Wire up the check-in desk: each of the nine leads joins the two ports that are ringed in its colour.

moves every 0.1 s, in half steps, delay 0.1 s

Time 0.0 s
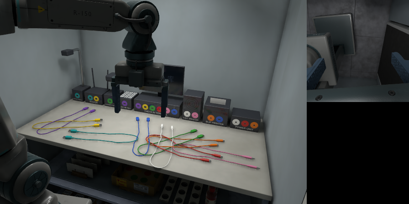C524 R490569383500600500598500482110e411511344

hold
R500504500
R500518500e500518500
R500534500e500536500
R500546500e500544500
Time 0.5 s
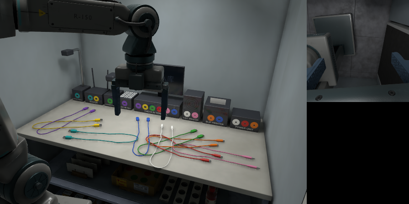C524 R490572383500600500598500482110e411512344

R500550500e500542500
R500548500e500542500
R500542500e500542500
R500538500e500542500
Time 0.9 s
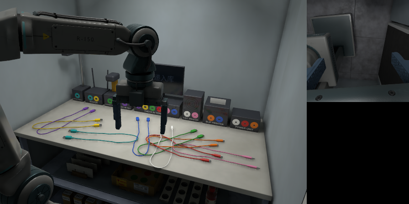C524 R490582383500600500598500482110e411522344

R500530500e500542500
R500516500e500528500
hold
hold
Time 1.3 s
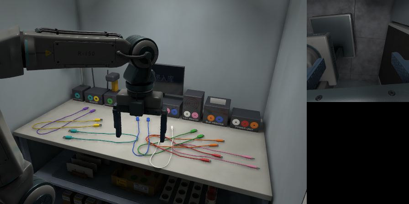C524 R490587383500600500598500482110e411530344

hold
hold
R500500500
B500500492
B500500478
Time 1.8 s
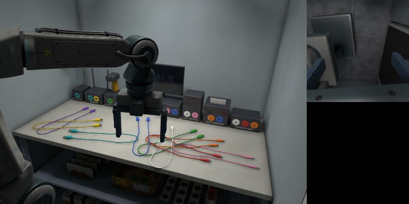C524 R490588383500600500598500482110e411530344

B500500460
R501500497 B500500446
B500500436
B500500431
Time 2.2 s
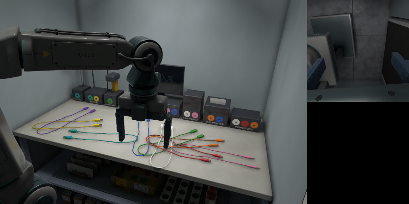C524 R493587375500600500596500472110e410530345

B500500430
B500500433
B500500441
B500500453
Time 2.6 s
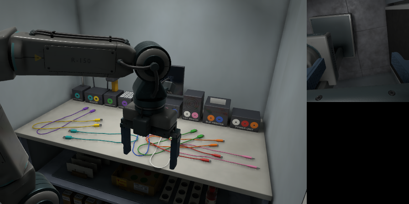C524 R496587357500600500588500453110e409530345

B500500468
B500500485
R501500502 B505500501
B517500515
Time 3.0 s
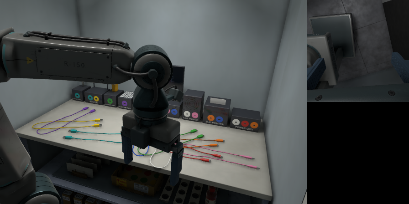C524 R497587348500600500583500444110e409530345

B532501527
R503502508 B545502538
B554502544
B558502546
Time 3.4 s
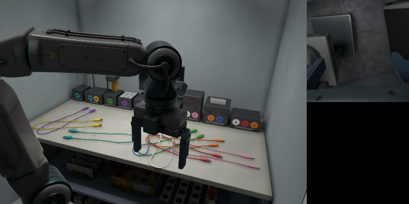C524 R503588365500600500587500450110e415530355

B558503546
B554502544
B546502535
B534501525
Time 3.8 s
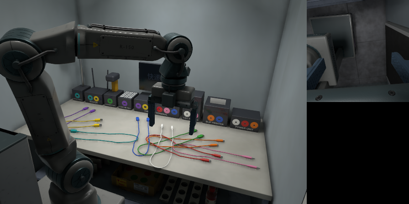C524 R512588399500600500593500463110e427530377

B519501515
R498498494
hold
hold
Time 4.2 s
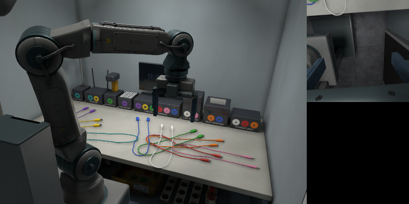C524 R515588413500600500595500467110e431530386

hold
hold
hold
R493506522502498499500 B500500500
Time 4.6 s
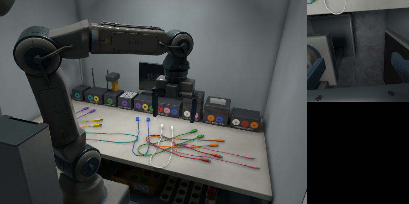C524 R514587412500600500594500467110e430530386

R485516546506494498500
R476526575508490497500
R470532600512488498460
R467536614514488497460
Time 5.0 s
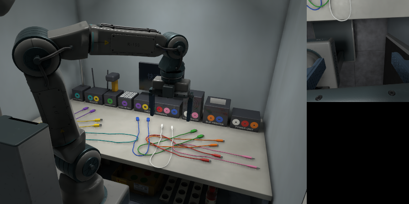C524 R512591421501600503596500471110e430530385

R464538617514488497460
R462538618514486497460
R465540619514486497460
R464540617515486499488
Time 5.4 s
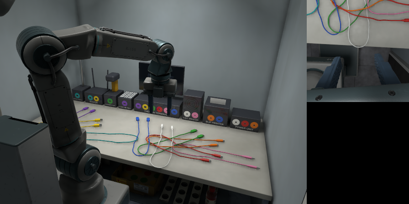C524 R503600449503599514598500482029e433529389

R462540618515486499500
R465538619515486499500
R465538619515486499500
R465538619516486498500
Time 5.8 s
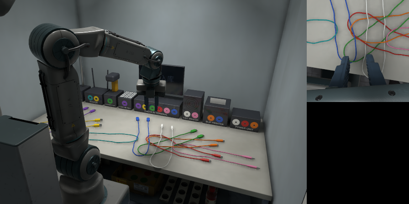C524 R497607471502597523600500491027e437528396

R465538619517486500500
R465538619515486501500
R465540621515486501500
R463540620515486501500
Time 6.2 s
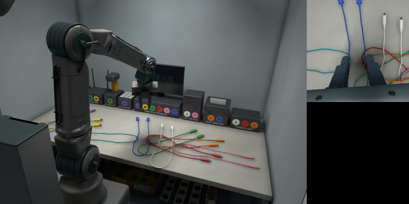C524 R489616497499594533600500501027e442528411

R464540617515488501500
R467548614515488501500
R470558605513488502500
R479570578511490500500
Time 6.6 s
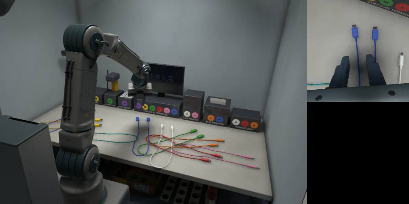C524 R480627525495590543599500512027e447533434

R487574547
R495562521504498501500
R499544509
R503522501
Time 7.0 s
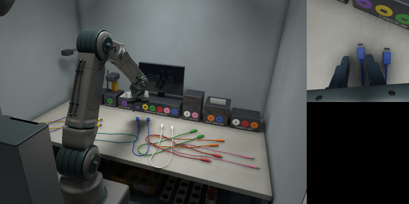C524 R478640534493589546599500516027e451536443

hold
hold
R500500500
R501502502
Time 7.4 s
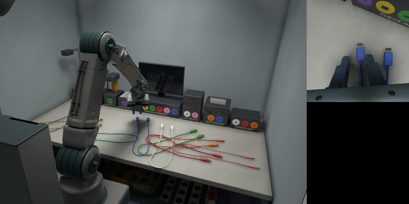C524 R478642534493588546599500516027e452537444

R502516506
R503530509
R503540509
R503542508
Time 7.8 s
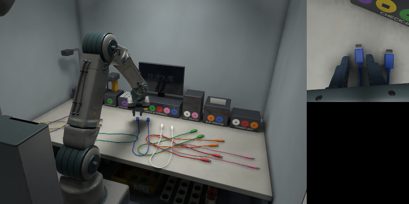C524 R478648536493588546599500516027e454539448

R503538503500502500500
R501530502
R499516498
hold
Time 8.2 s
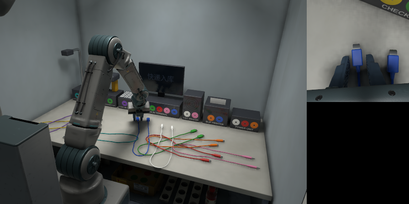C524 R479654536493588547599500515027e456541451

hold
R500506500498500501473
hold
hold
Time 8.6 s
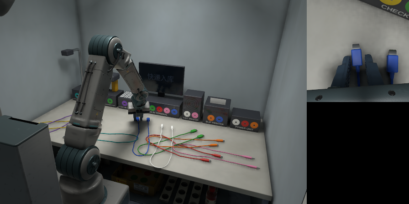C524 R479654536494588547599499515016e457541451

hold
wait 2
R489486498499496503500
R478464493499492503500
R455446489500482500500
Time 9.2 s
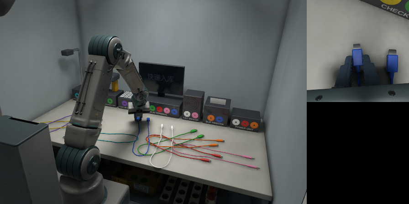C524 R478653536492588546599500516016e456541450

R430446479500470500500
R409464473500462500500
R398486467500456500500
R395498457501450502500
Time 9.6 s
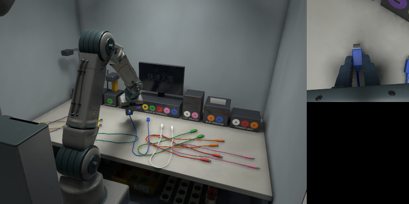C524 R462643531482588543592500539016e450535441

R399500450501448502500
R406498441501446502500
R415500435500446500500
R426500427500446500500
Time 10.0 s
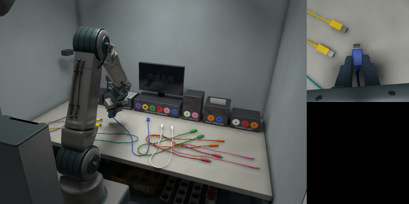C524 R443643522468588535574500568016e448533436

R435502420498446501500
R443506412498446501500
R450512410500446500500
R463530422500456500500
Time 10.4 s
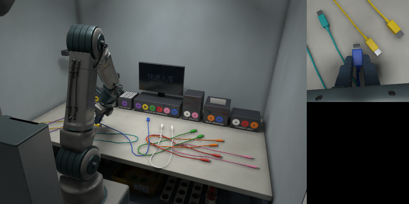C524 R428643505457588519541500591016e445531430

R474546441498468501500
R486546467498482501500
R493534486500492500510e503508526
R499518496e499504515
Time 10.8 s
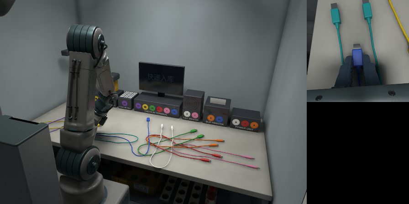C524 R421651492453588507517501599016e446532432

hold
R500504500500500500500
hold
hold
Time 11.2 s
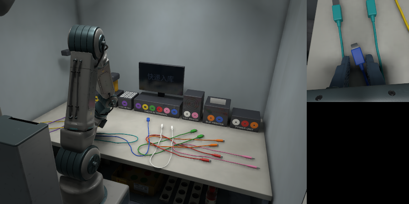C524 R421653491453588507515500599026e446532433

R501480502500504500500
R500454511500510500500
R499432532501526497500
R499422556499546498500
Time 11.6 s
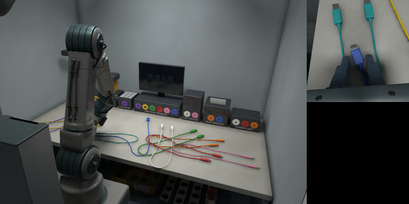C524 R421649492453588508519501598026e444531429

R498430571500558500500
R499446573500564500500
R497458569500566500500
R497466563500566500500
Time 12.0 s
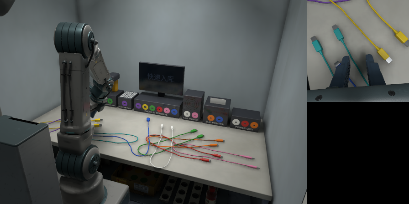C524 R421633508463588528560501580026e439529420

R496474555500566500500
R496482546500564500500
R495490538502562499500
R496496529501558502500
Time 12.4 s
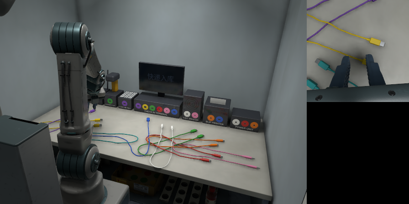C524 R420628518477589541588500548026e438529420

R496498525501556502500
R499500520500558500500e475504513
R501502515500560500500e467504514
R502500510500568500500
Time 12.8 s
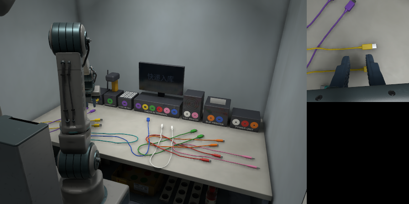C524 R420628524497588547600501505026e433529423

R503500508499570498500
R507500502499568498500
R508500497500566500500
R508500497502566499500
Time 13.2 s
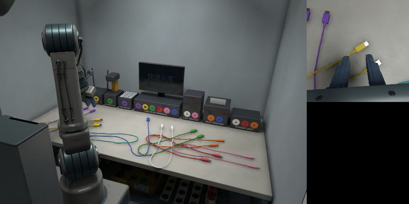C524 R420628525518588543592500461026e428530427

R505500502500566500500
R502500506500566500500
R502504510500566500500
R499508515500566500500
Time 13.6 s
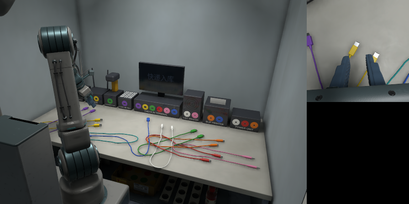C524 R421628525536588530563500422026e422533434

R499522520500560500500
R498552518500548500500
R500568513500534500500
R500558506500518500500
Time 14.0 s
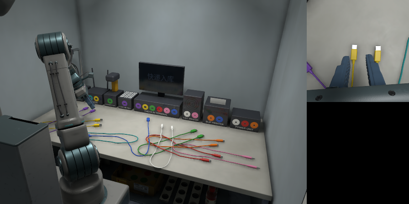C524 R421636529546588510521500402026e411543449

R499536503
R499516498
hold
R500500500
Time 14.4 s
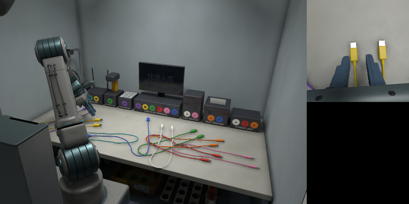C524 R421642530546588507516500401026e410544452

hold
R503506503
R507518508500502500500
R511532513500504500500
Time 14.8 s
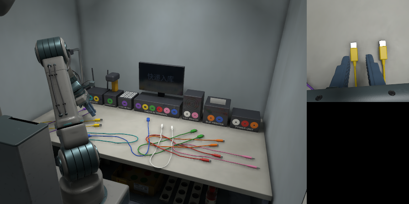C524 R421643530546588508516500401026e410545452

R511542513
R510542509500502500500
R506538504
R503528501
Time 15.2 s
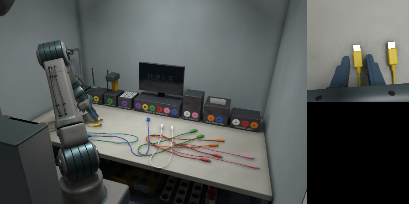C524 R424653533547588506514500401026e408550458

R499514498
hold
R500508500500500500474
hold
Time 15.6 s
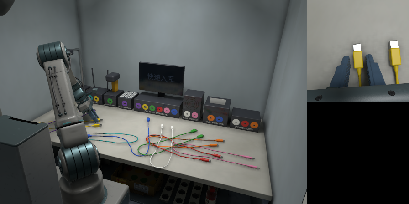C524 R424653533547588507514500401026e407550459

hold
hold
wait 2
R503486503500498500500
R510458505500494500500
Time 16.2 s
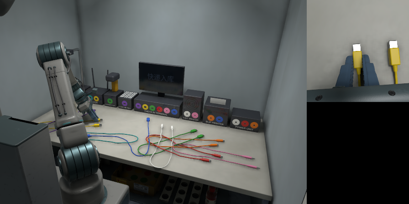C524 R424653532547588507514500401014e407550459

R535424509500484500500
R560410514500470500500
R587420522501458502500
R604440528500448500500
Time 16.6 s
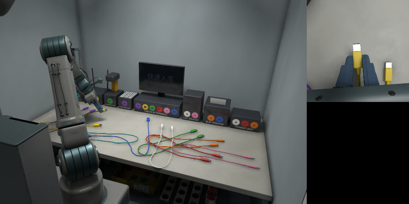C524 R433638535545588514530500405014e414543452

R616466532500440500500
R620488533500436500500
R622498532500436500500
R620502531500438500500
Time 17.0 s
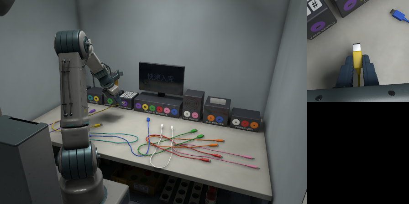C524 R458632541534588532568500427014e429537446

R608506529500442500500
R596510525500450500500
R570508517500464500500
R546506509500476500500
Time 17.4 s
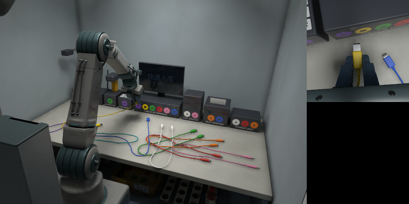C524 R480633547519589542591500458014e447538448

R520504503
R507502502500496500500
hold
hold
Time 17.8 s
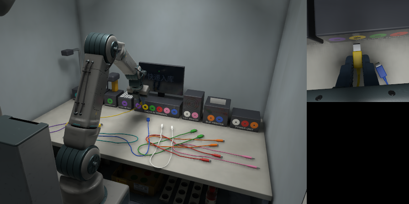C524 R484634548516589543594500466014e454539448

R501516502
R501532504
R505542507499500498500
R505544507
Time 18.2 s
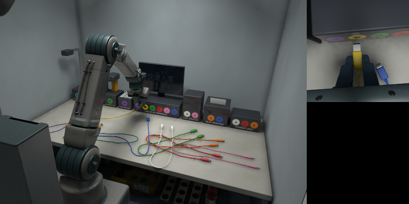C524 R485638548516589543594500466014e454540450

R504536511
R506524517
R507510514
R506502511
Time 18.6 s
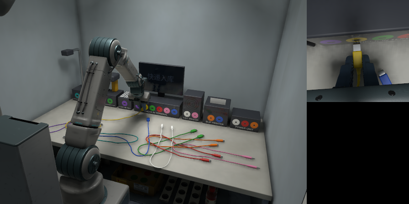C524 R486645551517589543594499466014e455544456

R503498509
R504500511
R505500515
R508500521
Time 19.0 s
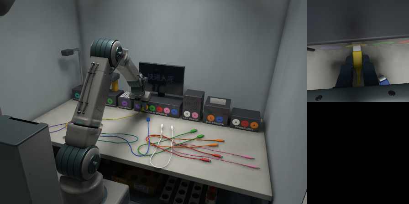C524 R487645554517589543594499466014e456546458

R510500526502500499500
R510500528506500498500
R510498526
R510498528
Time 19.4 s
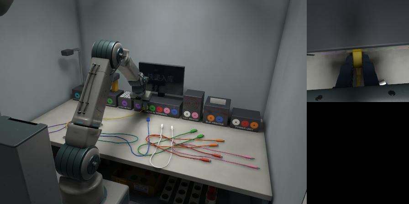C524 R487645555517589542594499466014e457547460

R506498517506500498500
R502498506504500499500
R501498504
hold
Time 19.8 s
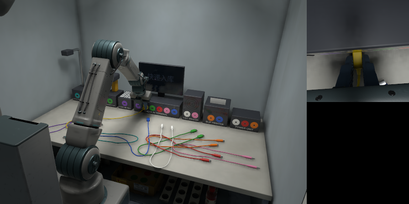C524 R487645556516589542594499466014e457547459

hold
R501500502502500499500
R500500500500500500500
hold
R500500500500500500510
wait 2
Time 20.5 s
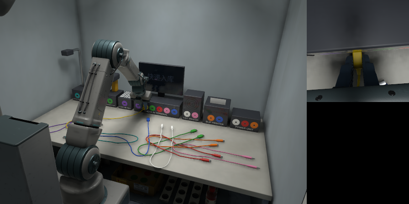C524 R487645556517589542594499466024e456547459

hold
R499496498
R497480492
R488460485
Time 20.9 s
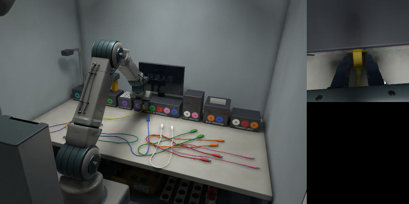C524 R487644555517589542594499466024e456546458

R463438481500502500500
R434430483500506500503
R404444494500508500500
R387468505500510500500
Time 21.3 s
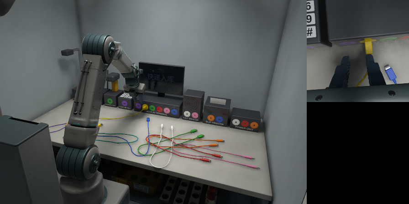C524 R474631552518589542593499462027e447540451

R380486510500512500500
R378494510500512500500
R378498510502510499500
R379500512502510499500
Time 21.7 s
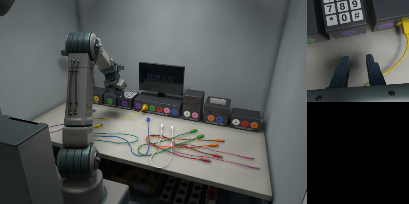C524 R451629554521589541590499455027e437539451

R377500513501512502500
R376502511501512502500
R380508510500510500500
R388516509502510499500
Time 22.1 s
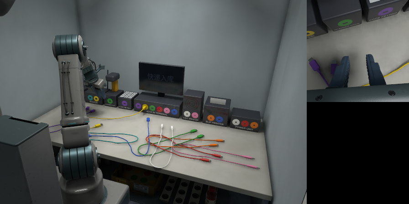C524 R421629557525589539585500447027e421543454

R420542508502508499500
R455566506
R484562502e487522524
R496544499
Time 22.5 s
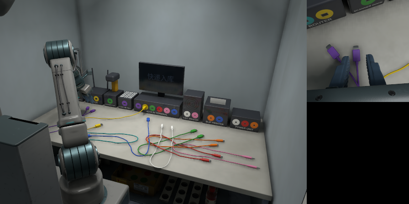C524 R409640559527588539583500444027e413549460

R499520498
R500506500
hold
hold
R503514508500502500500
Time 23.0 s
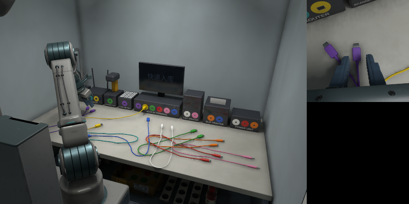C524 R409643558526588539583500444027e413549461

R505528513500504500500
R505538515500504500500
R504540511
R504536505
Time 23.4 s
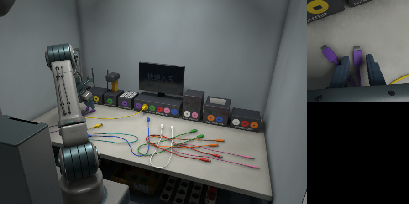C524 R410648561527588539582500443027e412552464

R501530502
R499516498
hold
R499508498
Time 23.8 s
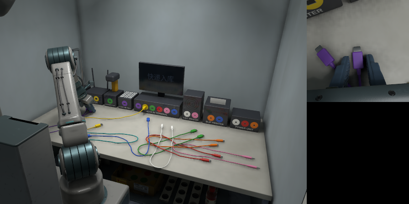C524 R410653562527588539582500443027e410555466

R499508498500500500473
hold
hold
hold
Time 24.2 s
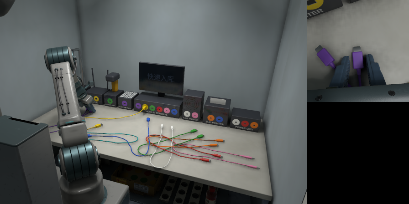C524 R410653562528588540582500443027e410555466

hold
R498508501499500503500
hold
hold
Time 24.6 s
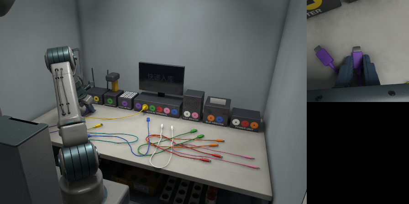C524 R410653561528588539582500442016e410555466

hold
hold
R500484500
R508458499498498501500
R537424497500496500500
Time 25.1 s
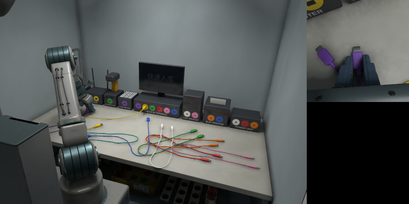C524 R410651561527588539582500442016e411554466

R567410492500492500500
R594422489500488500500
R612444487500486500500
R623472487500486500500
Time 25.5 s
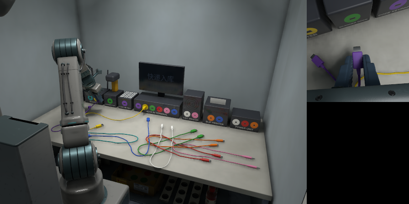C524 R426635559525588541586500448016e421546458

R627490486501486502500
R631500484500486500500
R629502485500486500500
R617504487500486500500
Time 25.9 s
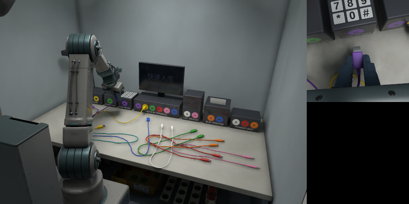C524 R454632556520588543591500458016e436541453

R600508489500488500500
R574508492500490500500
R547506496
R523502498500498500500
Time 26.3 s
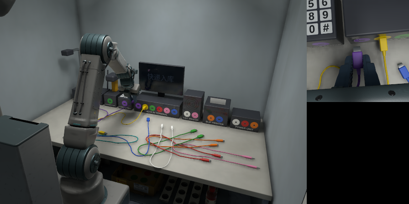C524 R473634554516588544594500465016e449541452

hold
hold
hold
R500516500
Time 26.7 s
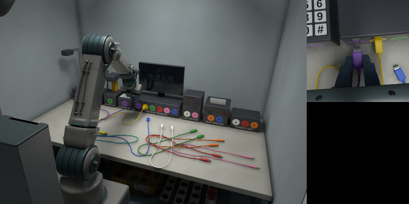C524 R475634554516588545594500466016e450541452

R501530502
R501540504
R501540504
R503534509
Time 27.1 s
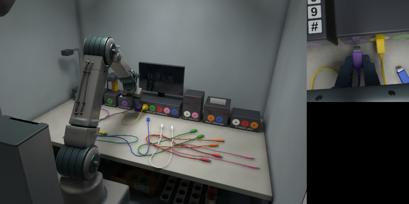C524 R475641554516588544594500465016e451542454

R505522515
R505510513
R504502511
R503500509
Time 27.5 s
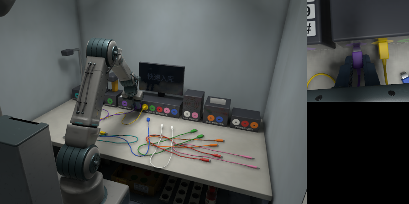C524 R476645557516588544594500466016e452545458

R503500509
R505500515502500499500
R508500523
R510500526504500499500
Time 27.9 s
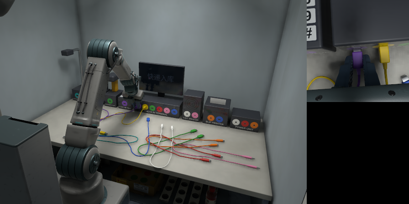C524 R477645558516588544594500465016e452546460

R511500530508500497500
R511500530
R510498526
R506498517506500498500
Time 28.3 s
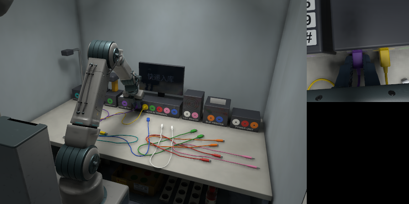C524 R477645560516589544594500465016e453548461

R502500506504500499500
R501500504
hold
hold
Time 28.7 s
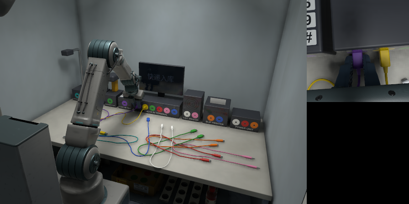C524 R477645560516588544594500465016e452547461

hold
R503500501
R500500500500500500500
R499500498
R499500498500500500510
hold
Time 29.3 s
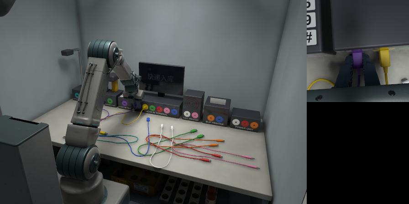C524 R477645560516588544594500465018e452547460

R500500500
hold
R500496500
R497480492
R489458487500496500500
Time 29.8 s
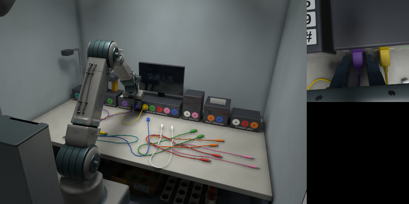C524 R477644559516588544594500465026e452546459

R462436488502486499500
R433426497504474499510
R406444515508460499500
R386468531511450500500
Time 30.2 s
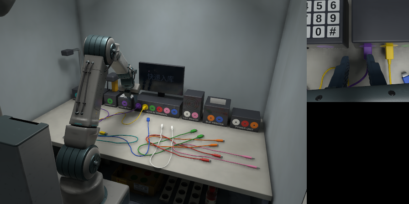C524 R466631558510587548598500479036e450541451

R376488539511446500500
R372494540511444500500
R371498538511442502500
R374500535510442505500
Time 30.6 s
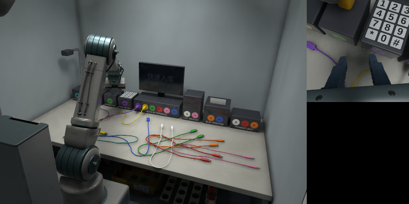C524 R443628565492584554599500514036e452542454

R375504531510444505500
R381514529510448505500
R417542524506464504500
R460568519503480503500
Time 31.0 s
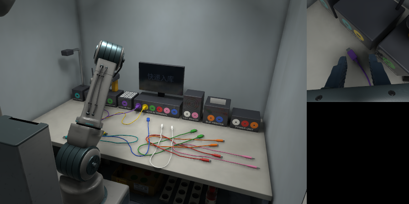C524 R416630572468579552585499553036e457550464

R487564511
R498544505501498502500
R501520502
hold
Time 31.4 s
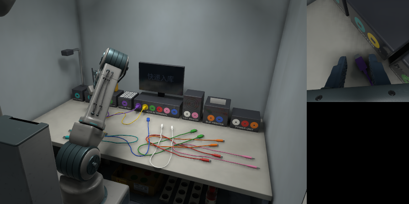C524 R410642575462578550579500561036e460558472

hold
hold
R500500500
R500502500
R501514504
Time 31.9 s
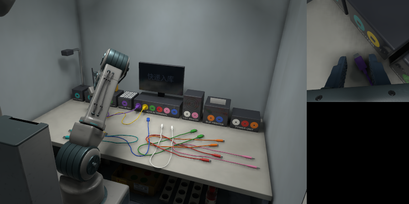C524 R411643576462578550579500561036e460559472

R503530508500502500500
R501540508
R499542504500502500500
R501536502
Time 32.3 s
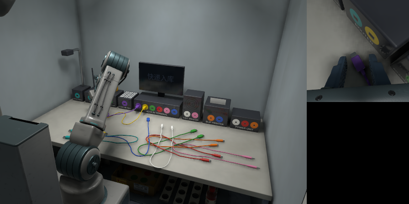C524 R411649577462578550580500560036e460562474

R500528500
R500516500
hold
hold
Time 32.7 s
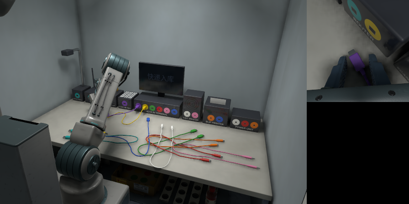C524 R411653577463577551580500559036e460564477

R500506500497500499464
hold
hold
hold
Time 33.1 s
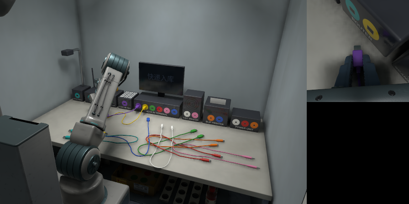C524 R412653577463578551581499559016e460564477

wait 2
R495486493498500501500
R500464489498502501500
R516430486500512500500
R535414479500524500500
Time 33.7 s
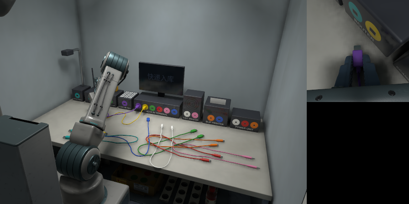C524 R411650576463578551581500559016e459561475

R558418477500540500500
R579438478499552498500
R589464476499558498500
R592486473499560498500
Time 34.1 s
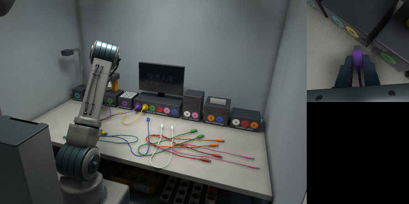C524 R425633571482578560596500529016e448545458

R592500471499560498500
R589504470499558498500
R579506471499552498500
R567508473499544498500
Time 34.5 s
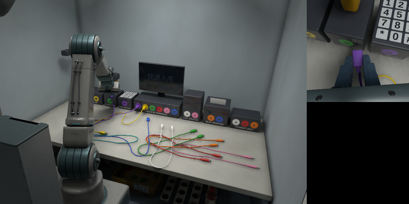C524 R444632564509578562599500487016e434541453

R548510480499532498500
R529508487499520498500
R515506495499510498500
hold
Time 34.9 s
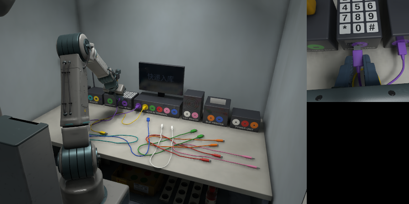C524 R453634561522578559594499466016e427541453

hold
hold
R501514502
R501530502
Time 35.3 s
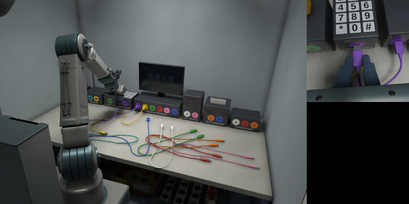C524 R454634561522578558594499466016e427542454

R501540504
R500540506502500499500
R504532511
R505522515
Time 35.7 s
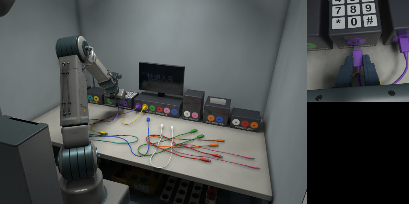C524 R454641562523578559594498466016e426544457

R505510513
R504502511
R503500509
R504500511
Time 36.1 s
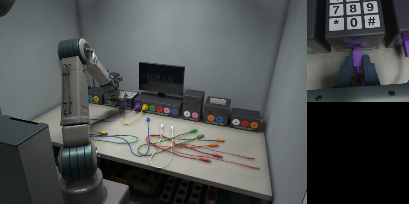C524 R455644564523578559594498466016e426546461

R505500515
R508500521502502499500
R509500524504500499500
R510500526506500498500
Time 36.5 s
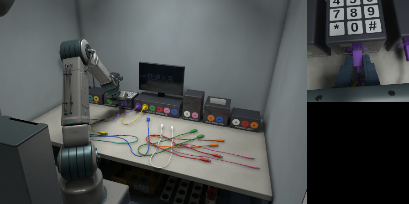C524 R455644567523578558594498466016e427548462

R510498528
hold
R506500517
R503500508504500499500
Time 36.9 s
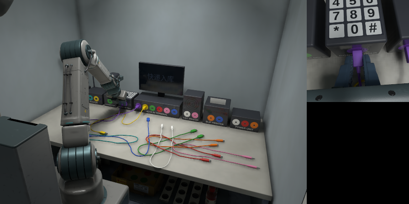C524 R456644567523578558594498465016e427548463

R504500505
R502500506
hold
hold
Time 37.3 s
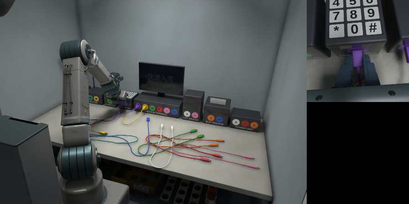C524 R456644567523578558594498465016e427548463

R503500501
R502500499500500500500
R501500497
R501500497500500500510
hold
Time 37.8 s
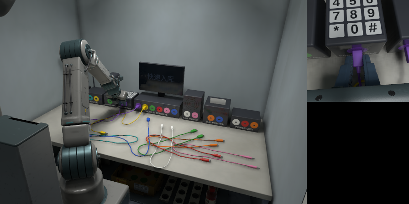C524 R456644567523578558594498466016e427548462

R502500499
hold
R499496498
R497478491
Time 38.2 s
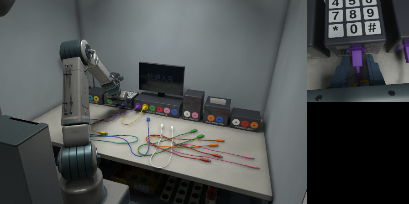C524 R456644567523578558594498465026e427547462

R492456477498502501500
R484436450496506501500
R476430422495514504500e487452417
R471446398491530505500
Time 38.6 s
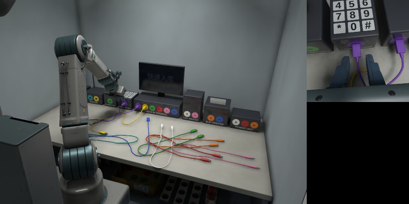C524 R453634559524579556593498462026e426542455

R472472387488546507500
R472492393488558507500
R477498402490564508500
R481502407492566507500
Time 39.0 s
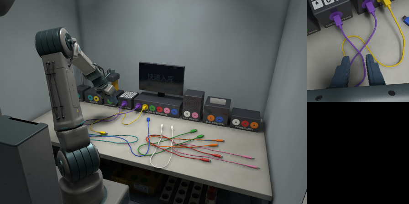C524 R447628536536584540574500433026e419535438

R480502409494566506500
R479502412495566508500
R480500416495566508500
R483500423496568508500
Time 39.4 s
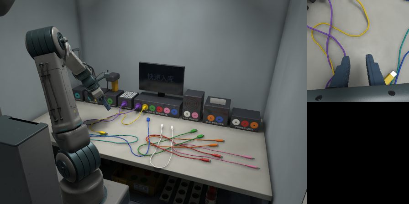C524 R442629517544588517535500406026e415534431

R482502432498568507500
R484506440500566506500
R485512446499564504500
R488534455499556504500
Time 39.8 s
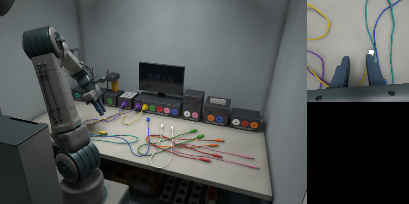C524 R438630502542591492480500402026e413534429

R490556467499544504500
R495556481501526502500
R497544492500510500500
R499524496
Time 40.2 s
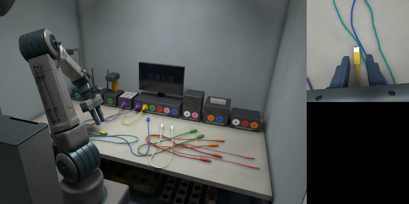C524 R437640497538591484460500409026e408537433

hold
hold
hold
R501510504497502492500
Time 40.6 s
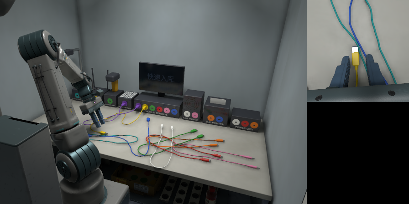C524 R437642497538591483460500409026e407538435

R502520506494504483500
R501532508491502480500
R502538506492502484500
R503540503497502491500
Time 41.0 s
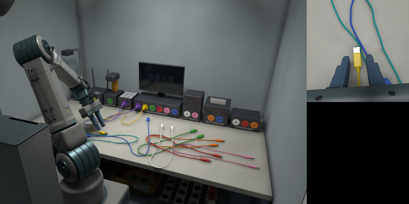C524 R437648498548585477458500409026e397545442

R501534502499500496500
R500518500
R500506500
hold
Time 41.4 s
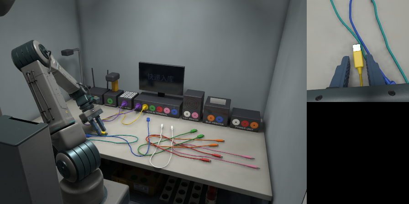C524 R437652498550584477457500410026e394548445

R500500500500500500474
hold
hold
hold
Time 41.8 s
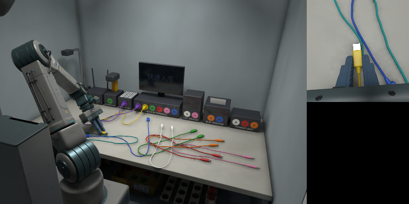C524 R437652498550584477457500410014e394548445

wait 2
R499478504500498500500
R496454512500492500500
R488432538500476500500
R478424568500460500500
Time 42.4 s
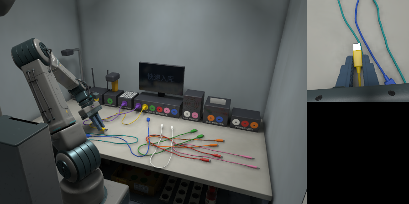C524 R436644502551584481465500406014e397545441

R467436591500446500500
R464454600500438500500
R462474605500436500500
R462486607500436500500
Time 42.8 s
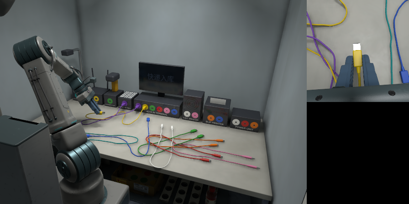C524 R430633520555584501502499400014e398544441

R461496608502436499500
R460500606503436501500
R458502607501434502500
R458502607501434502500
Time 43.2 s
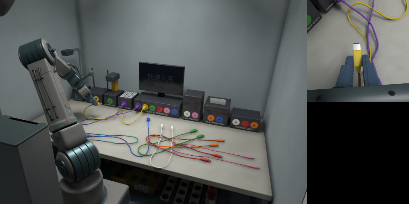C524 R421632543548584526548499412014e399547447

R458504607501436502500
R457506603501436502500
R460508593501442502500
R467508578501450502500
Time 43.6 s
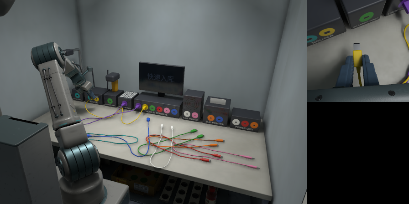C524 R412633566531584544583499444014e403551457

R476506558501464502500
R484506538501476502500
R492502518503488501500
hold
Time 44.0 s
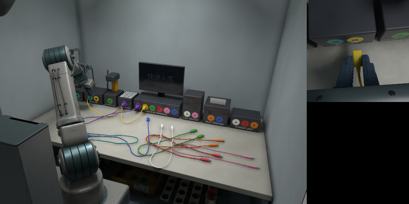C524 R407634577519584551594499465014e409555465

R500500500
hold
R500504500
R500514500
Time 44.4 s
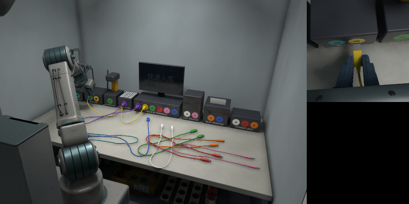C524 R407634577519584551594500466014e409555465

R501528504
R502540506497500499500
R502542506
R504532511
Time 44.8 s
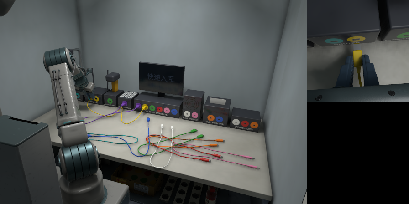C524 R407641578519584550594499466014e408557468

R506520517
R505510515
R504502511
R503498509
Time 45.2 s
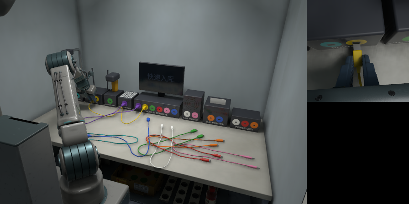C524 R408645581519584550594499466014e408561471

R503500509
R504500511
R505500509
hold
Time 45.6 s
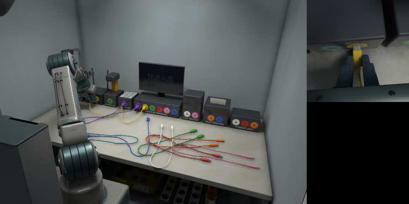C524 R408644583519585550594499466014e409562473

hold
R505500513
R507500519504500499500
R510500528
R512502534508500497500
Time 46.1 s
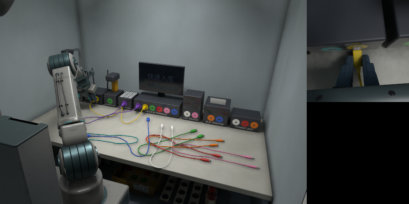C524 R409644583519585550594499465014e409563473

R512502532
R509502531
R508502521506498500500
R503504508504498501500
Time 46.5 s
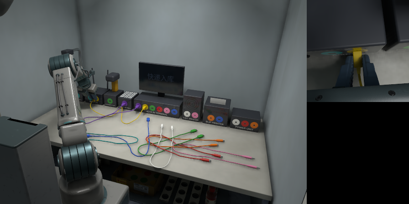C524 R409644585520585549594498465014e409564475

R502504506504500501500
hold
R503504508
hold
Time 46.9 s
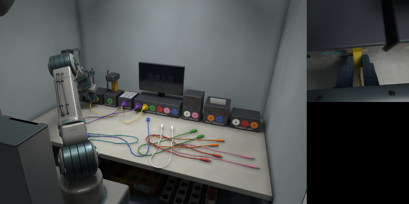C524 R409644585519584550594499465014e409563474

hold
R503502503
R502502499500500500500
hold
R502502499500500500510
R500502500
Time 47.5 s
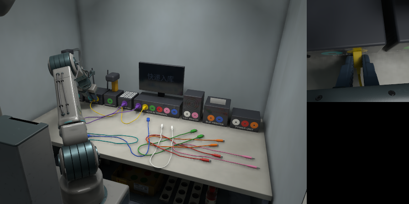C524 R409644585519584551594499466014e409563474

hold
hold
R499496498
R499478492
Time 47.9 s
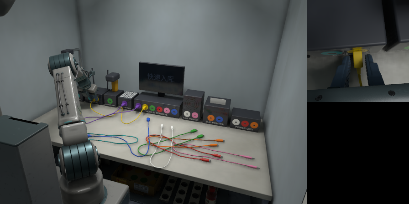C524 R409644585519584551594499466024e409563474

R497458480500496500500
R491440458500480500500
R488436443498464501500
R489452436498450501500
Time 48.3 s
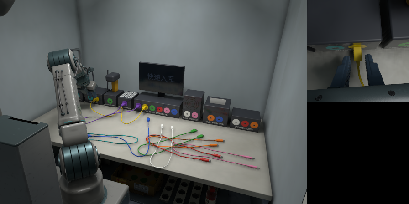C524 R408637580516584552596499472024e411556468

R490476438498440501500
R492490437498438501500
R492492433498438501500
R492492426498438501500
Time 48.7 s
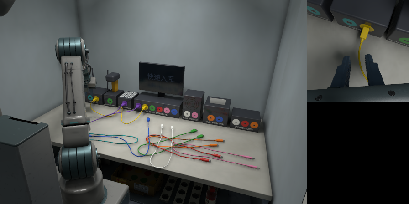C524 R406630564491585552598499518024e431542455

R492492420498436501500
R491494410496436501500
R492496401496438499500
R491500395497438499500
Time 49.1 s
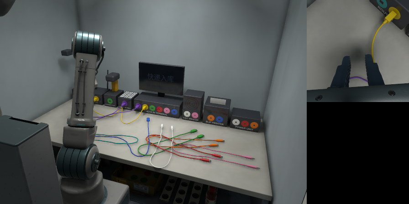C524 R404629549472586544583499556024e443538448

R492500390497436499500
R493500388496436499500
R493500388496438499500
R493500381497440499500
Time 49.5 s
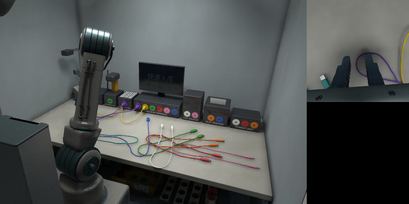C524 R402629522456587523544499590024e453534435

R495502374497444499500
R497506374497460499500
R496518382497476499500
R496544414497488499500
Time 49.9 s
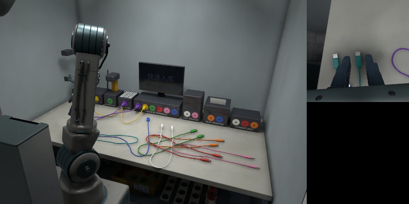C524 R401629499453588507513499599024e448530424

R499564449
R503560480498498501500
R501542491
R499520496
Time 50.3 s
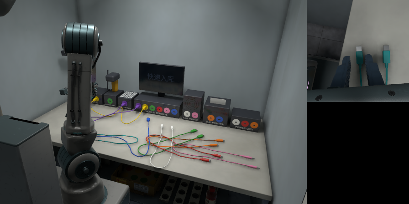C524 R400642486453588503507500600024e448530424

R500506500
hold
hold
hold
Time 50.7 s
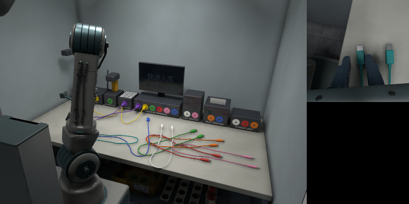C524 R400643486453588503507500600024e449530425

hold
R499514503500502500500
R498530505499504498500
R498542505
R497544503500502500500
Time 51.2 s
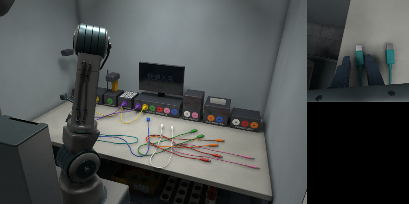C524 R400646487453588504508500600024e452532428

R498538501
R500528500
R500514500
hold
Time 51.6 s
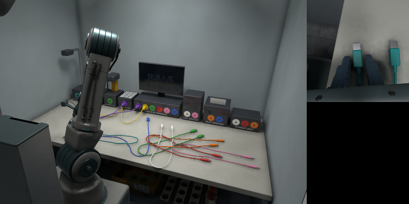C524 R400654487453588504509500600023e457535437

R500510500499500498476
hold
hold
hold
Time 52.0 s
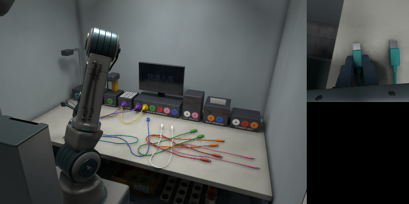C524 R400654487454588505509500600014e457535437

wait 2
R499488503498504501500
R498464511498508501500
R495434538500520500500
R495422568500536500500
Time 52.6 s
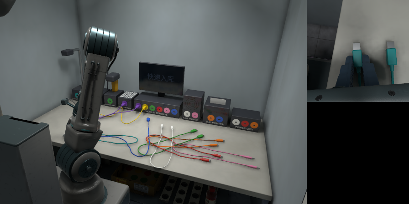C524 R399651488453588505512501599014e455534433

R494428594500550500500
R495444608500558500500
R494462613500562500500
R494476613500564500500
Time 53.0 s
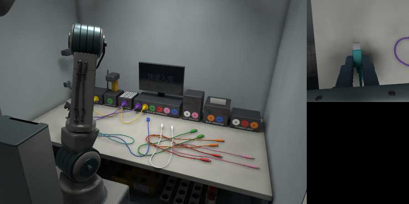C524 R399636507458589520545500589014e447531429

R494488613500564500500
R497496614502562499500
R497502614502564499500
R496502612502564499500
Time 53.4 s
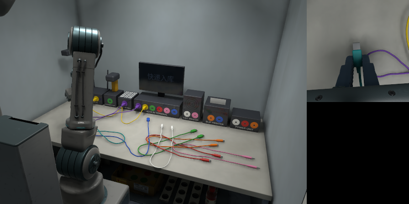C524 R398632531472589537580501560014e441534440

R497502610502564499500
R499504609502564499500
R499506609502564499500
R499510607502562499500
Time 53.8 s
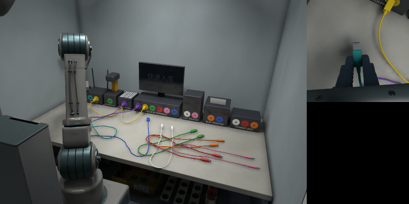C524 R397632555492588546599501517014e427541454

R498512594500556500500
R500512581500546500500
R500508558502534499500
R500506536502522499500
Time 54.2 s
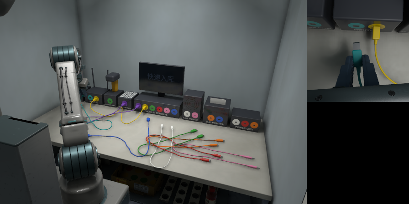C524 R396634576511588546597501476014e413556468

R500502517500512500500
R502502506500504500500
hold
hold
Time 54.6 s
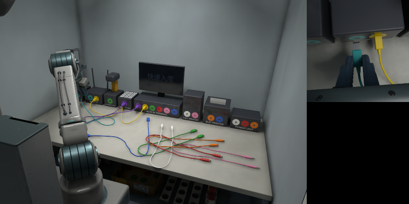C524 R396635581516588545594501465014e410561472

hold
R503514501
R503528503
R502540506
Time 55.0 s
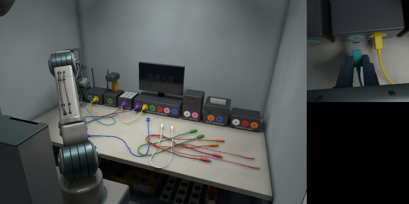C524 R397637581516588545594501466014e410562473

R503540508
R504532511
R505522515
R505510515
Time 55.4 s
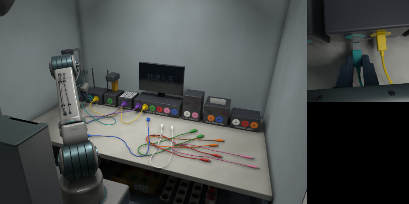C524 R397644583516588545594500466014e409566476

R504502511
R503498509
R503498509
R507500514
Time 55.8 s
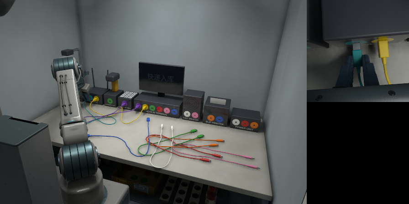C524 R398645585516588545594501466014e410567478

R510500522
R511500526504500499500
R512500528
R510498526506500500500
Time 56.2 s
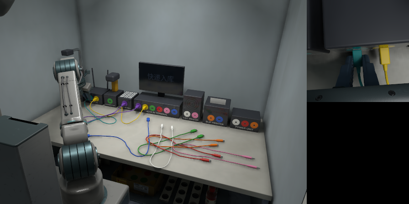C524 R399645588516588545594500466014e410570480

R512500528
R509500518506500500500
R505500507504500501500
R504500505
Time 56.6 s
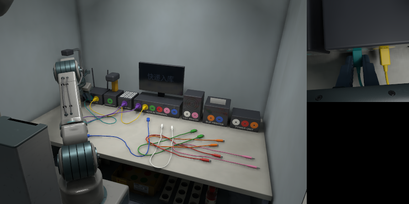C524 R399645588516588544594500466014e410571480

hold
R506500506
R506500506
R504500505502500499500
R503500503
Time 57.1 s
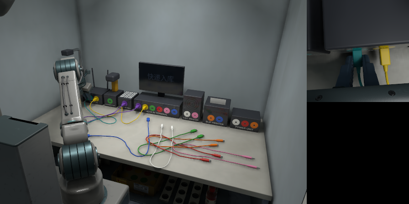C524 R399645588515588545594501466014e411570480

R502500499500500500500
hold
R502500499500500500510
hold
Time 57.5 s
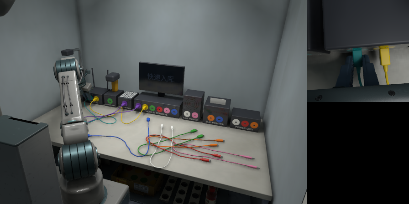C524 R399645588515588545594501466016e411570480

R500500500
hold
R497498497
R495482487
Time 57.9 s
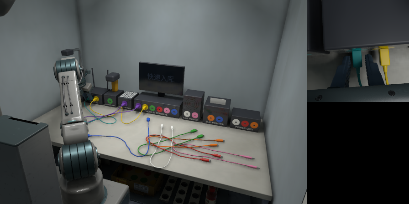C524 R399645588515588545594501466024e411570479

R492464471500498500500
R491442446496494501500
R492432424492486503500
R496444408488470502500
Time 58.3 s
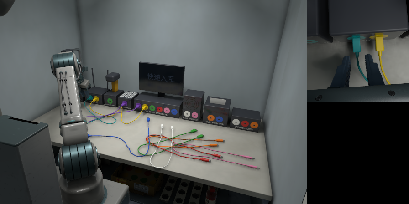C524 R397636580513589544595501469024e411562474

R503464403484454502500
R506482417487444500500
R504492430494440500500
R502498440500438500500
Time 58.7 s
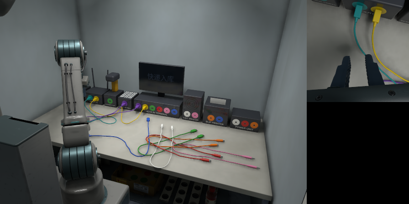C524 R397629561498592538600500504024e422547461

R498498443503438501500
R498498443503438501500
R498498443503438503500
R498498443503436503500
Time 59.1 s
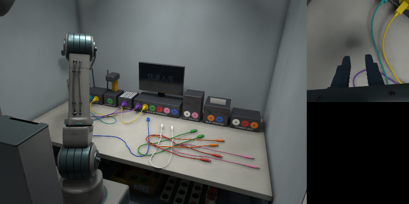C524 R396629547478592534585500553024e436539451

R498500443503436503500
R498500441501438504500
R500500441501438504500
R500498442503436503500
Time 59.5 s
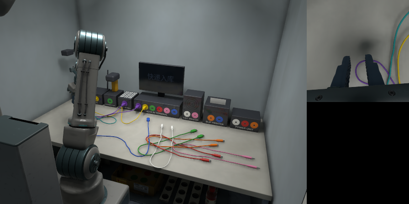C524 R396629534463590522552501585024e446538447

R501498444502436506500
R500498449500438506500
R502500452501438508500
R503500454501438508500
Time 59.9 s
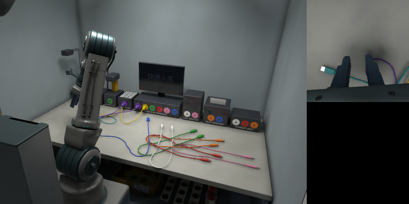C524 R396629524454589506513501599024e452538447

R503498456500438511500
R503498461498438511500
R504500464497440510500
R504500464495440510500
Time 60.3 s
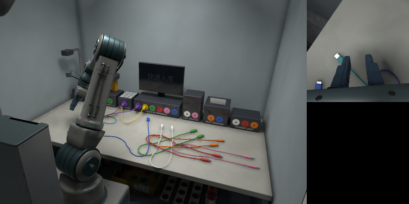C524 R397628515450585483468500595024e460543451

R505500466495438510500
R505506468493438509500
R505518468492442507500e501538549
R504544475494454506500e499540549
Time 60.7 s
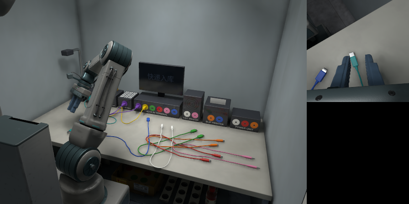C524 R398629507458580457429500570024e464550461

R504564482495466504500
R503560490496482501500
R501542496498494501500
R501520497
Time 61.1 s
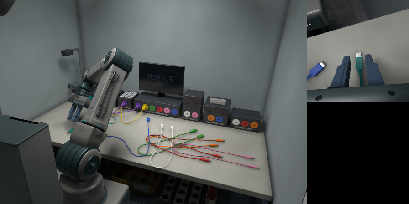C524 R398641504466578447416500554024e464558470

R500506500
hold
hold
R500516500500498500500
R500532500
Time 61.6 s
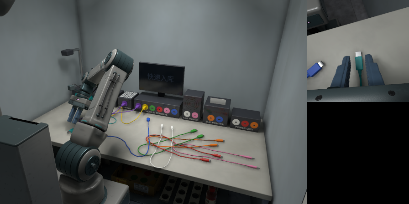C524 R398643504466578447416500554024e464559471

R500542500
R499542498
R500538500502500499500
R500530500
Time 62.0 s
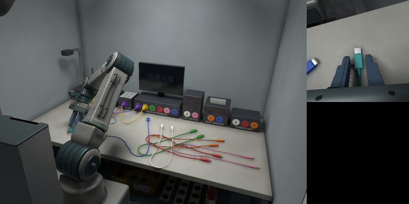C524 R398652504467578446415500553024e465564475

R500516500
hold
R500508500500500500476
hold
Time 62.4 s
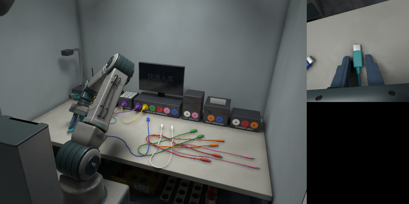C524 R398654504467578447415500553024e465565476

hold
hold
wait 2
R498484501502502499500
R496460508501510497500
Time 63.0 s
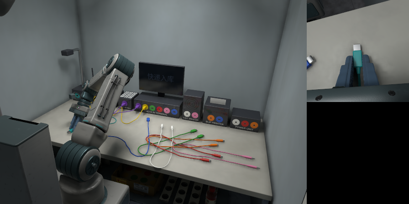C524 R398654504467578446415500553014e465565476

R489436528505528496500
R481430547508546493500
R477442559509558490500
R475458565509564490500
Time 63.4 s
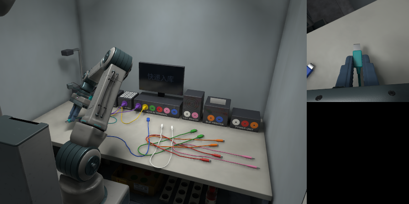C524 R395640513457582463435501576014e462555467

R476468568507564491500
R476474568505564490500
R476480568503566490500
R478486568502566493500
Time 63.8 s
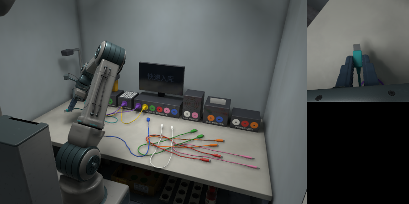C524 R390634526452586486473501596014e458550464

R480490569501566497500
R479496570502566499500
R479498570500564500500
R480500569500564500500
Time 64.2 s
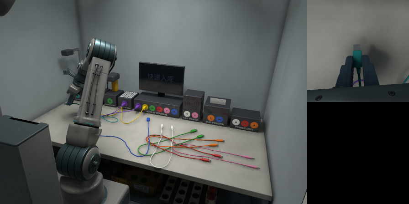C524 R385632541452587510522500598014e450547462

R482502568499566498500
R483500566501566497500
R483500566502566499500
R484500568500566500500
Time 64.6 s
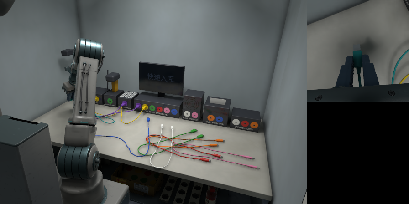C524 R382632556463587531565500576014e438547463

R484502568500566500500
R485504565504566501500
R487506562506566500500
R487506562509566501500
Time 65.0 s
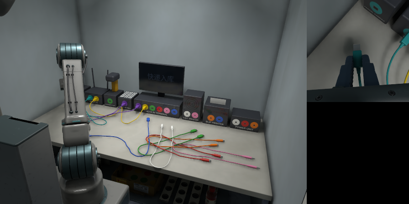C524 R379632570481586547593500536014e421551465

R485508563511566500500
R485508559513564500500
R487508552514558497500
R490506544514550497500
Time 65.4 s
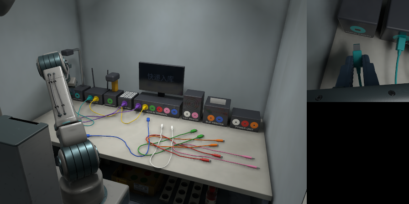C524 R375633583506582557599500490014e401562468

R493504532511536496500
R495504521508524497500
R499502509504512499500
R501500502502504499500
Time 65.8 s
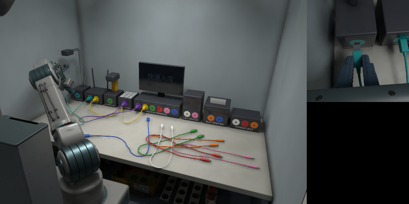C524 R373634590522578559594500466014e389575472

hold
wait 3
R502500499
hold
hold
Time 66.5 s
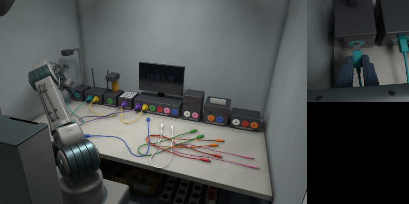C524 R374634590522577560594500465014e389576472

hold
R503514501
R501528504
R501538504
R502538506
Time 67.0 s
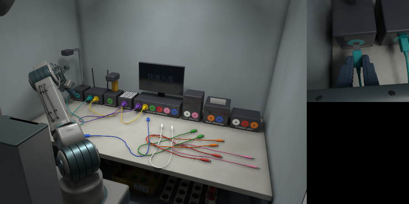C524 R374637590522577559594500465014e388577473

R503532509
R505522515
R505510515
R504502511
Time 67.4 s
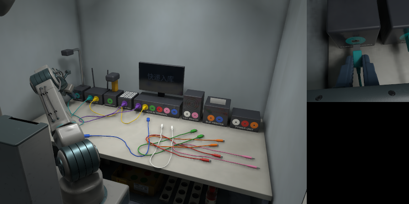C524 R375644592522577559594500465014e388581475

R503498509502500499500
R504498511
R508500516
R510500522
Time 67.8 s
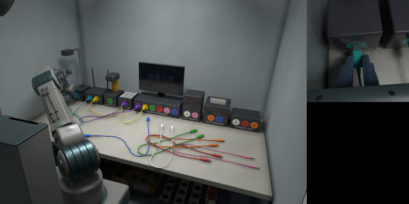C524 R375644595522577560594500465014e389583477

R511500526504500499500
R513500529506500498500
R514498531
R514498527
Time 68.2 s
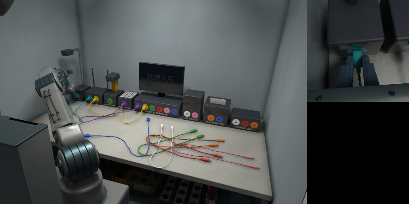C524 R376644597523577559594499465014e390587480

R509498518
R506500506504500501500
R506500504
hold
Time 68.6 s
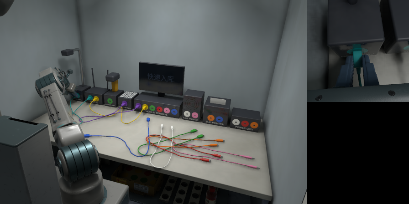C524 R376644597522577559594500466014e390586479

R508500505
R506500506
hold
R506500506
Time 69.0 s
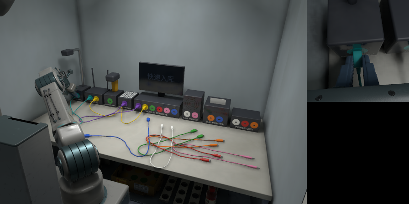C524 R376644597522577560594500465014e390586479

hold
R505500502502500499500
R504500501500500500510
R504500501500500500508
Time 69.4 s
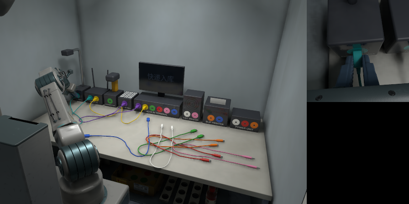C524 R376644597522577560594500466014e390585479

R500500500
hold
R497500497
R495502487
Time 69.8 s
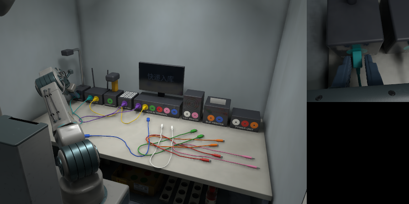C524 R376645597522577560594500466022e390585479

R491504476
R490506472
R493508475
R497504486
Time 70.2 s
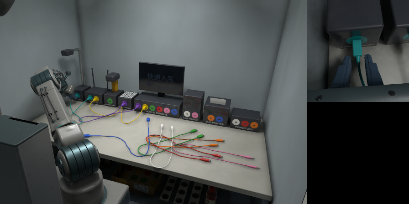C524 R374646592522577560594500466022e388582476

R501500496
hold
R502500499499502498478
R500500500
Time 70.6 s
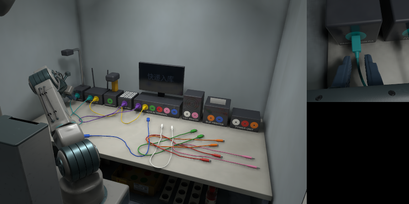C524 R374646591522577560594500466022e387580474

R500500500500500500500
hold
hold
hold
R505498509
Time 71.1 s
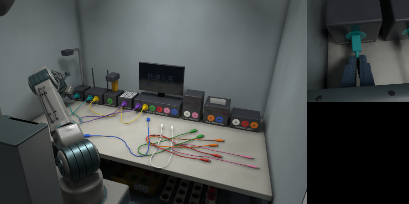C524 R374646591522577560594500465005e387581474

R509498518502500499500
R513498529504500499500
R513498536506500498500
R517496541508498499500
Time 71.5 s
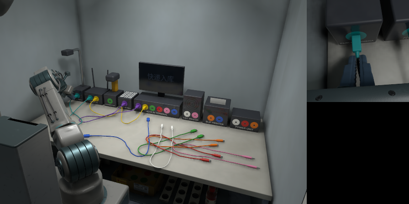C524 R374646591523578559594499465006e387582475

R515494535
R510494516506498500500
R504494501503500501500
R503494497
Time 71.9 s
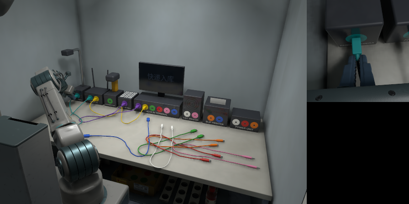C524 R374646592522578559594500465006e388583476

R504496499502500499500
R504496501
R503496501
hold
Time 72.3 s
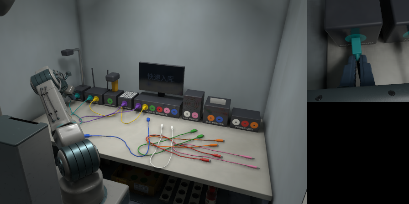C524 R374646592521578559594500466006e388581475

R502496499
R502498499500500500500
R502500499
hold
R502500499500500500518
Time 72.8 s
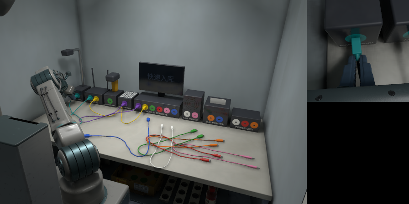C524 R374646592521578559594500466006e388581475

hold
R503500501
hold
R501496497
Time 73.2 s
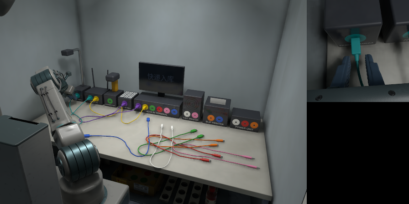C524 R374647592521578559594500466024e388582476

R501478491
R503458480
R515442454
R532432431498500501494
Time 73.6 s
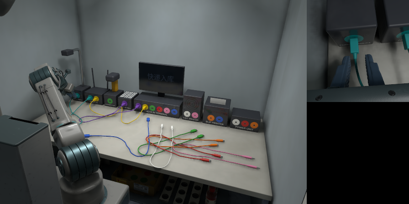C524 R375641589521578559594500466024e388578473

R557444417
R577468412496500501500
R582484409494498502500
R585484407492498503500
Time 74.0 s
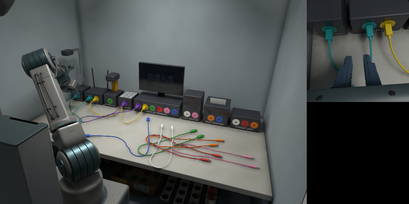C524 R388631571520579558594501466018e393557458

R587488405490500502500
R587492406488500502500
R585496407486500503500
R588498408482500504500
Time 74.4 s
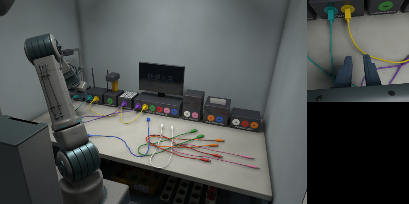C524 R406629550517583553595501467018e406541444

R587500406481500505500
R587500406481500507500
R587500406481500507500
R587502406481500505500
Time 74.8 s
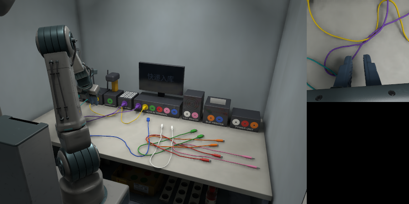C524 R427629527513591540595501468018e426531428

R587502406481498505500
R587502406479498506500
R587500406479500506500
R588502408479500506500
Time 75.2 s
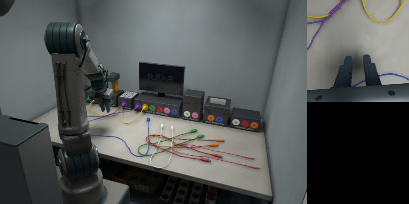C524 R443629509509595529595501469018e435529419

R587502406479500506500
R587502406475500507500
R587502406473498508500
R589504406469498509500
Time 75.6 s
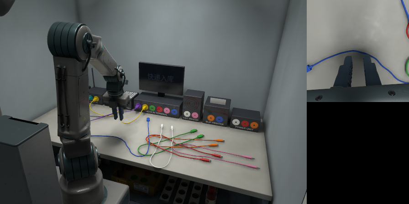C524 R462630489503599513595501469018e442528408

R589512406465500509500
R585522412465500509500
R566542431470500507500
R545558454479500506500e482510590
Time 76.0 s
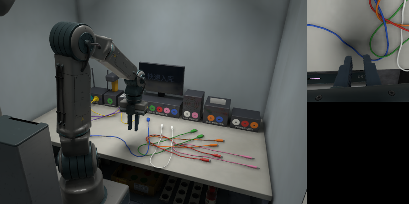C524 R479634469496599490595501470018e443528411

R525556476488500502500e482512579
R509540490e487510552
R505520496e494504525
R503506501499500498500e499502509
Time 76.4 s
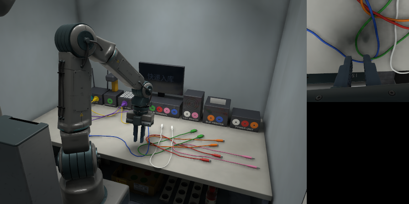C524 R484644464494598482595501470018e440530427

hold
hold
R502514506
R502530510
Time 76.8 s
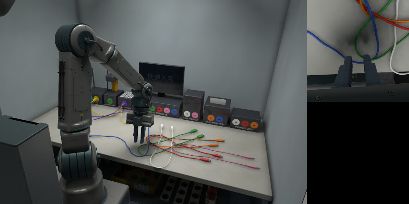C524 R484644464494598482595500470018e440530427

R502540510
R502544506
R503538501
R500526500
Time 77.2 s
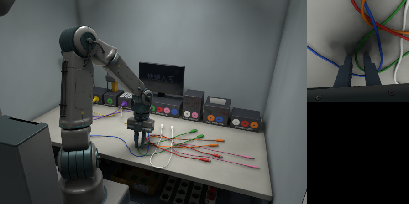C524 R484654466494598482595500470018e439534439

R500512500
hold
R500508500500500500482
hold
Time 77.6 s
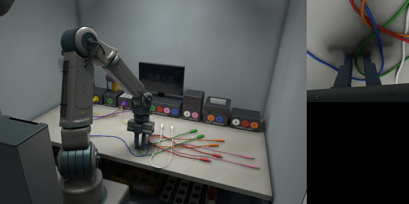C524 R484654466494598482595500470018e439534439

hold
hold
hold
hold
R481496494491498503500
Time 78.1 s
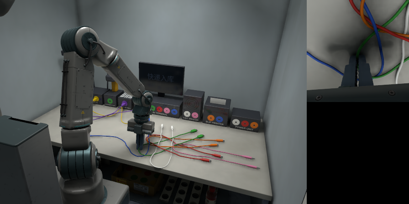C524 R485654466495598482595500470003e439534439

R461484487481498507500
R443476478473498508500
R433478473471498508500
R427486475471498508500
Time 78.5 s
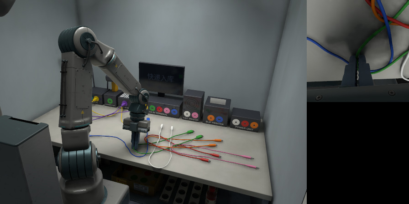C524 R477652464491595471596500471003e437534439

R423494477473496508500
R424498483477496508500e470504511
R424498489483496506500
R424498496489496504500
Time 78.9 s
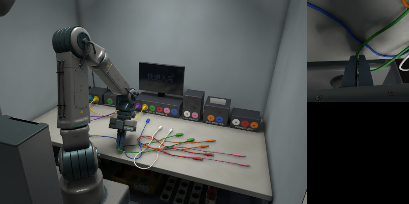C524 R461650459487587453596500474003e431534440

R426498501492496503500
R426500506496496501500
R426500512500496500500
R427500516504498501500
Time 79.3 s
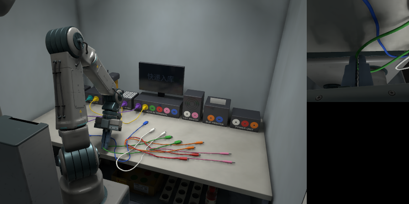C524 R443650460488584447597499478003e425534438

R428500520506498500500
R429502522508500499500
R432502523510500498500
R446500520508500499500
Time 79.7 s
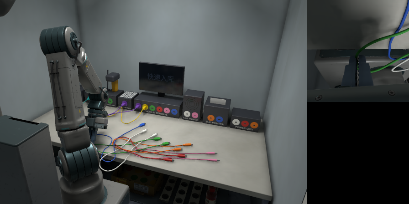C524 R429650463490586450598499479003e423534435

R461500514506500500500
R479500508e489500498
hold
hold
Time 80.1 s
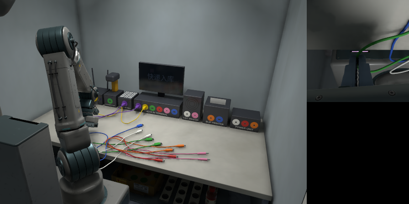C524 R420650467490588454598500479003e421534434

hold
hold
hold
hold
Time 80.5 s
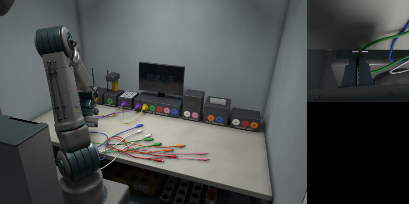C524 R420650467490588454598500479003e420534434

hold
hold
hold
hold
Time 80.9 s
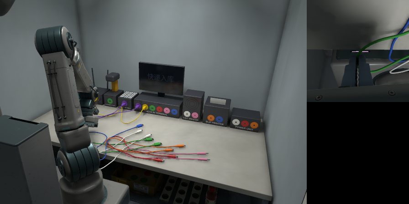C524 R420650467490588454598500479003e420534434

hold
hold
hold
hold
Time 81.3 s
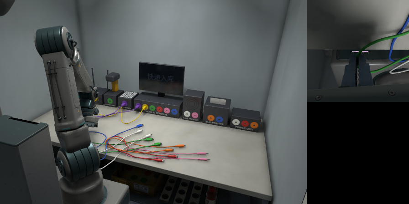C524 R420650467490588454598500479003e420534434

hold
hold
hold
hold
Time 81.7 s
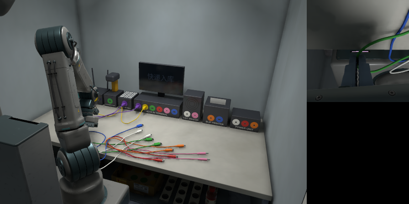C524 R420650467490588454598500479003e420534434

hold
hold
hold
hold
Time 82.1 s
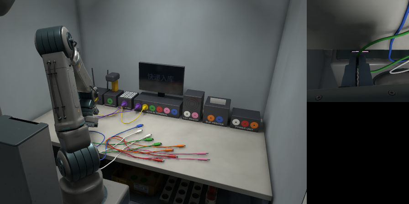C524 R420650467490588454598500479003e420534434

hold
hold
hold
R504504524510504498500
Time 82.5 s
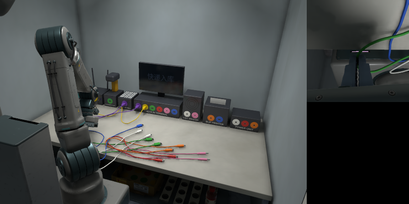C524 R420650467490588454598500479003e420534434

R510510545520508497500
R509518543519508495500
R507524530513506495515
R504518516508502497500
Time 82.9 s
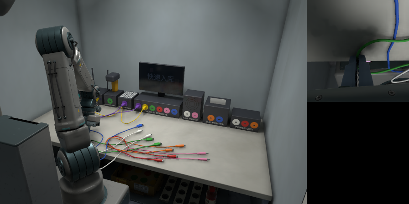C524 R422652473490593464597500475003e420534435

hold
hold
hold
hold
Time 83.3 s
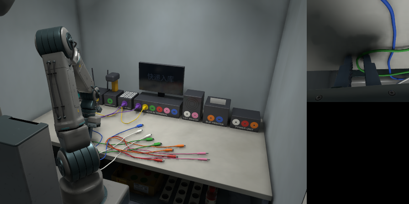C524 R422654475491594467596500474018e420534436

hold
hold
hold
hold
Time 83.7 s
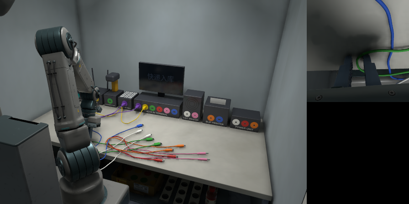C524 R422654475491594467596500474018e420534436

hold
hold
hold
hold
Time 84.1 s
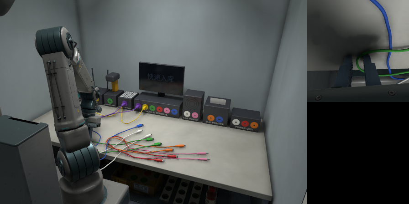C524 R422654475491594467596500474018e420534436

hold
hold
R505480502500502500500
R514456503502504499500
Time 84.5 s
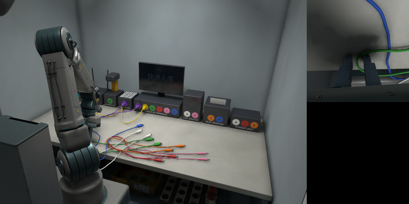C524 R422654475491594467596500474018e420534436

R541434506502512499500
R569426509502520499504
R595434514504528499500
R608446516506534498500
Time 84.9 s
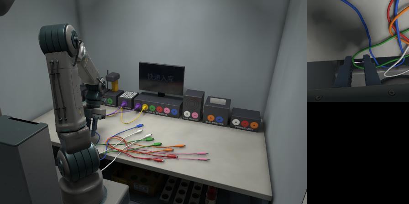C524 R431642477488594469594500465019e428531427

R617460517507536495500
R622470513510536492500
R625482510515536488500
R628490507518536485500
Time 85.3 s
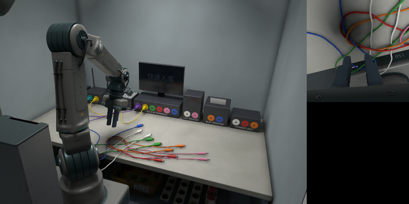C524 R455632480484596478581500442022e435529424

R630494501518538481500
R630498495517540477500e508500499
R631498486518542474500e506502500
R629498481518544472500
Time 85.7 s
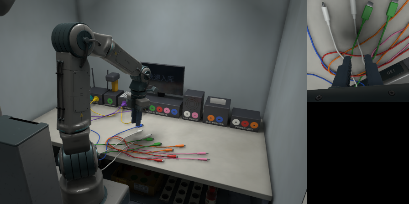C524 R487630479495600496558500419022e439529423

R629496474517546466500
R627498475515546460500
R620502480515542454500
R607512484513536453500e480510550
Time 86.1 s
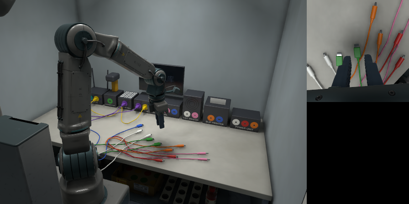C524 R511630474517598505532500405022e441529423

R577538489507528461500e478520580
R549564495505518473500e490528591
R525564497503510484500e503524571
R508546499e507516542
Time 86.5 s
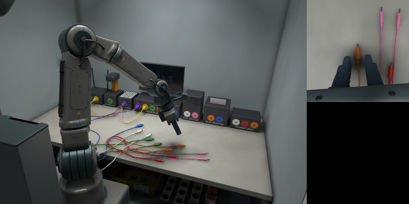C524 R530639471545589505510500400022e439534441

R498524501e507508519
R498510501e502504506
hold
hold
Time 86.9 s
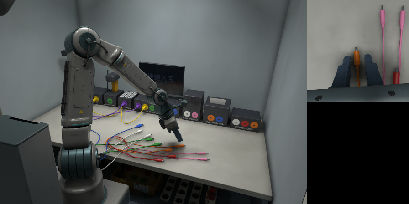C524 R530643471547588505509500400022e439535443

hold
hold
hold
R498500501
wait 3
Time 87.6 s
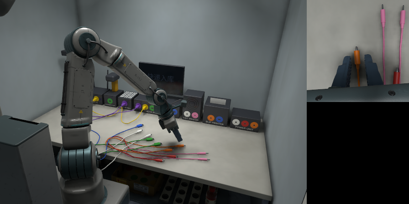C524 R529643471547588505509500400022e439535443

R503514503
R506530504
R506540504500502500500
R505540502
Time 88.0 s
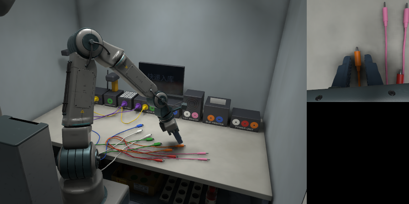C524 R530647472547588504509500400022e441537445

R502536499
R500528500
R498514501
R498508501
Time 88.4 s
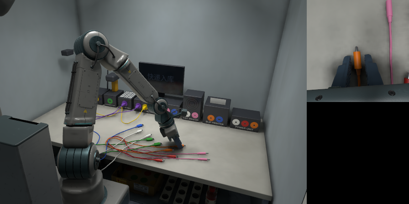C524 R531654472547588504508501400022e445539450

R498508501498500501478
hold
R499508503501500502500
hold
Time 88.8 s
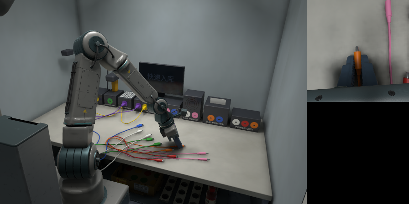C524 R531654472547588504508500400011e444539451

hold
hold
R501486504501498502500
R507464512501492502500
R531446531500478500500
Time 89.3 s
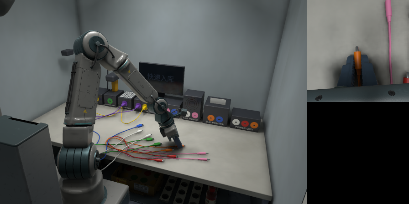C524 R531653472547588504509500400011e444539450

R554442555500462500500
R570456570500450500500e566498476
R572472576500446500500e576510492
R574484581500442500500e589520498
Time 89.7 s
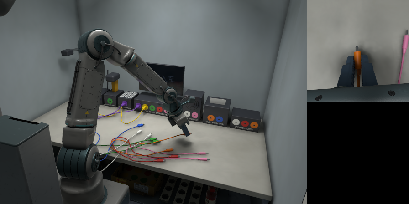C524 R541642482544589515533500406011e452537443

R580486586503438501500e599528498
R583484587503436501500
R581482588502438499500
R574484580502442499500
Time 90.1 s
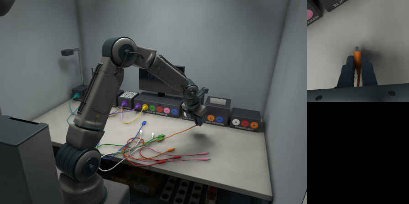C524 R558638500532589532571500429011e472543444

R565486568502448499500
R549490552502462499500
R533494537502474499500
R516496520502486499500
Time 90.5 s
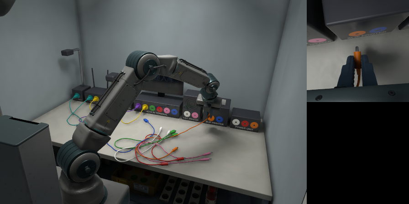C524 R572635514518589542592500460011e490555446

R506498506
hold
R500500500500500500500
hold
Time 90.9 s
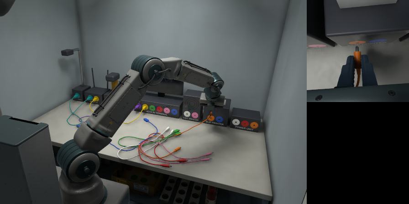C524 R574635517516588544594500466011e493558447

hold
hold
hold
R500514500
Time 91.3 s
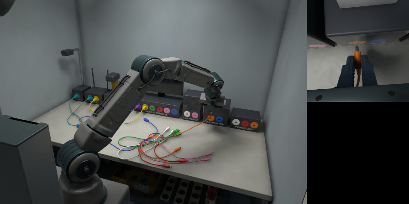C524 R574635517516588544594500466011e493558447

R500528500
R500540500
R500542500498500501500
R501534508
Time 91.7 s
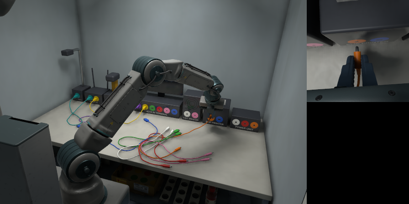C524 R574640517516588544594500466011e494559447

R504522516
R505508515
R504502511
R503500509
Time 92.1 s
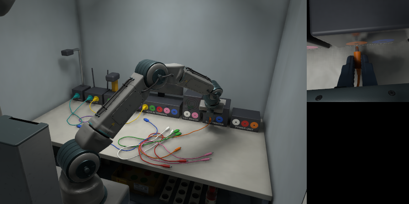C524 R575645519515589543594500466011e496562450

R503500509
R505500513502500499500
R508500521
R510500528506500498500
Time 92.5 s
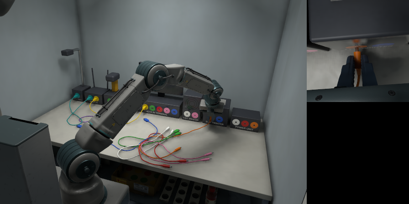C524 R576645520515589543594500466011e497564451

R513500529
R512500528
R511500526505502496500
R507500514
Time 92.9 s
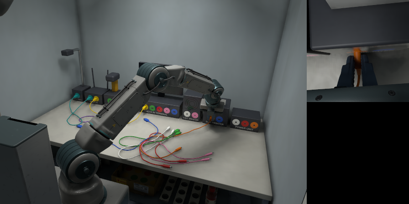C524 R576645523514589543594501466011e498566452

R501500504503500497500
R501500502
R502500499
R501500502
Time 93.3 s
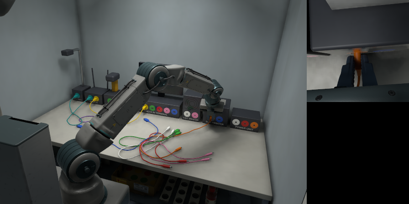C524 R576645523515589543594500466011e497565452

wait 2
R501500502
R500500500
R500500500500500500500
R500500500500500500510
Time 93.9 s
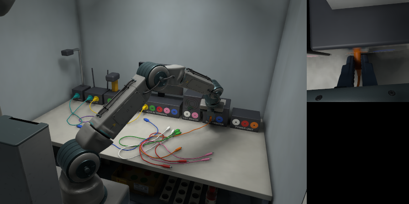C524 R576645523515589544594500466011e497565451

hold
hold
hold
R497498499
R495482493
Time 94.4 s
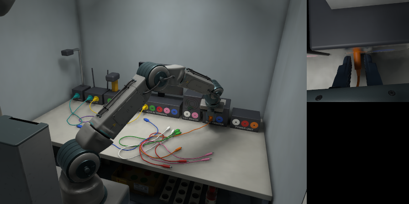C524 R576645523515589544594500466021e497565451

R488460483498500501500
R464442471496500501500
R435434462492500503497
R408448459487500505500
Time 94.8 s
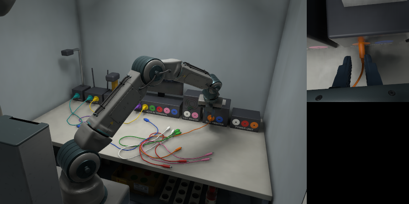C524 R571636518515589542594500466021e493559449

R391470459483500506500
R382486462483500506500
R380492463483500506500
R380496463481500507500
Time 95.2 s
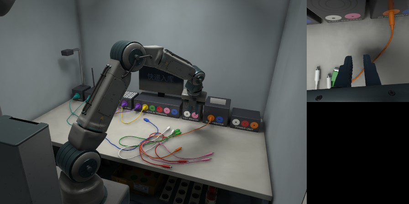C524 R547630510512594532594500466018e476544443

R380500463481500507500
R379502461481500507500
R379502461481500507500
R379502461481500507500
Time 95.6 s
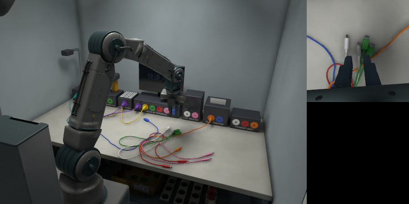C524 R521630502507598520594500466018e461536436

R379502461481500507500
R379502461481500507500
R380502463481500507500
R380502463483500506500
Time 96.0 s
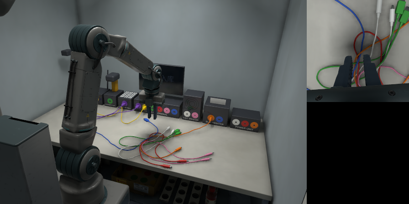C524 R495630494503600507594500466018e450531427

R379504461484500508500
R382512462482500509500
R390524466483500506500
R418546474487500505500
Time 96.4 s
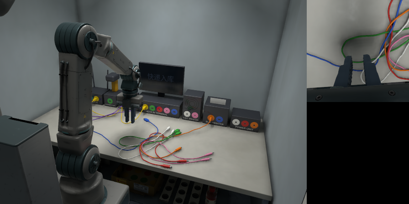C524 R470632486498600495594500465018e443529419

R451562484
R478560493497502503500
R490542497
R498520501
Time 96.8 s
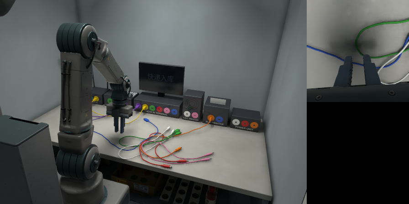C524 R460644483496599490594500465018e442529423

R500506500
hold
hold
R504514505
R506528511
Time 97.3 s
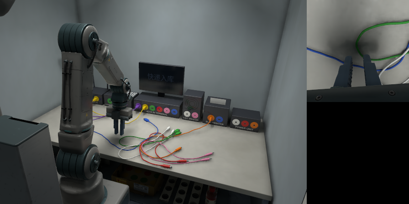C524 R460645483496599491594500465018e443530424

R506540511
R504544505
R503536501
R501524502
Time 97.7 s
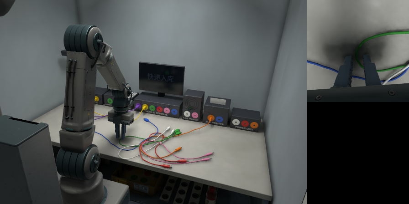C524 R461653484496599490594500465018e445532432

R500512500
R500512500498498501482
hold
hold
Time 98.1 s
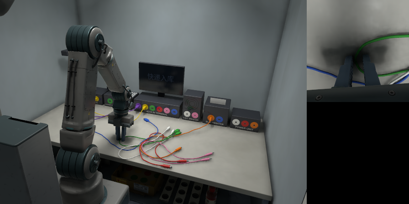C524 R462655485497599490594500465003e445532433

R496514501500500500500
hold
hold
R481502501499496503500
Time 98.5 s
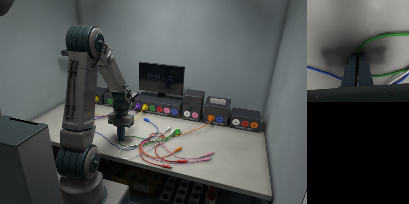C524 R462655485497600491594499465003e445532433

R462492501499492503500
R444484499498492501500
R440480498500492500500
R436488500500492500500
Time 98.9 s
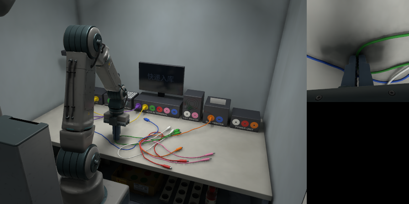C524 R455653485497599490595500469003e443531431

R434496501498494501500
R434498501498494501500
R434498501499496503500
R434498499499496503500
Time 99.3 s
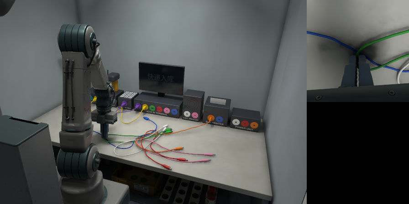C524 R439651485498599489597499475003e439531430

R434500501498494501500
R434500501498494501500
R434500499499494503500
R434500499499496503500
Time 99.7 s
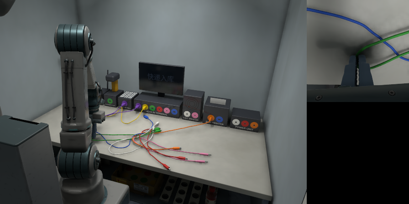C524 R427651485498599488597499478003e436531431

R434498501498496501500
R445498501498496501500
R459500498
R478500499501498502500
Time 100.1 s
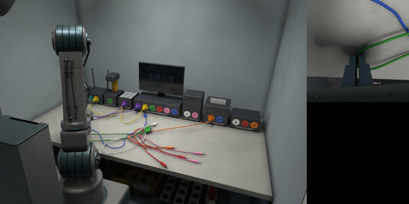C524 R412651485498599486598499481003e433532433

hold
hold
hold
hold
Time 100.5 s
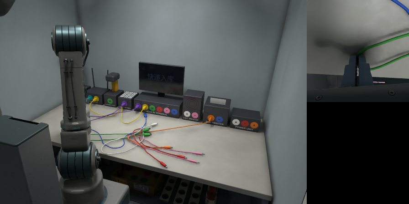C524 R411651485497599487598500482003e432532433

R483500500
R467500502502500499500
R454500502504500499500
R449500500506500500500
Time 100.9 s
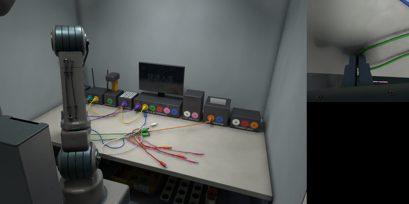C524 R407651485498599487598500482003e431532434

R447500500506500500500
R448500502506500500500
R456500501504498501500
R466500500504498501500
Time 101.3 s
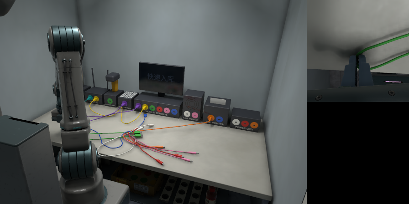C524 R397651486499600492598499481003e428533434

R481500501503500501500
hold
hold
hold
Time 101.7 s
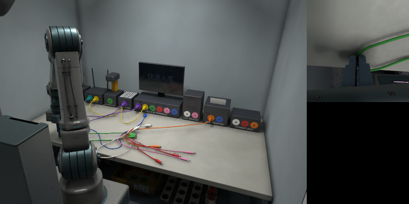C524 R392651486499600493598500482003e427533435

hold
hold
hold
R485500501502500499500
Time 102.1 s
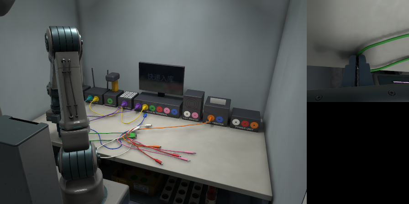C524 R392651486499600493598500482003e427533435

R467500502504500499500
R454502502504500499500
R450500503504500501500
R450500503506500500500
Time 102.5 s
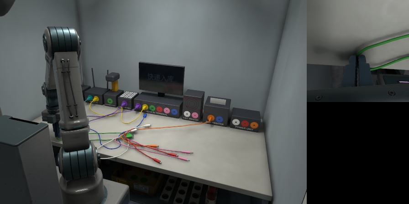C524 R386651486500600495598500482003e424534436

R450500503506500500500
R456500503504500501500
R467500502503500501500
R483500500
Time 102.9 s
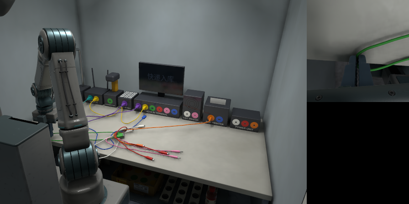C524 R376651487500600499598500482003e420535438

R494500500
hold
hold
hold
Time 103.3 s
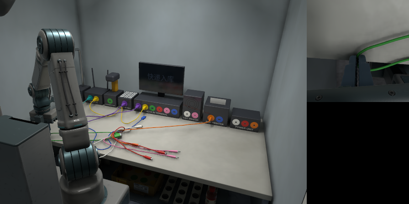C524 R374651487500600500598500482003e419535438

R498494501500488500500
R497490503500476500500
R495484504500464500500
R495480504500454500500
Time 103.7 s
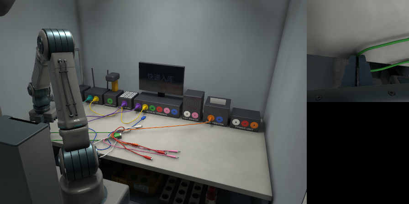C524 R374650488500600500600500490003e420535438

R496478501501450502500
R497478503501450502500
R494478502500450500500
R494478502500450500500
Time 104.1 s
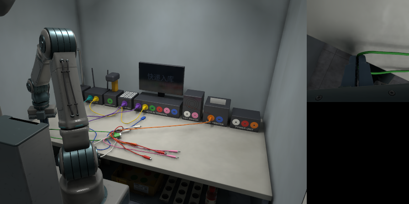C524 R373646488500600500597500525003e422535437

R494478502500450500500
R496478501500450500500
R496480501500452500500
R496482499501456502500
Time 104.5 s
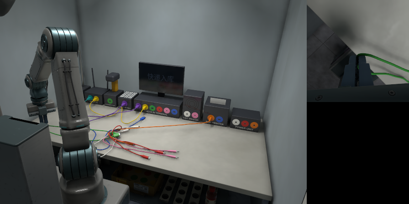C524 R372641489500600500581500559003e424534437

R496486499501466502500
R497490499500478500500
R498494501500488500500
hold
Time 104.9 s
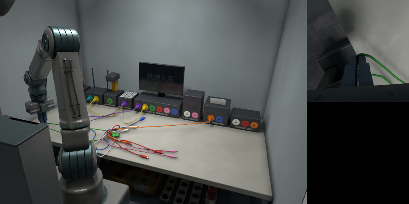C524 R372638489500600500563500577003e425533436

hold
hold
hold
hold
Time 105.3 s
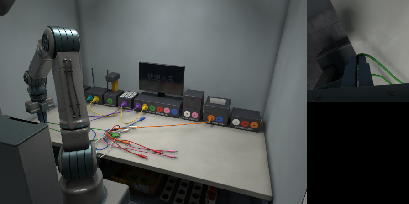C524 R372638489500600500562500578003e425533436

hold
R505512507500512500500
R512524515500526500500
R519534523500536500500
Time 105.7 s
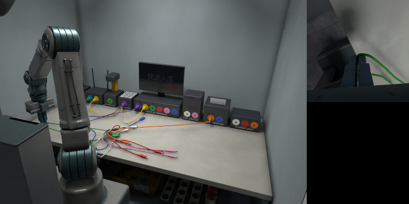C524 R372639489500600500565500576003e425534436

R523538528500544500500
R523546528500546500500
R522550526500542500500
R516546515500528500500
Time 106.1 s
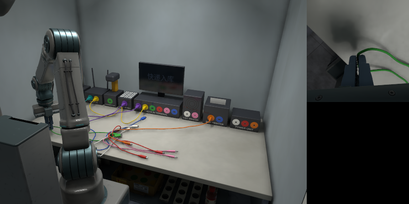C524 R376647495500600500585500553003e423536442

R509538507500512500515
R503522501
hold
R500502500500500500500
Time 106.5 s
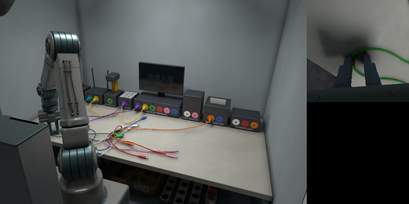C524 R379655497500600500591500542018e422538447

hold
hold
R502482499500502500500
R509458497503508501500
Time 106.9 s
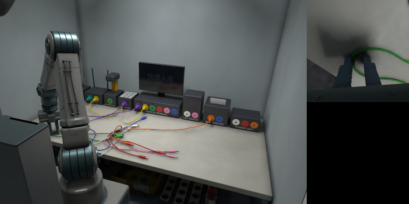C524 R379655497500600500591500541018e422538447

R532434488508522504500
R558426479512538504513
R578432474514550503500
R583446472516556503500
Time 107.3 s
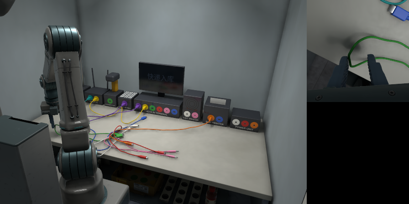C524 R387641494498600507598500521031e427532433

R586458473519558499500
R584466474518558498500
R581472477518560496500
R580478481517560494500
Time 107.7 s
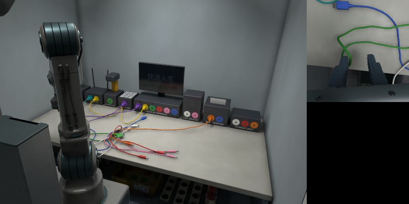C524 R408631487506597522596501472031e435528407

R579486484516558490500
R578492486515558488500
R576496487515560488500
R577496485514560486500
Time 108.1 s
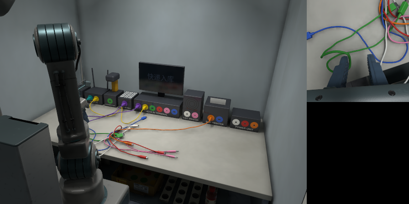C524 R423629484521594527579500438031e436528399

R580498479513560484500
R580498475511560483500
R583498470508560482500
R584498467508558482500
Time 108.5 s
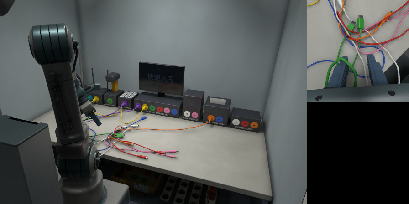C524 R442629478545587519539500408031e434528397

R584498463506558481500
R587498458503560480500
R586498456499560481500
R585498452499560481500
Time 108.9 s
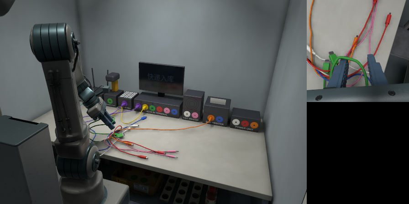C524 R458628471559581501501500400031e434528400

R583498448497558480500
R582498445493558481500
R579506442491558482500
R576520440492556484500
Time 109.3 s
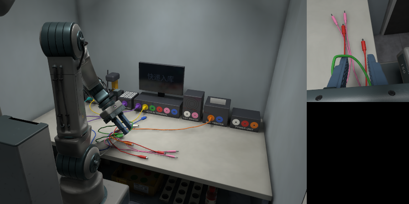C524 R476628459563572470458500409031e436528409

R559544453493544488500
R540560469495530491500
R518556485496516495500
R506542494
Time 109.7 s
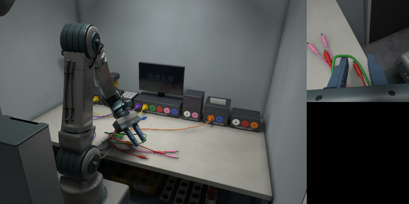C524 R488638450557565449433500426031e443530425

R501522497
hold
hold
hold
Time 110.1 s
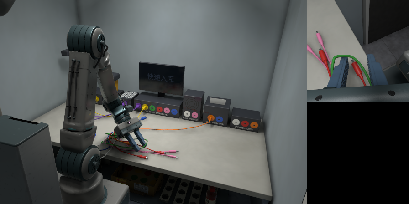C524 R488642450557564448433500426031e446532432

hold
hold
R512502509505494507493
R524504515511488513500
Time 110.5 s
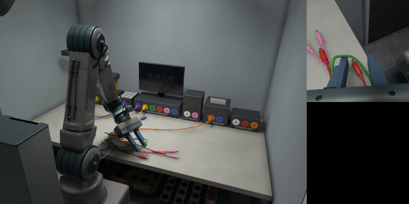C524 R488642450557565449433500426031e446532432

R532504518515484518500
R534506517516482522500
R533506516517482524500
R531506510517482524500
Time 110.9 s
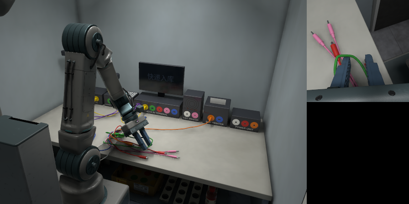C524 R495644454552577463443500418024e446530424

R530506506515480524500
R530508506513480523500
R531508508513482523500
R529506511513482525500
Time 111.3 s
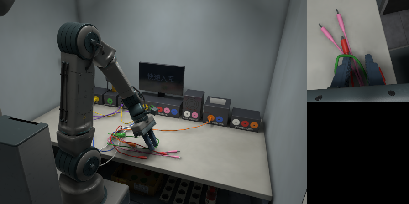C524 R502645455541589479455500411024e445529418

R530506512511480526500
R530510512509480524500
R528524513508484521500
R522538509506488517500
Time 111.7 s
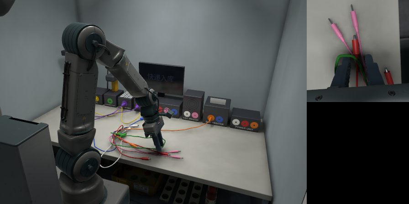C524 R508647458526596491467500406024e448529417

R512542504504492511500
R503536501
R498522501
R498514501500500500476
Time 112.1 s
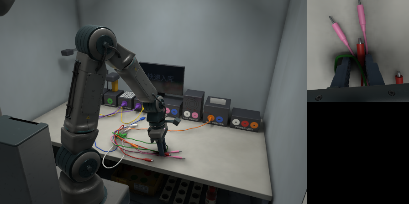C524 R511654458520598494472500404024e455531423

R498514501500500500500
hold
hold
hold
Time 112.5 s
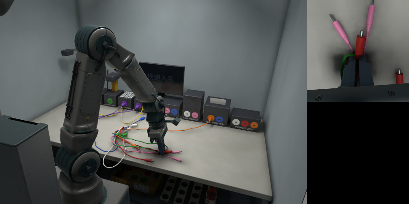C524 R510654458520598494471500404003e455531423

hold
hold
hold
hold
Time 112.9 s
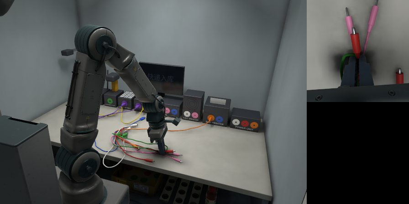C524 R510654458520598494472500404003e455531423

hold
R501514502500500500521
hold
hold
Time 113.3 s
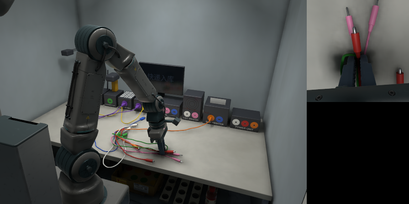C524 R511654459520598494472500404022e455531423

hold
hold
hold
hold
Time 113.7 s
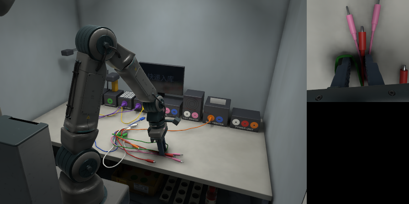C524 R511654459520598494472500404024e455531423

R498496494500500500500
R496478495499500498500
R495460498498500488500
R490448502494498479500
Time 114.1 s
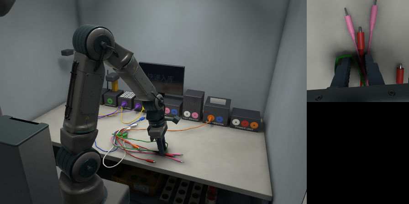C524 R510651458521597494472500404024e454531422

R486462503492498473500
R486482503492500471497
R491492505493500475500
R492496503494500483500
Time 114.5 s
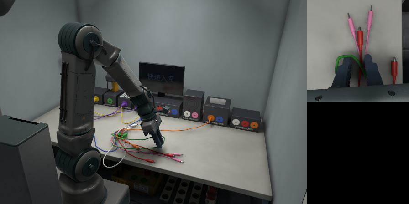C524 R508644459540591489473500404021e446529416

R496498501497500492500
R500500500
hold
hold
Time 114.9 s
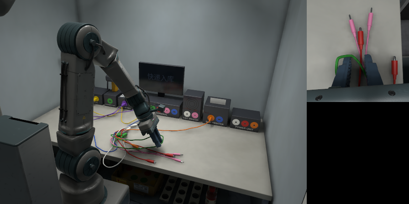C524 R507644459545588487473500404021e445529417

hold
hold
R500500500500500500479
hold
hold
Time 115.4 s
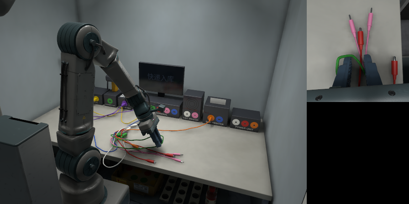C524 R507644459545588487473500404005e445529417

hold
hold
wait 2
R496478501
R488452502500498500500
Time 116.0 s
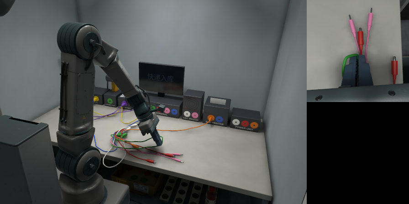C524 R507644459545588487473500404002e445529417

R461432510500496500500
R433424520500494500500
R406438528501490502500
R388458530499488504500
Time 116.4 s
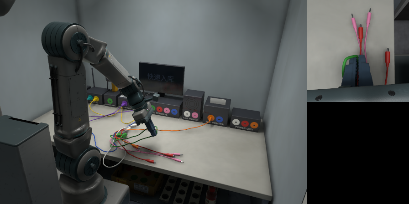C524 R499630462545588489475500403002e438528406

R380474533499488504500
R377482536499488504500
R374490535499488504500
R374496535501488504500
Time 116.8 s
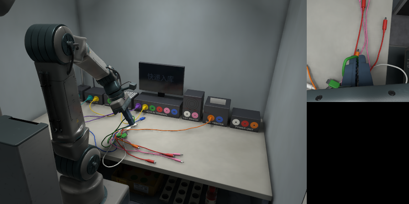C524 R474623469544589493485500401002e433528398

R374500535501488504500
R374502535499488504500
R375504537500488506500
R373504538500486506500
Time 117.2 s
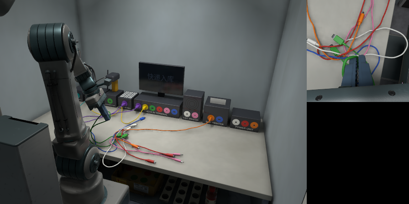C524 R444622478543590498495500400002e433528404

R373508536499488504500
R375518537499488504500
R381534535499488504500
R386548533499488504500
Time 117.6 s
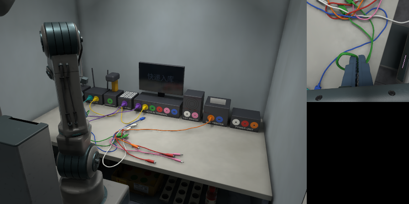C524 R420624485540591501503500400002e433528416

R395568532501490504500
R408582527501490504500
R432590518
R455586512501496502500
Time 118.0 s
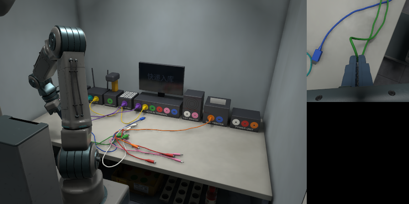C524 R397637491539592504511500401002e429534439

R477568508
R492546503501498502528
R499524498
hold
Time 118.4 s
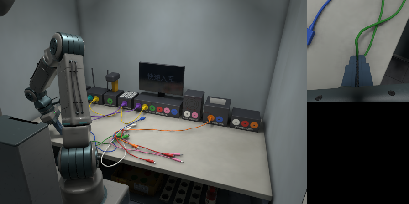C524 R391652493538592505513500401013e423541451

hold
hold
hold
R494484500
R487466498
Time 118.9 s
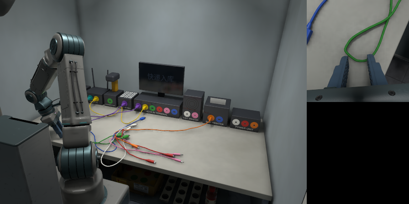C524 R391653493537593505513500401030e423541452

R482454498
R482450498
R482450496
R480452497
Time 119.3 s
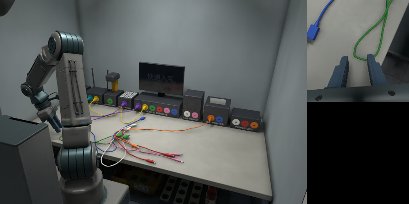C524 R388644493537593505513500401030e424539448

R482458498
R487466498
R493480498
hold
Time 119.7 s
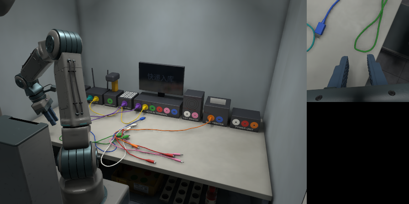C524 R384635492537593505513500401030e424537444

hold
hold
hold
R517488494500502500500
R537472484500506500500
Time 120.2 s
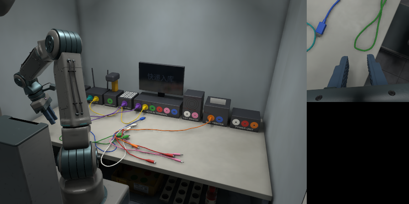C524 R384634492537593505513500401030e423537444

R563450473500508500500
R581438466500510500492
R594434461500514500500
R599438457499516498500
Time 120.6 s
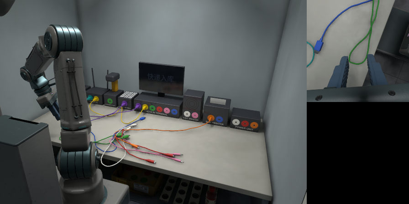C524 R396625487538593503508500400029e429531429

R603446456499516498500
R607456455499514498500
R613472453499516498500
R614486452499516496500
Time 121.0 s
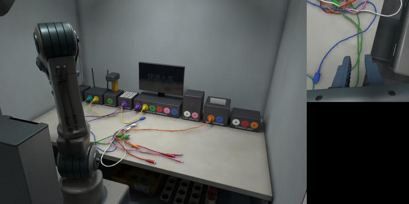C524 R421612476538593499495501400022e433528399

R616496451499516498500
R616498451499518498500
R616500451499518498500
R616500451499516496500
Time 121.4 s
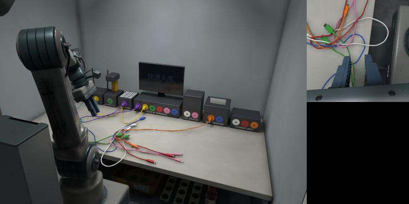C524 R446611465538592493482500402022e431530384

R618500451499516496500
R618500451499516498500
R617500453499516498500
R614502452499516496500
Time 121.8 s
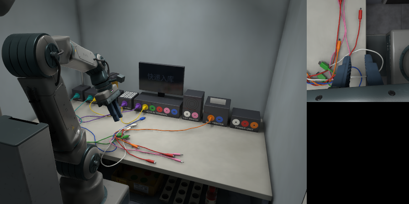C524 R468612455537592489472500404022e429532379

R604502458499516496500
R590502465499514498500
R568500475499508498500
R544500482499506496500
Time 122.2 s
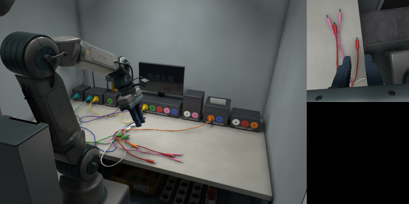C524 R490612446536592485461500408022e428531381

R521500492e508498504
hold
R503500501
hold
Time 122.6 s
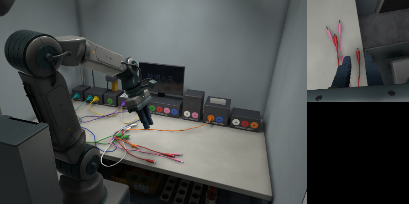C524 R495612443537591483458500409022e429531383

hold
R500506500e499508498
R500520500e499522498
R500534500e499536498
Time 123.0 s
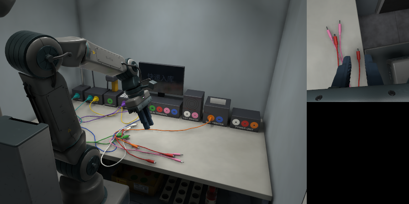C524 R496613443537591483459500409022e429531383

R500546500e501542502
R500556500e501542504
R500550500e501542502
R500544500e500542500
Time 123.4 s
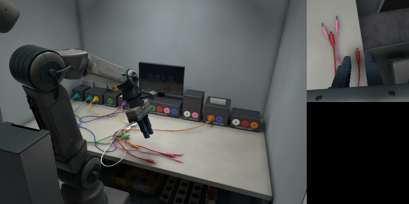C524 R496624443537591483459500409022e429539383

R500540500e500542500
R500540500e500542500
R500540500e500542500
R500540500e500542500
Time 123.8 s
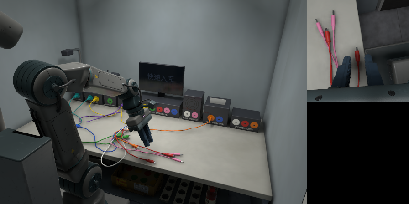C524 R496633443537591483459500409022e429548383

R500540500e500542500
R500540500e499542498
R500534500e499542496
R500520500e498534494
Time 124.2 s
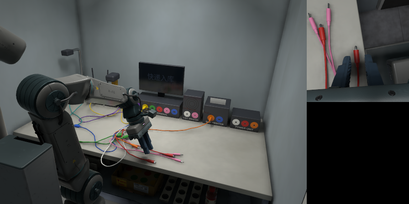C524 R496642443537591483459500409022e429558383

hold
hold
hold
hold
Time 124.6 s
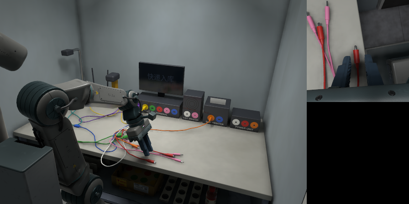C524 R496643443537591483459500409022e429562383

hold
R503516501
R507532502501498502500
R508542504
R505542502
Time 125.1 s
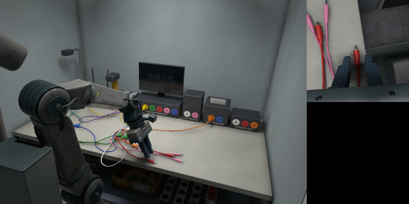C524 R496647443537591483459500409022e430561384

R503536501
R502528499
R500516500
hold
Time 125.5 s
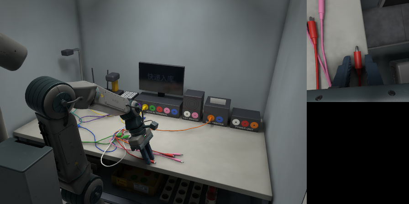C524 R497654444537591484459500409022e431560389

R500510500500500500478
hold
hold
hold
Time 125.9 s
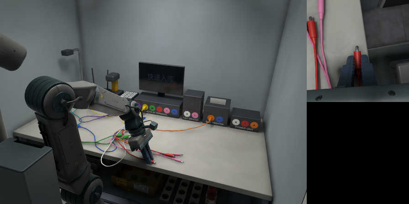C524 R497654444537591483459500409010e431560388

hold
hold
R502486506501498502500
R504462516501494502500
R505434543500480500500
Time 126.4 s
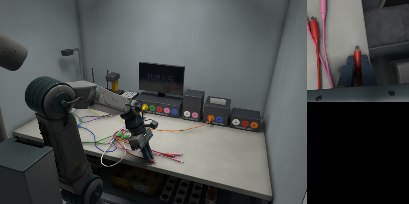C524 R497652445537592484460500408010e431561388

R508420576500464500500
R510428605500450500500
R512446621500442500500
R513466629500438500500
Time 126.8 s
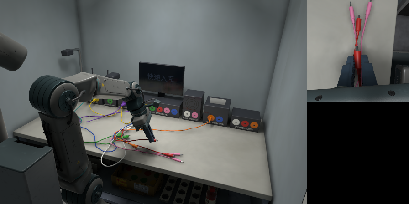C524 R499637462540592495489500401010e433560390

R513480634502436499500
R513492636502434499500
R511498636502434499500
R511502636503436501500
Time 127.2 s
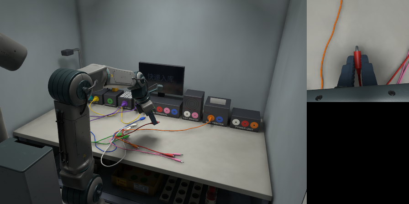C524 R502633495537592516542499409010e441559409

R509502635503436501500
R511504634502434499500
R510506633502436499500
R508508621502442499500
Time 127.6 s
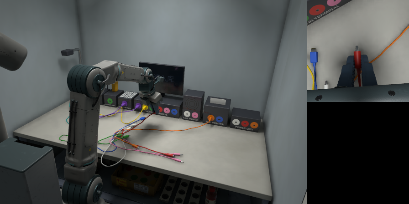C524 R504633520527592530575499434010e445561425

R507510602503450501500
R505508573503462501500
R504506547502476499500
R502502523500488500500
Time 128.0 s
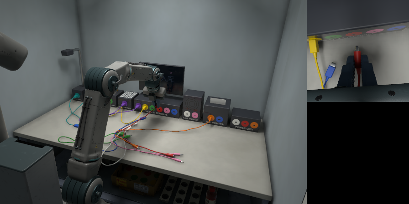C524 R505635540515592537593500463010e453567441

R500500506
R500500500
hold
R500502500
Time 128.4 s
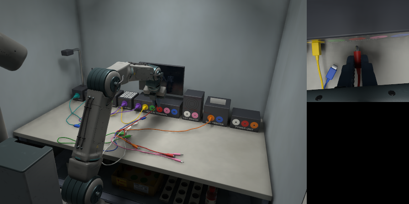C524 R505635542514592537594500466010e455569444

R500514500
R501528502
R501540504
R503540503498500501500
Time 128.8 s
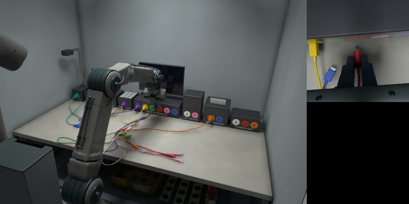C524 R506639542514592537594500466010e455569444

R505532509
R505522515
R505510515
R504502511
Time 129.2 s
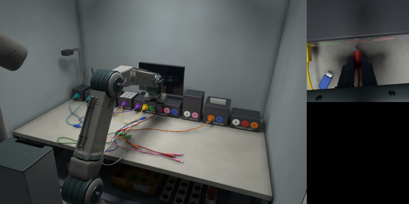C524 R507645544513592536594500466010e457571448

R503500509
R503500509
R505498513
R508498521504500499500
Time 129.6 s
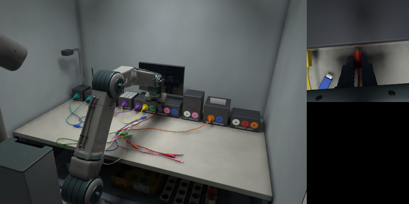C524 R507645546513592536594500466010e457572450

R510500528506500498500
R511500530508500497500
R511500530
R508498523
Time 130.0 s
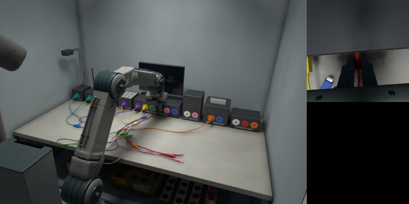C524 R508645548513592536594500466011e458574452

R504498511506500498500
R499498498504500499500
R499498496502500499500
hold
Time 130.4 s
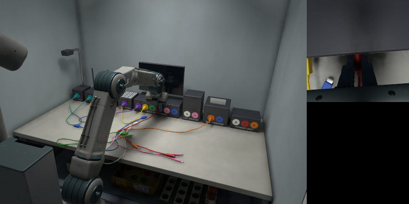C524 R508645549514592537594500466010e458573452

hold
R499500498
R500500500
hold
R500500500500500500511
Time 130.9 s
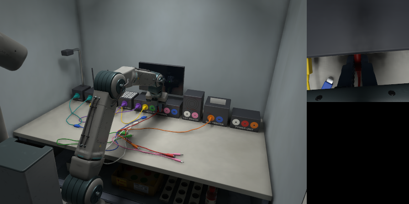C524 R508645549514592537594500466010e458573452

hold
hold
hold
R499496498
R495478491498498501500
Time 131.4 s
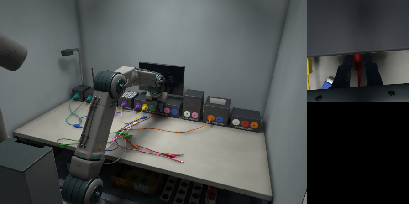C524 R508645549514592537594500466021e458573451

R486458480498494501500
R463440458498482501500
R438432440494466502517
R415448431492450501500
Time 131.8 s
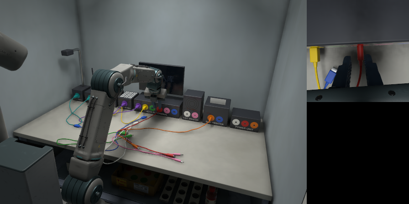C524 R504638544511592537596500472021e456570446

R404472429489438500500
R397488427487434500500
R397492427487434498500
R397498427489434498500
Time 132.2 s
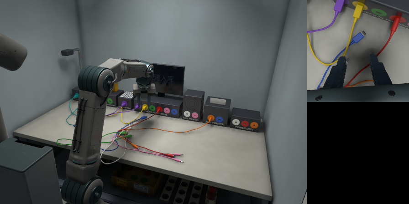C524 R485630529496595532599499513038e450563431

R398500424489434498500
R397502422490434495500
R397502422489434493500
R399502422491434493500
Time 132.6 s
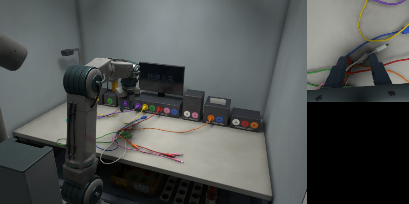C524 R463629513486597520581499558038e443560419

R399502422493434492500
R400500419492434490500
R403500420494434489500
R404508422497436491500
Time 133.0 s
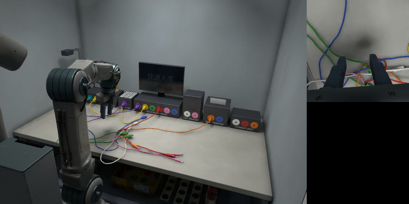C524 R441630496487599507544499590038e436559406

R409518425497440491500
R432544442497454492500
R457568463499470496500
R479564482499484498500
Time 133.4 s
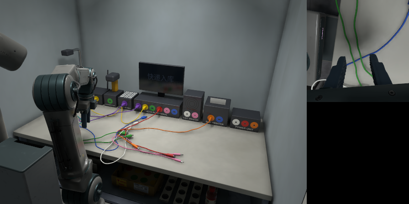C524 R422635481493600501503499600038e432560394

R491544493
R500522500
R502508499
hold
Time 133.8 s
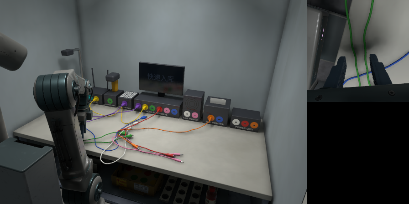C524 R419645479494600500495500600038e432559395

hold
R494514502
R490528502
R491540499
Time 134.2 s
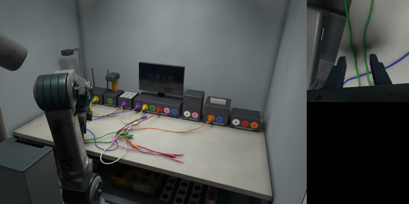C524 R418647479493600500496500600038e433559397

R493542498
R496536499
R500526500
R502512499
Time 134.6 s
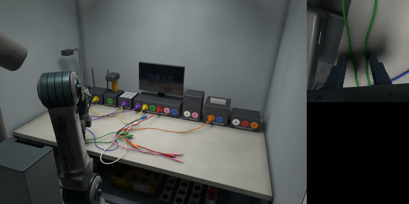C524 R417655479493600500496500600038e433559400

R502512499498500501462
hold
hold
hold
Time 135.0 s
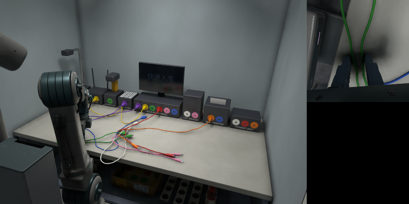C524 R417655479493600500496500600005e433559400

hold
R500512500500500500500
hold
hold
R487504498
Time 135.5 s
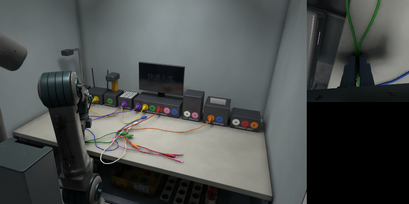C524 R417655479494600500496500600005e433559400

R473494495
R462484495
R462478495
R466478495
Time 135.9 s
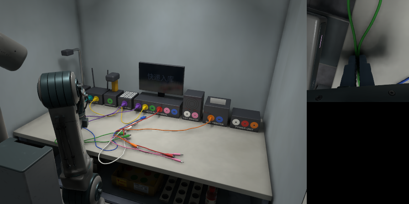C524 R412653478494600500496500600005e433559399

R471482496
R482490498
R494496500
hold
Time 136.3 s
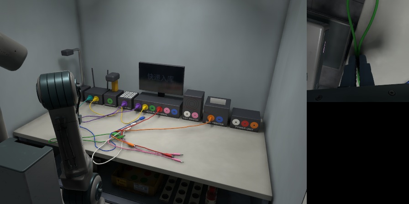C524 R406650477494600500496500600005e433559398

hold
hold
R485498501
R470496500
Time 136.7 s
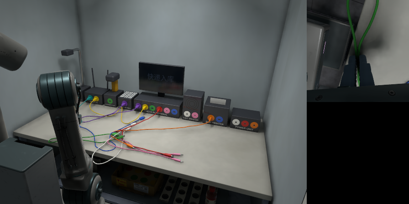C524 R406649477493600500496500600005e433559399

R460494502
R458492502
R462494501
R468494501
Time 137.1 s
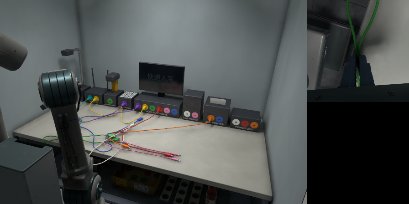C524 R399648478494600500496500600005e433559401

R481496501
hold
hold
hold
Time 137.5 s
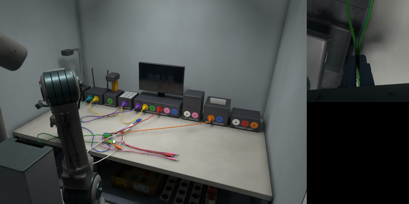C524 R395648478493600500496500600005e433559403

hold
hold
R488492507
R476484515
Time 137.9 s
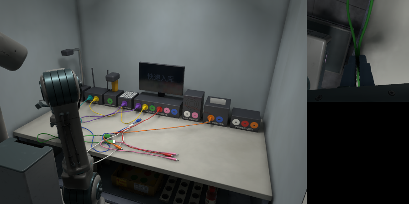C524 R395648478493600500496500600005e433559403

R469480520
R467478521
R469480520
R474484516
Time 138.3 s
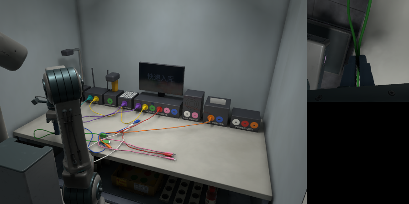C524 R389644482494600500496500600005e433559408

R486490507
R494496502
hold
hold
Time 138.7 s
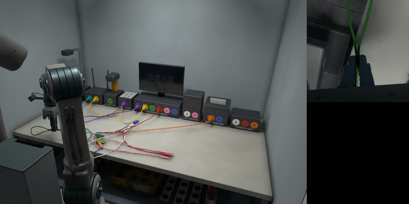C524 R385641484493600500496500600005e432559411

hold
hold
hold
hold
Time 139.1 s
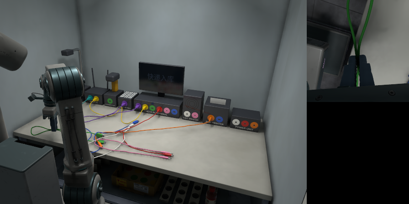C524 R385641484493600500496500600005e432559411

R493496511
R484492521
R480492526
R478490527
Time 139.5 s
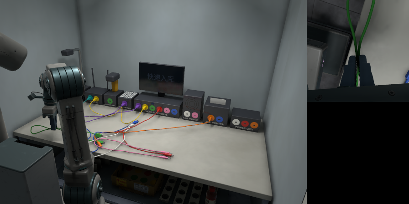C524 R384641486494600500496500600005e432559414

R477490530
R476490528
R479492525
R484494521
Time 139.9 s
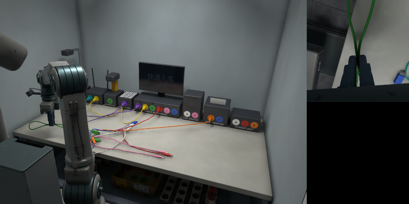C524 R379639492494600500496500600005e432560422

R491496512
hold
hold
hold
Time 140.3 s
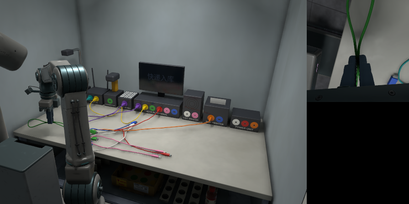C524 R377638495493600500496500600005e432561426

hold
hold
R496498501
R487496511
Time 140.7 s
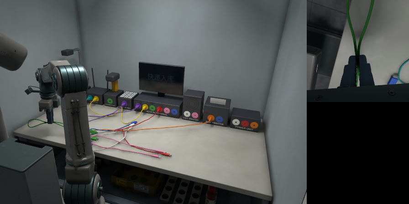C524 R377638495493600500496500600005e432561426

R476494522
R470492528
R468492529
R469492526
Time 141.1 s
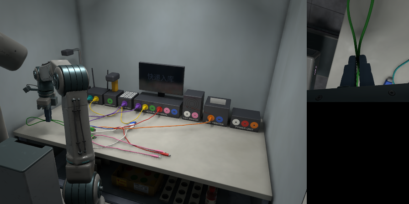C524 R373636499494600500496500600005e431563431

R475494524
R486496514
R495498504
hold
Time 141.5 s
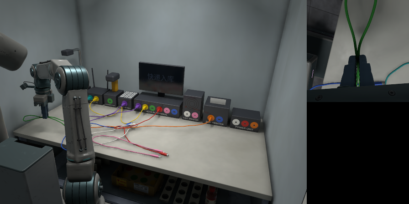C524 R368635504493600500496500600005e429565438

hold
hold
R499500503
R489506510
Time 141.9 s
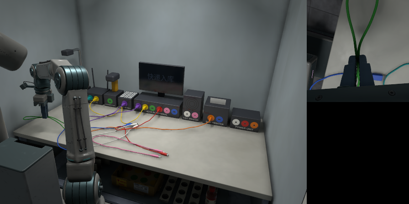C524 R368635504493600500496500600005e429565438

R475514520
R467520525
R467522527
R470528524
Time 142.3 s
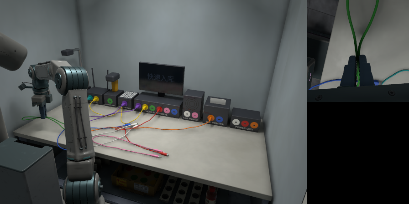C524 R363638507494600500496500600005e426568444

R473536520
R478542516
R483544512
R488540509
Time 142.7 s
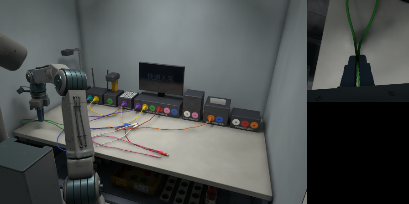C524 R357645512493600500496500600005e423572451

R492532507
R496518506
R499506503
hold
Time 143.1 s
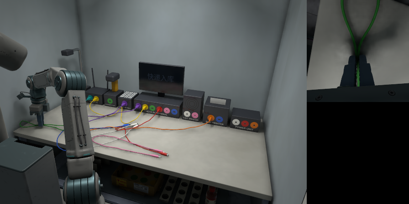C524 R356652514494600500496500600005e421574454

hold
hold
R500500500500500500513
hold
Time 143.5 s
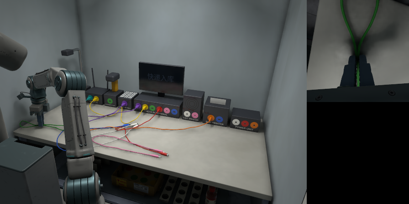C524 R356652514493600500496500600005e421574454

hold
hold
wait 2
R500496500
R500486500e500486500
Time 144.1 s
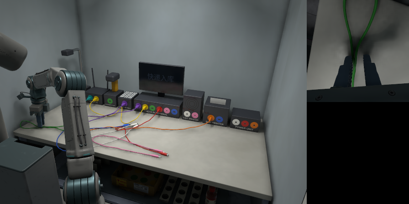C524 R355652514493600500496500600018e421574454

R500472500e500470500
R502458499e500458500
R502450499e499456498
R500446500e499456498
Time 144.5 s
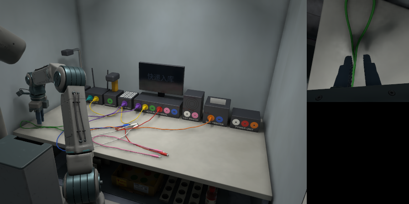C524 R356646514493600500496500600018e421569454

R499454498e500458500
R499460498e500460500
R500462500e500460500
R500458500e500460500
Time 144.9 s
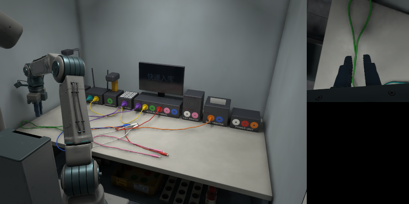C524 R355636514493600500496500600018e421559454

R500460500e500460500
R500462500e500460500
R500460500e500460500
R502460499e500460500
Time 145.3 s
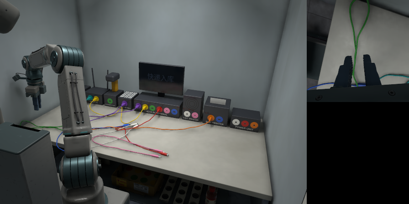C524 R355627514493600500496500600018e421551454

R502470499e499462503
R500484500e499472504
Re499490503
hold
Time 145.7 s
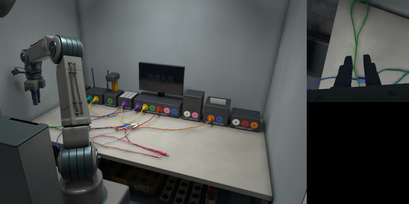C524 R355621514493600500496500600018e421543454

hold
hold
R504498501
R520500501499510503500
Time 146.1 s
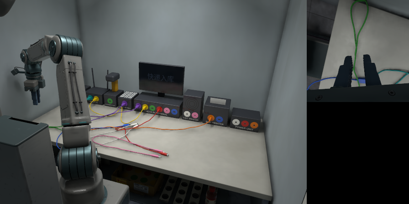C524 R355621514493600500496500600018e421543454

R543502501500524506500
R573502503502540512500
R592502503502554516497
R606504504504562518500
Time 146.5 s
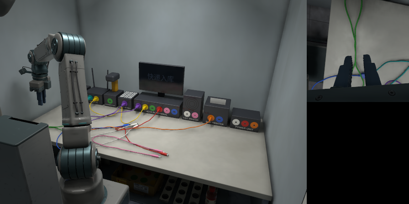C524 R367622514487599503518499598016e429537446

R610506505506562517500
R612506504507562514500
R613506506509562514500
R612506504511562513500
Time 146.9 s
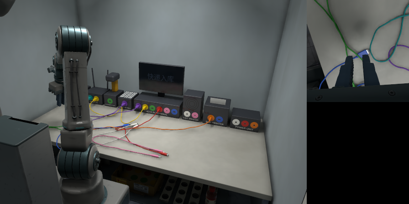C524 R388623515479597514556500583015e435532434

R613504501513562512500
R615506501514562510500
R615506501515564507500
R613506501517564505500
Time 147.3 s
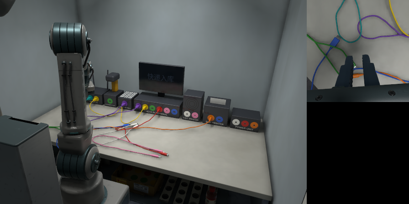C524 R412624515481593533587500549015e437529419

R613506499518562502500
R614506499518562502500
R614506497517562500500
R603506497516556496500
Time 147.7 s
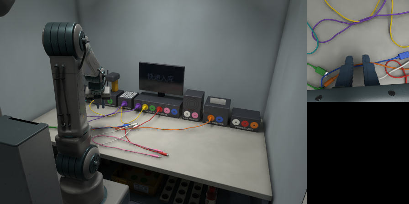C524 R437626515498587550600500503015e436528411

R590504497513550495500
R582504496511546496500
R575508496511542496500
R569512496511540494500
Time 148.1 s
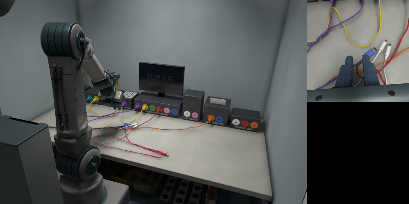C524 R459627514523580555592500462015e437528412

R565516498509538495500
R557534498509532495500
R548556497507526495500
R532558499505518496500
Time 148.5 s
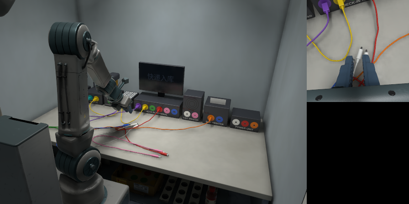C524 R471632513538576552581500442015e440528417

R513546502e534510545
R502528499502504499500
R502512499502502499500
hold
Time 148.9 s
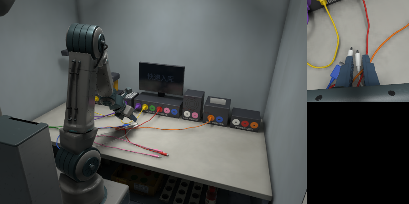C524 R476642513544574551576500435015e447531427

hold
R503500501
R511502513500502500500
R522506526500506500500
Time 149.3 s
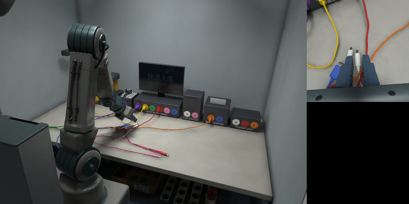C524 R476642513544574551576500435015e447531427

R530508536500508500500
R533508537500508500500
R533510537500508500500
R530516536500508500500
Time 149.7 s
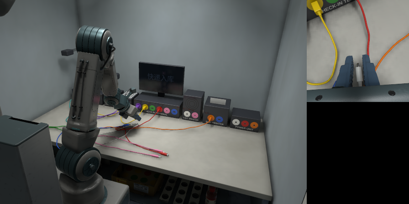C524 R482644521547574548572500430015e454534436

R520528527500506500500
R512538510
R514534491
R521522475
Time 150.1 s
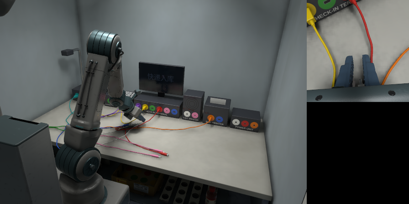C524 R486649525548574546569500428015e458538443

R524508472
R521498475
R509480488500498500500
R495464498500496500500
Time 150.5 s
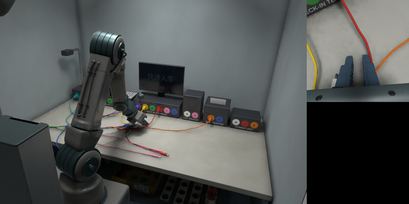C524 R491652520548574547569500428015e460537441

R475458494500494500500
R458462485500492500500
R449474476500492500500
R445486471500492500500
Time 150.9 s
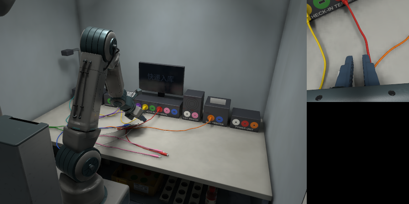C524 R486644518546574549573500431015e453533434

R452494475500494500500
R466496483500496500500
R484500491
hold
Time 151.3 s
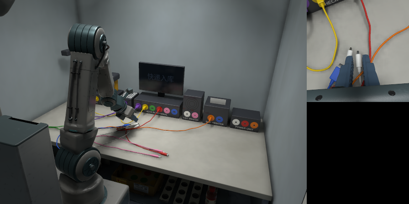C524 R476642513544574551576500434015e447531427

hold
hold
R506514506497500503500
R512528510493500505500
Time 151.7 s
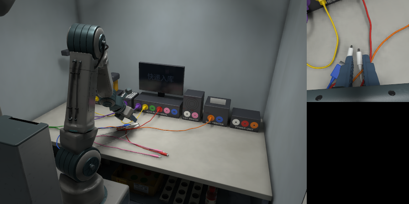C524 R476643513543575551576500435015e448531428

R513540512493500505500
R510542509
R506538506499498503500
R503530503
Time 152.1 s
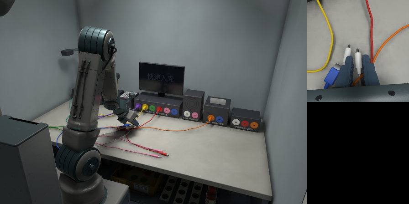C524 R478651515542577548576500435015e453534435

R500516500500500500500
hold
hold
R499504498498500501485
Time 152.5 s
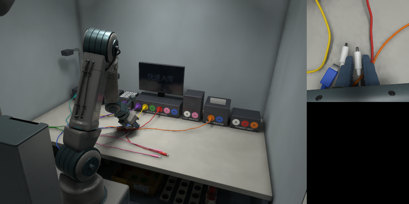C524 R478653516541577548576500435015e455535438

hold
hold
R498504501501500502500
hold
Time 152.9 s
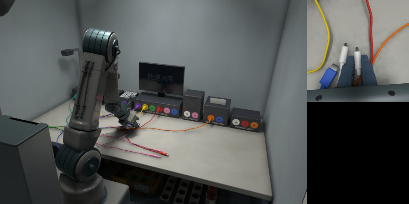C524 R479653515542577548576500435011e455535438

hold
R500486500
R504466501497498503500
R518448502495496504500
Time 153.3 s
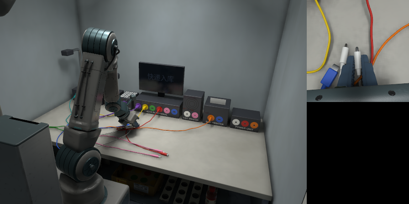C524 R479650515540578548576500435011e453534435

R528444507491496505500
R535444509490496508500
R542452510490492508500e523496470
R553460511488490509500
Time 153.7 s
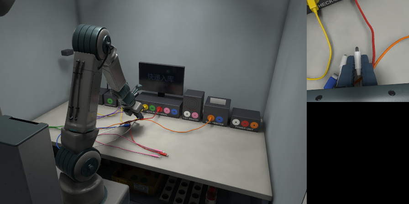C524 R485640517536582544578500437011e451531429

R562466512487490511500
R571472514487486511500
R592480518490482508500
R609490520491480505500
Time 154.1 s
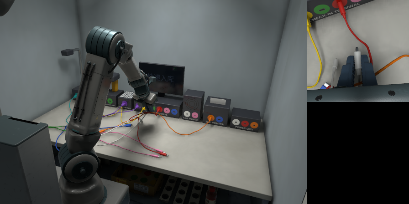C524 R499633519526588539583500444011e462533425

R614498520495478504500
R612500521498480501500
R612502521503480497500
R602504518509482495500
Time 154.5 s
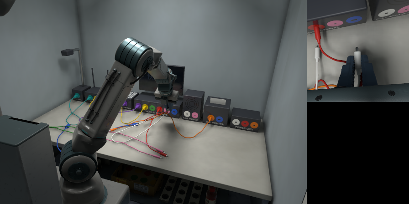C524 R524632524518590539591501458011e483542426

R590506514515484495500
R568504511517488494500
R545502507513494495500
R523500504507496495500
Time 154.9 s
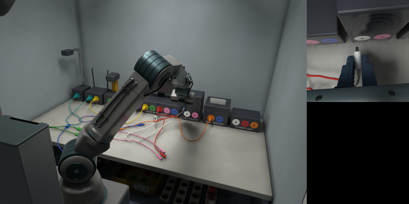C524 R541633526516585550595501467011e498551423

R507500502503498497500
hold
hold
hold
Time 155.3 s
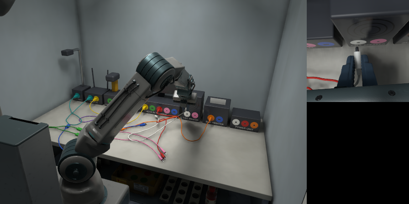C524 R543633527517584552595500469011e499552422

hold
hold
R503514501
R503530501
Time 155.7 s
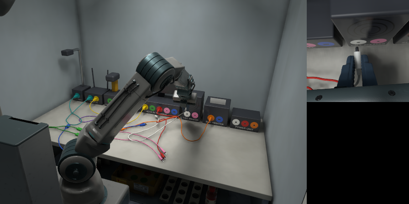C524 R543634527517584552595500468011e500553422

R501542502
R499544504
R503536509
R505524515e516520513
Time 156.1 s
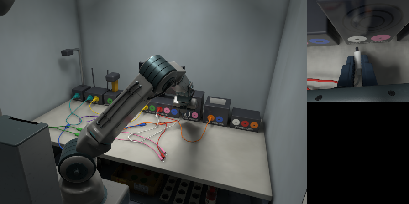C524 R543643528517584552595500469011e501555425

R505510515
R504502511
R503500509
R503500508
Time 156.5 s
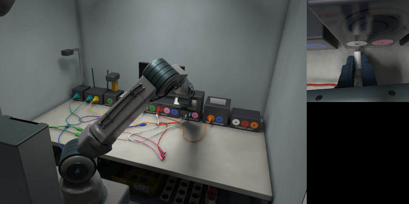C524 R545645531517584552595500469011e504558427

R503500508
R503498508
hold
hold
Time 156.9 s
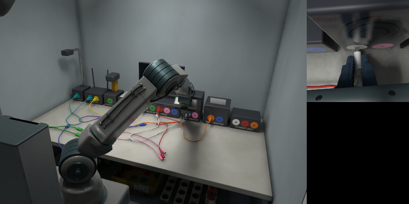C524 R545645532517584551595500469011e504559428

hold
R503498509
R505498515502500499500
R508498523506500498500
R510496528508500497500
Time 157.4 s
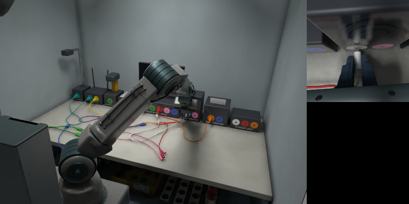C524 R545645532516585551595500469011e504559429

R511496524
hold
R506496511
R502496499503500497500
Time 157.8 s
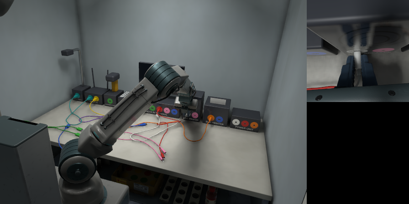C524 R546645534516585551595501469011e505561430

R501496496
R499496498
hold
hold
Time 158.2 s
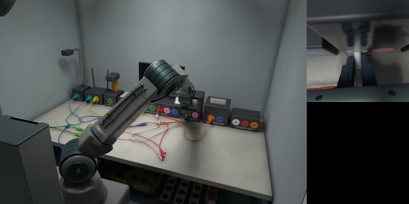C524 R546645534517584552595500469011e504560430

hold
R500498500500500500510
R500498500500500500508
hold
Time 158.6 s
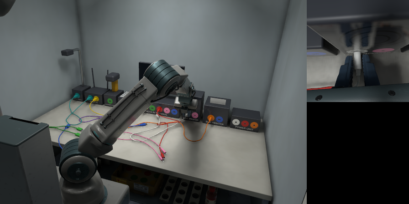C524 R546645534517584552595500469018e504560430

hold
R499500498
R495498487492500503500
R489498474485500505500
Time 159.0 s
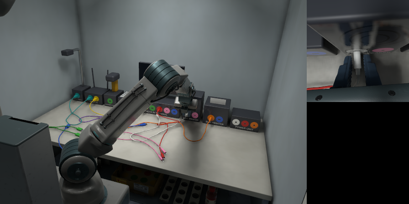C524 R546645533517584551595500469019e504559429

R487498471481500507500
R490498472483500506500
R494498483491500503500
R498498494496500501500
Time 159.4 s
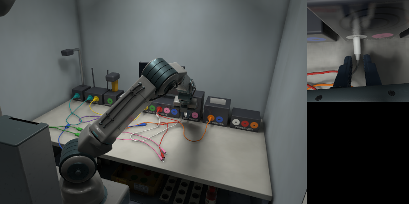C524 R543644527513590541595500469019e503558429

hold
R500500500500500500481
hold
R500500500
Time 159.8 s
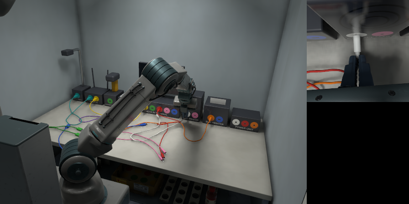C524 R543644527513591540595500469002e503558429

hold
hold
hold
R504508511526504490500
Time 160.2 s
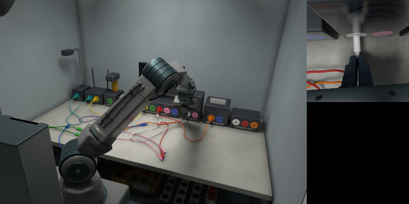C524 R543644527513591540595500469002e503558429

R506514521550508484500
R508506527542504487500
R510500533521500492500
R511498536511500496500
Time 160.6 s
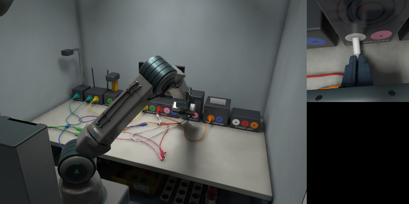C524 R544646528521579558594501466002e502556425

hold
R503498520506500498500
R497500503504500499500
R496500501
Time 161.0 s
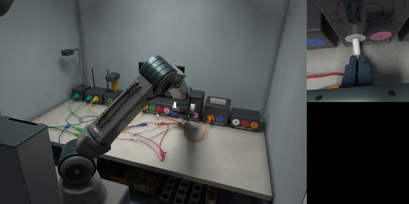C524 R543646528521578559594501465002e501555425

R500500506502498499500
hold
R503500508502500499500
hold
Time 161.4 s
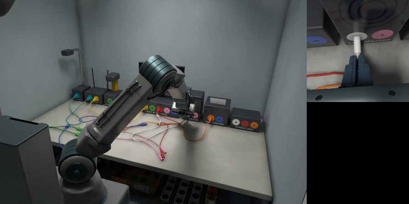C524 R543646528520578559594501466002e501555425

R502500506
R503500508
R505496515496500501500
R509492524491500503500
R510492533
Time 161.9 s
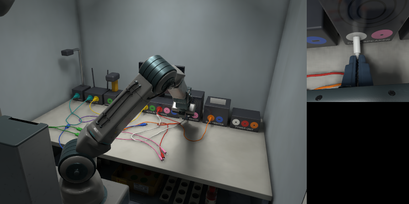C524 R543646528520579557594501466002e501555425

R511494541503498497500
R514496544509498495500
R515496546513500495500
R512496545517500494500
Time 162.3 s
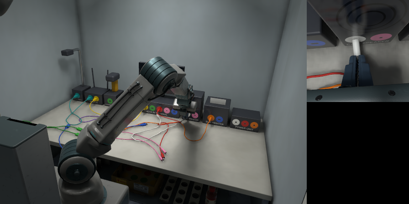C524 R544645529518583552594501466002e502557428

R509496543
R509498543509498495500
R510498545503498497500
R510498545508498497500
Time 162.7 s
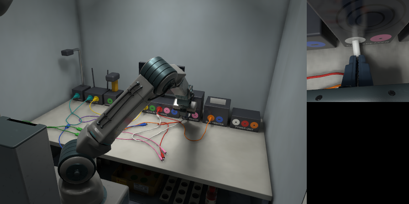C524 R544645529518583553594501465002e502557428

R503506508502500499500 B500500500
hold
R505506513
R506502517
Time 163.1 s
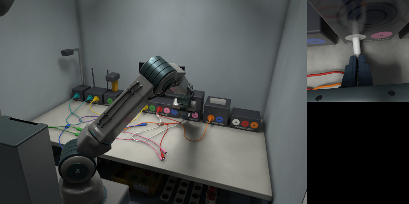C524 R544646528517585550594501466002e502556428

R508502516
R507502514
R506502511
R503500509
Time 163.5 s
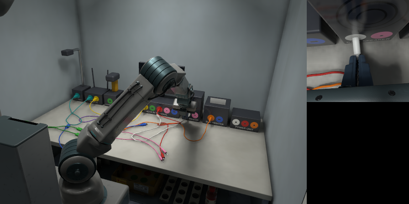C524 R544646528517585550594501466002e502556428

R503500508
R503500508
R500500506
R504500516
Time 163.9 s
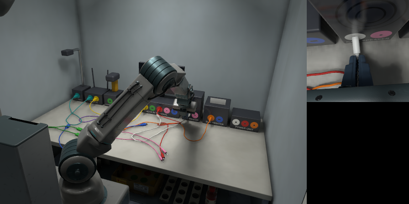C524 R544646528518585551594501466002e502556427

R508498527
R512498538504500499500
R517498547508500497500
R518498551511500494500
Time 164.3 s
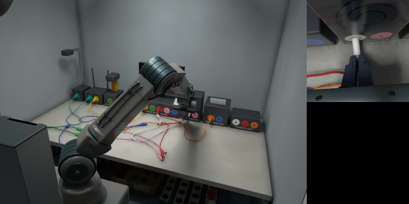C524 R544645528517586549594501465002e502557429

R517498553514500493500
R503506508498500501500 B500500500
hold
R507508512504500499500
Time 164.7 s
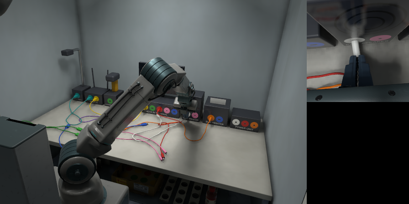C524 R544645528516587546594501465002e502557429

hold
hold
R505502515
R505502513
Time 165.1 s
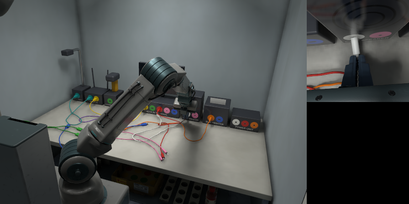C524 R544646528516588546594502465002e502557429

R504502511
R503500509
R503500508
R503500508504500499516
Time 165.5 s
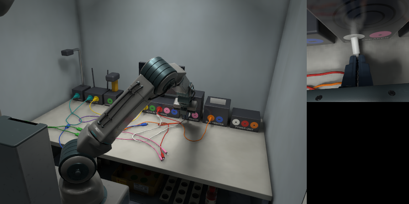C524 R544646528516587546594502465002e502557429

hold
hold
hold
R500500500
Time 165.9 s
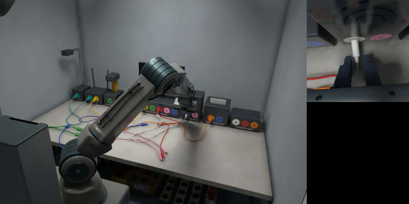C524 R544646529516586548594502465018e502557429

hold
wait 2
R502500510503498497504
R502500518507496495500
R504500522507494495500
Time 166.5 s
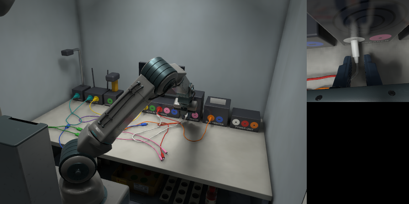C524 R545646529517586549594501466022e502557429

R504500518507496495500
R502500512
R499500504502498499500
hold
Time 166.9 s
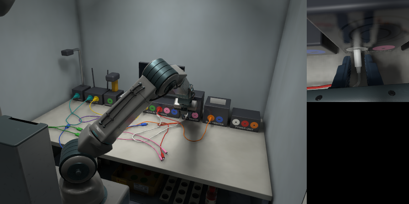C524 R545646533518583553595500468022e503559430

R501500497500500500478
hold
hold
hold
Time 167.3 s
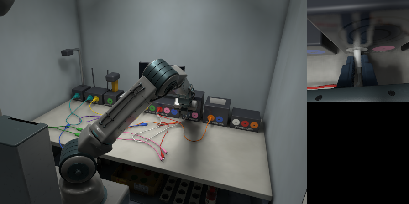C524 R546646533518583553595500469011e504559430

hold
hold
R500500500494504502500
R499500498489510504500
R499500498487508505500
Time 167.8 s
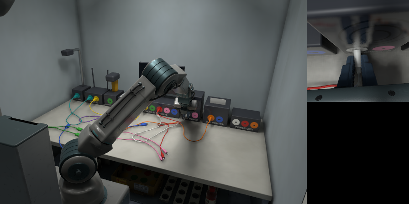C524 R545646533518585550594500467011e503559431

R500500500489502504500
R502502506
R504502511
R506502517
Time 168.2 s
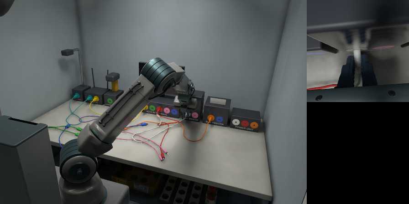C524 R545645533517588544594500465011e502559434

R508502521504500499500
R511502524
R510502522
R505502515503500497500
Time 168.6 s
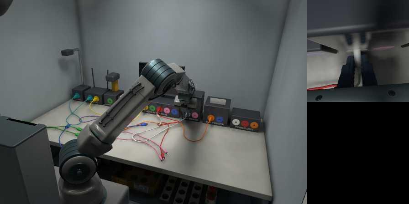C524 R545645533516589543594500465011e502560435

R502502506
hold
R502502506502500499500
R502502506
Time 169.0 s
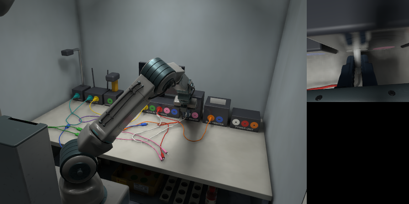C524 R545646533517588544594499465011e502559435

hold
R502502506
R501502502
R500500500500500500500
R499500498
R499500498500500500510
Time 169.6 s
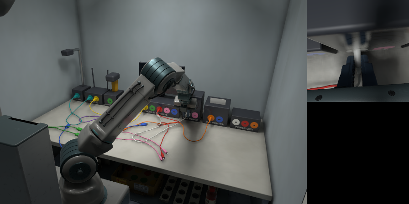C524 R545646533517588544594500465011e502559434

hold
R500496500
R495478493
R488456483498502501500
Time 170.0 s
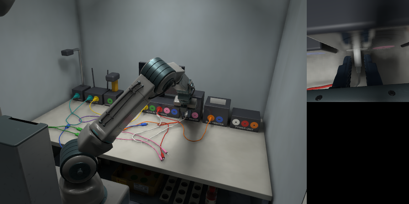C524 R545645533517588544594500465021e502559434

R467434467494508502500
R443426459491516503495e437438472
R413444453486526507500e418434481
R392472450483536511500e409440495
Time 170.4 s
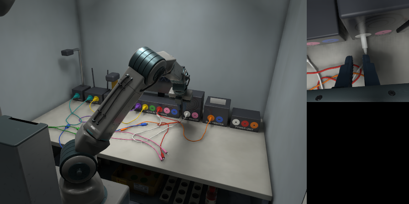C524 R536631526519591538590499457016e493549429

R382492449481540511500e410450499
R378500446480540514500
R378508446480540516500
R386518450483538517500
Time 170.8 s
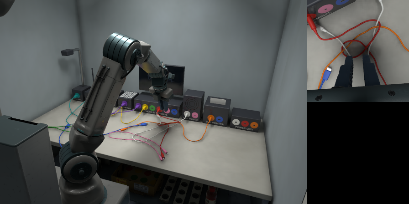C524 R511629515519596520574500433016e474538428

R419546466490528512500
R457572482494516506500
R485570493
R493548498
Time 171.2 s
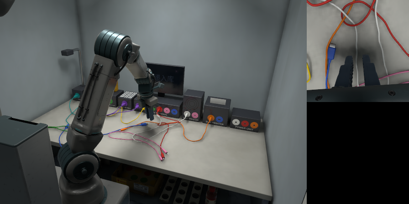C524 R496640508514598510561499421016e467536430

R499522498
hold
R500500500
hold
R501502502
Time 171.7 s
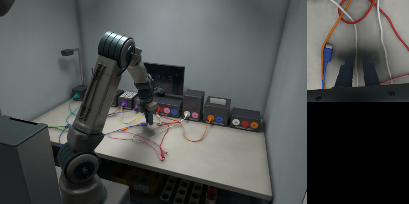C524 R496645508514598510561499421016e469537432

R504514505
R507528508
R507538508
R504544505
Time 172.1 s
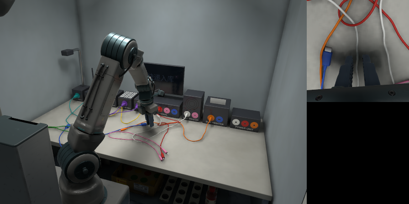C524 R497650510514598510561499421016e472539435

R501538502e521514516
R502526499
R502512499
R502510499500500500484
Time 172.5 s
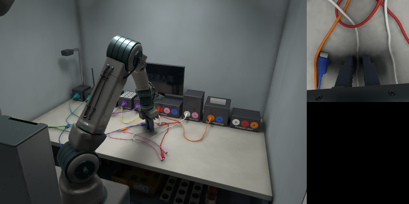C524 R497655510514598511561500421015e474541437

hold
hold
hold
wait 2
R494496489498498501500
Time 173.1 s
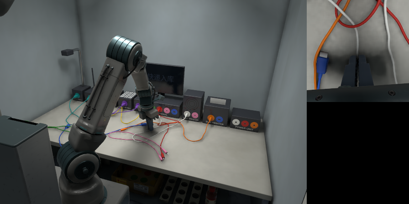C524 R497655510514598511561500421003e474541437

R485484478
R474476469500496500500
R465480464500494500500
R462488461
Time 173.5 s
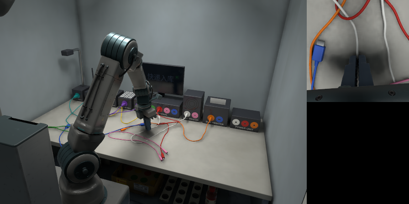C524 R492651504514598511563499423003e469537432

R460494459501496502500
R460496459500494500500
R460498459
R458498460498496501500
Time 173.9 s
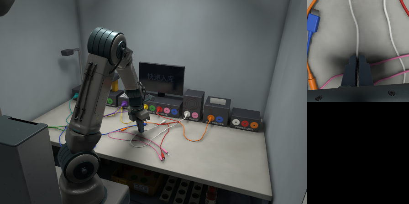C524 R483650495514598511566499425003e460533426

R460496461
R466496466501496502500
R473498474
R486500484
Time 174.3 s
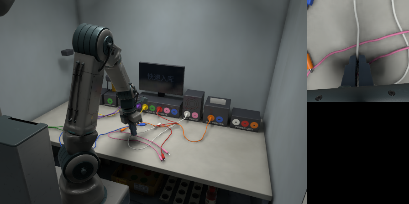C524 R476649489513598512568500426003e454530421

hold
hold
hold
hold
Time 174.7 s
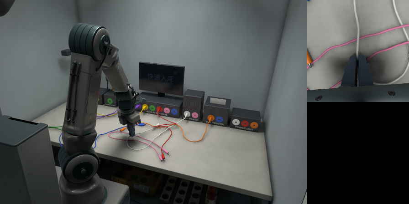C524 R475649487512599512568500426003e452530420

hold
R484500491495500504500
R468502482491502510500
R461502476490504512500
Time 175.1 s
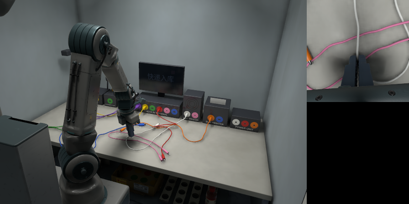C524 R472650486509599508567500426003e451530420

R459502475488504513500
R456502473486504514500
R456502473487504516500
R464502477490504512500
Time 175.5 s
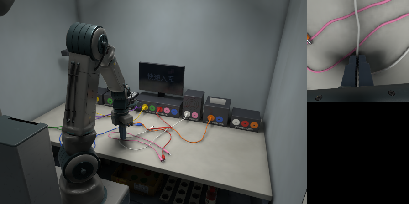C524 R464650481501600500565499424003e450530419

R470500481493502509500
R481500490496500506500
R494500496497500503500
hold
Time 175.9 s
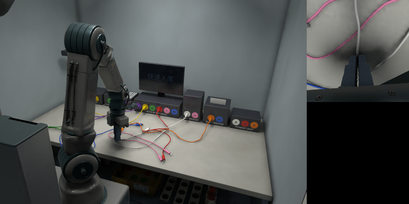C524 R458650477495600495564500423003e449529419

hold
hold
hold
R502498499
R510482498500498500500
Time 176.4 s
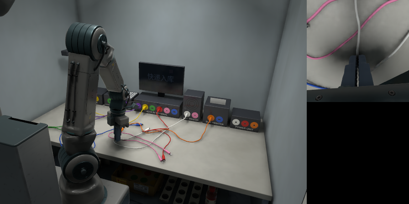C524 R459650477495600495564500423003e450529419

R518462498500496500500
R526444495502492499500
R532436495500490500500
R535432496500492500500
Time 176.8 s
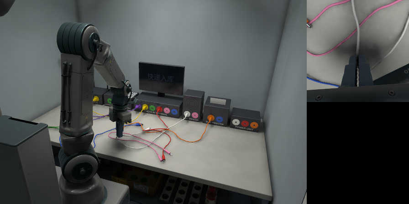C524 R463641477495600496567500426003e441528414

R535434498500492500500
R534434500500492500500
R536434504498492501500
R537434508498492501500
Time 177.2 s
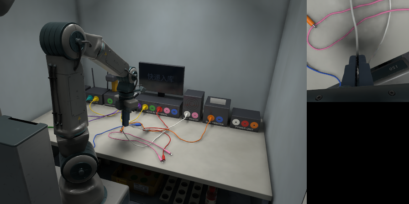C524 R469628476495600495571500430003e436528411

R536434512498492501500
R536434517498492501500
R535438521498492501500
R535438526498494501500
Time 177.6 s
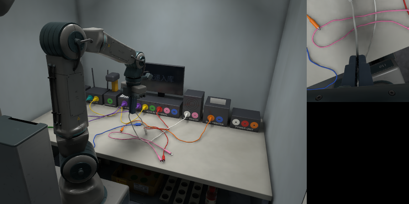C524 R478612479495600494576500435003e438528411

R534440528500494500500
R534440530500494500500
R536440529498494501500
R534440530499494503500
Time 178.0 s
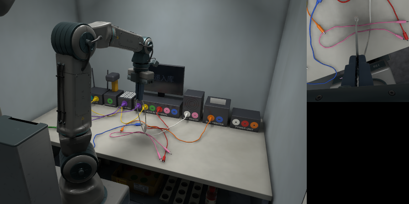C524 R485600484495600493578500438003e444528414

R532444529499494503500e551508518
R525454523498494501500e545508513
R521468516
R510484509500498500500
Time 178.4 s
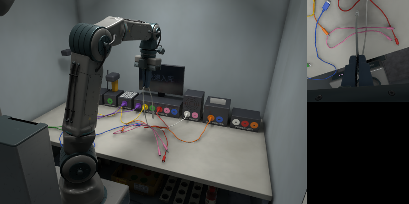C524 R492588490494599491581500441003e454530418

hold
hold
hold
hold
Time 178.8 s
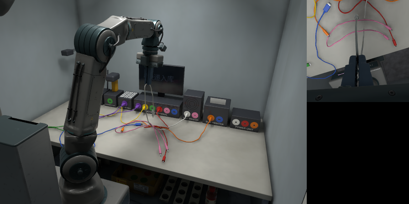C524 R493586491494599491582500442003e456530419

R500498500
hold
hold
hold
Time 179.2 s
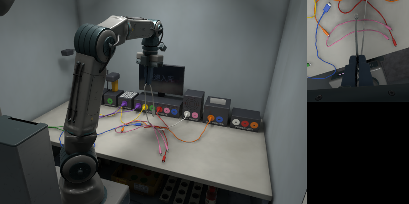C524 R493586491494599491582500442003e456530419

hold
R519504506502504499500
R542506510502508499500
R561510516502512499500
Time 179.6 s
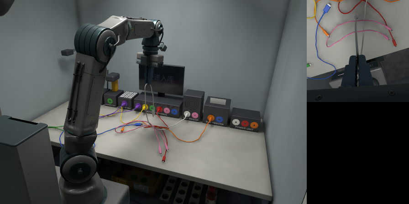C524 R494586492494600492581500441003e457531419

R569512520503514497500
R571512519503514497500
R573510518503514497500
R573512520503516497500
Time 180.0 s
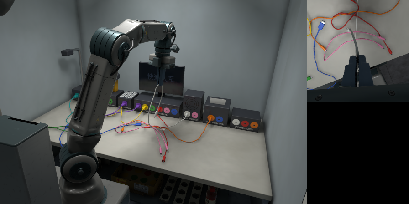C524 R510589496495600494574500433003e470535425

R573512520503516497500
R573512520503514497500
R573512518503514497500
R571510519502516495500
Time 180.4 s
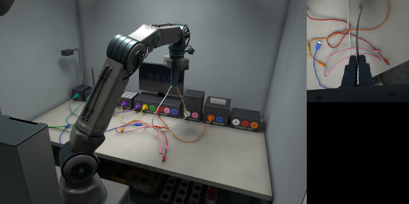C524 R526591500496600497566500425003e480542431

R571512521502516495500
R571514521503514497500
R571520519503514497500
R560534514504514494500e536534517
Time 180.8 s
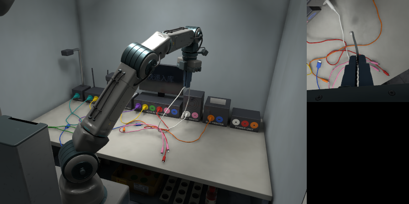C524 R540594504498600498558500419003e488548436

R544552510504512494500e527522503
R520562501502508495500e509502488
R495564493502506495500
R470556481502504495500
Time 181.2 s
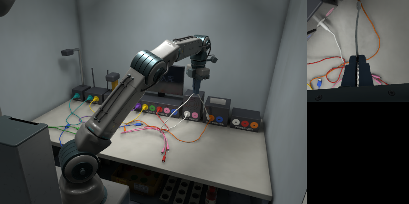C524 R550604506501600501551500414003e493553438

R454544472502500495500
R446538469503500497500
R443536467503500497500
R446540469
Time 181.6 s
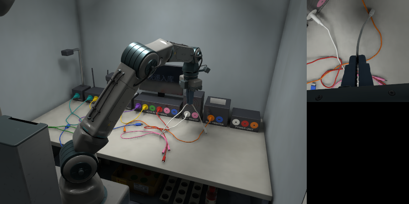C524 R541615501505600503550500413003e486545430

R449544470501500497500
R452548473501500497500
R452550475503500497500
R455554476503500497500
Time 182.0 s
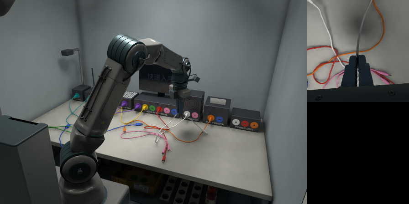C524 R530625494508600504550500413003e477538424

R459556475502500495500
R461556476502500495500
R462556478502500495500
R463560480502500495500
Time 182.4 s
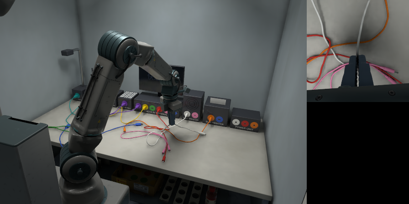C524 R520638489512599507549500413003e470535422

R467558480502500495500e497500499
R473546484
R483534487501500497500
R490518495
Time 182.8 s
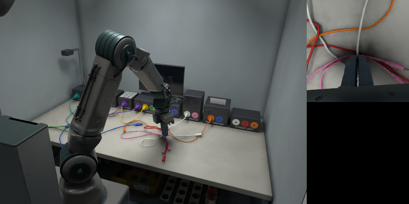C524 R514649485514599508549500413003e470535422

hold
hold
hold
R482502496500502500500
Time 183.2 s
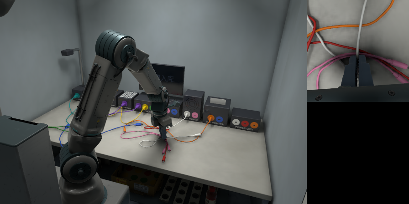C524 R512651485515598508550500413003e470535423

R463504492500504500500
R456504490500504500500
R463504492500504500513
R479504495
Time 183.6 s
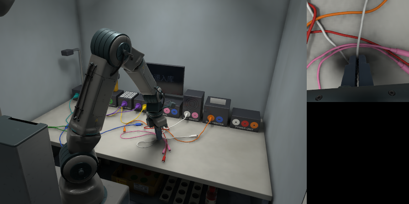C524 R506651483516598508548500412003e466534423

hold
hold
hold
hold
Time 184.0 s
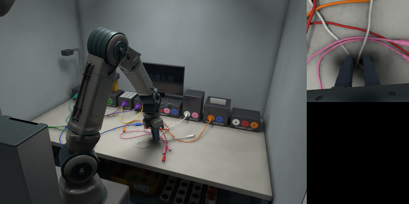C524 R504652483516598508547500412016e464533422

hold
R502474499
R507446502500502500500
R528416507502504495500
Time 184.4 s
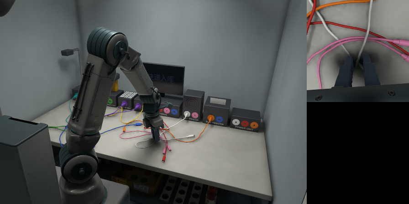C524 R504650483516598508547500412016e463533421

R556404514507504489506
R590420520508508482500
R618450525511512477500
R634478530511512472500
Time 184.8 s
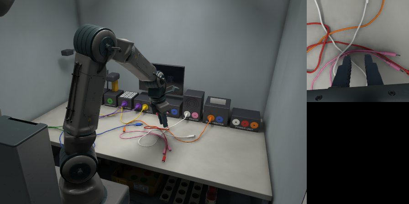C524 R515632485524597511543500410022e457531418

R631500527513512472500
R595538521510510479500e560524529
R553570512506506487500
R524570506
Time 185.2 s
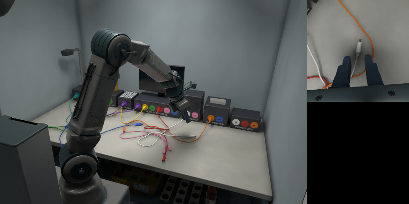C524 R542634491542589515535500406022e471536425

R503552503
R498526501
hold
R499502498
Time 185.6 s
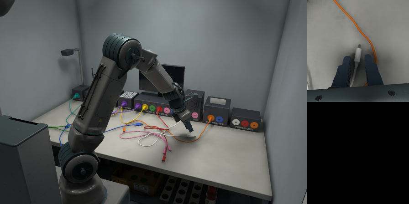C524 R544643491544588516534500406022e474538428

hold
hold
R503506501500508500500
R505512502500518500500
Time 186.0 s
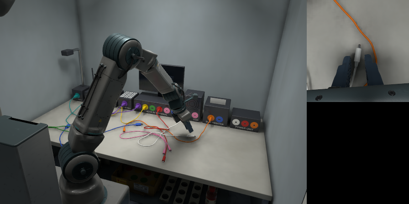C524 R544643491544588516534500406022e474538428

R506516504499522498500
R507518502499524498500
R506526500500522500500
R504534501500518500500
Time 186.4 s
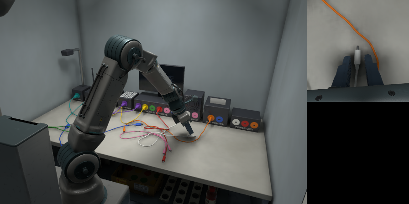C524 R545647492546588509520500402022e474540433

R503536501500510500500
R501530502500504500500
R500518500
hold
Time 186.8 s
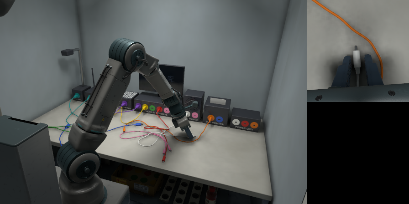C524 R546654492547588505511500401022e477543439

R500508500498500501478
hold
R499508498501500502500
hold
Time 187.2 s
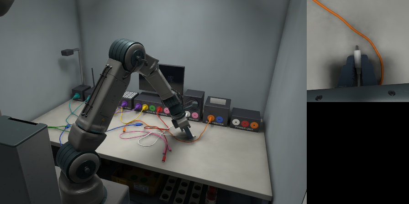C524 R546654492547588505511500401011e477543439

hold
hold
R502484499498498501500
R509458501498494501500
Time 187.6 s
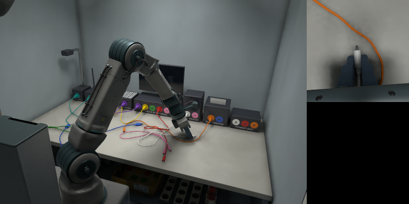C524 R546654492547588505511500401011e476543439

R534426507498484501500e508488457
R560414514496470499500e525494452
R587424522493454498500
R603444526492444496500
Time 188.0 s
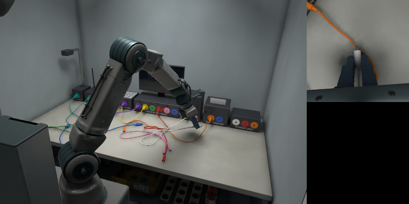C524 R558636495545588512532496405011e481542430

R614470527494438494500
R616488526494436494500
R616498526493434492500
R614502527495436491500
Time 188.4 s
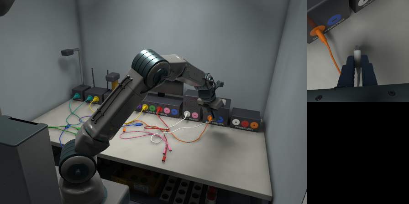C524 R579632499540588524567490426011e496550425

R603508524497442491500
R588510519497450491500
R562508513497464492500
R541506508501476496500
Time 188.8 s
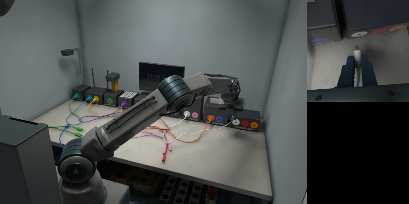C524 R601634504532587537591484461011e517574424

R519502506501488497500
hold
R498498501499500498500
hold
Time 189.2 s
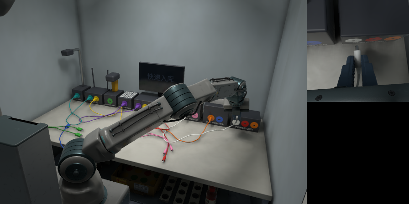C524 R604635505531587539592483466011e519578425

R500500500
R500502500
R501514502
R501528502e509516497
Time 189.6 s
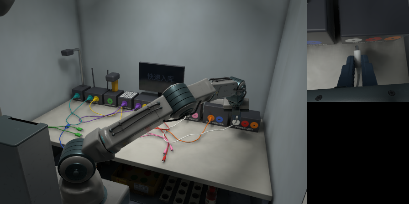C524 R604635504531587539592482466011e519577425

R501540504
R501542504
R503534509
R505522513498500501500
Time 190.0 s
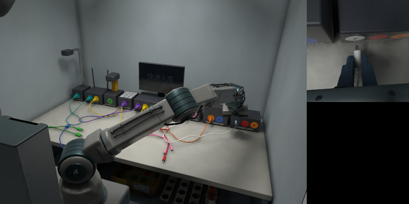C524 R604643505531587539592482466011e521581425

R505510513
R502502512
R503498509
R504500511
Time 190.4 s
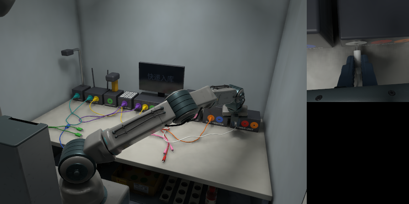C524 R605645508531587538592482466011e521584428

R505500515502498499500
R505500519
R510500526506500498500
R512500532
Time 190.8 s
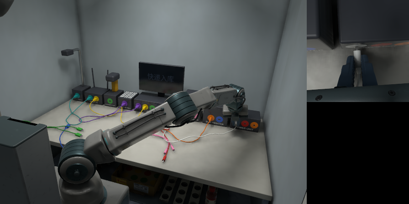C524 R605645509530588538593483467011e522586430

R511500530505500496500
R509500524505500496500
R505500513505500496500
R501500504503500497500
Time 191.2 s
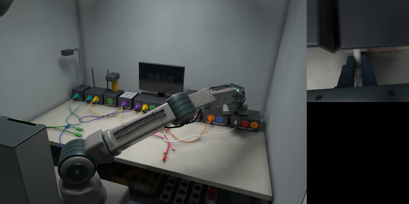C524 R606645511530588538593483467011e522589433

R500500500
hold
R499500503
R501500502500500500500
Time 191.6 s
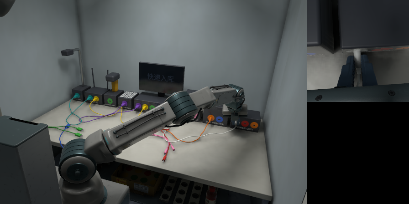C524 R606645511531587539592482466011e522586431

hold
hold
R500500500
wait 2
R499500498500500500510
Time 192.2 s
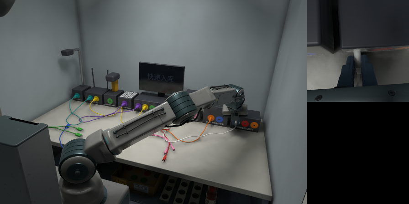C524 R606645511531587539592482466011e522586431

hold
R500496500
R496480495
R489460487500504500500
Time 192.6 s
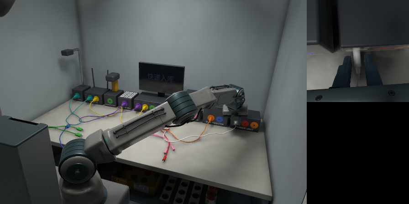C524 R606645511531587539592482466021e521585430

R472440470500518500500
R455434459499534503495
R443448459499548504500
R438472465501558504500e435410496
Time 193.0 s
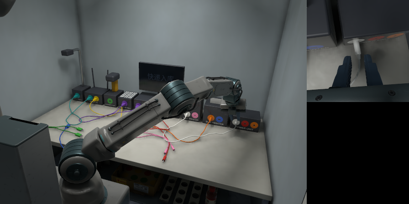C524 R601634505535587534587483454015e515572426

R435488468503562503500
R435490466503562503500
R435492466503562503500
R435496466503562503500
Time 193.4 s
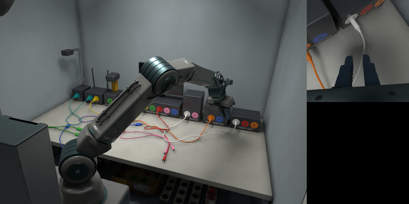C524 R587630497546587518559486421016e500555427

R434498464503562503500
R434498464503562503500
R432500465503562503500
R432500465503562501500e460482512
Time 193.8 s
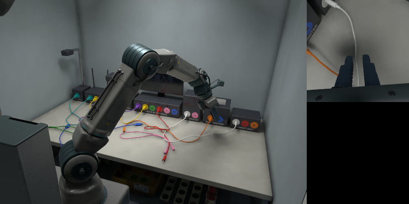C524 R571629489548588497512490401016e484544433

R430500466503562501500
R430500466504562501500
R431500468504562499500
R428500467502562499500
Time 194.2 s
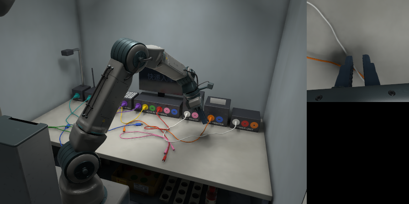C524 R555629482542588479467493406016e476541435

R428500467502562499500
R428500467504562499500
R426500467503562497500
R427500469501562497500
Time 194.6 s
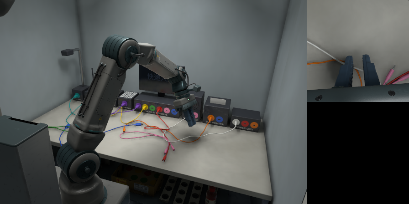C524 R542629475532588466432496426016e471539436

R427508469501562497500e487494494
R430520470501558497500
R445544477501546497500
R463564486501532497500
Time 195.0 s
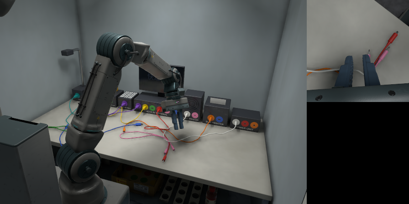C524 R524632468515588455405499467016e467538435

R483562494500516500500
R492542496
R497520499
R500506500500500500500
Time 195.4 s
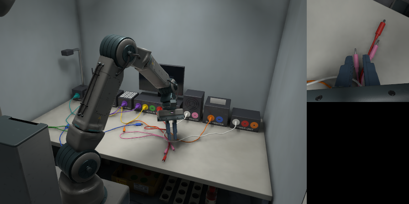C524 R521643467510588454403500478016e470540438

hold
hold
R504512501
R507528502
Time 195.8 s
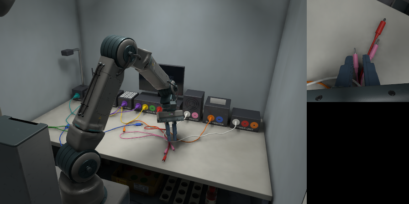C524 R521644467510588454402500478016e470540439

R507538502
R504540501
R502534499
R500526500
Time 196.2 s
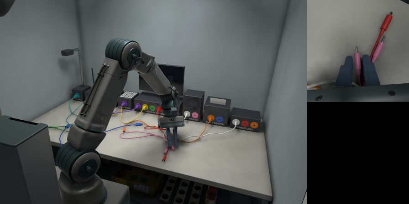C524 R522652467510588454402500478016e473543442

R500514500
R500508500500498500484
hold
R502508499502500499500
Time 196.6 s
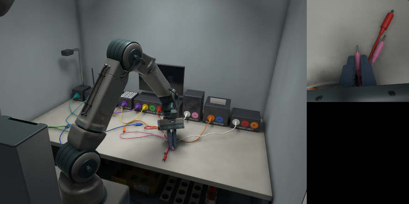C524 R522653467510588454403499477008e474544443

hold
hold
hold
R503486501500498500500
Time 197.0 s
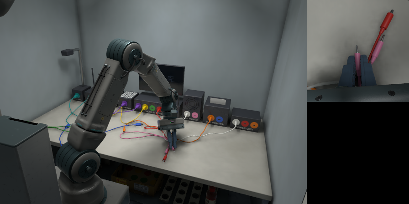C524 R522653467510588454403499477008e474544443

R504464505500490500500
R510446511501472497500e479478471
R516440520502454499500
R520452525500442500500
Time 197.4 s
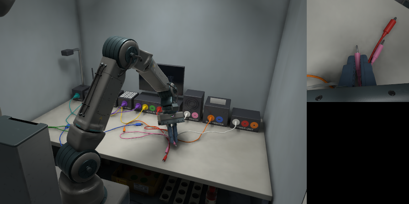C524 R524645469517588457407500463008e471541440

R521468529500438500500
R520476531500436500500
R521478529500438500500
R520480531500438500500
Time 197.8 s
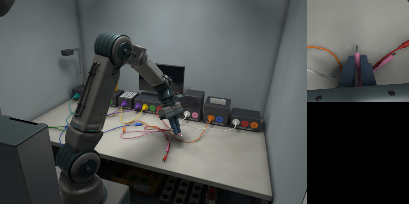C524 R528638475534588468433499425008e466537435

R521480535502436499500
R522482537502436499500
R523486539500438500500
R524490542500438500500
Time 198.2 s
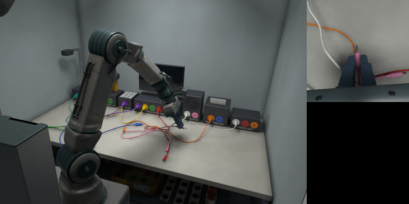C524 R533634482545588488475500403008e463535430

R523492545502436499500
R523496547502436499500
R525498551500436500500e531506486
R525500551500438500500e541510485
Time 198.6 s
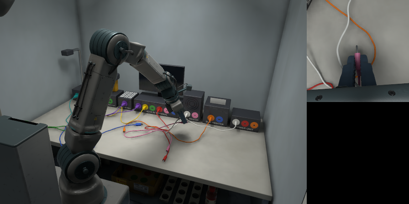C524 R538633492546588510522500402008e465535427

R524500549502438499500
R523500551502436499500
R523500551500436500500
R526500554500436500500
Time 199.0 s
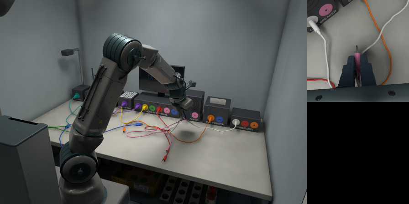C524 R543633503537588530564500423008e475538424

R528502560502438499500
R533506567502446499500
R535508568502456499500
R529508557500472500500e564556517
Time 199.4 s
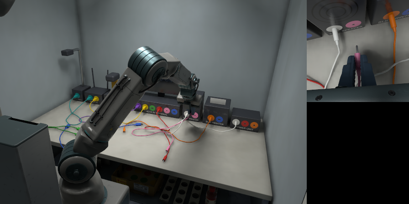C524 R550633517521588542590500456008e493548421

R520506537500486500500
R509504518
R502502506
hold
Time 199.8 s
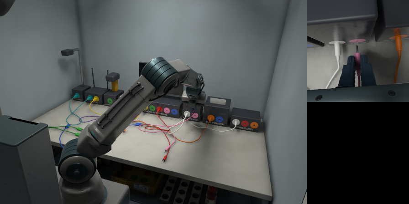C524 R554635524517588544594500465008e503556425

hold
hold
hold
R501514502
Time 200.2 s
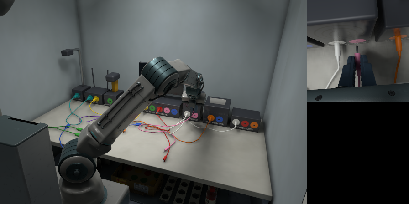C524 R554635524517588544594500465008e503556425

R501530502
R501540504
R501540504500498500500
R503534509
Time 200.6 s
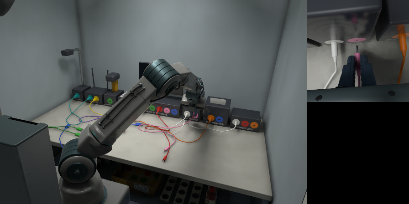C524 R554641524517588544594500465008e504558426

R505524515
R505510515
R504502511
R503500508
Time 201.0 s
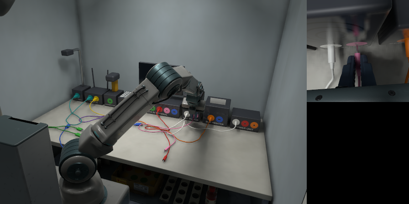C524 R555645527516588544594500466008e506561429

R503500509
R505500513
R505500515
hold
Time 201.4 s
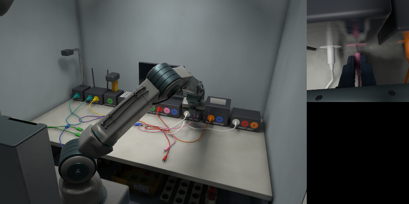C524 R555645527515589543594500466008e507563430

hold
R501498502
R497498491
R493498488
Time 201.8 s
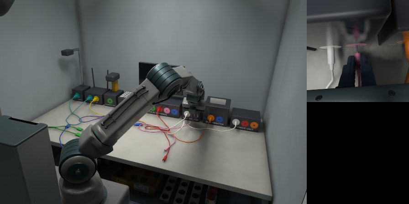C524 R555645527516588544594500466008e506562430

R497496491
R502496499
R503498503
R502500506
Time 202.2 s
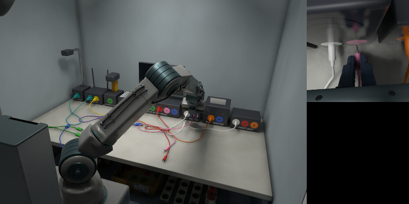C524 R554645526516588544594500466008e506560429

R503500508
R503500509
R503500509
R501500508
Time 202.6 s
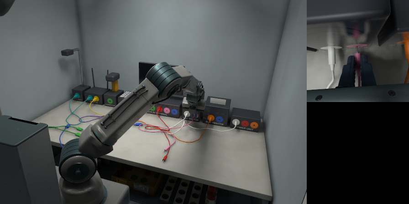C524 R555645528516588544594500466008e506561430

R503500508
R503500508
hold
hold
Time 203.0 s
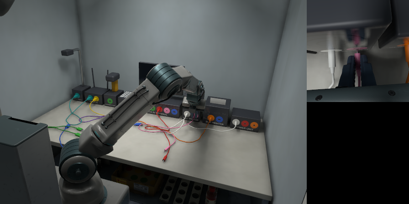C524 R556645529516588544594500466008e506562431

hold
R503500509502500499500
R506500517
R508500523504500499500
R510498528506500498500
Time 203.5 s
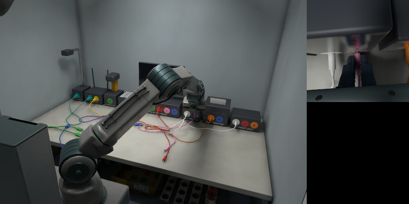C524 R556645530516588544594500466008e507563432

R509498524506500498500
R509498524
R506496511505500496500
R500498500503500497500
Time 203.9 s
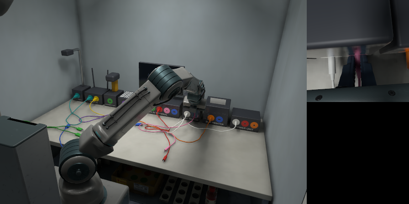C524 R556645531515588544594501466008e508565433

R499498498
hold
R500498500500500500500
hold
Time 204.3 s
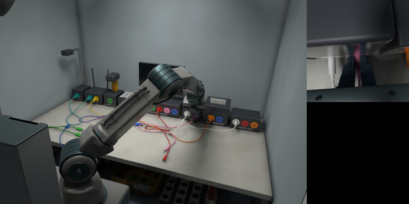C524 R556645531517588545594500466008e507564433

hold
hold
R497500499
hold
R497500499498500501511
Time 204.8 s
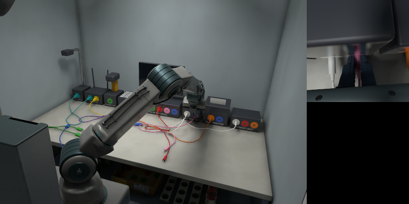C524 R556645531517588545594500466008e507564433

hold
R500500500
hold
R499500496
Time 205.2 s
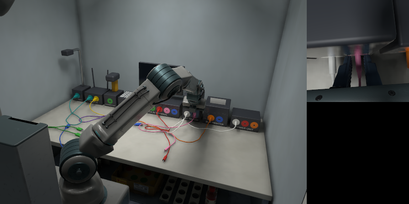C524 R556645531517588544594500466019e507564433

R492486484e497488480
R485468469
R467442467500508500500
R442426476500520500508
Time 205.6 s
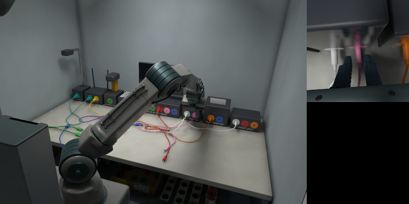C524 R554641527517588544594500465019e506561429

R411438490500532500500
R390466497500542500500
R382486496498546501500
R378492491498546501500e389452521
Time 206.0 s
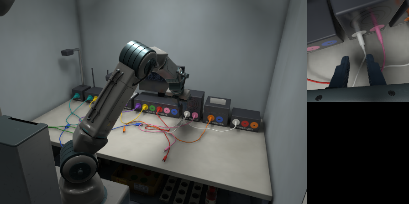C524 R534630525528588539582500442027e486544429

R378496487498546501500e401464515
R378500487498548501500e413474513
R376502488498548501500
R376502488500548500500
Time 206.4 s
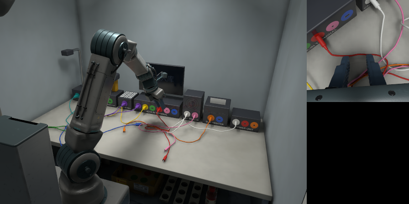C524 R507629523539588526557499418027e463536433

R378504487501546502500
R385514489501544502500
R416544492498532501500
R451568494498520501500
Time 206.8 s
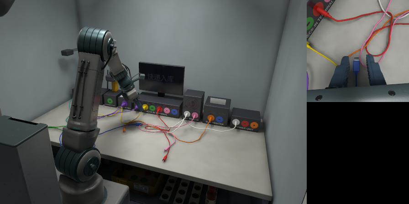C524 R482631520545588513528500404027e452534436

R480564497
R493544498
R498522501
R500508500
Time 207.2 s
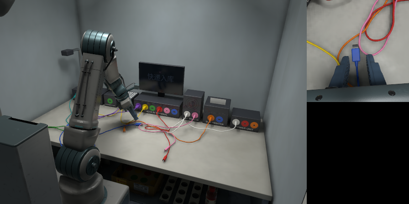C524 R478643520546588510522499402027e452537444

hold
hold
R506514504e512506510
R509528507
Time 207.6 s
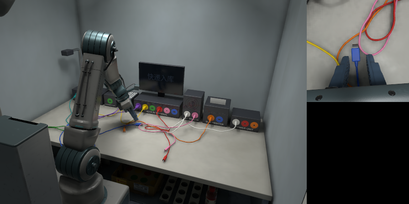C524 R478644520546588510522500403027e452538445

R509538507
R506540504500502500500
R505536502
R503528501
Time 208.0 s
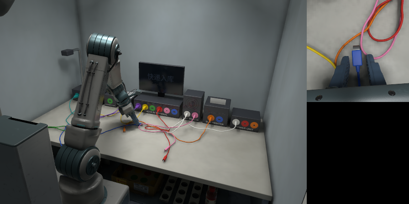C524 R480652521546588509521499402027e455541450

R500514500
R497508499500500500473
hold
hold
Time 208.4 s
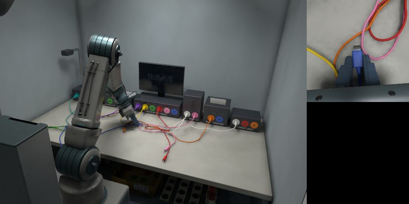C524 R480654521546588510521500402016e455542452

hold
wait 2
R502488499499498503500
R506466500499496503500
R524432506500486500500
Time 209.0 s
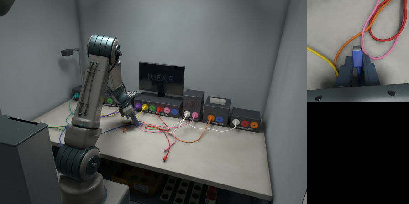C524 R480652521546588510522500403016e455541451

R543414512502474499500
R566420518502460499500
R583438523501448497500
R595464527501442497500
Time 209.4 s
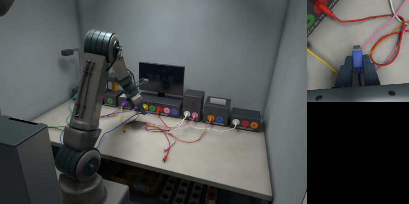C524 R491636524542588521544500410016e456536440

R596486529502440499500e566510478
R596500529502440499500e585522482
R594504525502442499500e596530482
R582504521501448497500e597536480
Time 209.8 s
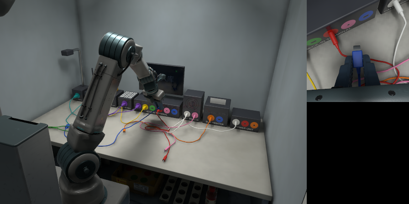C524 R514633531528588539581500442016e474540434

R568506518501456497500
R549508512502468499500
R532506507502478499500
R514502503
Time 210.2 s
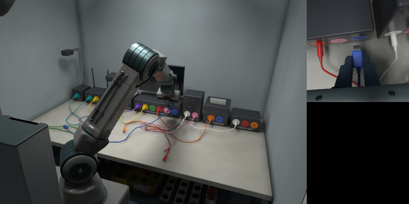C524 R525635533518587545593500462016e488546431

hold
hold
R500500500
R500502500
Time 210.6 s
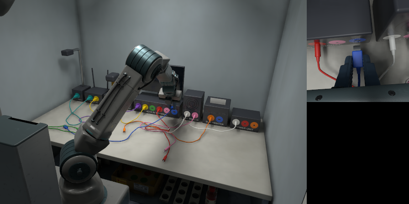C524 R526635533518587546594500465016e491548430

R501514502500498500500
R501528504
R501540504
R501542504501500497500
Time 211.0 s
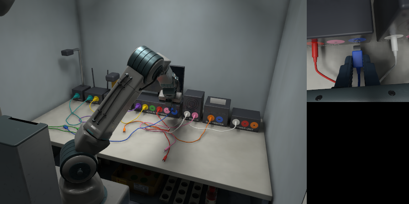C524 R526640534517587546594500466016e492550432

R503532509
R505522515
R505512515
R504504511
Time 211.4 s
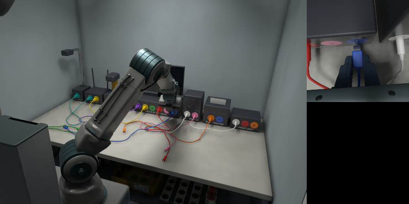C524 R527645536518587546594499466016e493552435

R503498509
R503498509
R505500513
R507500519502500499500
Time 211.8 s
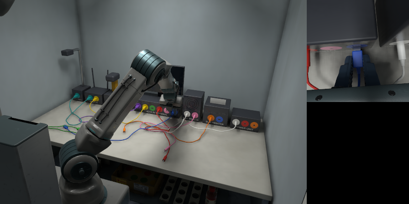C524 R528645538518587546594499466016e494553437

R509500524504500499500
R510498528506500498500
R509498524506500498500
hold
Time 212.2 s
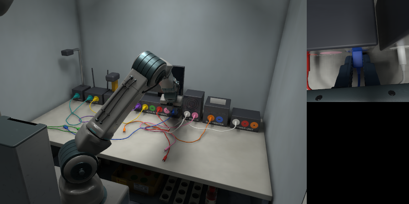C524 R528645540518587546594499466016e495554439

R507498514506500498500
R501498504504500499500
R501498502
R501498502
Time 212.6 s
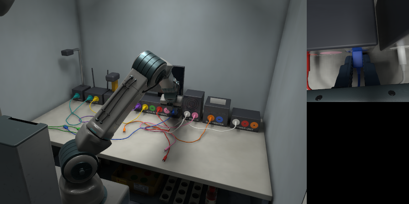C524 R528645540518587546594499466016e494554438

hold
hold
R501500502500500500500
R500500500
hold
R500500500500500500510
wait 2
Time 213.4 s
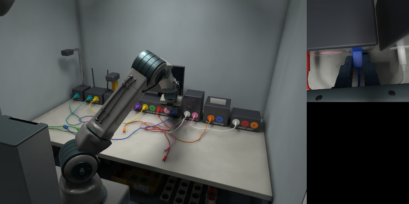C524 R528645540518587547594499466026e494554438

R500500500
R499496498
R495478491
R489456483500506500500
R472438470502524499500
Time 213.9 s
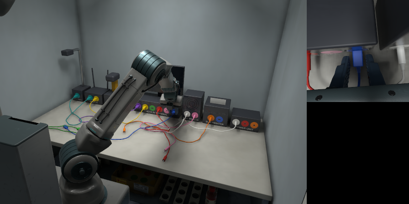C524 R528644539518587547594499466026e493553437

R454434461502542499505
R443452461501554497500e389440498
R443474466501562497500e395458510
R442488470501566497500e408472516
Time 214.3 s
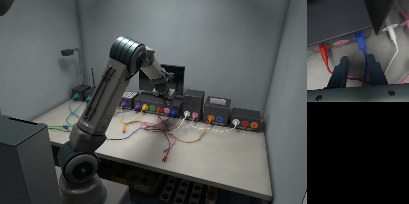C524 R519631532531586541581499442031e475540434

R440490469503568497500
R440494469503568497500
R440496469502568495500
R440500469501568496500
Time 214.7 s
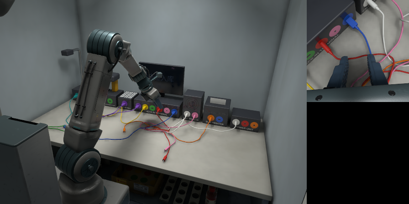C524 R507629525549584523544499410031e458536438

R438500469501566496500
R437502468499566496500
R435500468499566496500
R435500468499568496500
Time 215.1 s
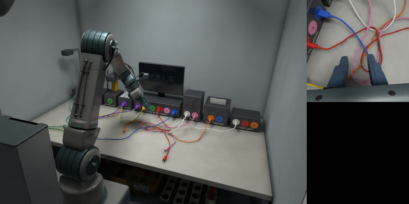C524 R493629518557582497495499400031e451537444

R433500469499568496500e494520541
R434500471499566496500
R434500471497566497500
R432504471497566497500
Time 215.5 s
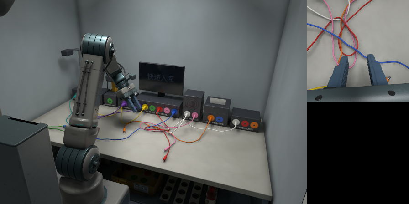C524 R479629512551580469448500415031e449541452

R435512473497564497500
R447540477497552497500
R462566484496538499500
R480566492498520501500
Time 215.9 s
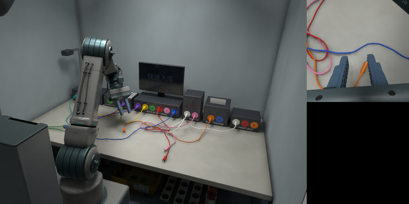C524 R465632506534578448416500446031e447545459

R492546496500508500500
R499522498
R500508500
hold
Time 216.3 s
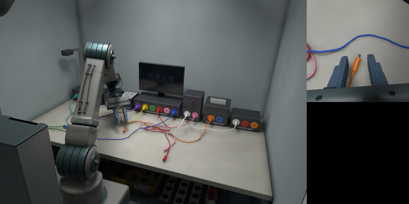C524 R462643505528578444411500455031e447549465

hold
R504514501
R509530501500498500500
R509538501e512516517
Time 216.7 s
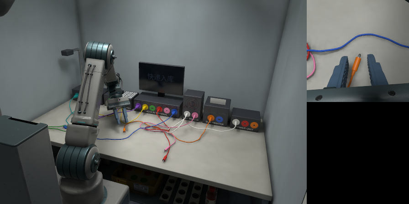C524 R463645505529578444411500454031e448550466

R506540500
R504536499
R500528500
R498516501
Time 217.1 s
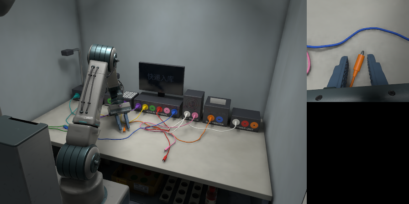C524 R464652505529578444411500454031e449553469

hold
R500508500501500502469
hold
hold
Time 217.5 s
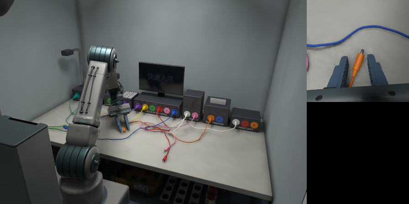C524 R464653505529578444411500454022e449554469

hold
hold
hold
R505484496500498500500
R515460495498492501500
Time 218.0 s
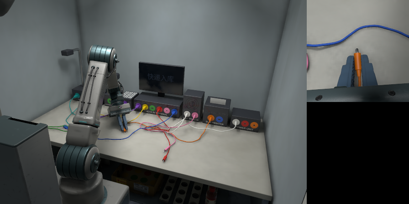C524 R464653505529578444411500454011e449554469

R548434491499478503500
R581428488499466503500
R608436482497456503500
R622450479497448503500
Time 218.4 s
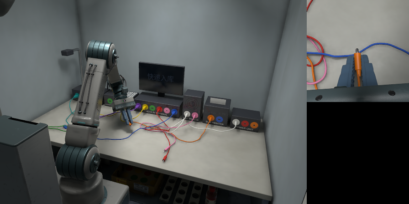C524 R474642504536578449419498441011e450547461

R628464477497444503500e525466435
R630474476496442501500e527470439
R631484480496442501500
R629492481496442501500
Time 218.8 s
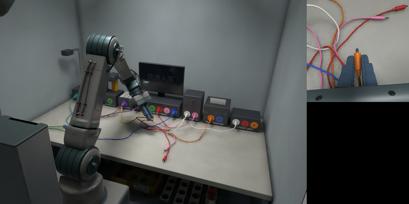C524 R501633498552578464449495414011e455540447

R631498480496442501500
R631500480496442501500
R629500481496442499500
R628500479496442499500
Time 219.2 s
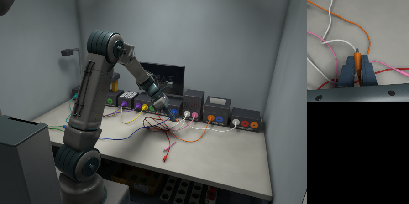C524 R529632494562578486490490401011e460536438

R629500481496442499500
R627502481497442499500
R619504482497446499500e567516463
R613502482497448497500e582524451
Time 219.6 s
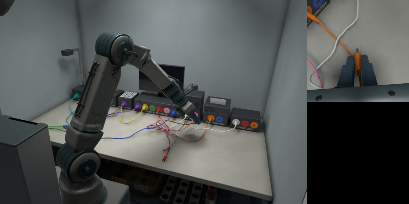C524 R559633489562577513537486408011e473538429

R606504483499452496500
R601504485499456498500
R581502488499464498500
R556500490501474497500
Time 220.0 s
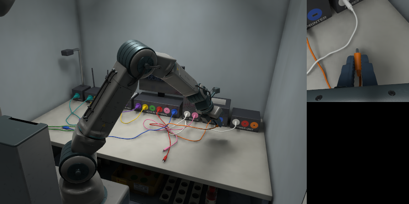C524 R579633485556577530563483424011e488544419

R526498497501486497500
hold
hold
R500500500
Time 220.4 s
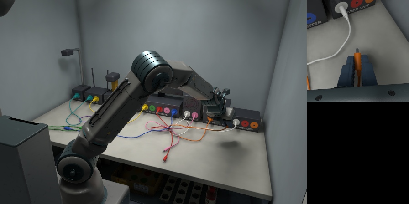C524 R587633484553576536571482432011e497548411

hold
R505500502500498500500
R520500508497494499500
R537502514497490497500
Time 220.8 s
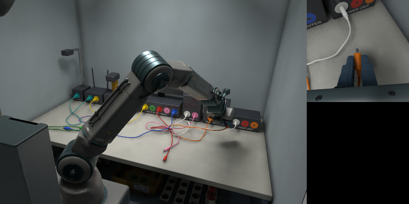C524 R587633484553576537572482433011e497549411

R549504518496486495500
R554502519495484493500
R554500519495484493500
R554500521497484492500
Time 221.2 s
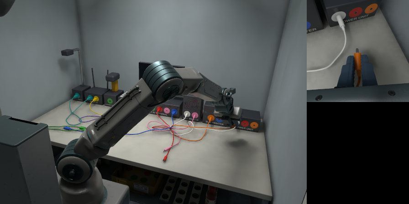C524 R597634487552576539577478441011e506557410

R555500523497484492500
R557500522497484492500
R555500523497484492500
R554502521497484492500
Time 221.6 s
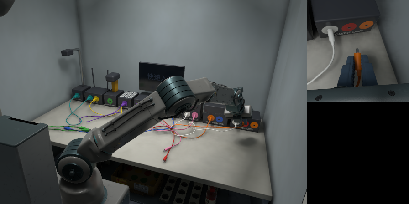C524 R609634492550575543583472451011e516568410

R554502521497484492500
R554500519497484492500
R544500516498486494500
R531500510499492496500
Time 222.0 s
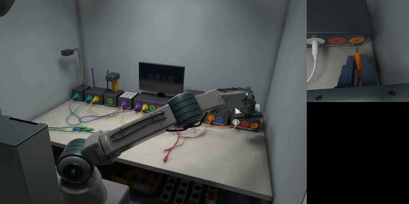C524 R620634496548574547587467462011e523582414

R515500505
hold
hold
hold
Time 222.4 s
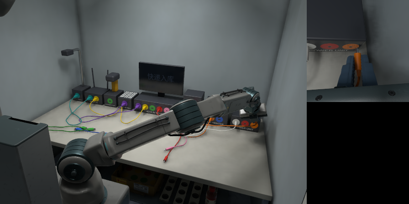C524 R624634498548573549587466466011e525588418

R500484500
R500472500
R500492500500498500500
R501520502
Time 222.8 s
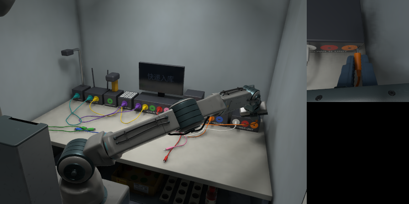C524 R624631498548573549587466466011e525587418

R501524502
hold
hold
hold
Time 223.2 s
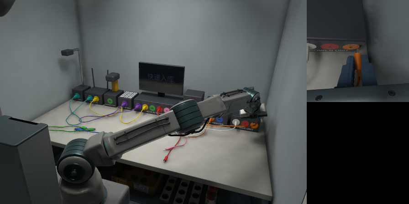C524 R624634498547573549588466466011e525588418

R500514500
R501530502e507516495
R503542503500498500500e509524497
R502542506e509522501
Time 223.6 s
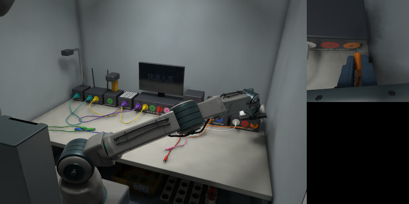C524 R625639498547573549588466466011e526591417

R503532509e507522508
R505524515
R505512515
R504504511
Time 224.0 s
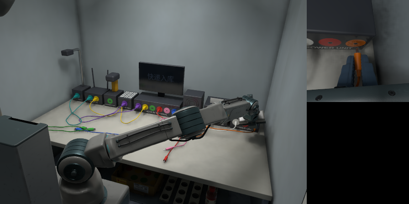C524 R625645500547573549588466467011e527595419

R503498509
R503498509
R504500516
R508500521502498499500
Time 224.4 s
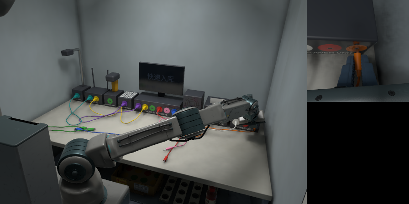C524 R626645502547573549588466467011e527596422

R510500526503498497500
R514500531505498496500
R513500536
R509500524505500496500
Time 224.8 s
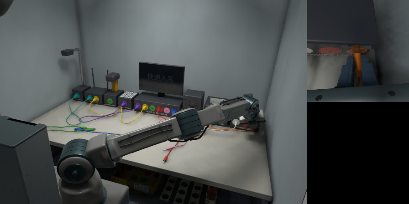C524 R627645504546574550589466468011e527600426

R504500511505500496500
R501500502503500497500
R499500498501500497500
hold
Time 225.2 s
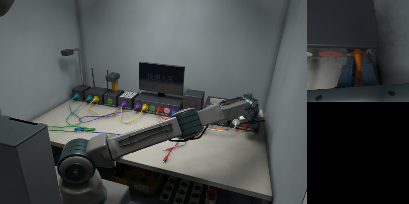C524 R627645505547573549588466468011e527599426

R500500500
hold
hold
R500500500
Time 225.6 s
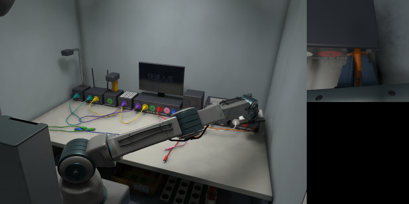C524 R627645505547573549588465468011e527598425

hold
R499500498500500500500
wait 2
R499500498498500501510
hold
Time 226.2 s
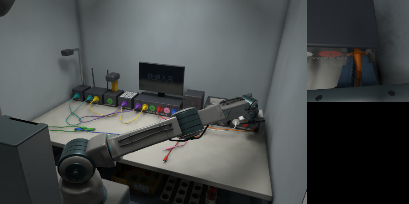C524 R627645505547573550588465468013e527598425

R500500500
R499500503
R496494501
R493474492500498500500
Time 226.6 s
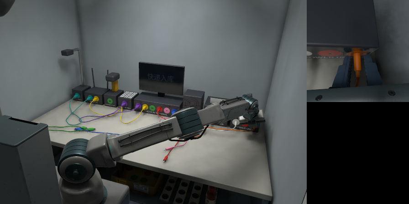C524 R627645504547574549588465468021e527598426

R482452479498494501500
R454436466493482505500
R422434460486468509504
R391452459481456513500
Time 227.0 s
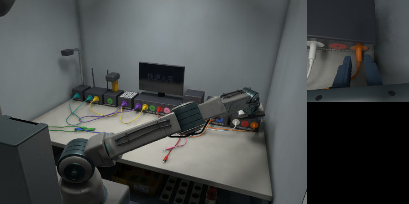C524 R620635499541576550591466477021e526590419

R374476463478446515500e484454431
R369488462477438513500e485468435
R369492461481436511500e486474439
R367496461484436510500e485478442
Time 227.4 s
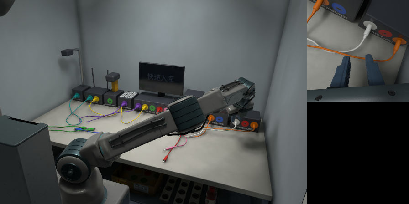C524 R594629491514587548594474520025e522579404

R369498461488434509500
R369500461488434509500
R370500460488434507500
R370500460487434505500
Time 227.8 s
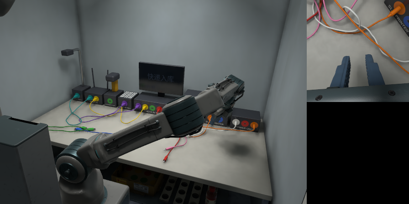C524 R566629483488591539576483563025e519574392

R372500457488434507500e487490471
R374500457488436509500e492496473
R378502457491436510500e494500479
R379506459493436515500e502508487
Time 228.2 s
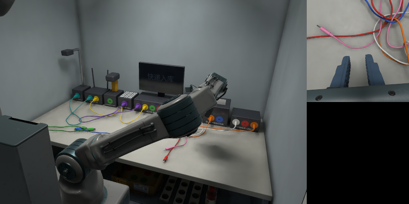C524 R535629473467593518533493594025e515571384

R391518463492442520500
R421546471494456517500
R449566482495472510500
R476560492498486505500
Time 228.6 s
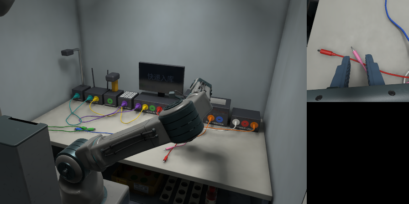C524 R518638467454589501501499600025e517576383

R490540497
R497520499
hold
hold
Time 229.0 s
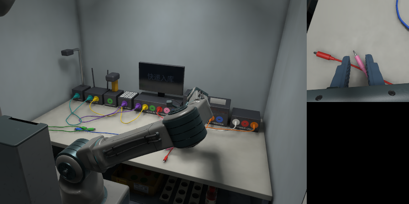C524 R516644466453588500499500600025e519578383

R501514502500496500500
R499530503500494500500
R499540503
R498540501500498500500
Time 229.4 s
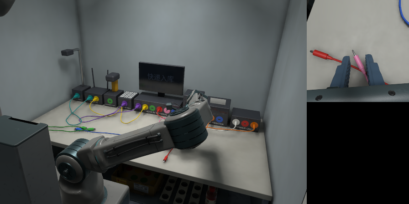C524 R516648467453588498496500600025e520580384

R500534500500498500500e511522502
R500526500
R500516500
R500512500500500500475
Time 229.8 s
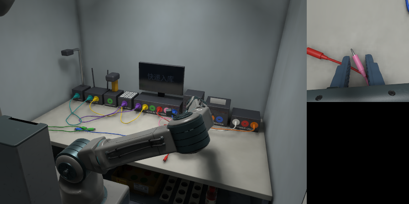C524 R516654467453588498495500600024e522584385

hold
hold
R499510504
hold
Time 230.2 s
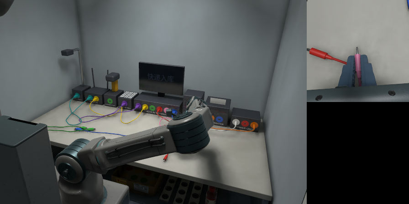C524 R516654466453588497495501600009e522584385

hold
R499510504502500499510
R499510504502500499506
hold
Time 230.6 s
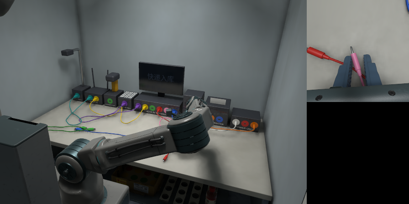C524 R516654467453588497495501600018e522584385

hold
R503510501
R507510502
R510510503502500499485
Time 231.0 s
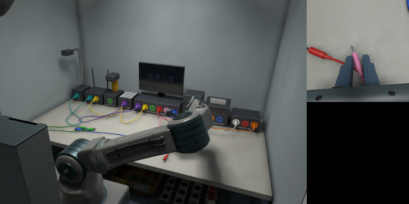C524 R516654466453588497495501600015e522584386

R510510503
hold
R505510502
hold
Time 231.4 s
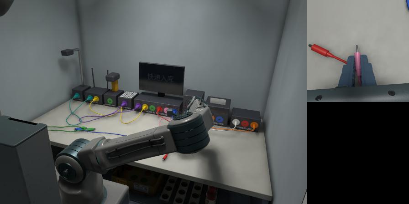C524 R517654466452588497495501600009e523584386

hold
R504486505503504497500
R505462513503510497500
R498434535500526500500
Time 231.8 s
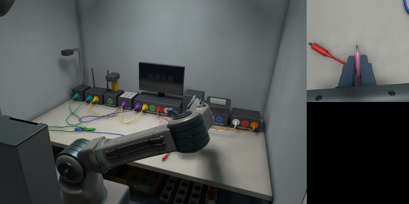C524 R518652467453588499497500600009e522583385

R494418560499546503500
R495428579501558502500e481458518
R494448583501564504500
R495468585501566504500
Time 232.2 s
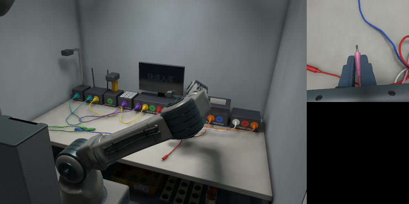C524 R517636481455588515531500595009e518574388

R497480584503566501500
R497490584503566501500
R499496584503566501500
R499500584503566501500
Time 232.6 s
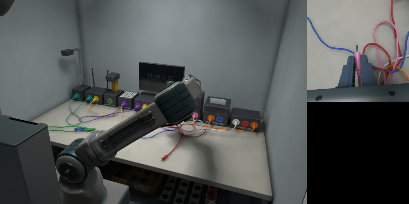C524 R516633499466587536573500569009e513566394

R498502582503566501500
R497502580503566501500
R499504579502566499500
R499506579502566499500
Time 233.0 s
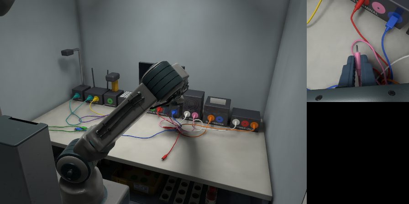C524 R516633519490586550598500520009e501552410

R498508577502564499500
R498508571502558499500
R498508560501552497500
R501506542501538497500
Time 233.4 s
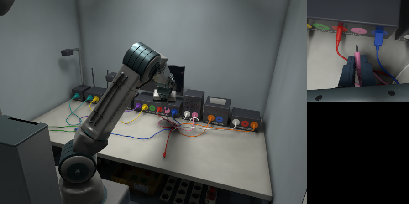C524 R516634533509585552598501481009e489545425

R500502528501524497500
R502502510500512500500
hold
hold
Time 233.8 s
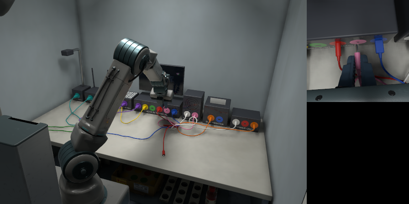C524 R516635538518585550594500466009e480543435

R500500500
R501504502
R501516502
R501528502
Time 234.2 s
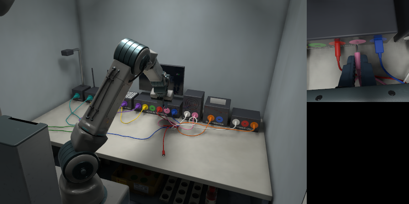C524 R516635538518585550594500466009e481543435

R501538504500502500500e512514515
R502542506
R506534511
R505522515
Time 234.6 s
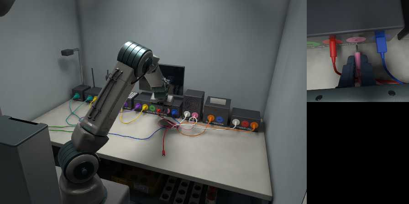C524 R517644539518585550594500465009e483547439

R505510515
R504502511
R503498509
R505498513502500499500
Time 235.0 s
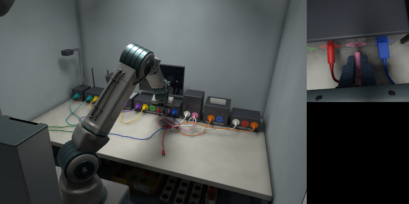C524 R517645541518585549594500465009e484548441

R508500521
R512500532
R515498541508500497500
R515498541509500497500
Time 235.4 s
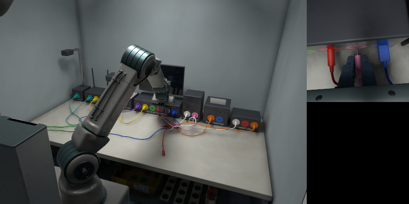C524 R519645544518585549594500465010e485550444

R511498530508500497500
R510498522
R507500512504500499500
R503500501502500499500
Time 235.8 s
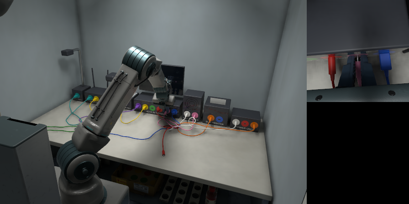C524 R519645545518585550594500465009e486551445

R502500499
hold
hold
R500500500
R499502498
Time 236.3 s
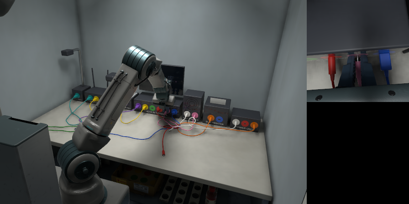C524 R519645545518584550594500466009e486551444

R499502496
hold
hold
hold
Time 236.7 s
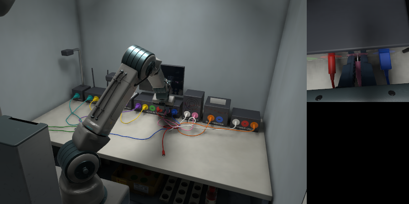C524 R519645545519584551594500465009e485550444

hold
hold
R493500481
R486500461
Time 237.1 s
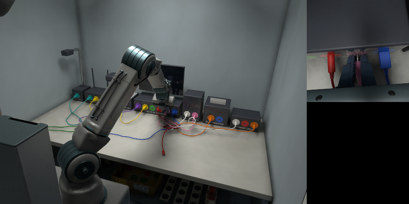C524 R519646545519584551594500465009e485550444

R478498444496500501500
R475500437492500503500
R475502432492500503500
R475506432492500503500
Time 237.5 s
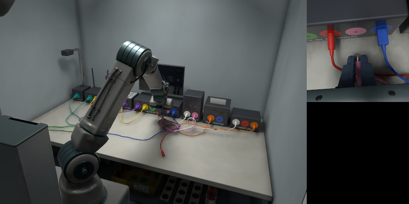C524 R514646532518586548594500465009e480543435

R480524446492500503500
R486540461494500502500
R492542479496500501500
R497534492
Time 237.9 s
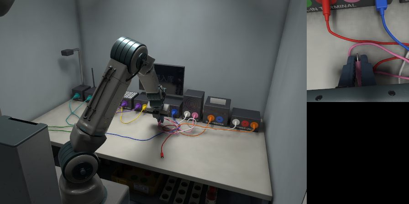C524 R510650522517588545594500465009e479542433

R500518500
R500516500
hold
hold
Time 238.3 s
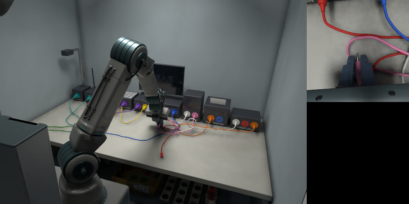C524 R510653521517588545594500465009e479542434

R500512500498500501510
hold
R501510496
R498510490
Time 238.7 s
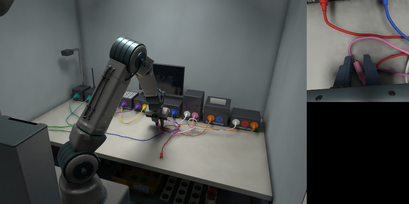C524 R509653521517588545594499466018e478542434

R498512490
R499514492497500503481
hold
hold
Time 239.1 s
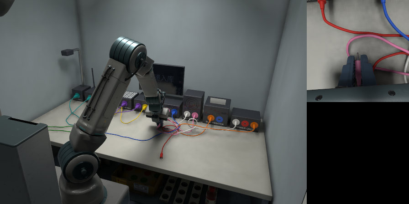C524 R510653520517588545594499466009e478542434

hold
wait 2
R497514497496500501511
hold
hold
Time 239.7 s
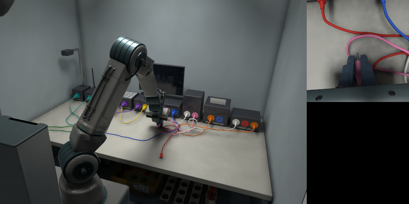C524 R509653520517588545594499466016e478542434

R502514495
R502502493
R498478490
R498458488499502503500
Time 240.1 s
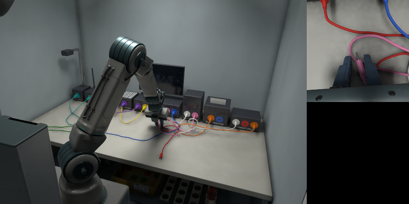C524 R509653520517588544594499466020e478541433

R497448491
R498462494
R499482498
hold
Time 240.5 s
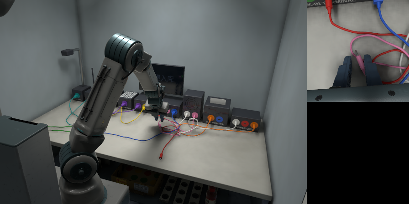C524 R508644518517588544594500465020e475538427

hold
R500500500498490501505
R500500500498480501500e536512483
R501500497496476501500
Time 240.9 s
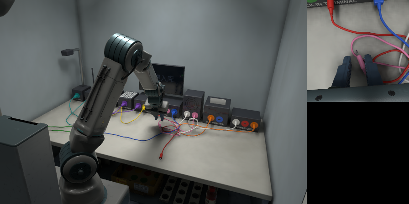C524 R508643518515589544595500468025e476539426

R499500498496474501500
R498498501496472501500
R499500498496470499500
R501500497496470499500
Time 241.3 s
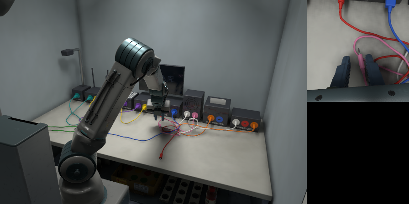C524 R508643518506590543599500486025e485542422

R499500496494470500500
R499502498494472500500
R497508499496474499500
R497528499498480501500
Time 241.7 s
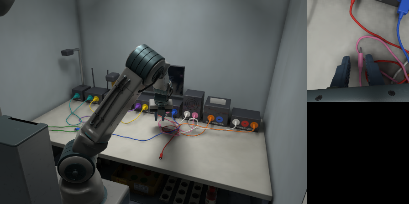C524 R508644517496592539599499511025e494548419

R499546498498488501500
R500546500
R498532501
R499516498
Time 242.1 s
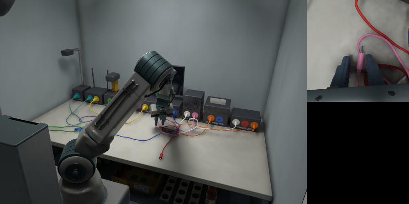C524 R508651517493592537598500519025e498551421

hold
hold
R500500500500500500475
hold
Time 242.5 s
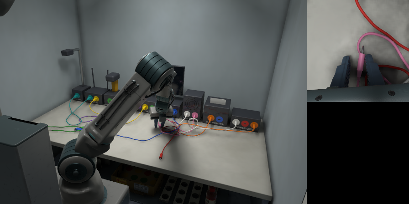C524 R508653517493592538598500519025e499552422

R500500500
hold
hold
hold
R501480502500502500500
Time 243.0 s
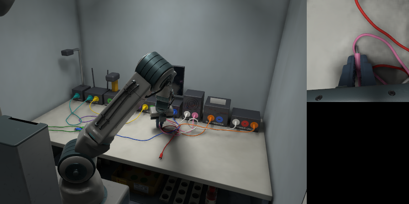C524 R508653517493592538598500519008e499552422

R501454504500504500500e490488484
R505424515502512499500e475478484
R510408528504522501500e460470495
R517426551507538502500
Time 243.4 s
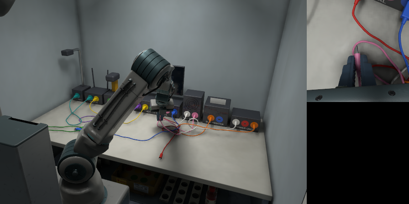C524 R509641519496592539599499512008e496549420

R524458566509550501500
R525488568508552499500
R521500556508546497500
R515508541508534497500
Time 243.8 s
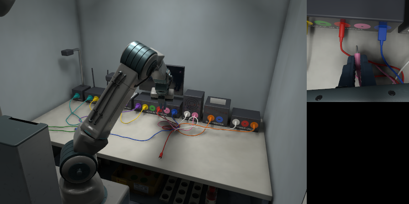C524 R513634532510590543597500478008e487545428

R511510526504522499500
R506506511502510499500
R501502504
hold
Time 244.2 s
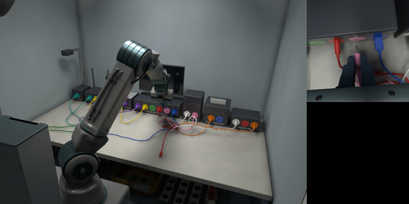C524 R515635537517588544593500464008e483545435

hold
R501516502
R501530502
R501540504
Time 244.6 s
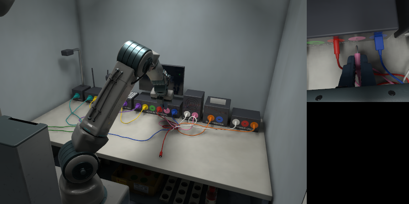C524 R516637537517588544594500465008e483545436

R502540506
R504534511
R508522516
R505510515
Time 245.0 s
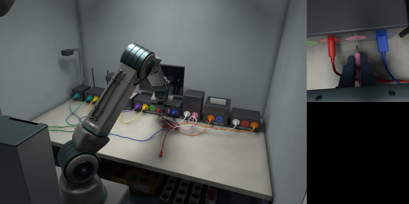C524 R517645539516588544594500465008e486549441

R504502511
R503500508
R503500509
R503500509
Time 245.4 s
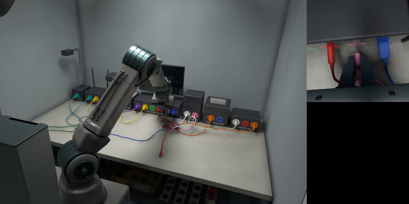C524 R517646542517588544594500465008e486550443

R503500508
hold
R501498504500500500500
hold
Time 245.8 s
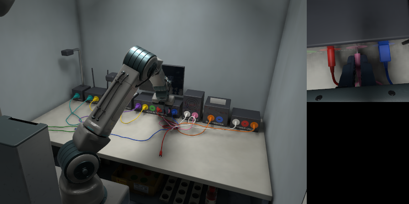C524 R518646542516588544594500465008e487551443

hold
R504500511
R507500519
R509500524504500499500
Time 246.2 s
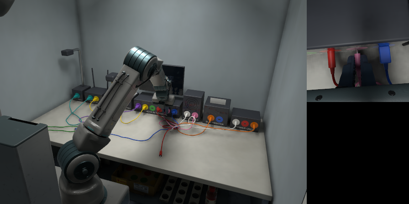C524 R518646543516589543594500465008e487551444

R510498526506500498500
R510498528508500497500
R509498524
R504498511504500499500
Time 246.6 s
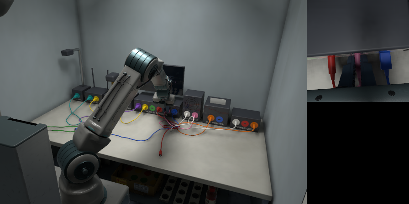C524 R519646545516589544594500465008e488553445

R500500500
R499500496502502499500
hold
hold
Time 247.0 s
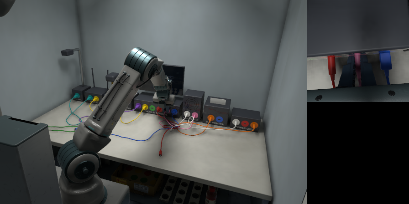C524 R519646545517588544593500464008e487552445

hold
R499500498500500500500
hold
R499500498500500500511
Re508504497
R500500500
hold
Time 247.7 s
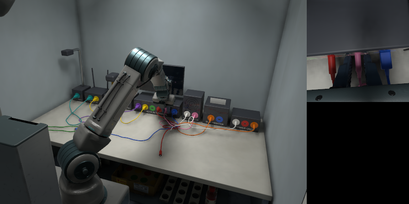C524 R518646545517588545593500464019e488552445

R500496500
R495480491
R488460483500502500500
R464442471500508500500
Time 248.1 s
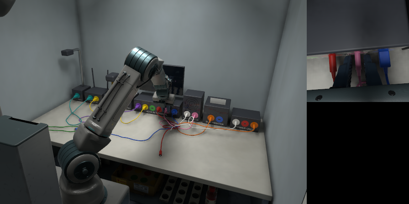C524 R518642543517588544593500464019e486550442

R438434459498514501508
R413446455498522501500
R397468457500528500500
R389484459500530500500
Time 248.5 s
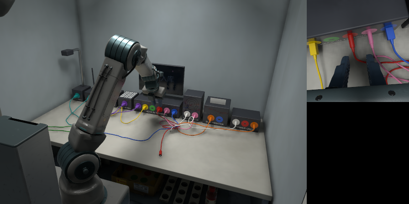C524 R503631536522588542588500452027e473541436

R387490458498532501500
R387494458498532501500
R387498458497532499500
R386500456498532501500
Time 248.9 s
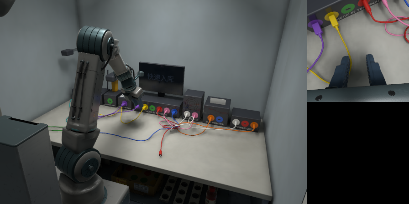C524 R478629527531588535575500433027e453533432

R386500456498532501500
R387500458500532500500
R387500458500532500500
R386500456498532501500e480500509
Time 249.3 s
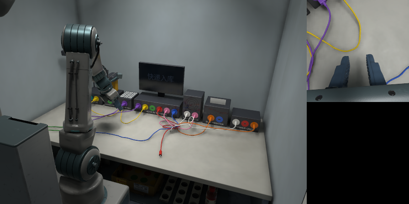C524 R454629518539588527557500418027e442531428

R384502457498532501500
R387506458500532500500
R390514461501530502500
R416536469499524503500
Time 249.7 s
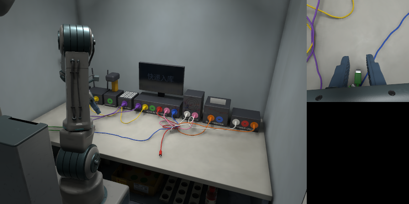C524 R429630509545588517536500407027e438531432

R446558481498516501500
R475556490
R490540495
R499520498501500502500
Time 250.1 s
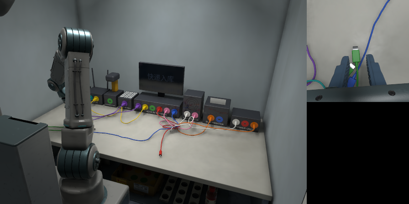C524 R418640505546588512527499404027e434535442

hold
hold
hold
R506514504
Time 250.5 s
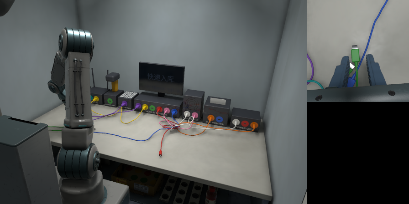C524 R419642505545588512527500404027e434536443

R510528509
R510538509500498500500
R506540506
R505536502e504514528
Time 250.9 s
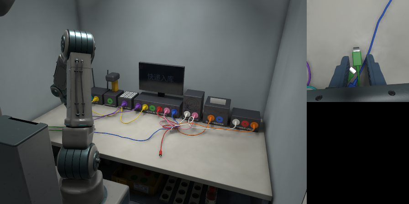C524 R420648507545588513527500404027e434537447

R503528501
R502516499
hold
hold
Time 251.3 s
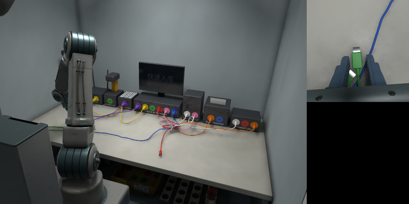C524 R421653507545588513527500404027e434540451

R501500502500500500473
R500500500
hold
R500500500
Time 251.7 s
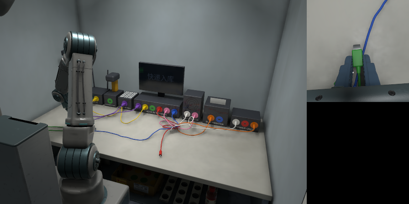C524 R421653507545588513527500404016e434540451

hold
hold
hold
R500500500500500500510
R500500500500500500506
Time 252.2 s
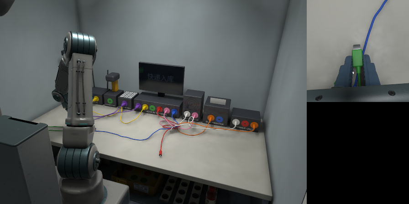C524 R421653507545588513527500404016e434540451

hold
hold
R507500502
R517500505
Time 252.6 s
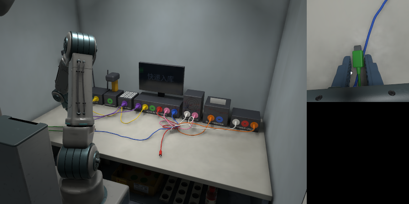C524 R421653507545588513527500404022e434540451

R518500504500500500478
hold
hold
hold
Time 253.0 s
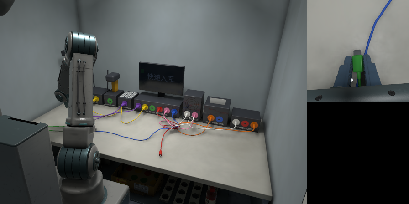C524 R423653508545588513527500404018e435539451

hold
hold
R500498500500500500510
R500500500500500500509
R500500500
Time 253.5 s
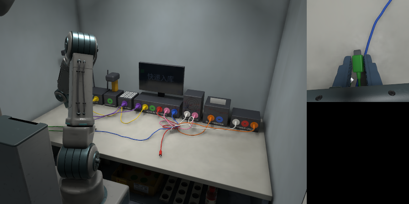C524 R423653508545588513527500404028e435539451

hold
R498486501
R494464500
R492448496
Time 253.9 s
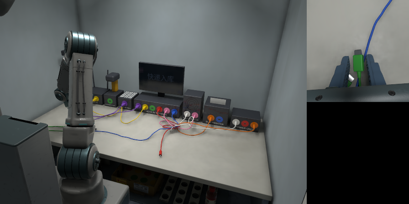C524 R423650508545588513528500404027e435538449

R492448495
R493464498
R498484501
hold
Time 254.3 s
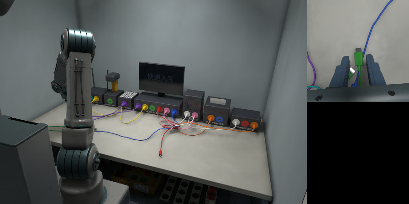C524 R421642507545588513528500404027e435536444

hold
hold
R500506500490500497500
R501512497483500495500
R500518500476502494500
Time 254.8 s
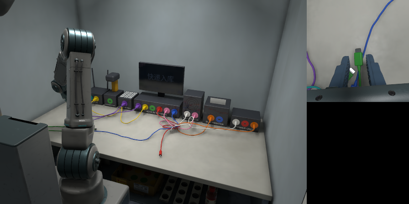C524 R421642507546588511527497404027e435536445

R501520497474504492500
R502532499476502494500
R501540497481502494500
R499538498489502498500e502530542
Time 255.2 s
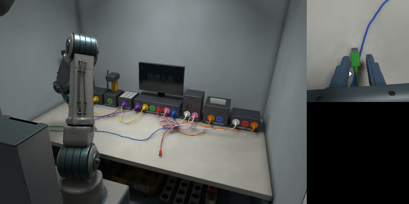C524 R422647507550586494525479406027e435542456

R500528500496500499500
R500514500
R500508500500500500491
R500510500
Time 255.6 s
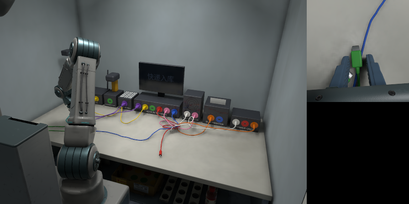C524 R422652507551585490524474407026e435546461

hold
hold
R502508499503500501500
R502510499514500503500
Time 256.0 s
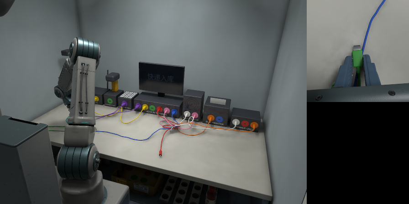C524 R421653507551585490524474407017e435546462

R502512499526500508500
R502512499531500510500
R502512499529500511483
R502510499519500506500
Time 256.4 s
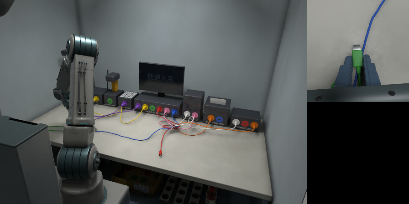C524 R421653506548588504525491404017e434542455

hold
hold
hold
hold
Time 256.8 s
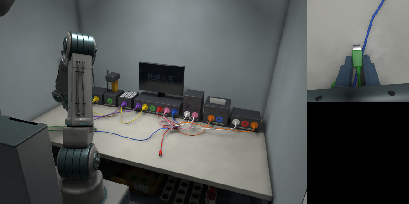C524 R421654506546588512525500403016e434540452

hold
R505488502
R511466507500496500500
R531438516500488500500
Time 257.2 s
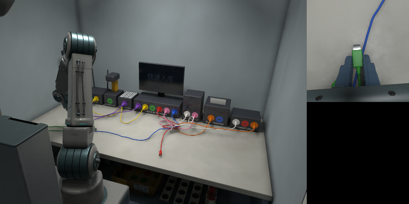C524 R422652507546588512526500403016e435539449

R553422528500480500500
R575428541502474499500
R590444548501468497500
R598462554501462497500
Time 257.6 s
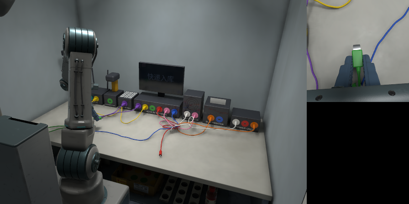C524 R432639512544588518538500408016e438534439

R603476556502460499500
R604488558502460499500
R606496557501462497500
R604500558503460497500e551510511
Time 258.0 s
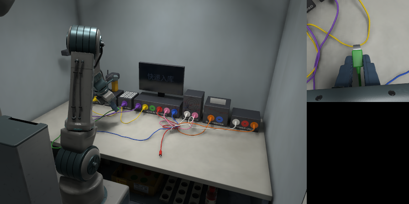C524 R454633524538588530563500422016e445533434

R603502556504460499500
R603504556502460499500
R598508554502462499500
R590512548504466499500
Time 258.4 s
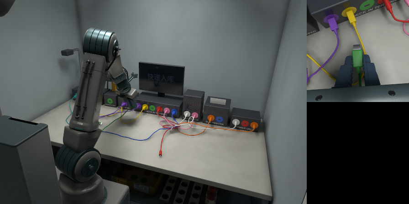C524 R480633538527587542584500446016e462537439

R576512538504470499500
R553510528502478499500
R533506520502486499500
R516502509
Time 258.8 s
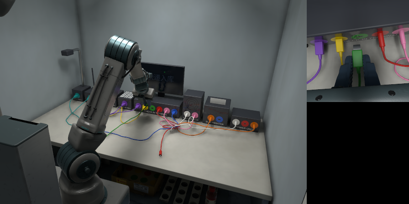C524 R494636544519586547593500463016e473542441

hold
R500500500
hold
R500502500
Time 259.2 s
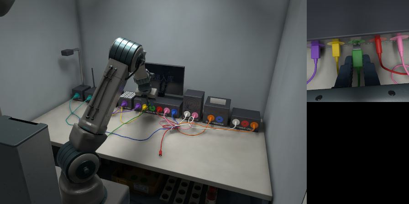C524 R496636546518586548594500465016e475543441

R500514500
R501528504
R500540506499498498500
R502542506
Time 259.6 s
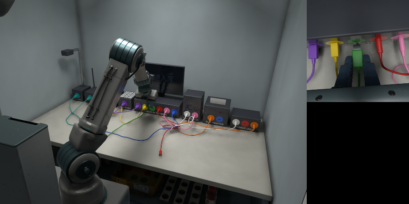C524 R496639546518586548594500465016e475544443

R504532511
R505522515
R505512515e511512513
R504502511e509508507
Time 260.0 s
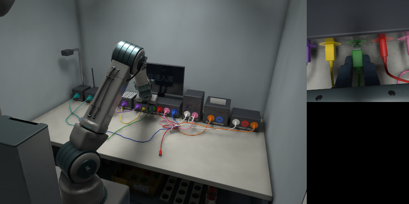C524 R496646548518586548594499466016e476547448

R503498509e506506504
R505498513e502506506
R506498517e503506508
R508498521e503506508
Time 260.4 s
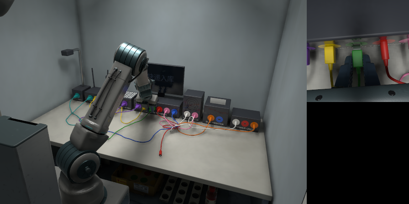C524 R497647549518587547594499466016e478549449

Re501504508
hold
hold
hold
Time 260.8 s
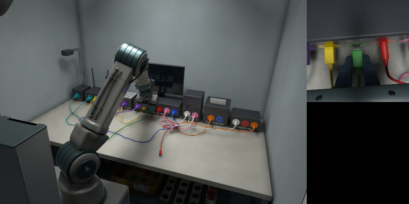C524 R497647549518587546594499466016e479549449

hold
R502498506
R497498492
R496496489
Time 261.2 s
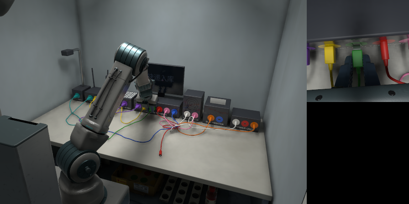C524 R497647549518586547594499466016e478549449

R497494491
R500496500498500501500
R501498504
R502500506
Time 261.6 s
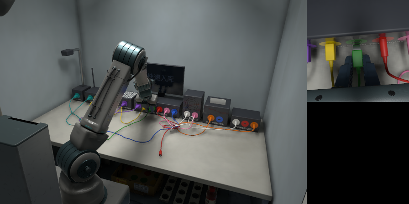C524 R496646548518586547594499466016e477547447

R503500508
R503500509
R503500509
R503500509
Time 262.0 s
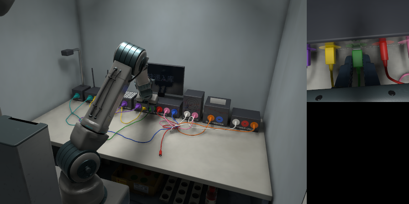C524 R497646549518586547594499466016e478548448

R503500509
R503500509
hold
hold
R504500511
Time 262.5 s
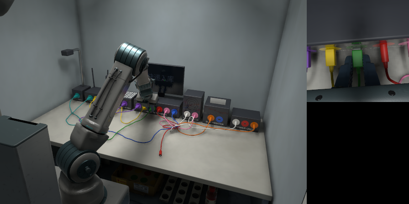C524 R497646550518587547594499466016e478549449

R506500517504500499500
R508500523506500498500
R510500528506500498500
R510498526506500498500
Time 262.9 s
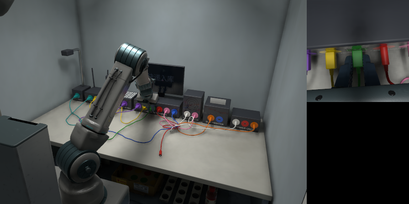C524 R497646551518586547594499466016e478549450

R510498528
R506500517506500498500
R502500506
R501500504504500499500
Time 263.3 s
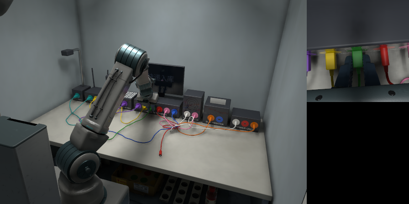C524 R498646551518587546594499466016e479550450

hold
hold
R501500502
R500500500500500500500
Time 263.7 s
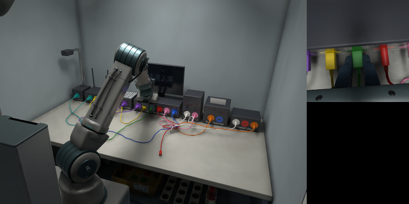C524 R497646551519586547594499466016e478549450

hold
R499500498500500500510
R500500500
hold
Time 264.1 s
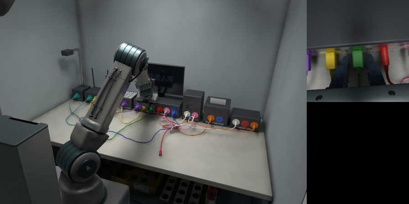C524 R497646551519586547594499466026e478549450

hold
R501498497
R498480490
R497460480500504500500
R498440458500520500500
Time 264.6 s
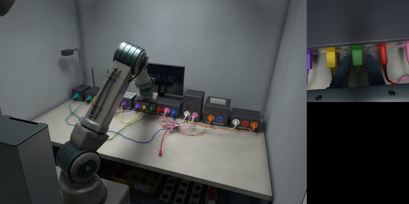C524 R497643550519586547594499465026e477548448

R500434441498536501496e444452450
R505450432498550501500e438458459
R513474431498558501500e442470474
R514486433498562501500e450478484
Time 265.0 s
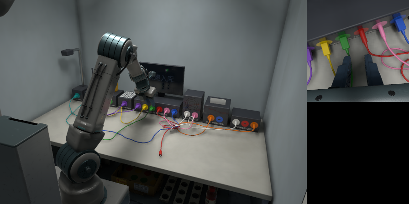C524 R498631535533586538576499435022e464538438

R513490431498564501500e459484487
R513492431498564501500e469488490
R513494431498562501500e478492493
R513496431498562501500
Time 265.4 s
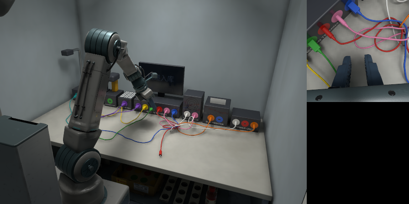C524 R501629523545587521543499410022e458535436

R511498430500562500500
R511500432500562500500
R509500431498562501500
R509500431499564503500
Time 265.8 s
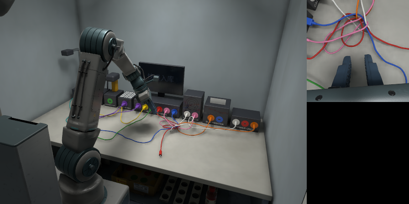C524 R503629507549587499498499400022e454534435

R508500433501564502500
R508500433500562500500
R507500431498562501500
R507500431500562500500
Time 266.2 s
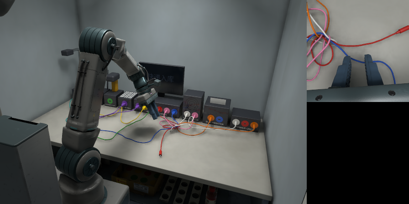C524 R505629493542588477453500412022e454534434

R506500434500562500500
R504500435500562500500
R504500435501562502500
R506500434501562502500
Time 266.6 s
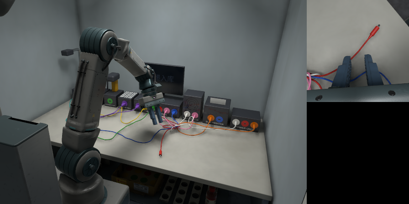C524 R506629476525588459415500448022e456534433

R506500434500562500500
R503508437500562500500
R502518440500560500500e520502491
R504544452500546500500
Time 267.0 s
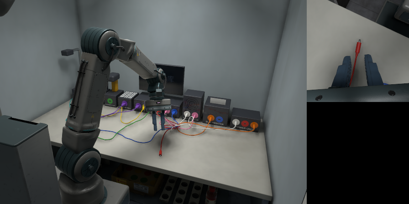C524 R506630464506588454401500486022e457533431

R503564467500532500500
R500560483500518500500
R500542494
R499520498
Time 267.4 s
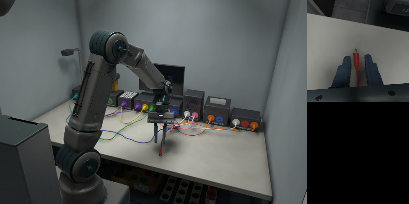C524 R507642458496588453400500507022e463535433

R501506502500500500500
hold
hold
R504514499
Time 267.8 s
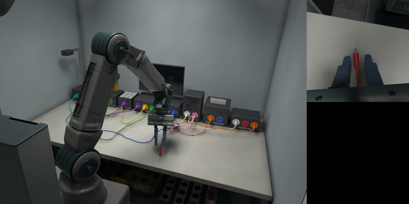C524 R507644458496588453400500508022e464536434

R506528498
R506538498
R504540499
R500536500
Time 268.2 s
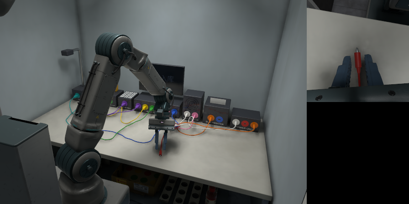C524 R508650458496588453400500508022e466538437

R501526502
R500514500
R500508500500500500478
hold
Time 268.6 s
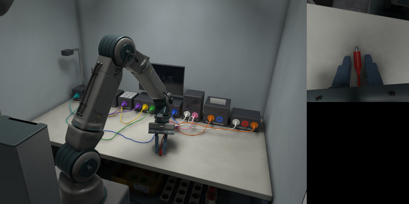C524 R508654458496588453400500508022e468540440

hold
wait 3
R500486500501498502500
R507464502501494502500
R530438506501478502500
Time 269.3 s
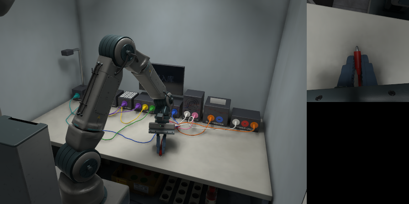C524 R508652458496588453400499506011e467539438

R551426511501460502500
R566436517499446504500
R572452516499440504500e505496485
R575466519499440504500e511500490
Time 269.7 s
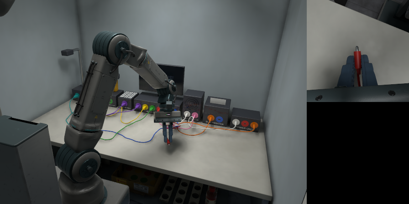C524 R517639460507588454402497481011e465537434

R575474519499440503500e512502493
R573484520497438503500
R573492520497438503500
R574496522499440503500
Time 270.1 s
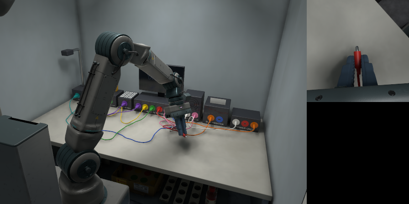C524 R536633464526588461424493435011e469537433

R572500523499440503500
R570500523496438501500
R570500523496438501500
R570500523496440501500
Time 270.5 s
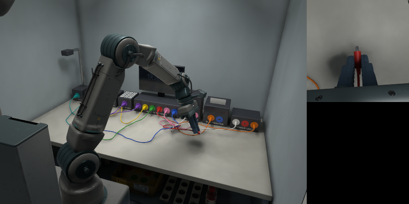C524 R549633469538588472456490411011e472538432

R570502523496440501500
R568504524496438499500
R568504524497438499500
R568508524497440499500e548518474
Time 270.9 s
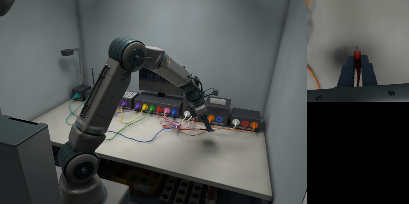C524 R565633474546588488500486401011e478541430

R566510523497440499500
R558510519497446497500
R547510517497454497500
R533508514497468499500
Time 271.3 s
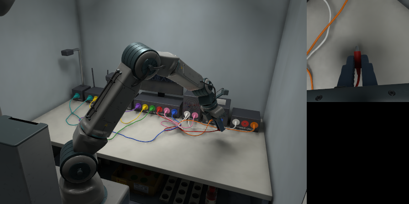C524 R579635478548587506541484410011e489545425

R524504506500480500500
R510502505500488500500
R503500501
hold
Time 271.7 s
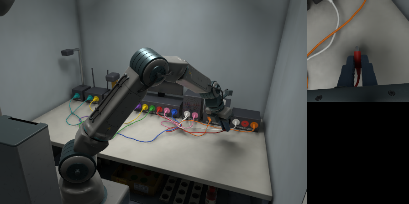C524 R584636480547587514557483419011e495549422

hold
hold
hold
R514500510497492499500
R531498521497484497500
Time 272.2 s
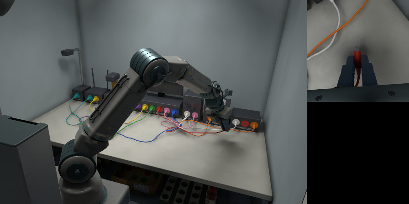C524 R584636480547587514556483419011e495548422

R541500525496478495500
R542498527495476493500
R543496529495474493500
R543496531496474495500
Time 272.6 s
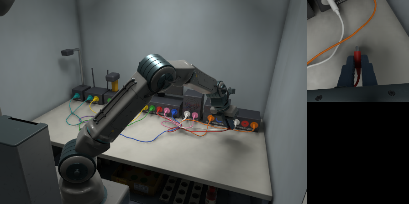C524 R591636485547587518567478429011e501554422

R544498529496474495500
R543496529495474493500
R543496529497476492500
R544496529497476492500
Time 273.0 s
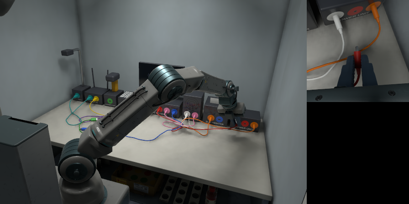C524 R601636492546586524579473444011e509563423

R544498529497474492500
R542498527497476492500
R536498523498480494500
R528498519498482494500
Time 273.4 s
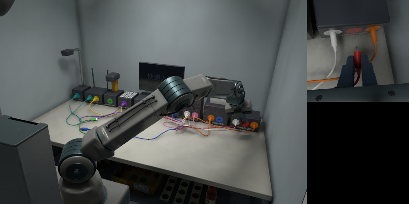C524 R611635499545584530587467462011e518576427

R517498511
hold
R500498500
hold
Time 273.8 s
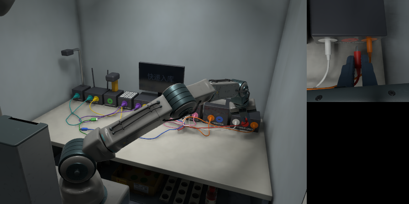C524 R614635501545583533588466468011e519579428

R500498500
R500484500
R500474500
R500492500
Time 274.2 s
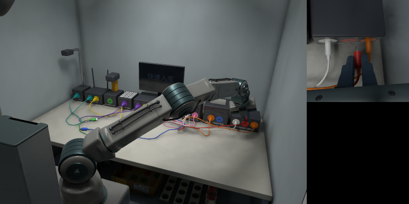C524 R614633501545583533588466467011e519578428

R500518500
R500522500
hold
hold
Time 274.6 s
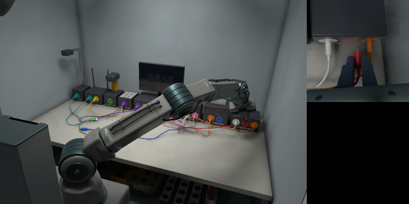C524 R614635501545583533588466467011e519578428

hold
R503514501
R501530504500498500500e509516497
R502542506e510520498
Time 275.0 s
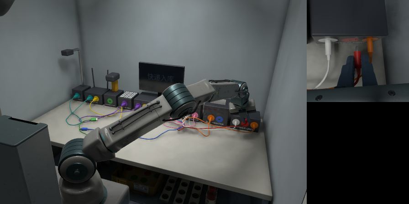C524 R614638501544583533588466468011e520580428

R502542506e510520503
R502532512
R504520516
R505510515
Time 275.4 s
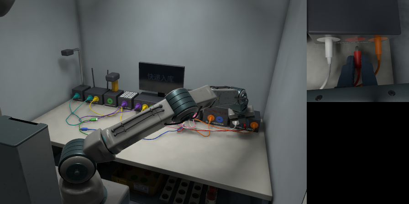C524 R615645503544583533588466468011e521583428

R506502511
R504500511
R504500511
R505500513
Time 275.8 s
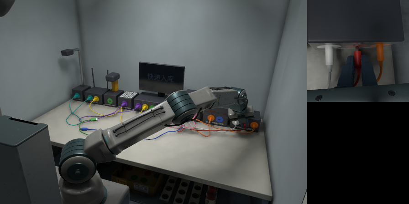C524 R616645505544584533588466468011e521586432

R507498519
R510500526503498497500
R512500528505498496500
R511500524
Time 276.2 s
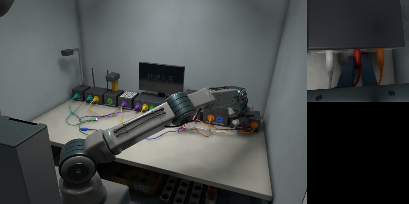C524 R616645507544584533589466469011e522589435

R511500524
R507500514
R503500501503500497500
R500500500
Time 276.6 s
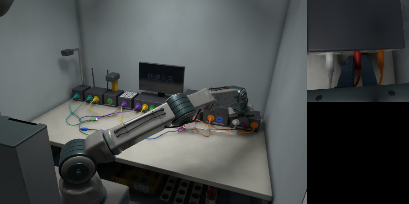C524 R617645508544584533589466468011e522590436

R500500500
hold
R501500502
hold
R501500502
R500500500
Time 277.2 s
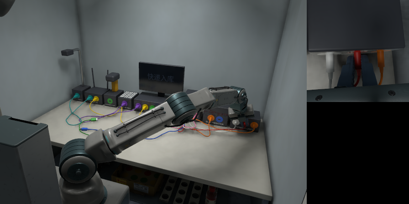C524 R616645508544583533588466468011e521589435

hold
hold
R499500498498500501510
R500500500
hold
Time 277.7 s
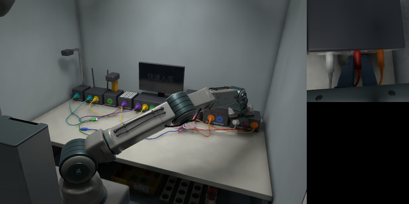C524 R616645508544583533588466468011e521589435

hold
R499498498
R494482489
R485462482
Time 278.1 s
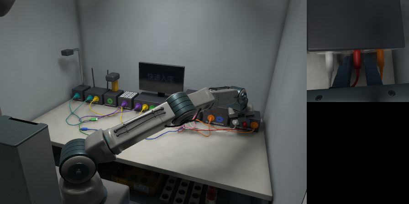C524 R616645507544584532589466469021e521589435

R458442477498506501500
R429436479495512504506
R402450495495516508500
R386476514493520511500e442422504
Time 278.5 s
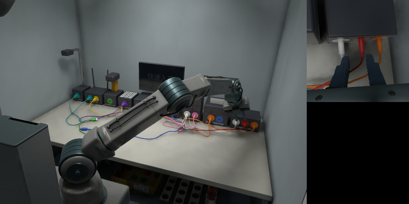C524 R605633503545585528587466464027e516574429

R377492526491520512500e440434517
R375492524491520512500e439440524
R376492522493522511500e440448522
R376496522495522510500
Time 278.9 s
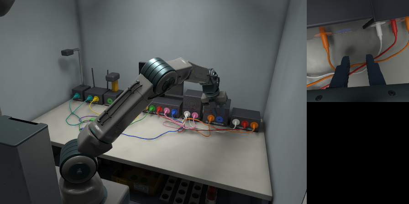C524 R579630508541589517583471452027e502558431

R377498519498520511500
R376496517500518511500
R376496515499518509500
R376498517500518506500
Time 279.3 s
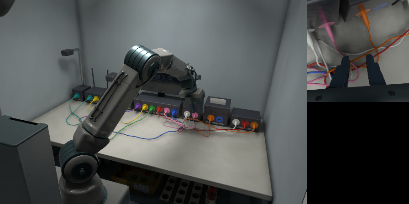C524 R553630512537592511577476440027e489548435

R376500517502518506500
R376500515504518505500e449474501
R376500517504518505500
R378500517504518505500
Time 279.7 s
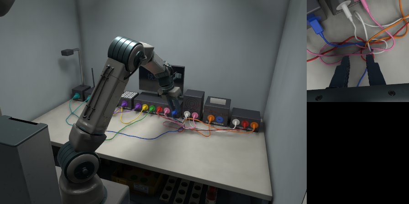C524 R526630516535593508569480430027e476542436

R376500517505518507500
R376500515504518505500
R378500515504518505500
R378500517506518504500
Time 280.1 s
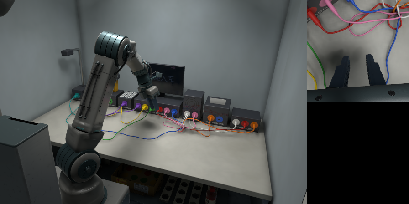C524 R499630519533594507559485421027e465538437

R378500517506518504500e467494510
R376500515505516502500e471498513
R378500515505516502500
R378498515506518500500
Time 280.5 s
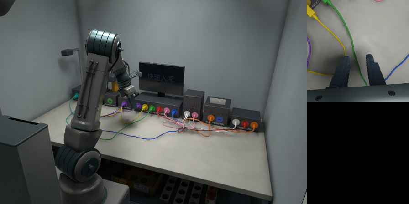C524 R472630523532594507548490413027e457536440

R378498517508518497500
R378500517509518497500
R380500516511516494500
R382502515509516490500
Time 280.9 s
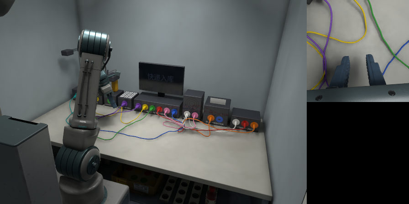C524 R443629527536593509535495406027e446538447

R384510515509516490500e457524552
R390524514509516490500e457530556
R417544511507512491500e459534556
R443560506506508494500
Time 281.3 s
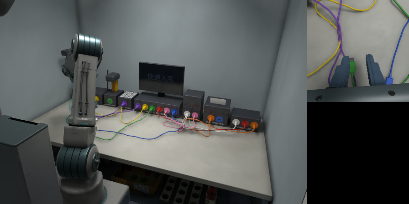C524 R422633530543590510525498403027e439542455

R472554504503504497500
R489540500
R498522501
R500506500
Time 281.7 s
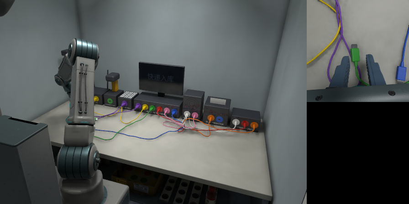C524 R416643531546588510522499403027e433547463

hold
hold
R503502501509500501500
R503504503517500505500
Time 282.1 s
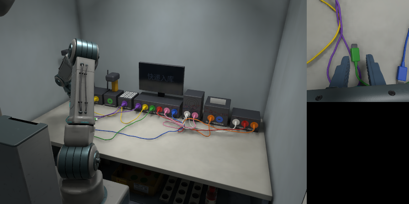C524 R416644531546588511522500403027e433548463

R505506502524500506500
R508508504528500507500
R506508504530500506500
R505510502528500507500
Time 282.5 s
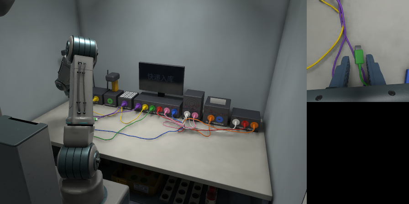C524 R417645532542587527522519404027e433544458

R503520503525498506500
R503532503521498505500
R503534501
R500528500
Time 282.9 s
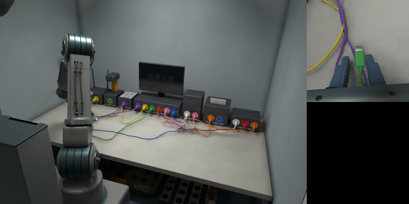C524 R418650532538582542522536409027e432542455

R500514500
R500510500500500500491
R500512500
hold
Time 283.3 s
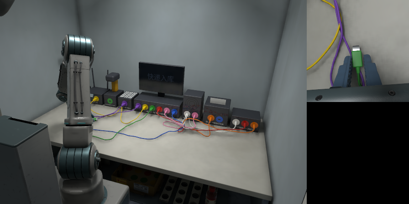C524 R418652532539582542522536409017e431543456

R501510504
R501510504498500501500
R501512504487500498500e512514521
R499512504475500494500
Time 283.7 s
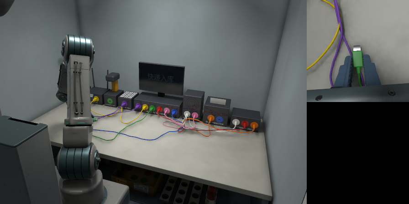C524 R418652532539582541522535409017e431543456

R499514504468500493500
R501514504468500493500
R501512504468500495500
R501512504470500494491
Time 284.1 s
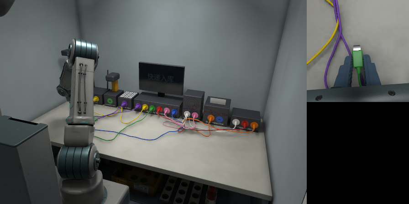C524 R418653532544587521523511403017e433548463

R501510504482500496491
R501508502493500498492
R501508502498500501492
R500510500498500501492
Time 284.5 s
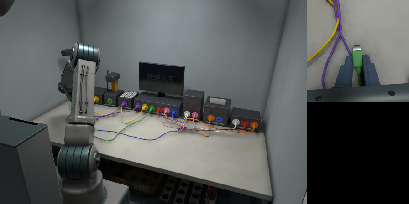C524 R418653533546588511523500403016e433552468

hold
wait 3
R501490502499498503500
R502466506499496503500
R509434518498486501500
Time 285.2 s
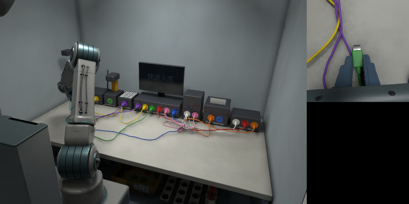C524 R418652533546588511524500403016e433551468

R514412533499474498500
R519420553501460497500
R523440568501448497500e532490488
R526466578503442497500
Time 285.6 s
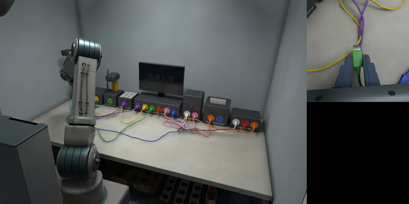C524 R422634544542588524550499414016e438546462

R526488578503442497500
R523500575503442497500
R522504573504442499500
R521508565504448501500
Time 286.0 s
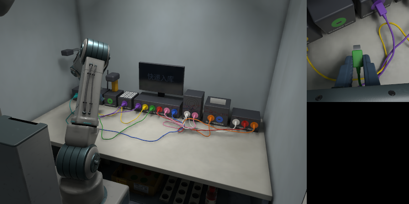C524 R426633558532586539579499438016e444548463

R517512553504458499500
R512512538502470499500
R507508525502480499500
hold
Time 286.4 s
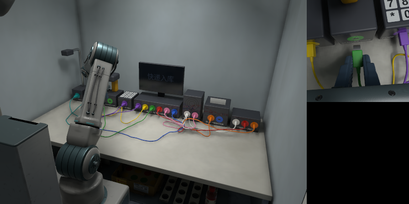C524 R430635569519585548593499464016e452552467

R501502502
R502500499500500500500
R502500499
R500502500
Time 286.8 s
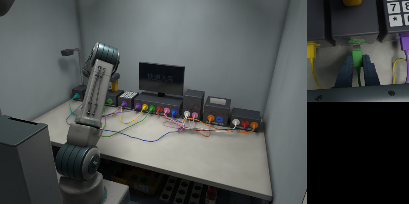C524 R430635570519585549594499465016e452552467

R501516502e507510508
R501530504
R502538506497500499500
R500538506
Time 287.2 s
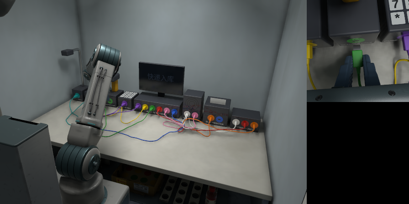C524 R431640570519585549594499465016e453553468

R504532511
R507522514500498500500
R505510515
R505502513
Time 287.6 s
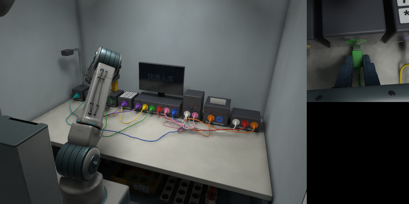C524 R431646573519586548594498466016e453557472

R503500509
R503500508
R506500511
R506500511
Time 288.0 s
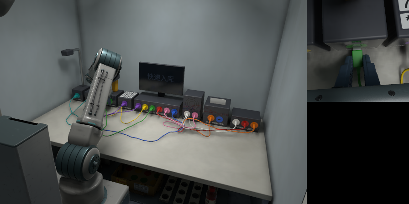C524 R432646574519586548594498466016e453559473

R506500511
hold
hold
hold
R504500511504500499500
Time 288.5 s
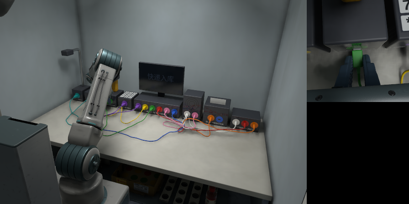C524 R432646575519586547594498466016e453559474

R506500517
R511500524506500498500
R512500528
R513500529508500497500
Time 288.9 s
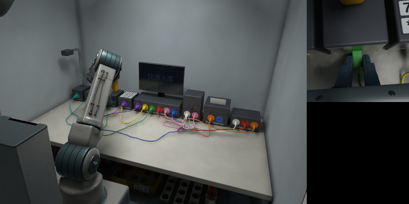C524 R432646576519586547594498466016e453560475

hold
R509500518506500500500
R505500507504500501500
R504500505
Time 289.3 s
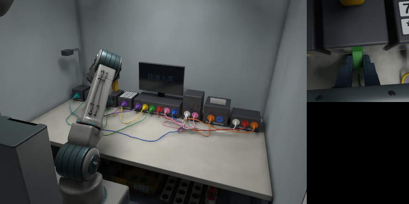C524 R432646576519586548594498466016e453560474

R504500505502500499500
hold
hold
R503500503494500502500
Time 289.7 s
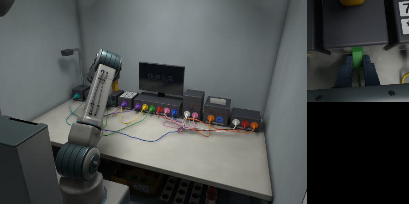C524 R432646576519586548594498466016e453560474

R503498501487498505500
R505498507
R507500514500500500500
R508500516
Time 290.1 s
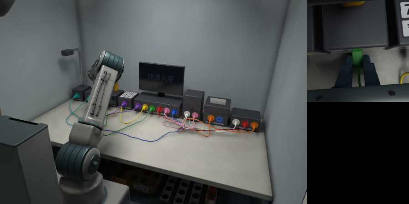C524 R432645576516589542594498467016e455562476

hold
R504500511
R502500506502500499500
R501500504
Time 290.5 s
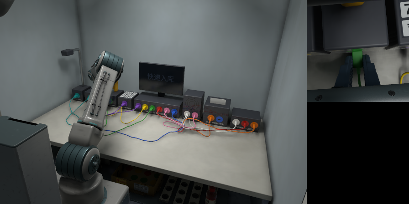C524 R432645576517589542594498466016e454562476

hold
hold
R503500501
R501500497500500500500
hold
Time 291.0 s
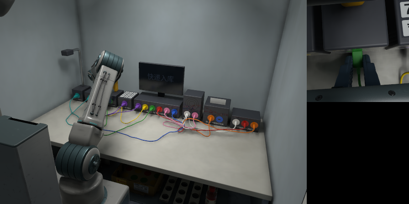C524 R432645576517589542594498466016e454561476

R501500497498500501510
hold
R500500500
hold
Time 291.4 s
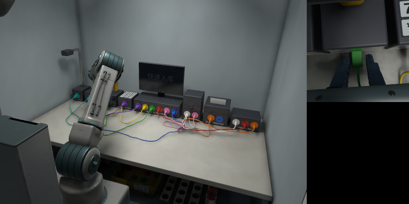C524 R432646576517589542594498466026e454561476

R500496500
R499478492e505490490
R494458479502494499500e510474475
R490438455502480499500
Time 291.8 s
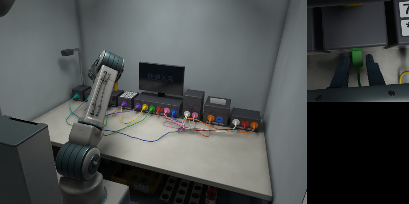C524 R432644575517589542594498466026e455561475

R485430435500464500500
R488446426500448500500
R487470424500438500500
R490486425501436502500e568480437
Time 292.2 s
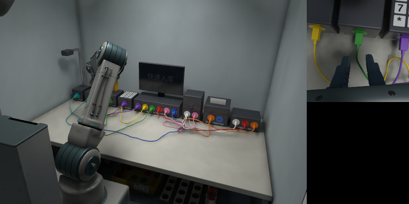C524 R429631563506589546600498491026e461550461

R489492423501436502500e578496444
R489498423499436503500
R489500423499434503500
R489500423499434503500
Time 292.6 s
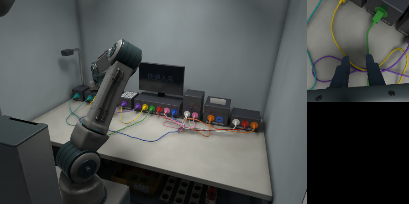C524 R427629546484589543593498537026e475547449

R492498420501434502500
R490498421501434502500e591556480
R492500420499434503500e585564488
R492500420499436503500e574568492
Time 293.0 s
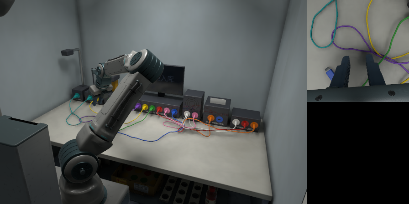C524 R425629529466589531565498576026e494556442

R492504420498436501500e563566496
R493516428498442501500e549562506
R496532442499454503500
R497540463498472501500
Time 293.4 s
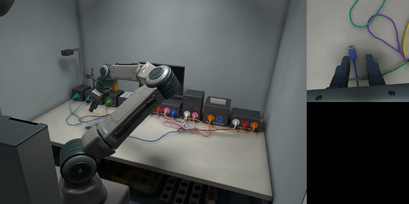C524 R423630513455589512524499597026e507569441

R498536484500488500500
R497522497500496500500
hold
hold
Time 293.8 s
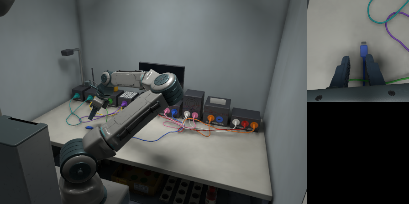C524 R422637508453588506511499599026e510574442

hold
R495516504500502500500
R488532509500504500500
R485542512500506500500
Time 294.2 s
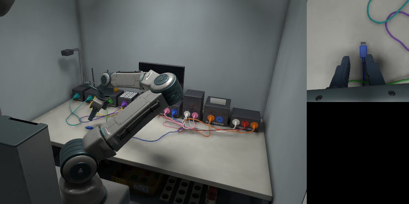C524 R422640509454588506512499599026e510574443

R485546512500508500500
R486548509500506500500
R490546508500504500500e496514523
R495542504
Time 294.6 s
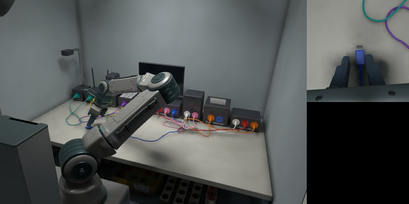C524 R418650511454588508516500599026e508575448

R498534501
R500518500
R500510500500500500474
hold
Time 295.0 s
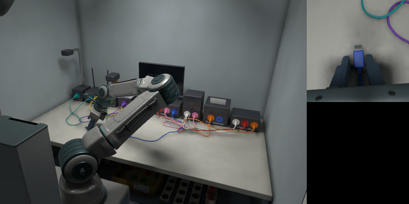C524 R418654511454588508517499599026e508577451

hold
hold
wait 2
R503490503499504498500
R514466503499508498500
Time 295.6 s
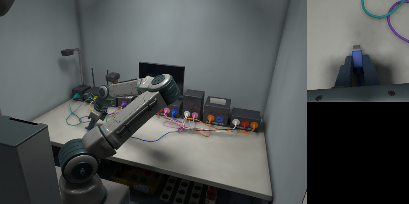C524 R418654511453588508517500599016e508577450

R546440503500524500500
R579432501500540500500e518454408
R603442503500554500500e514452393
R617456506500560500500
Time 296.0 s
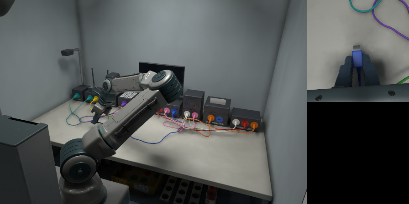C524 R428644512456588516534500594016e509570438

R624466506500560500500
R627470503500560500500
R628478502500556500500
R631482503500552500500e489482434
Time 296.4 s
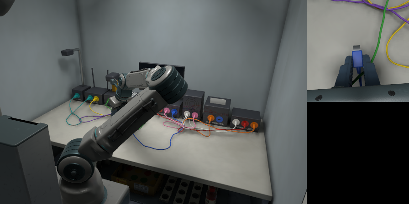C524 R457635513469588536575500566016e508559412

R631490503500548500500
R630496501500544500500
R630498501500540500500
R632500501500540500500
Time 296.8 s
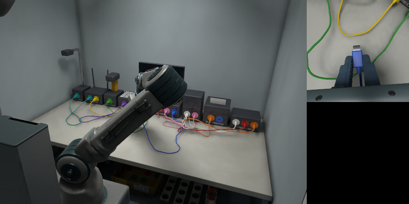C524 R482633513481588544592500540016e507557404

R632500501500540500500e500500487
R630500501499540498500e503502497
R630500501499540498500e503504503
R630500500500540500500e505506509
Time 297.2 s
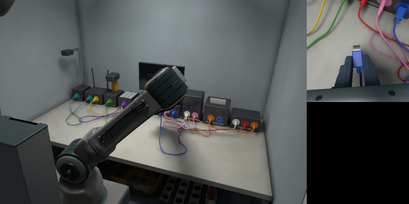C524 R511633513494588547599501511016e507558401

R630500500500538500500e511510513
R630502500500534500500e517516517
R630504500501528497500e523526522
R630504500501524497500e528536524
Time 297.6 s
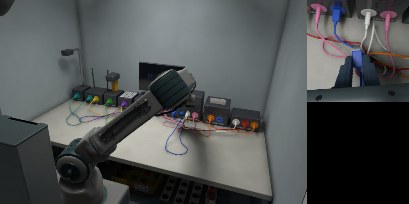C524 R539633512507588547599501483016e510561403

R630504500500520500500e533546526
R626506501500516500500e537552531
R613506501501510497500e535552532
R594506502501506497500e528550530
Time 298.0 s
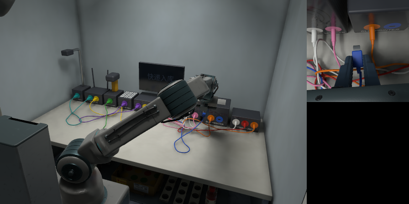C524 R567634512514588545595501468016e517570409

R568504501
R545502501500502500500
R522500501
hold
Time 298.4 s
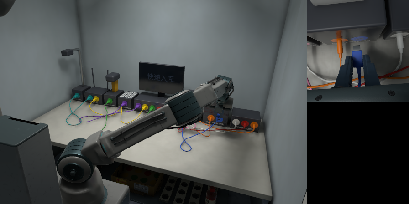C524 R583635511516588545594501465016e522579415

R500500500
hold
R500496500
R500484500
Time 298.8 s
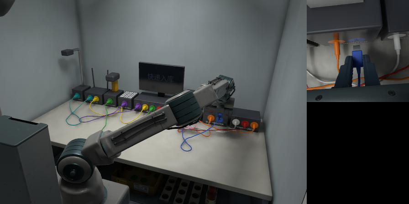C524 R584635512516588545594501465016e522579415

R498474501
R498494501
R500520500
R500522500
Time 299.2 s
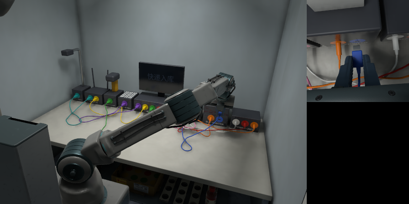C524 R584633512516588545594501465016e521578416

hold
hold
hold
R503514501
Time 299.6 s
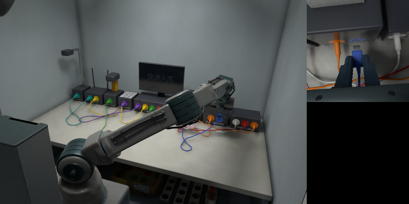C524 R584635512516588545594501465016e522579415

R503530503
R502542506499500498500
R502540506
R502530512
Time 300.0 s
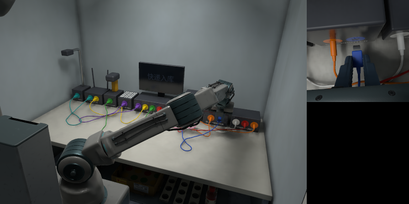C524 R584642512517588545594500465016e522581416

R504522516
R504512516
R504502511
R505498509
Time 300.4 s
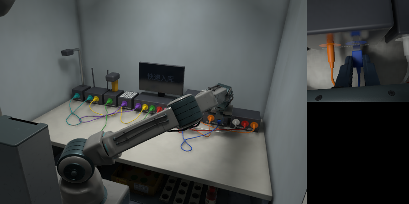C524 R585646515517588545594500465016e523584419

R504500511
R505500515
R508500523501500497500
R511500524503500497500
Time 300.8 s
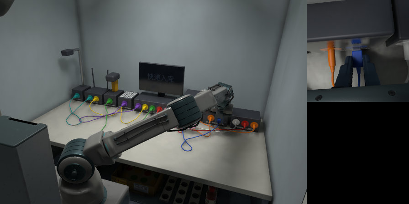C524 R586645517516588544594500465016e524585422

R512500528508500497500
R513500525
R511500526
R507500514505502496500e503504497
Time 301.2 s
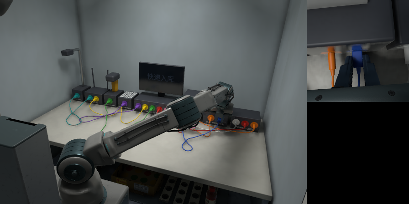C524 R586645518515588544594501466016e524587424

R504500505503502497500
R503500503503500497500
R503500503
hold
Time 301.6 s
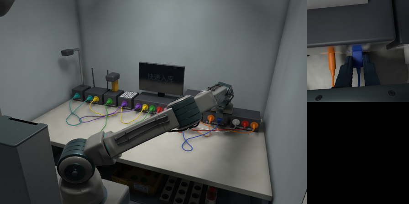C524 R586645518517588544594500465016e524587423

R503500503
hold
R501500502
R500500500500500500500
hold
R501500497500500500510
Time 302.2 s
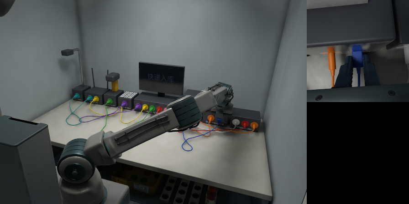C524 R586645518517588544594500465016e524586422

hold
R500500500
R499500503
R497498499
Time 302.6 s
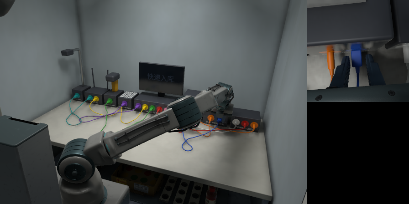C524 R586645518517588544594500465026e524586422

R492488484
R486472467
R479440461
R469418462500500500540
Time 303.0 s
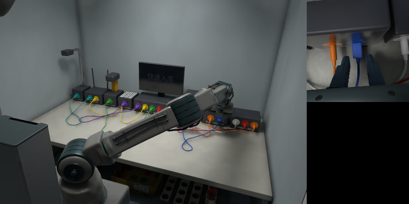C524 R584641513517588544594500465026e523583418

R444428450498498501540e468434435
R423452428498500501540e459430411
R414468416
R410472418
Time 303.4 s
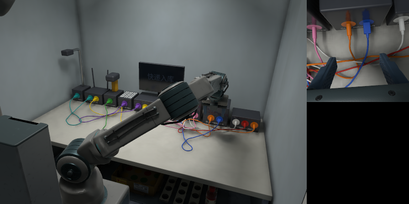C524 R571628501517588544594499465070e516569404

R418476428
R432480437
R451484454e461474452
R468490471
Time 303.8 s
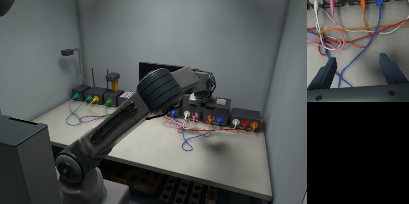C524 R555623486517588544594499465070e502555388

R484496487
hold
hold
hold
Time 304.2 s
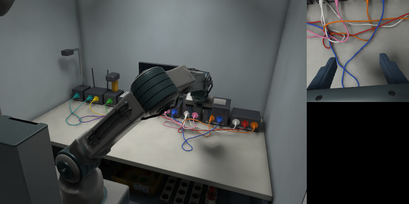C524 R552622483517588544594500465070e499553383

hold
hold
hold
hold
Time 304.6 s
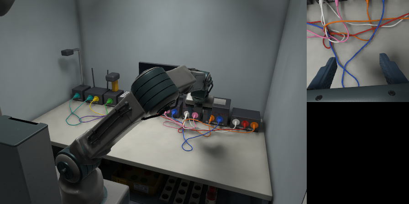C524 R552622483517588544594500465070e499553383

hold
hold
hold
hold
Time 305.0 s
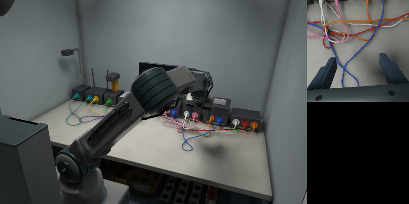C524 R552622483517588544594500465070e499553383

done
